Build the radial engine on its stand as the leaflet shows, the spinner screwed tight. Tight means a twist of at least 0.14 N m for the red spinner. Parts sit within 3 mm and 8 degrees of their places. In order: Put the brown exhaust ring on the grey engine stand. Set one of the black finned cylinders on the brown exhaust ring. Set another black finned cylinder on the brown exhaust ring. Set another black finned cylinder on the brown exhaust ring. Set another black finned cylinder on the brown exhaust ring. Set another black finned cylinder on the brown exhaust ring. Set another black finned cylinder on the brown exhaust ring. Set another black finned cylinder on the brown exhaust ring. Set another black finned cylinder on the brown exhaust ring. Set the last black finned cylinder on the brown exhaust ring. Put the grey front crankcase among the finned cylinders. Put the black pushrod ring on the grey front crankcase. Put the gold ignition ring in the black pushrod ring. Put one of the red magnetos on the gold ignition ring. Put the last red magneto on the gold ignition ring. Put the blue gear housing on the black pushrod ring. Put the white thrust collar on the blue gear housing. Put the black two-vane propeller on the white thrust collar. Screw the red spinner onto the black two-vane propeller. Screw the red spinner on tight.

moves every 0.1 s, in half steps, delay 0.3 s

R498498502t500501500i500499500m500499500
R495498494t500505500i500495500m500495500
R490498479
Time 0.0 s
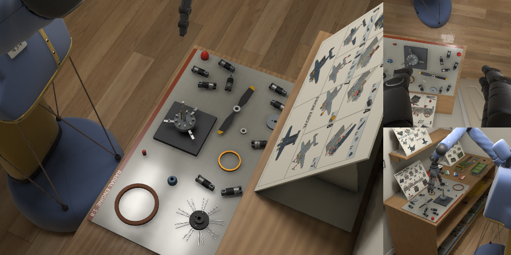C558 R494753507500600500537500593152t500408677i515590678m485590678e432646417

R480508454t500504500i500496500m500496500
R468526425t500502500i500499500m500499500e483512424
R462540406t500506502i500495501m500495501e478516408
R458544402500498500500t500502500i500498500m500498500e476522404
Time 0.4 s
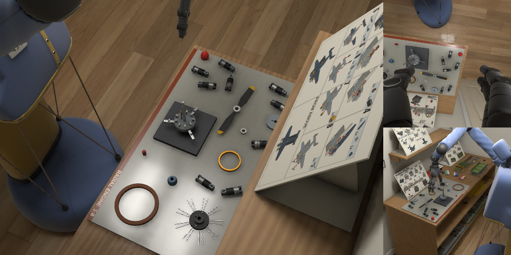C558 R493753503500600500537500593150t500413677i515585678m485585678e431646414

R458548402t500507502i500494502m500494502e476526406
R460550404t500515503i500488503m500488503e474528411
R462550406t500501500i500498500m500498500e471530415
R462552406t500505501i500495501m500495501e467532415
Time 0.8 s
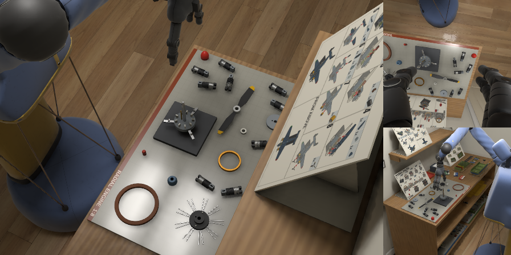C558 R486761485500600500536500593142t500417678i515582679m485582679e426650395

R460550404t500490497i500508497m500508497e465534417
R460550404498498502500e463534418
R460552406e461536422
R462554406e457538422
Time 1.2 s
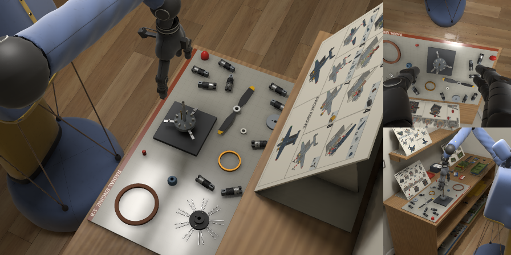C558 R476774461500600501536500593129t500424679i515576680m485576680e419656375

R462554406498500500500e452538424
R462554406e450540425
R462554408498498500500e448544429
R462554408e446546431
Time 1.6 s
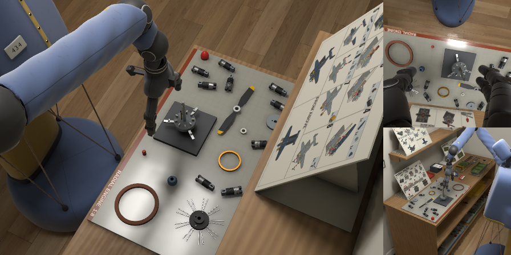C558 R468786439499600500535500594143t500417677i515582678m485582678e410663357

R460554406e442546433
R462554406e439548435
R462558406e437550438
R462558408e435552442
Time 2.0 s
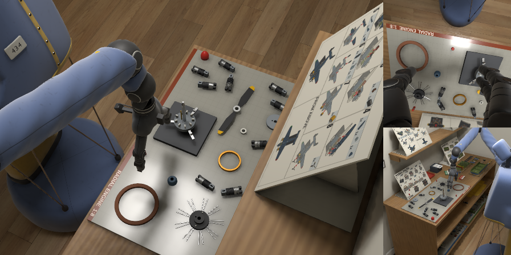C558 R460799418500600500534500594144t500416677i515582678m485582678e398672341

R465554417e440550449
R470548429498498500500e448544457
R478536450
R486524473
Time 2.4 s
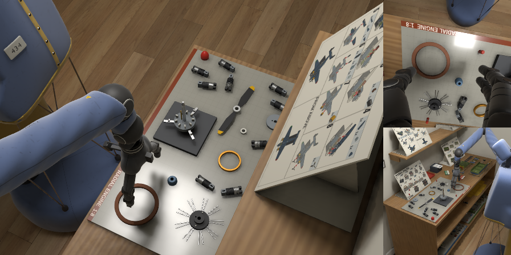C558 R452812398500600501534500594144t500416677i515582678m485582678e384683328

R493512489
R498502500
R500498502
hold
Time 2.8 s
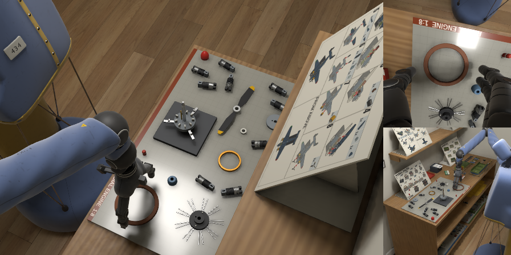C558 R448820388499600500533500594144t500416677i515582678m485582678e376690321

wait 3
R500496504
R499494506
hold
hold
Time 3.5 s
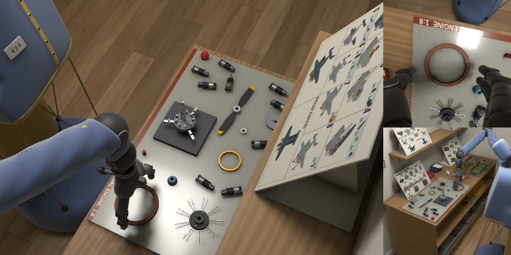C558 R448820387500600500533500594144t500416677i515582678m485582678e376690321

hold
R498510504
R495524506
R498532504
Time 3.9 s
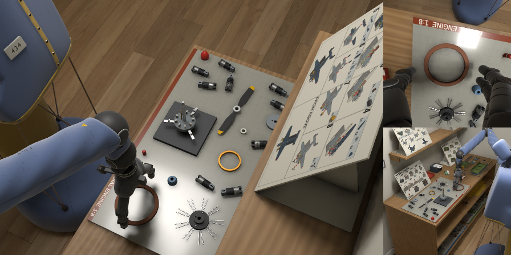C558 R448820388500600500533500594144t500416677i515582678m485582678e376690321

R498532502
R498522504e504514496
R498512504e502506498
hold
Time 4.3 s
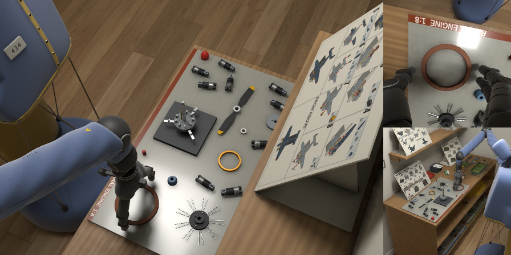C558 R448825388499600500533500594144t500416677i515582678m485582678e378693321

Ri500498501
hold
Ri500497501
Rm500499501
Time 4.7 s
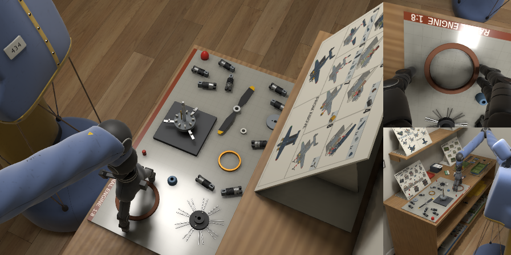C558 R448828388500600500533500594145t500416677i515584677m485583678e379695320

R500480504
R499460506500498500500i500497501
R501448514500494500500
R502448520500492500500i500500501
R502472520498494500500i500501500
R501498512498496500500e510496505
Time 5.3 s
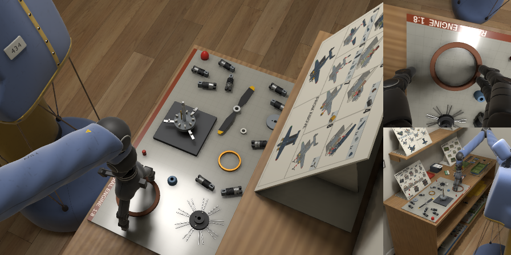C558 R448826389500600500533500594144t500416677i515582678m485583678e378693321

R499508506e506502503
hold
hold
hold
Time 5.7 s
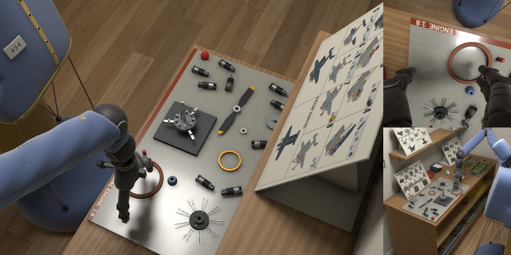C558 R448819392500600500528500596143t500416677i515582679m485582679e379689322

hold
R501484510500502500500
R502474518500506500500
R504474543500516500500
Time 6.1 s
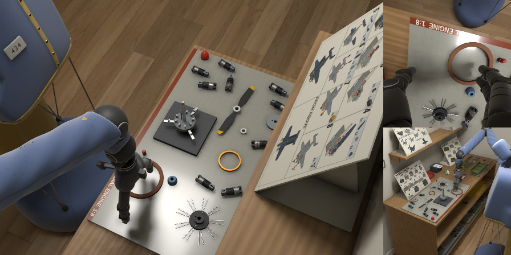C558 R448819392500600500528500596144t500416677i515582678m485582679e379689323

R508486567502526502500e546488524
R512502571502528502500
R511514561500526500500
R505518539500516500500
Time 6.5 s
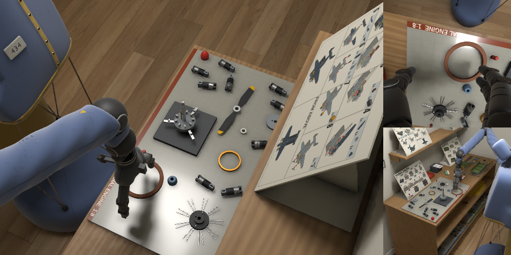C558 R448816394500600500532500595143t500416677i515582678m485582679e381687324

R500516518
R499508506502502498500
hold
R498498502500500500500
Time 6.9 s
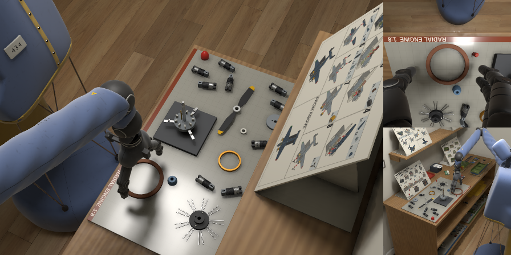C558 R451818408499600500550501587143t500416677i515582678m485582679e393686330

hold
hold
hold
hold
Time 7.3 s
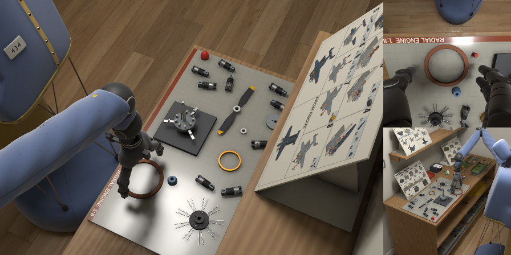C558 R451819409499600501551500586143t500416677i515582678m485582679e393688330

hold
R498510502
R498526502
R500534502e510522497
R500532502e510520499
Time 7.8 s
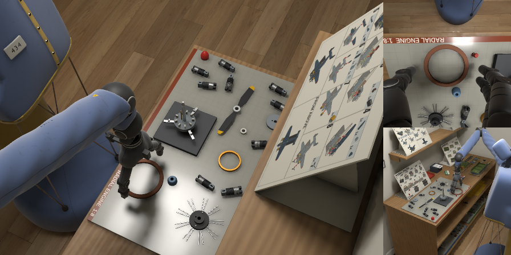C558 R451820409499600500551500586143t500416677i515582678m485582679e394688330

R500522502e506518497
R500514502
hold
R498500502
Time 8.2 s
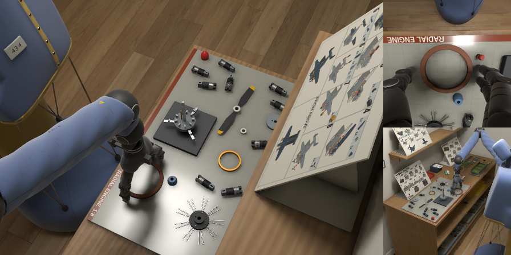C558 R451827409499600500551500586143t500416677i515582678m485582679e396691330

hold
hold
hold
Rm500500499
Rt500499499
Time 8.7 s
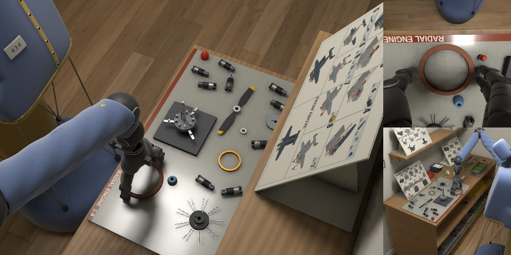C558 R451828409499600500551500586143t500416677i515582678m485582678e397693330

R498498502
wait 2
Rt500505501i500497500m500495501
Rt500506501i500496500m500494501
Rm500494500
Ri500496500m500495500
Rt500503500i500496500m500495500
Ri500496500m500495500
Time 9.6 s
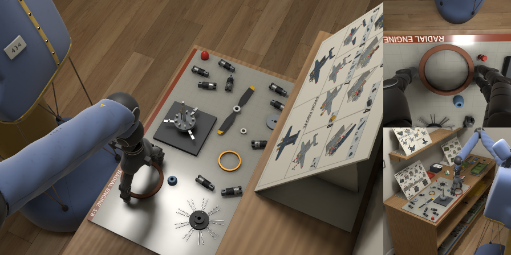C558 R451828409499600501551500586137t500419677i515580678m485579678e397693330

Rt500503500i500496500m500494500
Rt500503500i500495500m500494500
Rt500504500i500495500m500494500
Rt500499500i500495500m500499500
Ri500495500
Ri500494500
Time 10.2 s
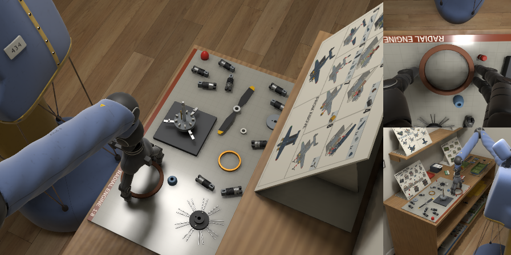C558 R451828409499600501551500586127t500423677i515574678m485572678e397693330

Ri500494500
Ri500499500
Rt500509501i500496501m500494501
Rt500515502i500492502m500489502
Rt500519502i500487502m500486502
Rt500516502m500486502
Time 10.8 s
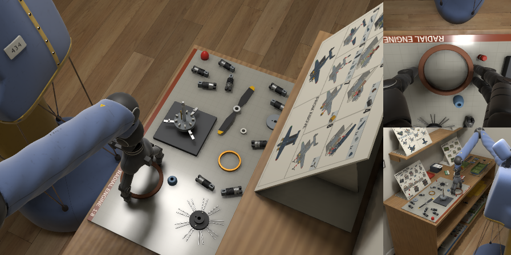C558 R451828409499600501551500586127t500421676i515570677m485572677e397693330

Ri500486501m500486501
Rt500516502
hold
R498498502
R500484502
R501464506
R509430515498496500500e489460511
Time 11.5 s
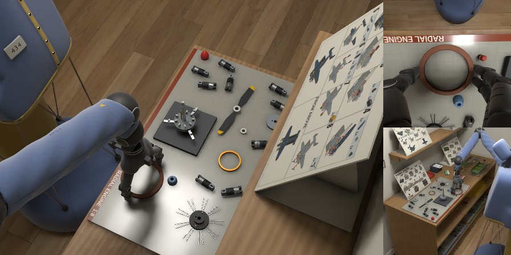C558 R451828409500600501551500586123t500424677i515570678m485570678e397693330

R516404527500494500500e488442521
R528394543500490500500e501434534
R541396556500484500500e518436546
R550408569500482502500e534442553
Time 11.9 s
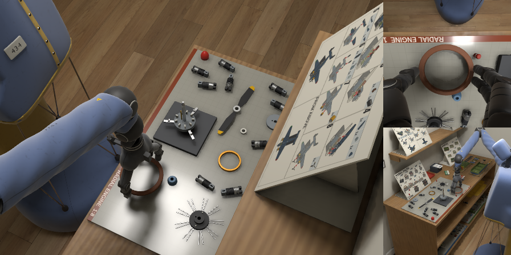C558 R451821410500600500550500587123t500424677i515569678m485570678e395688331

R555416579500480500500e543448562
R561426586500478500500e550456567
R563436588500476500500e556462571
R566450592502474500500e562470576
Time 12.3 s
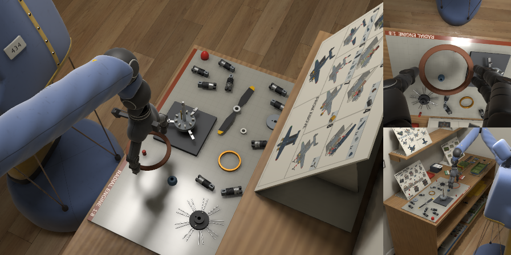C558 R460799421500600500541500591123t500424677i515569678m485569678e398673341

R566466592502474500500e564480576
R555496579500480500500e563500564
R541528562500484498500e558520545
R523568534e551542518
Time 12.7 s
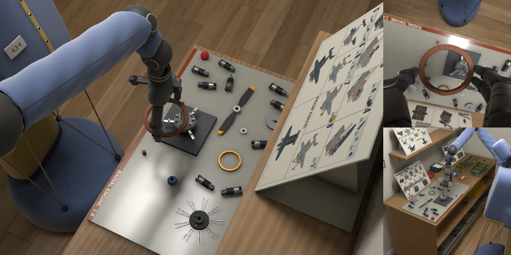C558 R473785440499600500523500597123t500424677i515569678m485569678e411663358

R509596511502498498500e544560498
R500604502e541566492
R498592500500500498500e533560491
R496566502e523546492
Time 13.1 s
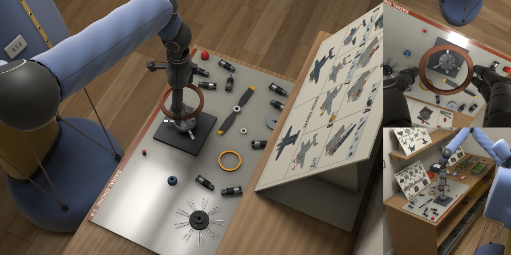C558 R483791453499600500511500599123t500424677i515569678m485569678e424666370

R496540502
R498516502
hold
hold
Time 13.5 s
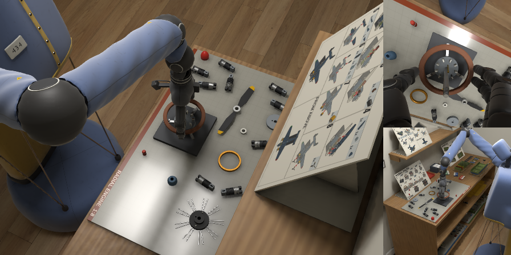C558 R483811453499600501511500599123t500424677i515569678m485569678e432678370

hold
hold
R500504502
R500512502
R500512502
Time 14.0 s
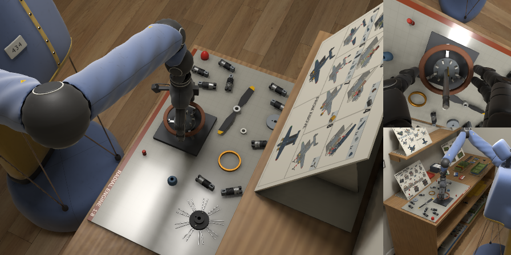C558 R483813453499600501511499599123t500424677i515569678m485569678e432679369

R500508502
R498508502
R498510504
hold
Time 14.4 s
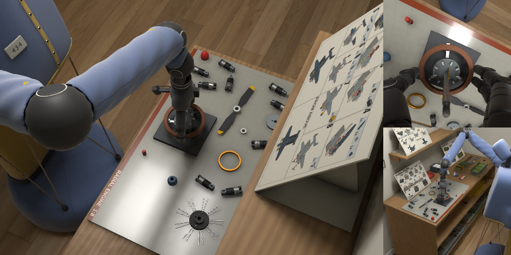C558 R483816453499600501511499599123t500424677i515569678m485569678e433681369

R500500502
hold
hold
Rt500513502i500490501m500491501
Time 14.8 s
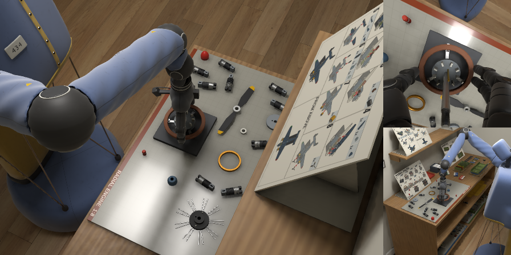C558 R483818453499600501511499599123t500424677i515569678m485569678e434682369

Rt500504501i500497501m500497501
Rt500499500i500501500m500501500
Rt500498500i500502500m500502500
Rt500497500i500503500m500503500
Rt500496500i500504500m500504500
Rt500495500i500508500m500508500
Rt500498500
hold
Rt500502500
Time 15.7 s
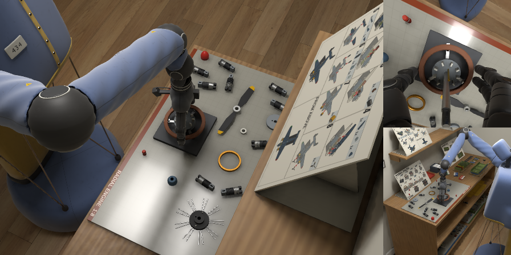C558 R483818453499600501511499599132t500419677i515574678m485574678e434682369

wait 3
R508492499500502500500t500509500i500492500m500491500
R518486496t500512500i500488500m500488500
R525484494498504500500t500511500i500488500m500488500
R531486495498506498500t500507500i500488500m500488500e503494510
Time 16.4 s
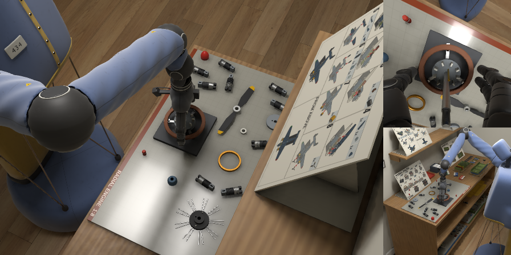C558 R483818453499600501511499599138t500419677i515579678m485579678e434682369

R545490496498508498500t500505500i500503500m500488500e509498513
R557490493498510500500t500505500m500488500e515506515
R563492493500510500500t500506500m500488500e517510516
R563494495500510498500t500508500m500488500e517510517
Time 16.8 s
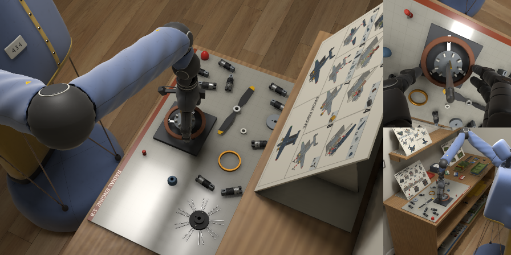C558 R489815451500600500514500599112t500431677i515566678m485566678e434681370

R562496497498512496500t500509500m500488500e520510524
R564496502498512496500t500508500m500488500
R564496506498512498500t500507500m500488500
R564498508498512498500t500505500m500488500
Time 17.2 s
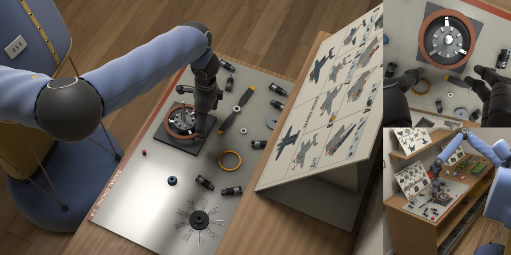C558 R502814449500600500522500598101t500438677i515572678m485551678e437682374

R565500510498512496500t500505500m500488500
R563498512498512496500t500508500m500488500e529516539
R561498513498512498500t500511500m500489500e528514543
R561500517500512498500t500511500m500495500e530520543
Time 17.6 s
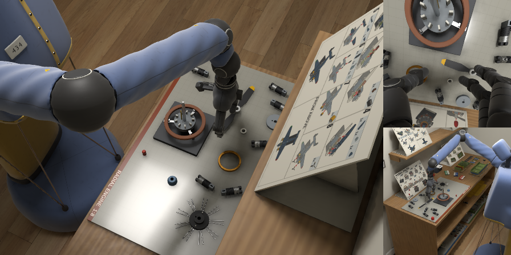C558 R517814450501600499531500595085t500447677i515572678m485537678e443685381

R562502521500512496500t500512500m500496500
R562502521498510496500t500512500
R560502525498510496500t500512500
R558502527498512496500i500499500
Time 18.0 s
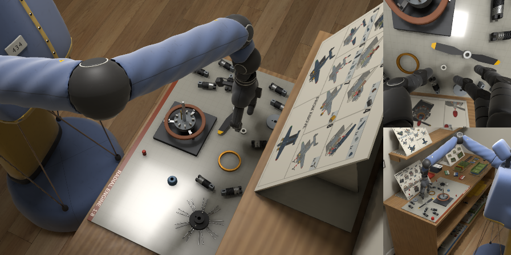C558 R529814452501600499538501592070t500456677i515572678m485525678e449688390

R558504529498512496500t500508498i500490501m500493498
R556504531498512496500t500503500i500497500m500499500
R549506532498510496500t500503500i500490500m500501500e527526561
R544506530498508496500i500490500m500503501e523524558
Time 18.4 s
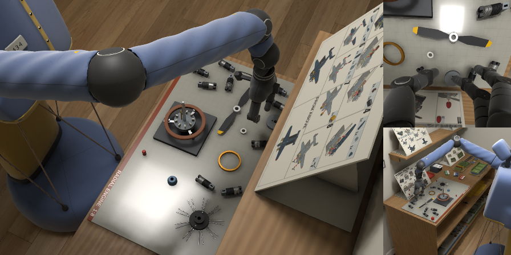C558 R544815457503600498547500588054t500471677i515572678m485523678e455693401

R542504530498508496500i500489499e521526556
R536504529500508496500i500489500
R526506524500506498500i500488500
R517508516i500488500
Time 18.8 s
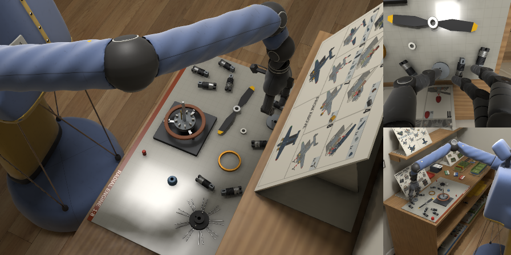C558 R555817463504600497553500585045t500475676i515564678m485521678e460698414

R511506511500502500500i500488500
R507504509i500488500
R503502506i500488500
Ri500488500
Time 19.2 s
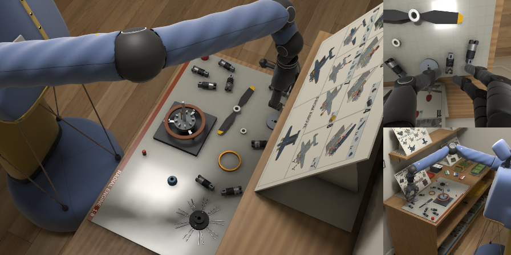C558 R562819468505600497557500582038t500476676i515550678m485522678e463702422

Ri500488500
Rt500501500i500496500m500499500
Rt500511496i500494498m500492497
Rt500500501i500497500m500501500
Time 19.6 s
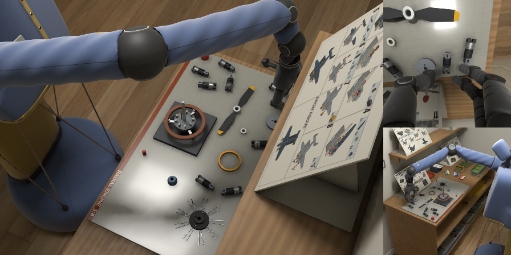C558 R564820470505600497558500581030t500476676i515534678m485522678e464703424

Rt500498501i500496500m500502500
Ri500497501
R498500502i500497500
R500510502502502502500
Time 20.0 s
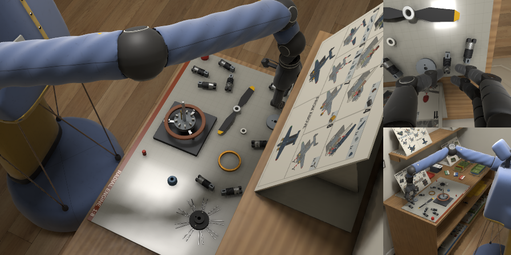C558 R564820470505600497558500581018t500482675i515526677m485518677e464703424

R500522502504502504500
R500530502503502506500
R498530500
R498522500502500504500
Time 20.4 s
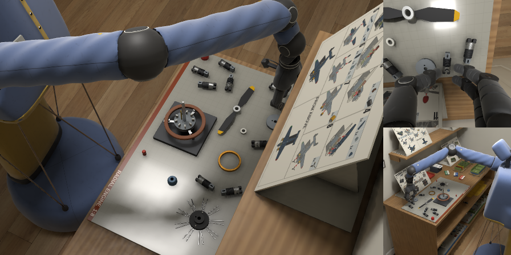C558 R564821470504600498558499581024t500476677i515523678m485522678e464704424

R498512500
R498504502
hold
hold
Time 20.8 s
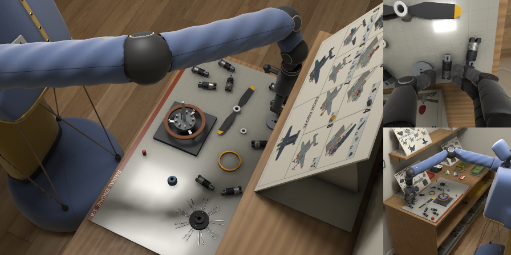C558 R564827469500600500559500581024t500476677i515523678m485522678e466710426

Rt500504500i500496500m500497500
Rt500505500m500496500
Rt500505500i500496500
Rt500501500i500500501m500501500
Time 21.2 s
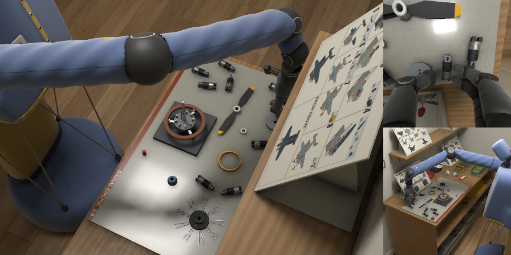C558 R564828469500600500559500581024t500476677i515523678m485522678e466711426

Rt500509496i500494498m500494498
Rt500518492i500487495m500487495
Rt500524489i500481492m500481493
Rm500482493
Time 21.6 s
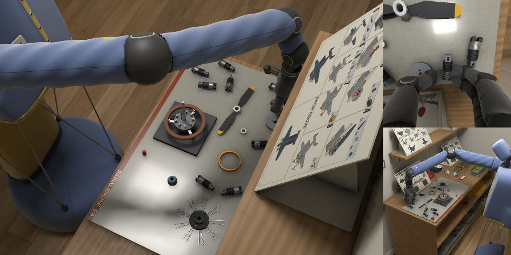C558 R564828469500600500559500581019t500479677i515520678m485521678e466711426

hold
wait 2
R492482499500502498500
R482464496498504496500
R455448482498514498500e480458448
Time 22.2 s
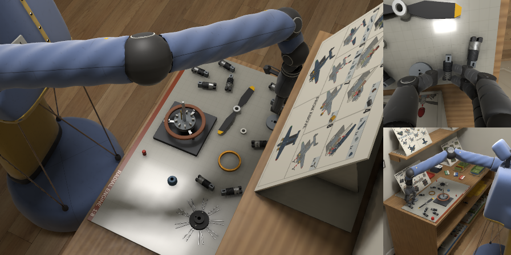C558 R564828469500600500559500581015t500481676i515519678m485520677e466711426

R426444471500524502500e469452419
R407448462502530502500e463460396
R397462459504532504500e459474392
R393472457502534504500
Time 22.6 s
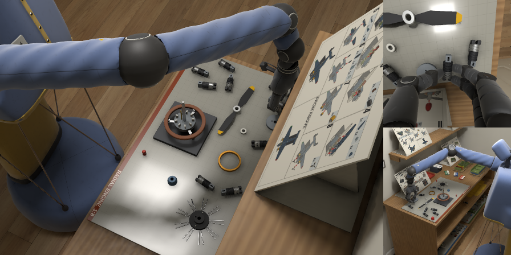C558 R559822468502600499563500578015t500481676i515519678m485520677e463704419

R393476457500534502500e452480402
R393478459502534502500e447460417
R391482460502534504500e447468421
R389486460500534504500e447486417
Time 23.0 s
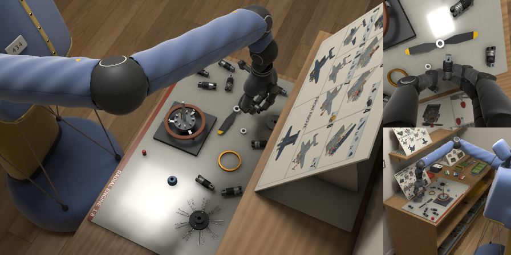C558 R538813459501600500580499561015t500481676i515519678m485520677e454696395

R391490458500534502500e445498415
R389492456502536502500e441502415
R391494456502534504500e441504421
R405498464500530504500
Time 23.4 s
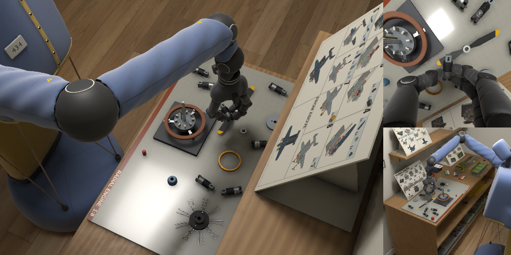C558 R515810449502600500592499539015t500481676i515519678m485520677e441689375

R422502471500526502500
R447508481500518502500
R469510491500510504500
R486506499
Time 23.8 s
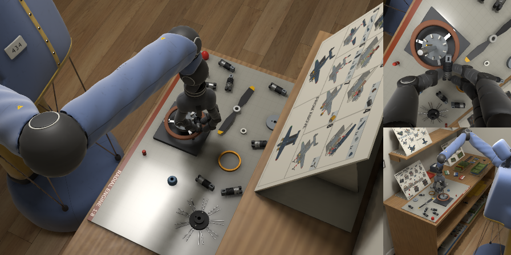C558 R492808440502600500599498515015t500481676i515519678m485520677e429689358

hold
hold
hold
hold
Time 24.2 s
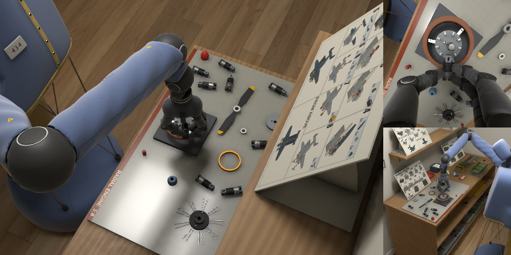C558 R484810437501600500600499506015t500481676i515519678m485520677e425691353

hold
hold
hold
R498498502
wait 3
R500502502
R500506500
R500504500
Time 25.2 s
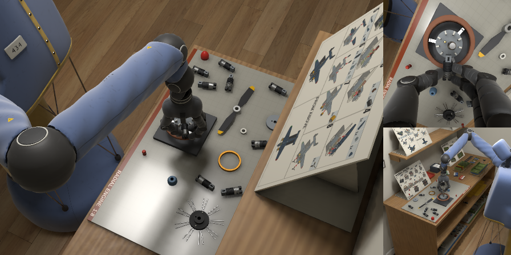C558 R484810436500600500600500506015t500481676i515519678m485520677e425691353

R500502502
R498500504
R496500504
R498500502
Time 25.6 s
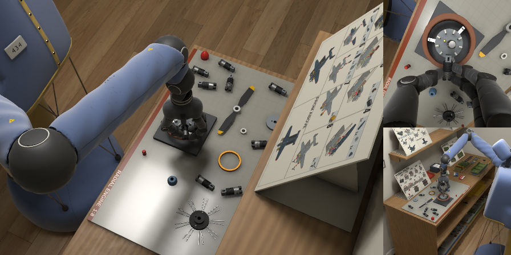C558 R484812436500600500600500506015t500481676i515519678m485520677e425691353

R500502502
R500504502
R498504504
R498506502
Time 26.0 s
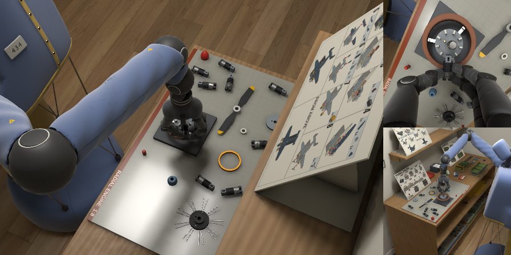C558 R484812436500600500600500506015t500481676i515519677m485520677e425692353

R498510502
R498510502
R498506502e502500502
Re502500502
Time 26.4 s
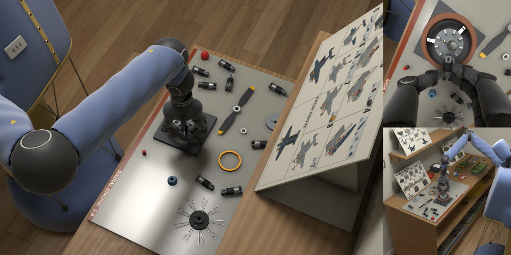C558 R484814436500600500600500506015t500481676i515519677m485519677e426693353

R498498502
hold
hold
Rt500516494i500486495m500486495
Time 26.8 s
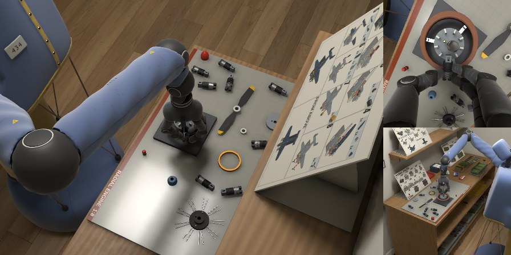C558 R484815436500600500600500506015t500481676i515519677m485519677e426693353

Rt500506498i500495498m500495498
Rt500499500i500501500m500501500
Rt500498500i500502500m500502500
Rt500497500i500503500m500503500
hold
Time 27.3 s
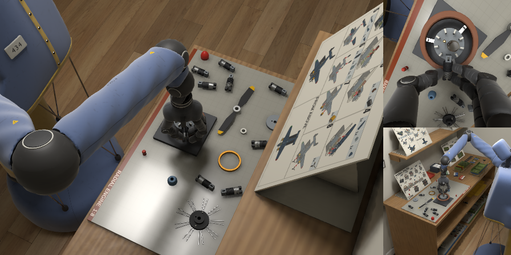C558 R484815436500600500600500506017t500480676i515520678m485520678e426693353

hold
Rt500498500m500499500
Rm500499500
hold
hold
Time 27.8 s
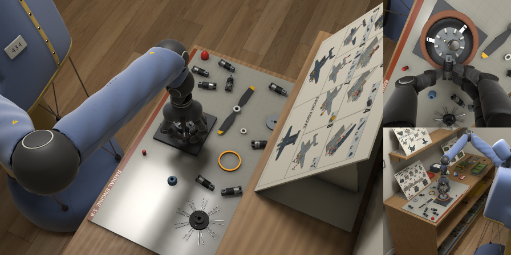C558 R484815436500600500600500506023t500477676i515523678m485523678e426693353

hold
R500494502498498500500
R504478498498494500500
R511462491500484500500t500499500m500501500
R529460468500460500500e480474494
R547468450500438500500t500498500i500501500e482470498
R555484443500428502500m500501500e488466505
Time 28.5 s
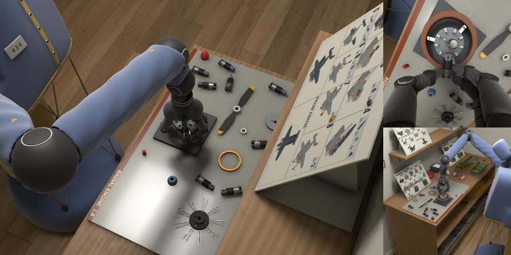C558 R485812436500600499600500510024t500476676i515523678m485522678e426692353

R557496441500426500500e493476507
R555506441500424500500e499490506
R556510439500424500500e503496506
R555514441498426498500e509498511
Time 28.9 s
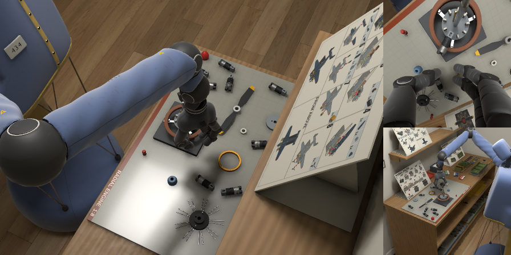C558 R495808425499600500585500553026t500475676i515524678m485523678e422685353

R557520441498424498500e515502513
R557522441498422498500
R553526442498426498500e520524506
R549528448498434498500e519550492
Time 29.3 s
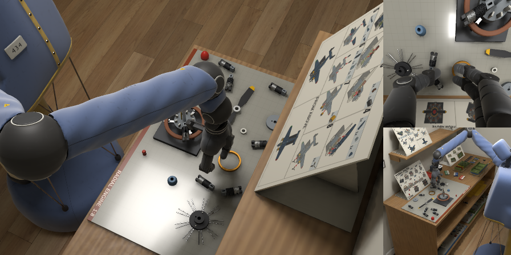C558 R508811411499600500542500591027t500474676i515524678m485524678e423683356

R534526461498452498500e517548491
R518522479500472498500
R508510495500486498500
hold
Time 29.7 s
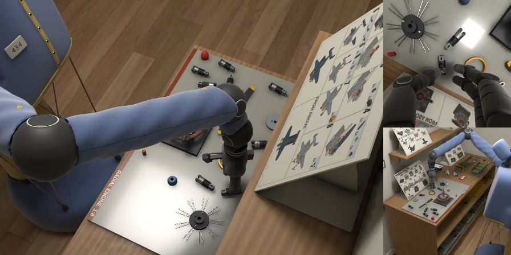C558 R520817398499600501491499600027t500474676i515524678m485524678e427687357

R500498504498500500500
R498498502
hold
hold
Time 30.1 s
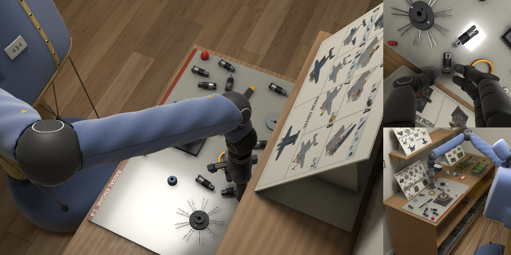C558 R521819397500600501482499598027t500474676i515524678m485524678e428690356

hold
R500510502500502500500
R500524502500506500500
R498532502
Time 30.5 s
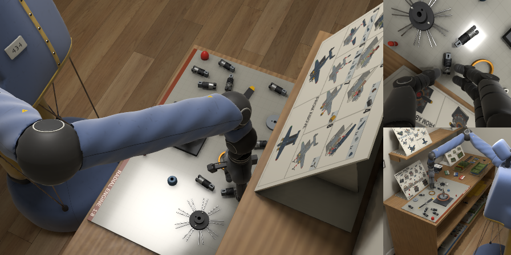C558 R521820396499600500482499598027t500474676i515524678m485524678e428690357

R498528502
R498520502
R500512502
R500504502
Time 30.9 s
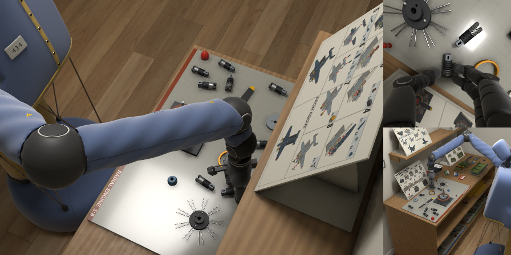C558 R521825396499600501485499599027t500474676i515524678m485524678e429694356

hold
hold
Rt500503500i500497500m500497500
Rt500504500i500496500m500496500
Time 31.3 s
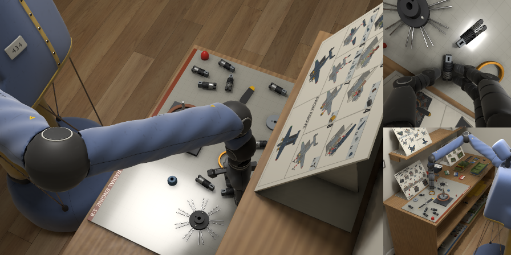C558 R521828396499600501485499599027t500474676i515524678m485524678e430696356

hold
Rt500504500i500496500m500496500
Rt500504500i500496500m500496500
Rt500499500i500501500m500501500
Rt500508497i500494498m500495498
Rt500517493i500488495m500488495
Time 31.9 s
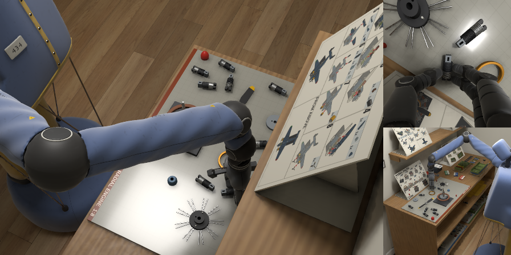C558 R521828396499600501485499599020t500478676i515521678m485520678e430696356

Rt500523490i500482493m500482493
hold
Rt500521490i500482493m500482493
hold
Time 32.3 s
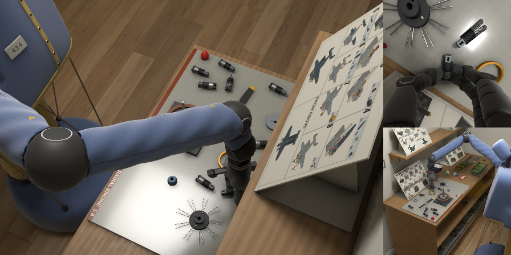C558 R521828396499600501485499599016t500480676i515519677m485519677e430696356

hold
R498482504
R495466506498504500500
R488456521498514500500
R476454544500524500500e494480503
R460454567500538500500
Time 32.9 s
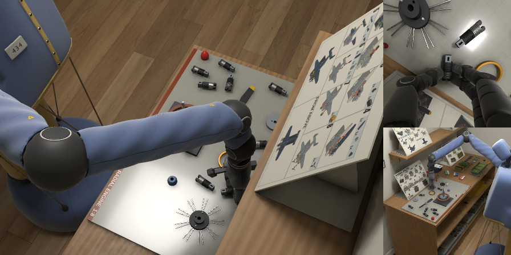C558 R521826396499600500485500599015t500481676i515519677m485519677e430695356

R450456586500550500500
R444466593500554502500
R444470595500556502500e509498511
R443474597500558502500e513498515
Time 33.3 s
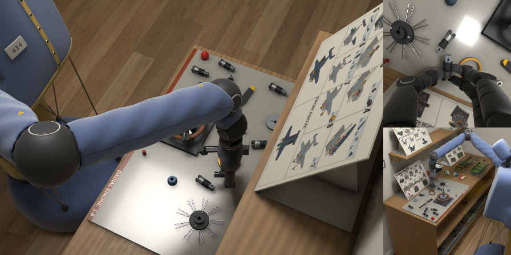C558 R516818405500600500503500600015t500481676i515519677m485519677e427690356

R446478596500556502500e517502517
R450486586500550502500e519506518
R460492571502540502500e516494521
R472500548502528502500e510484521
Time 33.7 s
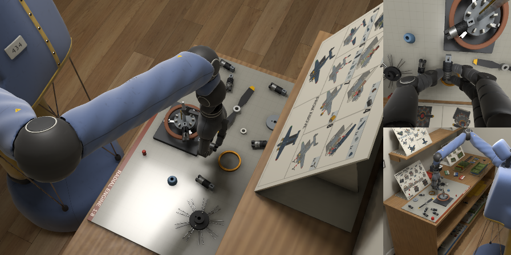C558 R502810427500600499549501587015t500481676i515519677m485519677e428689357

R484506527502516502500e507486517
R493504513
hold
R498498502
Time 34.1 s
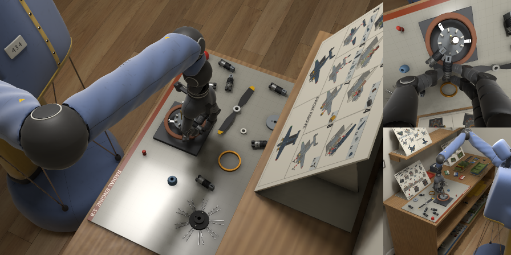C558 R495810440499600499570501571015t500481676i515519677m485519677e431686362

hold
hold
hold
R500502502
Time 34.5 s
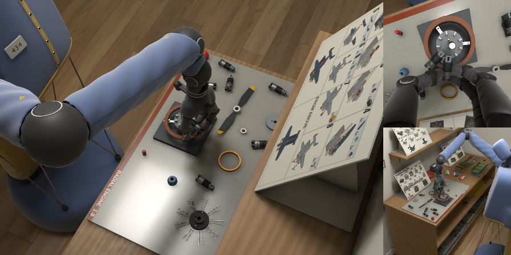C558 R494810441499600499571501570015t500481676i515519677m485519677e431685363

R500506502
R500506502500500498500
R502502504
R498500502
hold
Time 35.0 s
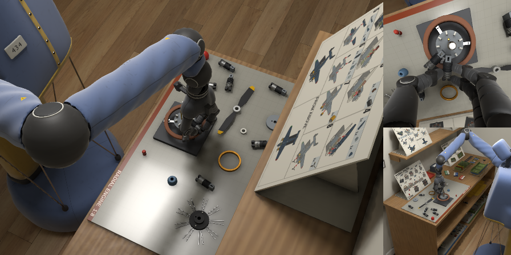C558 R494812441499600500571501570015t500481676i515519677m485519677e431686363

R498500502
R500502504
hold
R498502502
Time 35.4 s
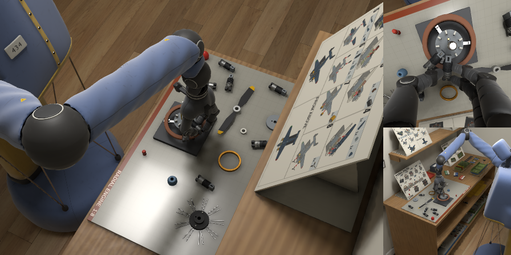C558 R494812441499600500571500570015t500481676i515519677m485519677e431687362

R498506502
R498510502
R498508502
R498506502
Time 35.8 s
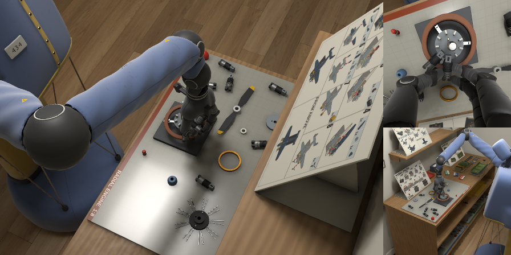C558 R494813441499600500571501570015t500481676i515519677m485519677e431687362

hold
hold
hold
Rt500511496i500491497m500491497
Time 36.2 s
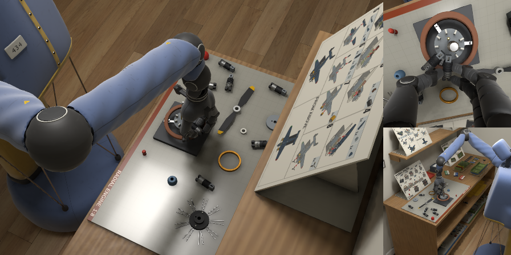C558 R494815441499600500571501570015t500481675i515519677m485519677e432689362

Rt500499500i500499500m500499500
Rt500498500i500501500m500501500
Rt500498500i500502500m500503500
Rt500498500i500502500
hold
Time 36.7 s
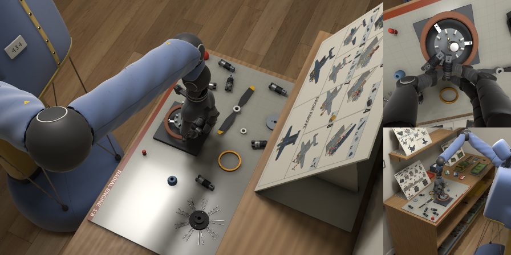C558 R494815441499600500571501570017t500480676i515520678m485519678e432689362

hold
hold
hold
hold
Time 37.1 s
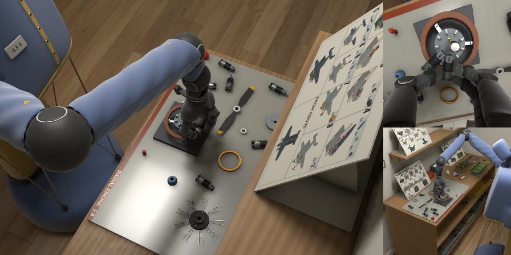C558 R494815441499600500571501570022t500477676i515522678m485522678e432689362

Ri500501500
Rt500499500m500501500
R500488504t500498500i500502500m500502500
R500468504
R499454512500486500500e493472509
R498452528500464500500e498462524
R498462544500442500500e507464535
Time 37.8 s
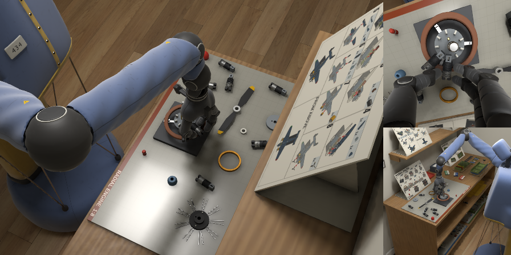C558 R494814441499600500571501570025t500476676i515523678m485523678e432688362

R499476556500426502500e516472542
R501488562500418500500e522476548
R499496562500416500500e522480548
R497498560500416500500e522482550
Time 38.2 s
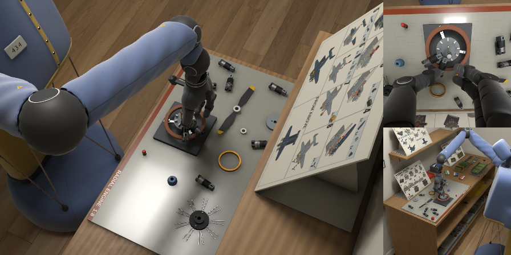C558 R494805447500600500545500589026t500475676i515524678m485524678e431680367

R499502562500414500500e522484550
R498506564500416500500e524486552
R499508562502416500500e522488552
R499508560502416500500e520488552
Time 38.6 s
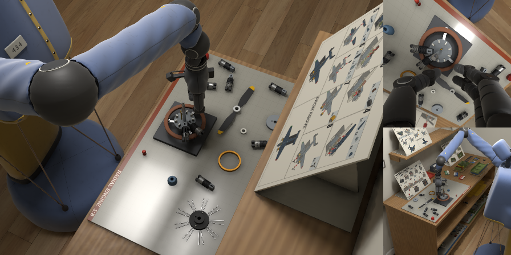C558 R494805460499600499483500599026t500475676i515524678m485524678e436675378

R499508562500416500500e519488556
R498510564500416498500e519488560
R498512564500416498500e519490560
R499512562502416500500e517490560
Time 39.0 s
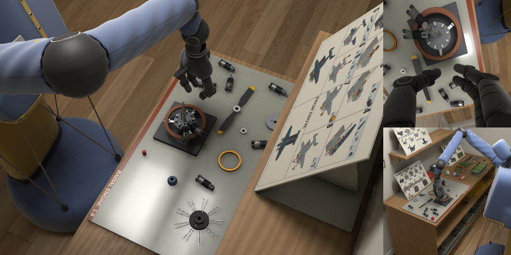C558 R494807473499600500427500569026t500475676i515524678m485524678e440671391

R499514560502414500500e517490562
R499516562500414500500e517492564
R499516562500416498500e514494567
R499518562500416498500e512494567
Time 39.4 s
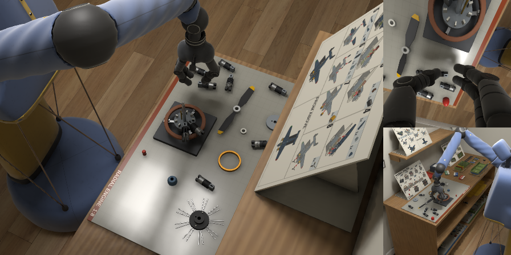C558 R494810487499600500401499511026t500475676i515524678m485524678e444667405

R499518560500418500500e510494567
R497520556502424500500e510498567
R498520548502434500500
R499516536500450498500
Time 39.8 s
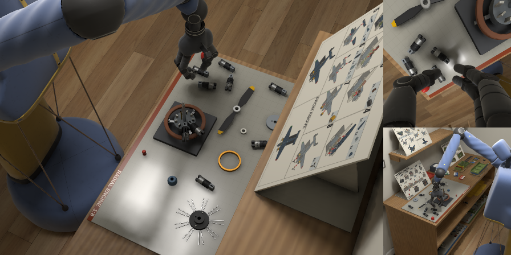C558 R494814500500600499414499449026t500475676i515524678m485524678e447665420

R498516524500468498500e513518515
R499510512502484500500e514524495
R500504504502494500500e509514493
Re502506496
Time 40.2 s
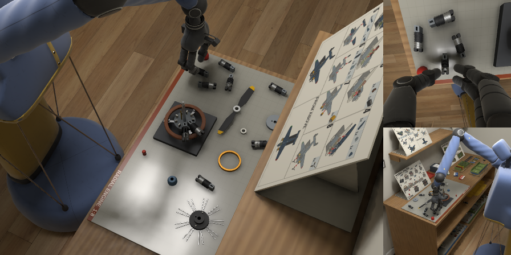C558 R493819509500600499444499417026t500475676i515524678m485524678e448664434

hold
hold
hold
hold
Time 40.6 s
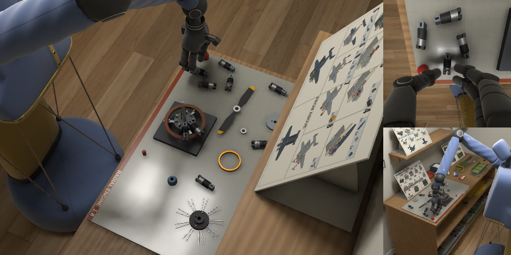C558 R494820510500600500448500414026t500475676i515524678m485524678e449666434

R498510502
R498524502498498500500
R498530502e523540494
R498530502e528552476
R498522500e520540482
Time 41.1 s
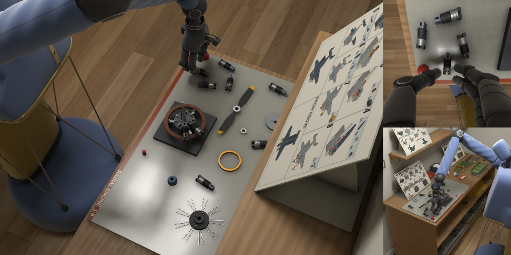C558 R493821510500600500448500414026t500475676i515524678m485524678e450667433

R498512502
R498504502
hold
hold
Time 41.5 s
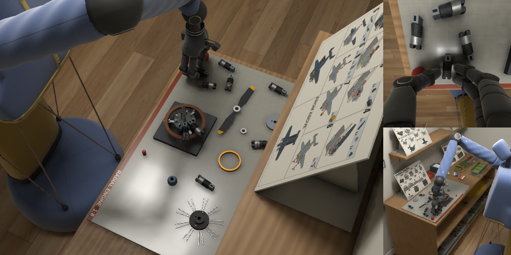C558 R493827510499600499449499414026t500475676i515524678m485524678e454675431

hold
Rt500504500i500495500m500496500
hold
hold
Rt500504500i500495500m500496500
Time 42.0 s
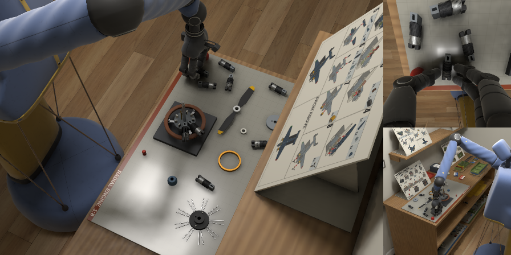C558 R493828510500600499449499414026t500475676i515524678m485524678e454676431

Rt500499500i500500501m500496500
Rt500503499i500497499m500498499
R500498502t500512495i500490496m500492497
Rt500521491i500484493m500486494
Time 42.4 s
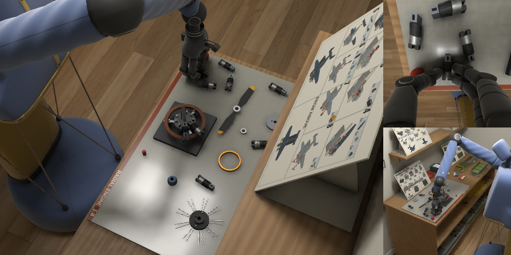C558 R493828510500600499449499414020t500478676i515520678m485521678e454676431

Rt500523490i500483493m500484494
Ri500482493m500483493
hold
hold
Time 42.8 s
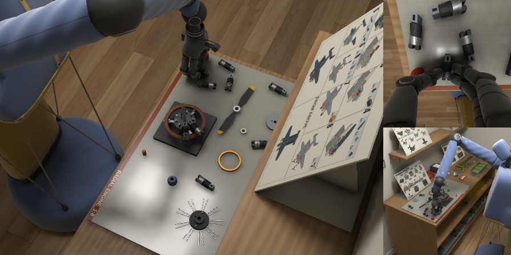C558 R493828510500600499449499414016t500480676i515518678m485519677e454676431

R498480496500506500500
R499462488500518500500
R503448468500544498500
R505446448500568500500
R504456436500582500500e484500424
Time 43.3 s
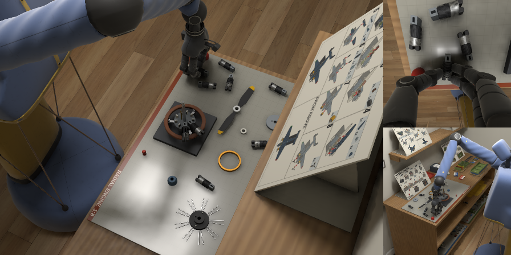C558 R493825509500600499446499416015t500480675i515518677m485519677e454675431

R506466434500588500500e486506425
R506474434500590500500e488514427
R506478434500590500500e488520427
R504482434500588500500e486520431
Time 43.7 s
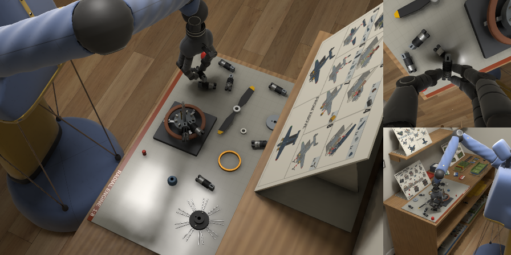C558 R495815498500600500411500454015t500480675i515518677m485519677e450672417

R506484434500588502500e486520435
R506486434500590502500e485524437
R506488436498588500500e485524440
R506490436498588500500e483524440
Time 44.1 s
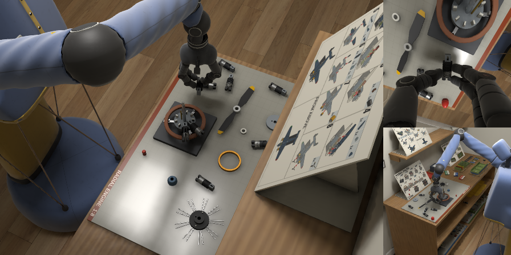C558 R496811483500600500402500520015t500480675i515518677m485519677e447675400

R506492436500588500500e483526442
R506492434500590500500e481526442
R506494436500586500500e482526448
R505500442498578500500e484528452
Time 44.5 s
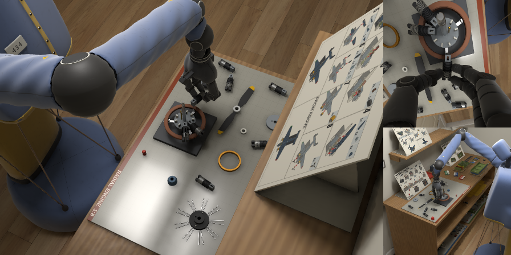C558 R498809468500600500437500577015t500480675i515518677m485519677e443680386

R504504454498566500500e489526465
R503506468500546500500e492520475
R501506484500526500500
R499504494498512500500
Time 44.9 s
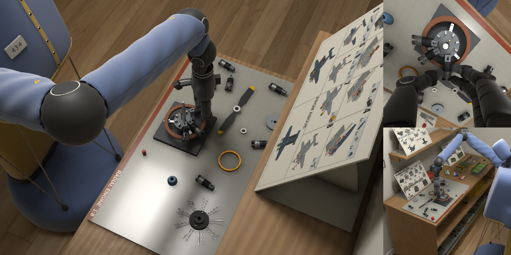C558 R499809454500600500493500600015t500480675i515518677m485519677e438685374

hold
hold
R500498502
hold
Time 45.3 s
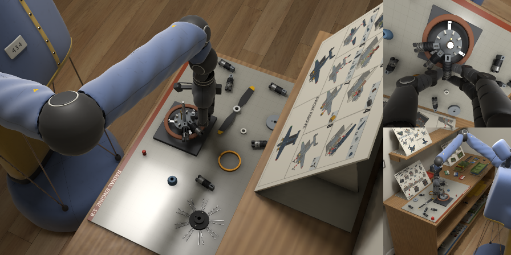C558 R500810451500600500511500599015t500480675i515518677m485519677e437687370

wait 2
R498502502
R500506502500500502500
R500506504
hold
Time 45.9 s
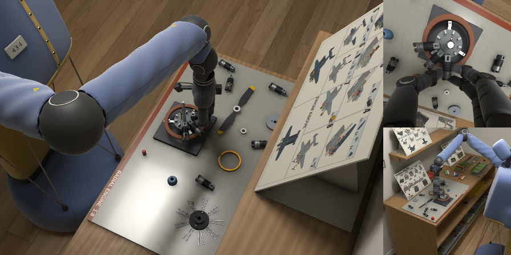C558 R500810451500600499511500599015t500480675i515518677m485519677e437687370

R498500502
R498500500
hold
R500500504
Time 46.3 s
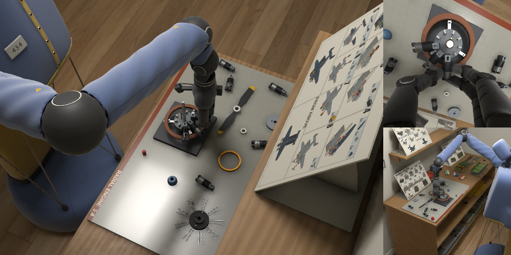C558 R500812451499600500511501599015t500480675i515518677m485519677e438688370

R500502504
R498504502
R498506502
R498508502
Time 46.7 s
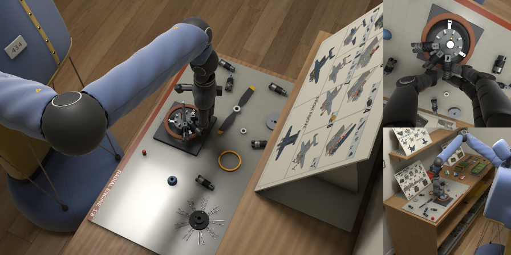C558 R500812451499600500511500599015t500480675i515518677m485519677e438689370

R500508502
R500506502
hold
R498500502
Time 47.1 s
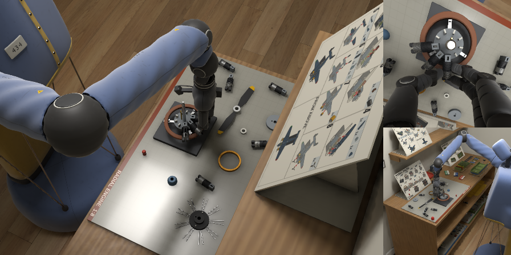C558 R500814451499600500511501599015t500480675i515518677m485518677e438690370

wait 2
Rt500516494i500486495m500487496
Rt500506498i500495499m500496499
Rt500499500i500501500m500501500
Rt500498500i500502500m500502500
Rt500497500i500503500m500503500
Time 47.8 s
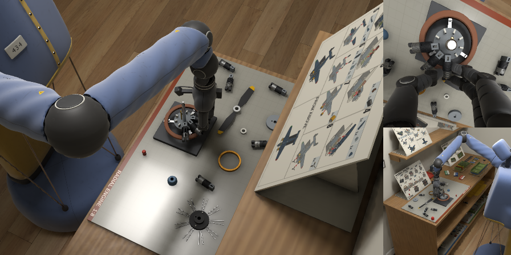C558 R500815451499600500511500599015t500480675i515518677m485519677e439691370

hold
hold
Rt500500499i500501500
Rt500501500
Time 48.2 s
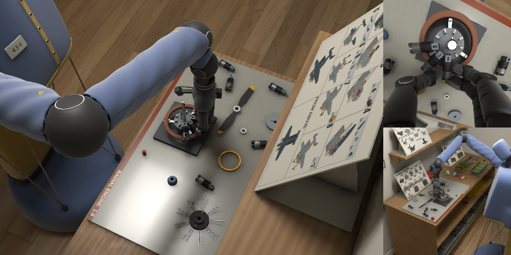C558 R499815450499600500511500599021t500478676i515521678m485521678e439691370

hold
hold
Ri500501500
R500494504
R499478508
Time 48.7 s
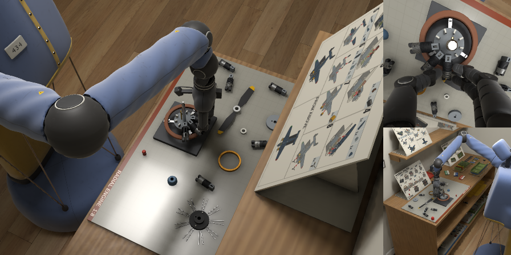C558 R499815450499600500511501599022t500477676i515521678m485522678e439691370

R500460518500502500500t500499500i500502500
R504452547t500498500m500501500
R509458577500502500500e525478554
R513478602500504500500e540490574
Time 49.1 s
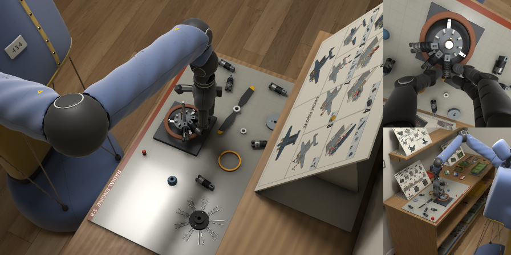C558 R500812451499600500511500599022t500477676i515522678m485522678e439690370

R516498614500504500500t500499500m500501500e549508583
R514520616500504500500e553524585
R513532609500504500500e551532583
R510544589500504500500e544540568
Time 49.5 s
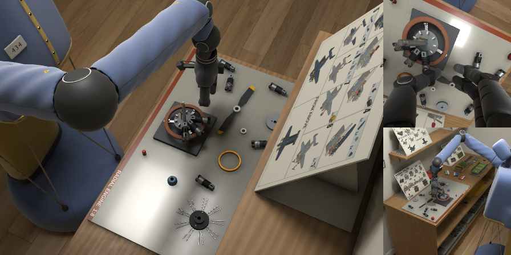C558 R502806469499600500514500599025t500476676i515524678m485523678e443685381

R506548565e534542547
R503542536502502498500e522536524
R501528516
R500514504
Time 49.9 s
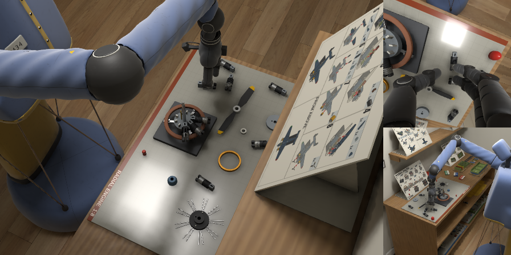C558 R505814490499600499517501599026t500475676i515524678m485524678e454691400

hold
hold
hold
hold
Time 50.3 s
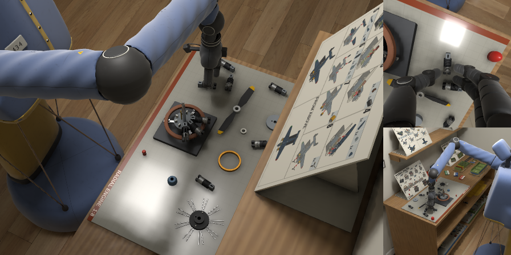C558 R505820493499600500517500598026t500475676i515524678m485524678e457696404

R498512502
R498524502
R500530504
R500530504
R500522502
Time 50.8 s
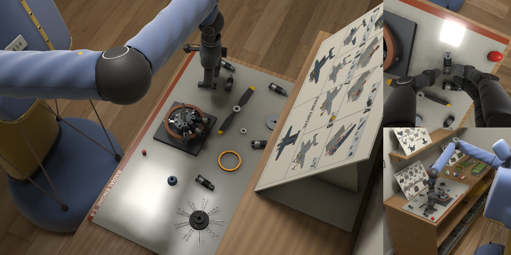C558 R505820493499600500517500598026t500475676i515524678m485524678e457697403

R500512502
R498504502
hold
hold
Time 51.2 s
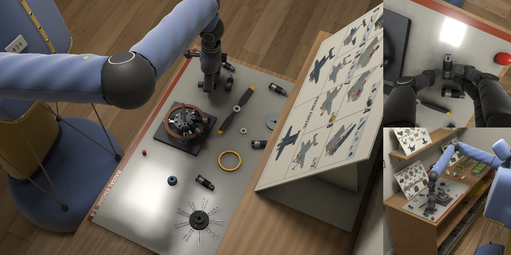C558 R505827493499600500517500598026t500475676i515524678m485524678e459701404

hold
Rt500503500i500496500m500495500
hold
Rt500503500i500496500
Rt500503500i500496500m500495500
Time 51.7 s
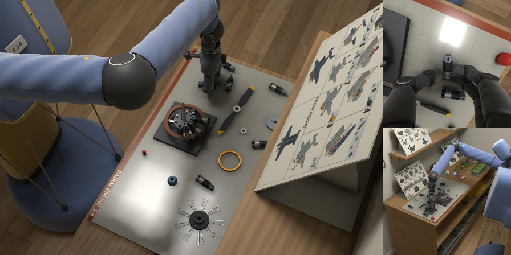C558 R505828493499600500517500598026t500475676i515524678m485524678e459702403

Rt500499500i500496500m500495500
Ri500501500m500499500
Rt500508497i500495498m500494497
R500500502t500519493i500489495m500489495
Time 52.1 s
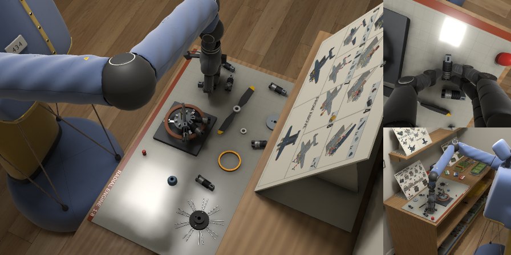C558 R505828493499600500517500598019t500478676i515520678m485519678e459702403

Rt500524490i500483493m500484493
hold
Ri500483493m500483493
hold
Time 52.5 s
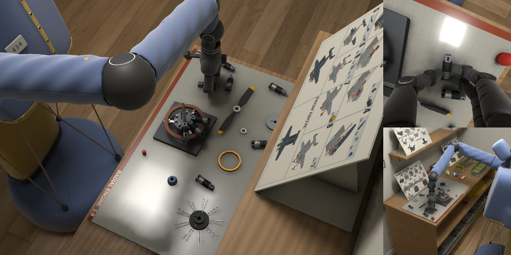C558 R505828493499600500517500598016t500479676i515518677m485517678e459702403

hold
R496482496498494500500i500483494
R493466483498486500500
R486448457500468500500e471452461
R478440430500448500500e455436440
R474438411500436500500e446434431
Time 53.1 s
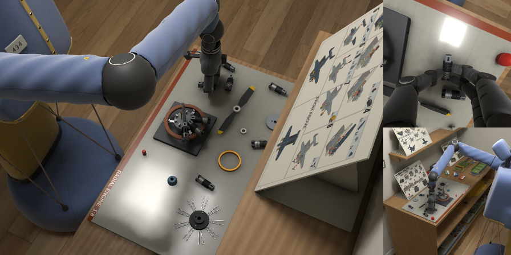C558 R505828493499600500517500599015t500480675i515518677m485517677e459701403

R472446407500432500500e444442431
R477458414500436500500e447452439
R480472428498446502500
R486490455498462502500
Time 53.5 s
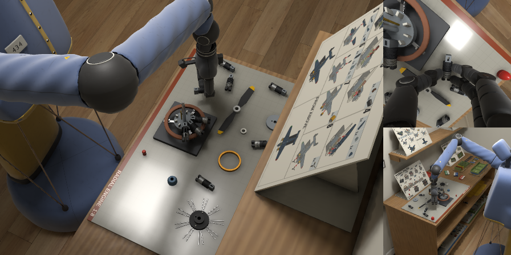C558 R501815479500600500481500598015t500480675i515518677m485517677e450688392

R492502475498478502500
R497504492
hold
hold
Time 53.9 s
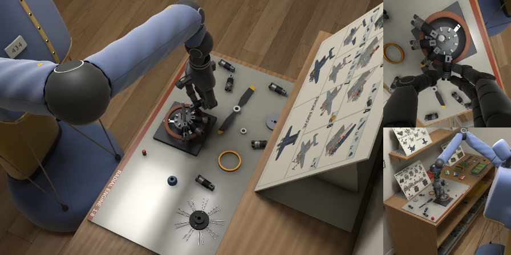C558 R497809463500600500444500583015t500480675i515518677m485517677e440680381

R498498502
hold
hold
hold
R500502502502500500500
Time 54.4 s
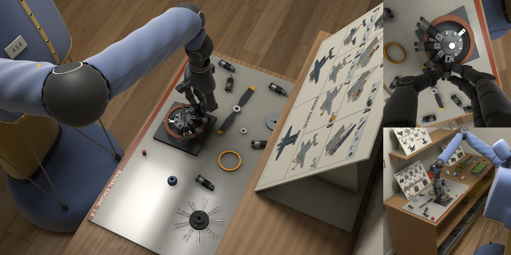C558 R496810461499600499441500581015t500480675i515518677m485517677e440680380

R500504502502502502500
R500504502502502502500
R500502504
R498500502
R500500500
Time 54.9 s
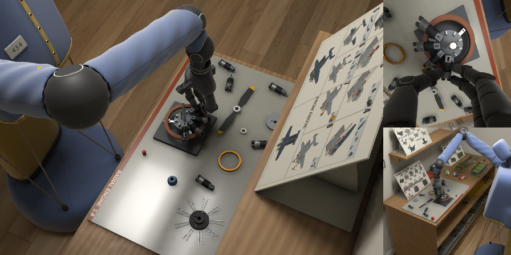C558 R497811461499600500441499581015t500480675i515518677m485517677e440681380

R500502502
R498502504
R498502504
R500502502
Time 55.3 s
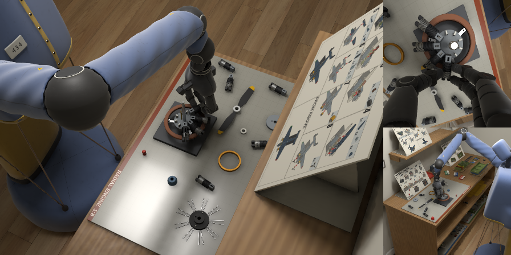C558 R497812461498600501442498581015t500480675i515518677m485517677e440681379

R500506502
R498508502
R498508502
R500506502
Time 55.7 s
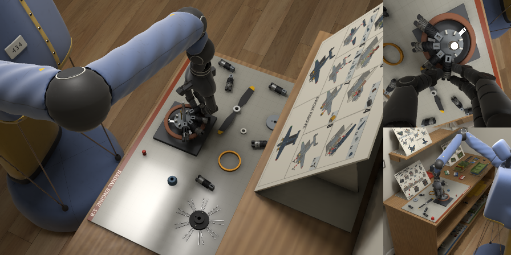C558 R497813461498600501442498581015t500480675i515518677m485517677e440682379

R500504502
hold
hold
Rt500516493i500487495m500487495
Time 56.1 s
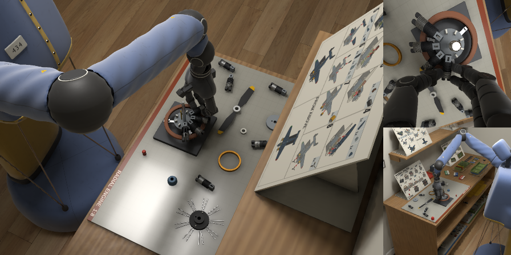C558 R497815461498600501442498581015t500480675i515518677m485517677e441683379

Rt500506498i500495498m500496498
Rt500499500i500501500m500501500
Rt500498500i500502500m500502500
Rt500497500i500503500m500503500
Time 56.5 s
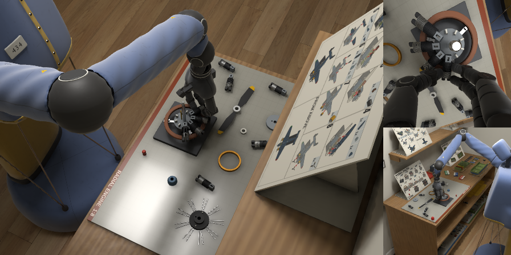C558 R497815461498600501442498581015t500480675i515518677m485517677e441684379

Rm500502500
hold
Ri500501500m500502500
Ri500501500
Ri500501500m500502500
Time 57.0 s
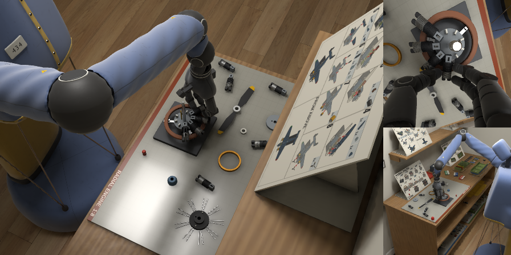C558 R497815461498600501442498581022t500477676i515522678m485521678e441684379

Rt500499500i500502500
Rm500501500
R500494504500498500500t500499501m500501500
R503480506500494500500t500499501
R515464509500486500500
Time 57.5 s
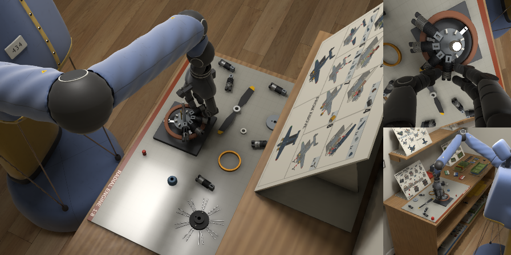C558 R497815461498600501442498581025t500476676i515523678m485523678e441684379

R542460522500464498500e507470539
R571466534500440498500e520470566
R591480544500426498500e533480587
R597496545500420498500e538492596
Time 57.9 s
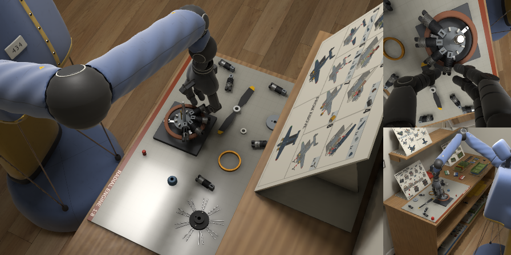C558 R499810462498600501435498576027t500475677i515524678m485524678e441681380

R597506545500416498500e540498600
R597510545500416496500e539504604
R596516547500416496500
R594520546500418496500
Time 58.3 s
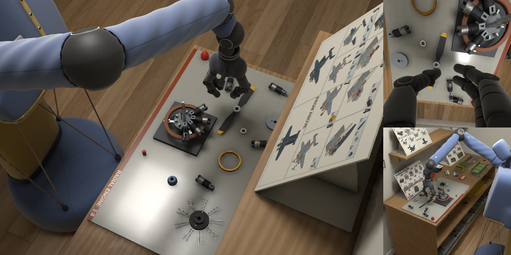C558 R519808471498600501404498528027t500475677i515524678m485524678e446676398

R595524544500418496500
R593524542500420496500
R581524539500430496500e530552589
R564524530501444494500e531562561
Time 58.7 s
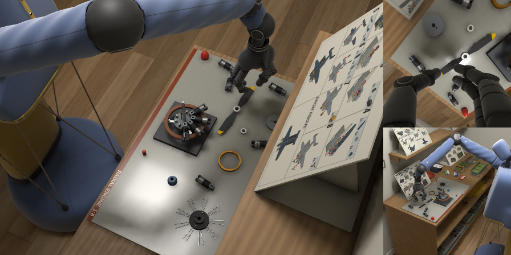C558 R540812481498600501406498466027t500475677i515524678m485524678e454678422

R543524518500464496500e523558534
R521518510500480496500e517542516
R506510503
hold
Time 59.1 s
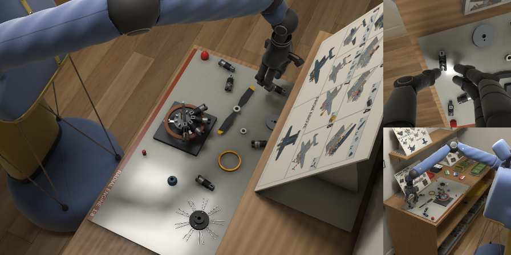C558 R557817489498600500433499426027t500475677i515524678m485524678e460687442

R498498500
hold
hold
hold
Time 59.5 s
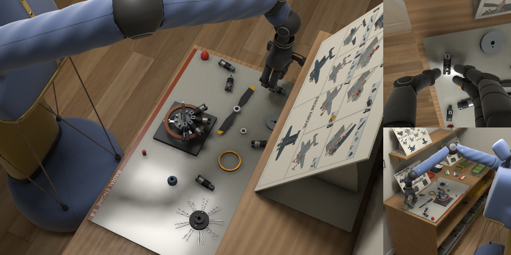C558 R559819489499600500437500422027t500475677i515524678m485524678e462691444

hold
hold
R496498498
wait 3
R498510502500498500500e508524501
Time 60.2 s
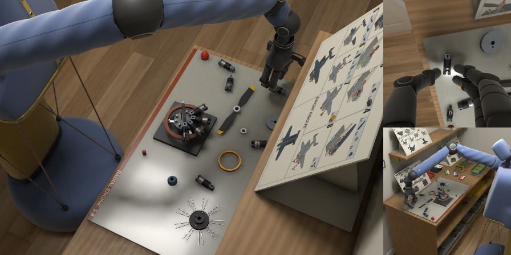C558 R559820489500600500437500422027t500475677i515524678m485524678e462691444

R496524504e514542495
R496532502e517550491
R498530500498500500500e515550493
R498524502e512544497
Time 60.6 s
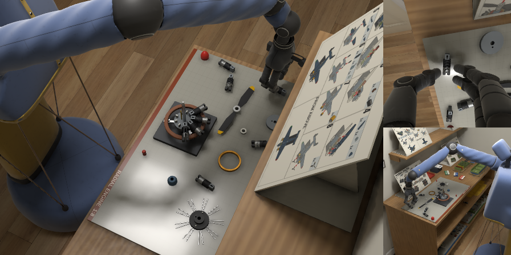C558 R559820489500600500438500422027t500475677i515524678m485524678e462692443

R498512504e510534501
R498502502
hold
hold
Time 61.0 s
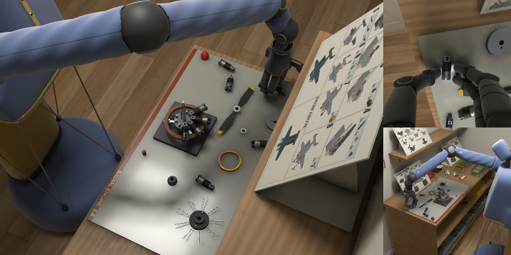C558 R559827489499600500438499422027t500475677i515524678m485524678e465701441

hold
Rt500505500i500496500m500495500
hold
Rt500505500
Rt500505500i500496500m500495500
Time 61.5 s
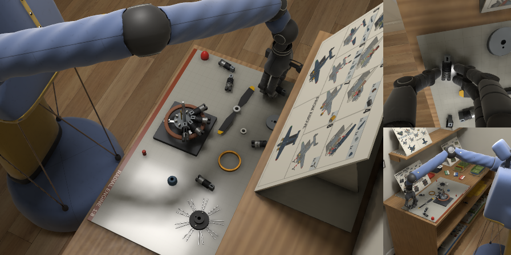C558 R559828489499600500438499422027t500475677i515524678m485524678e465703440

Rt500501500m500501500
Rt500505498i500498499m500497499
Rt500514494i500492497m500490496
Rt500522490i500485494m500483493
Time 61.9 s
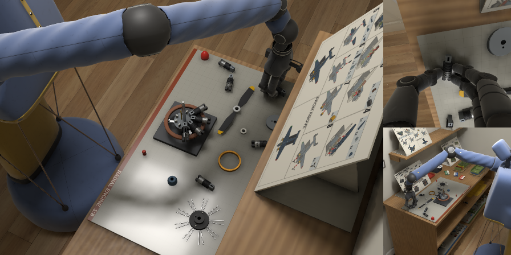C558 R559828490500600500438499422019t500479677i515520678m485520678e465702440

Rt500524489i500483493m500481492
Ri500482493
Rt500522490m500481493
hold
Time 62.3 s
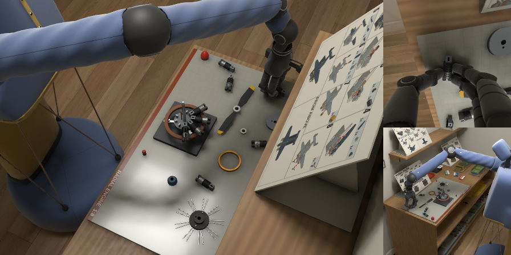C558 R559828489499600500438499422016t500481676i515519677m485519678e465703440

hold
R486484497500504500500e501506484
R471470491500512500500e498500458
R441458481500526500500
R414452474500540500500
R398450469500548500500
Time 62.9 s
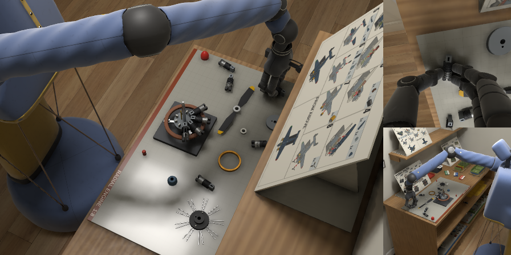C558 R558827489499600500437499422015t500481676i515519677m485519678e465702438

R394454469500550502500e466464405
R390460468502552504500e464468409
R392464469502552504500
R390468468500552504500
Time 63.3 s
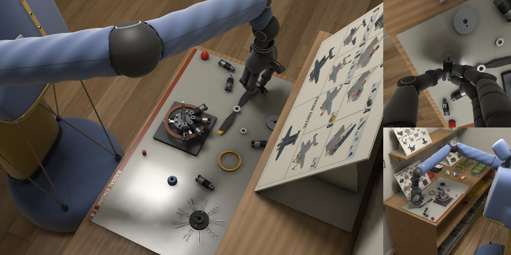C558 R541818484501600500419500442015t500481676i515519677m485519678e461695418

R388470468500552504500
R388474468500554504500e460484426
R390482468500552504500e459478436
R400494475500546504500e467494443
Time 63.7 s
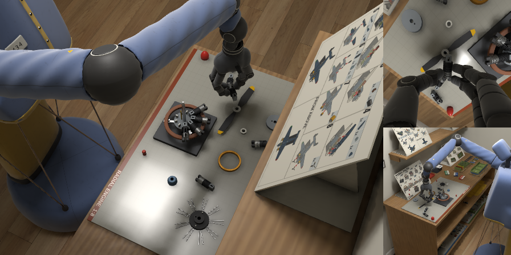C558 R521811477501600500404501472015t500481676i515519677m485519678e452689396

R418508479500538504500e478512452
R449520488500526504500
R476522496500512502500
R492514501
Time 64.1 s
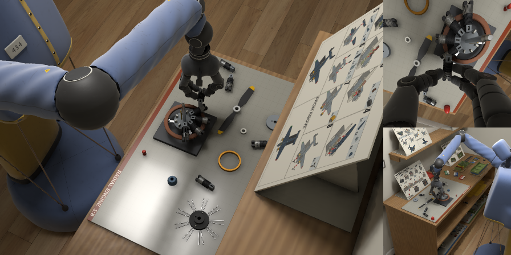C558 R495806469501600500401501515015t500481676i515519677m485519678e443686381

R498502504500500502500
hold
hold
hold
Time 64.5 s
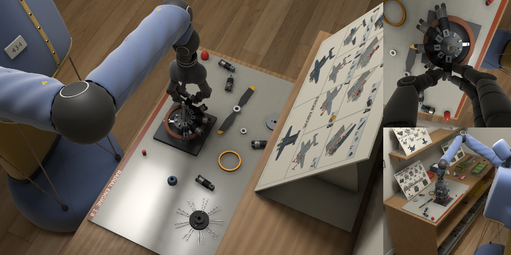C558 R488810467500600500404500526015t500481676i515519677m485519678e442689376

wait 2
R500498504
hold
R500498504
hold
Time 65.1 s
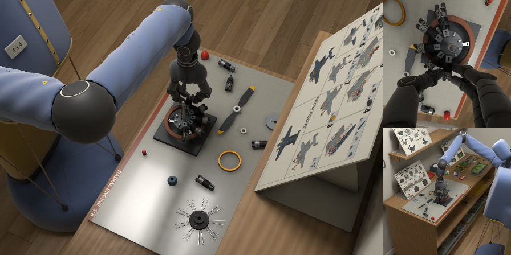C558 R488810467499600500404499526015t500481676i515519677m485519678e442689376

hold
R500502504
R500506504502502502500
R498506504
hold
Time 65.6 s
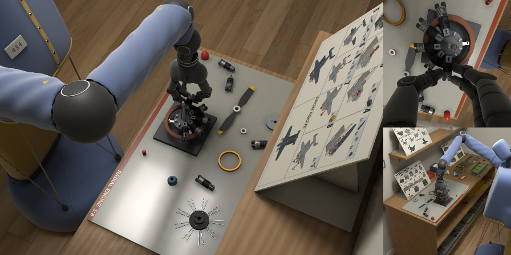C558 R488810467499600500404499526015t500481676i515519677m485519678e442689377

R498500502
R500500502
R500502502
R498502504
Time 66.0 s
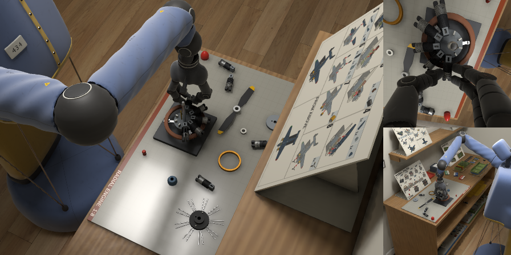C558 R488812468498600501404498527015t500481676i515519677m485519678e442690376

R498502504
R500502502
R500506502
R498510502
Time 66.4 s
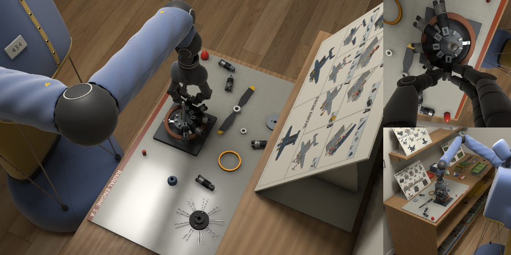C558 R488812468498600501404498527015t500481676i515519677m485519678e443691376

R498510502
R500506502
hold
hold
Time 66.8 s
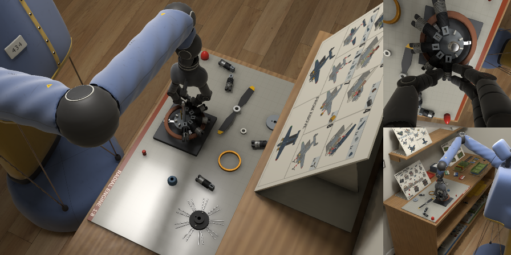C558 R488814467498600501404498527015t500481676i515519677m485519678e443692376

Rt500517493i500487495m500486495
Rt500506498i500495499m500495499
Rt500499500i500501500m500501500
Rt500498500i500502500m500502500
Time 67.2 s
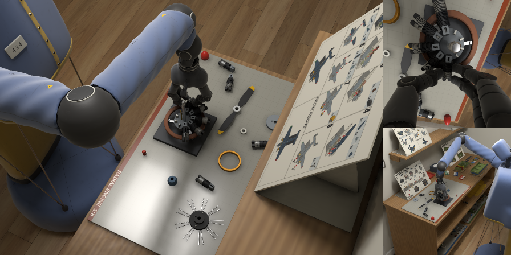C558 R488815467498600501404498527015t500481676i515519677m485519678e443692376

Rt500497500i500503500m500503500
Ri500503500
Rt500498500
Ri500500499
Rt500498500i500499500
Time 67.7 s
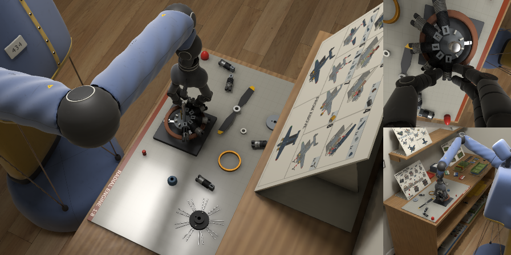C558 R488815467498600501404498527021t500478676i515522678m485522678e443692376

hold
hold
hold
R500496504
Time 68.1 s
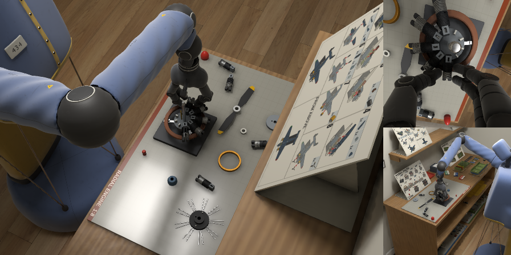C558 R488815467498600501404498527024t500477676i515523677m485523678e443692376

R501480508500496500500
R507464517500490500500i500501500
R522460542500474498500t500499500m500501499
R538468570500456498500e526470571
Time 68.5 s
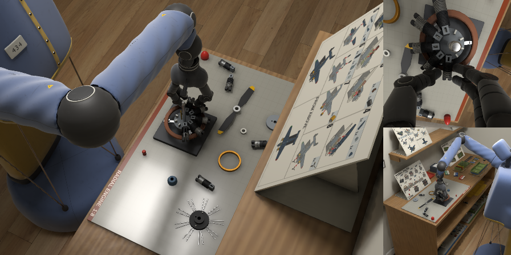C558 R488815468498600501404498527024t500476676i515522678m485523678e443692376

R551484589498442500500i500501500m500501500
R556498595498436500500
R556512597500436498500
R554520593502438498500
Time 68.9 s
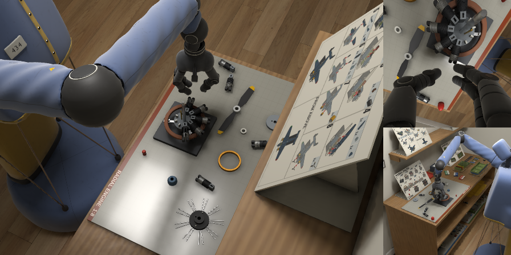C558 R494808478498600501400498502026t500475676i515523678m485523678e446687385

R554526593500436498500e533506607
R552528591500438496500e529506609
R545530580500448496500e522512592
R536530565502458496500
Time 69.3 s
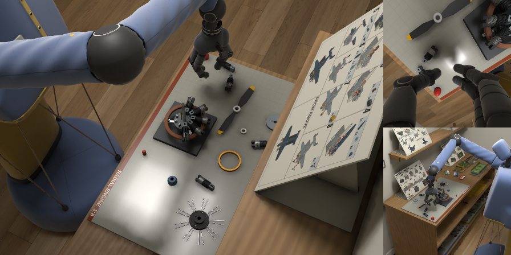C558 R507811499497600500411498455026t500475676i515524678m485524678e455686408

R524524542502472498500
R512516519500486498500
R503510506500494498500
hold
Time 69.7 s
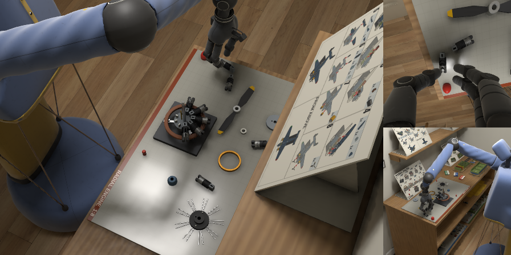C558 R516818515498600499433499426026t500475676i515524678m485524678e460687430

hold
hold
hold
hold
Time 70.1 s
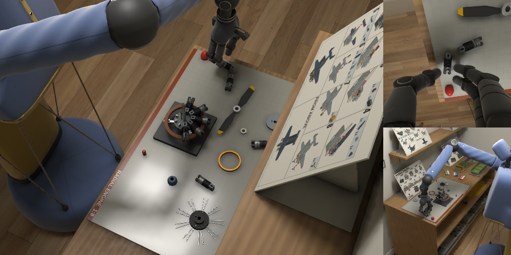C558 R517820516499600499437499423026t500475676i515524678m485524678e461689434

hold
R498498498
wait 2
R498496502
hold
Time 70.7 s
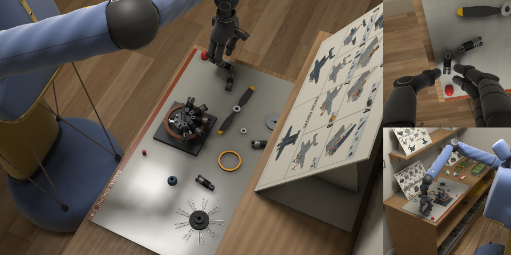C558 R517820516499600499436499423026t500475676i515524678m485524678e461689434

R498500502
R498512500
R498522500
R498528502
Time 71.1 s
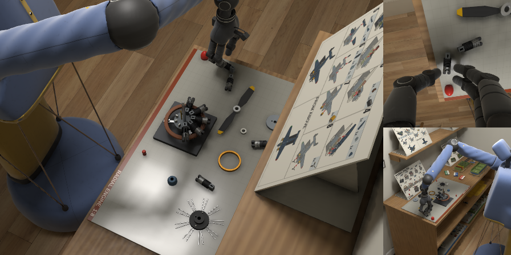C558 R517820516499600499436499423026t500475676i515524678m485524678e460689434

R498530502500500498500
R498524502
R498514500
hold
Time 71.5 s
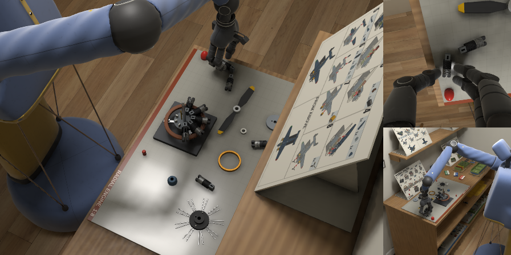C558 R517825516499600499436499423026t500475676i515524678m485524678e462692434

hold
hold
Rt500504500i500496500m500495500
hold
Rt500504500m500495500
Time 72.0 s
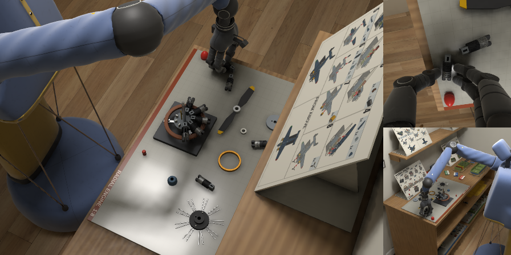C558 R517828516500600500436499423026t500475676i515524678m485524678e462694434

Rt500504500i500496500m500495500
Rt500499500i500496500m500499500
Rt500501500i500501500m500499499
Rt500509497i500494498m500492497
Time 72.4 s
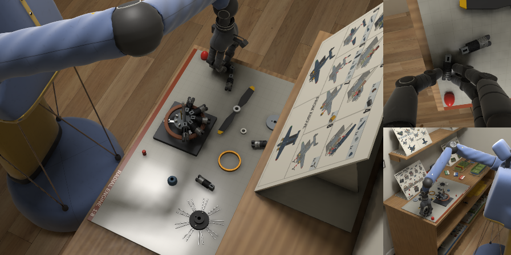C558 R517828516500600500436499423019t500478677i515520678m485520678e462694434

Rt500519492i500488495m500486494
Rt500524489i500483493m500481493
Ri500483493
hold
hold
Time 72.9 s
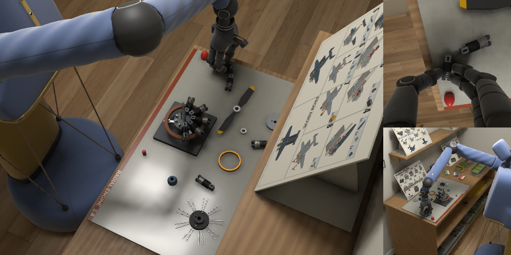C558 R517828516500600500436499423016t500480676i515519678m485518678e462694434

R498484502
R496468498
R483456483500504500500
R467452465500510500500
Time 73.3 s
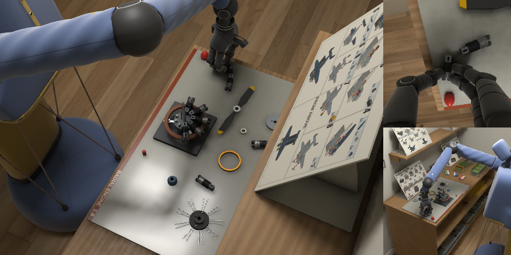C558 R517828516500600500436499423015t500481676i515518677m485518678e462694434

R451450442500516500500
R436452424500520500500
R429458416502522500500e463468396
R429462416502522500500
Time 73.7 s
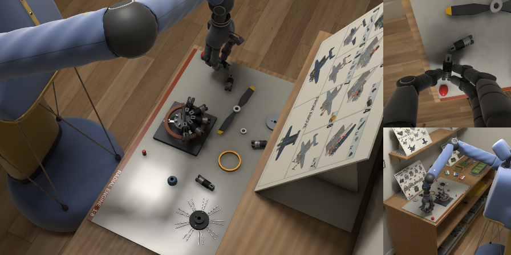C558 R512819511500600500433500426015t500481676i515518677m485518678e460689428

R427466415500522502500
R427470415500522502500
R429476416500524502500
R429484416500524502500e448490407
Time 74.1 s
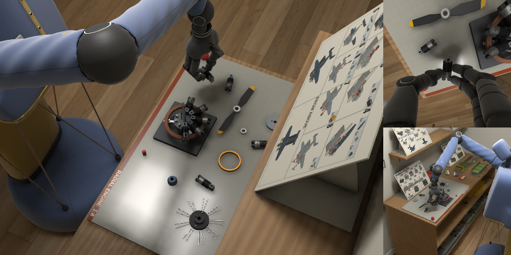C558 R497810492502600501421502438015t500481676i515518677m485518678e452681405

R436498428500520502500e456498424
R449512443500516502500e469510441
R469522465
R487522487498504504500
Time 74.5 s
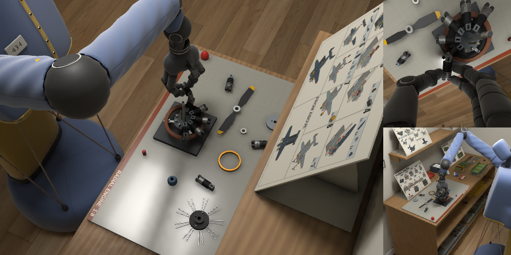C558 R482806473502600501412503453015t500481676i515518677m485518678e440678383

R496512500498502502500
hold
hold
hold
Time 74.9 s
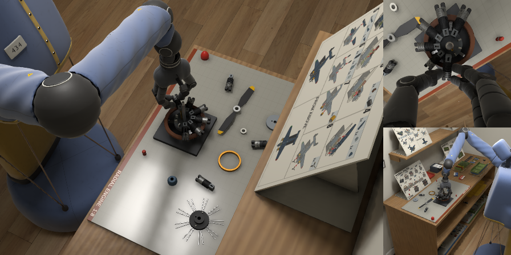C558 R477810467501600501409501458015t500481676i515518677m485518678e437680375

hold
hold
R498498502
hold
R498498504
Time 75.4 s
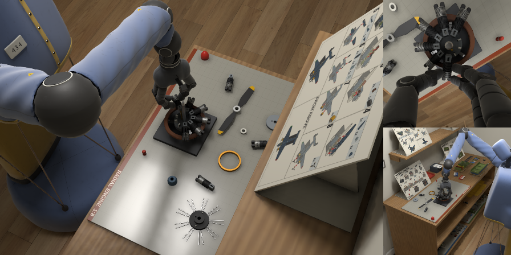C558 R477810467501600501409501458015t500481676i515518677m485518678e437680375

hold
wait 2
R500502502500498502500
R500506502
R500506504
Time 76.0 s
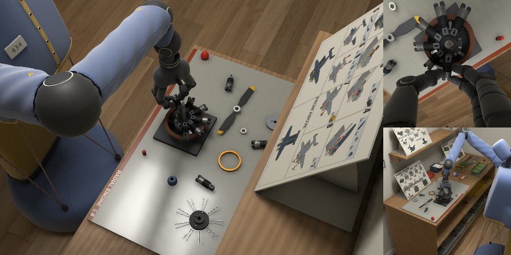C558 R476810467501600501409501458015t500481676i515518677m485518678e437680375

R498502504
R500500502
R502500504
R500502504
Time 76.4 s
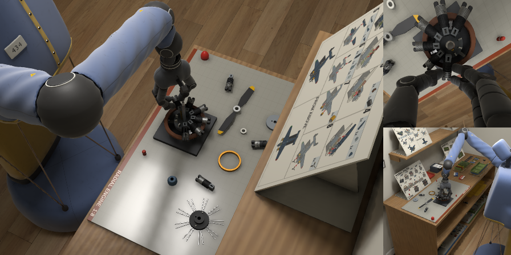C558 R477812467500600501410501457015t500481676i515518677m485518678e438681375

R496502502
R498502502
R500504502
R500508502
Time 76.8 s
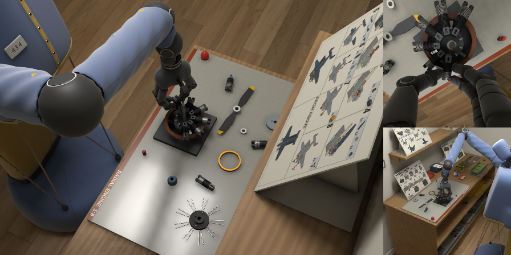C558 R477812467500600500410501457015t500481676i515518677m485518678e438681376

R498510502
R498508502
R498506502
hold
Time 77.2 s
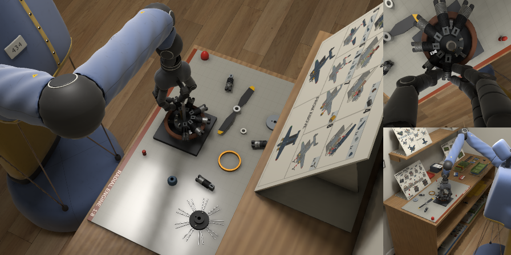C558 R477813467500600501410501457015t500480676i515518677m485518678e438682375

hold
hold
Rt500511496i500492497m500490497
R500498504t500501500i500499500m500499500
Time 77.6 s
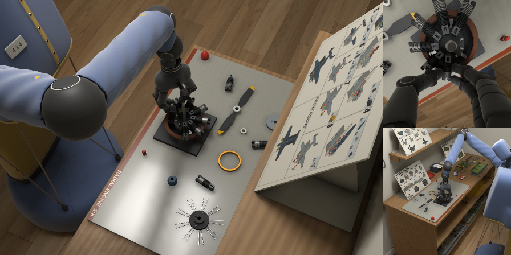C558 R477815467500600501410501457015t500480676i515518677m485518678e439683375

Rt500499500i500501500m500501500
Rt500497500i500503500m500503500
Ri500503500m500503500
hold
Ri500501500m500503500
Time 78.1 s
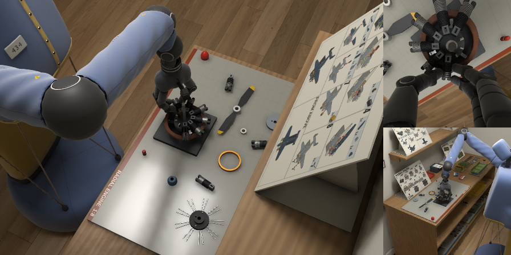C558 R477815467500600501410501457018t500479676i515519677m485519679e439683375

Rt500499500i500501500
Rt500498500i500501500
Ri500502500
hold
Ri500501501
R500488502
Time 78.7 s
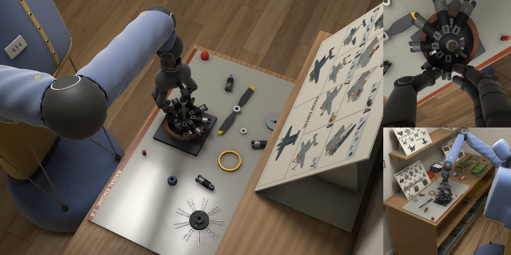C558 R477815467500600501410501457025t500476676i515523677m485524678e439683375

R500468502
R515454511500494500500
R544452526500484500500e503472530
R577460533500474500500e518478550
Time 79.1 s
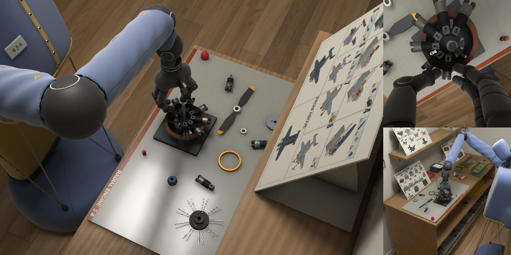C558 R477813467500600501410501457027t500475676i515524678m485524678e439683375

R600478533498466500500e529488561
R615494522498458500500e533498563
R618504508500452500500e533506559
R614512486500450498500e528508549
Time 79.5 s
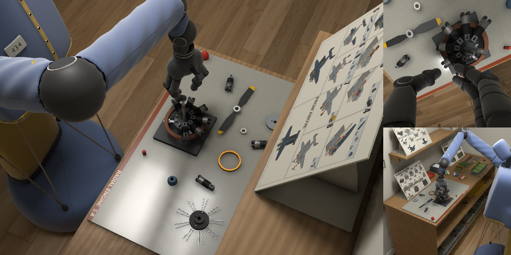C558 R489804472500600501417500445027t500475676i515524678m485524678e439677382

R609518465500448496500
R599522446500448496500
R587526427498448498500
R576530412498450498500
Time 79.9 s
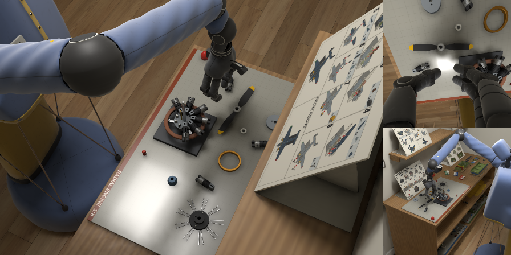C558 R515806471499600501442500419027t500475676i515524678m485524678e446677395

R563530403498454496500
R545528402498460496500
R530526408498468498500e501536464
R516524429500478498500
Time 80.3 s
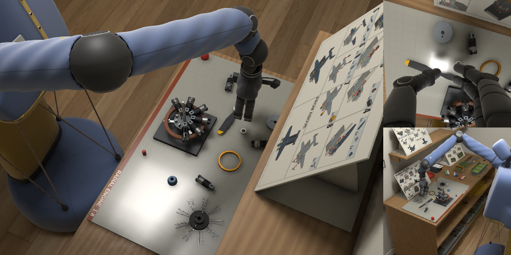C558 R533813455498600500477500403027t500475676i515524678m485524678e449680400

R506520454500488498500e502532472
R502510480498494500500e505526486
R498504496
R498500502
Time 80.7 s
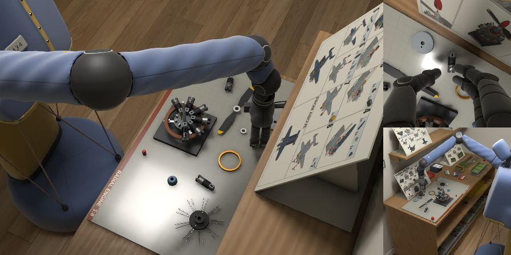C558 R540819437499600501498501400027t500475676i515524678m485524678e449685393

R498498502
hold
hold
hold
R500510502
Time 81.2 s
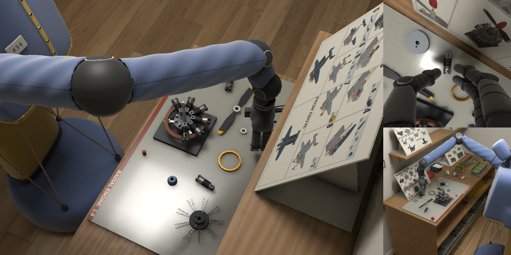C558 R540820436499600500500500400027t500475676i515524678m485524678e449687391

R500524502
R500532502
R500530502
R500520502500500498500
R498510502
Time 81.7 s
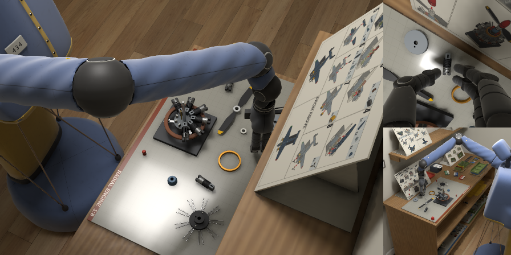C558 R540822436499600500500500400027t500475676i515524678m485524678e450689391

R498504502
hold
hold
Rt500503501i500495500m500495500
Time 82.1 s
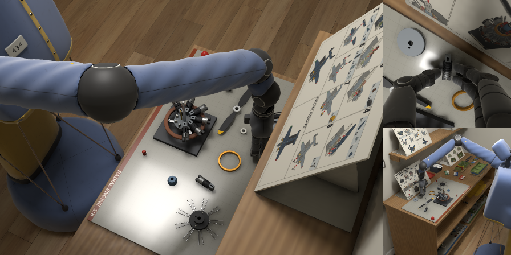C558 R540828435500600500500500400027t500475676i515524678m485524678e451692390

Rt500504501i500494500m500494500
Rt500505500
Rt500506500i500494500m500494500
Rt500502499i500498499m500498499
Rt500511496i500492497m500492497
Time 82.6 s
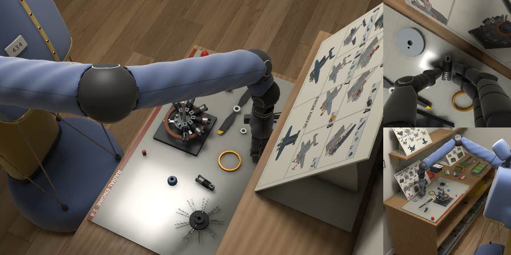C558 R540828435500600500500500400022t500477677i515521679m485521679e451693390

Rt500519492i500486494m500485494
Rt500525488i500481492m500481492
hold
Rt500524489
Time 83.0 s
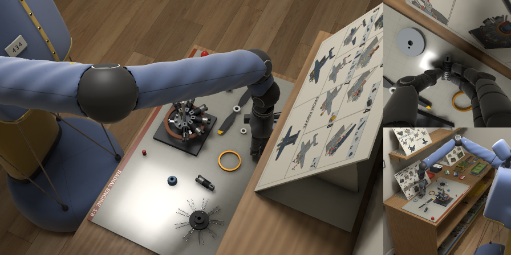C558 R540828436500600500500500400018t500478677i515519679m485519679e451693390

hold
hold
R495484516500502500500
R487470531500504500500
R475454558500508500500
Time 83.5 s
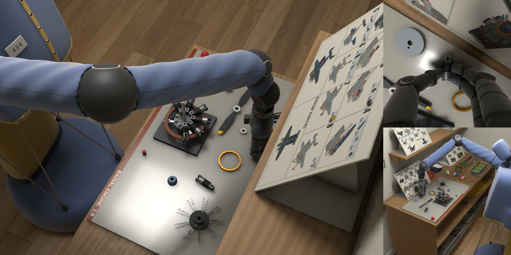C558 R540828435500600500500500400015t500480676i515518678m485518678e451693390

R461446583500510500500
R448440590500512500500
R436440587500514500500
R427440576500516502500
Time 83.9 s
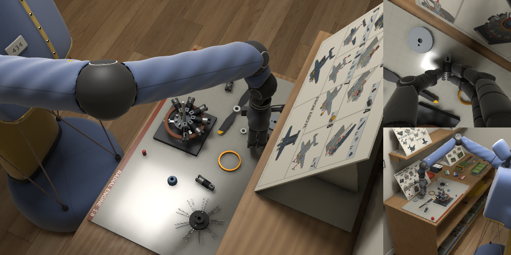C558 R537823442500600501496501400015t500480676i515518678m485518678e450689391

R420440569502518502500
R411440558502518502500e475464486
R402442544502518502500e470462479
R395446527502518502500
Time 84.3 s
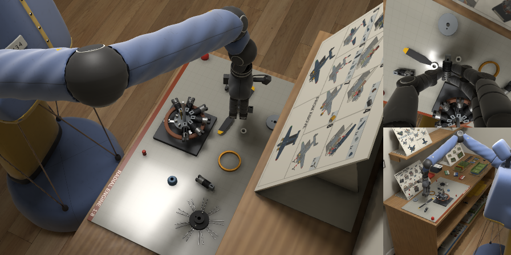C558 R524810460501600500486500401015t500480676i515518678m485518678e447681393

R389450510502518504500
R388458492502518504500
R387466480502518504500
R392484467500516504500e449488435
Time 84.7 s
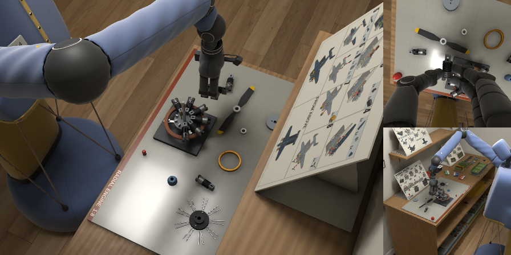C558 R503798469501600501473501404015t500480676i515518678m485518678e439672387

R403500459500514504500e453496438
R431526468500510504500e474516450
R458550478e497534466
R483570490500502502500e519546486
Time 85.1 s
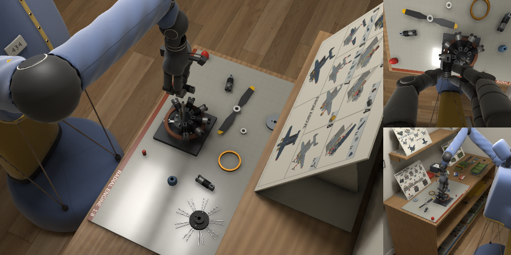C558 R479791465501600501460501408015t500480676i515518678m485518678e429668374

R496574500
R498558502
R496534502
R496512502
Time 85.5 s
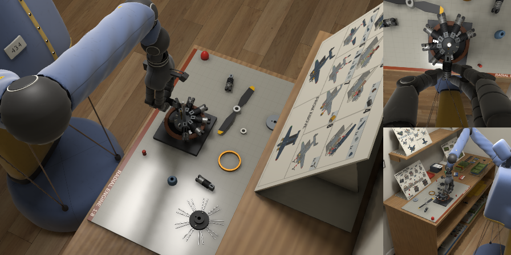C558 R469801459500600501456501410015t500480676i515518678m485518678e427673367

hold
hold
hold
hold
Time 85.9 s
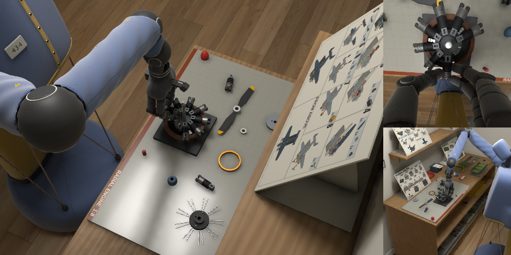C558 R469810459500600501456501410015t500480676i515518678m485518678e431679367

R500502502498500500500
R500506502496498502500
R500506502
R500504502
R500500504
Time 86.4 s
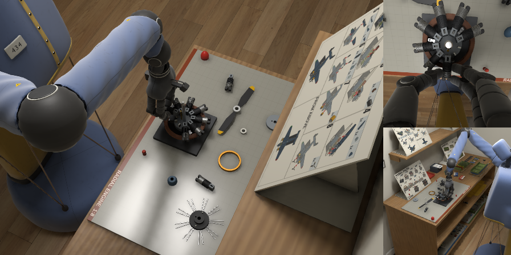C558 R469811459500600501456500410015t500480676i515518678m485518678e431679367

R500500504
hold
R498502502
R498502502
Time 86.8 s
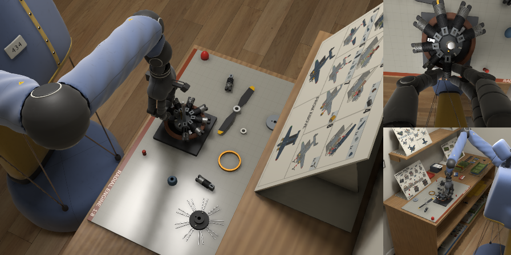C558 R469812459499600500457499410015t500480676i515518678m485518678e432680369

R500502502
R500506502
R500510502
R500508502
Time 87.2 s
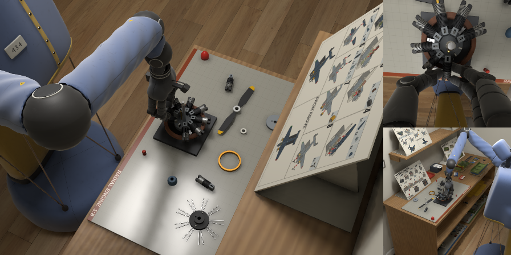C558 R469813459499600500457499410015t500480676i515518678m485518678e433680369

R500504502
R498502502
hold
hold
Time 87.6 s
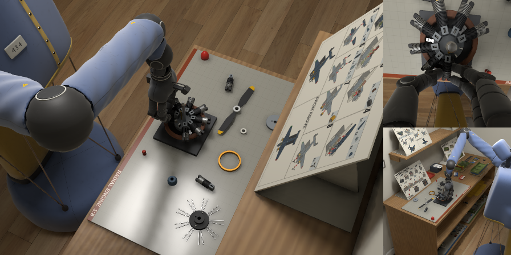C558 R469815459499600500457499410015t500480676i515518678m485518678e433682369

Rt500518493i500486495m500485495
Rt500506498i500495498m500495498
Rt500499500i500501500m500501500
Rt500498500i500502500m500502500
R500498504t500497500i500503500m500503500
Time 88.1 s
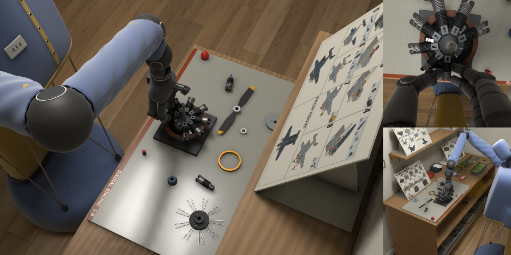C558 R469815459499600500457499410016t500480676i515518678m485518678e434682369

Rt500497500i500503500m500503500
Rt500497500i500503500
hold
hold
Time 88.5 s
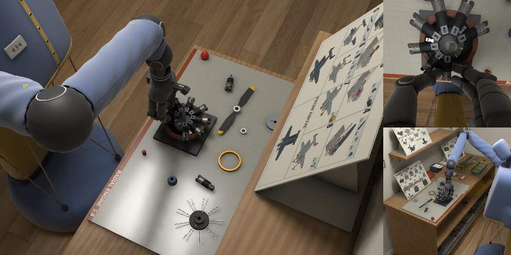C558 R469815459499600500457499410021t500477677i515521678m485521678e434682369

Rt500499500
hold
hold
R498496502
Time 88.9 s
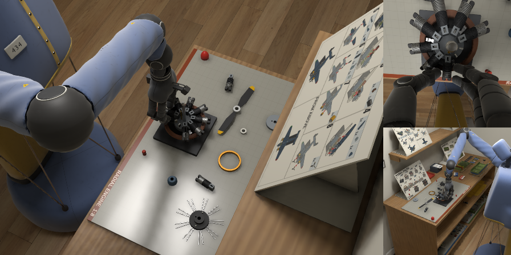C558 R469815459499600500457499410025t500475676i515523678m485523678e434682369

R498480502
R498460498t500501500i500501500m500501500e481476492
R496450478500502500500e464470477
R492452453500504500500e450476455
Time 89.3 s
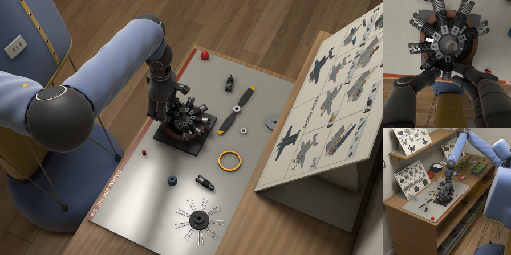C558 R469815459499600500457499410026t500474676i515523678m485523678e434682369

R497468421500508500500t500499500e439490437
R505488398500510500500t500499500e436506428
R517506391500510500500e442518431
R529516392498510500500e455524442
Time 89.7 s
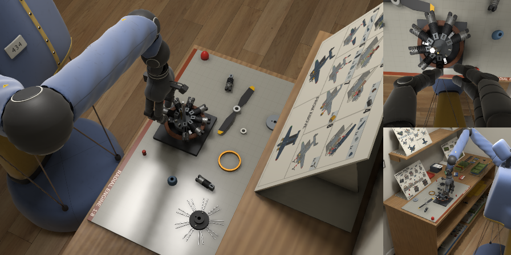C558 R468805451500600500455500411026t500475676i515524678m485523678e426676364

R545522402498510500500e472528457
R554526408498512500500e483530468
R563532417498512500500e498532480
R571534426498510500500e511534491
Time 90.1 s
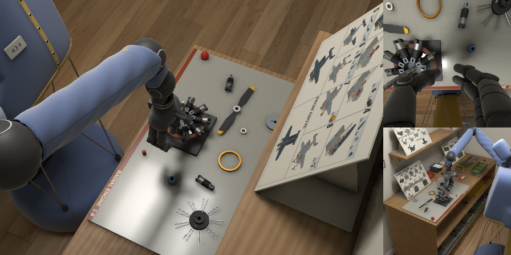C558 R473807428499600501448500415027t500474676i515524678m485524679e414678349

R569534442498508498500e520532500
R560530459498506498500
R540522477
R523516492498502498500
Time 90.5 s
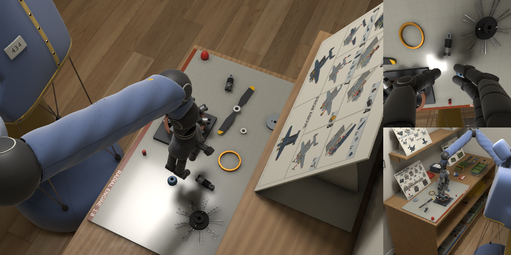C558 R488814410499600501441500419027t500474676i515524678m485524679e412685344

R510508499
hold
hold
hold
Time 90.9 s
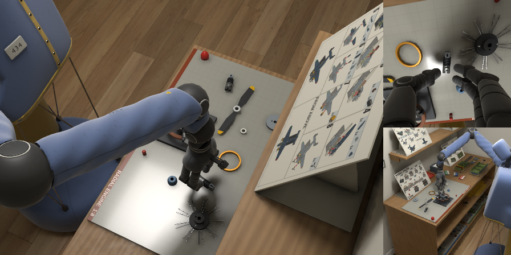C558 R496820405499600501439500421027t500474676i515524678m485524679e416689345

hold
hold
hold
R500496504
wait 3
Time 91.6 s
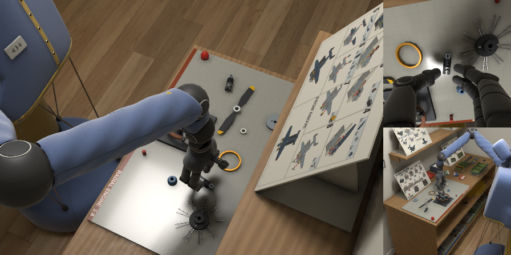C558 R496820405499600500439500421027t500474676i515524678m485524679e416689345

R500510502
R500524502
R500532502
R500530502
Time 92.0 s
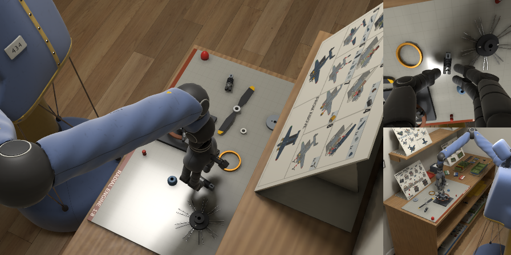C558 R496820405499600500439500421027t500474676i515524678m485524679e416689345

R498522504
R498512502
hold
hold
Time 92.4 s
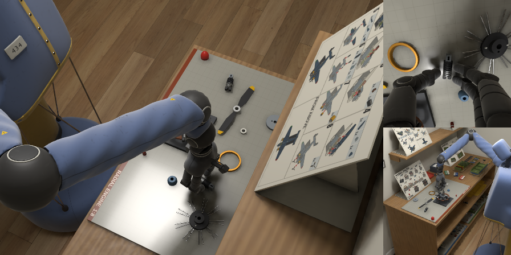C558 R496827405499600500439500421027t500474676i515524678m485524679e418694345

Rm500501500
hold
Rt500504500i500496500m500495500
Ri500495500
Rt500504500i500495500
Rt500504500i500495500m500494500
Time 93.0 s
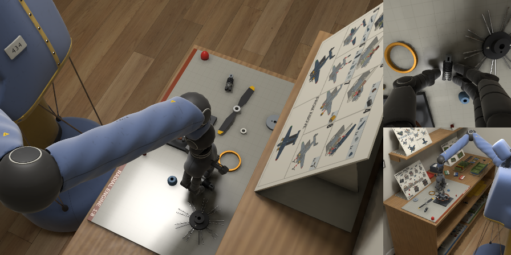C558 R496828405499600500439500421027t500474676i515524678m485524678e419695345

Rt500499500i500499500m500494500
Rt500505498i500496498m500496498
Rt500514494i500490496m500490495
Rt500523490i500484494m500485493
Rt500524489i500483493m500483493
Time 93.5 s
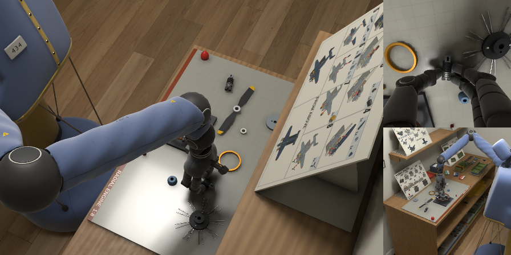C558 R496828405499600500439500421019t500478677i515519679m485519679e419695345

Rt500523490
hold
hold
R497480506i500483493
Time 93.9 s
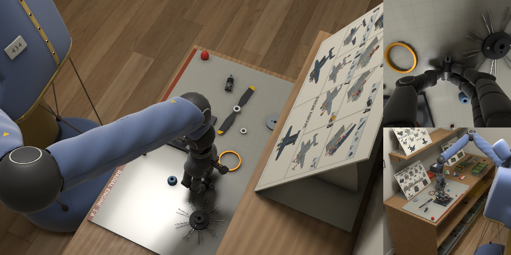C558 R496828405499600500439500421015t500480676i515518677m485517678e419695345

R493462511498496500500
R479442532498482500500e491460511
R465430555500468500500e489448515
R455430574502458500500e490448519
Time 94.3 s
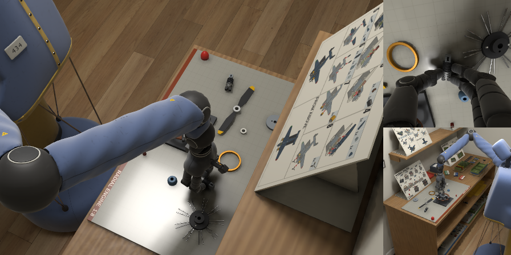C558 R496827405499600500439500421015t500480676i515518677m485517678e418694345

R449442584502450502500
R444454589502446502500
R444464593502446502500
R442474595502444502500
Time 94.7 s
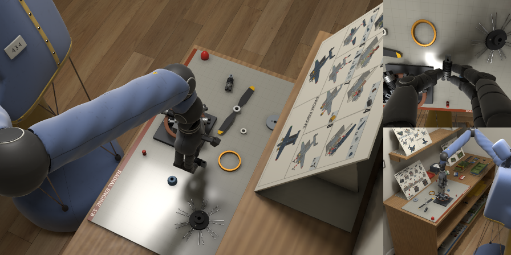C558 R488812417500600500462500408015t500480676i515518677m485517678e416683348

R442484593502444500500e519476536
R447502582502452500500e523488532
R458516565502464502500e526504524
R476524540502478502500e521516512
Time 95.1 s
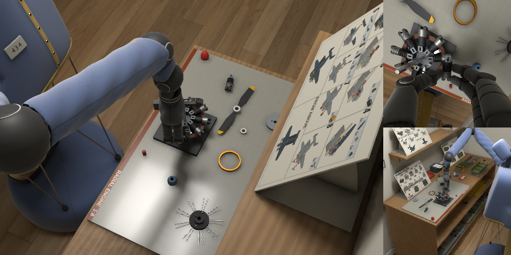C558 R475805437500600501502501400015t500480676i515518677m485517678e417675355

R490522517502490500500e514518501
R495512506
hold
hold
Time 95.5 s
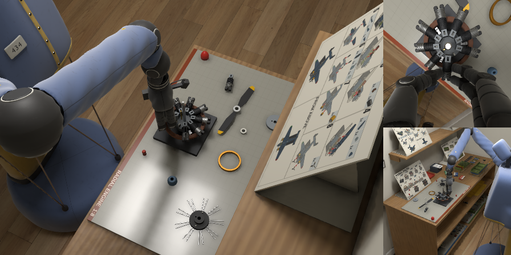C558 R468809448499600501525501403015t500480676i515518677m485517678e423674362

hold
hold
hold
R500502502
R500506502
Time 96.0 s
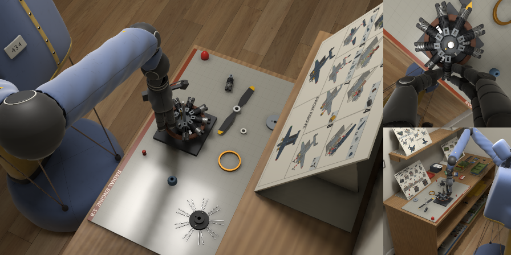C558 R468810448499600502526502403015t500480676i515518677m485517678e423675361

R498506500
R498504500
hold
R497500506
R500500504
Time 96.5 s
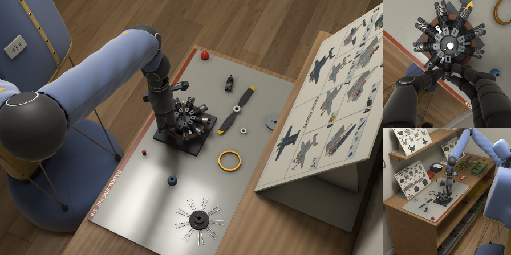C558 R468812448499600502526502403015t500480676i515518677m485517678e424676361

R500502502500498502500
hold
R500502502500500500500
R498506502
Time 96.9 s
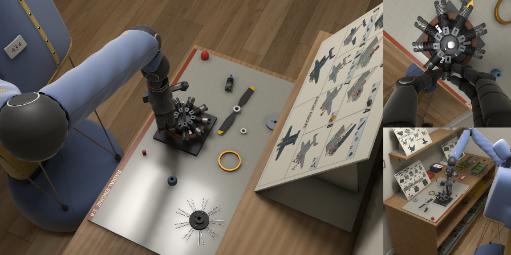C558 R468812448499600502526502403015t500480676i515518677m485517678e424676361

R498510504
R500510504
R500506502
hold
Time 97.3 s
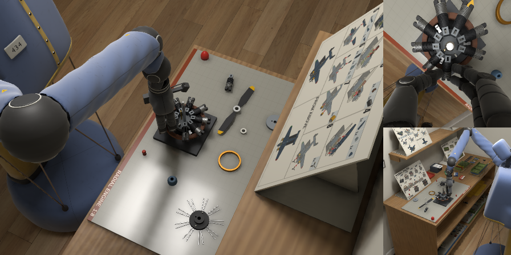C558 R468813448499600502526502404015t500480676i515518677m485517678e425677361

R498498502
hold
hold
Rt500517493i500487495m500487495
Rt500506498i500495499m500495499
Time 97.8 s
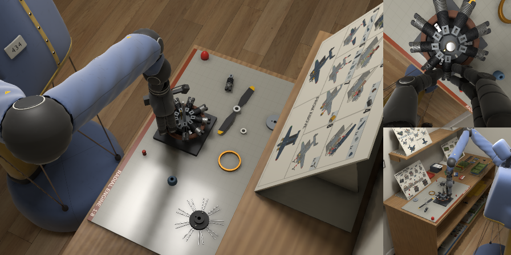C558 R468815448499600502526502404015t500480676i515518677m485517678e425678361

Rt500499500i500501500m500501500
Rt500498500i500502500m500502500
Rt500497500i500503500m500503500
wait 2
Rt500501500i500502500m500503500
Rt500501500
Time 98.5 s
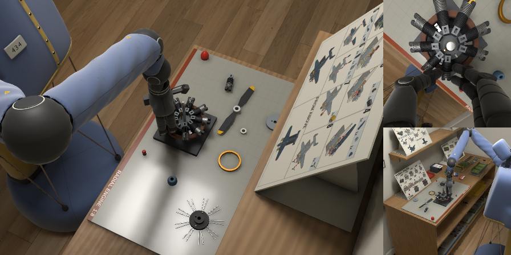C558 R468815448499600502526502404020t500477676i515520678m485520678e425678361

hold
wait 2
R500478502t500495500i500505500m500505500
R506456503t500494500i500506500
R530448507500492500500
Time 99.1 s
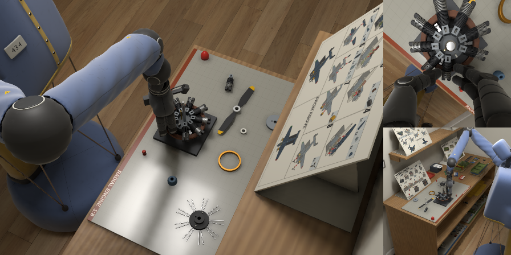C558 R468815448499600502526502404024t500477676i515522678m485523678e425678361

R557454513500484500500e507474531
R588470526498476500500
R605490539498470500500
R608506554498468498500
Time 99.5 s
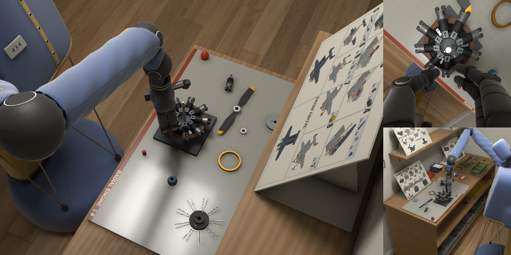C558 R471808448499600502529502404034t500471676i515527678m485528678e423674362

R601516561498468498500
R590522570498468498500t500499501e564518592
R583526582500466496500e560520596
R572530591500466496500
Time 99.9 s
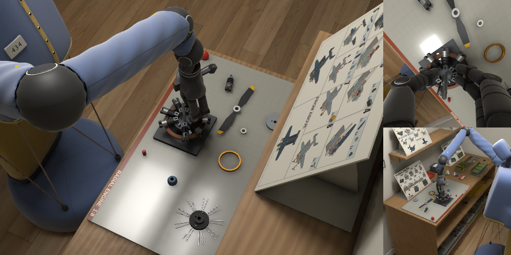C558 R492805456498600501548502412035t500471676i515528678m485528678e433673376

R562532594498470496500
R549534589498474496500
R533532577500478498500
R518526552500486498500
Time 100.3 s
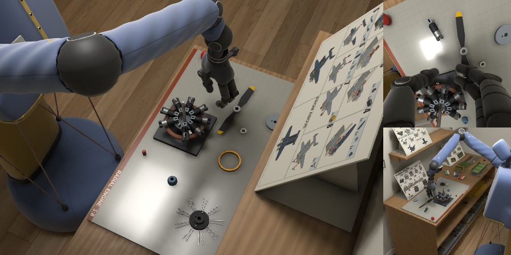C558 R511811473498600501568502427036t500470677i515528678m485528678e447677398

R507518531500492496500
R501508514
R498502504
hold
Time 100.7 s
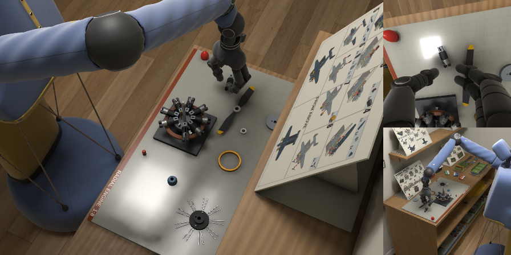C558 R519818489499600499579501439036t500470677i515528678m485528678e455682415

hold
hold
hold
hold
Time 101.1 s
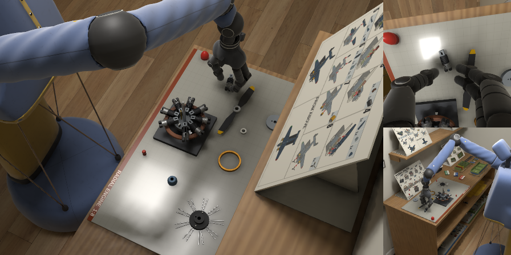C558 R519820490500600500580500440036t500470677i515528678m485528678e455683416

R498498500
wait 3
R498512502
R498524502
R500532502
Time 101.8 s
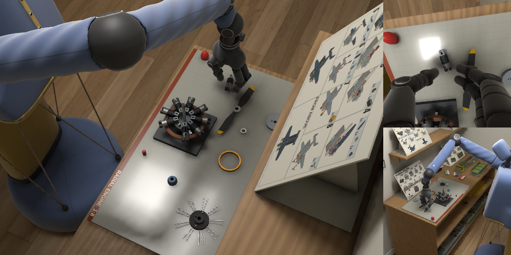C558 R519820490500600500580500440036t500470677i515528678m485528678e455683415

R500530502
R498522502
R498514502500500500500
hold
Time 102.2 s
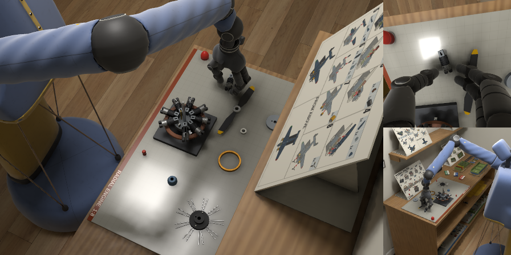C558 R519824490500600500580500440036t500470677i515528678m485528678e456686416

hold
hold
Rt500506500i500496501m500495500
hold
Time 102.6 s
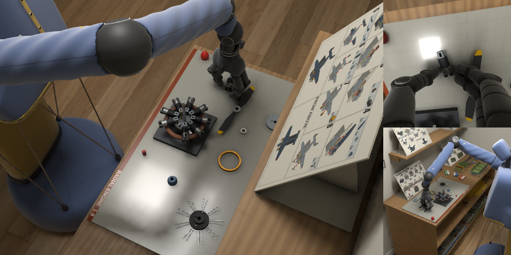C558 R519828490500600500580500440036t500470677i515528678m485528678e457688416

Ri500495500m500495500
Rt500506500i500494500m500495500
Rt500506500i500494500m500495500
Rt500506500i500494500m500495500
Rt500507500i500494500m500495500
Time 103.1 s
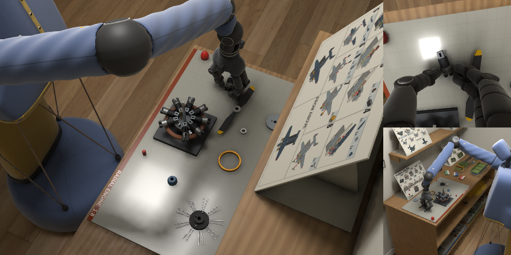C558 R519828490500600500580500440027t500475677i515525679m485523678e457688416

Rt500507500i500494500m500495500
Rt500502499i500499499m500495500
Rm500494500
Rm500494500
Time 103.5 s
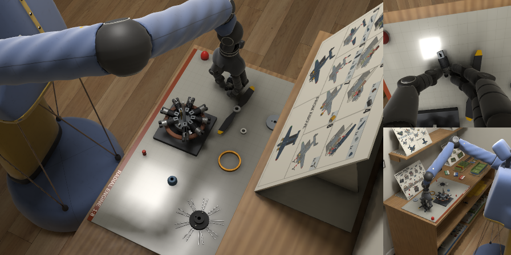C558 R519828490500600500580501440016t500479678i515518679m485518678e457688416

Rt500502499m500494500
Rm500497500
Rt500509497i500494498m500496498
Rt500516493i500489496m500491495
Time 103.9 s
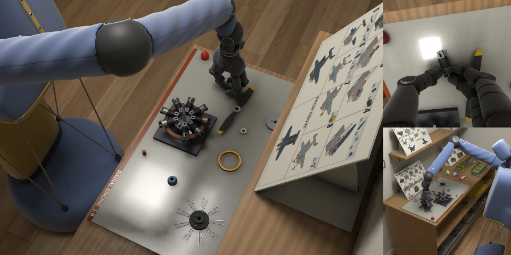C558 R519828490499600500580501440013t500479677i515519678m485512679e457688416

Rt500521491i500484494m500487493
Rt500518492
Rt500512495i500487495m500493497
Rt500511496m500494498
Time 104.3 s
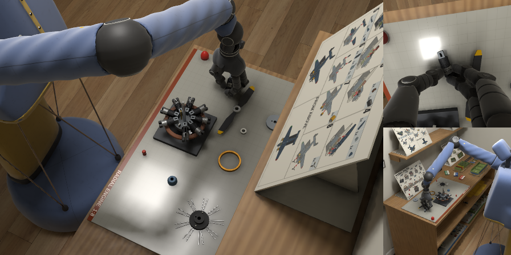C558 R519828490500600500580500440008t500483676i515518678m485508677e457688416

hold
hold
R500484496
R501468486500502500500
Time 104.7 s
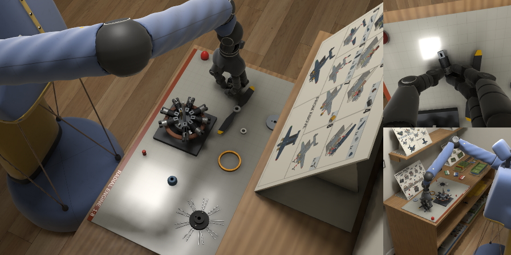C558 R519828490500600500580500440008t500483676i515518678m485508677e457688416

R503450460500504500500
R506440432498508500500
R502438410498510500500t500513494
R493442397500512500500t500512495
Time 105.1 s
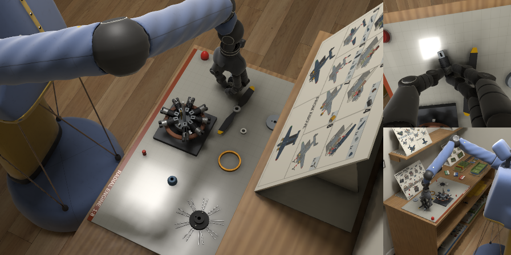C558 R520824487500600500579500439008t500483676i515518678m485508677e456686414

R481446394500516500500
R467450397498518500500
R448452405498518500500t500514495i500486495m500493497e439464418
R431456416498518498500t500515493i500484494m500492496e433466416
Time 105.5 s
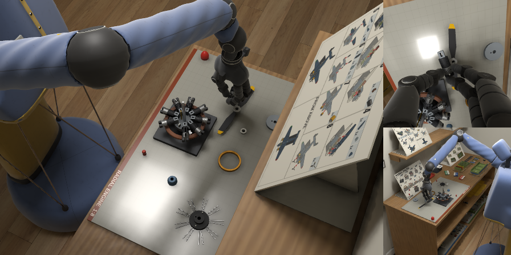C558 R519811467501600500574499433007t500483676i515518678m485508677e448678400

R414462428498518498500t500517492i500483493m500491495e431472418
R401470441500518500500m500491496e429478422
R391478458500518502500i500482493m500491496
R386488474498516502500
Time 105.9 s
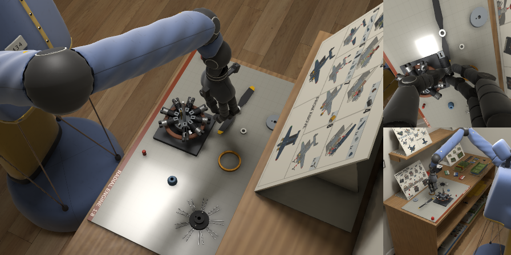C558 R507802446503600499564498423007t500483676i515518678m485507677e434669381

R388506490498514500500
R402520501500512500500
R435538506e498520480
R467552507500502502500t500515494i500483494m500493497e517526493
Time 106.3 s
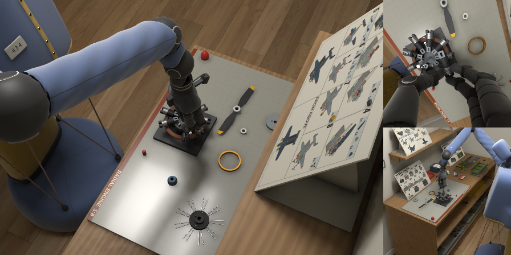C558 R483798437504600498554497416007t500484676i515518678m485507677e418665365

R487546507t500513495i500485494m500494498
R496532504t500511496i500486495m500495499
R498514502
Rm500495498
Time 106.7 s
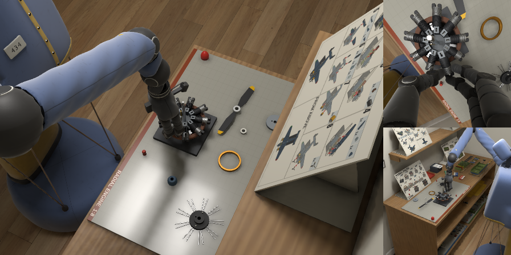C558 R471807438504600498550497413007t500483676i515518678m485507677e416668359

hold
hold
hold
hold
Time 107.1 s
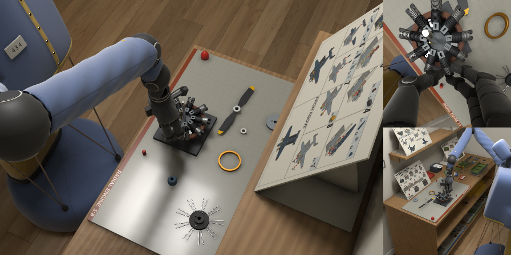C558 R471811437504600499550497413007t500483676i515518678m485508677e418671359

hold
R500498504
hold
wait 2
R500500504502500502500
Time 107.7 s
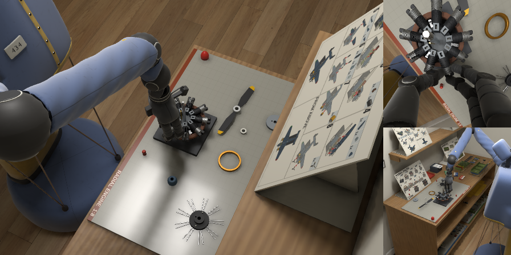C558 R471811438504600499550497413007t500483676i515518678m485507677e418671359

R502504504
R502506502502500500500
R500504500
R498500502
R496500504
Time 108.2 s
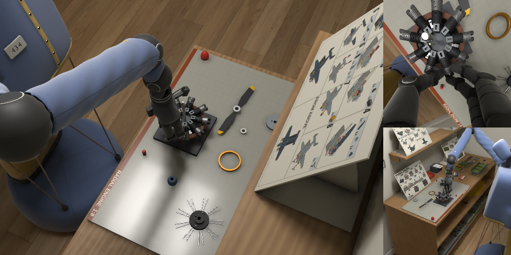C558 R472812438502600500550498413007t500483676i515518678m485507677e419672359

R498500504
R500500502
R500502502
hold
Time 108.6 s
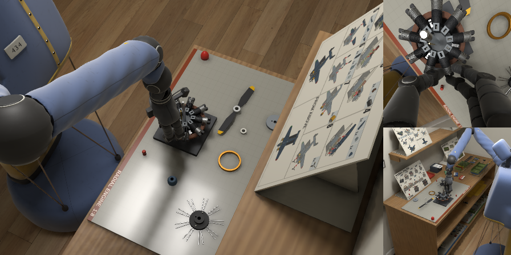C558 R471812438503600500550499413007t500483676i515518678m485508677e419673358

R500500504
hold
hold
hold
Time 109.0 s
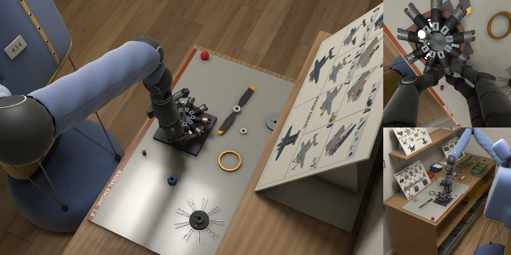C558 R472813438503600500550499413007t500483676i515518678m485508677e419673358

R498502502
R498508502
R500508502i500485494m500496498
R500506502
hold
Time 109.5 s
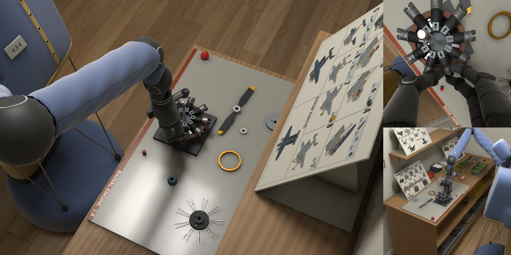C558 R471814438503600500550499413007t500483676i515518678m485508677e419673358

hold
Rt500514494i500484493m500494498
hold
Rt500511496i500487495m500496498
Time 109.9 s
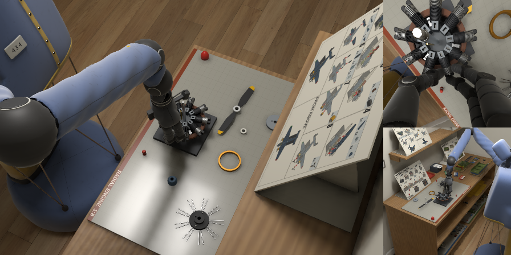C558 R472815438503600500550499413007t500483676i515518678m485508677e420675358

Rt500504499i500496499m500499500
Rt500499500i500501500m500501500
Rt500498500i500502500m500502500
Rt500496500i500503500m500503500
Rm500503500
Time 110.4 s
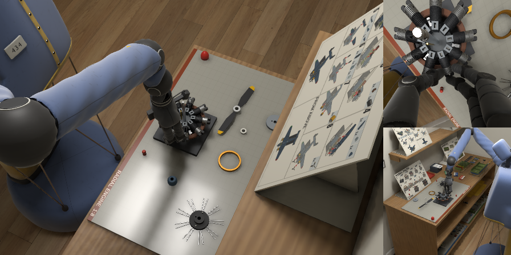C558 R472815438503600500550499413008t500483676i515519678m485508678e420675358

Rt500497500i500502500m500503500
Rt500497500
Ri500500499
Ri500497500
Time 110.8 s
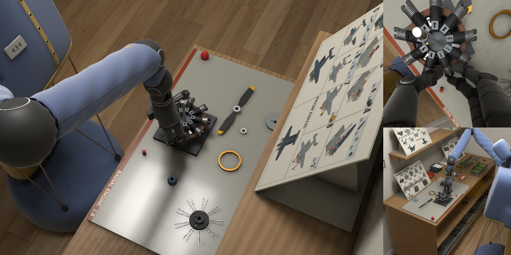C558 R472815438503600500550499413013t500480676i515522678m485511678e420675358

Ri500497500
hold
Rt500499501
hold
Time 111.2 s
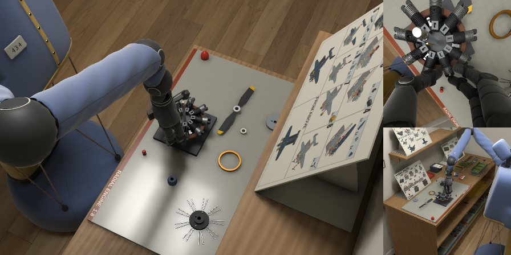C558 R472815438503600500550499413016t500478676i515521678m485512678e420675358

hold
hold
R504476502t500490500i500508500m500514500
R512452499t500484500i500512500m500518500
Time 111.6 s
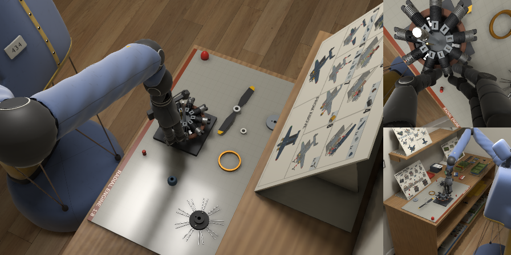C558 R472815438503600500550499413015t500478676i515520678m485513678e420675358

R541434492t500490500e483466509
R573434486t500497500m500509500e494470520
R599454489498500500500e519488532
R617478492e541504542
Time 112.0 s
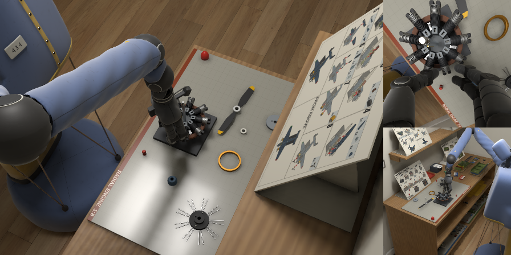C558 R474809437503600500550499414037t500467677i515527678m485525678e418672358

R625498499e558516551
R624510507498500498500
R619518518
R616524526496498496500
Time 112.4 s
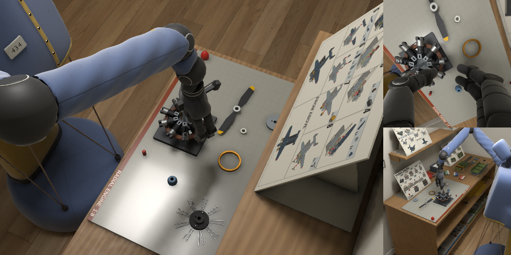C558 R497801435502600500550499413042t500467677i515531678m485531678e421668365

R616530532
R615534540
R608536548498500496500
R604538555497500494500
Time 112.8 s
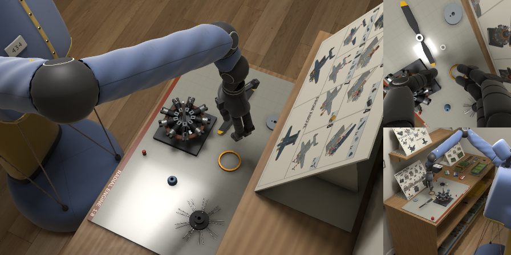C558 R523805439502600499551498414042t500467677i515532678m485531678e436674379

R589538556
R572536550497500494500
R545528536498500496500
R522520522500500498500
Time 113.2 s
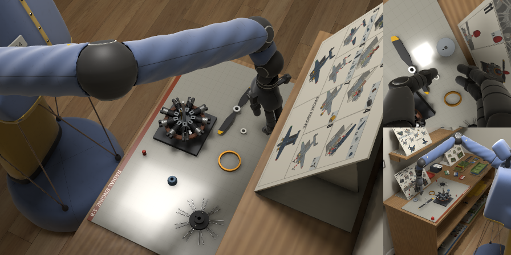C558 R547814449503600498551497414042t500467677i515532678m485531678e451685399

R509510511
hold
R500498502500500500500
R498498502
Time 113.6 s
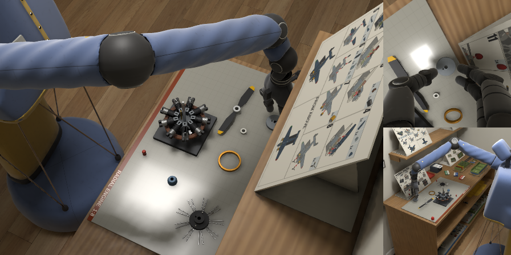C558 R556819455504600498551496414042t500467677i515532678m485531678e458693411

hold
hold
hold
R500516502502500502500
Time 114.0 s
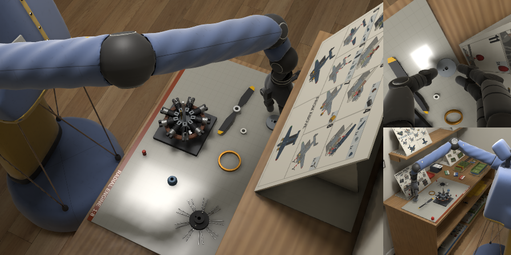C558 R556820456504600498551496414042t500467677i515532678m485531678e459694412

R500532502503500506500
R500534502501500506500
R500522504502500504500
R498508502
R498500502
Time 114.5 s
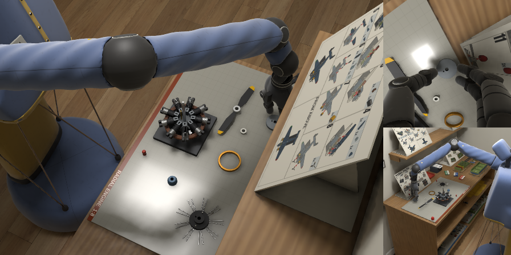C558 R556823456502600499551498414042t500467677i515532678m485531678e460697412

R498498502
hold
Rt500504500i500496500m500497500
Rt500505500i500495500m500496500
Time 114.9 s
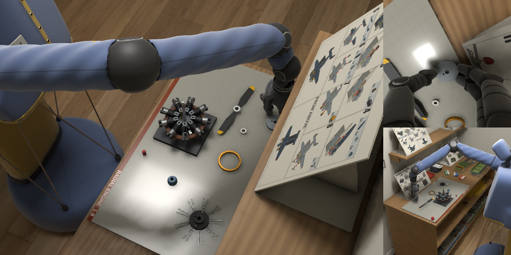C558 R556827456500600500551500414042t500467677i515532678m485531678e461699413

Rt500505500
Rt500505500i500501500m500496500
Rt500505500m500501500
Rt500506500
Rt500506500
Rt500506500
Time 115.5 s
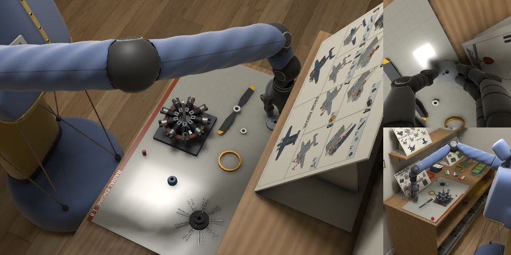C558 R556827456500600500551500414036t500471677i515530678m485529678e461699413

Rt500507499
Rt500508499m500499500
Rm500499500
Rt500506500
Rt500506498i500495499m500495499
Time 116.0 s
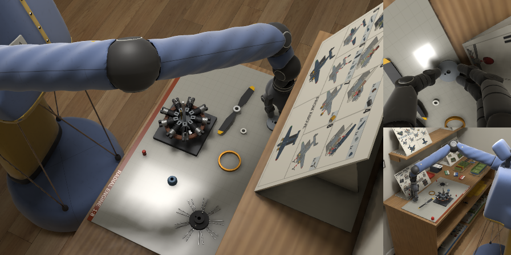C558 R556826456500600500551500414034t500476677i515532678m485532678e461699413

Rt500512495i500490497m500490497
Rt500516492i500486496m500486496
hold
Rt500517493
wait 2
R492490501
R482474502
R460454501498502498500
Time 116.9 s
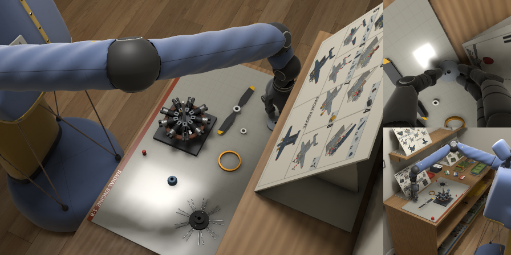C558 R556826456500600500551500414032t500478677i515532678m485533678e461699413

R434438500
R416432499500504500500
R408430500502504502500
R404434500502504502500
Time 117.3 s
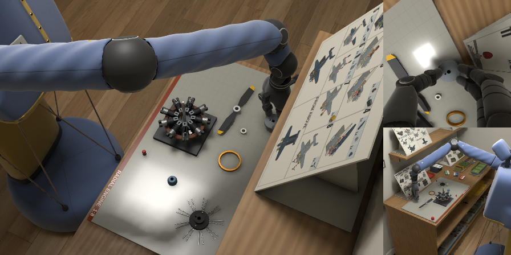C558 R552822455501600499550499414032t500478677i515532678m485533678e458694409

R402434499
R400436501500504502500
R400438501e448452453
R398442501500504504500e446454455
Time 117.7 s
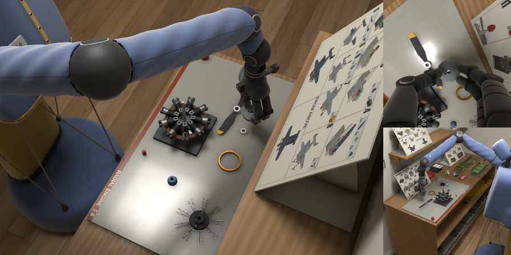C558 R533807455502600500548499412032t500478677i515532678m485533678e447680395

R396442501502506504500e444458453
R398448499
R398454499500504502500
R410470500500504502500
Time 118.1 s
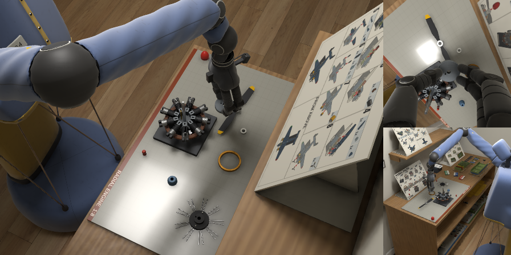C558 R511794454503600499546498411032t500478677i515532678m485533678e435668383

R426484502
R454504502500502504500
R478514504
R494512503
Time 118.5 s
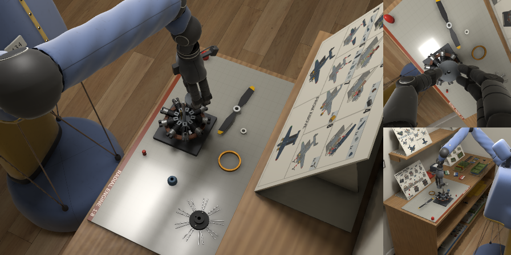C558 R489785453503600500543498410032t500478677i515532678m485533678e423661373

hold
hold
R498496504
hold
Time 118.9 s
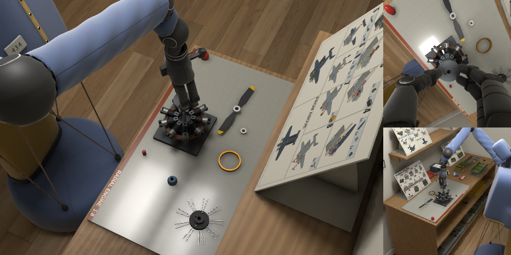C558 R483787453502600500542499409032t500478677i515532678m485533678e421662371

hold
R500502502
R498506502500500502500
R498506502
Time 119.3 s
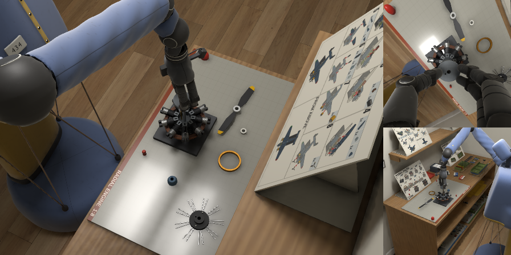C558 R483787453502600500542499409032t500478677i515532678m485533678e421662371

R500506502
R500508502
R498512504
R498512504
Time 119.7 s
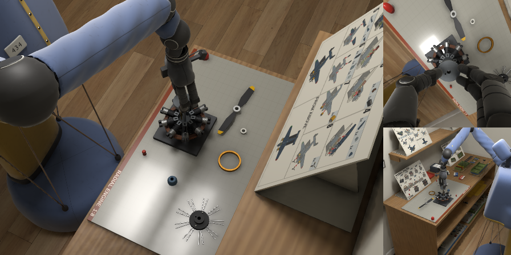C558 R483788453501600500542499409032t500478677i515532678m485533678e422663371

R500512502
hold
R498502502
hold
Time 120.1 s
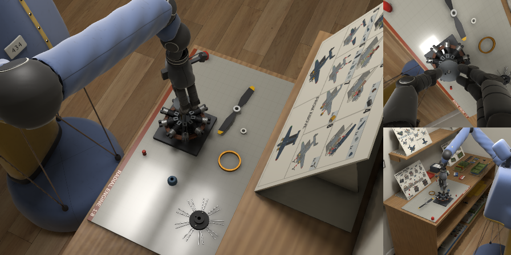C558 R483791453501600500542499409032t500478677i515532678m485533678e423664371

hold
R498516502e506508499
R498536502e514520499
R500542502e518528498
R500538502e516528495
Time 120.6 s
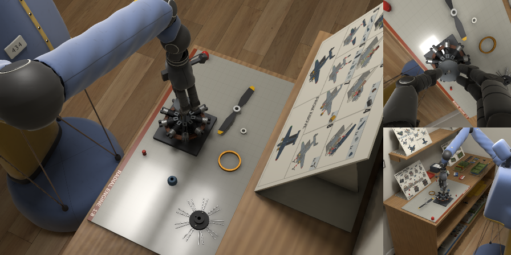C558 R483792453501600500542499409032t500478677i515532678m485533678e424665371

R498524502500494498500e510516497
R498508504500490498500
R498500502500504500500
R500500502500520500500
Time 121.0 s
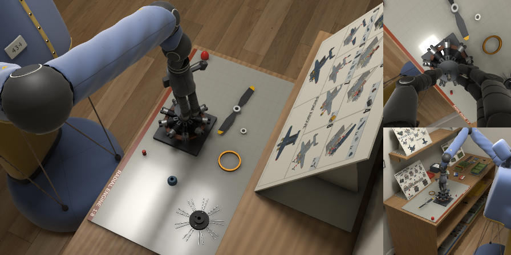C558 R483801453500600500542500409032t500478677i515532678m485533678e427669371

R500502502500512500500
R498504502500494500500
R498514502
R500522502
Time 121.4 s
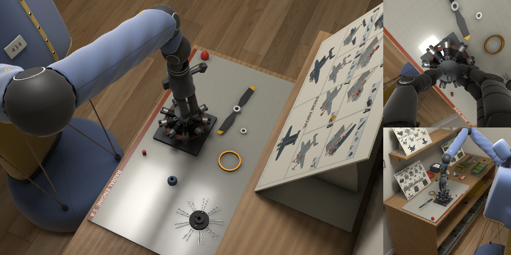C558 R483802453501600500541500409032t500478677i515532678m485533678e428671370

R500522502
R498518504
hold
R500500502
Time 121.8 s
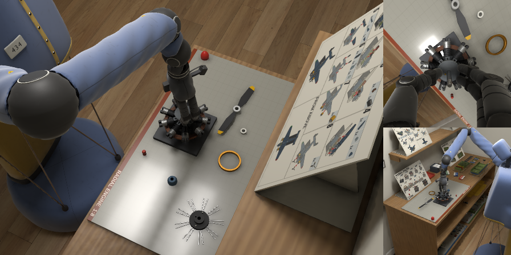C558 R483805453501600500542500409032t500478677i515532678m485533678e429673370

R500500502
hold
hold
Rt500510496i500489498m500489498
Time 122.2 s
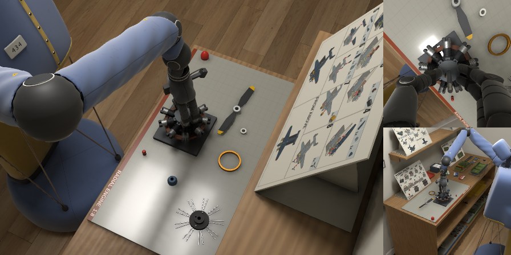C558 R483808453501600500542500409032t500478677i515532678m485533678e430674370

Rt500498499i500495499m500495499
Rt500490500i500499500m500498500
Rt500489500m500499500
Rt500488501
hold
Rt500499500
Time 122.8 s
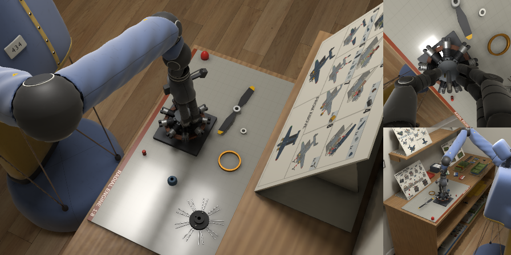C558 R483808453501600500541500409033t500476676i515531678m485531678e430674370

hold
Rt500502500
Rm500500499
hold
R498496502
R492484497500504500500m500499500
R481470486500512500500
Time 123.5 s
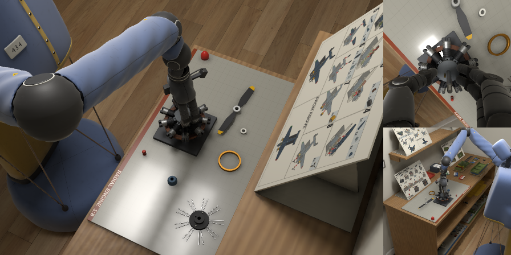C558 R483808453501600500542500409043t500467677i515532678m485532678e430674370

R463466459500530500500
R448472431500548500500e436494432
R443484413500560502500e427504421
R450496405500566502500e427516419
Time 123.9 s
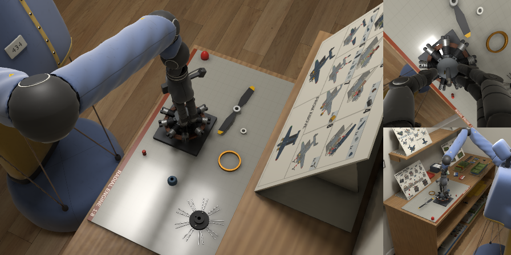C558 R481805452501600500538500407042t500467677i515532678m485532678e427673368

R462508400500572502500e429526420
R475512399500576502500e434532426
R487516398500578502500e439536435
R501520398500580502500e447538441
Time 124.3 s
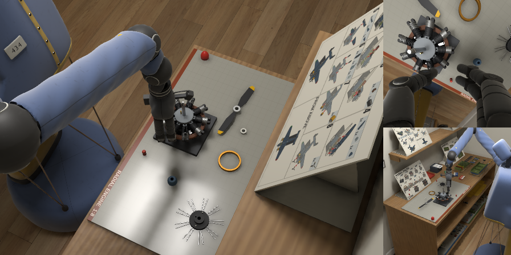C558 R471801436501600500503500400042t500467677i515532678m485531678e412673352

R515522401498578502500e460538452
R528524404498578500500e471538463
R542524409498574500500e484536475
R554526412498572500500
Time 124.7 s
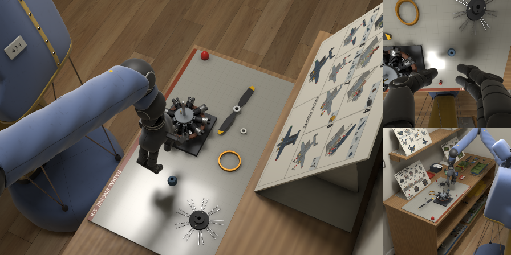C558 R468805411500600501441501419042t500467677i515532678m485531678e398680337

R565526419498568500500
R571526428498564500500
R567524444496552498500
R558522459496540498500e529522509
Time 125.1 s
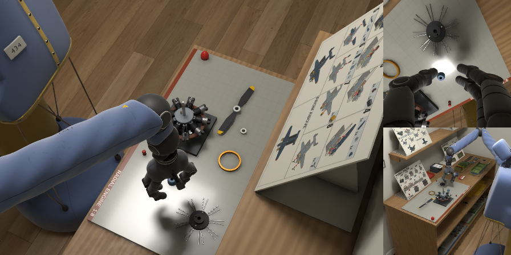C558 R476811390499600501407500464042t500467677i515532678m485531678e394688330

R540516475498526498500
R525510490498512498500
R510504499498504498500
hold
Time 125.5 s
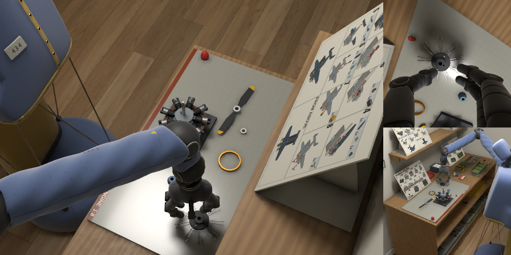C558 R490818376499600501400499505042t500467677i515532678m485531678e399695331

hold
hold
hold
R500516502
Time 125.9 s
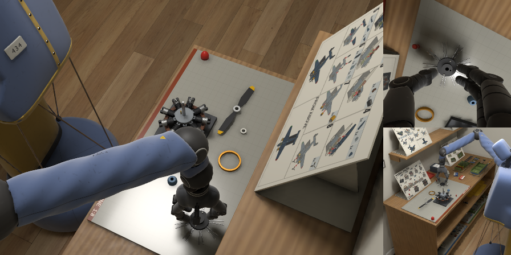C558 R494820374499600500401499511042t500467677i515532678m485531678e401696331

R500532502
R500532502
R500520504
R498508504
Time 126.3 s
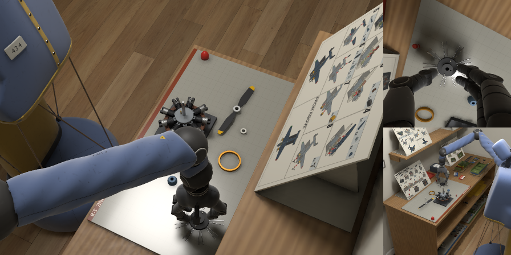C558 R494821375500600500401500511042t500467677i515532678m485531678e402697331

hold
hold
hold
Rt500506500i500494500m500496500
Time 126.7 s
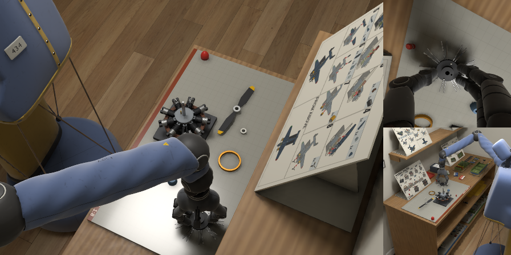C558 R494827375500600500401500511042t500467677i515532678m485531678e403700331

hold
Rt500506500i500494500m500496500
Rt500506499i500499499m500501500
Rt500506500m500501500
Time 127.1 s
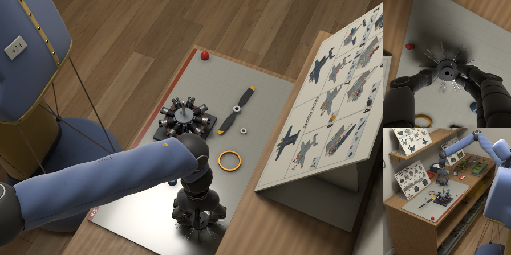C558 R494827375500600500401500511038t500469677i515530678m485530678e403700331

Rt500502500
Rt500505498i500493498m500495499
Rt500510496i500488497m500490498
Rt500515494i500484496m500487496
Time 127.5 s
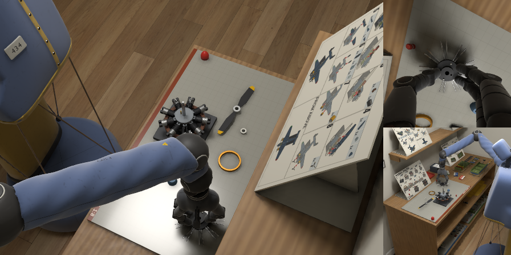C558 R494826375500600500401500511032t500474677i515529678m485529678e403700331

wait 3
R499488508
R496472518
R494452542
R492434564e508464519
R491426580e514458525
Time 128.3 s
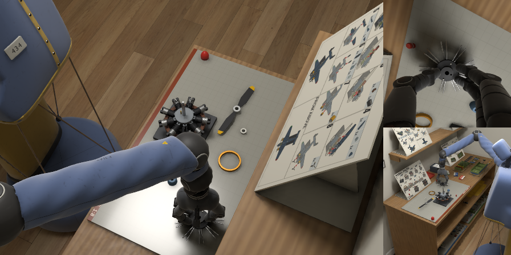C558 R494825375500600500401500511032t500474677i515529678m485528678e403700331

R488424589e517458530
R488428595
R488428595
R488430595
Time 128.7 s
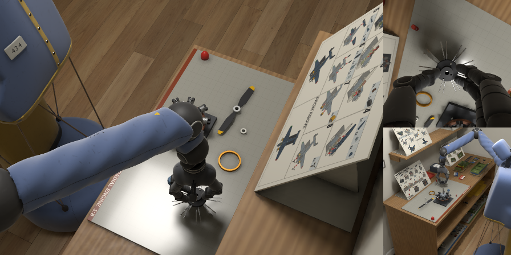C558 R492812389500600500401500511032t500474677i515529678m485528678e404692334

R488434597e525462538
R487436601e526460542
R487436603e526456548
R487440605e519434562
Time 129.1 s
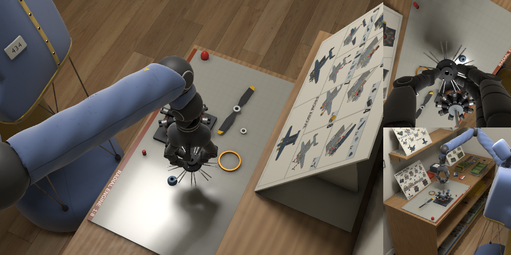C558 R489797410500600500401500511032t500474677i515529678m485528678e408683342

R487448605e521438564
R487460605e527464555
R487476599502498500500e532486547
R489504579e535504535
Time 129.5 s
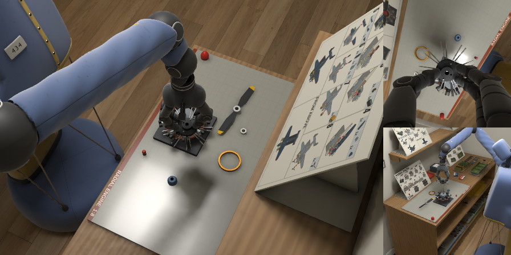C558 R486784431500600499401500511032t500474677i515529678m485528678e413671354

R493526554e534518521
R495532530e524522506
R497526514
R498512504
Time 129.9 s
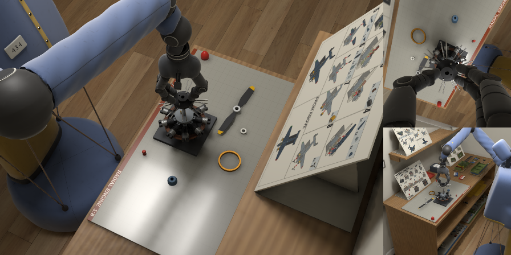C558 R484781449500600499401500510032t500474677i515529678m485528678e420665366

R498502502
hold
hold
hold
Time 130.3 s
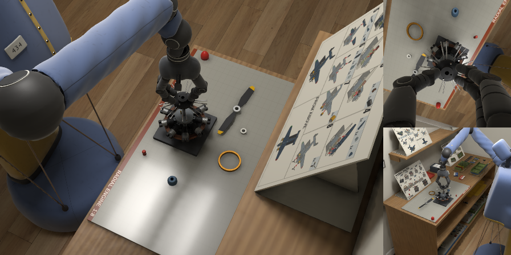C558 R483787452500600500401500510032t500474677i515529678m485528678e424668367

R500502504498502500500
R500506504498502502500
R500506504
R500506502498500500500
R498508502
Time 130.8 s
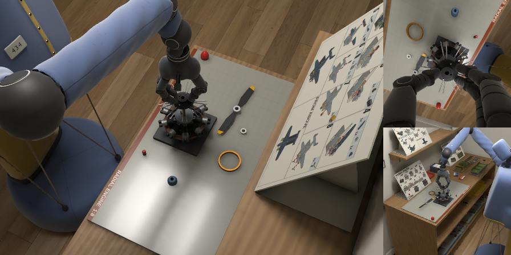C558 R483787453500600500401500511032t500474677i515529678m485528678e424668368

R498512504
R498514504
R500512502
R500506502
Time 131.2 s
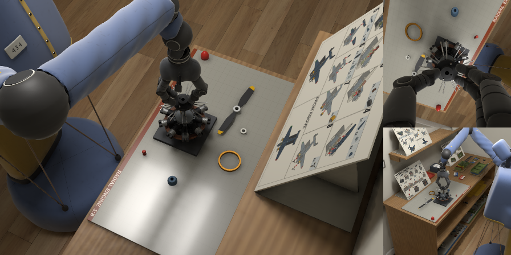C558 R483790453500600499401500511032t500474677i515529678m485528678e425669368

hold
hold
R498516504
R500534504
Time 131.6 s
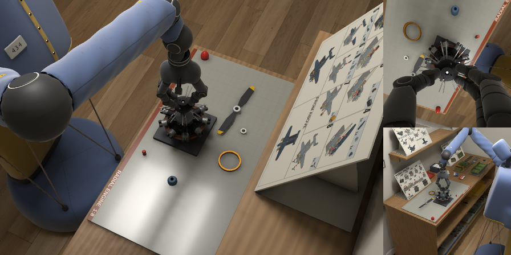C558 R483792453500600499401500511032t500474677i515529678m485528678e426671368

R500540502
R500534502
R498522504e508514499
R498512504e504506500
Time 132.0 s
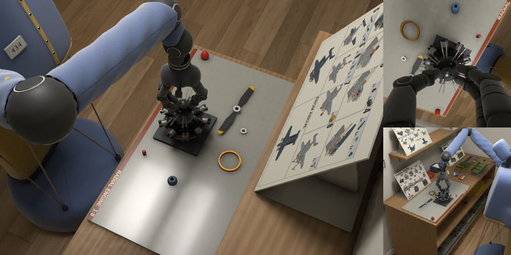C558 R483796453500600499401500511032t500474677i515529679m485528678e428674368

R500506504
R500508502
R500514502
R500518502
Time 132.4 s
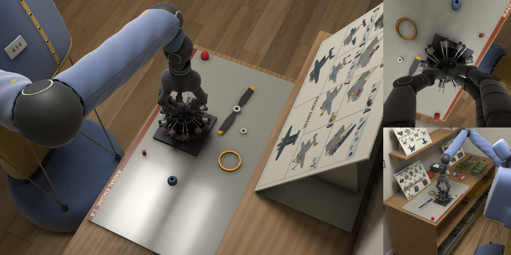C558 R483802453499600499401500511032t500474677i515529679m485528678e430676368

R500512502
hold
hold
Rt500513495i500487496m500489497
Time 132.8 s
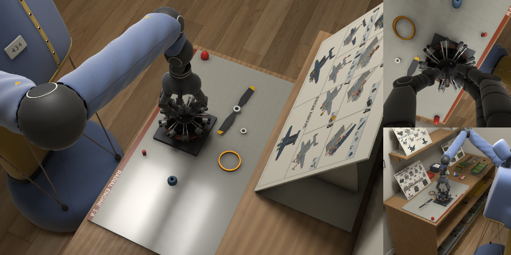C558 R483805453499600499401500511032t500474677i515529679m485528678e431678368

Rt500503498i500496498m500498499
Rt500491500i500506499m500507500
R500498504t500486500i500510499m500510500
Rt500484501i500511500m500511501
Ri500507500m500506500
Rt500497500i500502500m500502500
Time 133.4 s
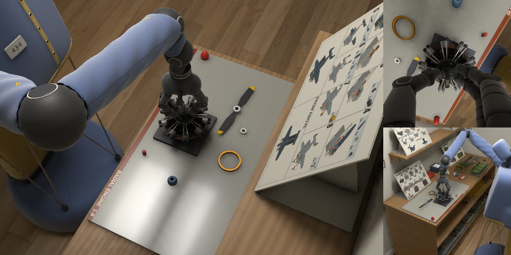C558 R483806453500600499401500511033t500473676i515529678m485529678e431679368

Rt500501500
hold
hold
hold
R498498502
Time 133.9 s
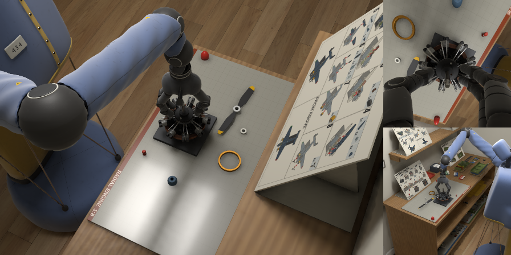C558 R484805453500600499401500511058t500459677i515539678m485539678e431679368

R498488498
R499472494
R502464474500502500500
R509464443500504500500
R525480420500506500500e461496459
R542502409500506500500e473510464
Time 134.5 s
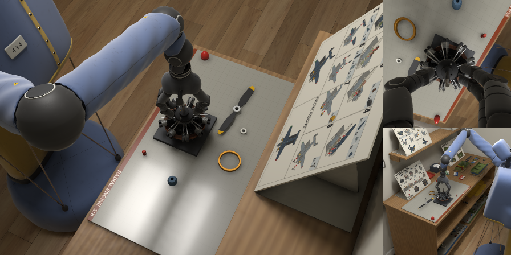C558 R483803452500600499401500511056t500460677i515539678m485539678e430678367

R559520417500506500500e492524473
R572532432500506500500e511532489
R583542447498506500500e530538507
R589550464498506498500e542544520
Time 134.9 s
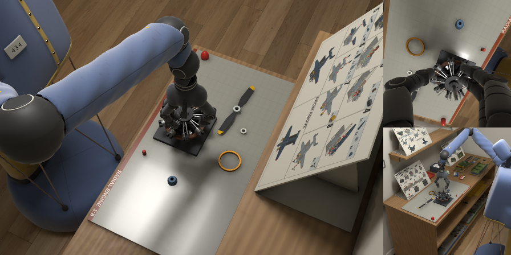C558 R489799436500600499401500515056t500460677i515539678m485539678e422677359

R582554481498506498500
R565552494498504498500
R542544502
R522534504
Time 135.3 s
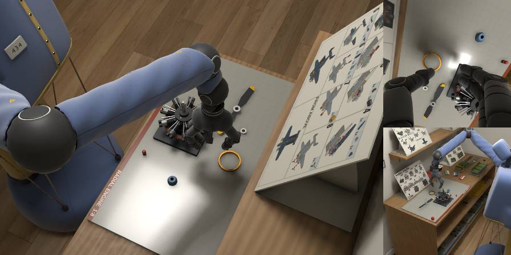C558 R507808423498600500402498519056t500460677i515539678m485539678e428684360

R508518505
hold
R499500506500502498500
hold
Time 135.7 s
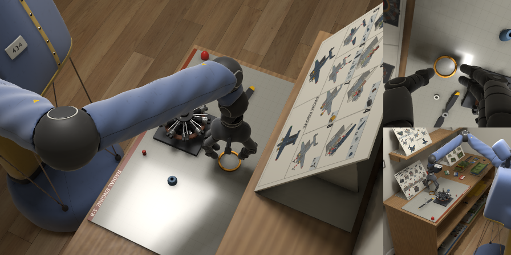C558 R517819422498600500402498521056t500460677i515539678m485539678e435692364

hold
hold
R498514502
R498532502
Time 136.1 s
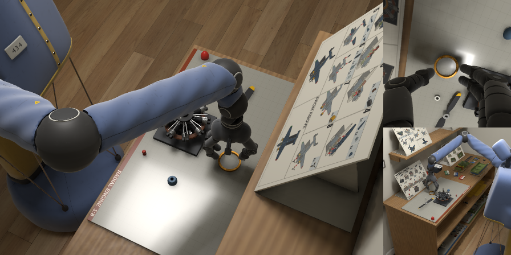C558 R517820422499600500402499522056t500460677i515539678m485539678e435692364

R500534502
R500520502
R498508504
hold
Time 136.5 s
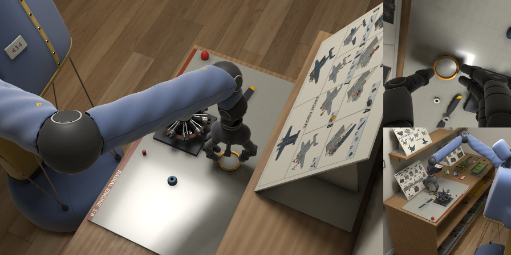C558 R517824422499600500402499522056t500460677i515539678m485539678e436695364

R500498502
hold
hold
hold
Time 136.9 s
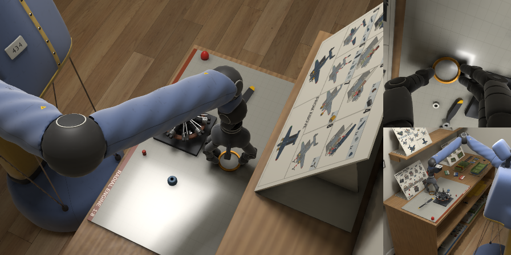C558 R517827422500600500402500522056t500460677i515539678m485539678e437697363

Rt500505500i500496500m500495500
hold
Rt500505500i500496500m500495500
Rt500505500i500496500m500495500
Rt500505500i500496500m500495500
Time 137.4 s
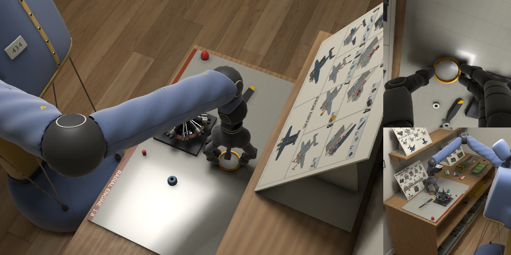C558 R518827422500600500402500522055t500461677i515538678m485538678e437697363

Rt500505500i500501500m500499500
Rt500505500i500501500m500501500
Rt500503499i500498500m500497499
Rt500507498i500493499m500492498
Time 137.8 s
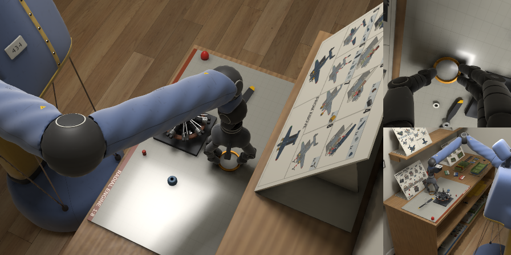C558 R517826422500600500402500522046t500466677i515534678m485534678e436697363

Rt500512496i500489498m500488497
Rt500514496i500488497m500487497
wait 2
R498484502e500490504
R496466504
R484442517
R469424529
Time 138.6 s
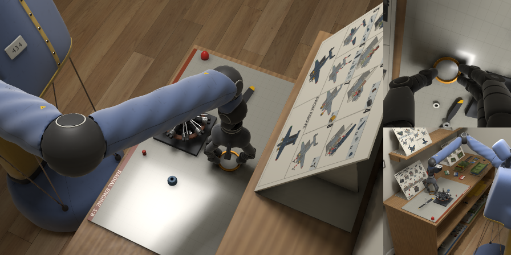C558 R518826422500600500402500522045t500468677i515535678m485535678e437697363

R454410544
R443404553e474444504
R437404559500502502500e473442508
R434408563e473446508
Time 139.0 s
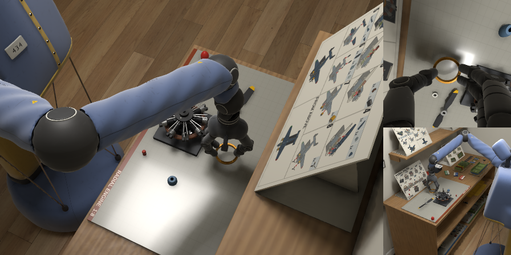C558 R514816425500600500402500522045t500468677i515535678m485535678e433689363

R432414564500502502500e477450510
R430418566500502502500e477448514
R434436563e473434528
R441460557502502504500e479446528
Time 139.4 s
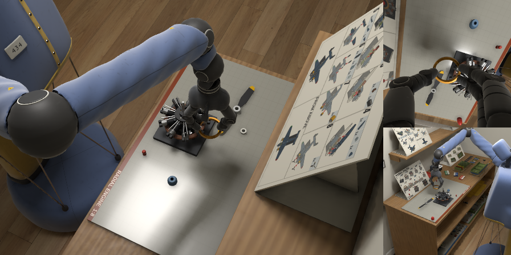C558 R501796437501600500403501523045t500468677i515535678m485535678e427676364

R456500542e499486512
R474540526
R489570511
R495580506
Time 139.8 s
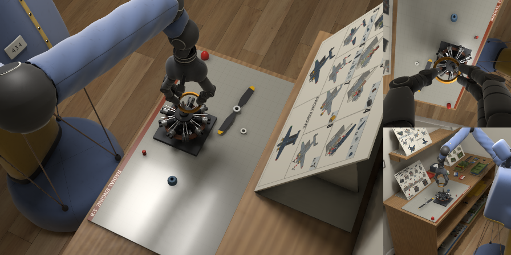C558 R487782449500600499403501524045t500468677i515535678m485535678e421663369

R498562504
R498536504
R498514504e506508501
Re500500500
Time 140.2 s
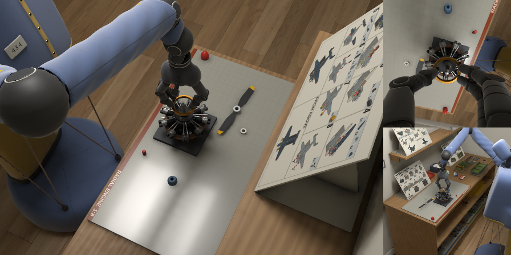C558 R484795452499600500403499524045t500468677i515535678m485535678e426670369

hold
hold
hold
R500506502
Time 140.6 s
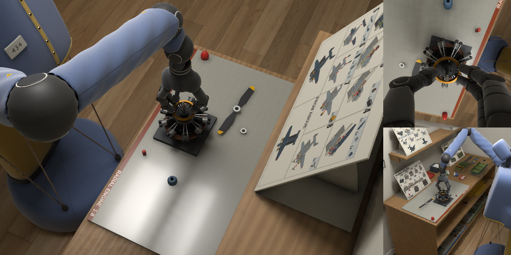C558 R483800453499600500403499524045t500468677i515535678m485535678e428673369

R498514504498500500500
R498514504
R500508504
R500506502
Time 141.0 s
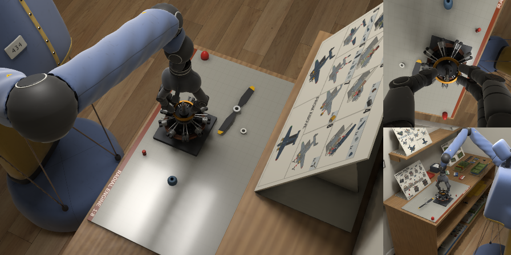C558 R484801452499600500403499524045t500468677i515535678m485535678e428673369

R498506502
hold
hold
hold
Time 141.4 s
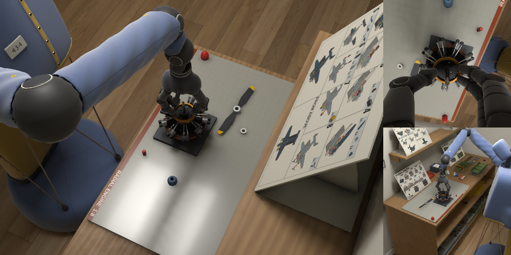C558 R483804453499600499403499524045t500467677i515535678m485535678e430675369

hold
Rt500509497i500492498m500491498
Rt500501499i500498499m500497499
Rt500495500i500502500m500502500
Rt500494500i500503500m500503500
Rt500494500
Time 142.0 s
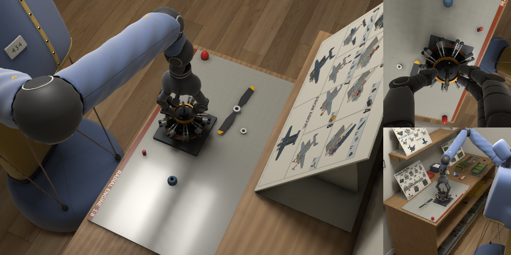C558 R483805453499600499403499524045t500467677i515535678m485535678e430675369

Rt500495500
Rt500498500
Rt500500501
Rt500501500
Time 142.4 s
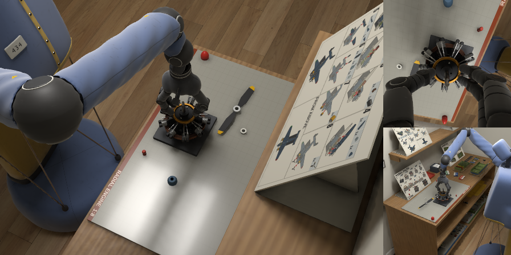C558 R483805453499600499403499524053t500462676i515537678m485537678e430675369

hold
hold
hold
R490486497500506500500t500508500i500492500m500492500
R475474486500516500500t500512500i500489500m500488500
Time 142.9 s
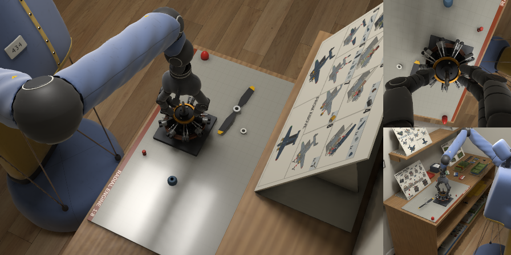C558 R483805453499600499403499524053t500461676i515537678m485537678e430675369

R449472467502532502500t500512500i500489500m500488500
R424478451501546506500t500512500i500489500m500488500e444502433
R413494440501554508500t500503499i500498499m500498499e438512426
R415514442501554508500t500510497i500492498m500492498e440524427
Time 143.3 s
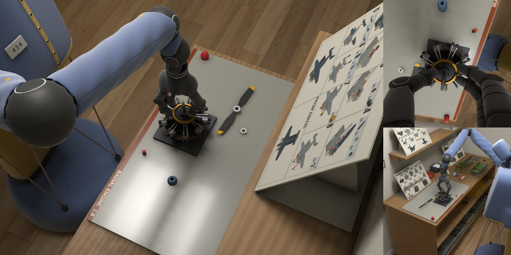C558 R481802451499600500405499530042t500467676i515531678m485531678e427674367

R420540449499550508500t500501500i500499500m500499500
R432560456499544508500t500508498i500494499m500493499
R456568472499530506500t500499502i500500501m500500501
R475566486500516504500t500503500i500498500m500497500e504548476
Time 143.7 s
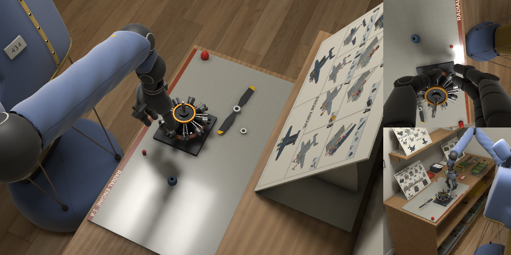C558 R464801439496600502422495563023t500477675i515523677m485522677e414676351

R488550497t500510497i500492498m500492498
R494530501t500498501i500500501m500501501
R498512502m500503501
Ri500504502
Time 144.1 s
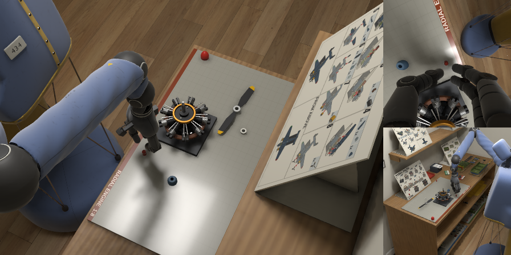C558 R453817431492600503440492580014t500482676i515520677m485518677e411687342

hold
hold
hold
R498508502
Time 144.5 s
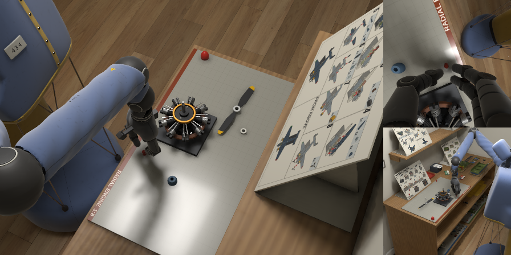C558 R453820431492600503440493580017t500479677i515519678m485519678e412690342

R498522502
R500528502
R500526502
R498520502
R498512502
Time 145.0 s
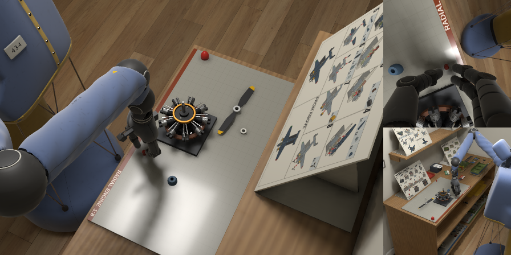C558 R453823431492600503440493580017t500479677i515519678m485519678e413691342

hold
hold
hold
Rt500505500i500495500m500495500
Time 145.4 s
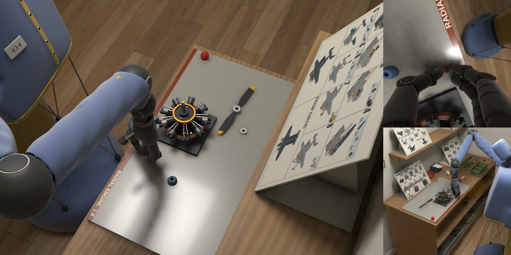C558 R453827431492600503440492580017t500479677i515519678m485519678e415695342

hold
Rt500505500i500495500m500495500
Rt500505500i500495500m500495500
Rt500505500i500495500m500495500
Rt500501500i500499500m500495500
Rt500499500m500495500
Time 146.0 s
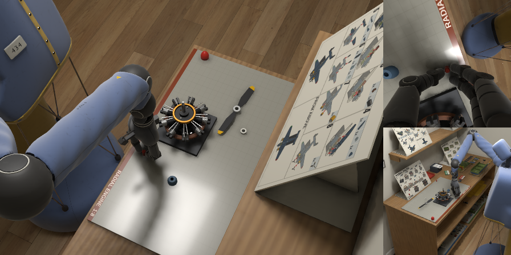C558 R453827431492600503440493580010t500483677i515516678m485516678e415695342

Rt500503499i500496499m500499500
Rt500507498i500494498m500498499
Rt500510496i500492497m500497497
Ri500492497
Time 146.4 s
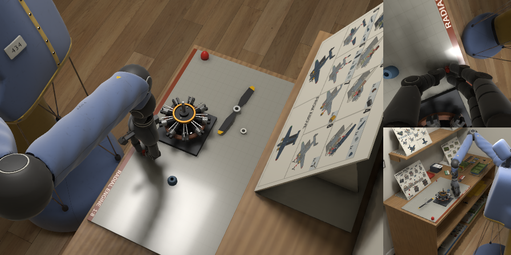C558 R453827431492600503440493580004t500485677i515514679m485510678e415695342

Ri500491497m500497499
Ri500490496
hold
hold
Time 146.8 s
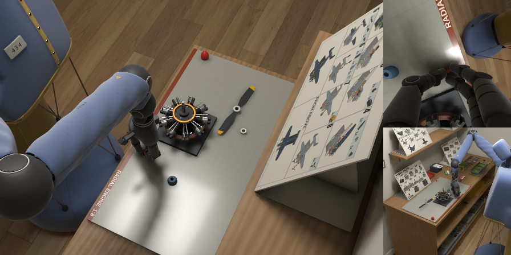C558 R453827431492600503440493580000t500488676i515514679m485506676e415695342

R500482504e494486501
R502464504
R515442513500502500500
R530426525
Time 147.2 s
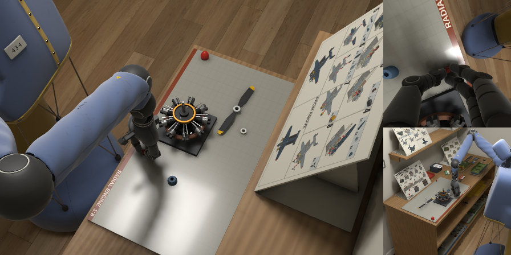C558 R453827431492600503440493580000t500488676i515514679m485505676e415695342

R547410538502502502500e507448533
R556404547e514444543
R566402554502502502500e520448550
R566408554502502504500e524456552
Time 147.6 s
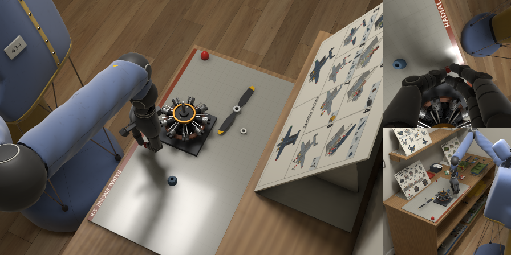C558 R456816433493600503441493580000t500488676i515514679m485505676e414688344

R570412554504502504500e527460555
R571418556
R568438554502502502500
R560462549502502502500
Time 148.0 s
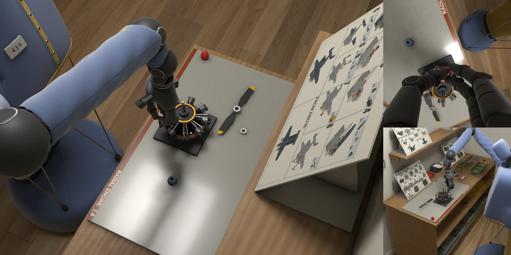C558 R470796444490599505442490581000t500488676i515514679m485505676e418675355

R545502536
R526540520
R511568509e528542500
R502578504e525546494
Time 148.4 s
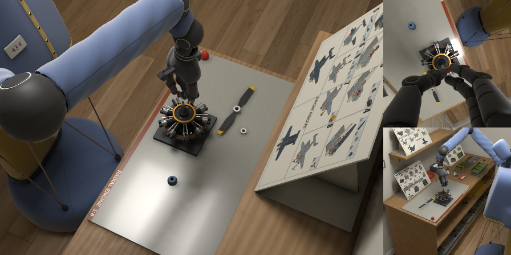C558 R484782455488599507443487581000t500488676i515514679m485505676e425669368

R498562502e517540491
R498538502e511528493
R498516504e505514494
Re502506496
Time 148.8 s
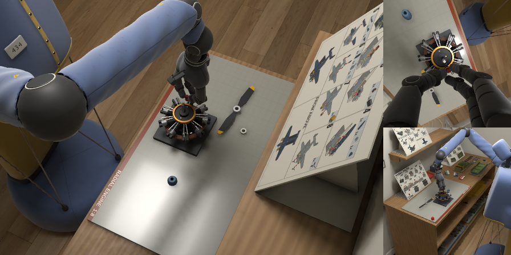C558 R488795458488599507443487581000t500488676i515514679m485505676e432677371

R498498502
hold
hold
hold
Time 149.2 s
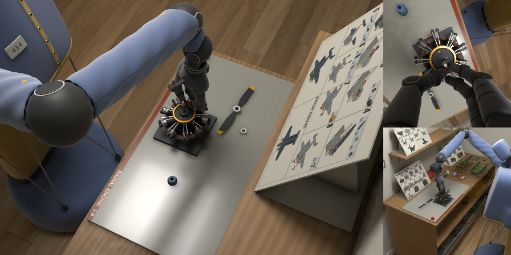C558 R488800458488599508443487581000t500488676i515514679m485505676e433680370

R500502504
R500506504t500506498i500489496
R500508504
R498506502
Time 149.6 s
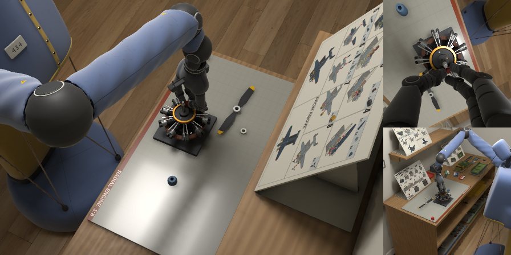C558 R488801458488599508443487581000t500488676i515514679m485505676e433680370

R498504502
R498502502
R498500502
R498498500
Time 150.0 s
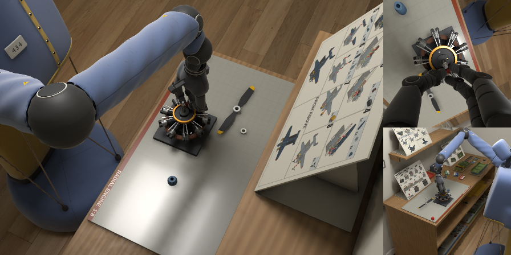C558 R488803458488599507443487581000t500488676i515514679m485505676e434681370

R500498502
hold
R500500504
hold
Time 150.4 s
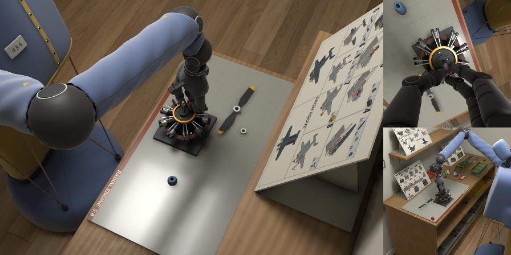C558 R488803457488599508443487581000t500488676i515514679m485505676e434682370

R498500504
R498502504
hold
hold
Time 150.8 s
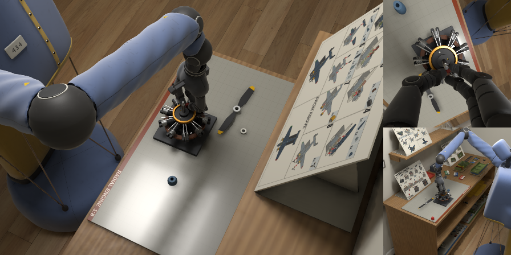C558 R488803458488599507443487581000t500488677i515514679m485505676e434682370

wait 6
Rt500503499i500494498
Rt500501500i500499500
Rt500498500i500501500m500502500
Rt500497500i500502500m500503500
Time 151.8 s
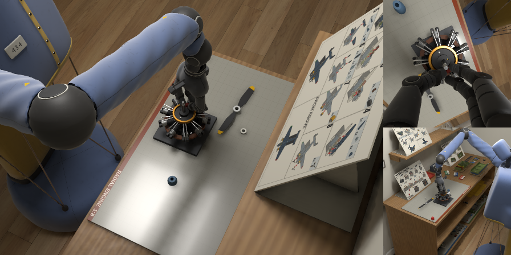C558 R488804458488599507443487581000t500488676i515514679m485505676e434682370

Rt500495500i500503499m500505500
Rt500493500i500504499m500508501
Rt500493501m500509502
Rt500493501i500500499
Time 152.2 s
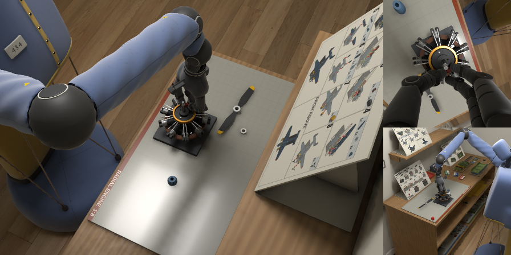C558 R488804458488599507443487581001t500487676i515516680m485506676e434682370

Rt500494501m500505501
Rt500494501
Ri500499500
Rt500496502
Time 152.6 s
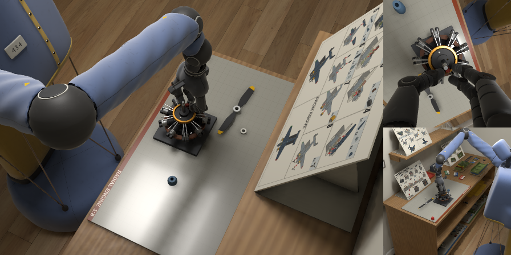C558 R488804458488599507443487581012t500483676i515519678m485515678e434682370

hold
hold
Rt500497502
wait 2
R500478500t500495501i500502500m500502500
R501452494502498500500
R504422478500490498500t500499500e466452493
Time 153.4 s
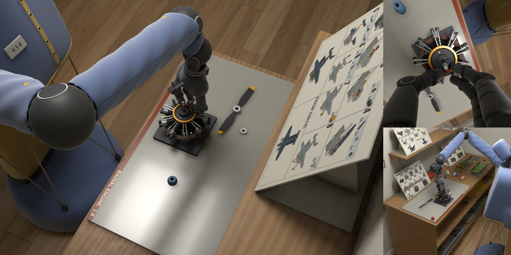C558 R488803458488599507443487581015t500480676i515518678m485517678e434682370

R508410459498482498500t500502499e458438496
R516424431498470496500t500503499e451444488
R522454408499458494500e454462478
R527484392497452494500e462478475
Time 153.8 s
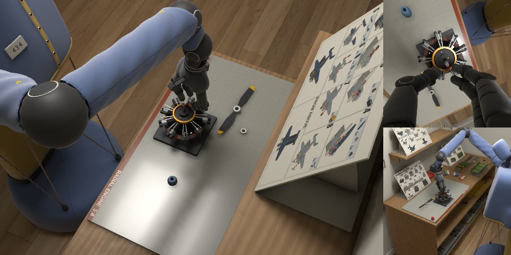C558 R489794455489599508441487579021t500476678i515519678m485519678e430676369

R528506388497452494500e470490475
R525522392495454494500e476498476
R525530392495454494500e480504476
R525538394495452494500e486510477
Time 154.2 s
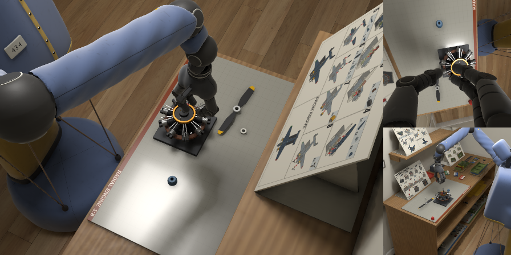C558 R494783436492600504420491559019t500478677i515520678m485519678e420667364

R523542396495454494500e488514477
R523544398493456493500e492528471
R525548400492456495500e497550460
R523552398492456495500e499552462
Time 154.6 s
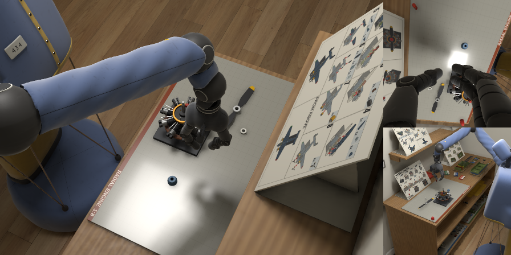C558 R500790411495600500404495527018t500479677i515520678m485519678e415667359

R523554400492456495500e498560458
R523556402490456495500e499562460
R522560404490458495500e500572458
R519554417490464495500e497562464
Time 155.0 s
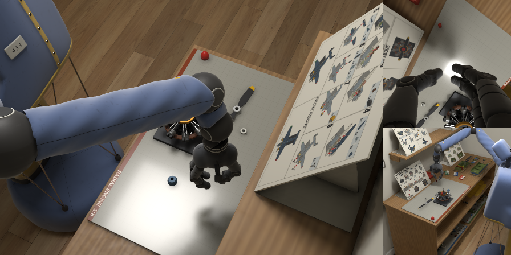C558 R506801389498600496400498494018t500479677i515520678m485519678e413674352

R516550431492470495500e499556470
R510534457494480497500e502550478
R504524478496488502500e505542486
R503512494
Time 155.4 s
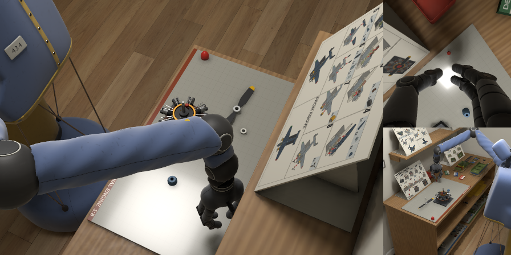C558 R511814367503600491407499464018t500479677i515520678m485519678e412687343

hold
hold
hold
hold
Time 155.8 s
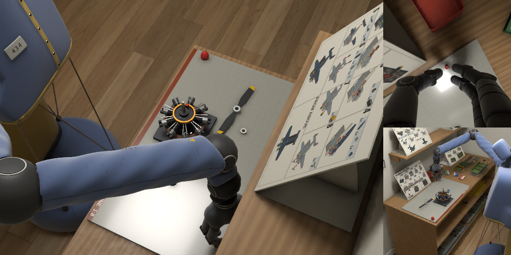C558 R513820360503599489411498454018t500479677i515520678m485519678e412694340

R500510502502500502500
R500520502503500506500
R500528502505500510500
R502526502505500510500
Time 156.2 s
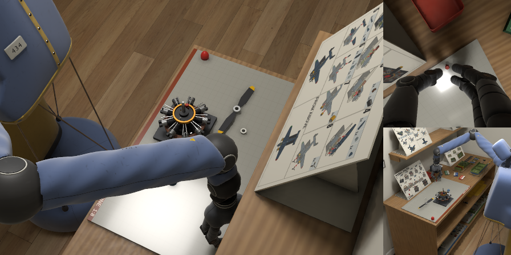C558 R513820361504599489411498454018t500479677i515520678m485519678e412694340

R500520502503502506500
R498510502502502504500
hold
hold
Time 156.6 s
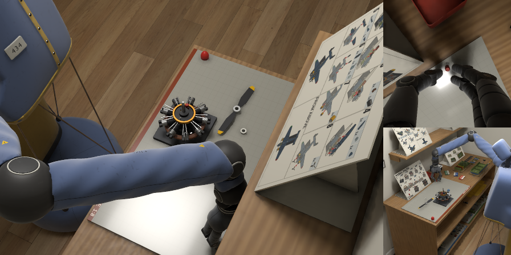C558 R513826361497600492412494454018t500479677i515520678m485519678e417698342

hold
hold
Rt500505500i500495500m500495500
hold
Rt500505500i500495500
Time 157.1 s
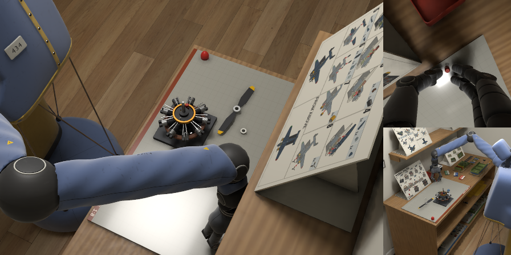C558 R513827361495600493411493454018t500479677i515520678m485519678e418700343

Rt500505500i500495500m500495500
Rt500505500i500495500m500495500
Rt500505500i500495500m500495500
Rt500500499i500500499m500495500
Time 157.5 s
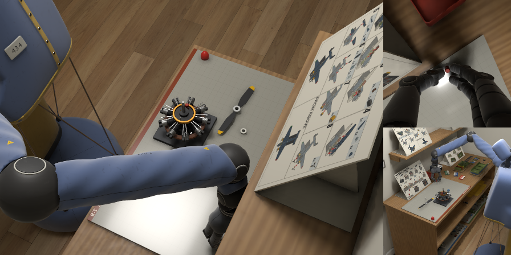C558 R513827361495600493411493454009t500483677i515515678m485515678e418700343

Rt500503499i500497499m500499500
Rt500505498i500495498m500498499
Rt500509497i500492498m500497498
Ri500492497
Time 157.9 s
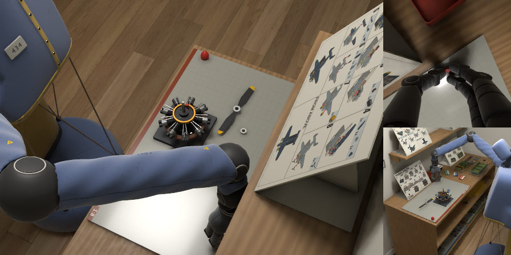C558 R513827361495600493411493454003t500486677i515514679m485509678e418699343

Rt500508497i500491497m500497499
Ri500490496m500498499
hold
hold
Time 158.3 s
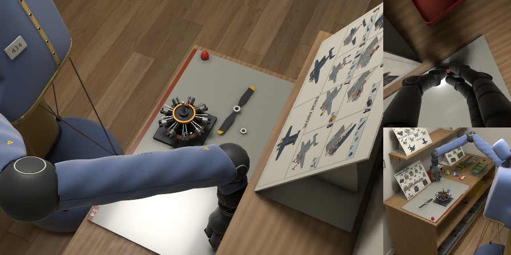C558 R513827361495600493411493454000t500488676i515514679m485506676e418700343

R495488510498494498500
R490476521498488496500
R482464547500476496500
R472460570502462500500
R466460587502452502500
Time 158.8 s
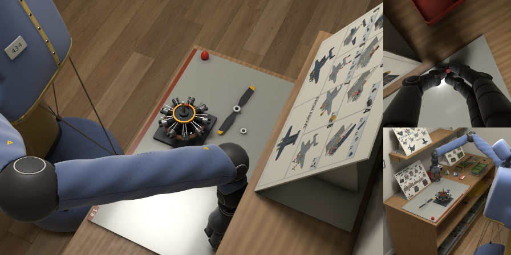C558 R512827361496600493412493453000t500488676i515514679m485505676e418699342

R463460597502446502500e497460516
R461460601502444502500e496458518
R461462605502444500500e498462518
R461464605502444500500
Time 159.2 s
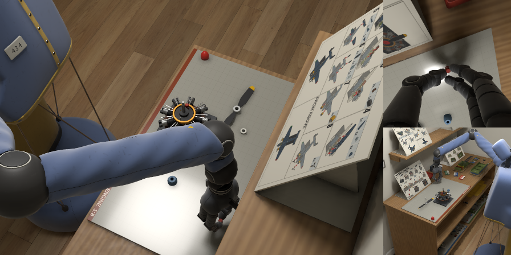C558 R507819374499600493427494432000t500488676i515514679m485505676e414692343

R461466603500444500500
R461468605500442500500
R461470605500442500500
R461470605498442500500
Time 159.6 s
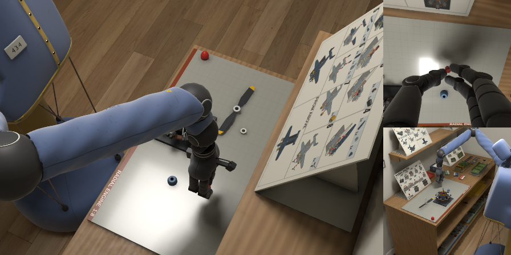C558 R499811396502600493462495408000t500488676i515514679m485505676e413682347

R459472605498442500500e515464539
R461472605498442500500e514464543
R461474601498446500500e516470542
R466480591498452500500
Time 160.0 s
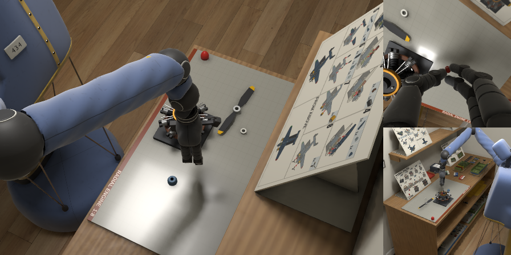C558 R490805418506600493505493400000t500488676i515514679m485505676e415674354

R471486576498458500500
R479498552498472500500
R489502531500484500500
R495502514
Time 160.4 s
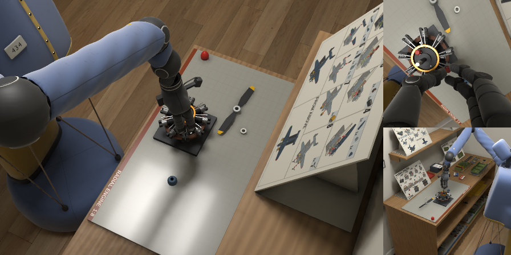C558 R482800439510599494544490411000t500488676i515514679m485505676e419666364

hold
hold
hold
hold
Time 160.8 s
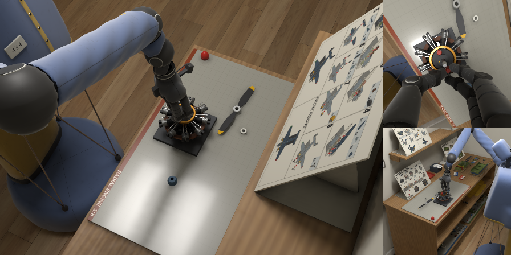C558 R479801447511599495556489418000t500488676i515514679m485505676e421665368

R498502502500498500500
R498508500
R498508500
R500506502
R500504504
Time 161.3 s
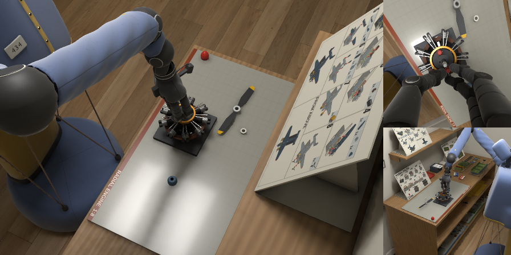C558 R479801447511599495557490418000t500488676i515514679m485505676e421665368

R500502504
R500500504
R499498506
R498498504
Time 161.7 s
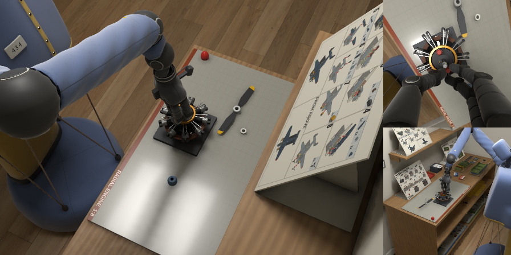C558 R479803446511599495557490419000t500488676i515514679m485505676e422666367

hold
R498500502
R500500502
R500500502t500506498i500489496
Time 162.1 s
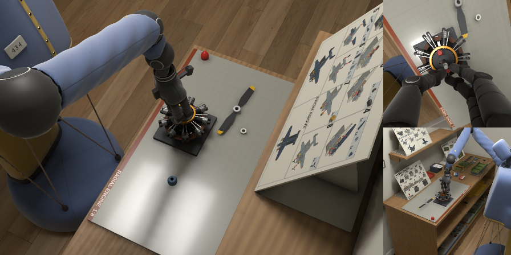C558 R479803447511599495557490419000t500488676i515514679m485505676e423667368

R500500502
hold
hold
hold
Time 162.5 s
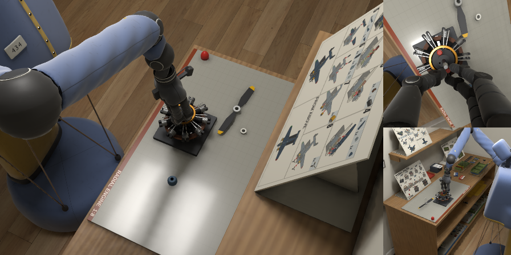C558 R479804447511599495557490419000t500488677i515514679m485505676e423667367

hold
hold
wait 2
Rt500503499i500494498
Rt500501500i500499500
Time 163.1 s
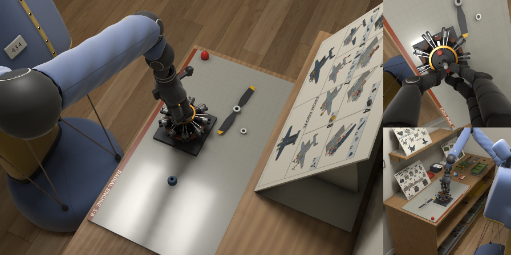C558 R479804447511599495557490419000t500488677i515514679m485505676e423667367

Rt500499500i500501500m500502500
Rt500497500i500502500m500503500
Rt500495500i500503499m500505500
Rt500493500i500504499m500507501
Rt500493500m500508501
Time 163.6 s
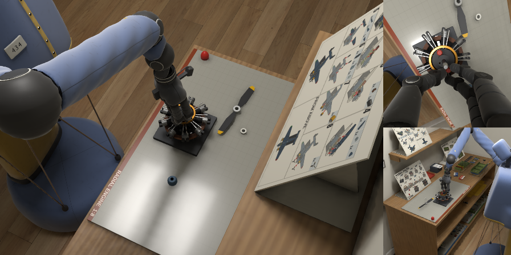C558 R479804447511599495557490419000t500488677i515516680m485505676e423667367

Rt500493501i500500499m500507502
hold
Rt500495501i500498500m500503501
hold
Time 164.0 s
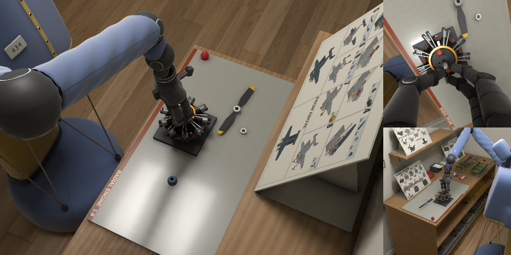C558 R479804447511599495557490419010t500483676i515519679m485512676e423667367

Rt500497501
hold
hold
Rt500499501
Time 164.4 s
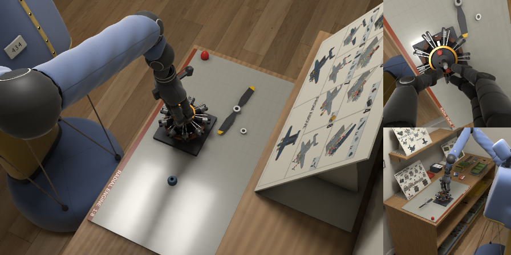C558 R479804447511599495557490419015t500479676i515518678m485517678e423667367

hold
R498492502
R498484502t500499501
R500484504t500501500
R500492504t500502500
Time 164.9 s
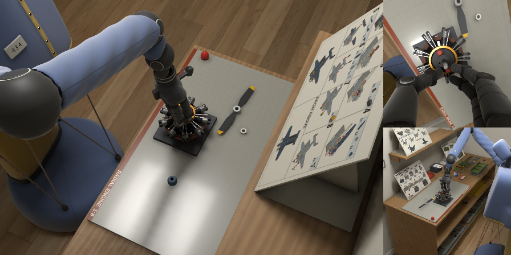C558 R479803447511599495557490419015t500480676i515518678m485517678e423667367

hold
hold
Rt500497501i500503501m500504502
Rt500480506i500521505m500521506
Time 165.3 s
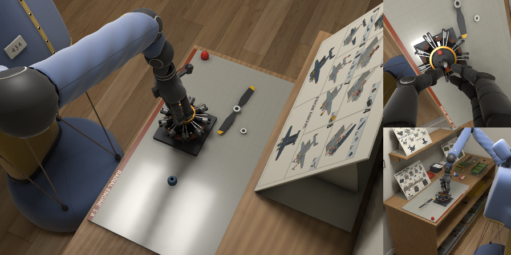C558 R479801447511599495557490419015t500480677i515518678m485517678e422666367

Rt500457507i500544506m500547506
Rt500441501i500555503m500552503
Rt500447494i500547496m500551495
Ri500534493m500534493
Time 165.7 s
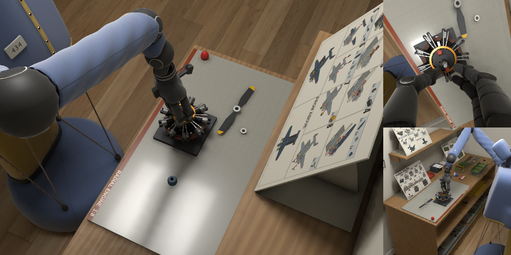C558 R479801447511599495557490419036t500470681i515529682m485528682e422666367

Ri500519494
Rt500495498
hold
R498494500500502500500t500507499i500492499m500492499
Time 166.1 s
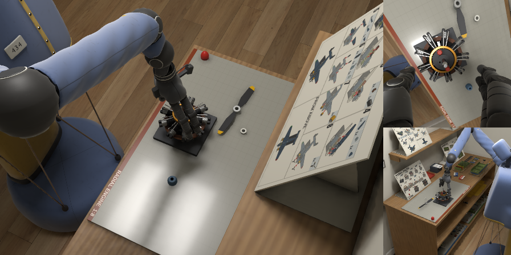C558 R479801447511599495557490419152t500411678i515584680m485586680e422666367

R498486498500504500500t500512500i500488500m500488500
R498480498500504500500t500511500i500489500m500489500e490488499
R498476498500504500500t500509500i500489500m500489500
R498478496500508500500t500507500i500489500m500489500
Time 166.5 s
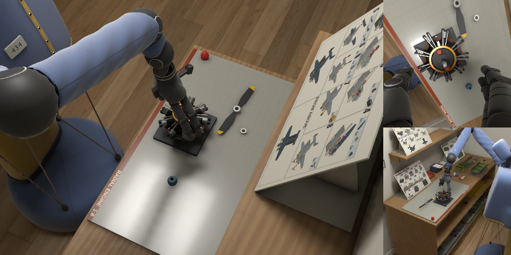C558 R479801446511599495556490418149t500413677i515585678m485585679e421666367

R497482488502514500500t500506500i500489500m500490500
R496486480502520500500t500506500i500489500m500490500
R496486474502526502500t500506500i500489500m500489500
R496488472504530502500t500507500i500489500m500489500
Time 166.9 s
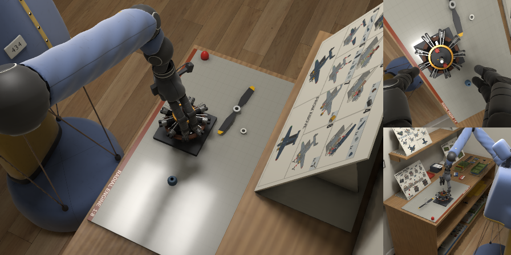C558 R478797445510599495552490415123t500425677i515570678m485571679e419663367

R494490471504530500500t500508500i500489500m500489500
R493494469504532500500t500509500i500488500m500489500
R495500465504534502500t500509499i500488496m500489498
R495506463504536502500t500509499i500488491m500488492e482516472
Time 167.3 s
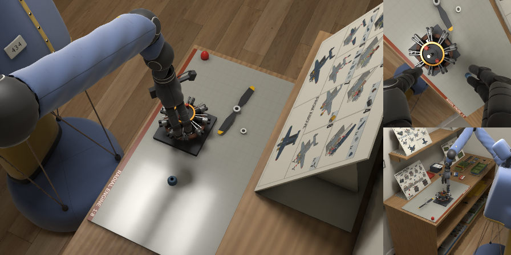C558 R478794439509600496536493407105t500432677i515559678m485560678e415664361

R495508463502536502500t500509499i500488484m500488487
R495508465502536502500t500509500i500488486m500488484
R495512465504536502500t500512494i500489491m500489489
R493514463502536502500t500512489i500497496m500491494
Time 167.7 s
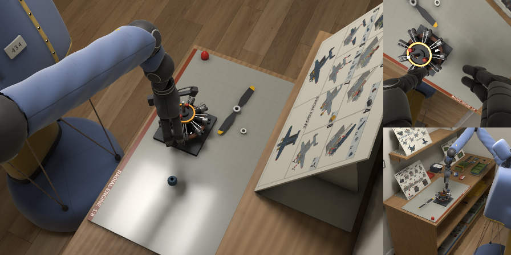C558 R477795430506600497508497400076t500444676i515542672m485543674e410666355

R493516461502538502500t500512485i500497499m500497499
R495518463502536502500t500512487i500497499m500497499e484524473
R495520465502534502500t500509493m500498500e486522475
R495524467502534502500t500507497e488526475
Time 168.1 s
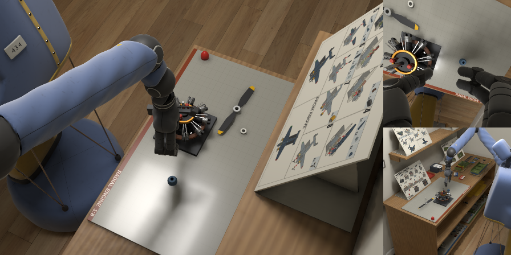C558 R476798423504600498484499401052t500456671i515531661m485531661e407671349

R495528469500532502500t500497504i500497499m500496499
R495532469500530502500t500494503i500499501m500499500
R495532469502530502500t500502499
R496532476500526500500i500501501
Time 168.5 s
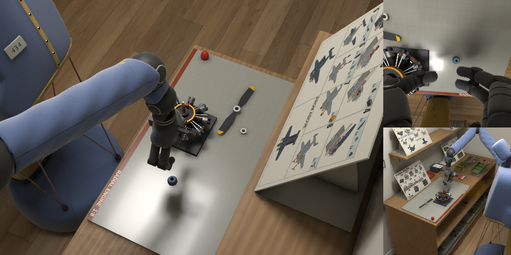C558 R475804414502600499455500411036t500469659i515528660m485528660e404675343

R495532484500516500500m500501500
R497532494500510500500
R498532496500506500500
R498530498498504500500
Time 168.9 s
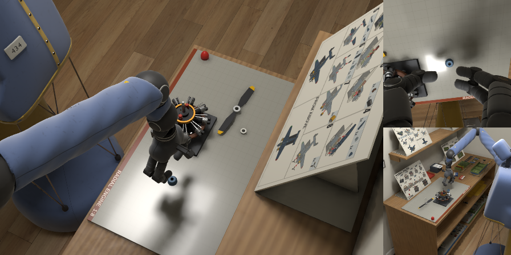C558 R474811408500600500438500422035t500470659i515527661m485527660e402682338

R498526498500504500500e508516499
R498520500500502500500
R498514502
R500510504
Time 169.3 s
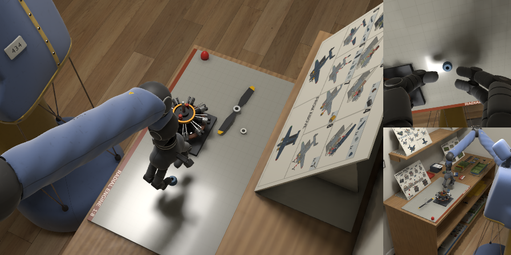C558 R474819406500600500434500425035t500471659i515528661m485528660e404687337

R500508504
R498506502
R498502502
hold
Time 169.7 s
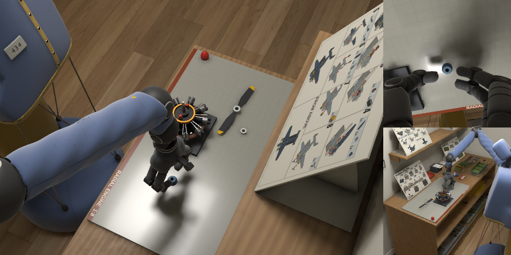C558 R474822406500600500434500425035t500471659i515528661m485528660e405689337

hold
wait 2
R500510502
R500524502
R500532502
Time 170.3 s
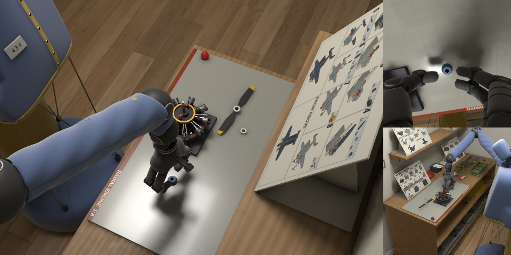C558 R474823406500600500434500425035t500471659i515528661m485528660e406690337

R500532502
R498524502
R498512502
R498504502
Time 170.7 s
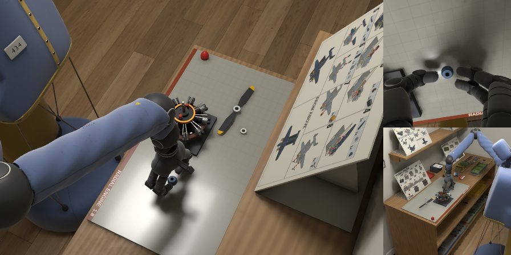C558 R474829406499600500434500425035t500471659i515528661m485528660e407693337

hold
hold
hold
Rt500504500i500494499m500495500
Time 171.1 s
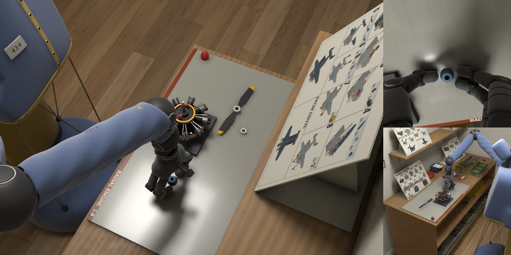C558 R474832406500600500434500425035t500471659i515528661m485528660e408695336

hold
Rt500504500m500495500
Rt500503500i500495500m500495500
Rt500503500i500495500m500495500
Rt500503500m500495500
Rt500504500i500495500m500495500
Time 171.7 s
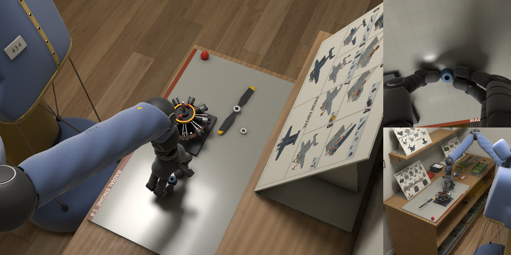C558 R474832406500600500434500425025t500475659i515522660m485523660e408695336

Rt500500499i500499500m500499500
Rt500503497i500498498m500498498
Rt500505496i500496497m500496497
Rt500507497i500495497m500495497
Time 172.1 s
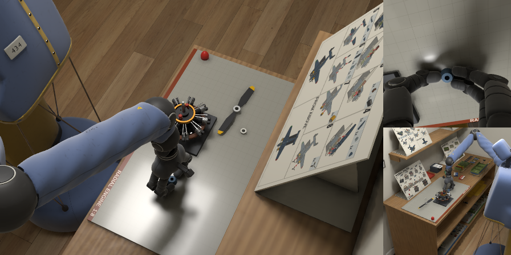C558 R474832406500600500434500425019t500477659i515518660m485519661e408695336

Ri500493497m500493497
hold
Rt500507497
hold
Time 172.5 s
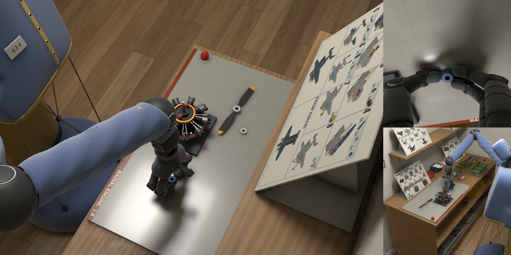C558 R474832406500600500434500425019t500477658i515519660m485519660e408695336

R500492504500502500500
R501480508500506500500
R504462522500516500500e503480510
R506442541500530500500
R511428557500542502500
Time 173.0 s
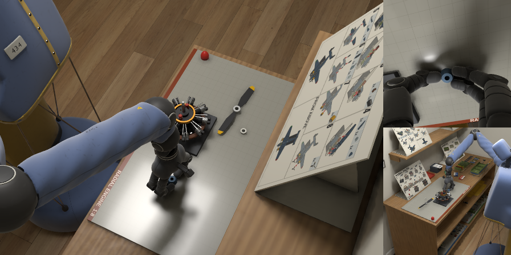C558 R474832406500600500433500425019t500477658i515518660m485519660e408695336

R514422567500552502500
R516422574500556502500e527466538
R515424578500558502500e528466543
R515424580502562502500e530470545
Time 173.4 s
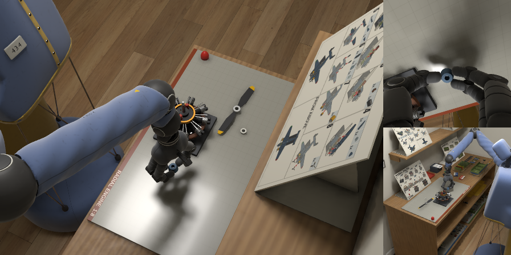C558 R475821414500600500419500441019t500477658i515518660m485519660e410689340

R517428582502564502500e532474545
R519432582500564504500e534468551
R517438582500562504500e529450565
R516452576500556502500e523456558
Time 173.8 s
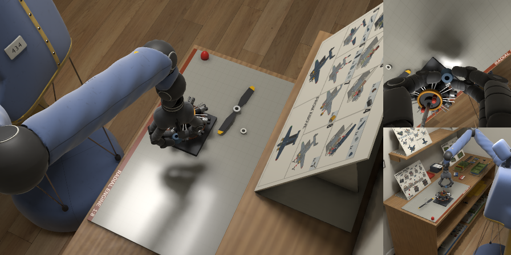C558 R479804430499600500402499482019t500477658i515518660m485519660e416681350

R513470563500548502500e525482540
R508492543502534502500
R504508522500518500500
R501514508500508500500
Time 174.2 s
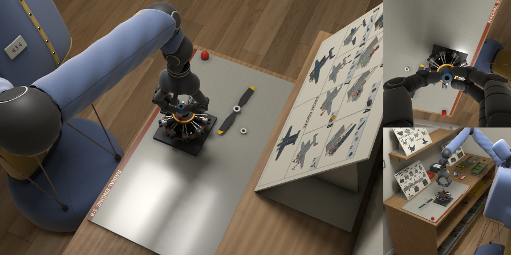C558 R483791447497600501404497528019t500477658i515518660m485519660e422671363

hold
hold
hold
hold
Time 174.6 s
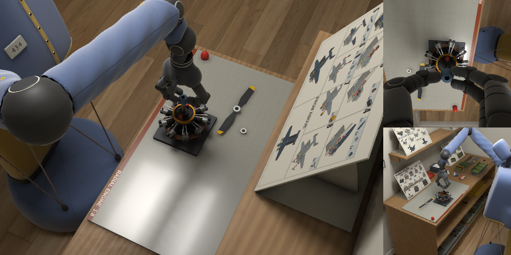C558 R484792452496600501410496544019t500477658i515518660m485519660e426673367

hold
R498502502500500498500
R496506502500500496500
R496508502
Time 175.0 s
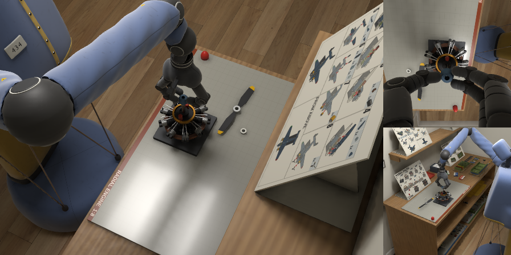C558 R484792453496600501410496544019t500477658i515518660m485519660e427673367

R498506502
R500508502
R498512502
R498514502
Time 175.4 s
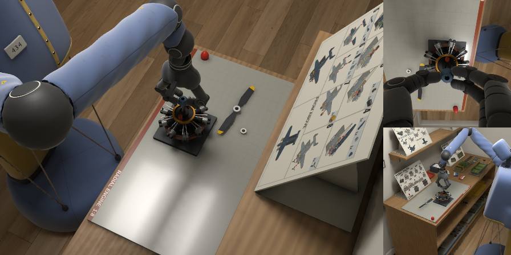C558 R483794452498600502410498544019t500477658i515518660m485519660e426674366

R498512504
R498506504
hold
hold
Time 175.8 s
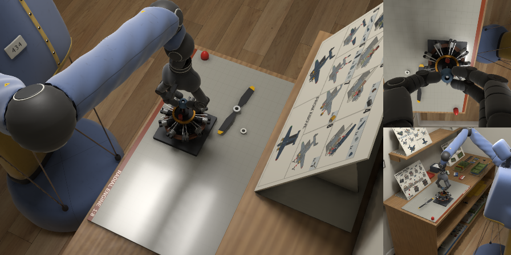C558 R483797452498600502410498544019t500477658i515518660m485519660e427676365

R500516502
R500532502
R500538502e512522499
R500534502
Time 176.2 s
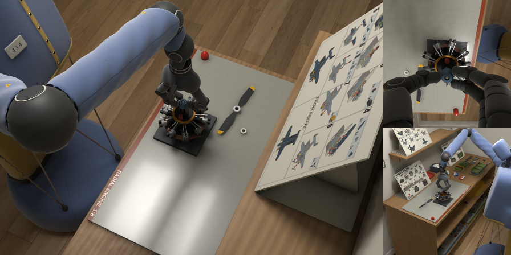C558 R483798452498600502410498544019t500477658i515518660m485519660e428676365

R498518504
hold
hold
R500498502
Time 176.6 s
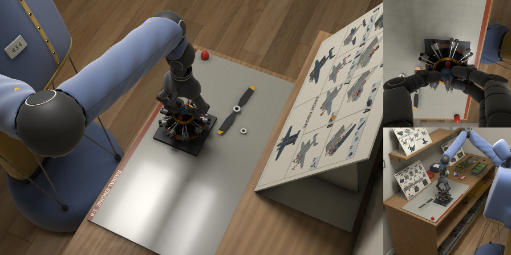C558 R483806452498600502410497544019t500477658i515518660m485519660e430680365

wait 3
Rt500504499i500496498m500495498
Rt500501500i500499500m500499500
Rt500499500i500501500m500501500
Rt500497500i500503500m500503500
hold
hold
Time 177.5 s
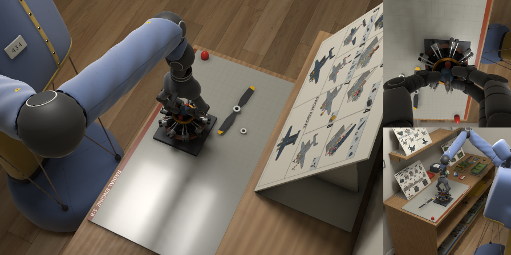C558 R483806452498600502410498544019t500477659i515519660m485519660e430681365

Rt500501500i500502500m500502500
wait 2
Rt500501500
R498492502
R498474502
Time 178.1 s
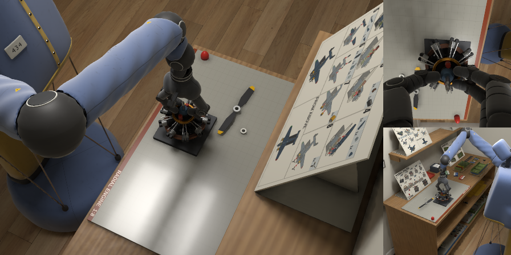C558 R483806452498600502410498544024t500475659i515522660m485522660e430681365

R502452502500498500500
R514432503500490500500
R530430501498478500500e486456519
R552456499498462498500e503468530
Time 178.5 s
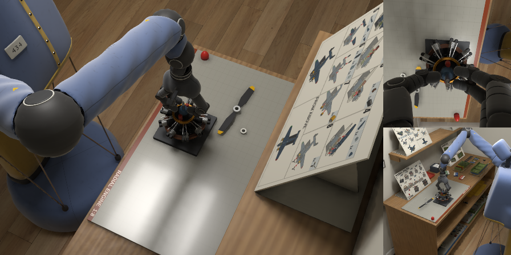C558 R483803452498600502410498544024t500476659i515522660m485523660e430680365

R572492498498448498500e521490536
R589526496500438500500e538510543
R591550494500434498500e546522546
R589564494498434496500
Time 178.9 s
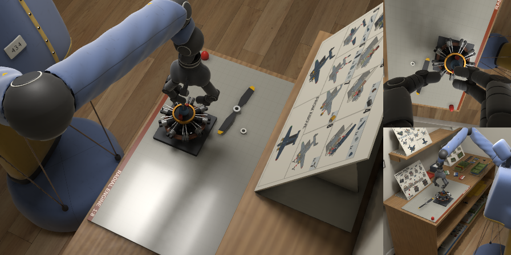C558 R492792452499600501403499523024t500476659i515522660m485523660e427672369

R585568493498438496500
R581572495498440496500
R575574496498446496500
R562568497498454496500
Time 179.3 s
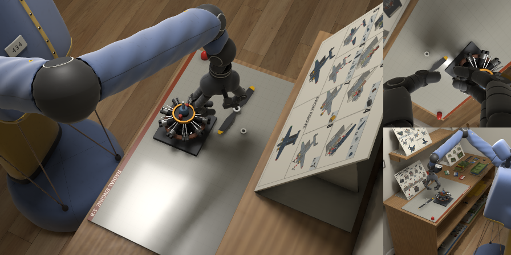C558 R510801450498600501402498481024t500476659i515522660m485523660e437675380

R548556498500464496500
R528538498500478496500e520522522
R512524499498490496500e513516513
Re506510503
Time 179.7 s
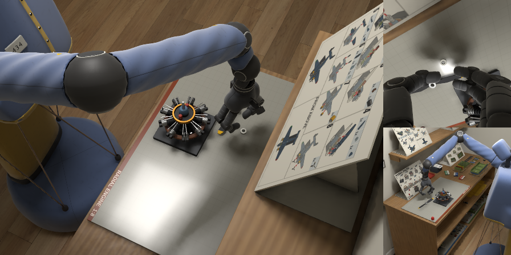C558 R528818449498600500420499440024t500476659i515522660m485523660e447683390

hold
R498498502
hold
hold
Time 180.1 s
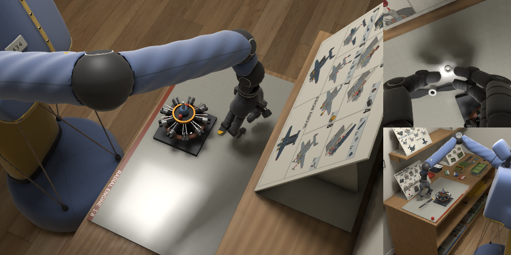C558 R531823449500600500424499434024t500476659i515522660m485523660e449686393

hold
R500512502
R500526502
R498532502
R498532502
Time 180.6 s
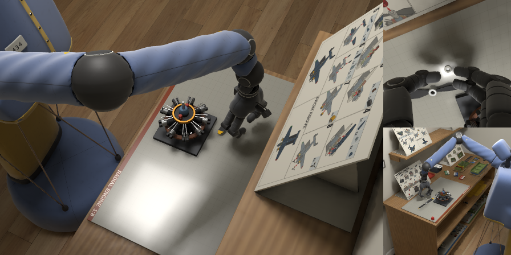C558 R530823449500600500424500435024t500476659i515522660m485523660e449686393

R500522504500500500500
R500512504
hold
R498500502
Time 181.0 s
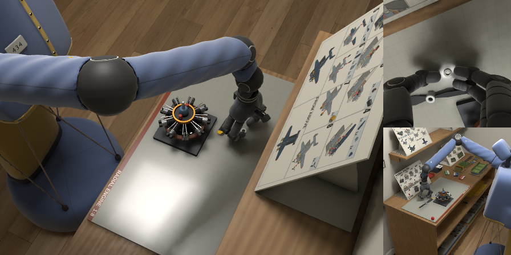C558 R530830449500600500424500435024t500476659i515522660m485523660e451690393

hold
hold
Rt500504500i500496500m500495500
Rt500505500i500495500
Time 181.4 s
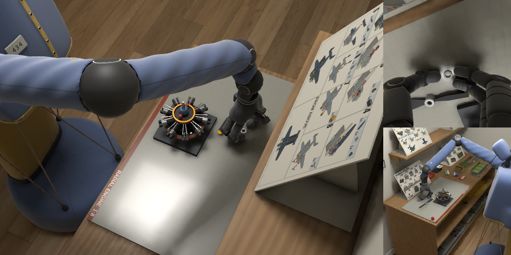C558 R530832449500600500424500435024t500476659i515522660m485523660e452692393

Ri500495500m500494500
Rt500503500i500495500m500494500
Rt500503500i500495500m500494500
Rt500503500i500495500m500494500
Rt500504500i500495500m500494500
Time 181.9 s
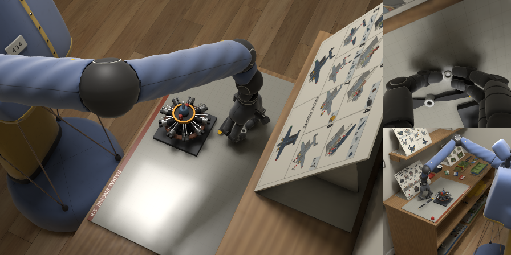C558 R530832449500600500424500435015t500480659i515518660m485518660e452692393

Rt500504500i500495500m500494500
Rt500500499i500499499m500499499
Rt500502498i500498498m500497498
Rt500504496i500496497m500496496
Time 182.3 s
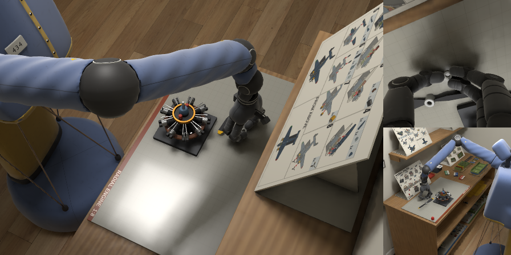C558 R530832449500600500424500435007t500483659i515513660m485512661e452692393

Rt500506496m500495496
Rt500506497m500495497
Rt500507497i500495497m500494497
hold
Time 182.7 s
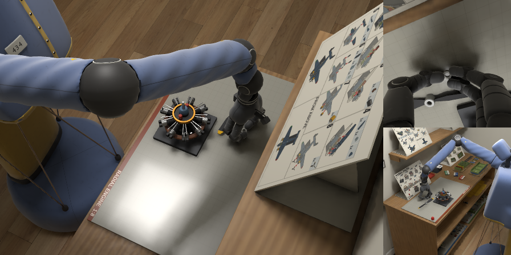C558 R530832449500600500424500435006t500483659i515512660m485511661e452692393

hold
R494484503
R484466505
R461440505500502500500
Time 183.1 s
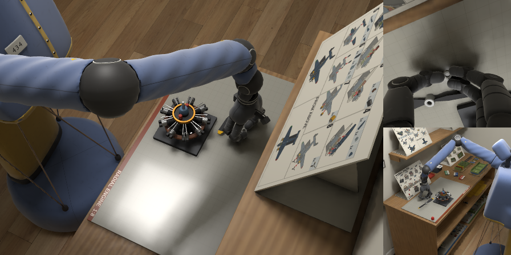C558 R530832449500600500424500435006t500483659i515513660m485511661e452692393

R439420507500504500500
R423410509500506500500e453436468
R415410511500506502500
R411410512500506502500
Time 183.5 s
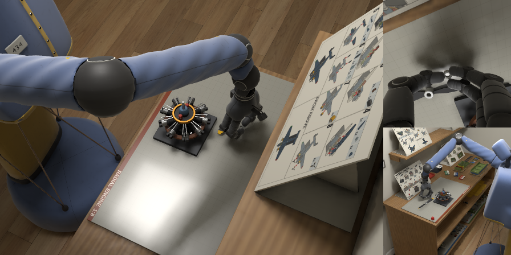C558 R527825449500600500424500435006t500483659i515513660m485511661e448687390

R409414510
R405416510500506504500
R405426512500506504500e444452471
R417448511500504504500e456464476
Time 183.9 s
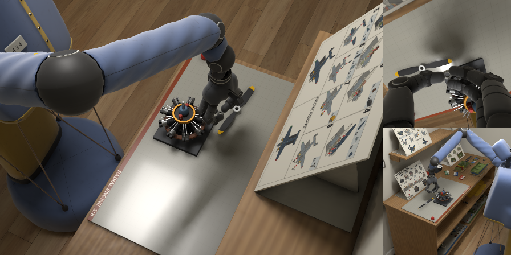C558 R509806451501600500421501439006t500483659i515513660m485511661e437672382

R433470510500504504500e470480479
R457496506e487498485
R479512506e501508490
R492512503e505510494
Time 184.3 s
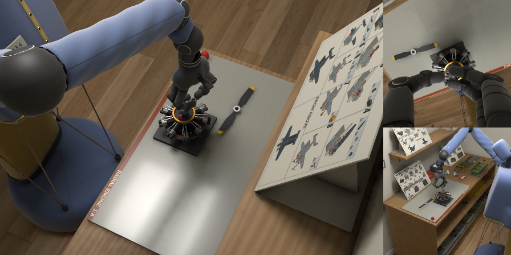C558 R489791452501600500419501441006t500483659i515513660m485511661e424661375

Re502506496
R498498504
hold
hold
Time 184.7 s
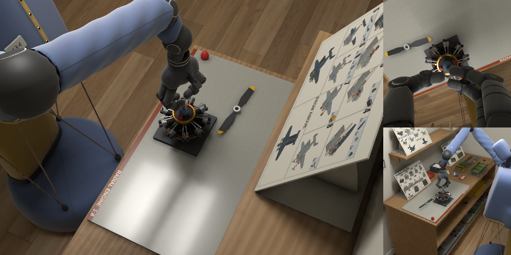C558 R483792453500600500418500443006t500483659i515513660m485511661e423661373

hold
R502502502500500498500
R502506502498500496500
R500506502
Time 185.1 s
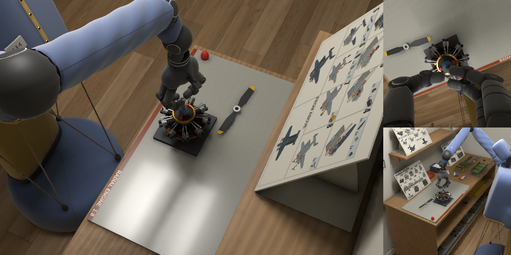C558 R483792453499600500418499442006t500483659i515513660m485511661e423661374

R498506502
R498508502
R500512502
R500514502
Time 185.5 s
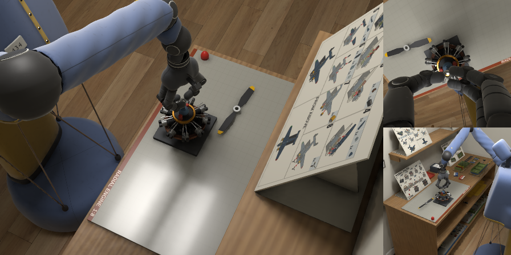C558 R484794453501600499418500443006t500483659i515513660m485511661e423662374

R500512504
hold
R498500502
R498498502i500493497m500497499
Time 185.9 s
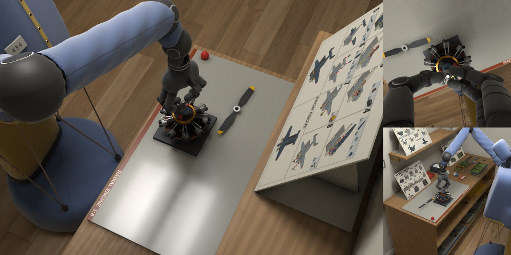C558 R484797452501600499418500442005t500484659i515512660m485511660e424664373

hold
R498500502
R498506502
R498514504
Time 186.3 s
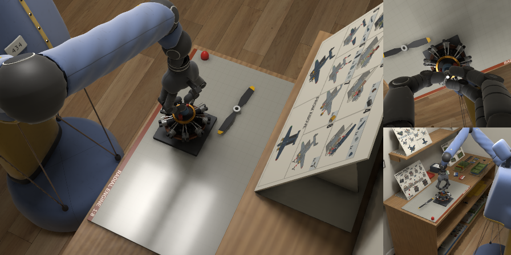C558 R484797453501600499418500442003t500484658i515513660m485507659e425664373

R500518504
R500516502
R498508502
Rt500506496i500492496m500499500
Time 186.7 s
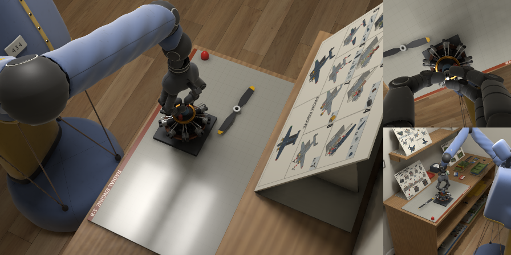C558 R484800453501600499418500442003t500484659i515513661m485507659e426665373

hold
hold
hold
Rt500506497
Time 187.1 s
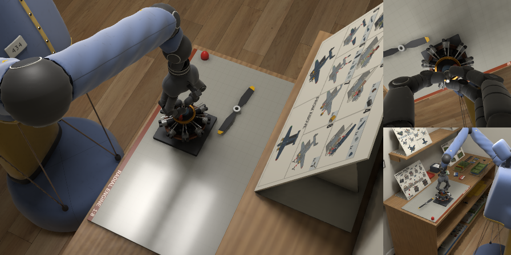C558 R484801453501600499418500442003t500484659i515513660m485507659e427667373

Rt500503498i500497498
Rt500499500i500501500m500501500
Rt500498500i500502500m500502500
Rt500496500i500503500m500504500
Rt500494500i500506500m500509500
Rt500489501i500512500m500517501
Rt500492501i500510500
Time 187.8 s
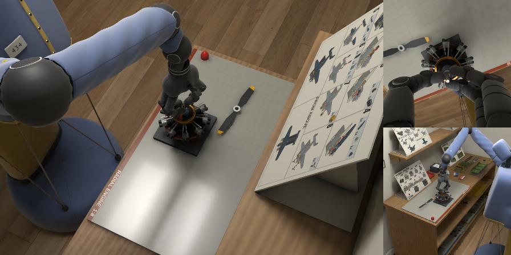C558 R484801452501600499418500442004t500484659i515513660m485507659e427667373

Rt500495500
hold
hold
hold
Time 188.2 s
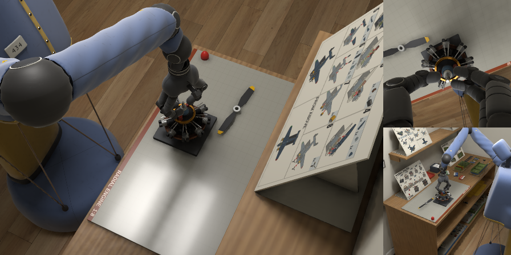C558 R484801452501600499418500442026t500474659i515523660m485521660e427667373

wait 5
R502480504500502500500e496488504
R504458504500504500500
R517444510500516500500
R535446517500530500500
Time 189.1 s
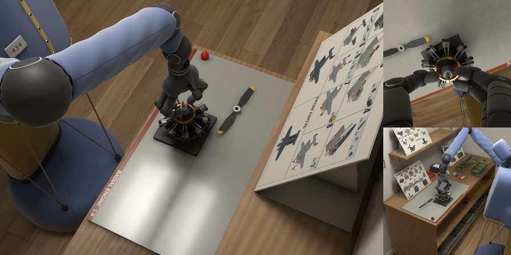C558 R484801452501600499418500443030t500473659i515526661m485525660e427667373

R562476527500548500500
R583516533500568500500e558540543
R593552536502576500500e572564546
R591568536502574500500
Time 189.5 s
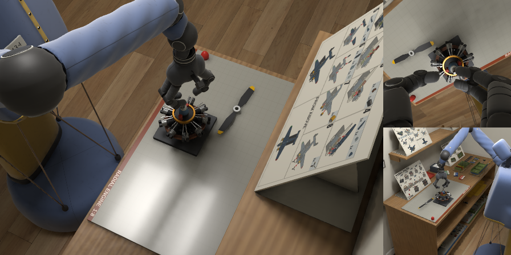C558 R488791454501600499412501453030t500473659i515526661m485525660e425662375

R583578535500570500500
R579584533500568498500
R572580530498560496500
R560574525498550498500
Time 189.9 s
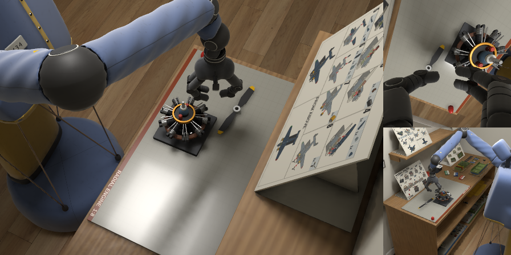C558 R509802462499600500401499511030t500473659i515526661m485525660e439674385

R540558520500536498500e536558529
R521540512500520496500
R510518505500508496500
R502506502
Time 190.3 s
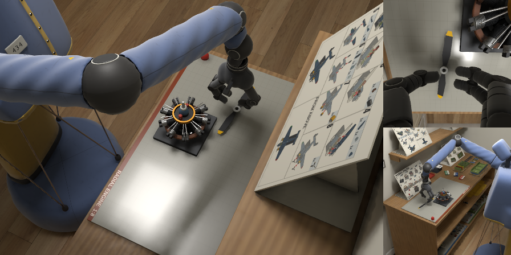C558 R524819468498600500414498551030t500473659i515526661m485525660e452692395

hold
hold
hold
R498512502
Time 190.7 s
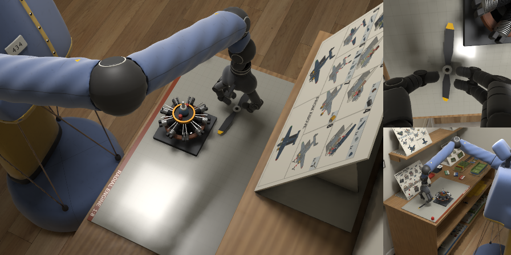C558 R526823469499600500417499556030t500473659i515526661m485525660e455696397

R498524502
R500530502
R500528502
R498520502
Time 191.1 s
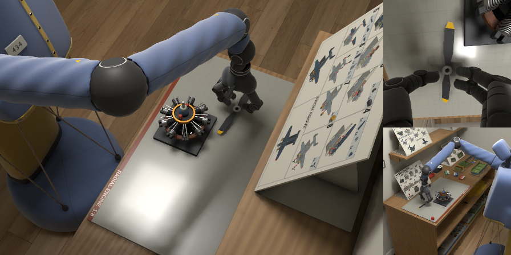C558 R526825469500600500417500556030t500473659i515526661m485525660e455697397

R498510502
R500504502
hold
hold
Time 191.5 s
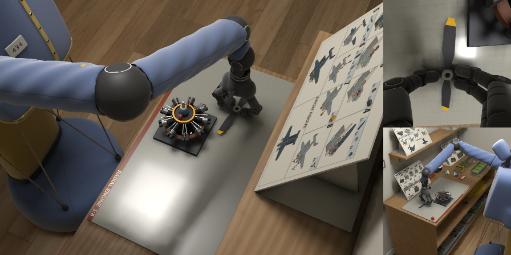C558 R526831469499600500417500556030t500473659i515526661m485525660e456701397

hold
Rt500507500i500494500m500495500
hold
Rm500495500
Rt500503500i500494500m500495500
Rt500502500i500494500m500495500
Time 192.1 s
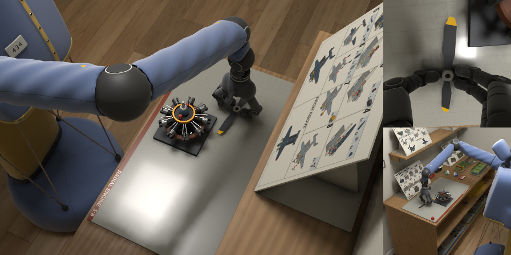C558 R526831469500600500417500556028t500474659i515525660m485525660e456702397

Rt500502500m500495500
Rt500498499i500500499m500495500
Rt500500499i500498499m500499500
Rt500504497i500496497m500498498
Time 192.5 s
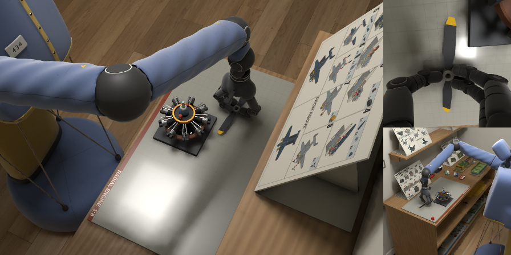C558 R526831469500600500417500556016t500480659i515518661m485518660e456702397

Rt500507497i500494498m500497498
Ri500495498
Ri500494498m500496498
Ri500494497
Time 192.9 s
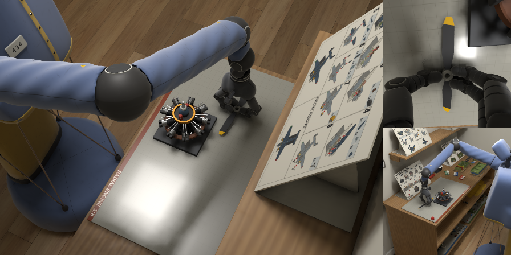C558 R526831469500600500417500556015t500479658i515517660m485516660e456702397

Rt500506498i500493497m500495498
hold
R498490504t500507497m500495497
R498474504
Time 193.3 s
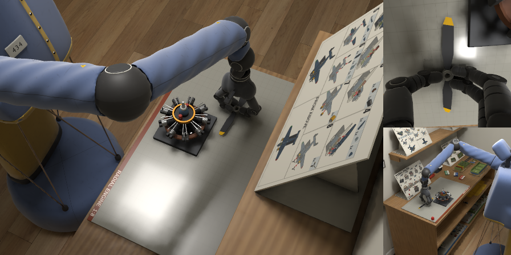C558 R526831469500600500417500556014t500480658i515517661m485516660e456702397

R494448501i500492496
R488416497m500494497e482450496
R475398490e471434487
R455392484500498502500
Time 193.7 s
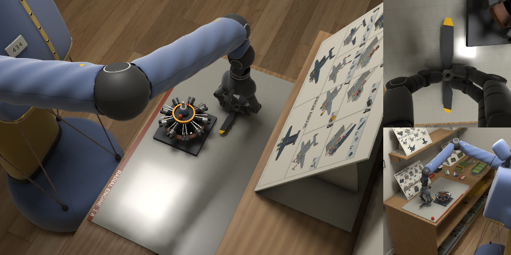C558 R526829469500600500417500556014t500480658i515517661m485516660e456700396

R434402478500496504500t500508496i500491495m500493496
R416416471500494504500
R407432466500494504500i500490495
R397446461499494506500e439460437
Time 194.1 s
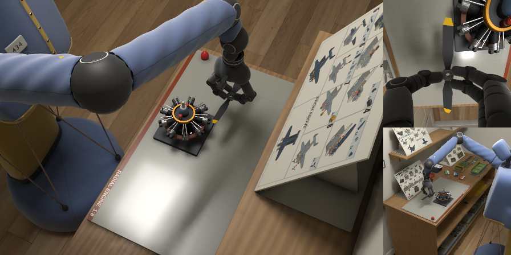C558 R519806466500600500416500555014t500480658i515517661m485516660e449686392

R399458463499494506500e441468439
R406472468499494506500e451480446
R428490476e466494457
R457502486500498504500
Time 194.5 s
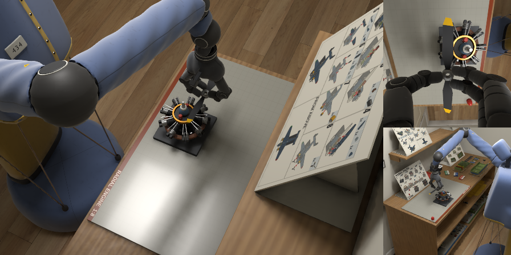C558 R498792457498600500414499551014t500480658i515517661m485516660e436675378

R478508496
hold
hold
R498498502
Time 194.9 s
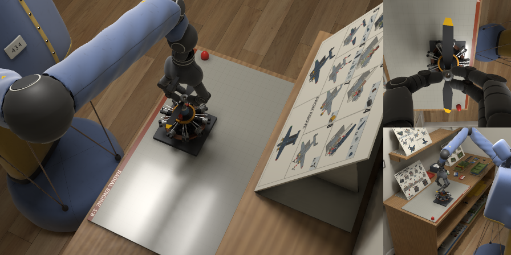C558 R485791452497600500413497549014t500480658i515517661m485516660e427672368

hold
hold
hold
R500502504500500502500
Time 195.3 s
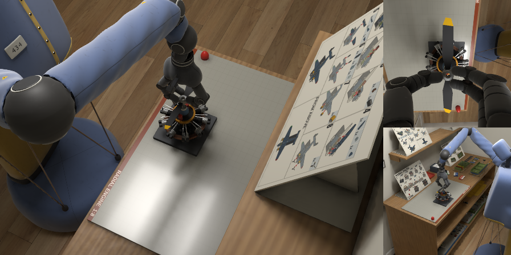C558 R484791452496600500413497549014t500480658i515517661m485516660e427673368

R498506504498500504500
R498506504
R498506504
R498508502
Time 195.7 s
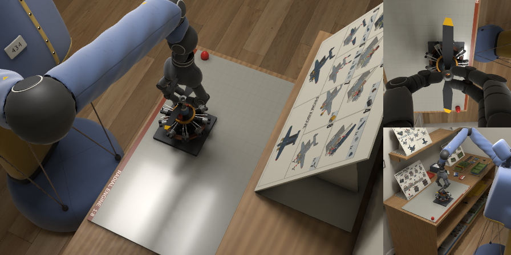C558 R484792452495600500413496549014t500480658i515517661m485516660e427673368

R500512500
R500512502
R500512502
Rt500507498m500492496
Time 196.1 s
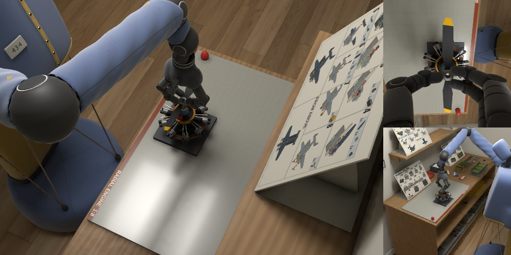C558 R484794452494600499413495549014t500480658i515517661m485516660e429674369

R498502504
hold
hold
hold
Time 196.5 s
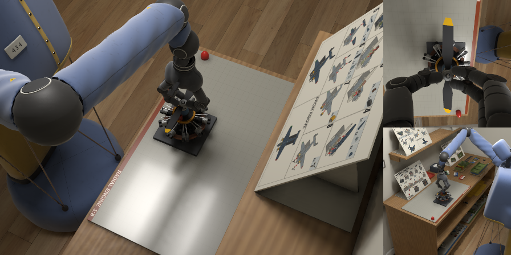C558 R484797452494600499413495549014t500480659i515517661m485516660e430676369

R500502502
R500506502
R500508504
R500506504
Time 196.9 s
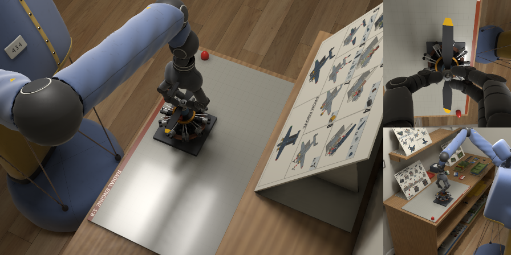C558 R484797452494600499413496549014t500480659i515517661m485516660e430676369

R500504502
hold
hold
Rt500504498i500494497m500496498
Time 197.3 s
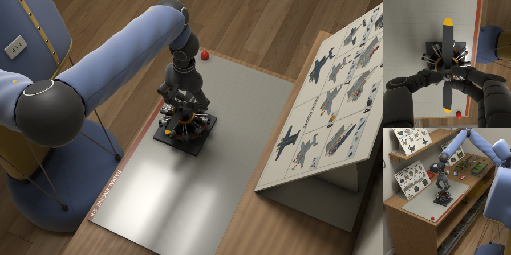C558 R484799452494600499413495549014t500480659i515517661m485516660e430677369

Rt500501500i500499500m500499500
Rt500499500i500501500m500501500
Rt500497500i500503500m500503500
Rt500495500i500504500m500504500
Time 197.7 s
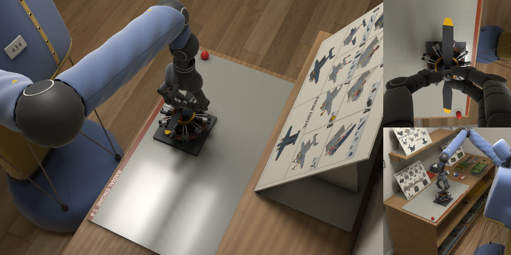C558 R484799452494600499413496549014t500480659i515517661m485516660e430677368

Rt500493501i500508500m500508500
Rt500497500i500506499
R498496504i500503499m500504500
hold
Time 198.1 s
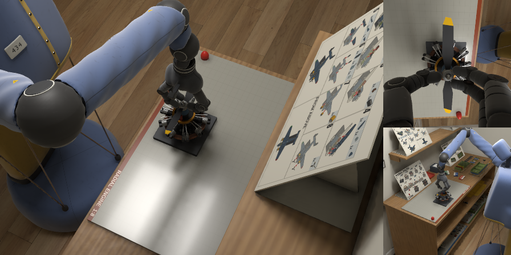C558 R484799452494600499413495549021t500476659i515520661m485519660e431677368

hold
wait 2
R497482510500496500500t500496500i500504500m500504500
R492468523500492500500
R485468555500480498500e507474533
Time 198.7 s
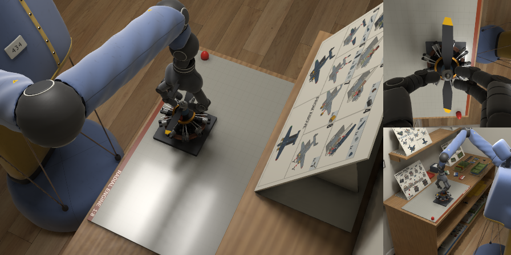C558 R484799452494600499413496549028t500474659i515525661m485524660e430677368

R482478587502466498500e523476554
R486494609502456498500e540488572
R494510616502452498500e549500581
R502524615502450498500e551508583
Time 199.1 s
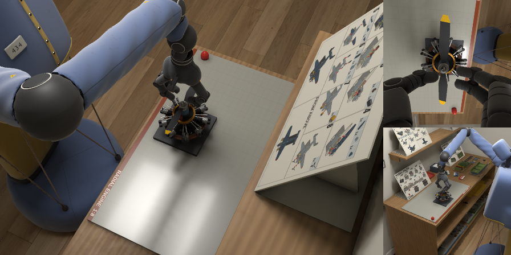C558 R482794458495600499409496542035t500471659i515528661m485527660e431673372

R510528611502450498500e551512589
R519532608502452498500e548516591
R527536607504452498500e546520592
R533540601502452498500
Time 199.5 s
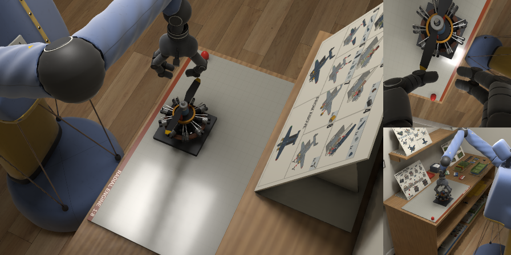C558 R481796482496600499400497508035t500470659i515529661m485528660e440671390

R540544600502454496500
R546548592502456496500
R551550583502458496500
R548550568502466496500e525532576
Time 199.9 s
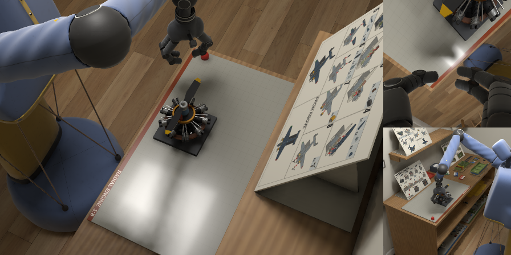C558 R487804504497600499404497471035t500470659i515529661m485528660e451674413

R540550550502476496500e519530558
R526538528502486496500e515528533
R511526511500494498500
R504512500500498498500
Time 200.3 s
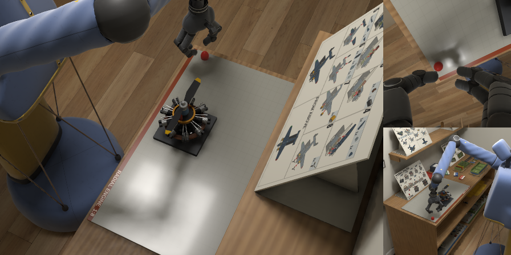C558 R497815523498600499418498443035t500470659i515529661m485528660e457681433

hold
hold
hold
hold
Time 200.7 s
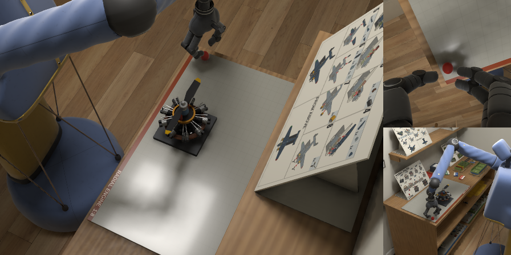C558 R501822527499600499422498437035t500470659i515529661m485528660e459685439

hold
hold
R498498498
hold
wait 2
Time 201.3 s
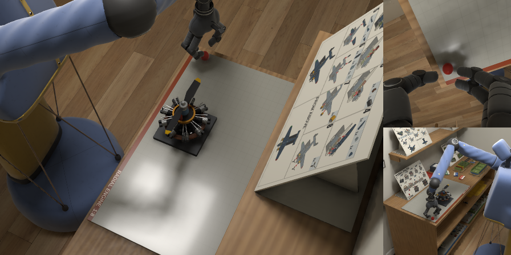C558 R501822527499600499422499437035t500470659i515529661m485528660e459685439

R498514500
R498530500
R498538502
R498536502
R498528502
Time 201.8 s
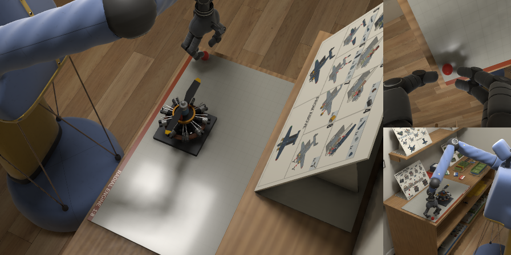C558 R501823526499600499422499437035t500470659i515529661m485528660e460686439

R498516500
R498506500
hold
hold
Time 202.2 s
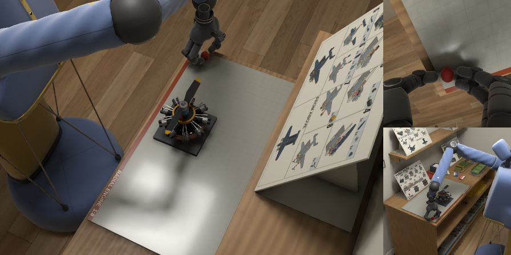C558 R501831526499600499422499437035t500470659i515529661m485528660e462691440

Rt500507500i500495500m500495500
hold
Ri500494500m500495500
Rt500503500i500494500m500494500
Ri500494500m500495500
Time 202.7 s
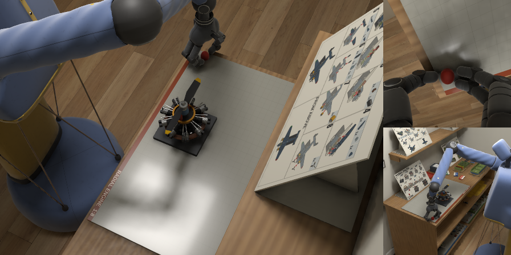C558 R501832526499600499422499437034t500471659i515528661m485527660e462692440

Rt500497500i500494500m500494500
Rt500500499i500498499m500498499
Rt500505496i500496497m500496497
Rt500511494i500495496m500495496
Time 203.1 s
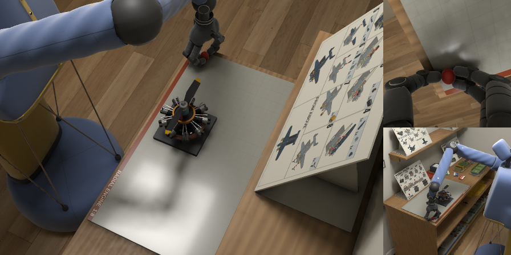C558 R501832526499600499422499437022t500477659i515522661m485522661e462692440

Ri500494496m500494496
Rt500511496i500492497m500492497
Rt500509497
hold
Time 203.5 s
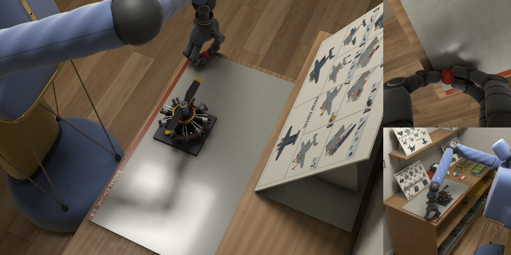C558 R501832526499600499422499437020t500477657i515519660m485519660e462692440

Ri500491496m500491496
hold
R498496500
R496484500502498500500
R490470495502494500500
R480450480500482500500
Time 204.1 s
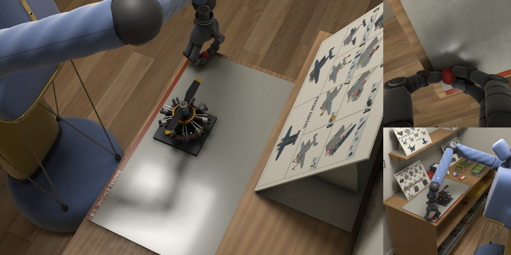C558 R501832526499600499422499437019t500478657i515520660m485519660e462692440

R465436465498468500500
R455430446498454500500e462424455
R450430433498444500500e453416446
R452436424498438500500e449420441
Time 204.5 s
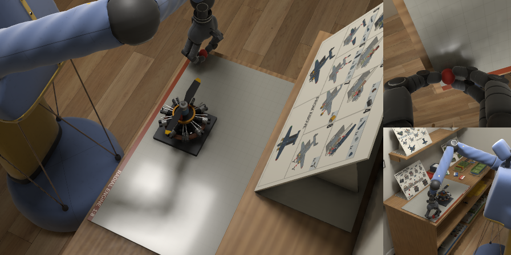C558 R499828525499600500425500434019t500478657i515520660m485519660e460687436

R457440418498434502500
R461444414496432504500
R466446411496430504500
R472450409496430504500
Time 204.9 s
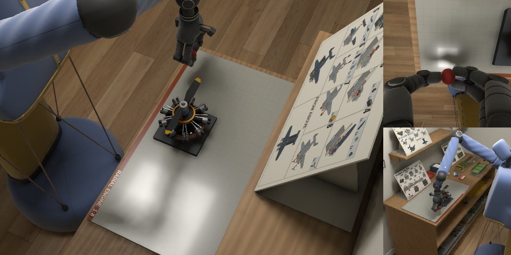C558 R489812510501600499459499409018t500478657i515520660m485519660e450669425

R478450406496430504500e434440448
R486454402496428504500e434444452
R492458403496428504500
R499464402496428504500
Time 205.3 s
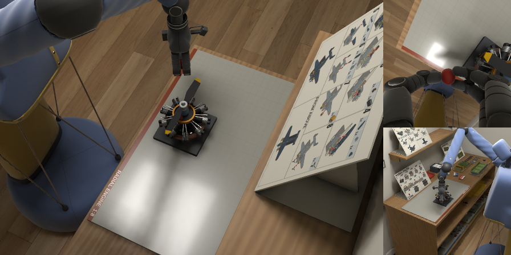C558 R481801491501600497511497401018t500478657i515520660m485519660e437654411

R506472402496430504500
R512484413496440502500
R514498431496452502500e477488486
R510510459496470502500e496498498
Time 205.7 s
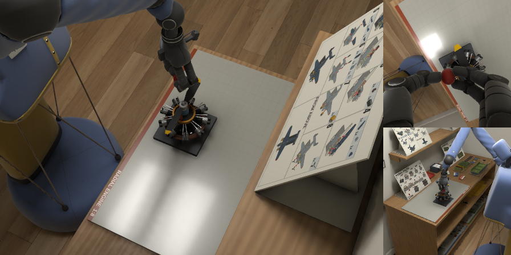C558 R480792469502600496561496421018t500478657i515520660m485519660e422643400

R505514484496486502500
R502510496
hold
hold
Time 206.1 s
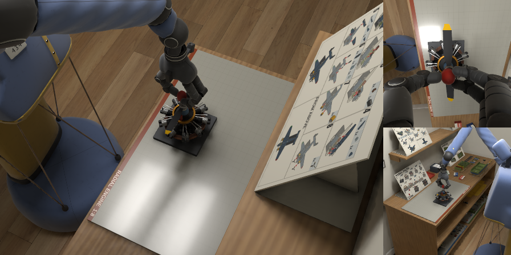C558 R482791453502600495585496448018t500478657i515520660m485519660e416640395

hold
hold
Rt500508498i500490495m500490495
hold
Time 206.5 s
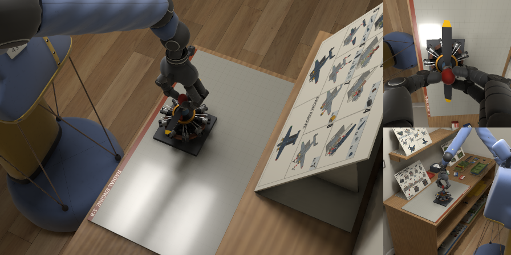C558 R483793452501600494586496449018t500478657i515520660m485519660e417640395

R500498504
R499498506
hold
hold
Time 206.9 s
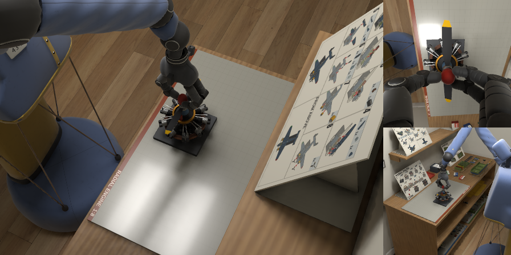C558 R483793452501600494586496449019t500478658i515519660m485519660e417640395

hold
R500500500500500502500
R500504500500500504500
R500506502
R500504502
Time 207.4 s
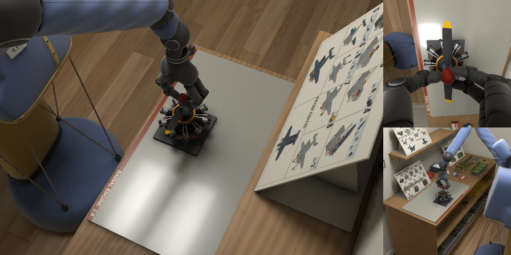C558 R483793453501600494586496449019t500478658i515519660m485519660e417640396

R498504502
R498506502
R500504504
R500500504
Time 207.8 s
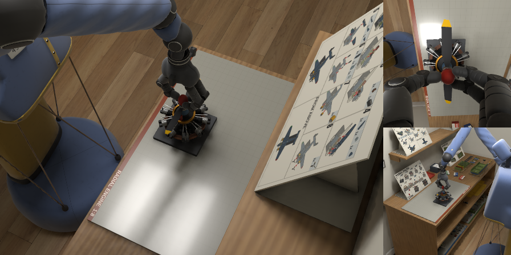C558 R483794452500600494586497449019t500478658i515519660m485519660e419641396

hold
hold
R500500504500522500500
R500500504500548500500
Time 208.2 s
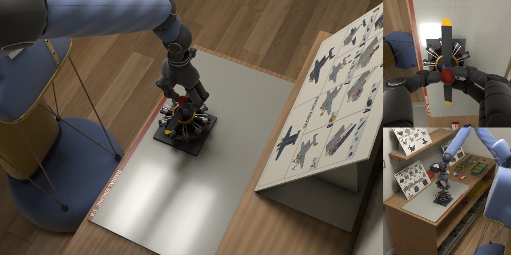C558 R483795452500600494586497449019t500478658i515519660m485519660e419642396

R502500504500574500500e515524485
R501500506500592502500
R502500504500602502500
R502500504500604500500e515538465
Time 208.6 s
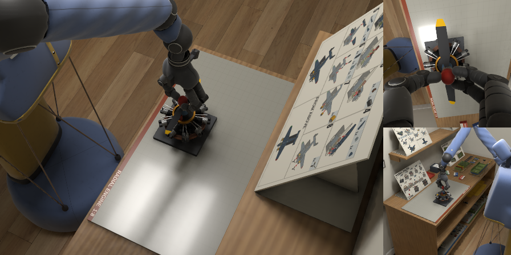C558 R483795452499600494576497435019t500478658i515519660m485519660e420644394

R502500504498602500500
R502500504500600500500
R502500502500600500500e508540459
R502500502500600500500
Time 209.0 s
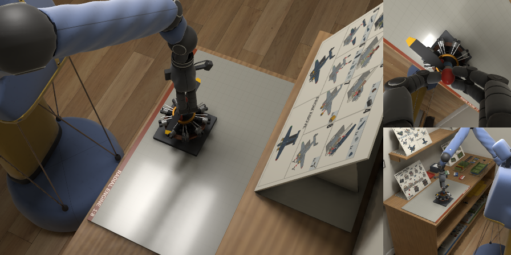C558 R483795453495600497514498401019t500478658i515519660m485519660e422650387

R502500502500598502500
R502500502500600500500e503538460
R502500502500598500500
R502500500500598500500e499536462
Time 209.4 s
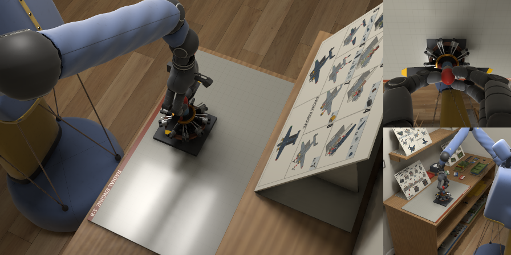C558 R483795453494600500450497413019t500478658i515519660m485519660e424657379

R500500500500596500500
R500500500500594500500e499532468
R500500500502594500500
R500500500502594500500e498528474
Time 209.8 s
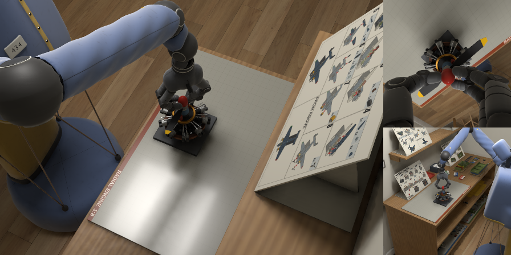C558 R484795452496600504402497478019t500478658i515519660m485519660e424665371

R498500500500596500500
R498500502500596500500e502524482
R498500502500594500500
R498500502500594500500e505522488
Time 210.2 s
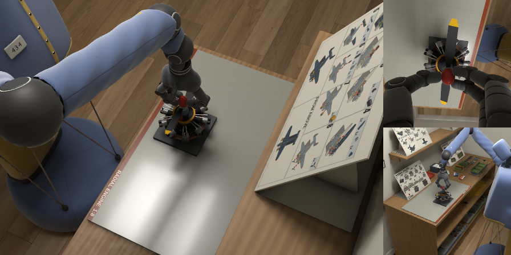C558 R484795452500600507412497547019t500478658i515519660m485519660e423670365

R498500502500594500500
R498500502500594500500e507518493
R498500502500596500500
R498500504500596500500e510514501
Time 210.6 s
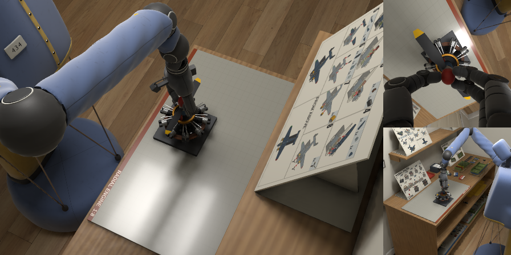C558 R484795452504600505464497593019t500478658i515519660m485519660e424674362

R498500504500594500500
R498500504500594500500e514512505
R498500504500594500500
R498500504498594500500e515514507
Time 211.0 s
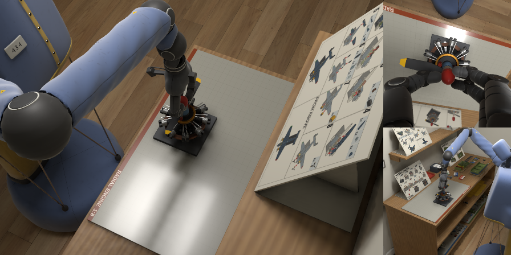C558 R483795452505600501526497597019t500478658i515519660m485519660e426677362

R498500504498592500500e513512507
R497500506500580500500e507488517
R498500504500564500500e500474520
R498500504498538498500
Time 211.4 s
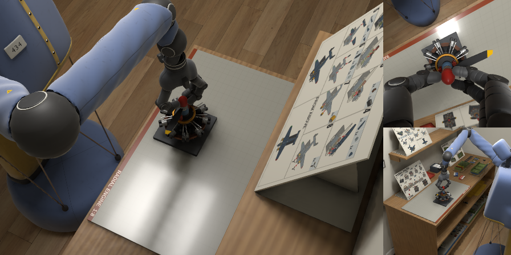C558 R483795452505600497587498549019t500478658i515519660m485519660e429679364

hold
R500500504500502500500
hold
Rt500507497i500492496m500492495
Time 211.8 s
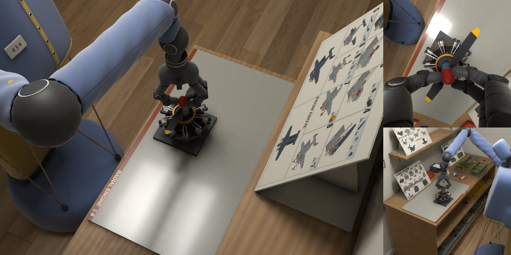C558 R483795452503600494600497504019t500478658i515519660m485519660e429676368

Rt500503499i500497499m500497498e498492504
Rt500499500i500501500m500501500e495484508
Rt500498500i500502500m500502500
Rt500497500i500503500m500503500
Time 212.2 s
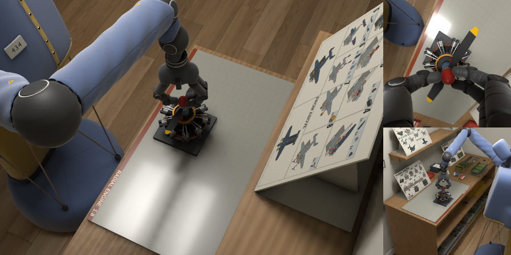C558 R483795452503600495600497502019t500478658i515519660m485519660e429676368

Rt500496501i500504500m500504500
Rm500504500
Rt500498500
R498496502i500502500m500502500
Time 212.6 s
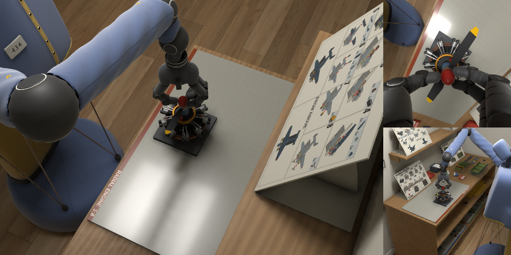C558 R483796452503600495600497502023t500475658i515521660m485521660e429674369

hold
Rm500501500
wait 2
Rt500501500
R498498502500498500500
R498498502500482502500e493480509
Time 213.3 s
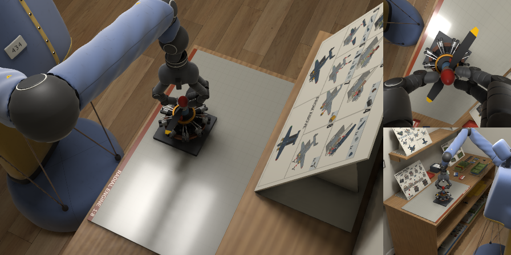C558 R483796452503600494600497503030t500472658i515525660m485525660e429673369

R500498504500462502500
R500496504498436502500e493480509
R500498502498414504500
R500498502497408506500e493482507
R498498502499410506500e496494502
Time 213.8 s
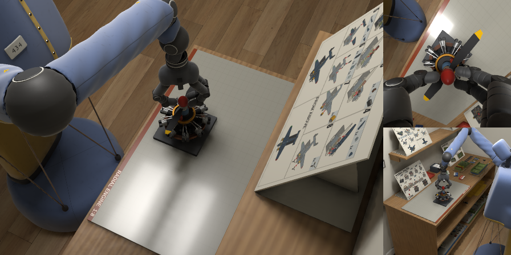C558 R483796452503600495599498512030t500473658i515525660m485525660e428670371

R498498504497410506500
R500498502498408504500
R500498504500404504500
R500496504500402504500
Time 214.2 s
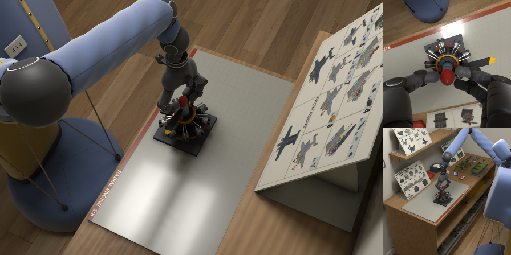C558 R483796452502600496567502574029t500473658i515525660m485525660e426666372

R500496502498404504500e493480511
R500498502498404504500
R500498504500402504500e493482511
R500498502500404504500
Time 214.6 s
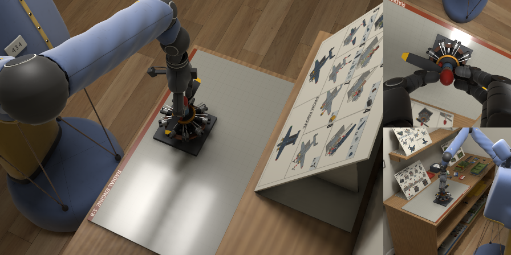C558 R483796452502600497502503600030t500473658i515525660m485525660e425664373

R500496502500404502500e493482511
R500496504500404502500
R498496504498404502500e495480516
R498498502498402502500
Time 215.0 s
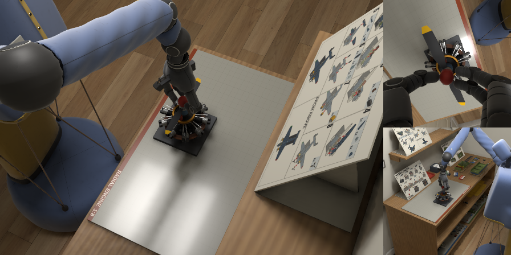C558 R483796452501600497434503575030t500473658i515525660m485525660e424659377

R498498502500404502500e493480515
R500498502500406502500
R500498502500404502500
R500496504500404502500e492482517
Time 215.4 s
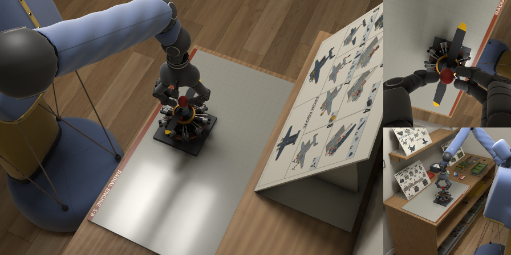C558 R483795452501600497401502511030t500473658i515525660m485525660e422654380

R500496502500404502500
R500496504500404502500e494480522
R500498502500404502500
R498498502500404500500e492480519
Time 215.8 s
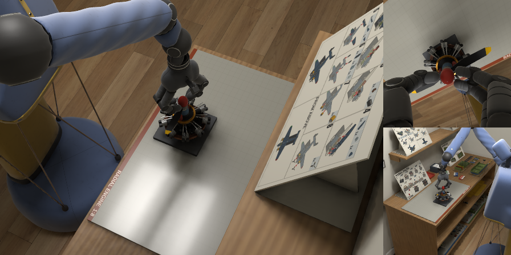C558 R483796452501600499419500442030t500473658i515525660m485525660e420650384

R498498502502402500500
R500496504502412500500
R500498502500432500500e508518481
R500496502500454500500e511532465
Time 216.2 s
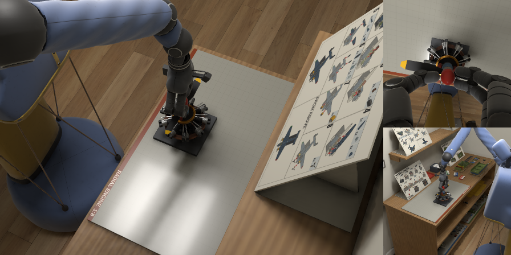C558 R483796452500600499479499402030t500473658i515525660m485525660e418645390

hold
R498498502500496500500
hold
hold
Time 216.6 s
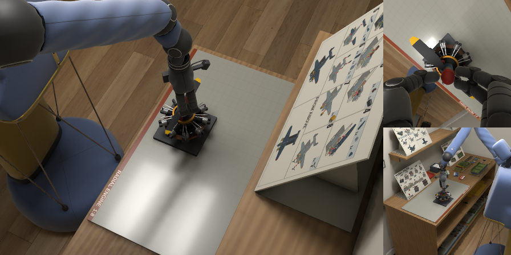C558 R483795452500600500531500405030t500473658i515525660m485525660e418646387

hold
R500498502
R500498502
hold
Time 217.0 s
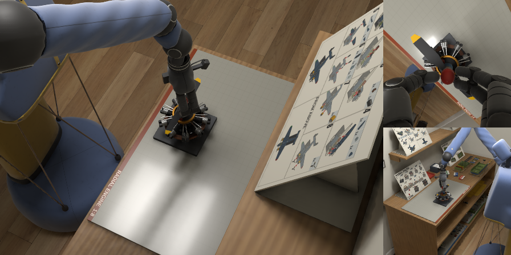C558 R483795453500600500533500406030t500473658i515525660m485525660e418646387

R498498502
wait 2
Rt500503500i500497500m500497500
Rt500505500i500495500m500495500
Ri500495500m500495500
R500498502t500499500i500495500m500495500
Ri500495500m500495500
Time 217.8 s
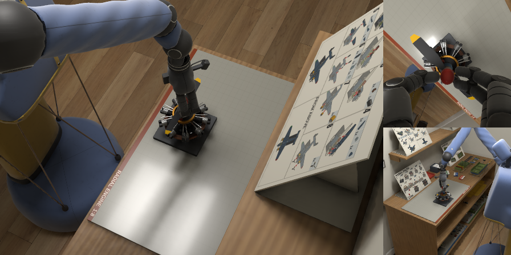C558 R483795452500600500533500405027t500474658i515524660m485524660e418646387

Ri500495500m500495500
Rt500502499i500499499m500499499
Rt500507497i500497498m500497498
Rt500511495i500494496m500495496
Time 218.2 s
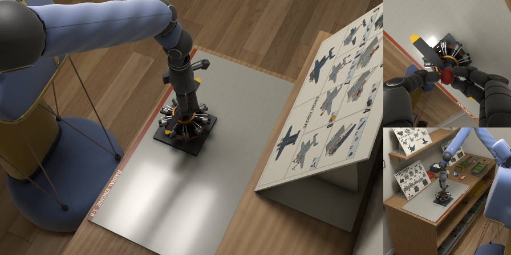C558 R483795452500600500533500405022t500474659i515519660m485519660e418646387

Rt500511495i500493496m500493496
Rt500512495i500491496m500491496
Rt500511496
hold
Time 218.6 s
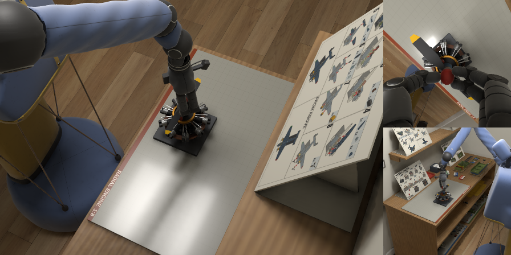C558 R483795452500600500533500405020t500476658i515519660m485518660e418646387

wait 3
R500498502500502500500
R500498502500518500500
R500498502500540500500
R500498502500566500500
R500498502500586500500
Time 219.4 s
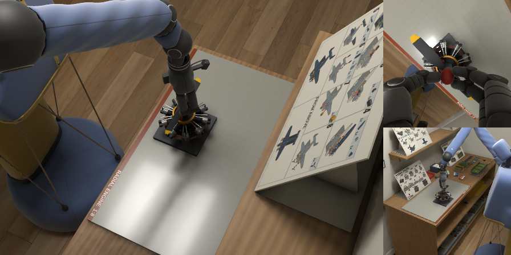C558 R483795452500600500530500405019t500477658i515519660m485519660e419646387

R500498502500596500500e510528475
R500498502500598500500
R500498502502596500500e510528477
R500498502502596500500
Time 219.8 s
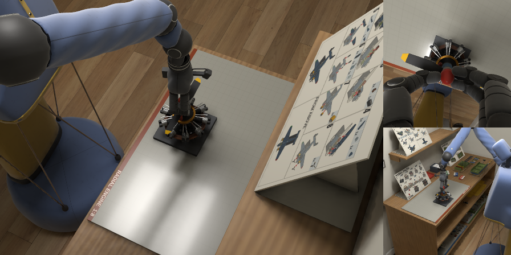C558 R483795452500600500477500403019t500477658i515519660m485518660e420650383

R500498502500598500500
R500498502500596500500e510528481
R500498502500596500500
R500498502500596500500e508528481
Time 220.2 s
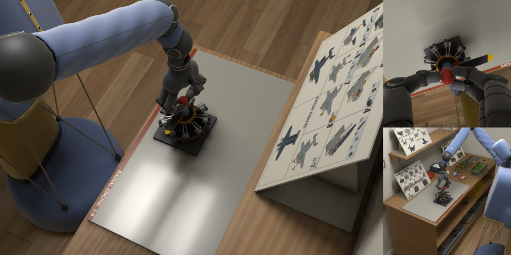C558 R484795452500600500418500443019t500477658i515519660m485519660e422656378

R500498500500598500500
R500500502500598500500e508526481
R500500502500596500500
R500498502500596500500e506526482
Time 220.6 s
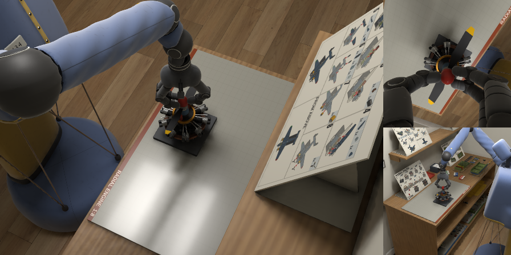C558 R484795452500600500401500513019t500477658i515519661m485519661e423661374

R500500500500598500500
R500500500500598500500i500489495m500490495e506526482
R500500502500596500500
R498500502498596500500e507524487
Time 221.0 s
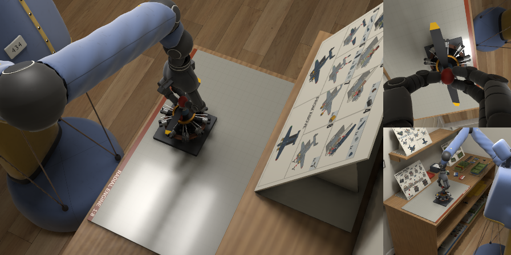C558 R484795452499600500428500570019t500477658i515519661m485519661e425666371

R498498502498596500500
R500500502500598500500e507524489
R500500502500596500500
R498498502500596500500
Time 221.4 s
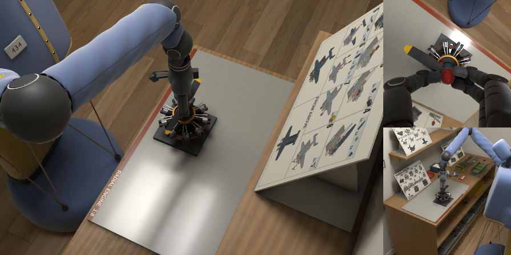C558 R483795452500600500503500600019t500477658i515519661m485519661e426671367

R498500502500596500500e507522493
R500500502500596500500
R500498502498596500500e507520493
R498498502500582502500e502498504
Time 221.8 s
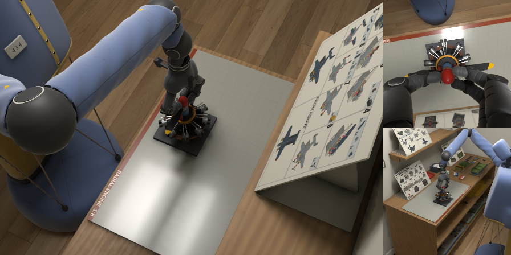C558 R483795452500600501569500572019t500477658i515519661m485519660e427677365

R500500502500564502500e495478512
R498500502500538500500
hold
R498498500500502500500
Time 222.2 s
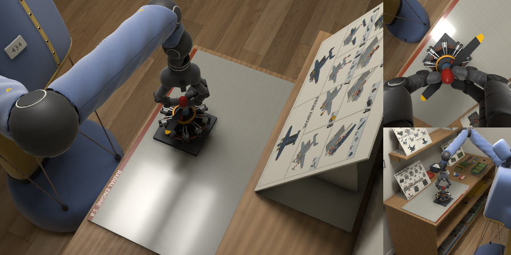C558 R483795452500600500599500515019t500477658i515519661m485519660e428678364

hold
Rt500508496i500490494m500491495
Rt500504499i500495498m500496498
Rt500499500i500501500m500501500
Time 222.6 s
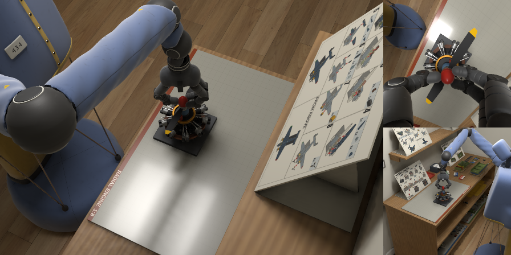C558 R483795452500600500600500503019t500477658i515519661m485518660e427676365

Rt500498500i500502500m500502500
Rt500497500i500503500m500503500
Rt500496500i500504500m500504500
Rt500496500i500506500m500506500
R500498504t500499500i500504499m500504500
hold
Ri500500499
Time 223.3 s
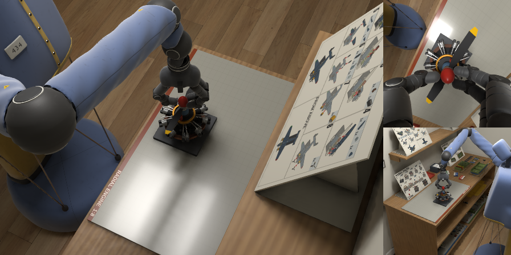C558 R483795452500600500600500503025t500474659i515522661m485521661e427676365

hold
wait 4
R500498504500486500500
R500498504500464500500e500492504
R498498502498438500500
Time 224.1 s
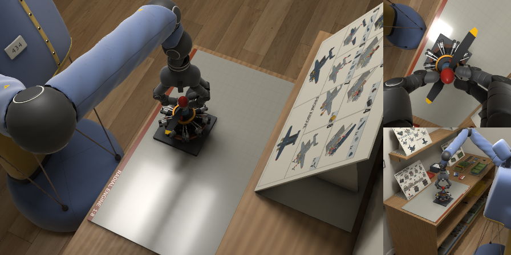C558 R483796452500600500600500503030t500473659i515526660m485525661e427676365

R498498502498416500500e495482508
R500498502500406500500
R500496502500404500500e493482509
R498498502500404500500
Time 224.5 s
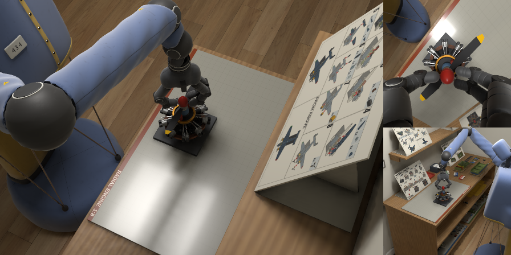C558 R483796452500600500598500522030t500473659i515526660m485525661e427674366

R498498504500404500500e495480512
R500496504500404500500
R500496504500404500500e495480514
R500498502500404500500
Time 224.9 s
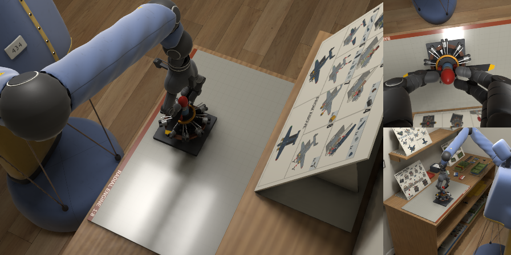C558 R483796452500600500552500585030t500473659i515526660m485525661e426670368

R500498502500404498500e495478514
R498498502500402498500
R498496504500404500500
R498498504498404500500e494480518
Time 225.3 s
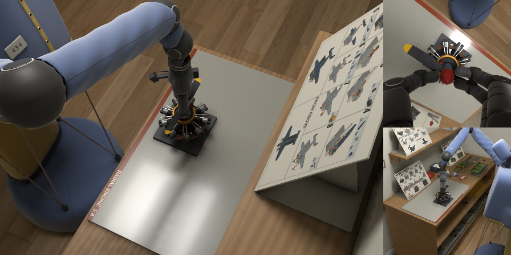C558 R483796452499600500482500598030t500473659i515526660m485525661e424665372

R500498504498404500500
R500496502500402500500e492478517
R500496502500404500500
R498498502500404498500e492478517
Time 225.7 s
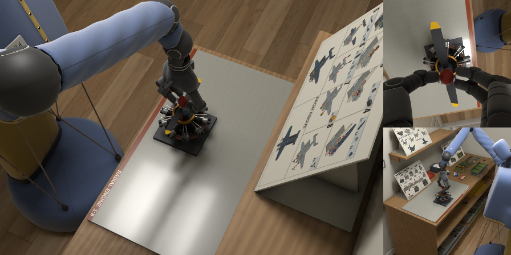C558 R483796452500600500421500561030t500473659i515526660m485525661e423660375

R500498504500404500500
R500498502500404500500
R500498502500404500500e492478519
R498498502500404500500
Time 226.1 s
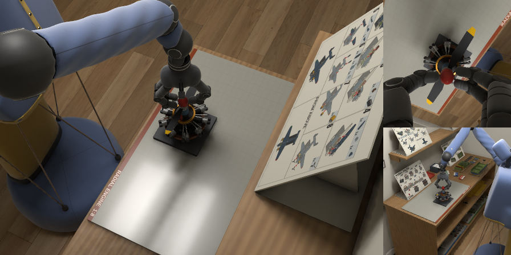C558 R483796452499600500400499501030t500473659i515526660m485525661e421654380

R498496504500404500500
R500496504500404498500e492478521
R500498502500404498500
R498498502500404500500
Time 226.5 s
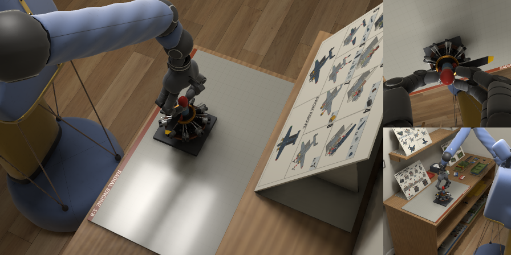C558 R483796452499600500432499427030t500473659i515526660m485525661e420649385

R498498502500414500500e499494510
R498498502500432500500e508516483
R500498504500456500500e511528469
R500498502500482500500
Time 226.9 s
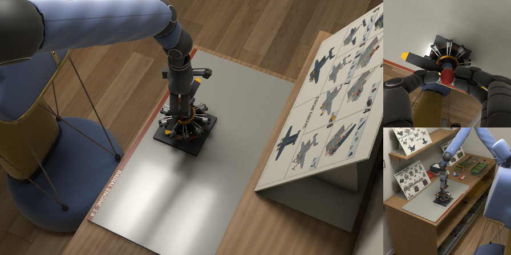C558 R483796452500600500499500400030t500473659i515526660m485525661e418644390

hold
hold
hold
hold
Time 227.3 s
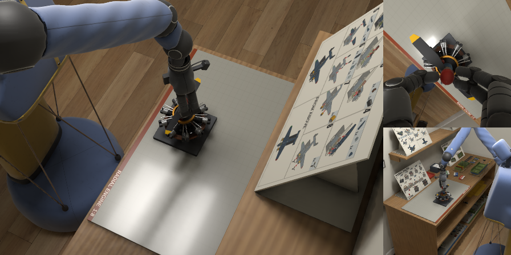C558 R483796452500600500533500406030t500473659i515526660m485525661e419647387

Rt500504500i500496500m500495499
Rt500505500i500495500m500494499
hold
Rt500499500i500495500m500495500
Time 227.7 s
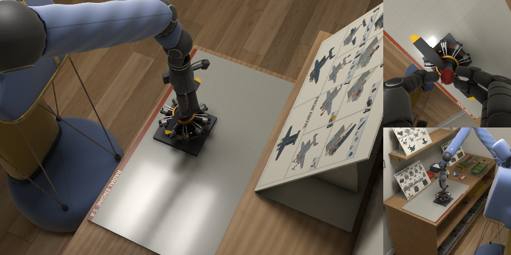C558 R483796452500600500533500406030t500473659i515526660m485525661e419646387

Ri500495500m500500501
Ri500495500
Rt500499500i500499500m500501500
Rt500505498i500498499m500496498
Rt500509497i500496498m500493497
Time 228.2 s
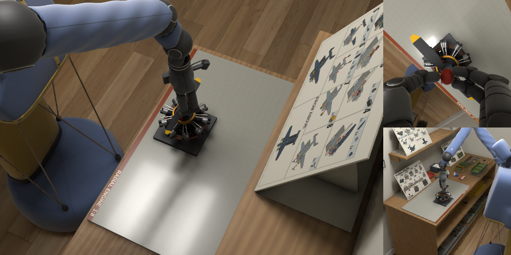C558 R483796452500600500533500406023t500474659i515519660m485520661e419646387

Rt500506498i500497498m500495498
Rt500505498i500496498m500495498
Rt500506497i500495497m500494497
hold
Rt500508497i500493497m500493497
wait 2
R500498502500504500500
R500498502500522500500
R500498502500544500500
R500498502500568500500
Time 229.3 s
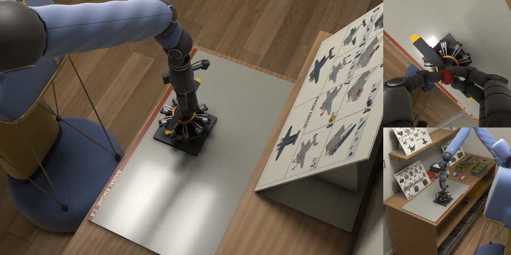C558 R483796452500600500532500405019t500477658i515518660m485519660e419647387

R500498502500586500500t500508496i500492497m500492497
R500498502500594500500t500510495i500492496m500491496e510526481
R500498502500596500500t500511495i500491496
R500498502500598502500
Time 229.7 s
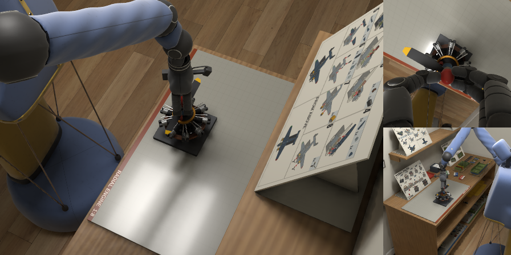C558 R483796452500600500493500400019t500477658i515518660m485519660e420650384

R500498502500598502500e512528479
R500498502500596500500i500491495m500490496
R500498502500596500500e510526481
R500498502500596500500
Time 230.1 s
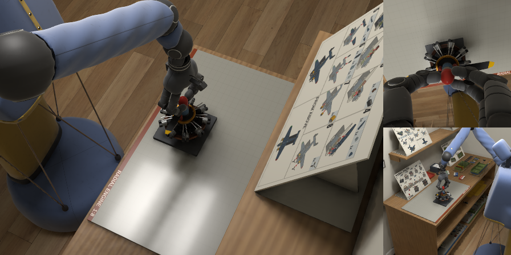C558 R484796452499600500428500431019t500477658i515518660m485519660e421655379

R500498502500596500500e508526483
R500498502500598500500
R500498502500598500500
R500498502500596500500e507526485
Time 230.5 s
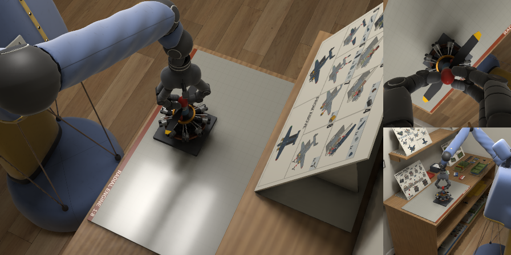C558 R484796452500600500400500496019t500477658i515518660m485519660e423660375

R500500502500596500500
R500500502500596500500e507524485
R500498502500596500500
R500498502500596500500
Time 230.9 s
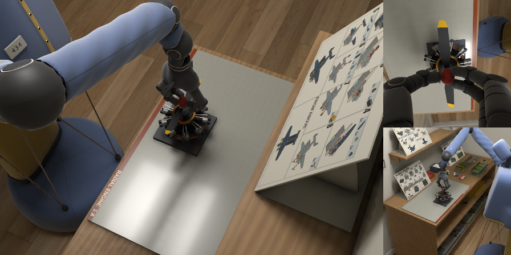C558 R484796452500600500424500565018t500477658i515518660m485519660e424665371

R500500502500596500500e507524489
R498498502500598502500
R498498502500598502500
R500500502500596500500e507524489
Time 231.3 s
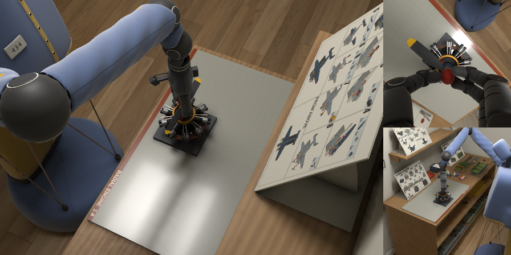C558 R483796452500600500486500599018t500477658i515518660m485519661e426671368

R500500502500596500500
R498498502500596500500e505522490
R500498502500596500500
R500500502500596500500e506520495
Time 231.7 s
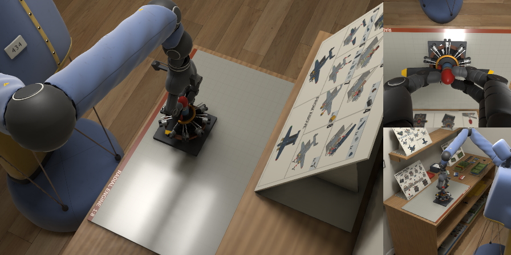C558 R483796452500600500557500583018t500477658i515518660m485519661e427675365

R498498502500582500500e500494504
R498498502500562502500e495478512
R498498502500536502500
R498498500500512500500
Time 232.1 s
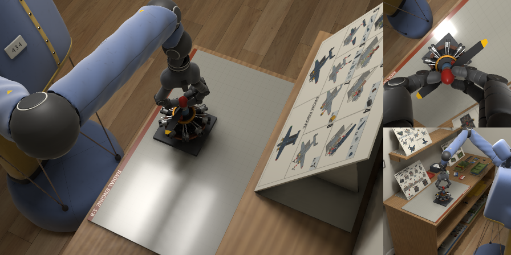C558 R483796452500600500597500525018t500477658i515518660m485519660e428679364

hold
hold
Rt500506497i500494497m500494497
Rt500501500i500499500m500499500
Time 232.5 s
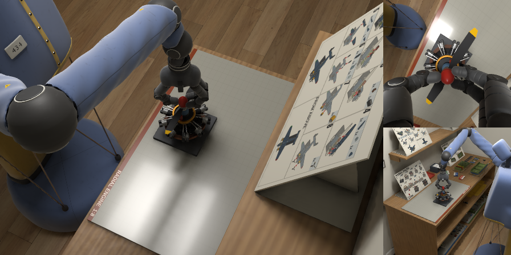C558 R483796452500600500600500503018t500477658i515518660m485519661e427676365

Rt500499500i500501500m500501500
Rt500497500i500503500m500502500
Rt500496500i500504500m500503500
Rt500495500i500506499m500506499
R500498504t500498500i500506500
Ri500504500
Rt500501500i500501500m500501500
hold
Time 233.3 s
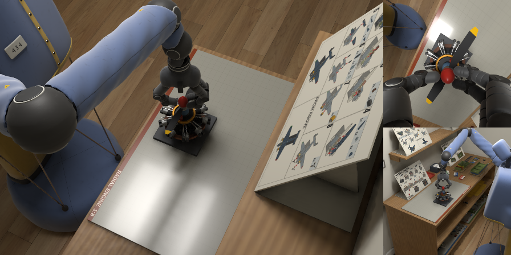C558 R483796452500600500600500503027t500473659i515523660m485522661e427676365

hold
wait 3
R500498502500492500500
R500498502500472500500
R498498502500450500500e497488506
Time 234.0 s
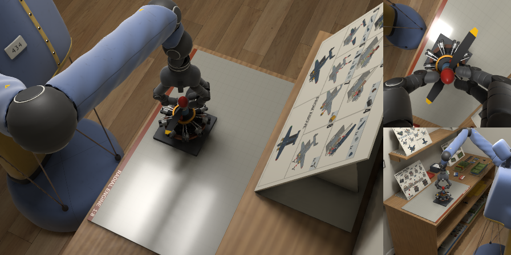C558 R483796452500600500600500503030t500473659i515526660m485526660e427676365

R498498504498424500500
R498498504498410498500
R500498504500406500500e493482507
R500496502500404500500
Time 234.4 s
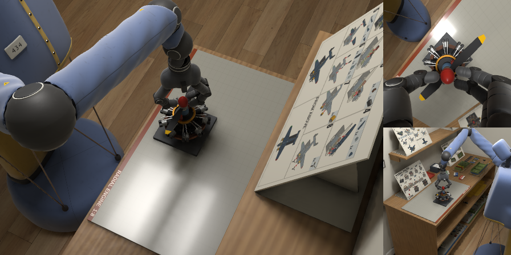C558 R483796452499600500595501531030t500473659i515526660m485526660e427675366

R500496502500402500500e493480509
R498498502500404500500
R500498504500402500500e495480512
R500498504500402500500
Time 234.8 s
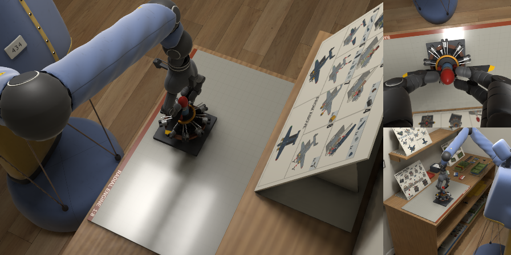C558 R483796452500600500551500586030t500473659i515526660m485526660e426670368

R500496502500404500500e493478513
R498498502500406500500
R498498504500404498500e495480514
R500498502498404498500
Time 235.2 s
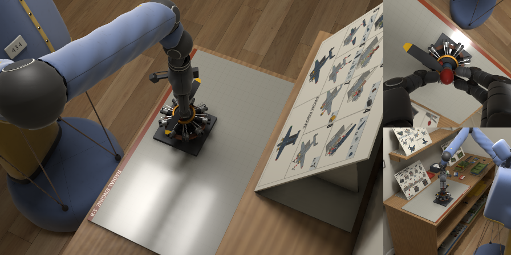C558 R483796452499600500479500598030t500473659i515526660m485526660e425665371

R500496504500402500500e494478518
R498498502500404500500
R500496502500404500500
R498498502500404500500e494478520
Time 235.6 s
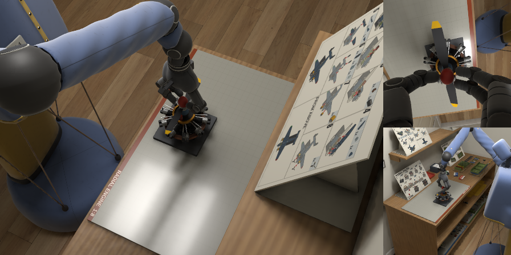C558 R483796452500600500419500559030t500473659i515526660m485526660e423660375

R500498504500402498500
R500496504500404498500
R498496502500404500500e494478522
R498498502498404500500
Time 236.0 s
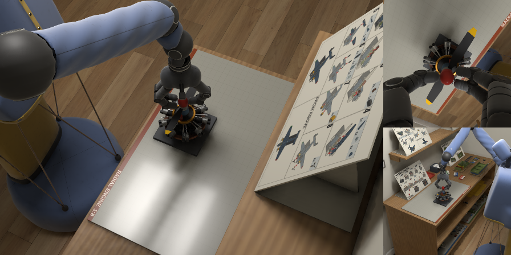C558 R483796452499600500401499490030t500473659i515526660m485526660e422655379

R500498504500402500500
R500498502500404500500e494480522
R500496502500404498500
R498498504500404498500
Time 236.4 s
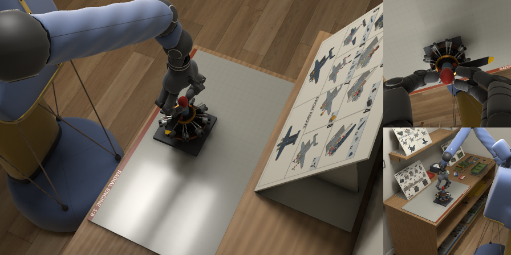C558 R483796452499600500433499425030t500473659i515526660m485526660e420649384

R498498504500408500500
R500498502500424500500e504506496
R500496502500446500500e509528471
R498498500500472500500
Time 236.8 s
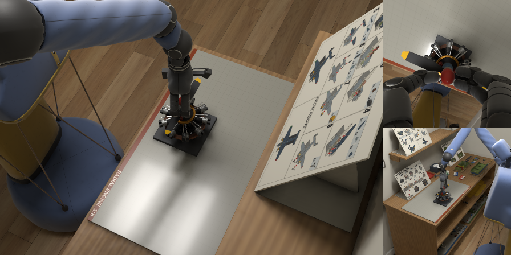C558 R483796452500600500500500400030t500473659i515526660m485526660e418645389

hold
hold
hold
R500498504
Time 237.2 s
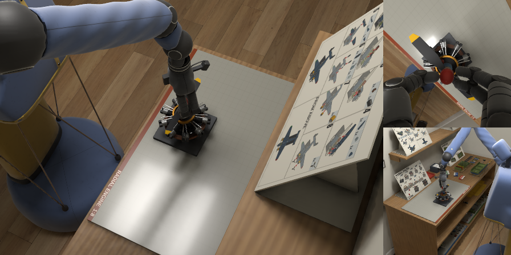C558 R483796452500600500533501406030t500473659i515526660m485526660e419647387

Rt500501500i500499500m500499500
Rt500505500i500495500m500495500
Rt500505500
Ri500495500m500495500
Rt500498500i500495500m500495500
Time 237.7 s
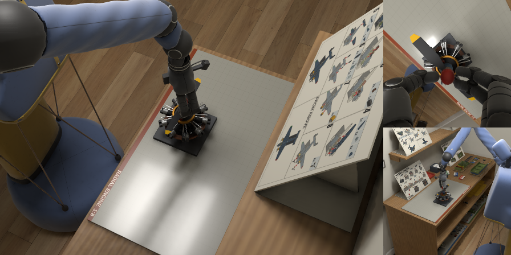C558 R483796452500600500533500406030t500473659i515526660m485526660e419647387

Ri500495500m500495500
Rt500500499i500500499m500499500
Rt500506497i500498498m500498498
Rt500510496i500496498m500495497
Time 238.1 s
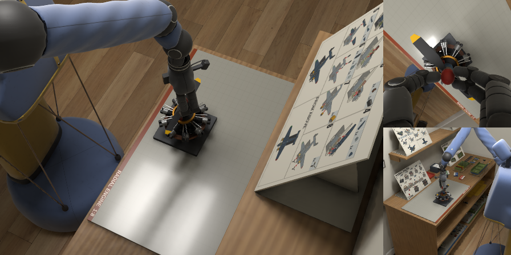C558 R483796453500600500533500406022t500476659i515521660m485521660e419647387

Rt500512495i500493497m500492496
Rt500510495
Rt500511495i500492497m500490496
hold
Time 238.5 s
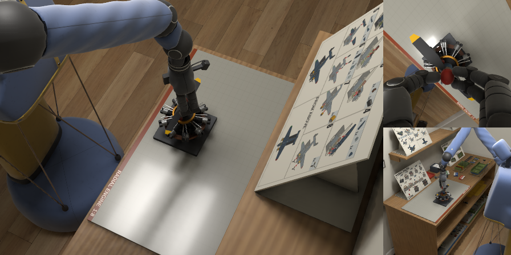C558 R483796452500600500533500406021t500476658i515519659m485519660e419647387

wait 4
R500498502500514500500
R500498502500534500500
R500498502500558500500
R500498502500580500500
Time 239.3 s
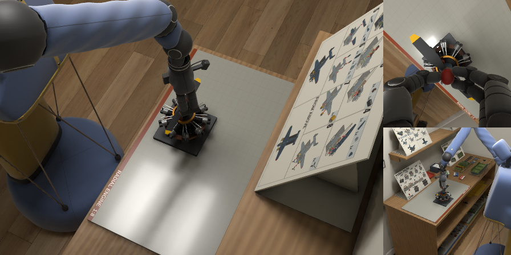C558 R483796452500600500532500405019t500477658i515518660m485519660e419647387

R500498502500594500500e511530471
R500498502502596500500
R500498502502598500500e508528475
R500498502500598500500
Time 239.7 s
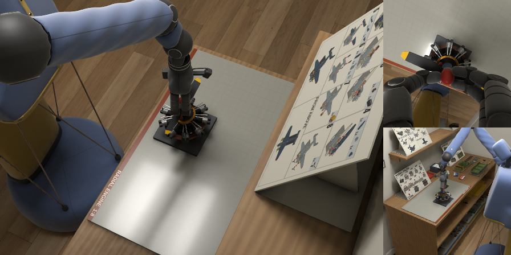C558 R484796452500600500483500401019t500477658i515518660m485519660e420650384

R500498502500598500500
R500498502500596500500e508528477
R500498502500596500500
R500498502500596500500e508526481
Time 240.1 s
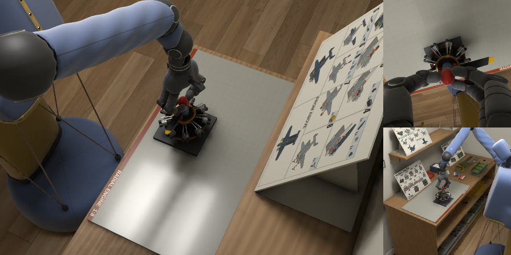C558 R484796452500600500421500439019t500477658i515518660m485519661e422656379

R500498502500596500500
R498498502500598500500e508526481
R498498502500596500500
R498498502500598500500t500510496i500492496m500489494e506526482
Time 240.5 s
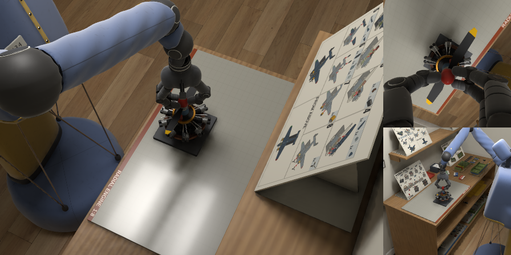C558 R484796452499600500400499508019t500477658i515518660m485520661e423661374

R500498502500598500500
R500498502498596500500
R500498502498596500500e507524487
R500498502500596500500
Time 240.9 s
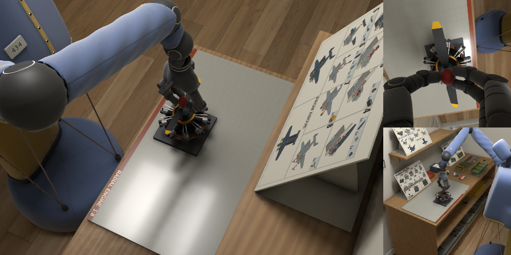C558 R483796452499600500432499573019t500477658i515518660m485520661e425666371

R498498502500596500500e505524486
R498498502500596500500
R500498502498596500500e507522489
R500498502498596500500
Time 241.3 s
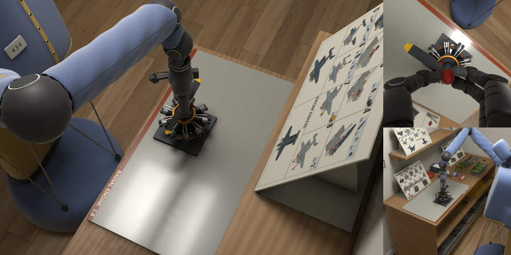C558 R483796452499600500498500600019t500478659i515519660m485520661e426672367

R500498502500596500500e505522488
R500500502500596500500
R498500502500598500500e505522490
R500498502500590500500e500506496
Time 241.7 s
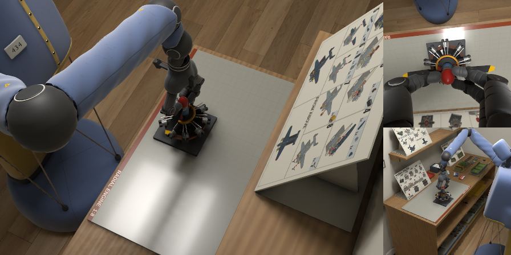C558 R483796452500600500565500576019t500478659i515519660m485520661e428676365

R500498502500570500500e495482508
R498498502500546500500
Re498494502
R500498500500504500500t500508496m500490494
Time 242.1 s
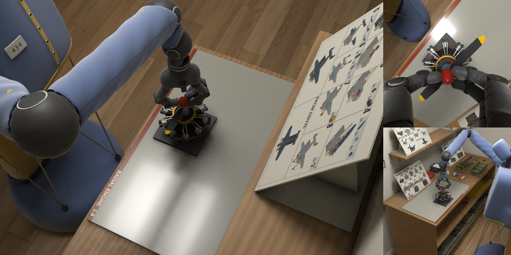C558 R483796452500600500598500517019t500477659i515518660m485520660e428679364

Rt500509496m500489494
hold
Rt500505498i500495498m500494497
Rt500501500i500499500m500499500
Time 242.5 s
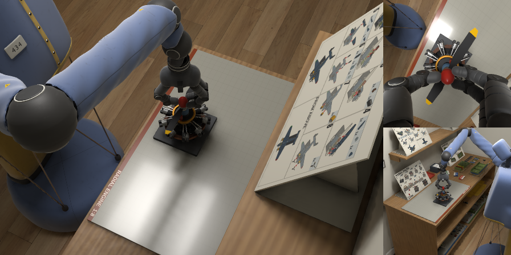C558 R483796452500600500600500503019t500477659i515518660m485519660e428676365

Rt500499500i500501500m500501500
Rt500497500i500503500m500503500
Rt500496500i500504500m500504500
Rt500496500i500506500m500505500
Ri500506500
R498498504t500500499i500503500
Rt500501500
Rm500500499
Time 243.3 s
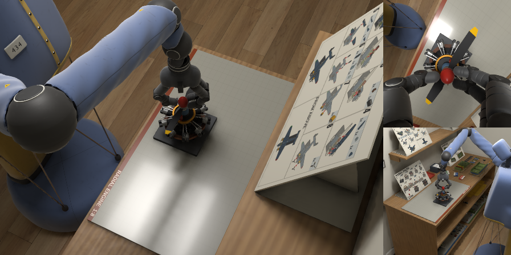C558 R483796452500600500600500503026t500473659i515522660m485523661e427676365

hold
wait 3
R498498504500490500500
R498498502500470500500
R500498502500446500500
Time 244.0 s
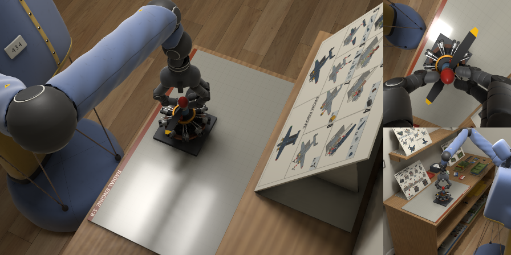C558 R483796452500600500600500503030t500473659i515526660m485525660e427676365

R500498502498422500500e497484510
R500498504498408500500
R500496504500404500500e493478511
R500496502500402500500
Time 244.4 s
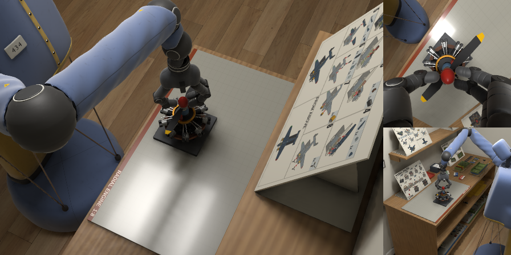C558 R483796452500600500597500525030t500473659i515526660m485525660e427676365

R498498502500402500500
R498498504500402500500e495480512
R500498504500402500500
R500496502498402500500e495478514
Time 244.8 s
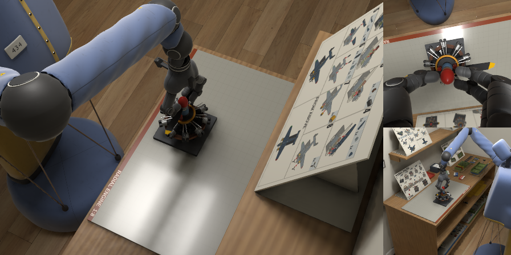C558 R483796452500600500556500583030t500473659i515526660m485525660e426670368

R500496502500402500500
R498498502500404500500e493478513
R498498502500404498500
R498496502500402498500e493478515
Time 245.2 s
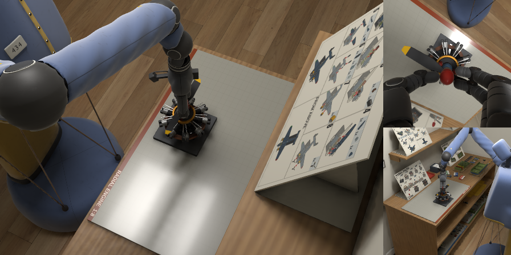C558 R483796452500600500485500599030t500473659i515526660m485525660e425665372

R498498504500402500500
R500498504498404500500e496480520
R500498502500404500500
R498498502500402500500e494478518
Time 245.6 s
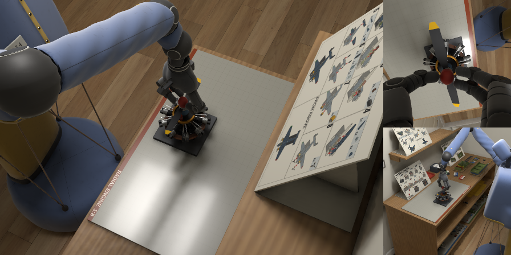C558 R483796452500600500422500563030t500473659i515526660m485525660e423660375

R500496502500402498500
R500496504500404498500e494478522
R498498504500402500500
R498498502498402500500
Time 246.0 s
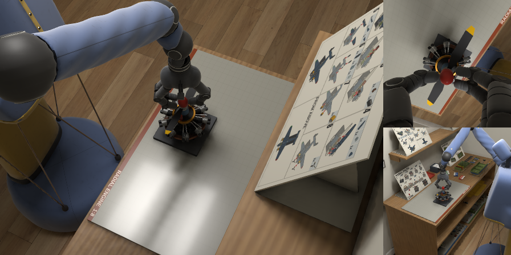C558 R483796452499600500400499494030t500473659i515526660m485525660e421655379

R500498502500402500500e494478524
R500498502500404500500
R498496502500404500500
R498498502500402500500e494480526
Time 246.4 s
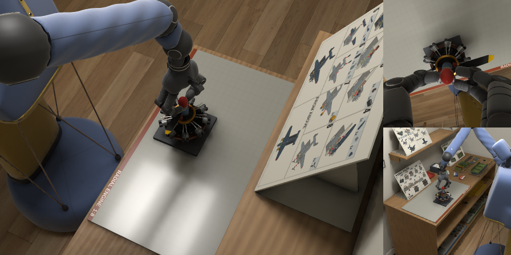C558 R483796452500600500431500428030t500473659i515526660m485525660e420650384

R500496504500404498500
R500496504500404500500
R500498502500408500500
R500498502500424500500e505506494
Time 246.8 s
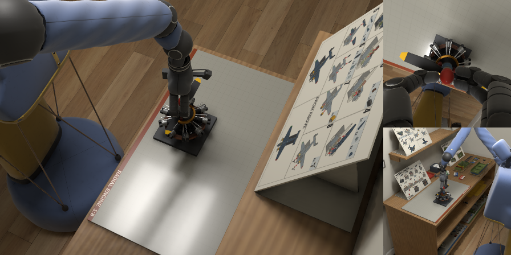C558 R483796452499600500488500401030t500473659i515526660m485525660e418644390

R498498502500446500500e511524469
R498498502500472500500
hold
hold
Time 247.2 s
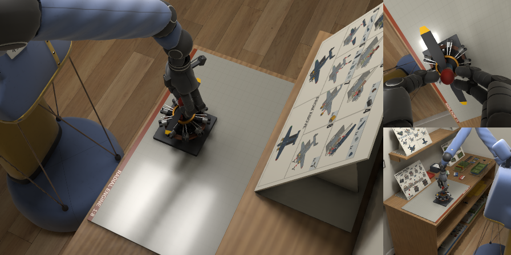C558 R483796452499600500560500420030t500473659i515526660m485525660e417641393

hold
R500498502
Rt500501500i500499500m500499500
Rt500505500i500495500m500495500
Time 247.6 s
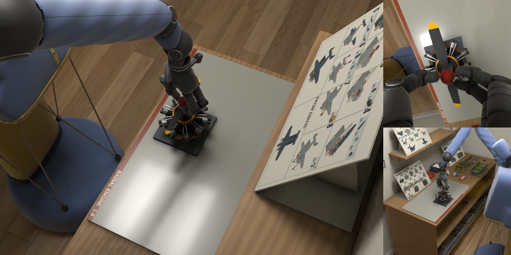C558 R483796452499600500570500428030t500473659i515526660m485525660e418643391

hold
Rt500501500i500495500m500495500
Rt500498499i500495499m500495500
Ri500495500m500499500
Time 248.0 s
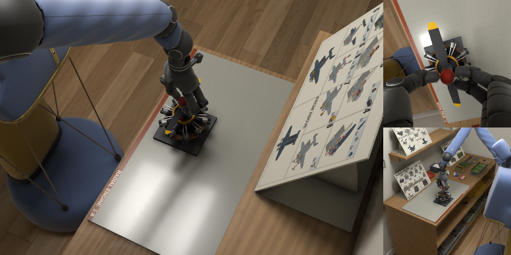C558 R483796452499600500570500428028t500474659i515525660m485524660e418643391

Ri500495500m500501500
Rt500501500i500500499m500499500
Rt500506498i500498498m500496498
Rt500508497i500496497m500494497
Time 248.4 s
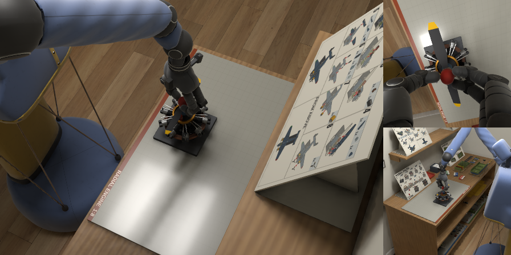C558 R483796452500600500570500428023t500474659i515519660m485520660e418643391

Rt500505498i500496498m500496498
Rt500505498i500495498m500495498
Rt500506498m500494498
Rt500507497i500494497m500493497
Rt500508497i500493497m500492497
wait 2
R498498502500514500500
R498498502500534500500
R498498502500558500500
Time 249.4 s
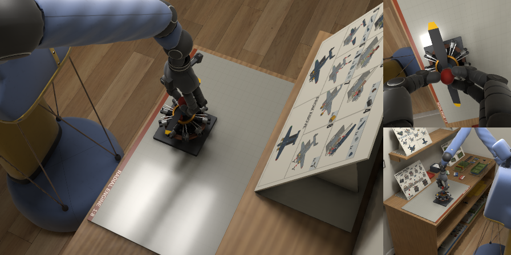C558 R483796452499600500570500428020t500476658i515518660m485519660e418643391

R500498504500582500500t500508496i500492497m500491496
R500498504500594500500t500510495i500491496m500490495
R500498504500596500500t500511495m500489495e510530473
R500498504500598500500
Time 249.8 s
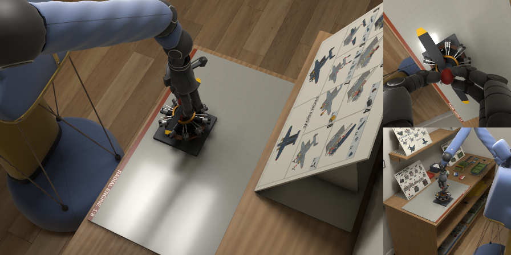C558 R483796452500600500543500410019t500476658i515518660m485519660e419645388

R500498504500598500500e508528475
R500498502500598500500
R500498502500596500500e510528477
R500498502500596500500
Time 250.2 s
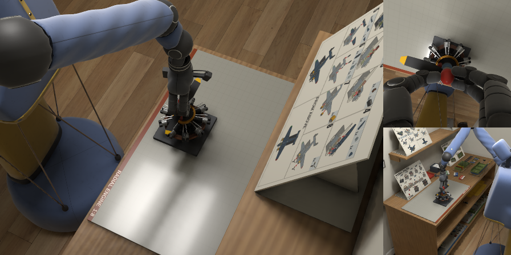C558 R483796452500600500471500404019t500477658i515518660m485519660e420651383

R500498502500596500500e508528477
R500498502500596500500
R500498502500598498500e508528479
R500498502500598498500
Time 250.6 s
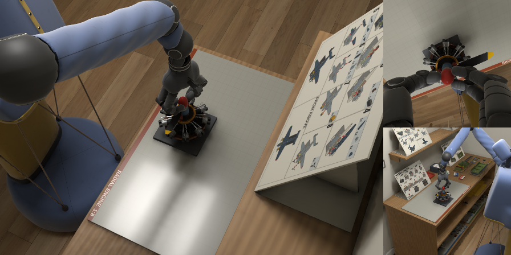C558 R483796452499600500414499448019t500477658i515518660m485519661e422657378

R500500502500596500500e508526483
R500500502500596500500
R500500502500596500500e508526483
R500500502500598500500
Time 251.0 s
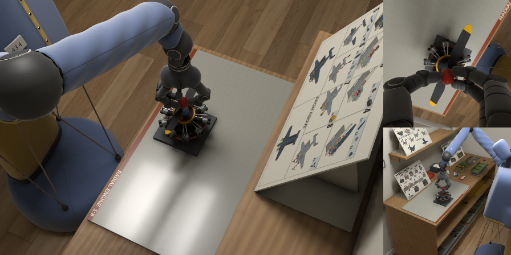C558 R483796452500600500402500519019t500477658i515518660m485519661e424662373

R500500502500598500500
R500498500500596500500e505524486
R500500500498596500500
R498500502498596500500
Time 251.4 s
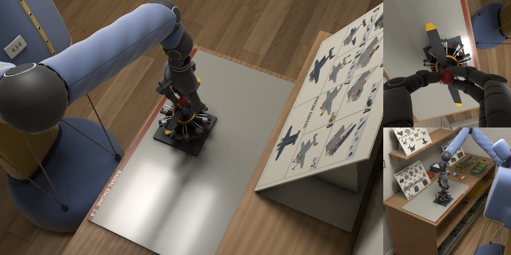C558 R483796452500600500440499580019t500477658i515518660m485519661e425667370

R498500502500596500500e505524486
R498500502500596500500
R498500502498598500500
R500500502498598500500e507522491
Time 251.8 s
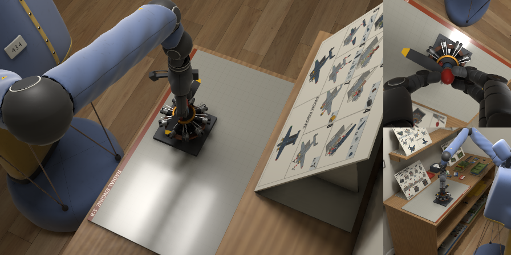C558 R483796452500600500509500600019t500477658i515518660m485519661e426673367

R498500502500590500500
R500498500500570500500e503510494
R502498498500548502500t500509496m500487494e500492504
R502498496500524502500
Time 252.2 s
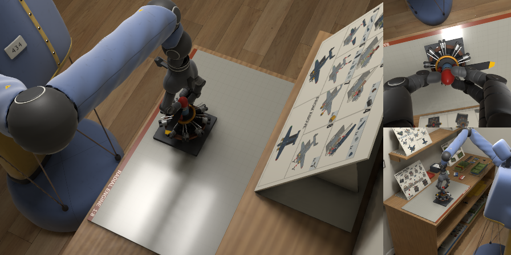C558 R483796452500600500572500569018t500478658i515516660m485520661e428677365

R502498496500508500500
hold
hold
Rt500505498i500498498m500492496
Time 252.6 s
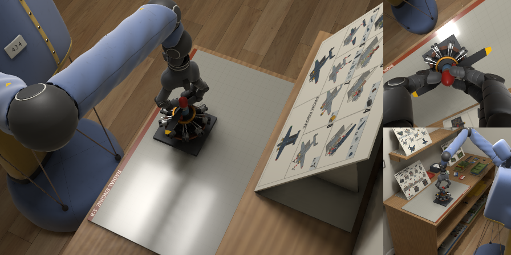C558 R483796453499600500589501546017t500478658i515513659m485521661e428677366

Rt500501500i500499500m500499500
Rt500498500i500501500m500501500
Rt500497500i500503500m500502500
Rt500496500i500505500m500503500
Rt500493501i500512500m500506500
Rt500487503i500520502m500514502
Rt500486510i500533512m500518511
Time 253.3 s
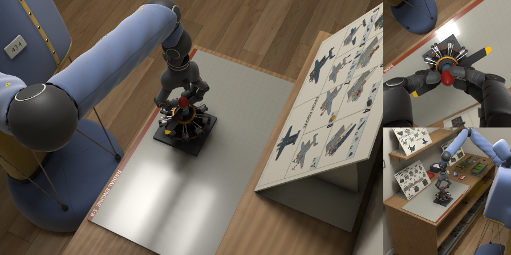C558 R483796453500600500589500545021t500476658i515515659m485523661e428677366

Rt500488511i500522512
Ri500510509m500507507
Rt500496504i500499503
Rt500497503
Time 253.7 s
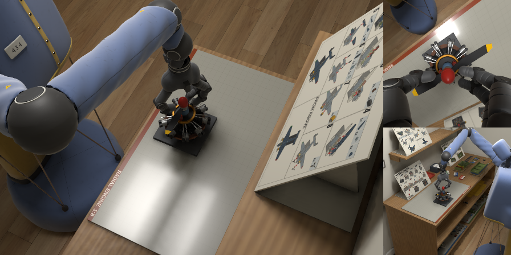C558 R483796452500600500589500545055t500462664i515540667m485539668e428677365

Rt500498500i500498500
Rt500500499
hold
Ri500499500
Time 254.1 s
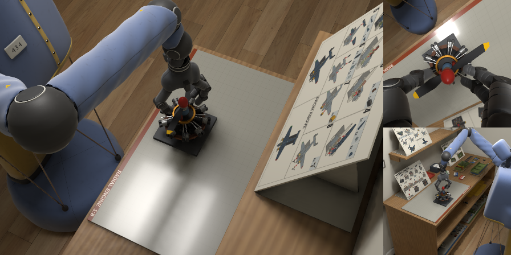C558 R483796452500600500589500545065t500456672i515544672m485543672e428677365

hold
hold
R500486502
R498464502
R489436507e478464502
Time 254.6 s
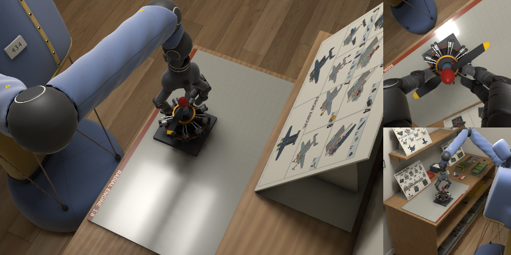C558 R483796452500600500589500545064t500456671i515543672m485542672e428677365

R470412517e465448505
R456402526e461444505
R445410529e464450503
R451428528e467454507
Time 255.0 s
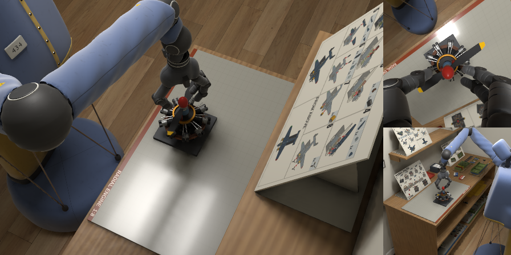C558 R483791452500600500589500545064t500456671i515543672m485542672e425672365

R464454521e467452515
R481474514e475458516
R491488507e487480507
hold
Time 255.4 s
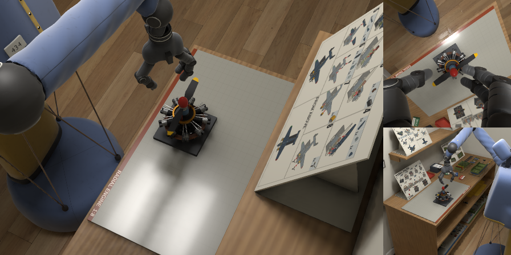C558 R472771457501600500589499545064t500456671i515543672m485542672e416660367

hold
hold
hold
hold
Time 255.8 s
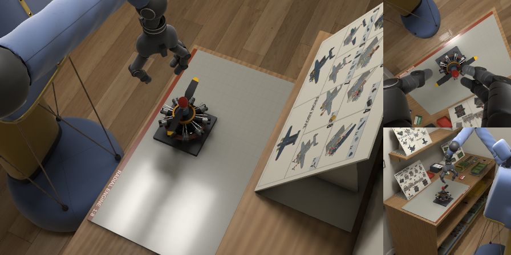C558 R470768459500600500589500545064t500456671i515543672m485542672e413654369

hold
hold
hold
hold
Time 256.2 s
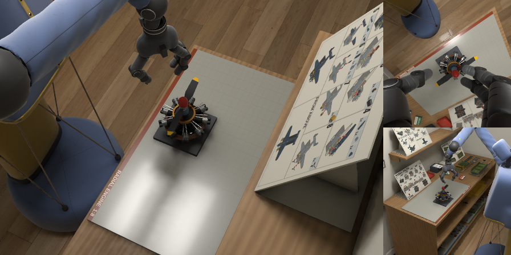C558 R470768459500600500589500545064t500456671i515543672m485542672e413654369

hold
hold
hold
hold
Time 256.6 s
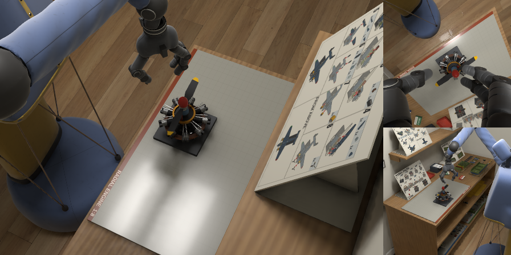C558 R470768459500600500589500545064t500456671i515543672m485542672e413654369

done
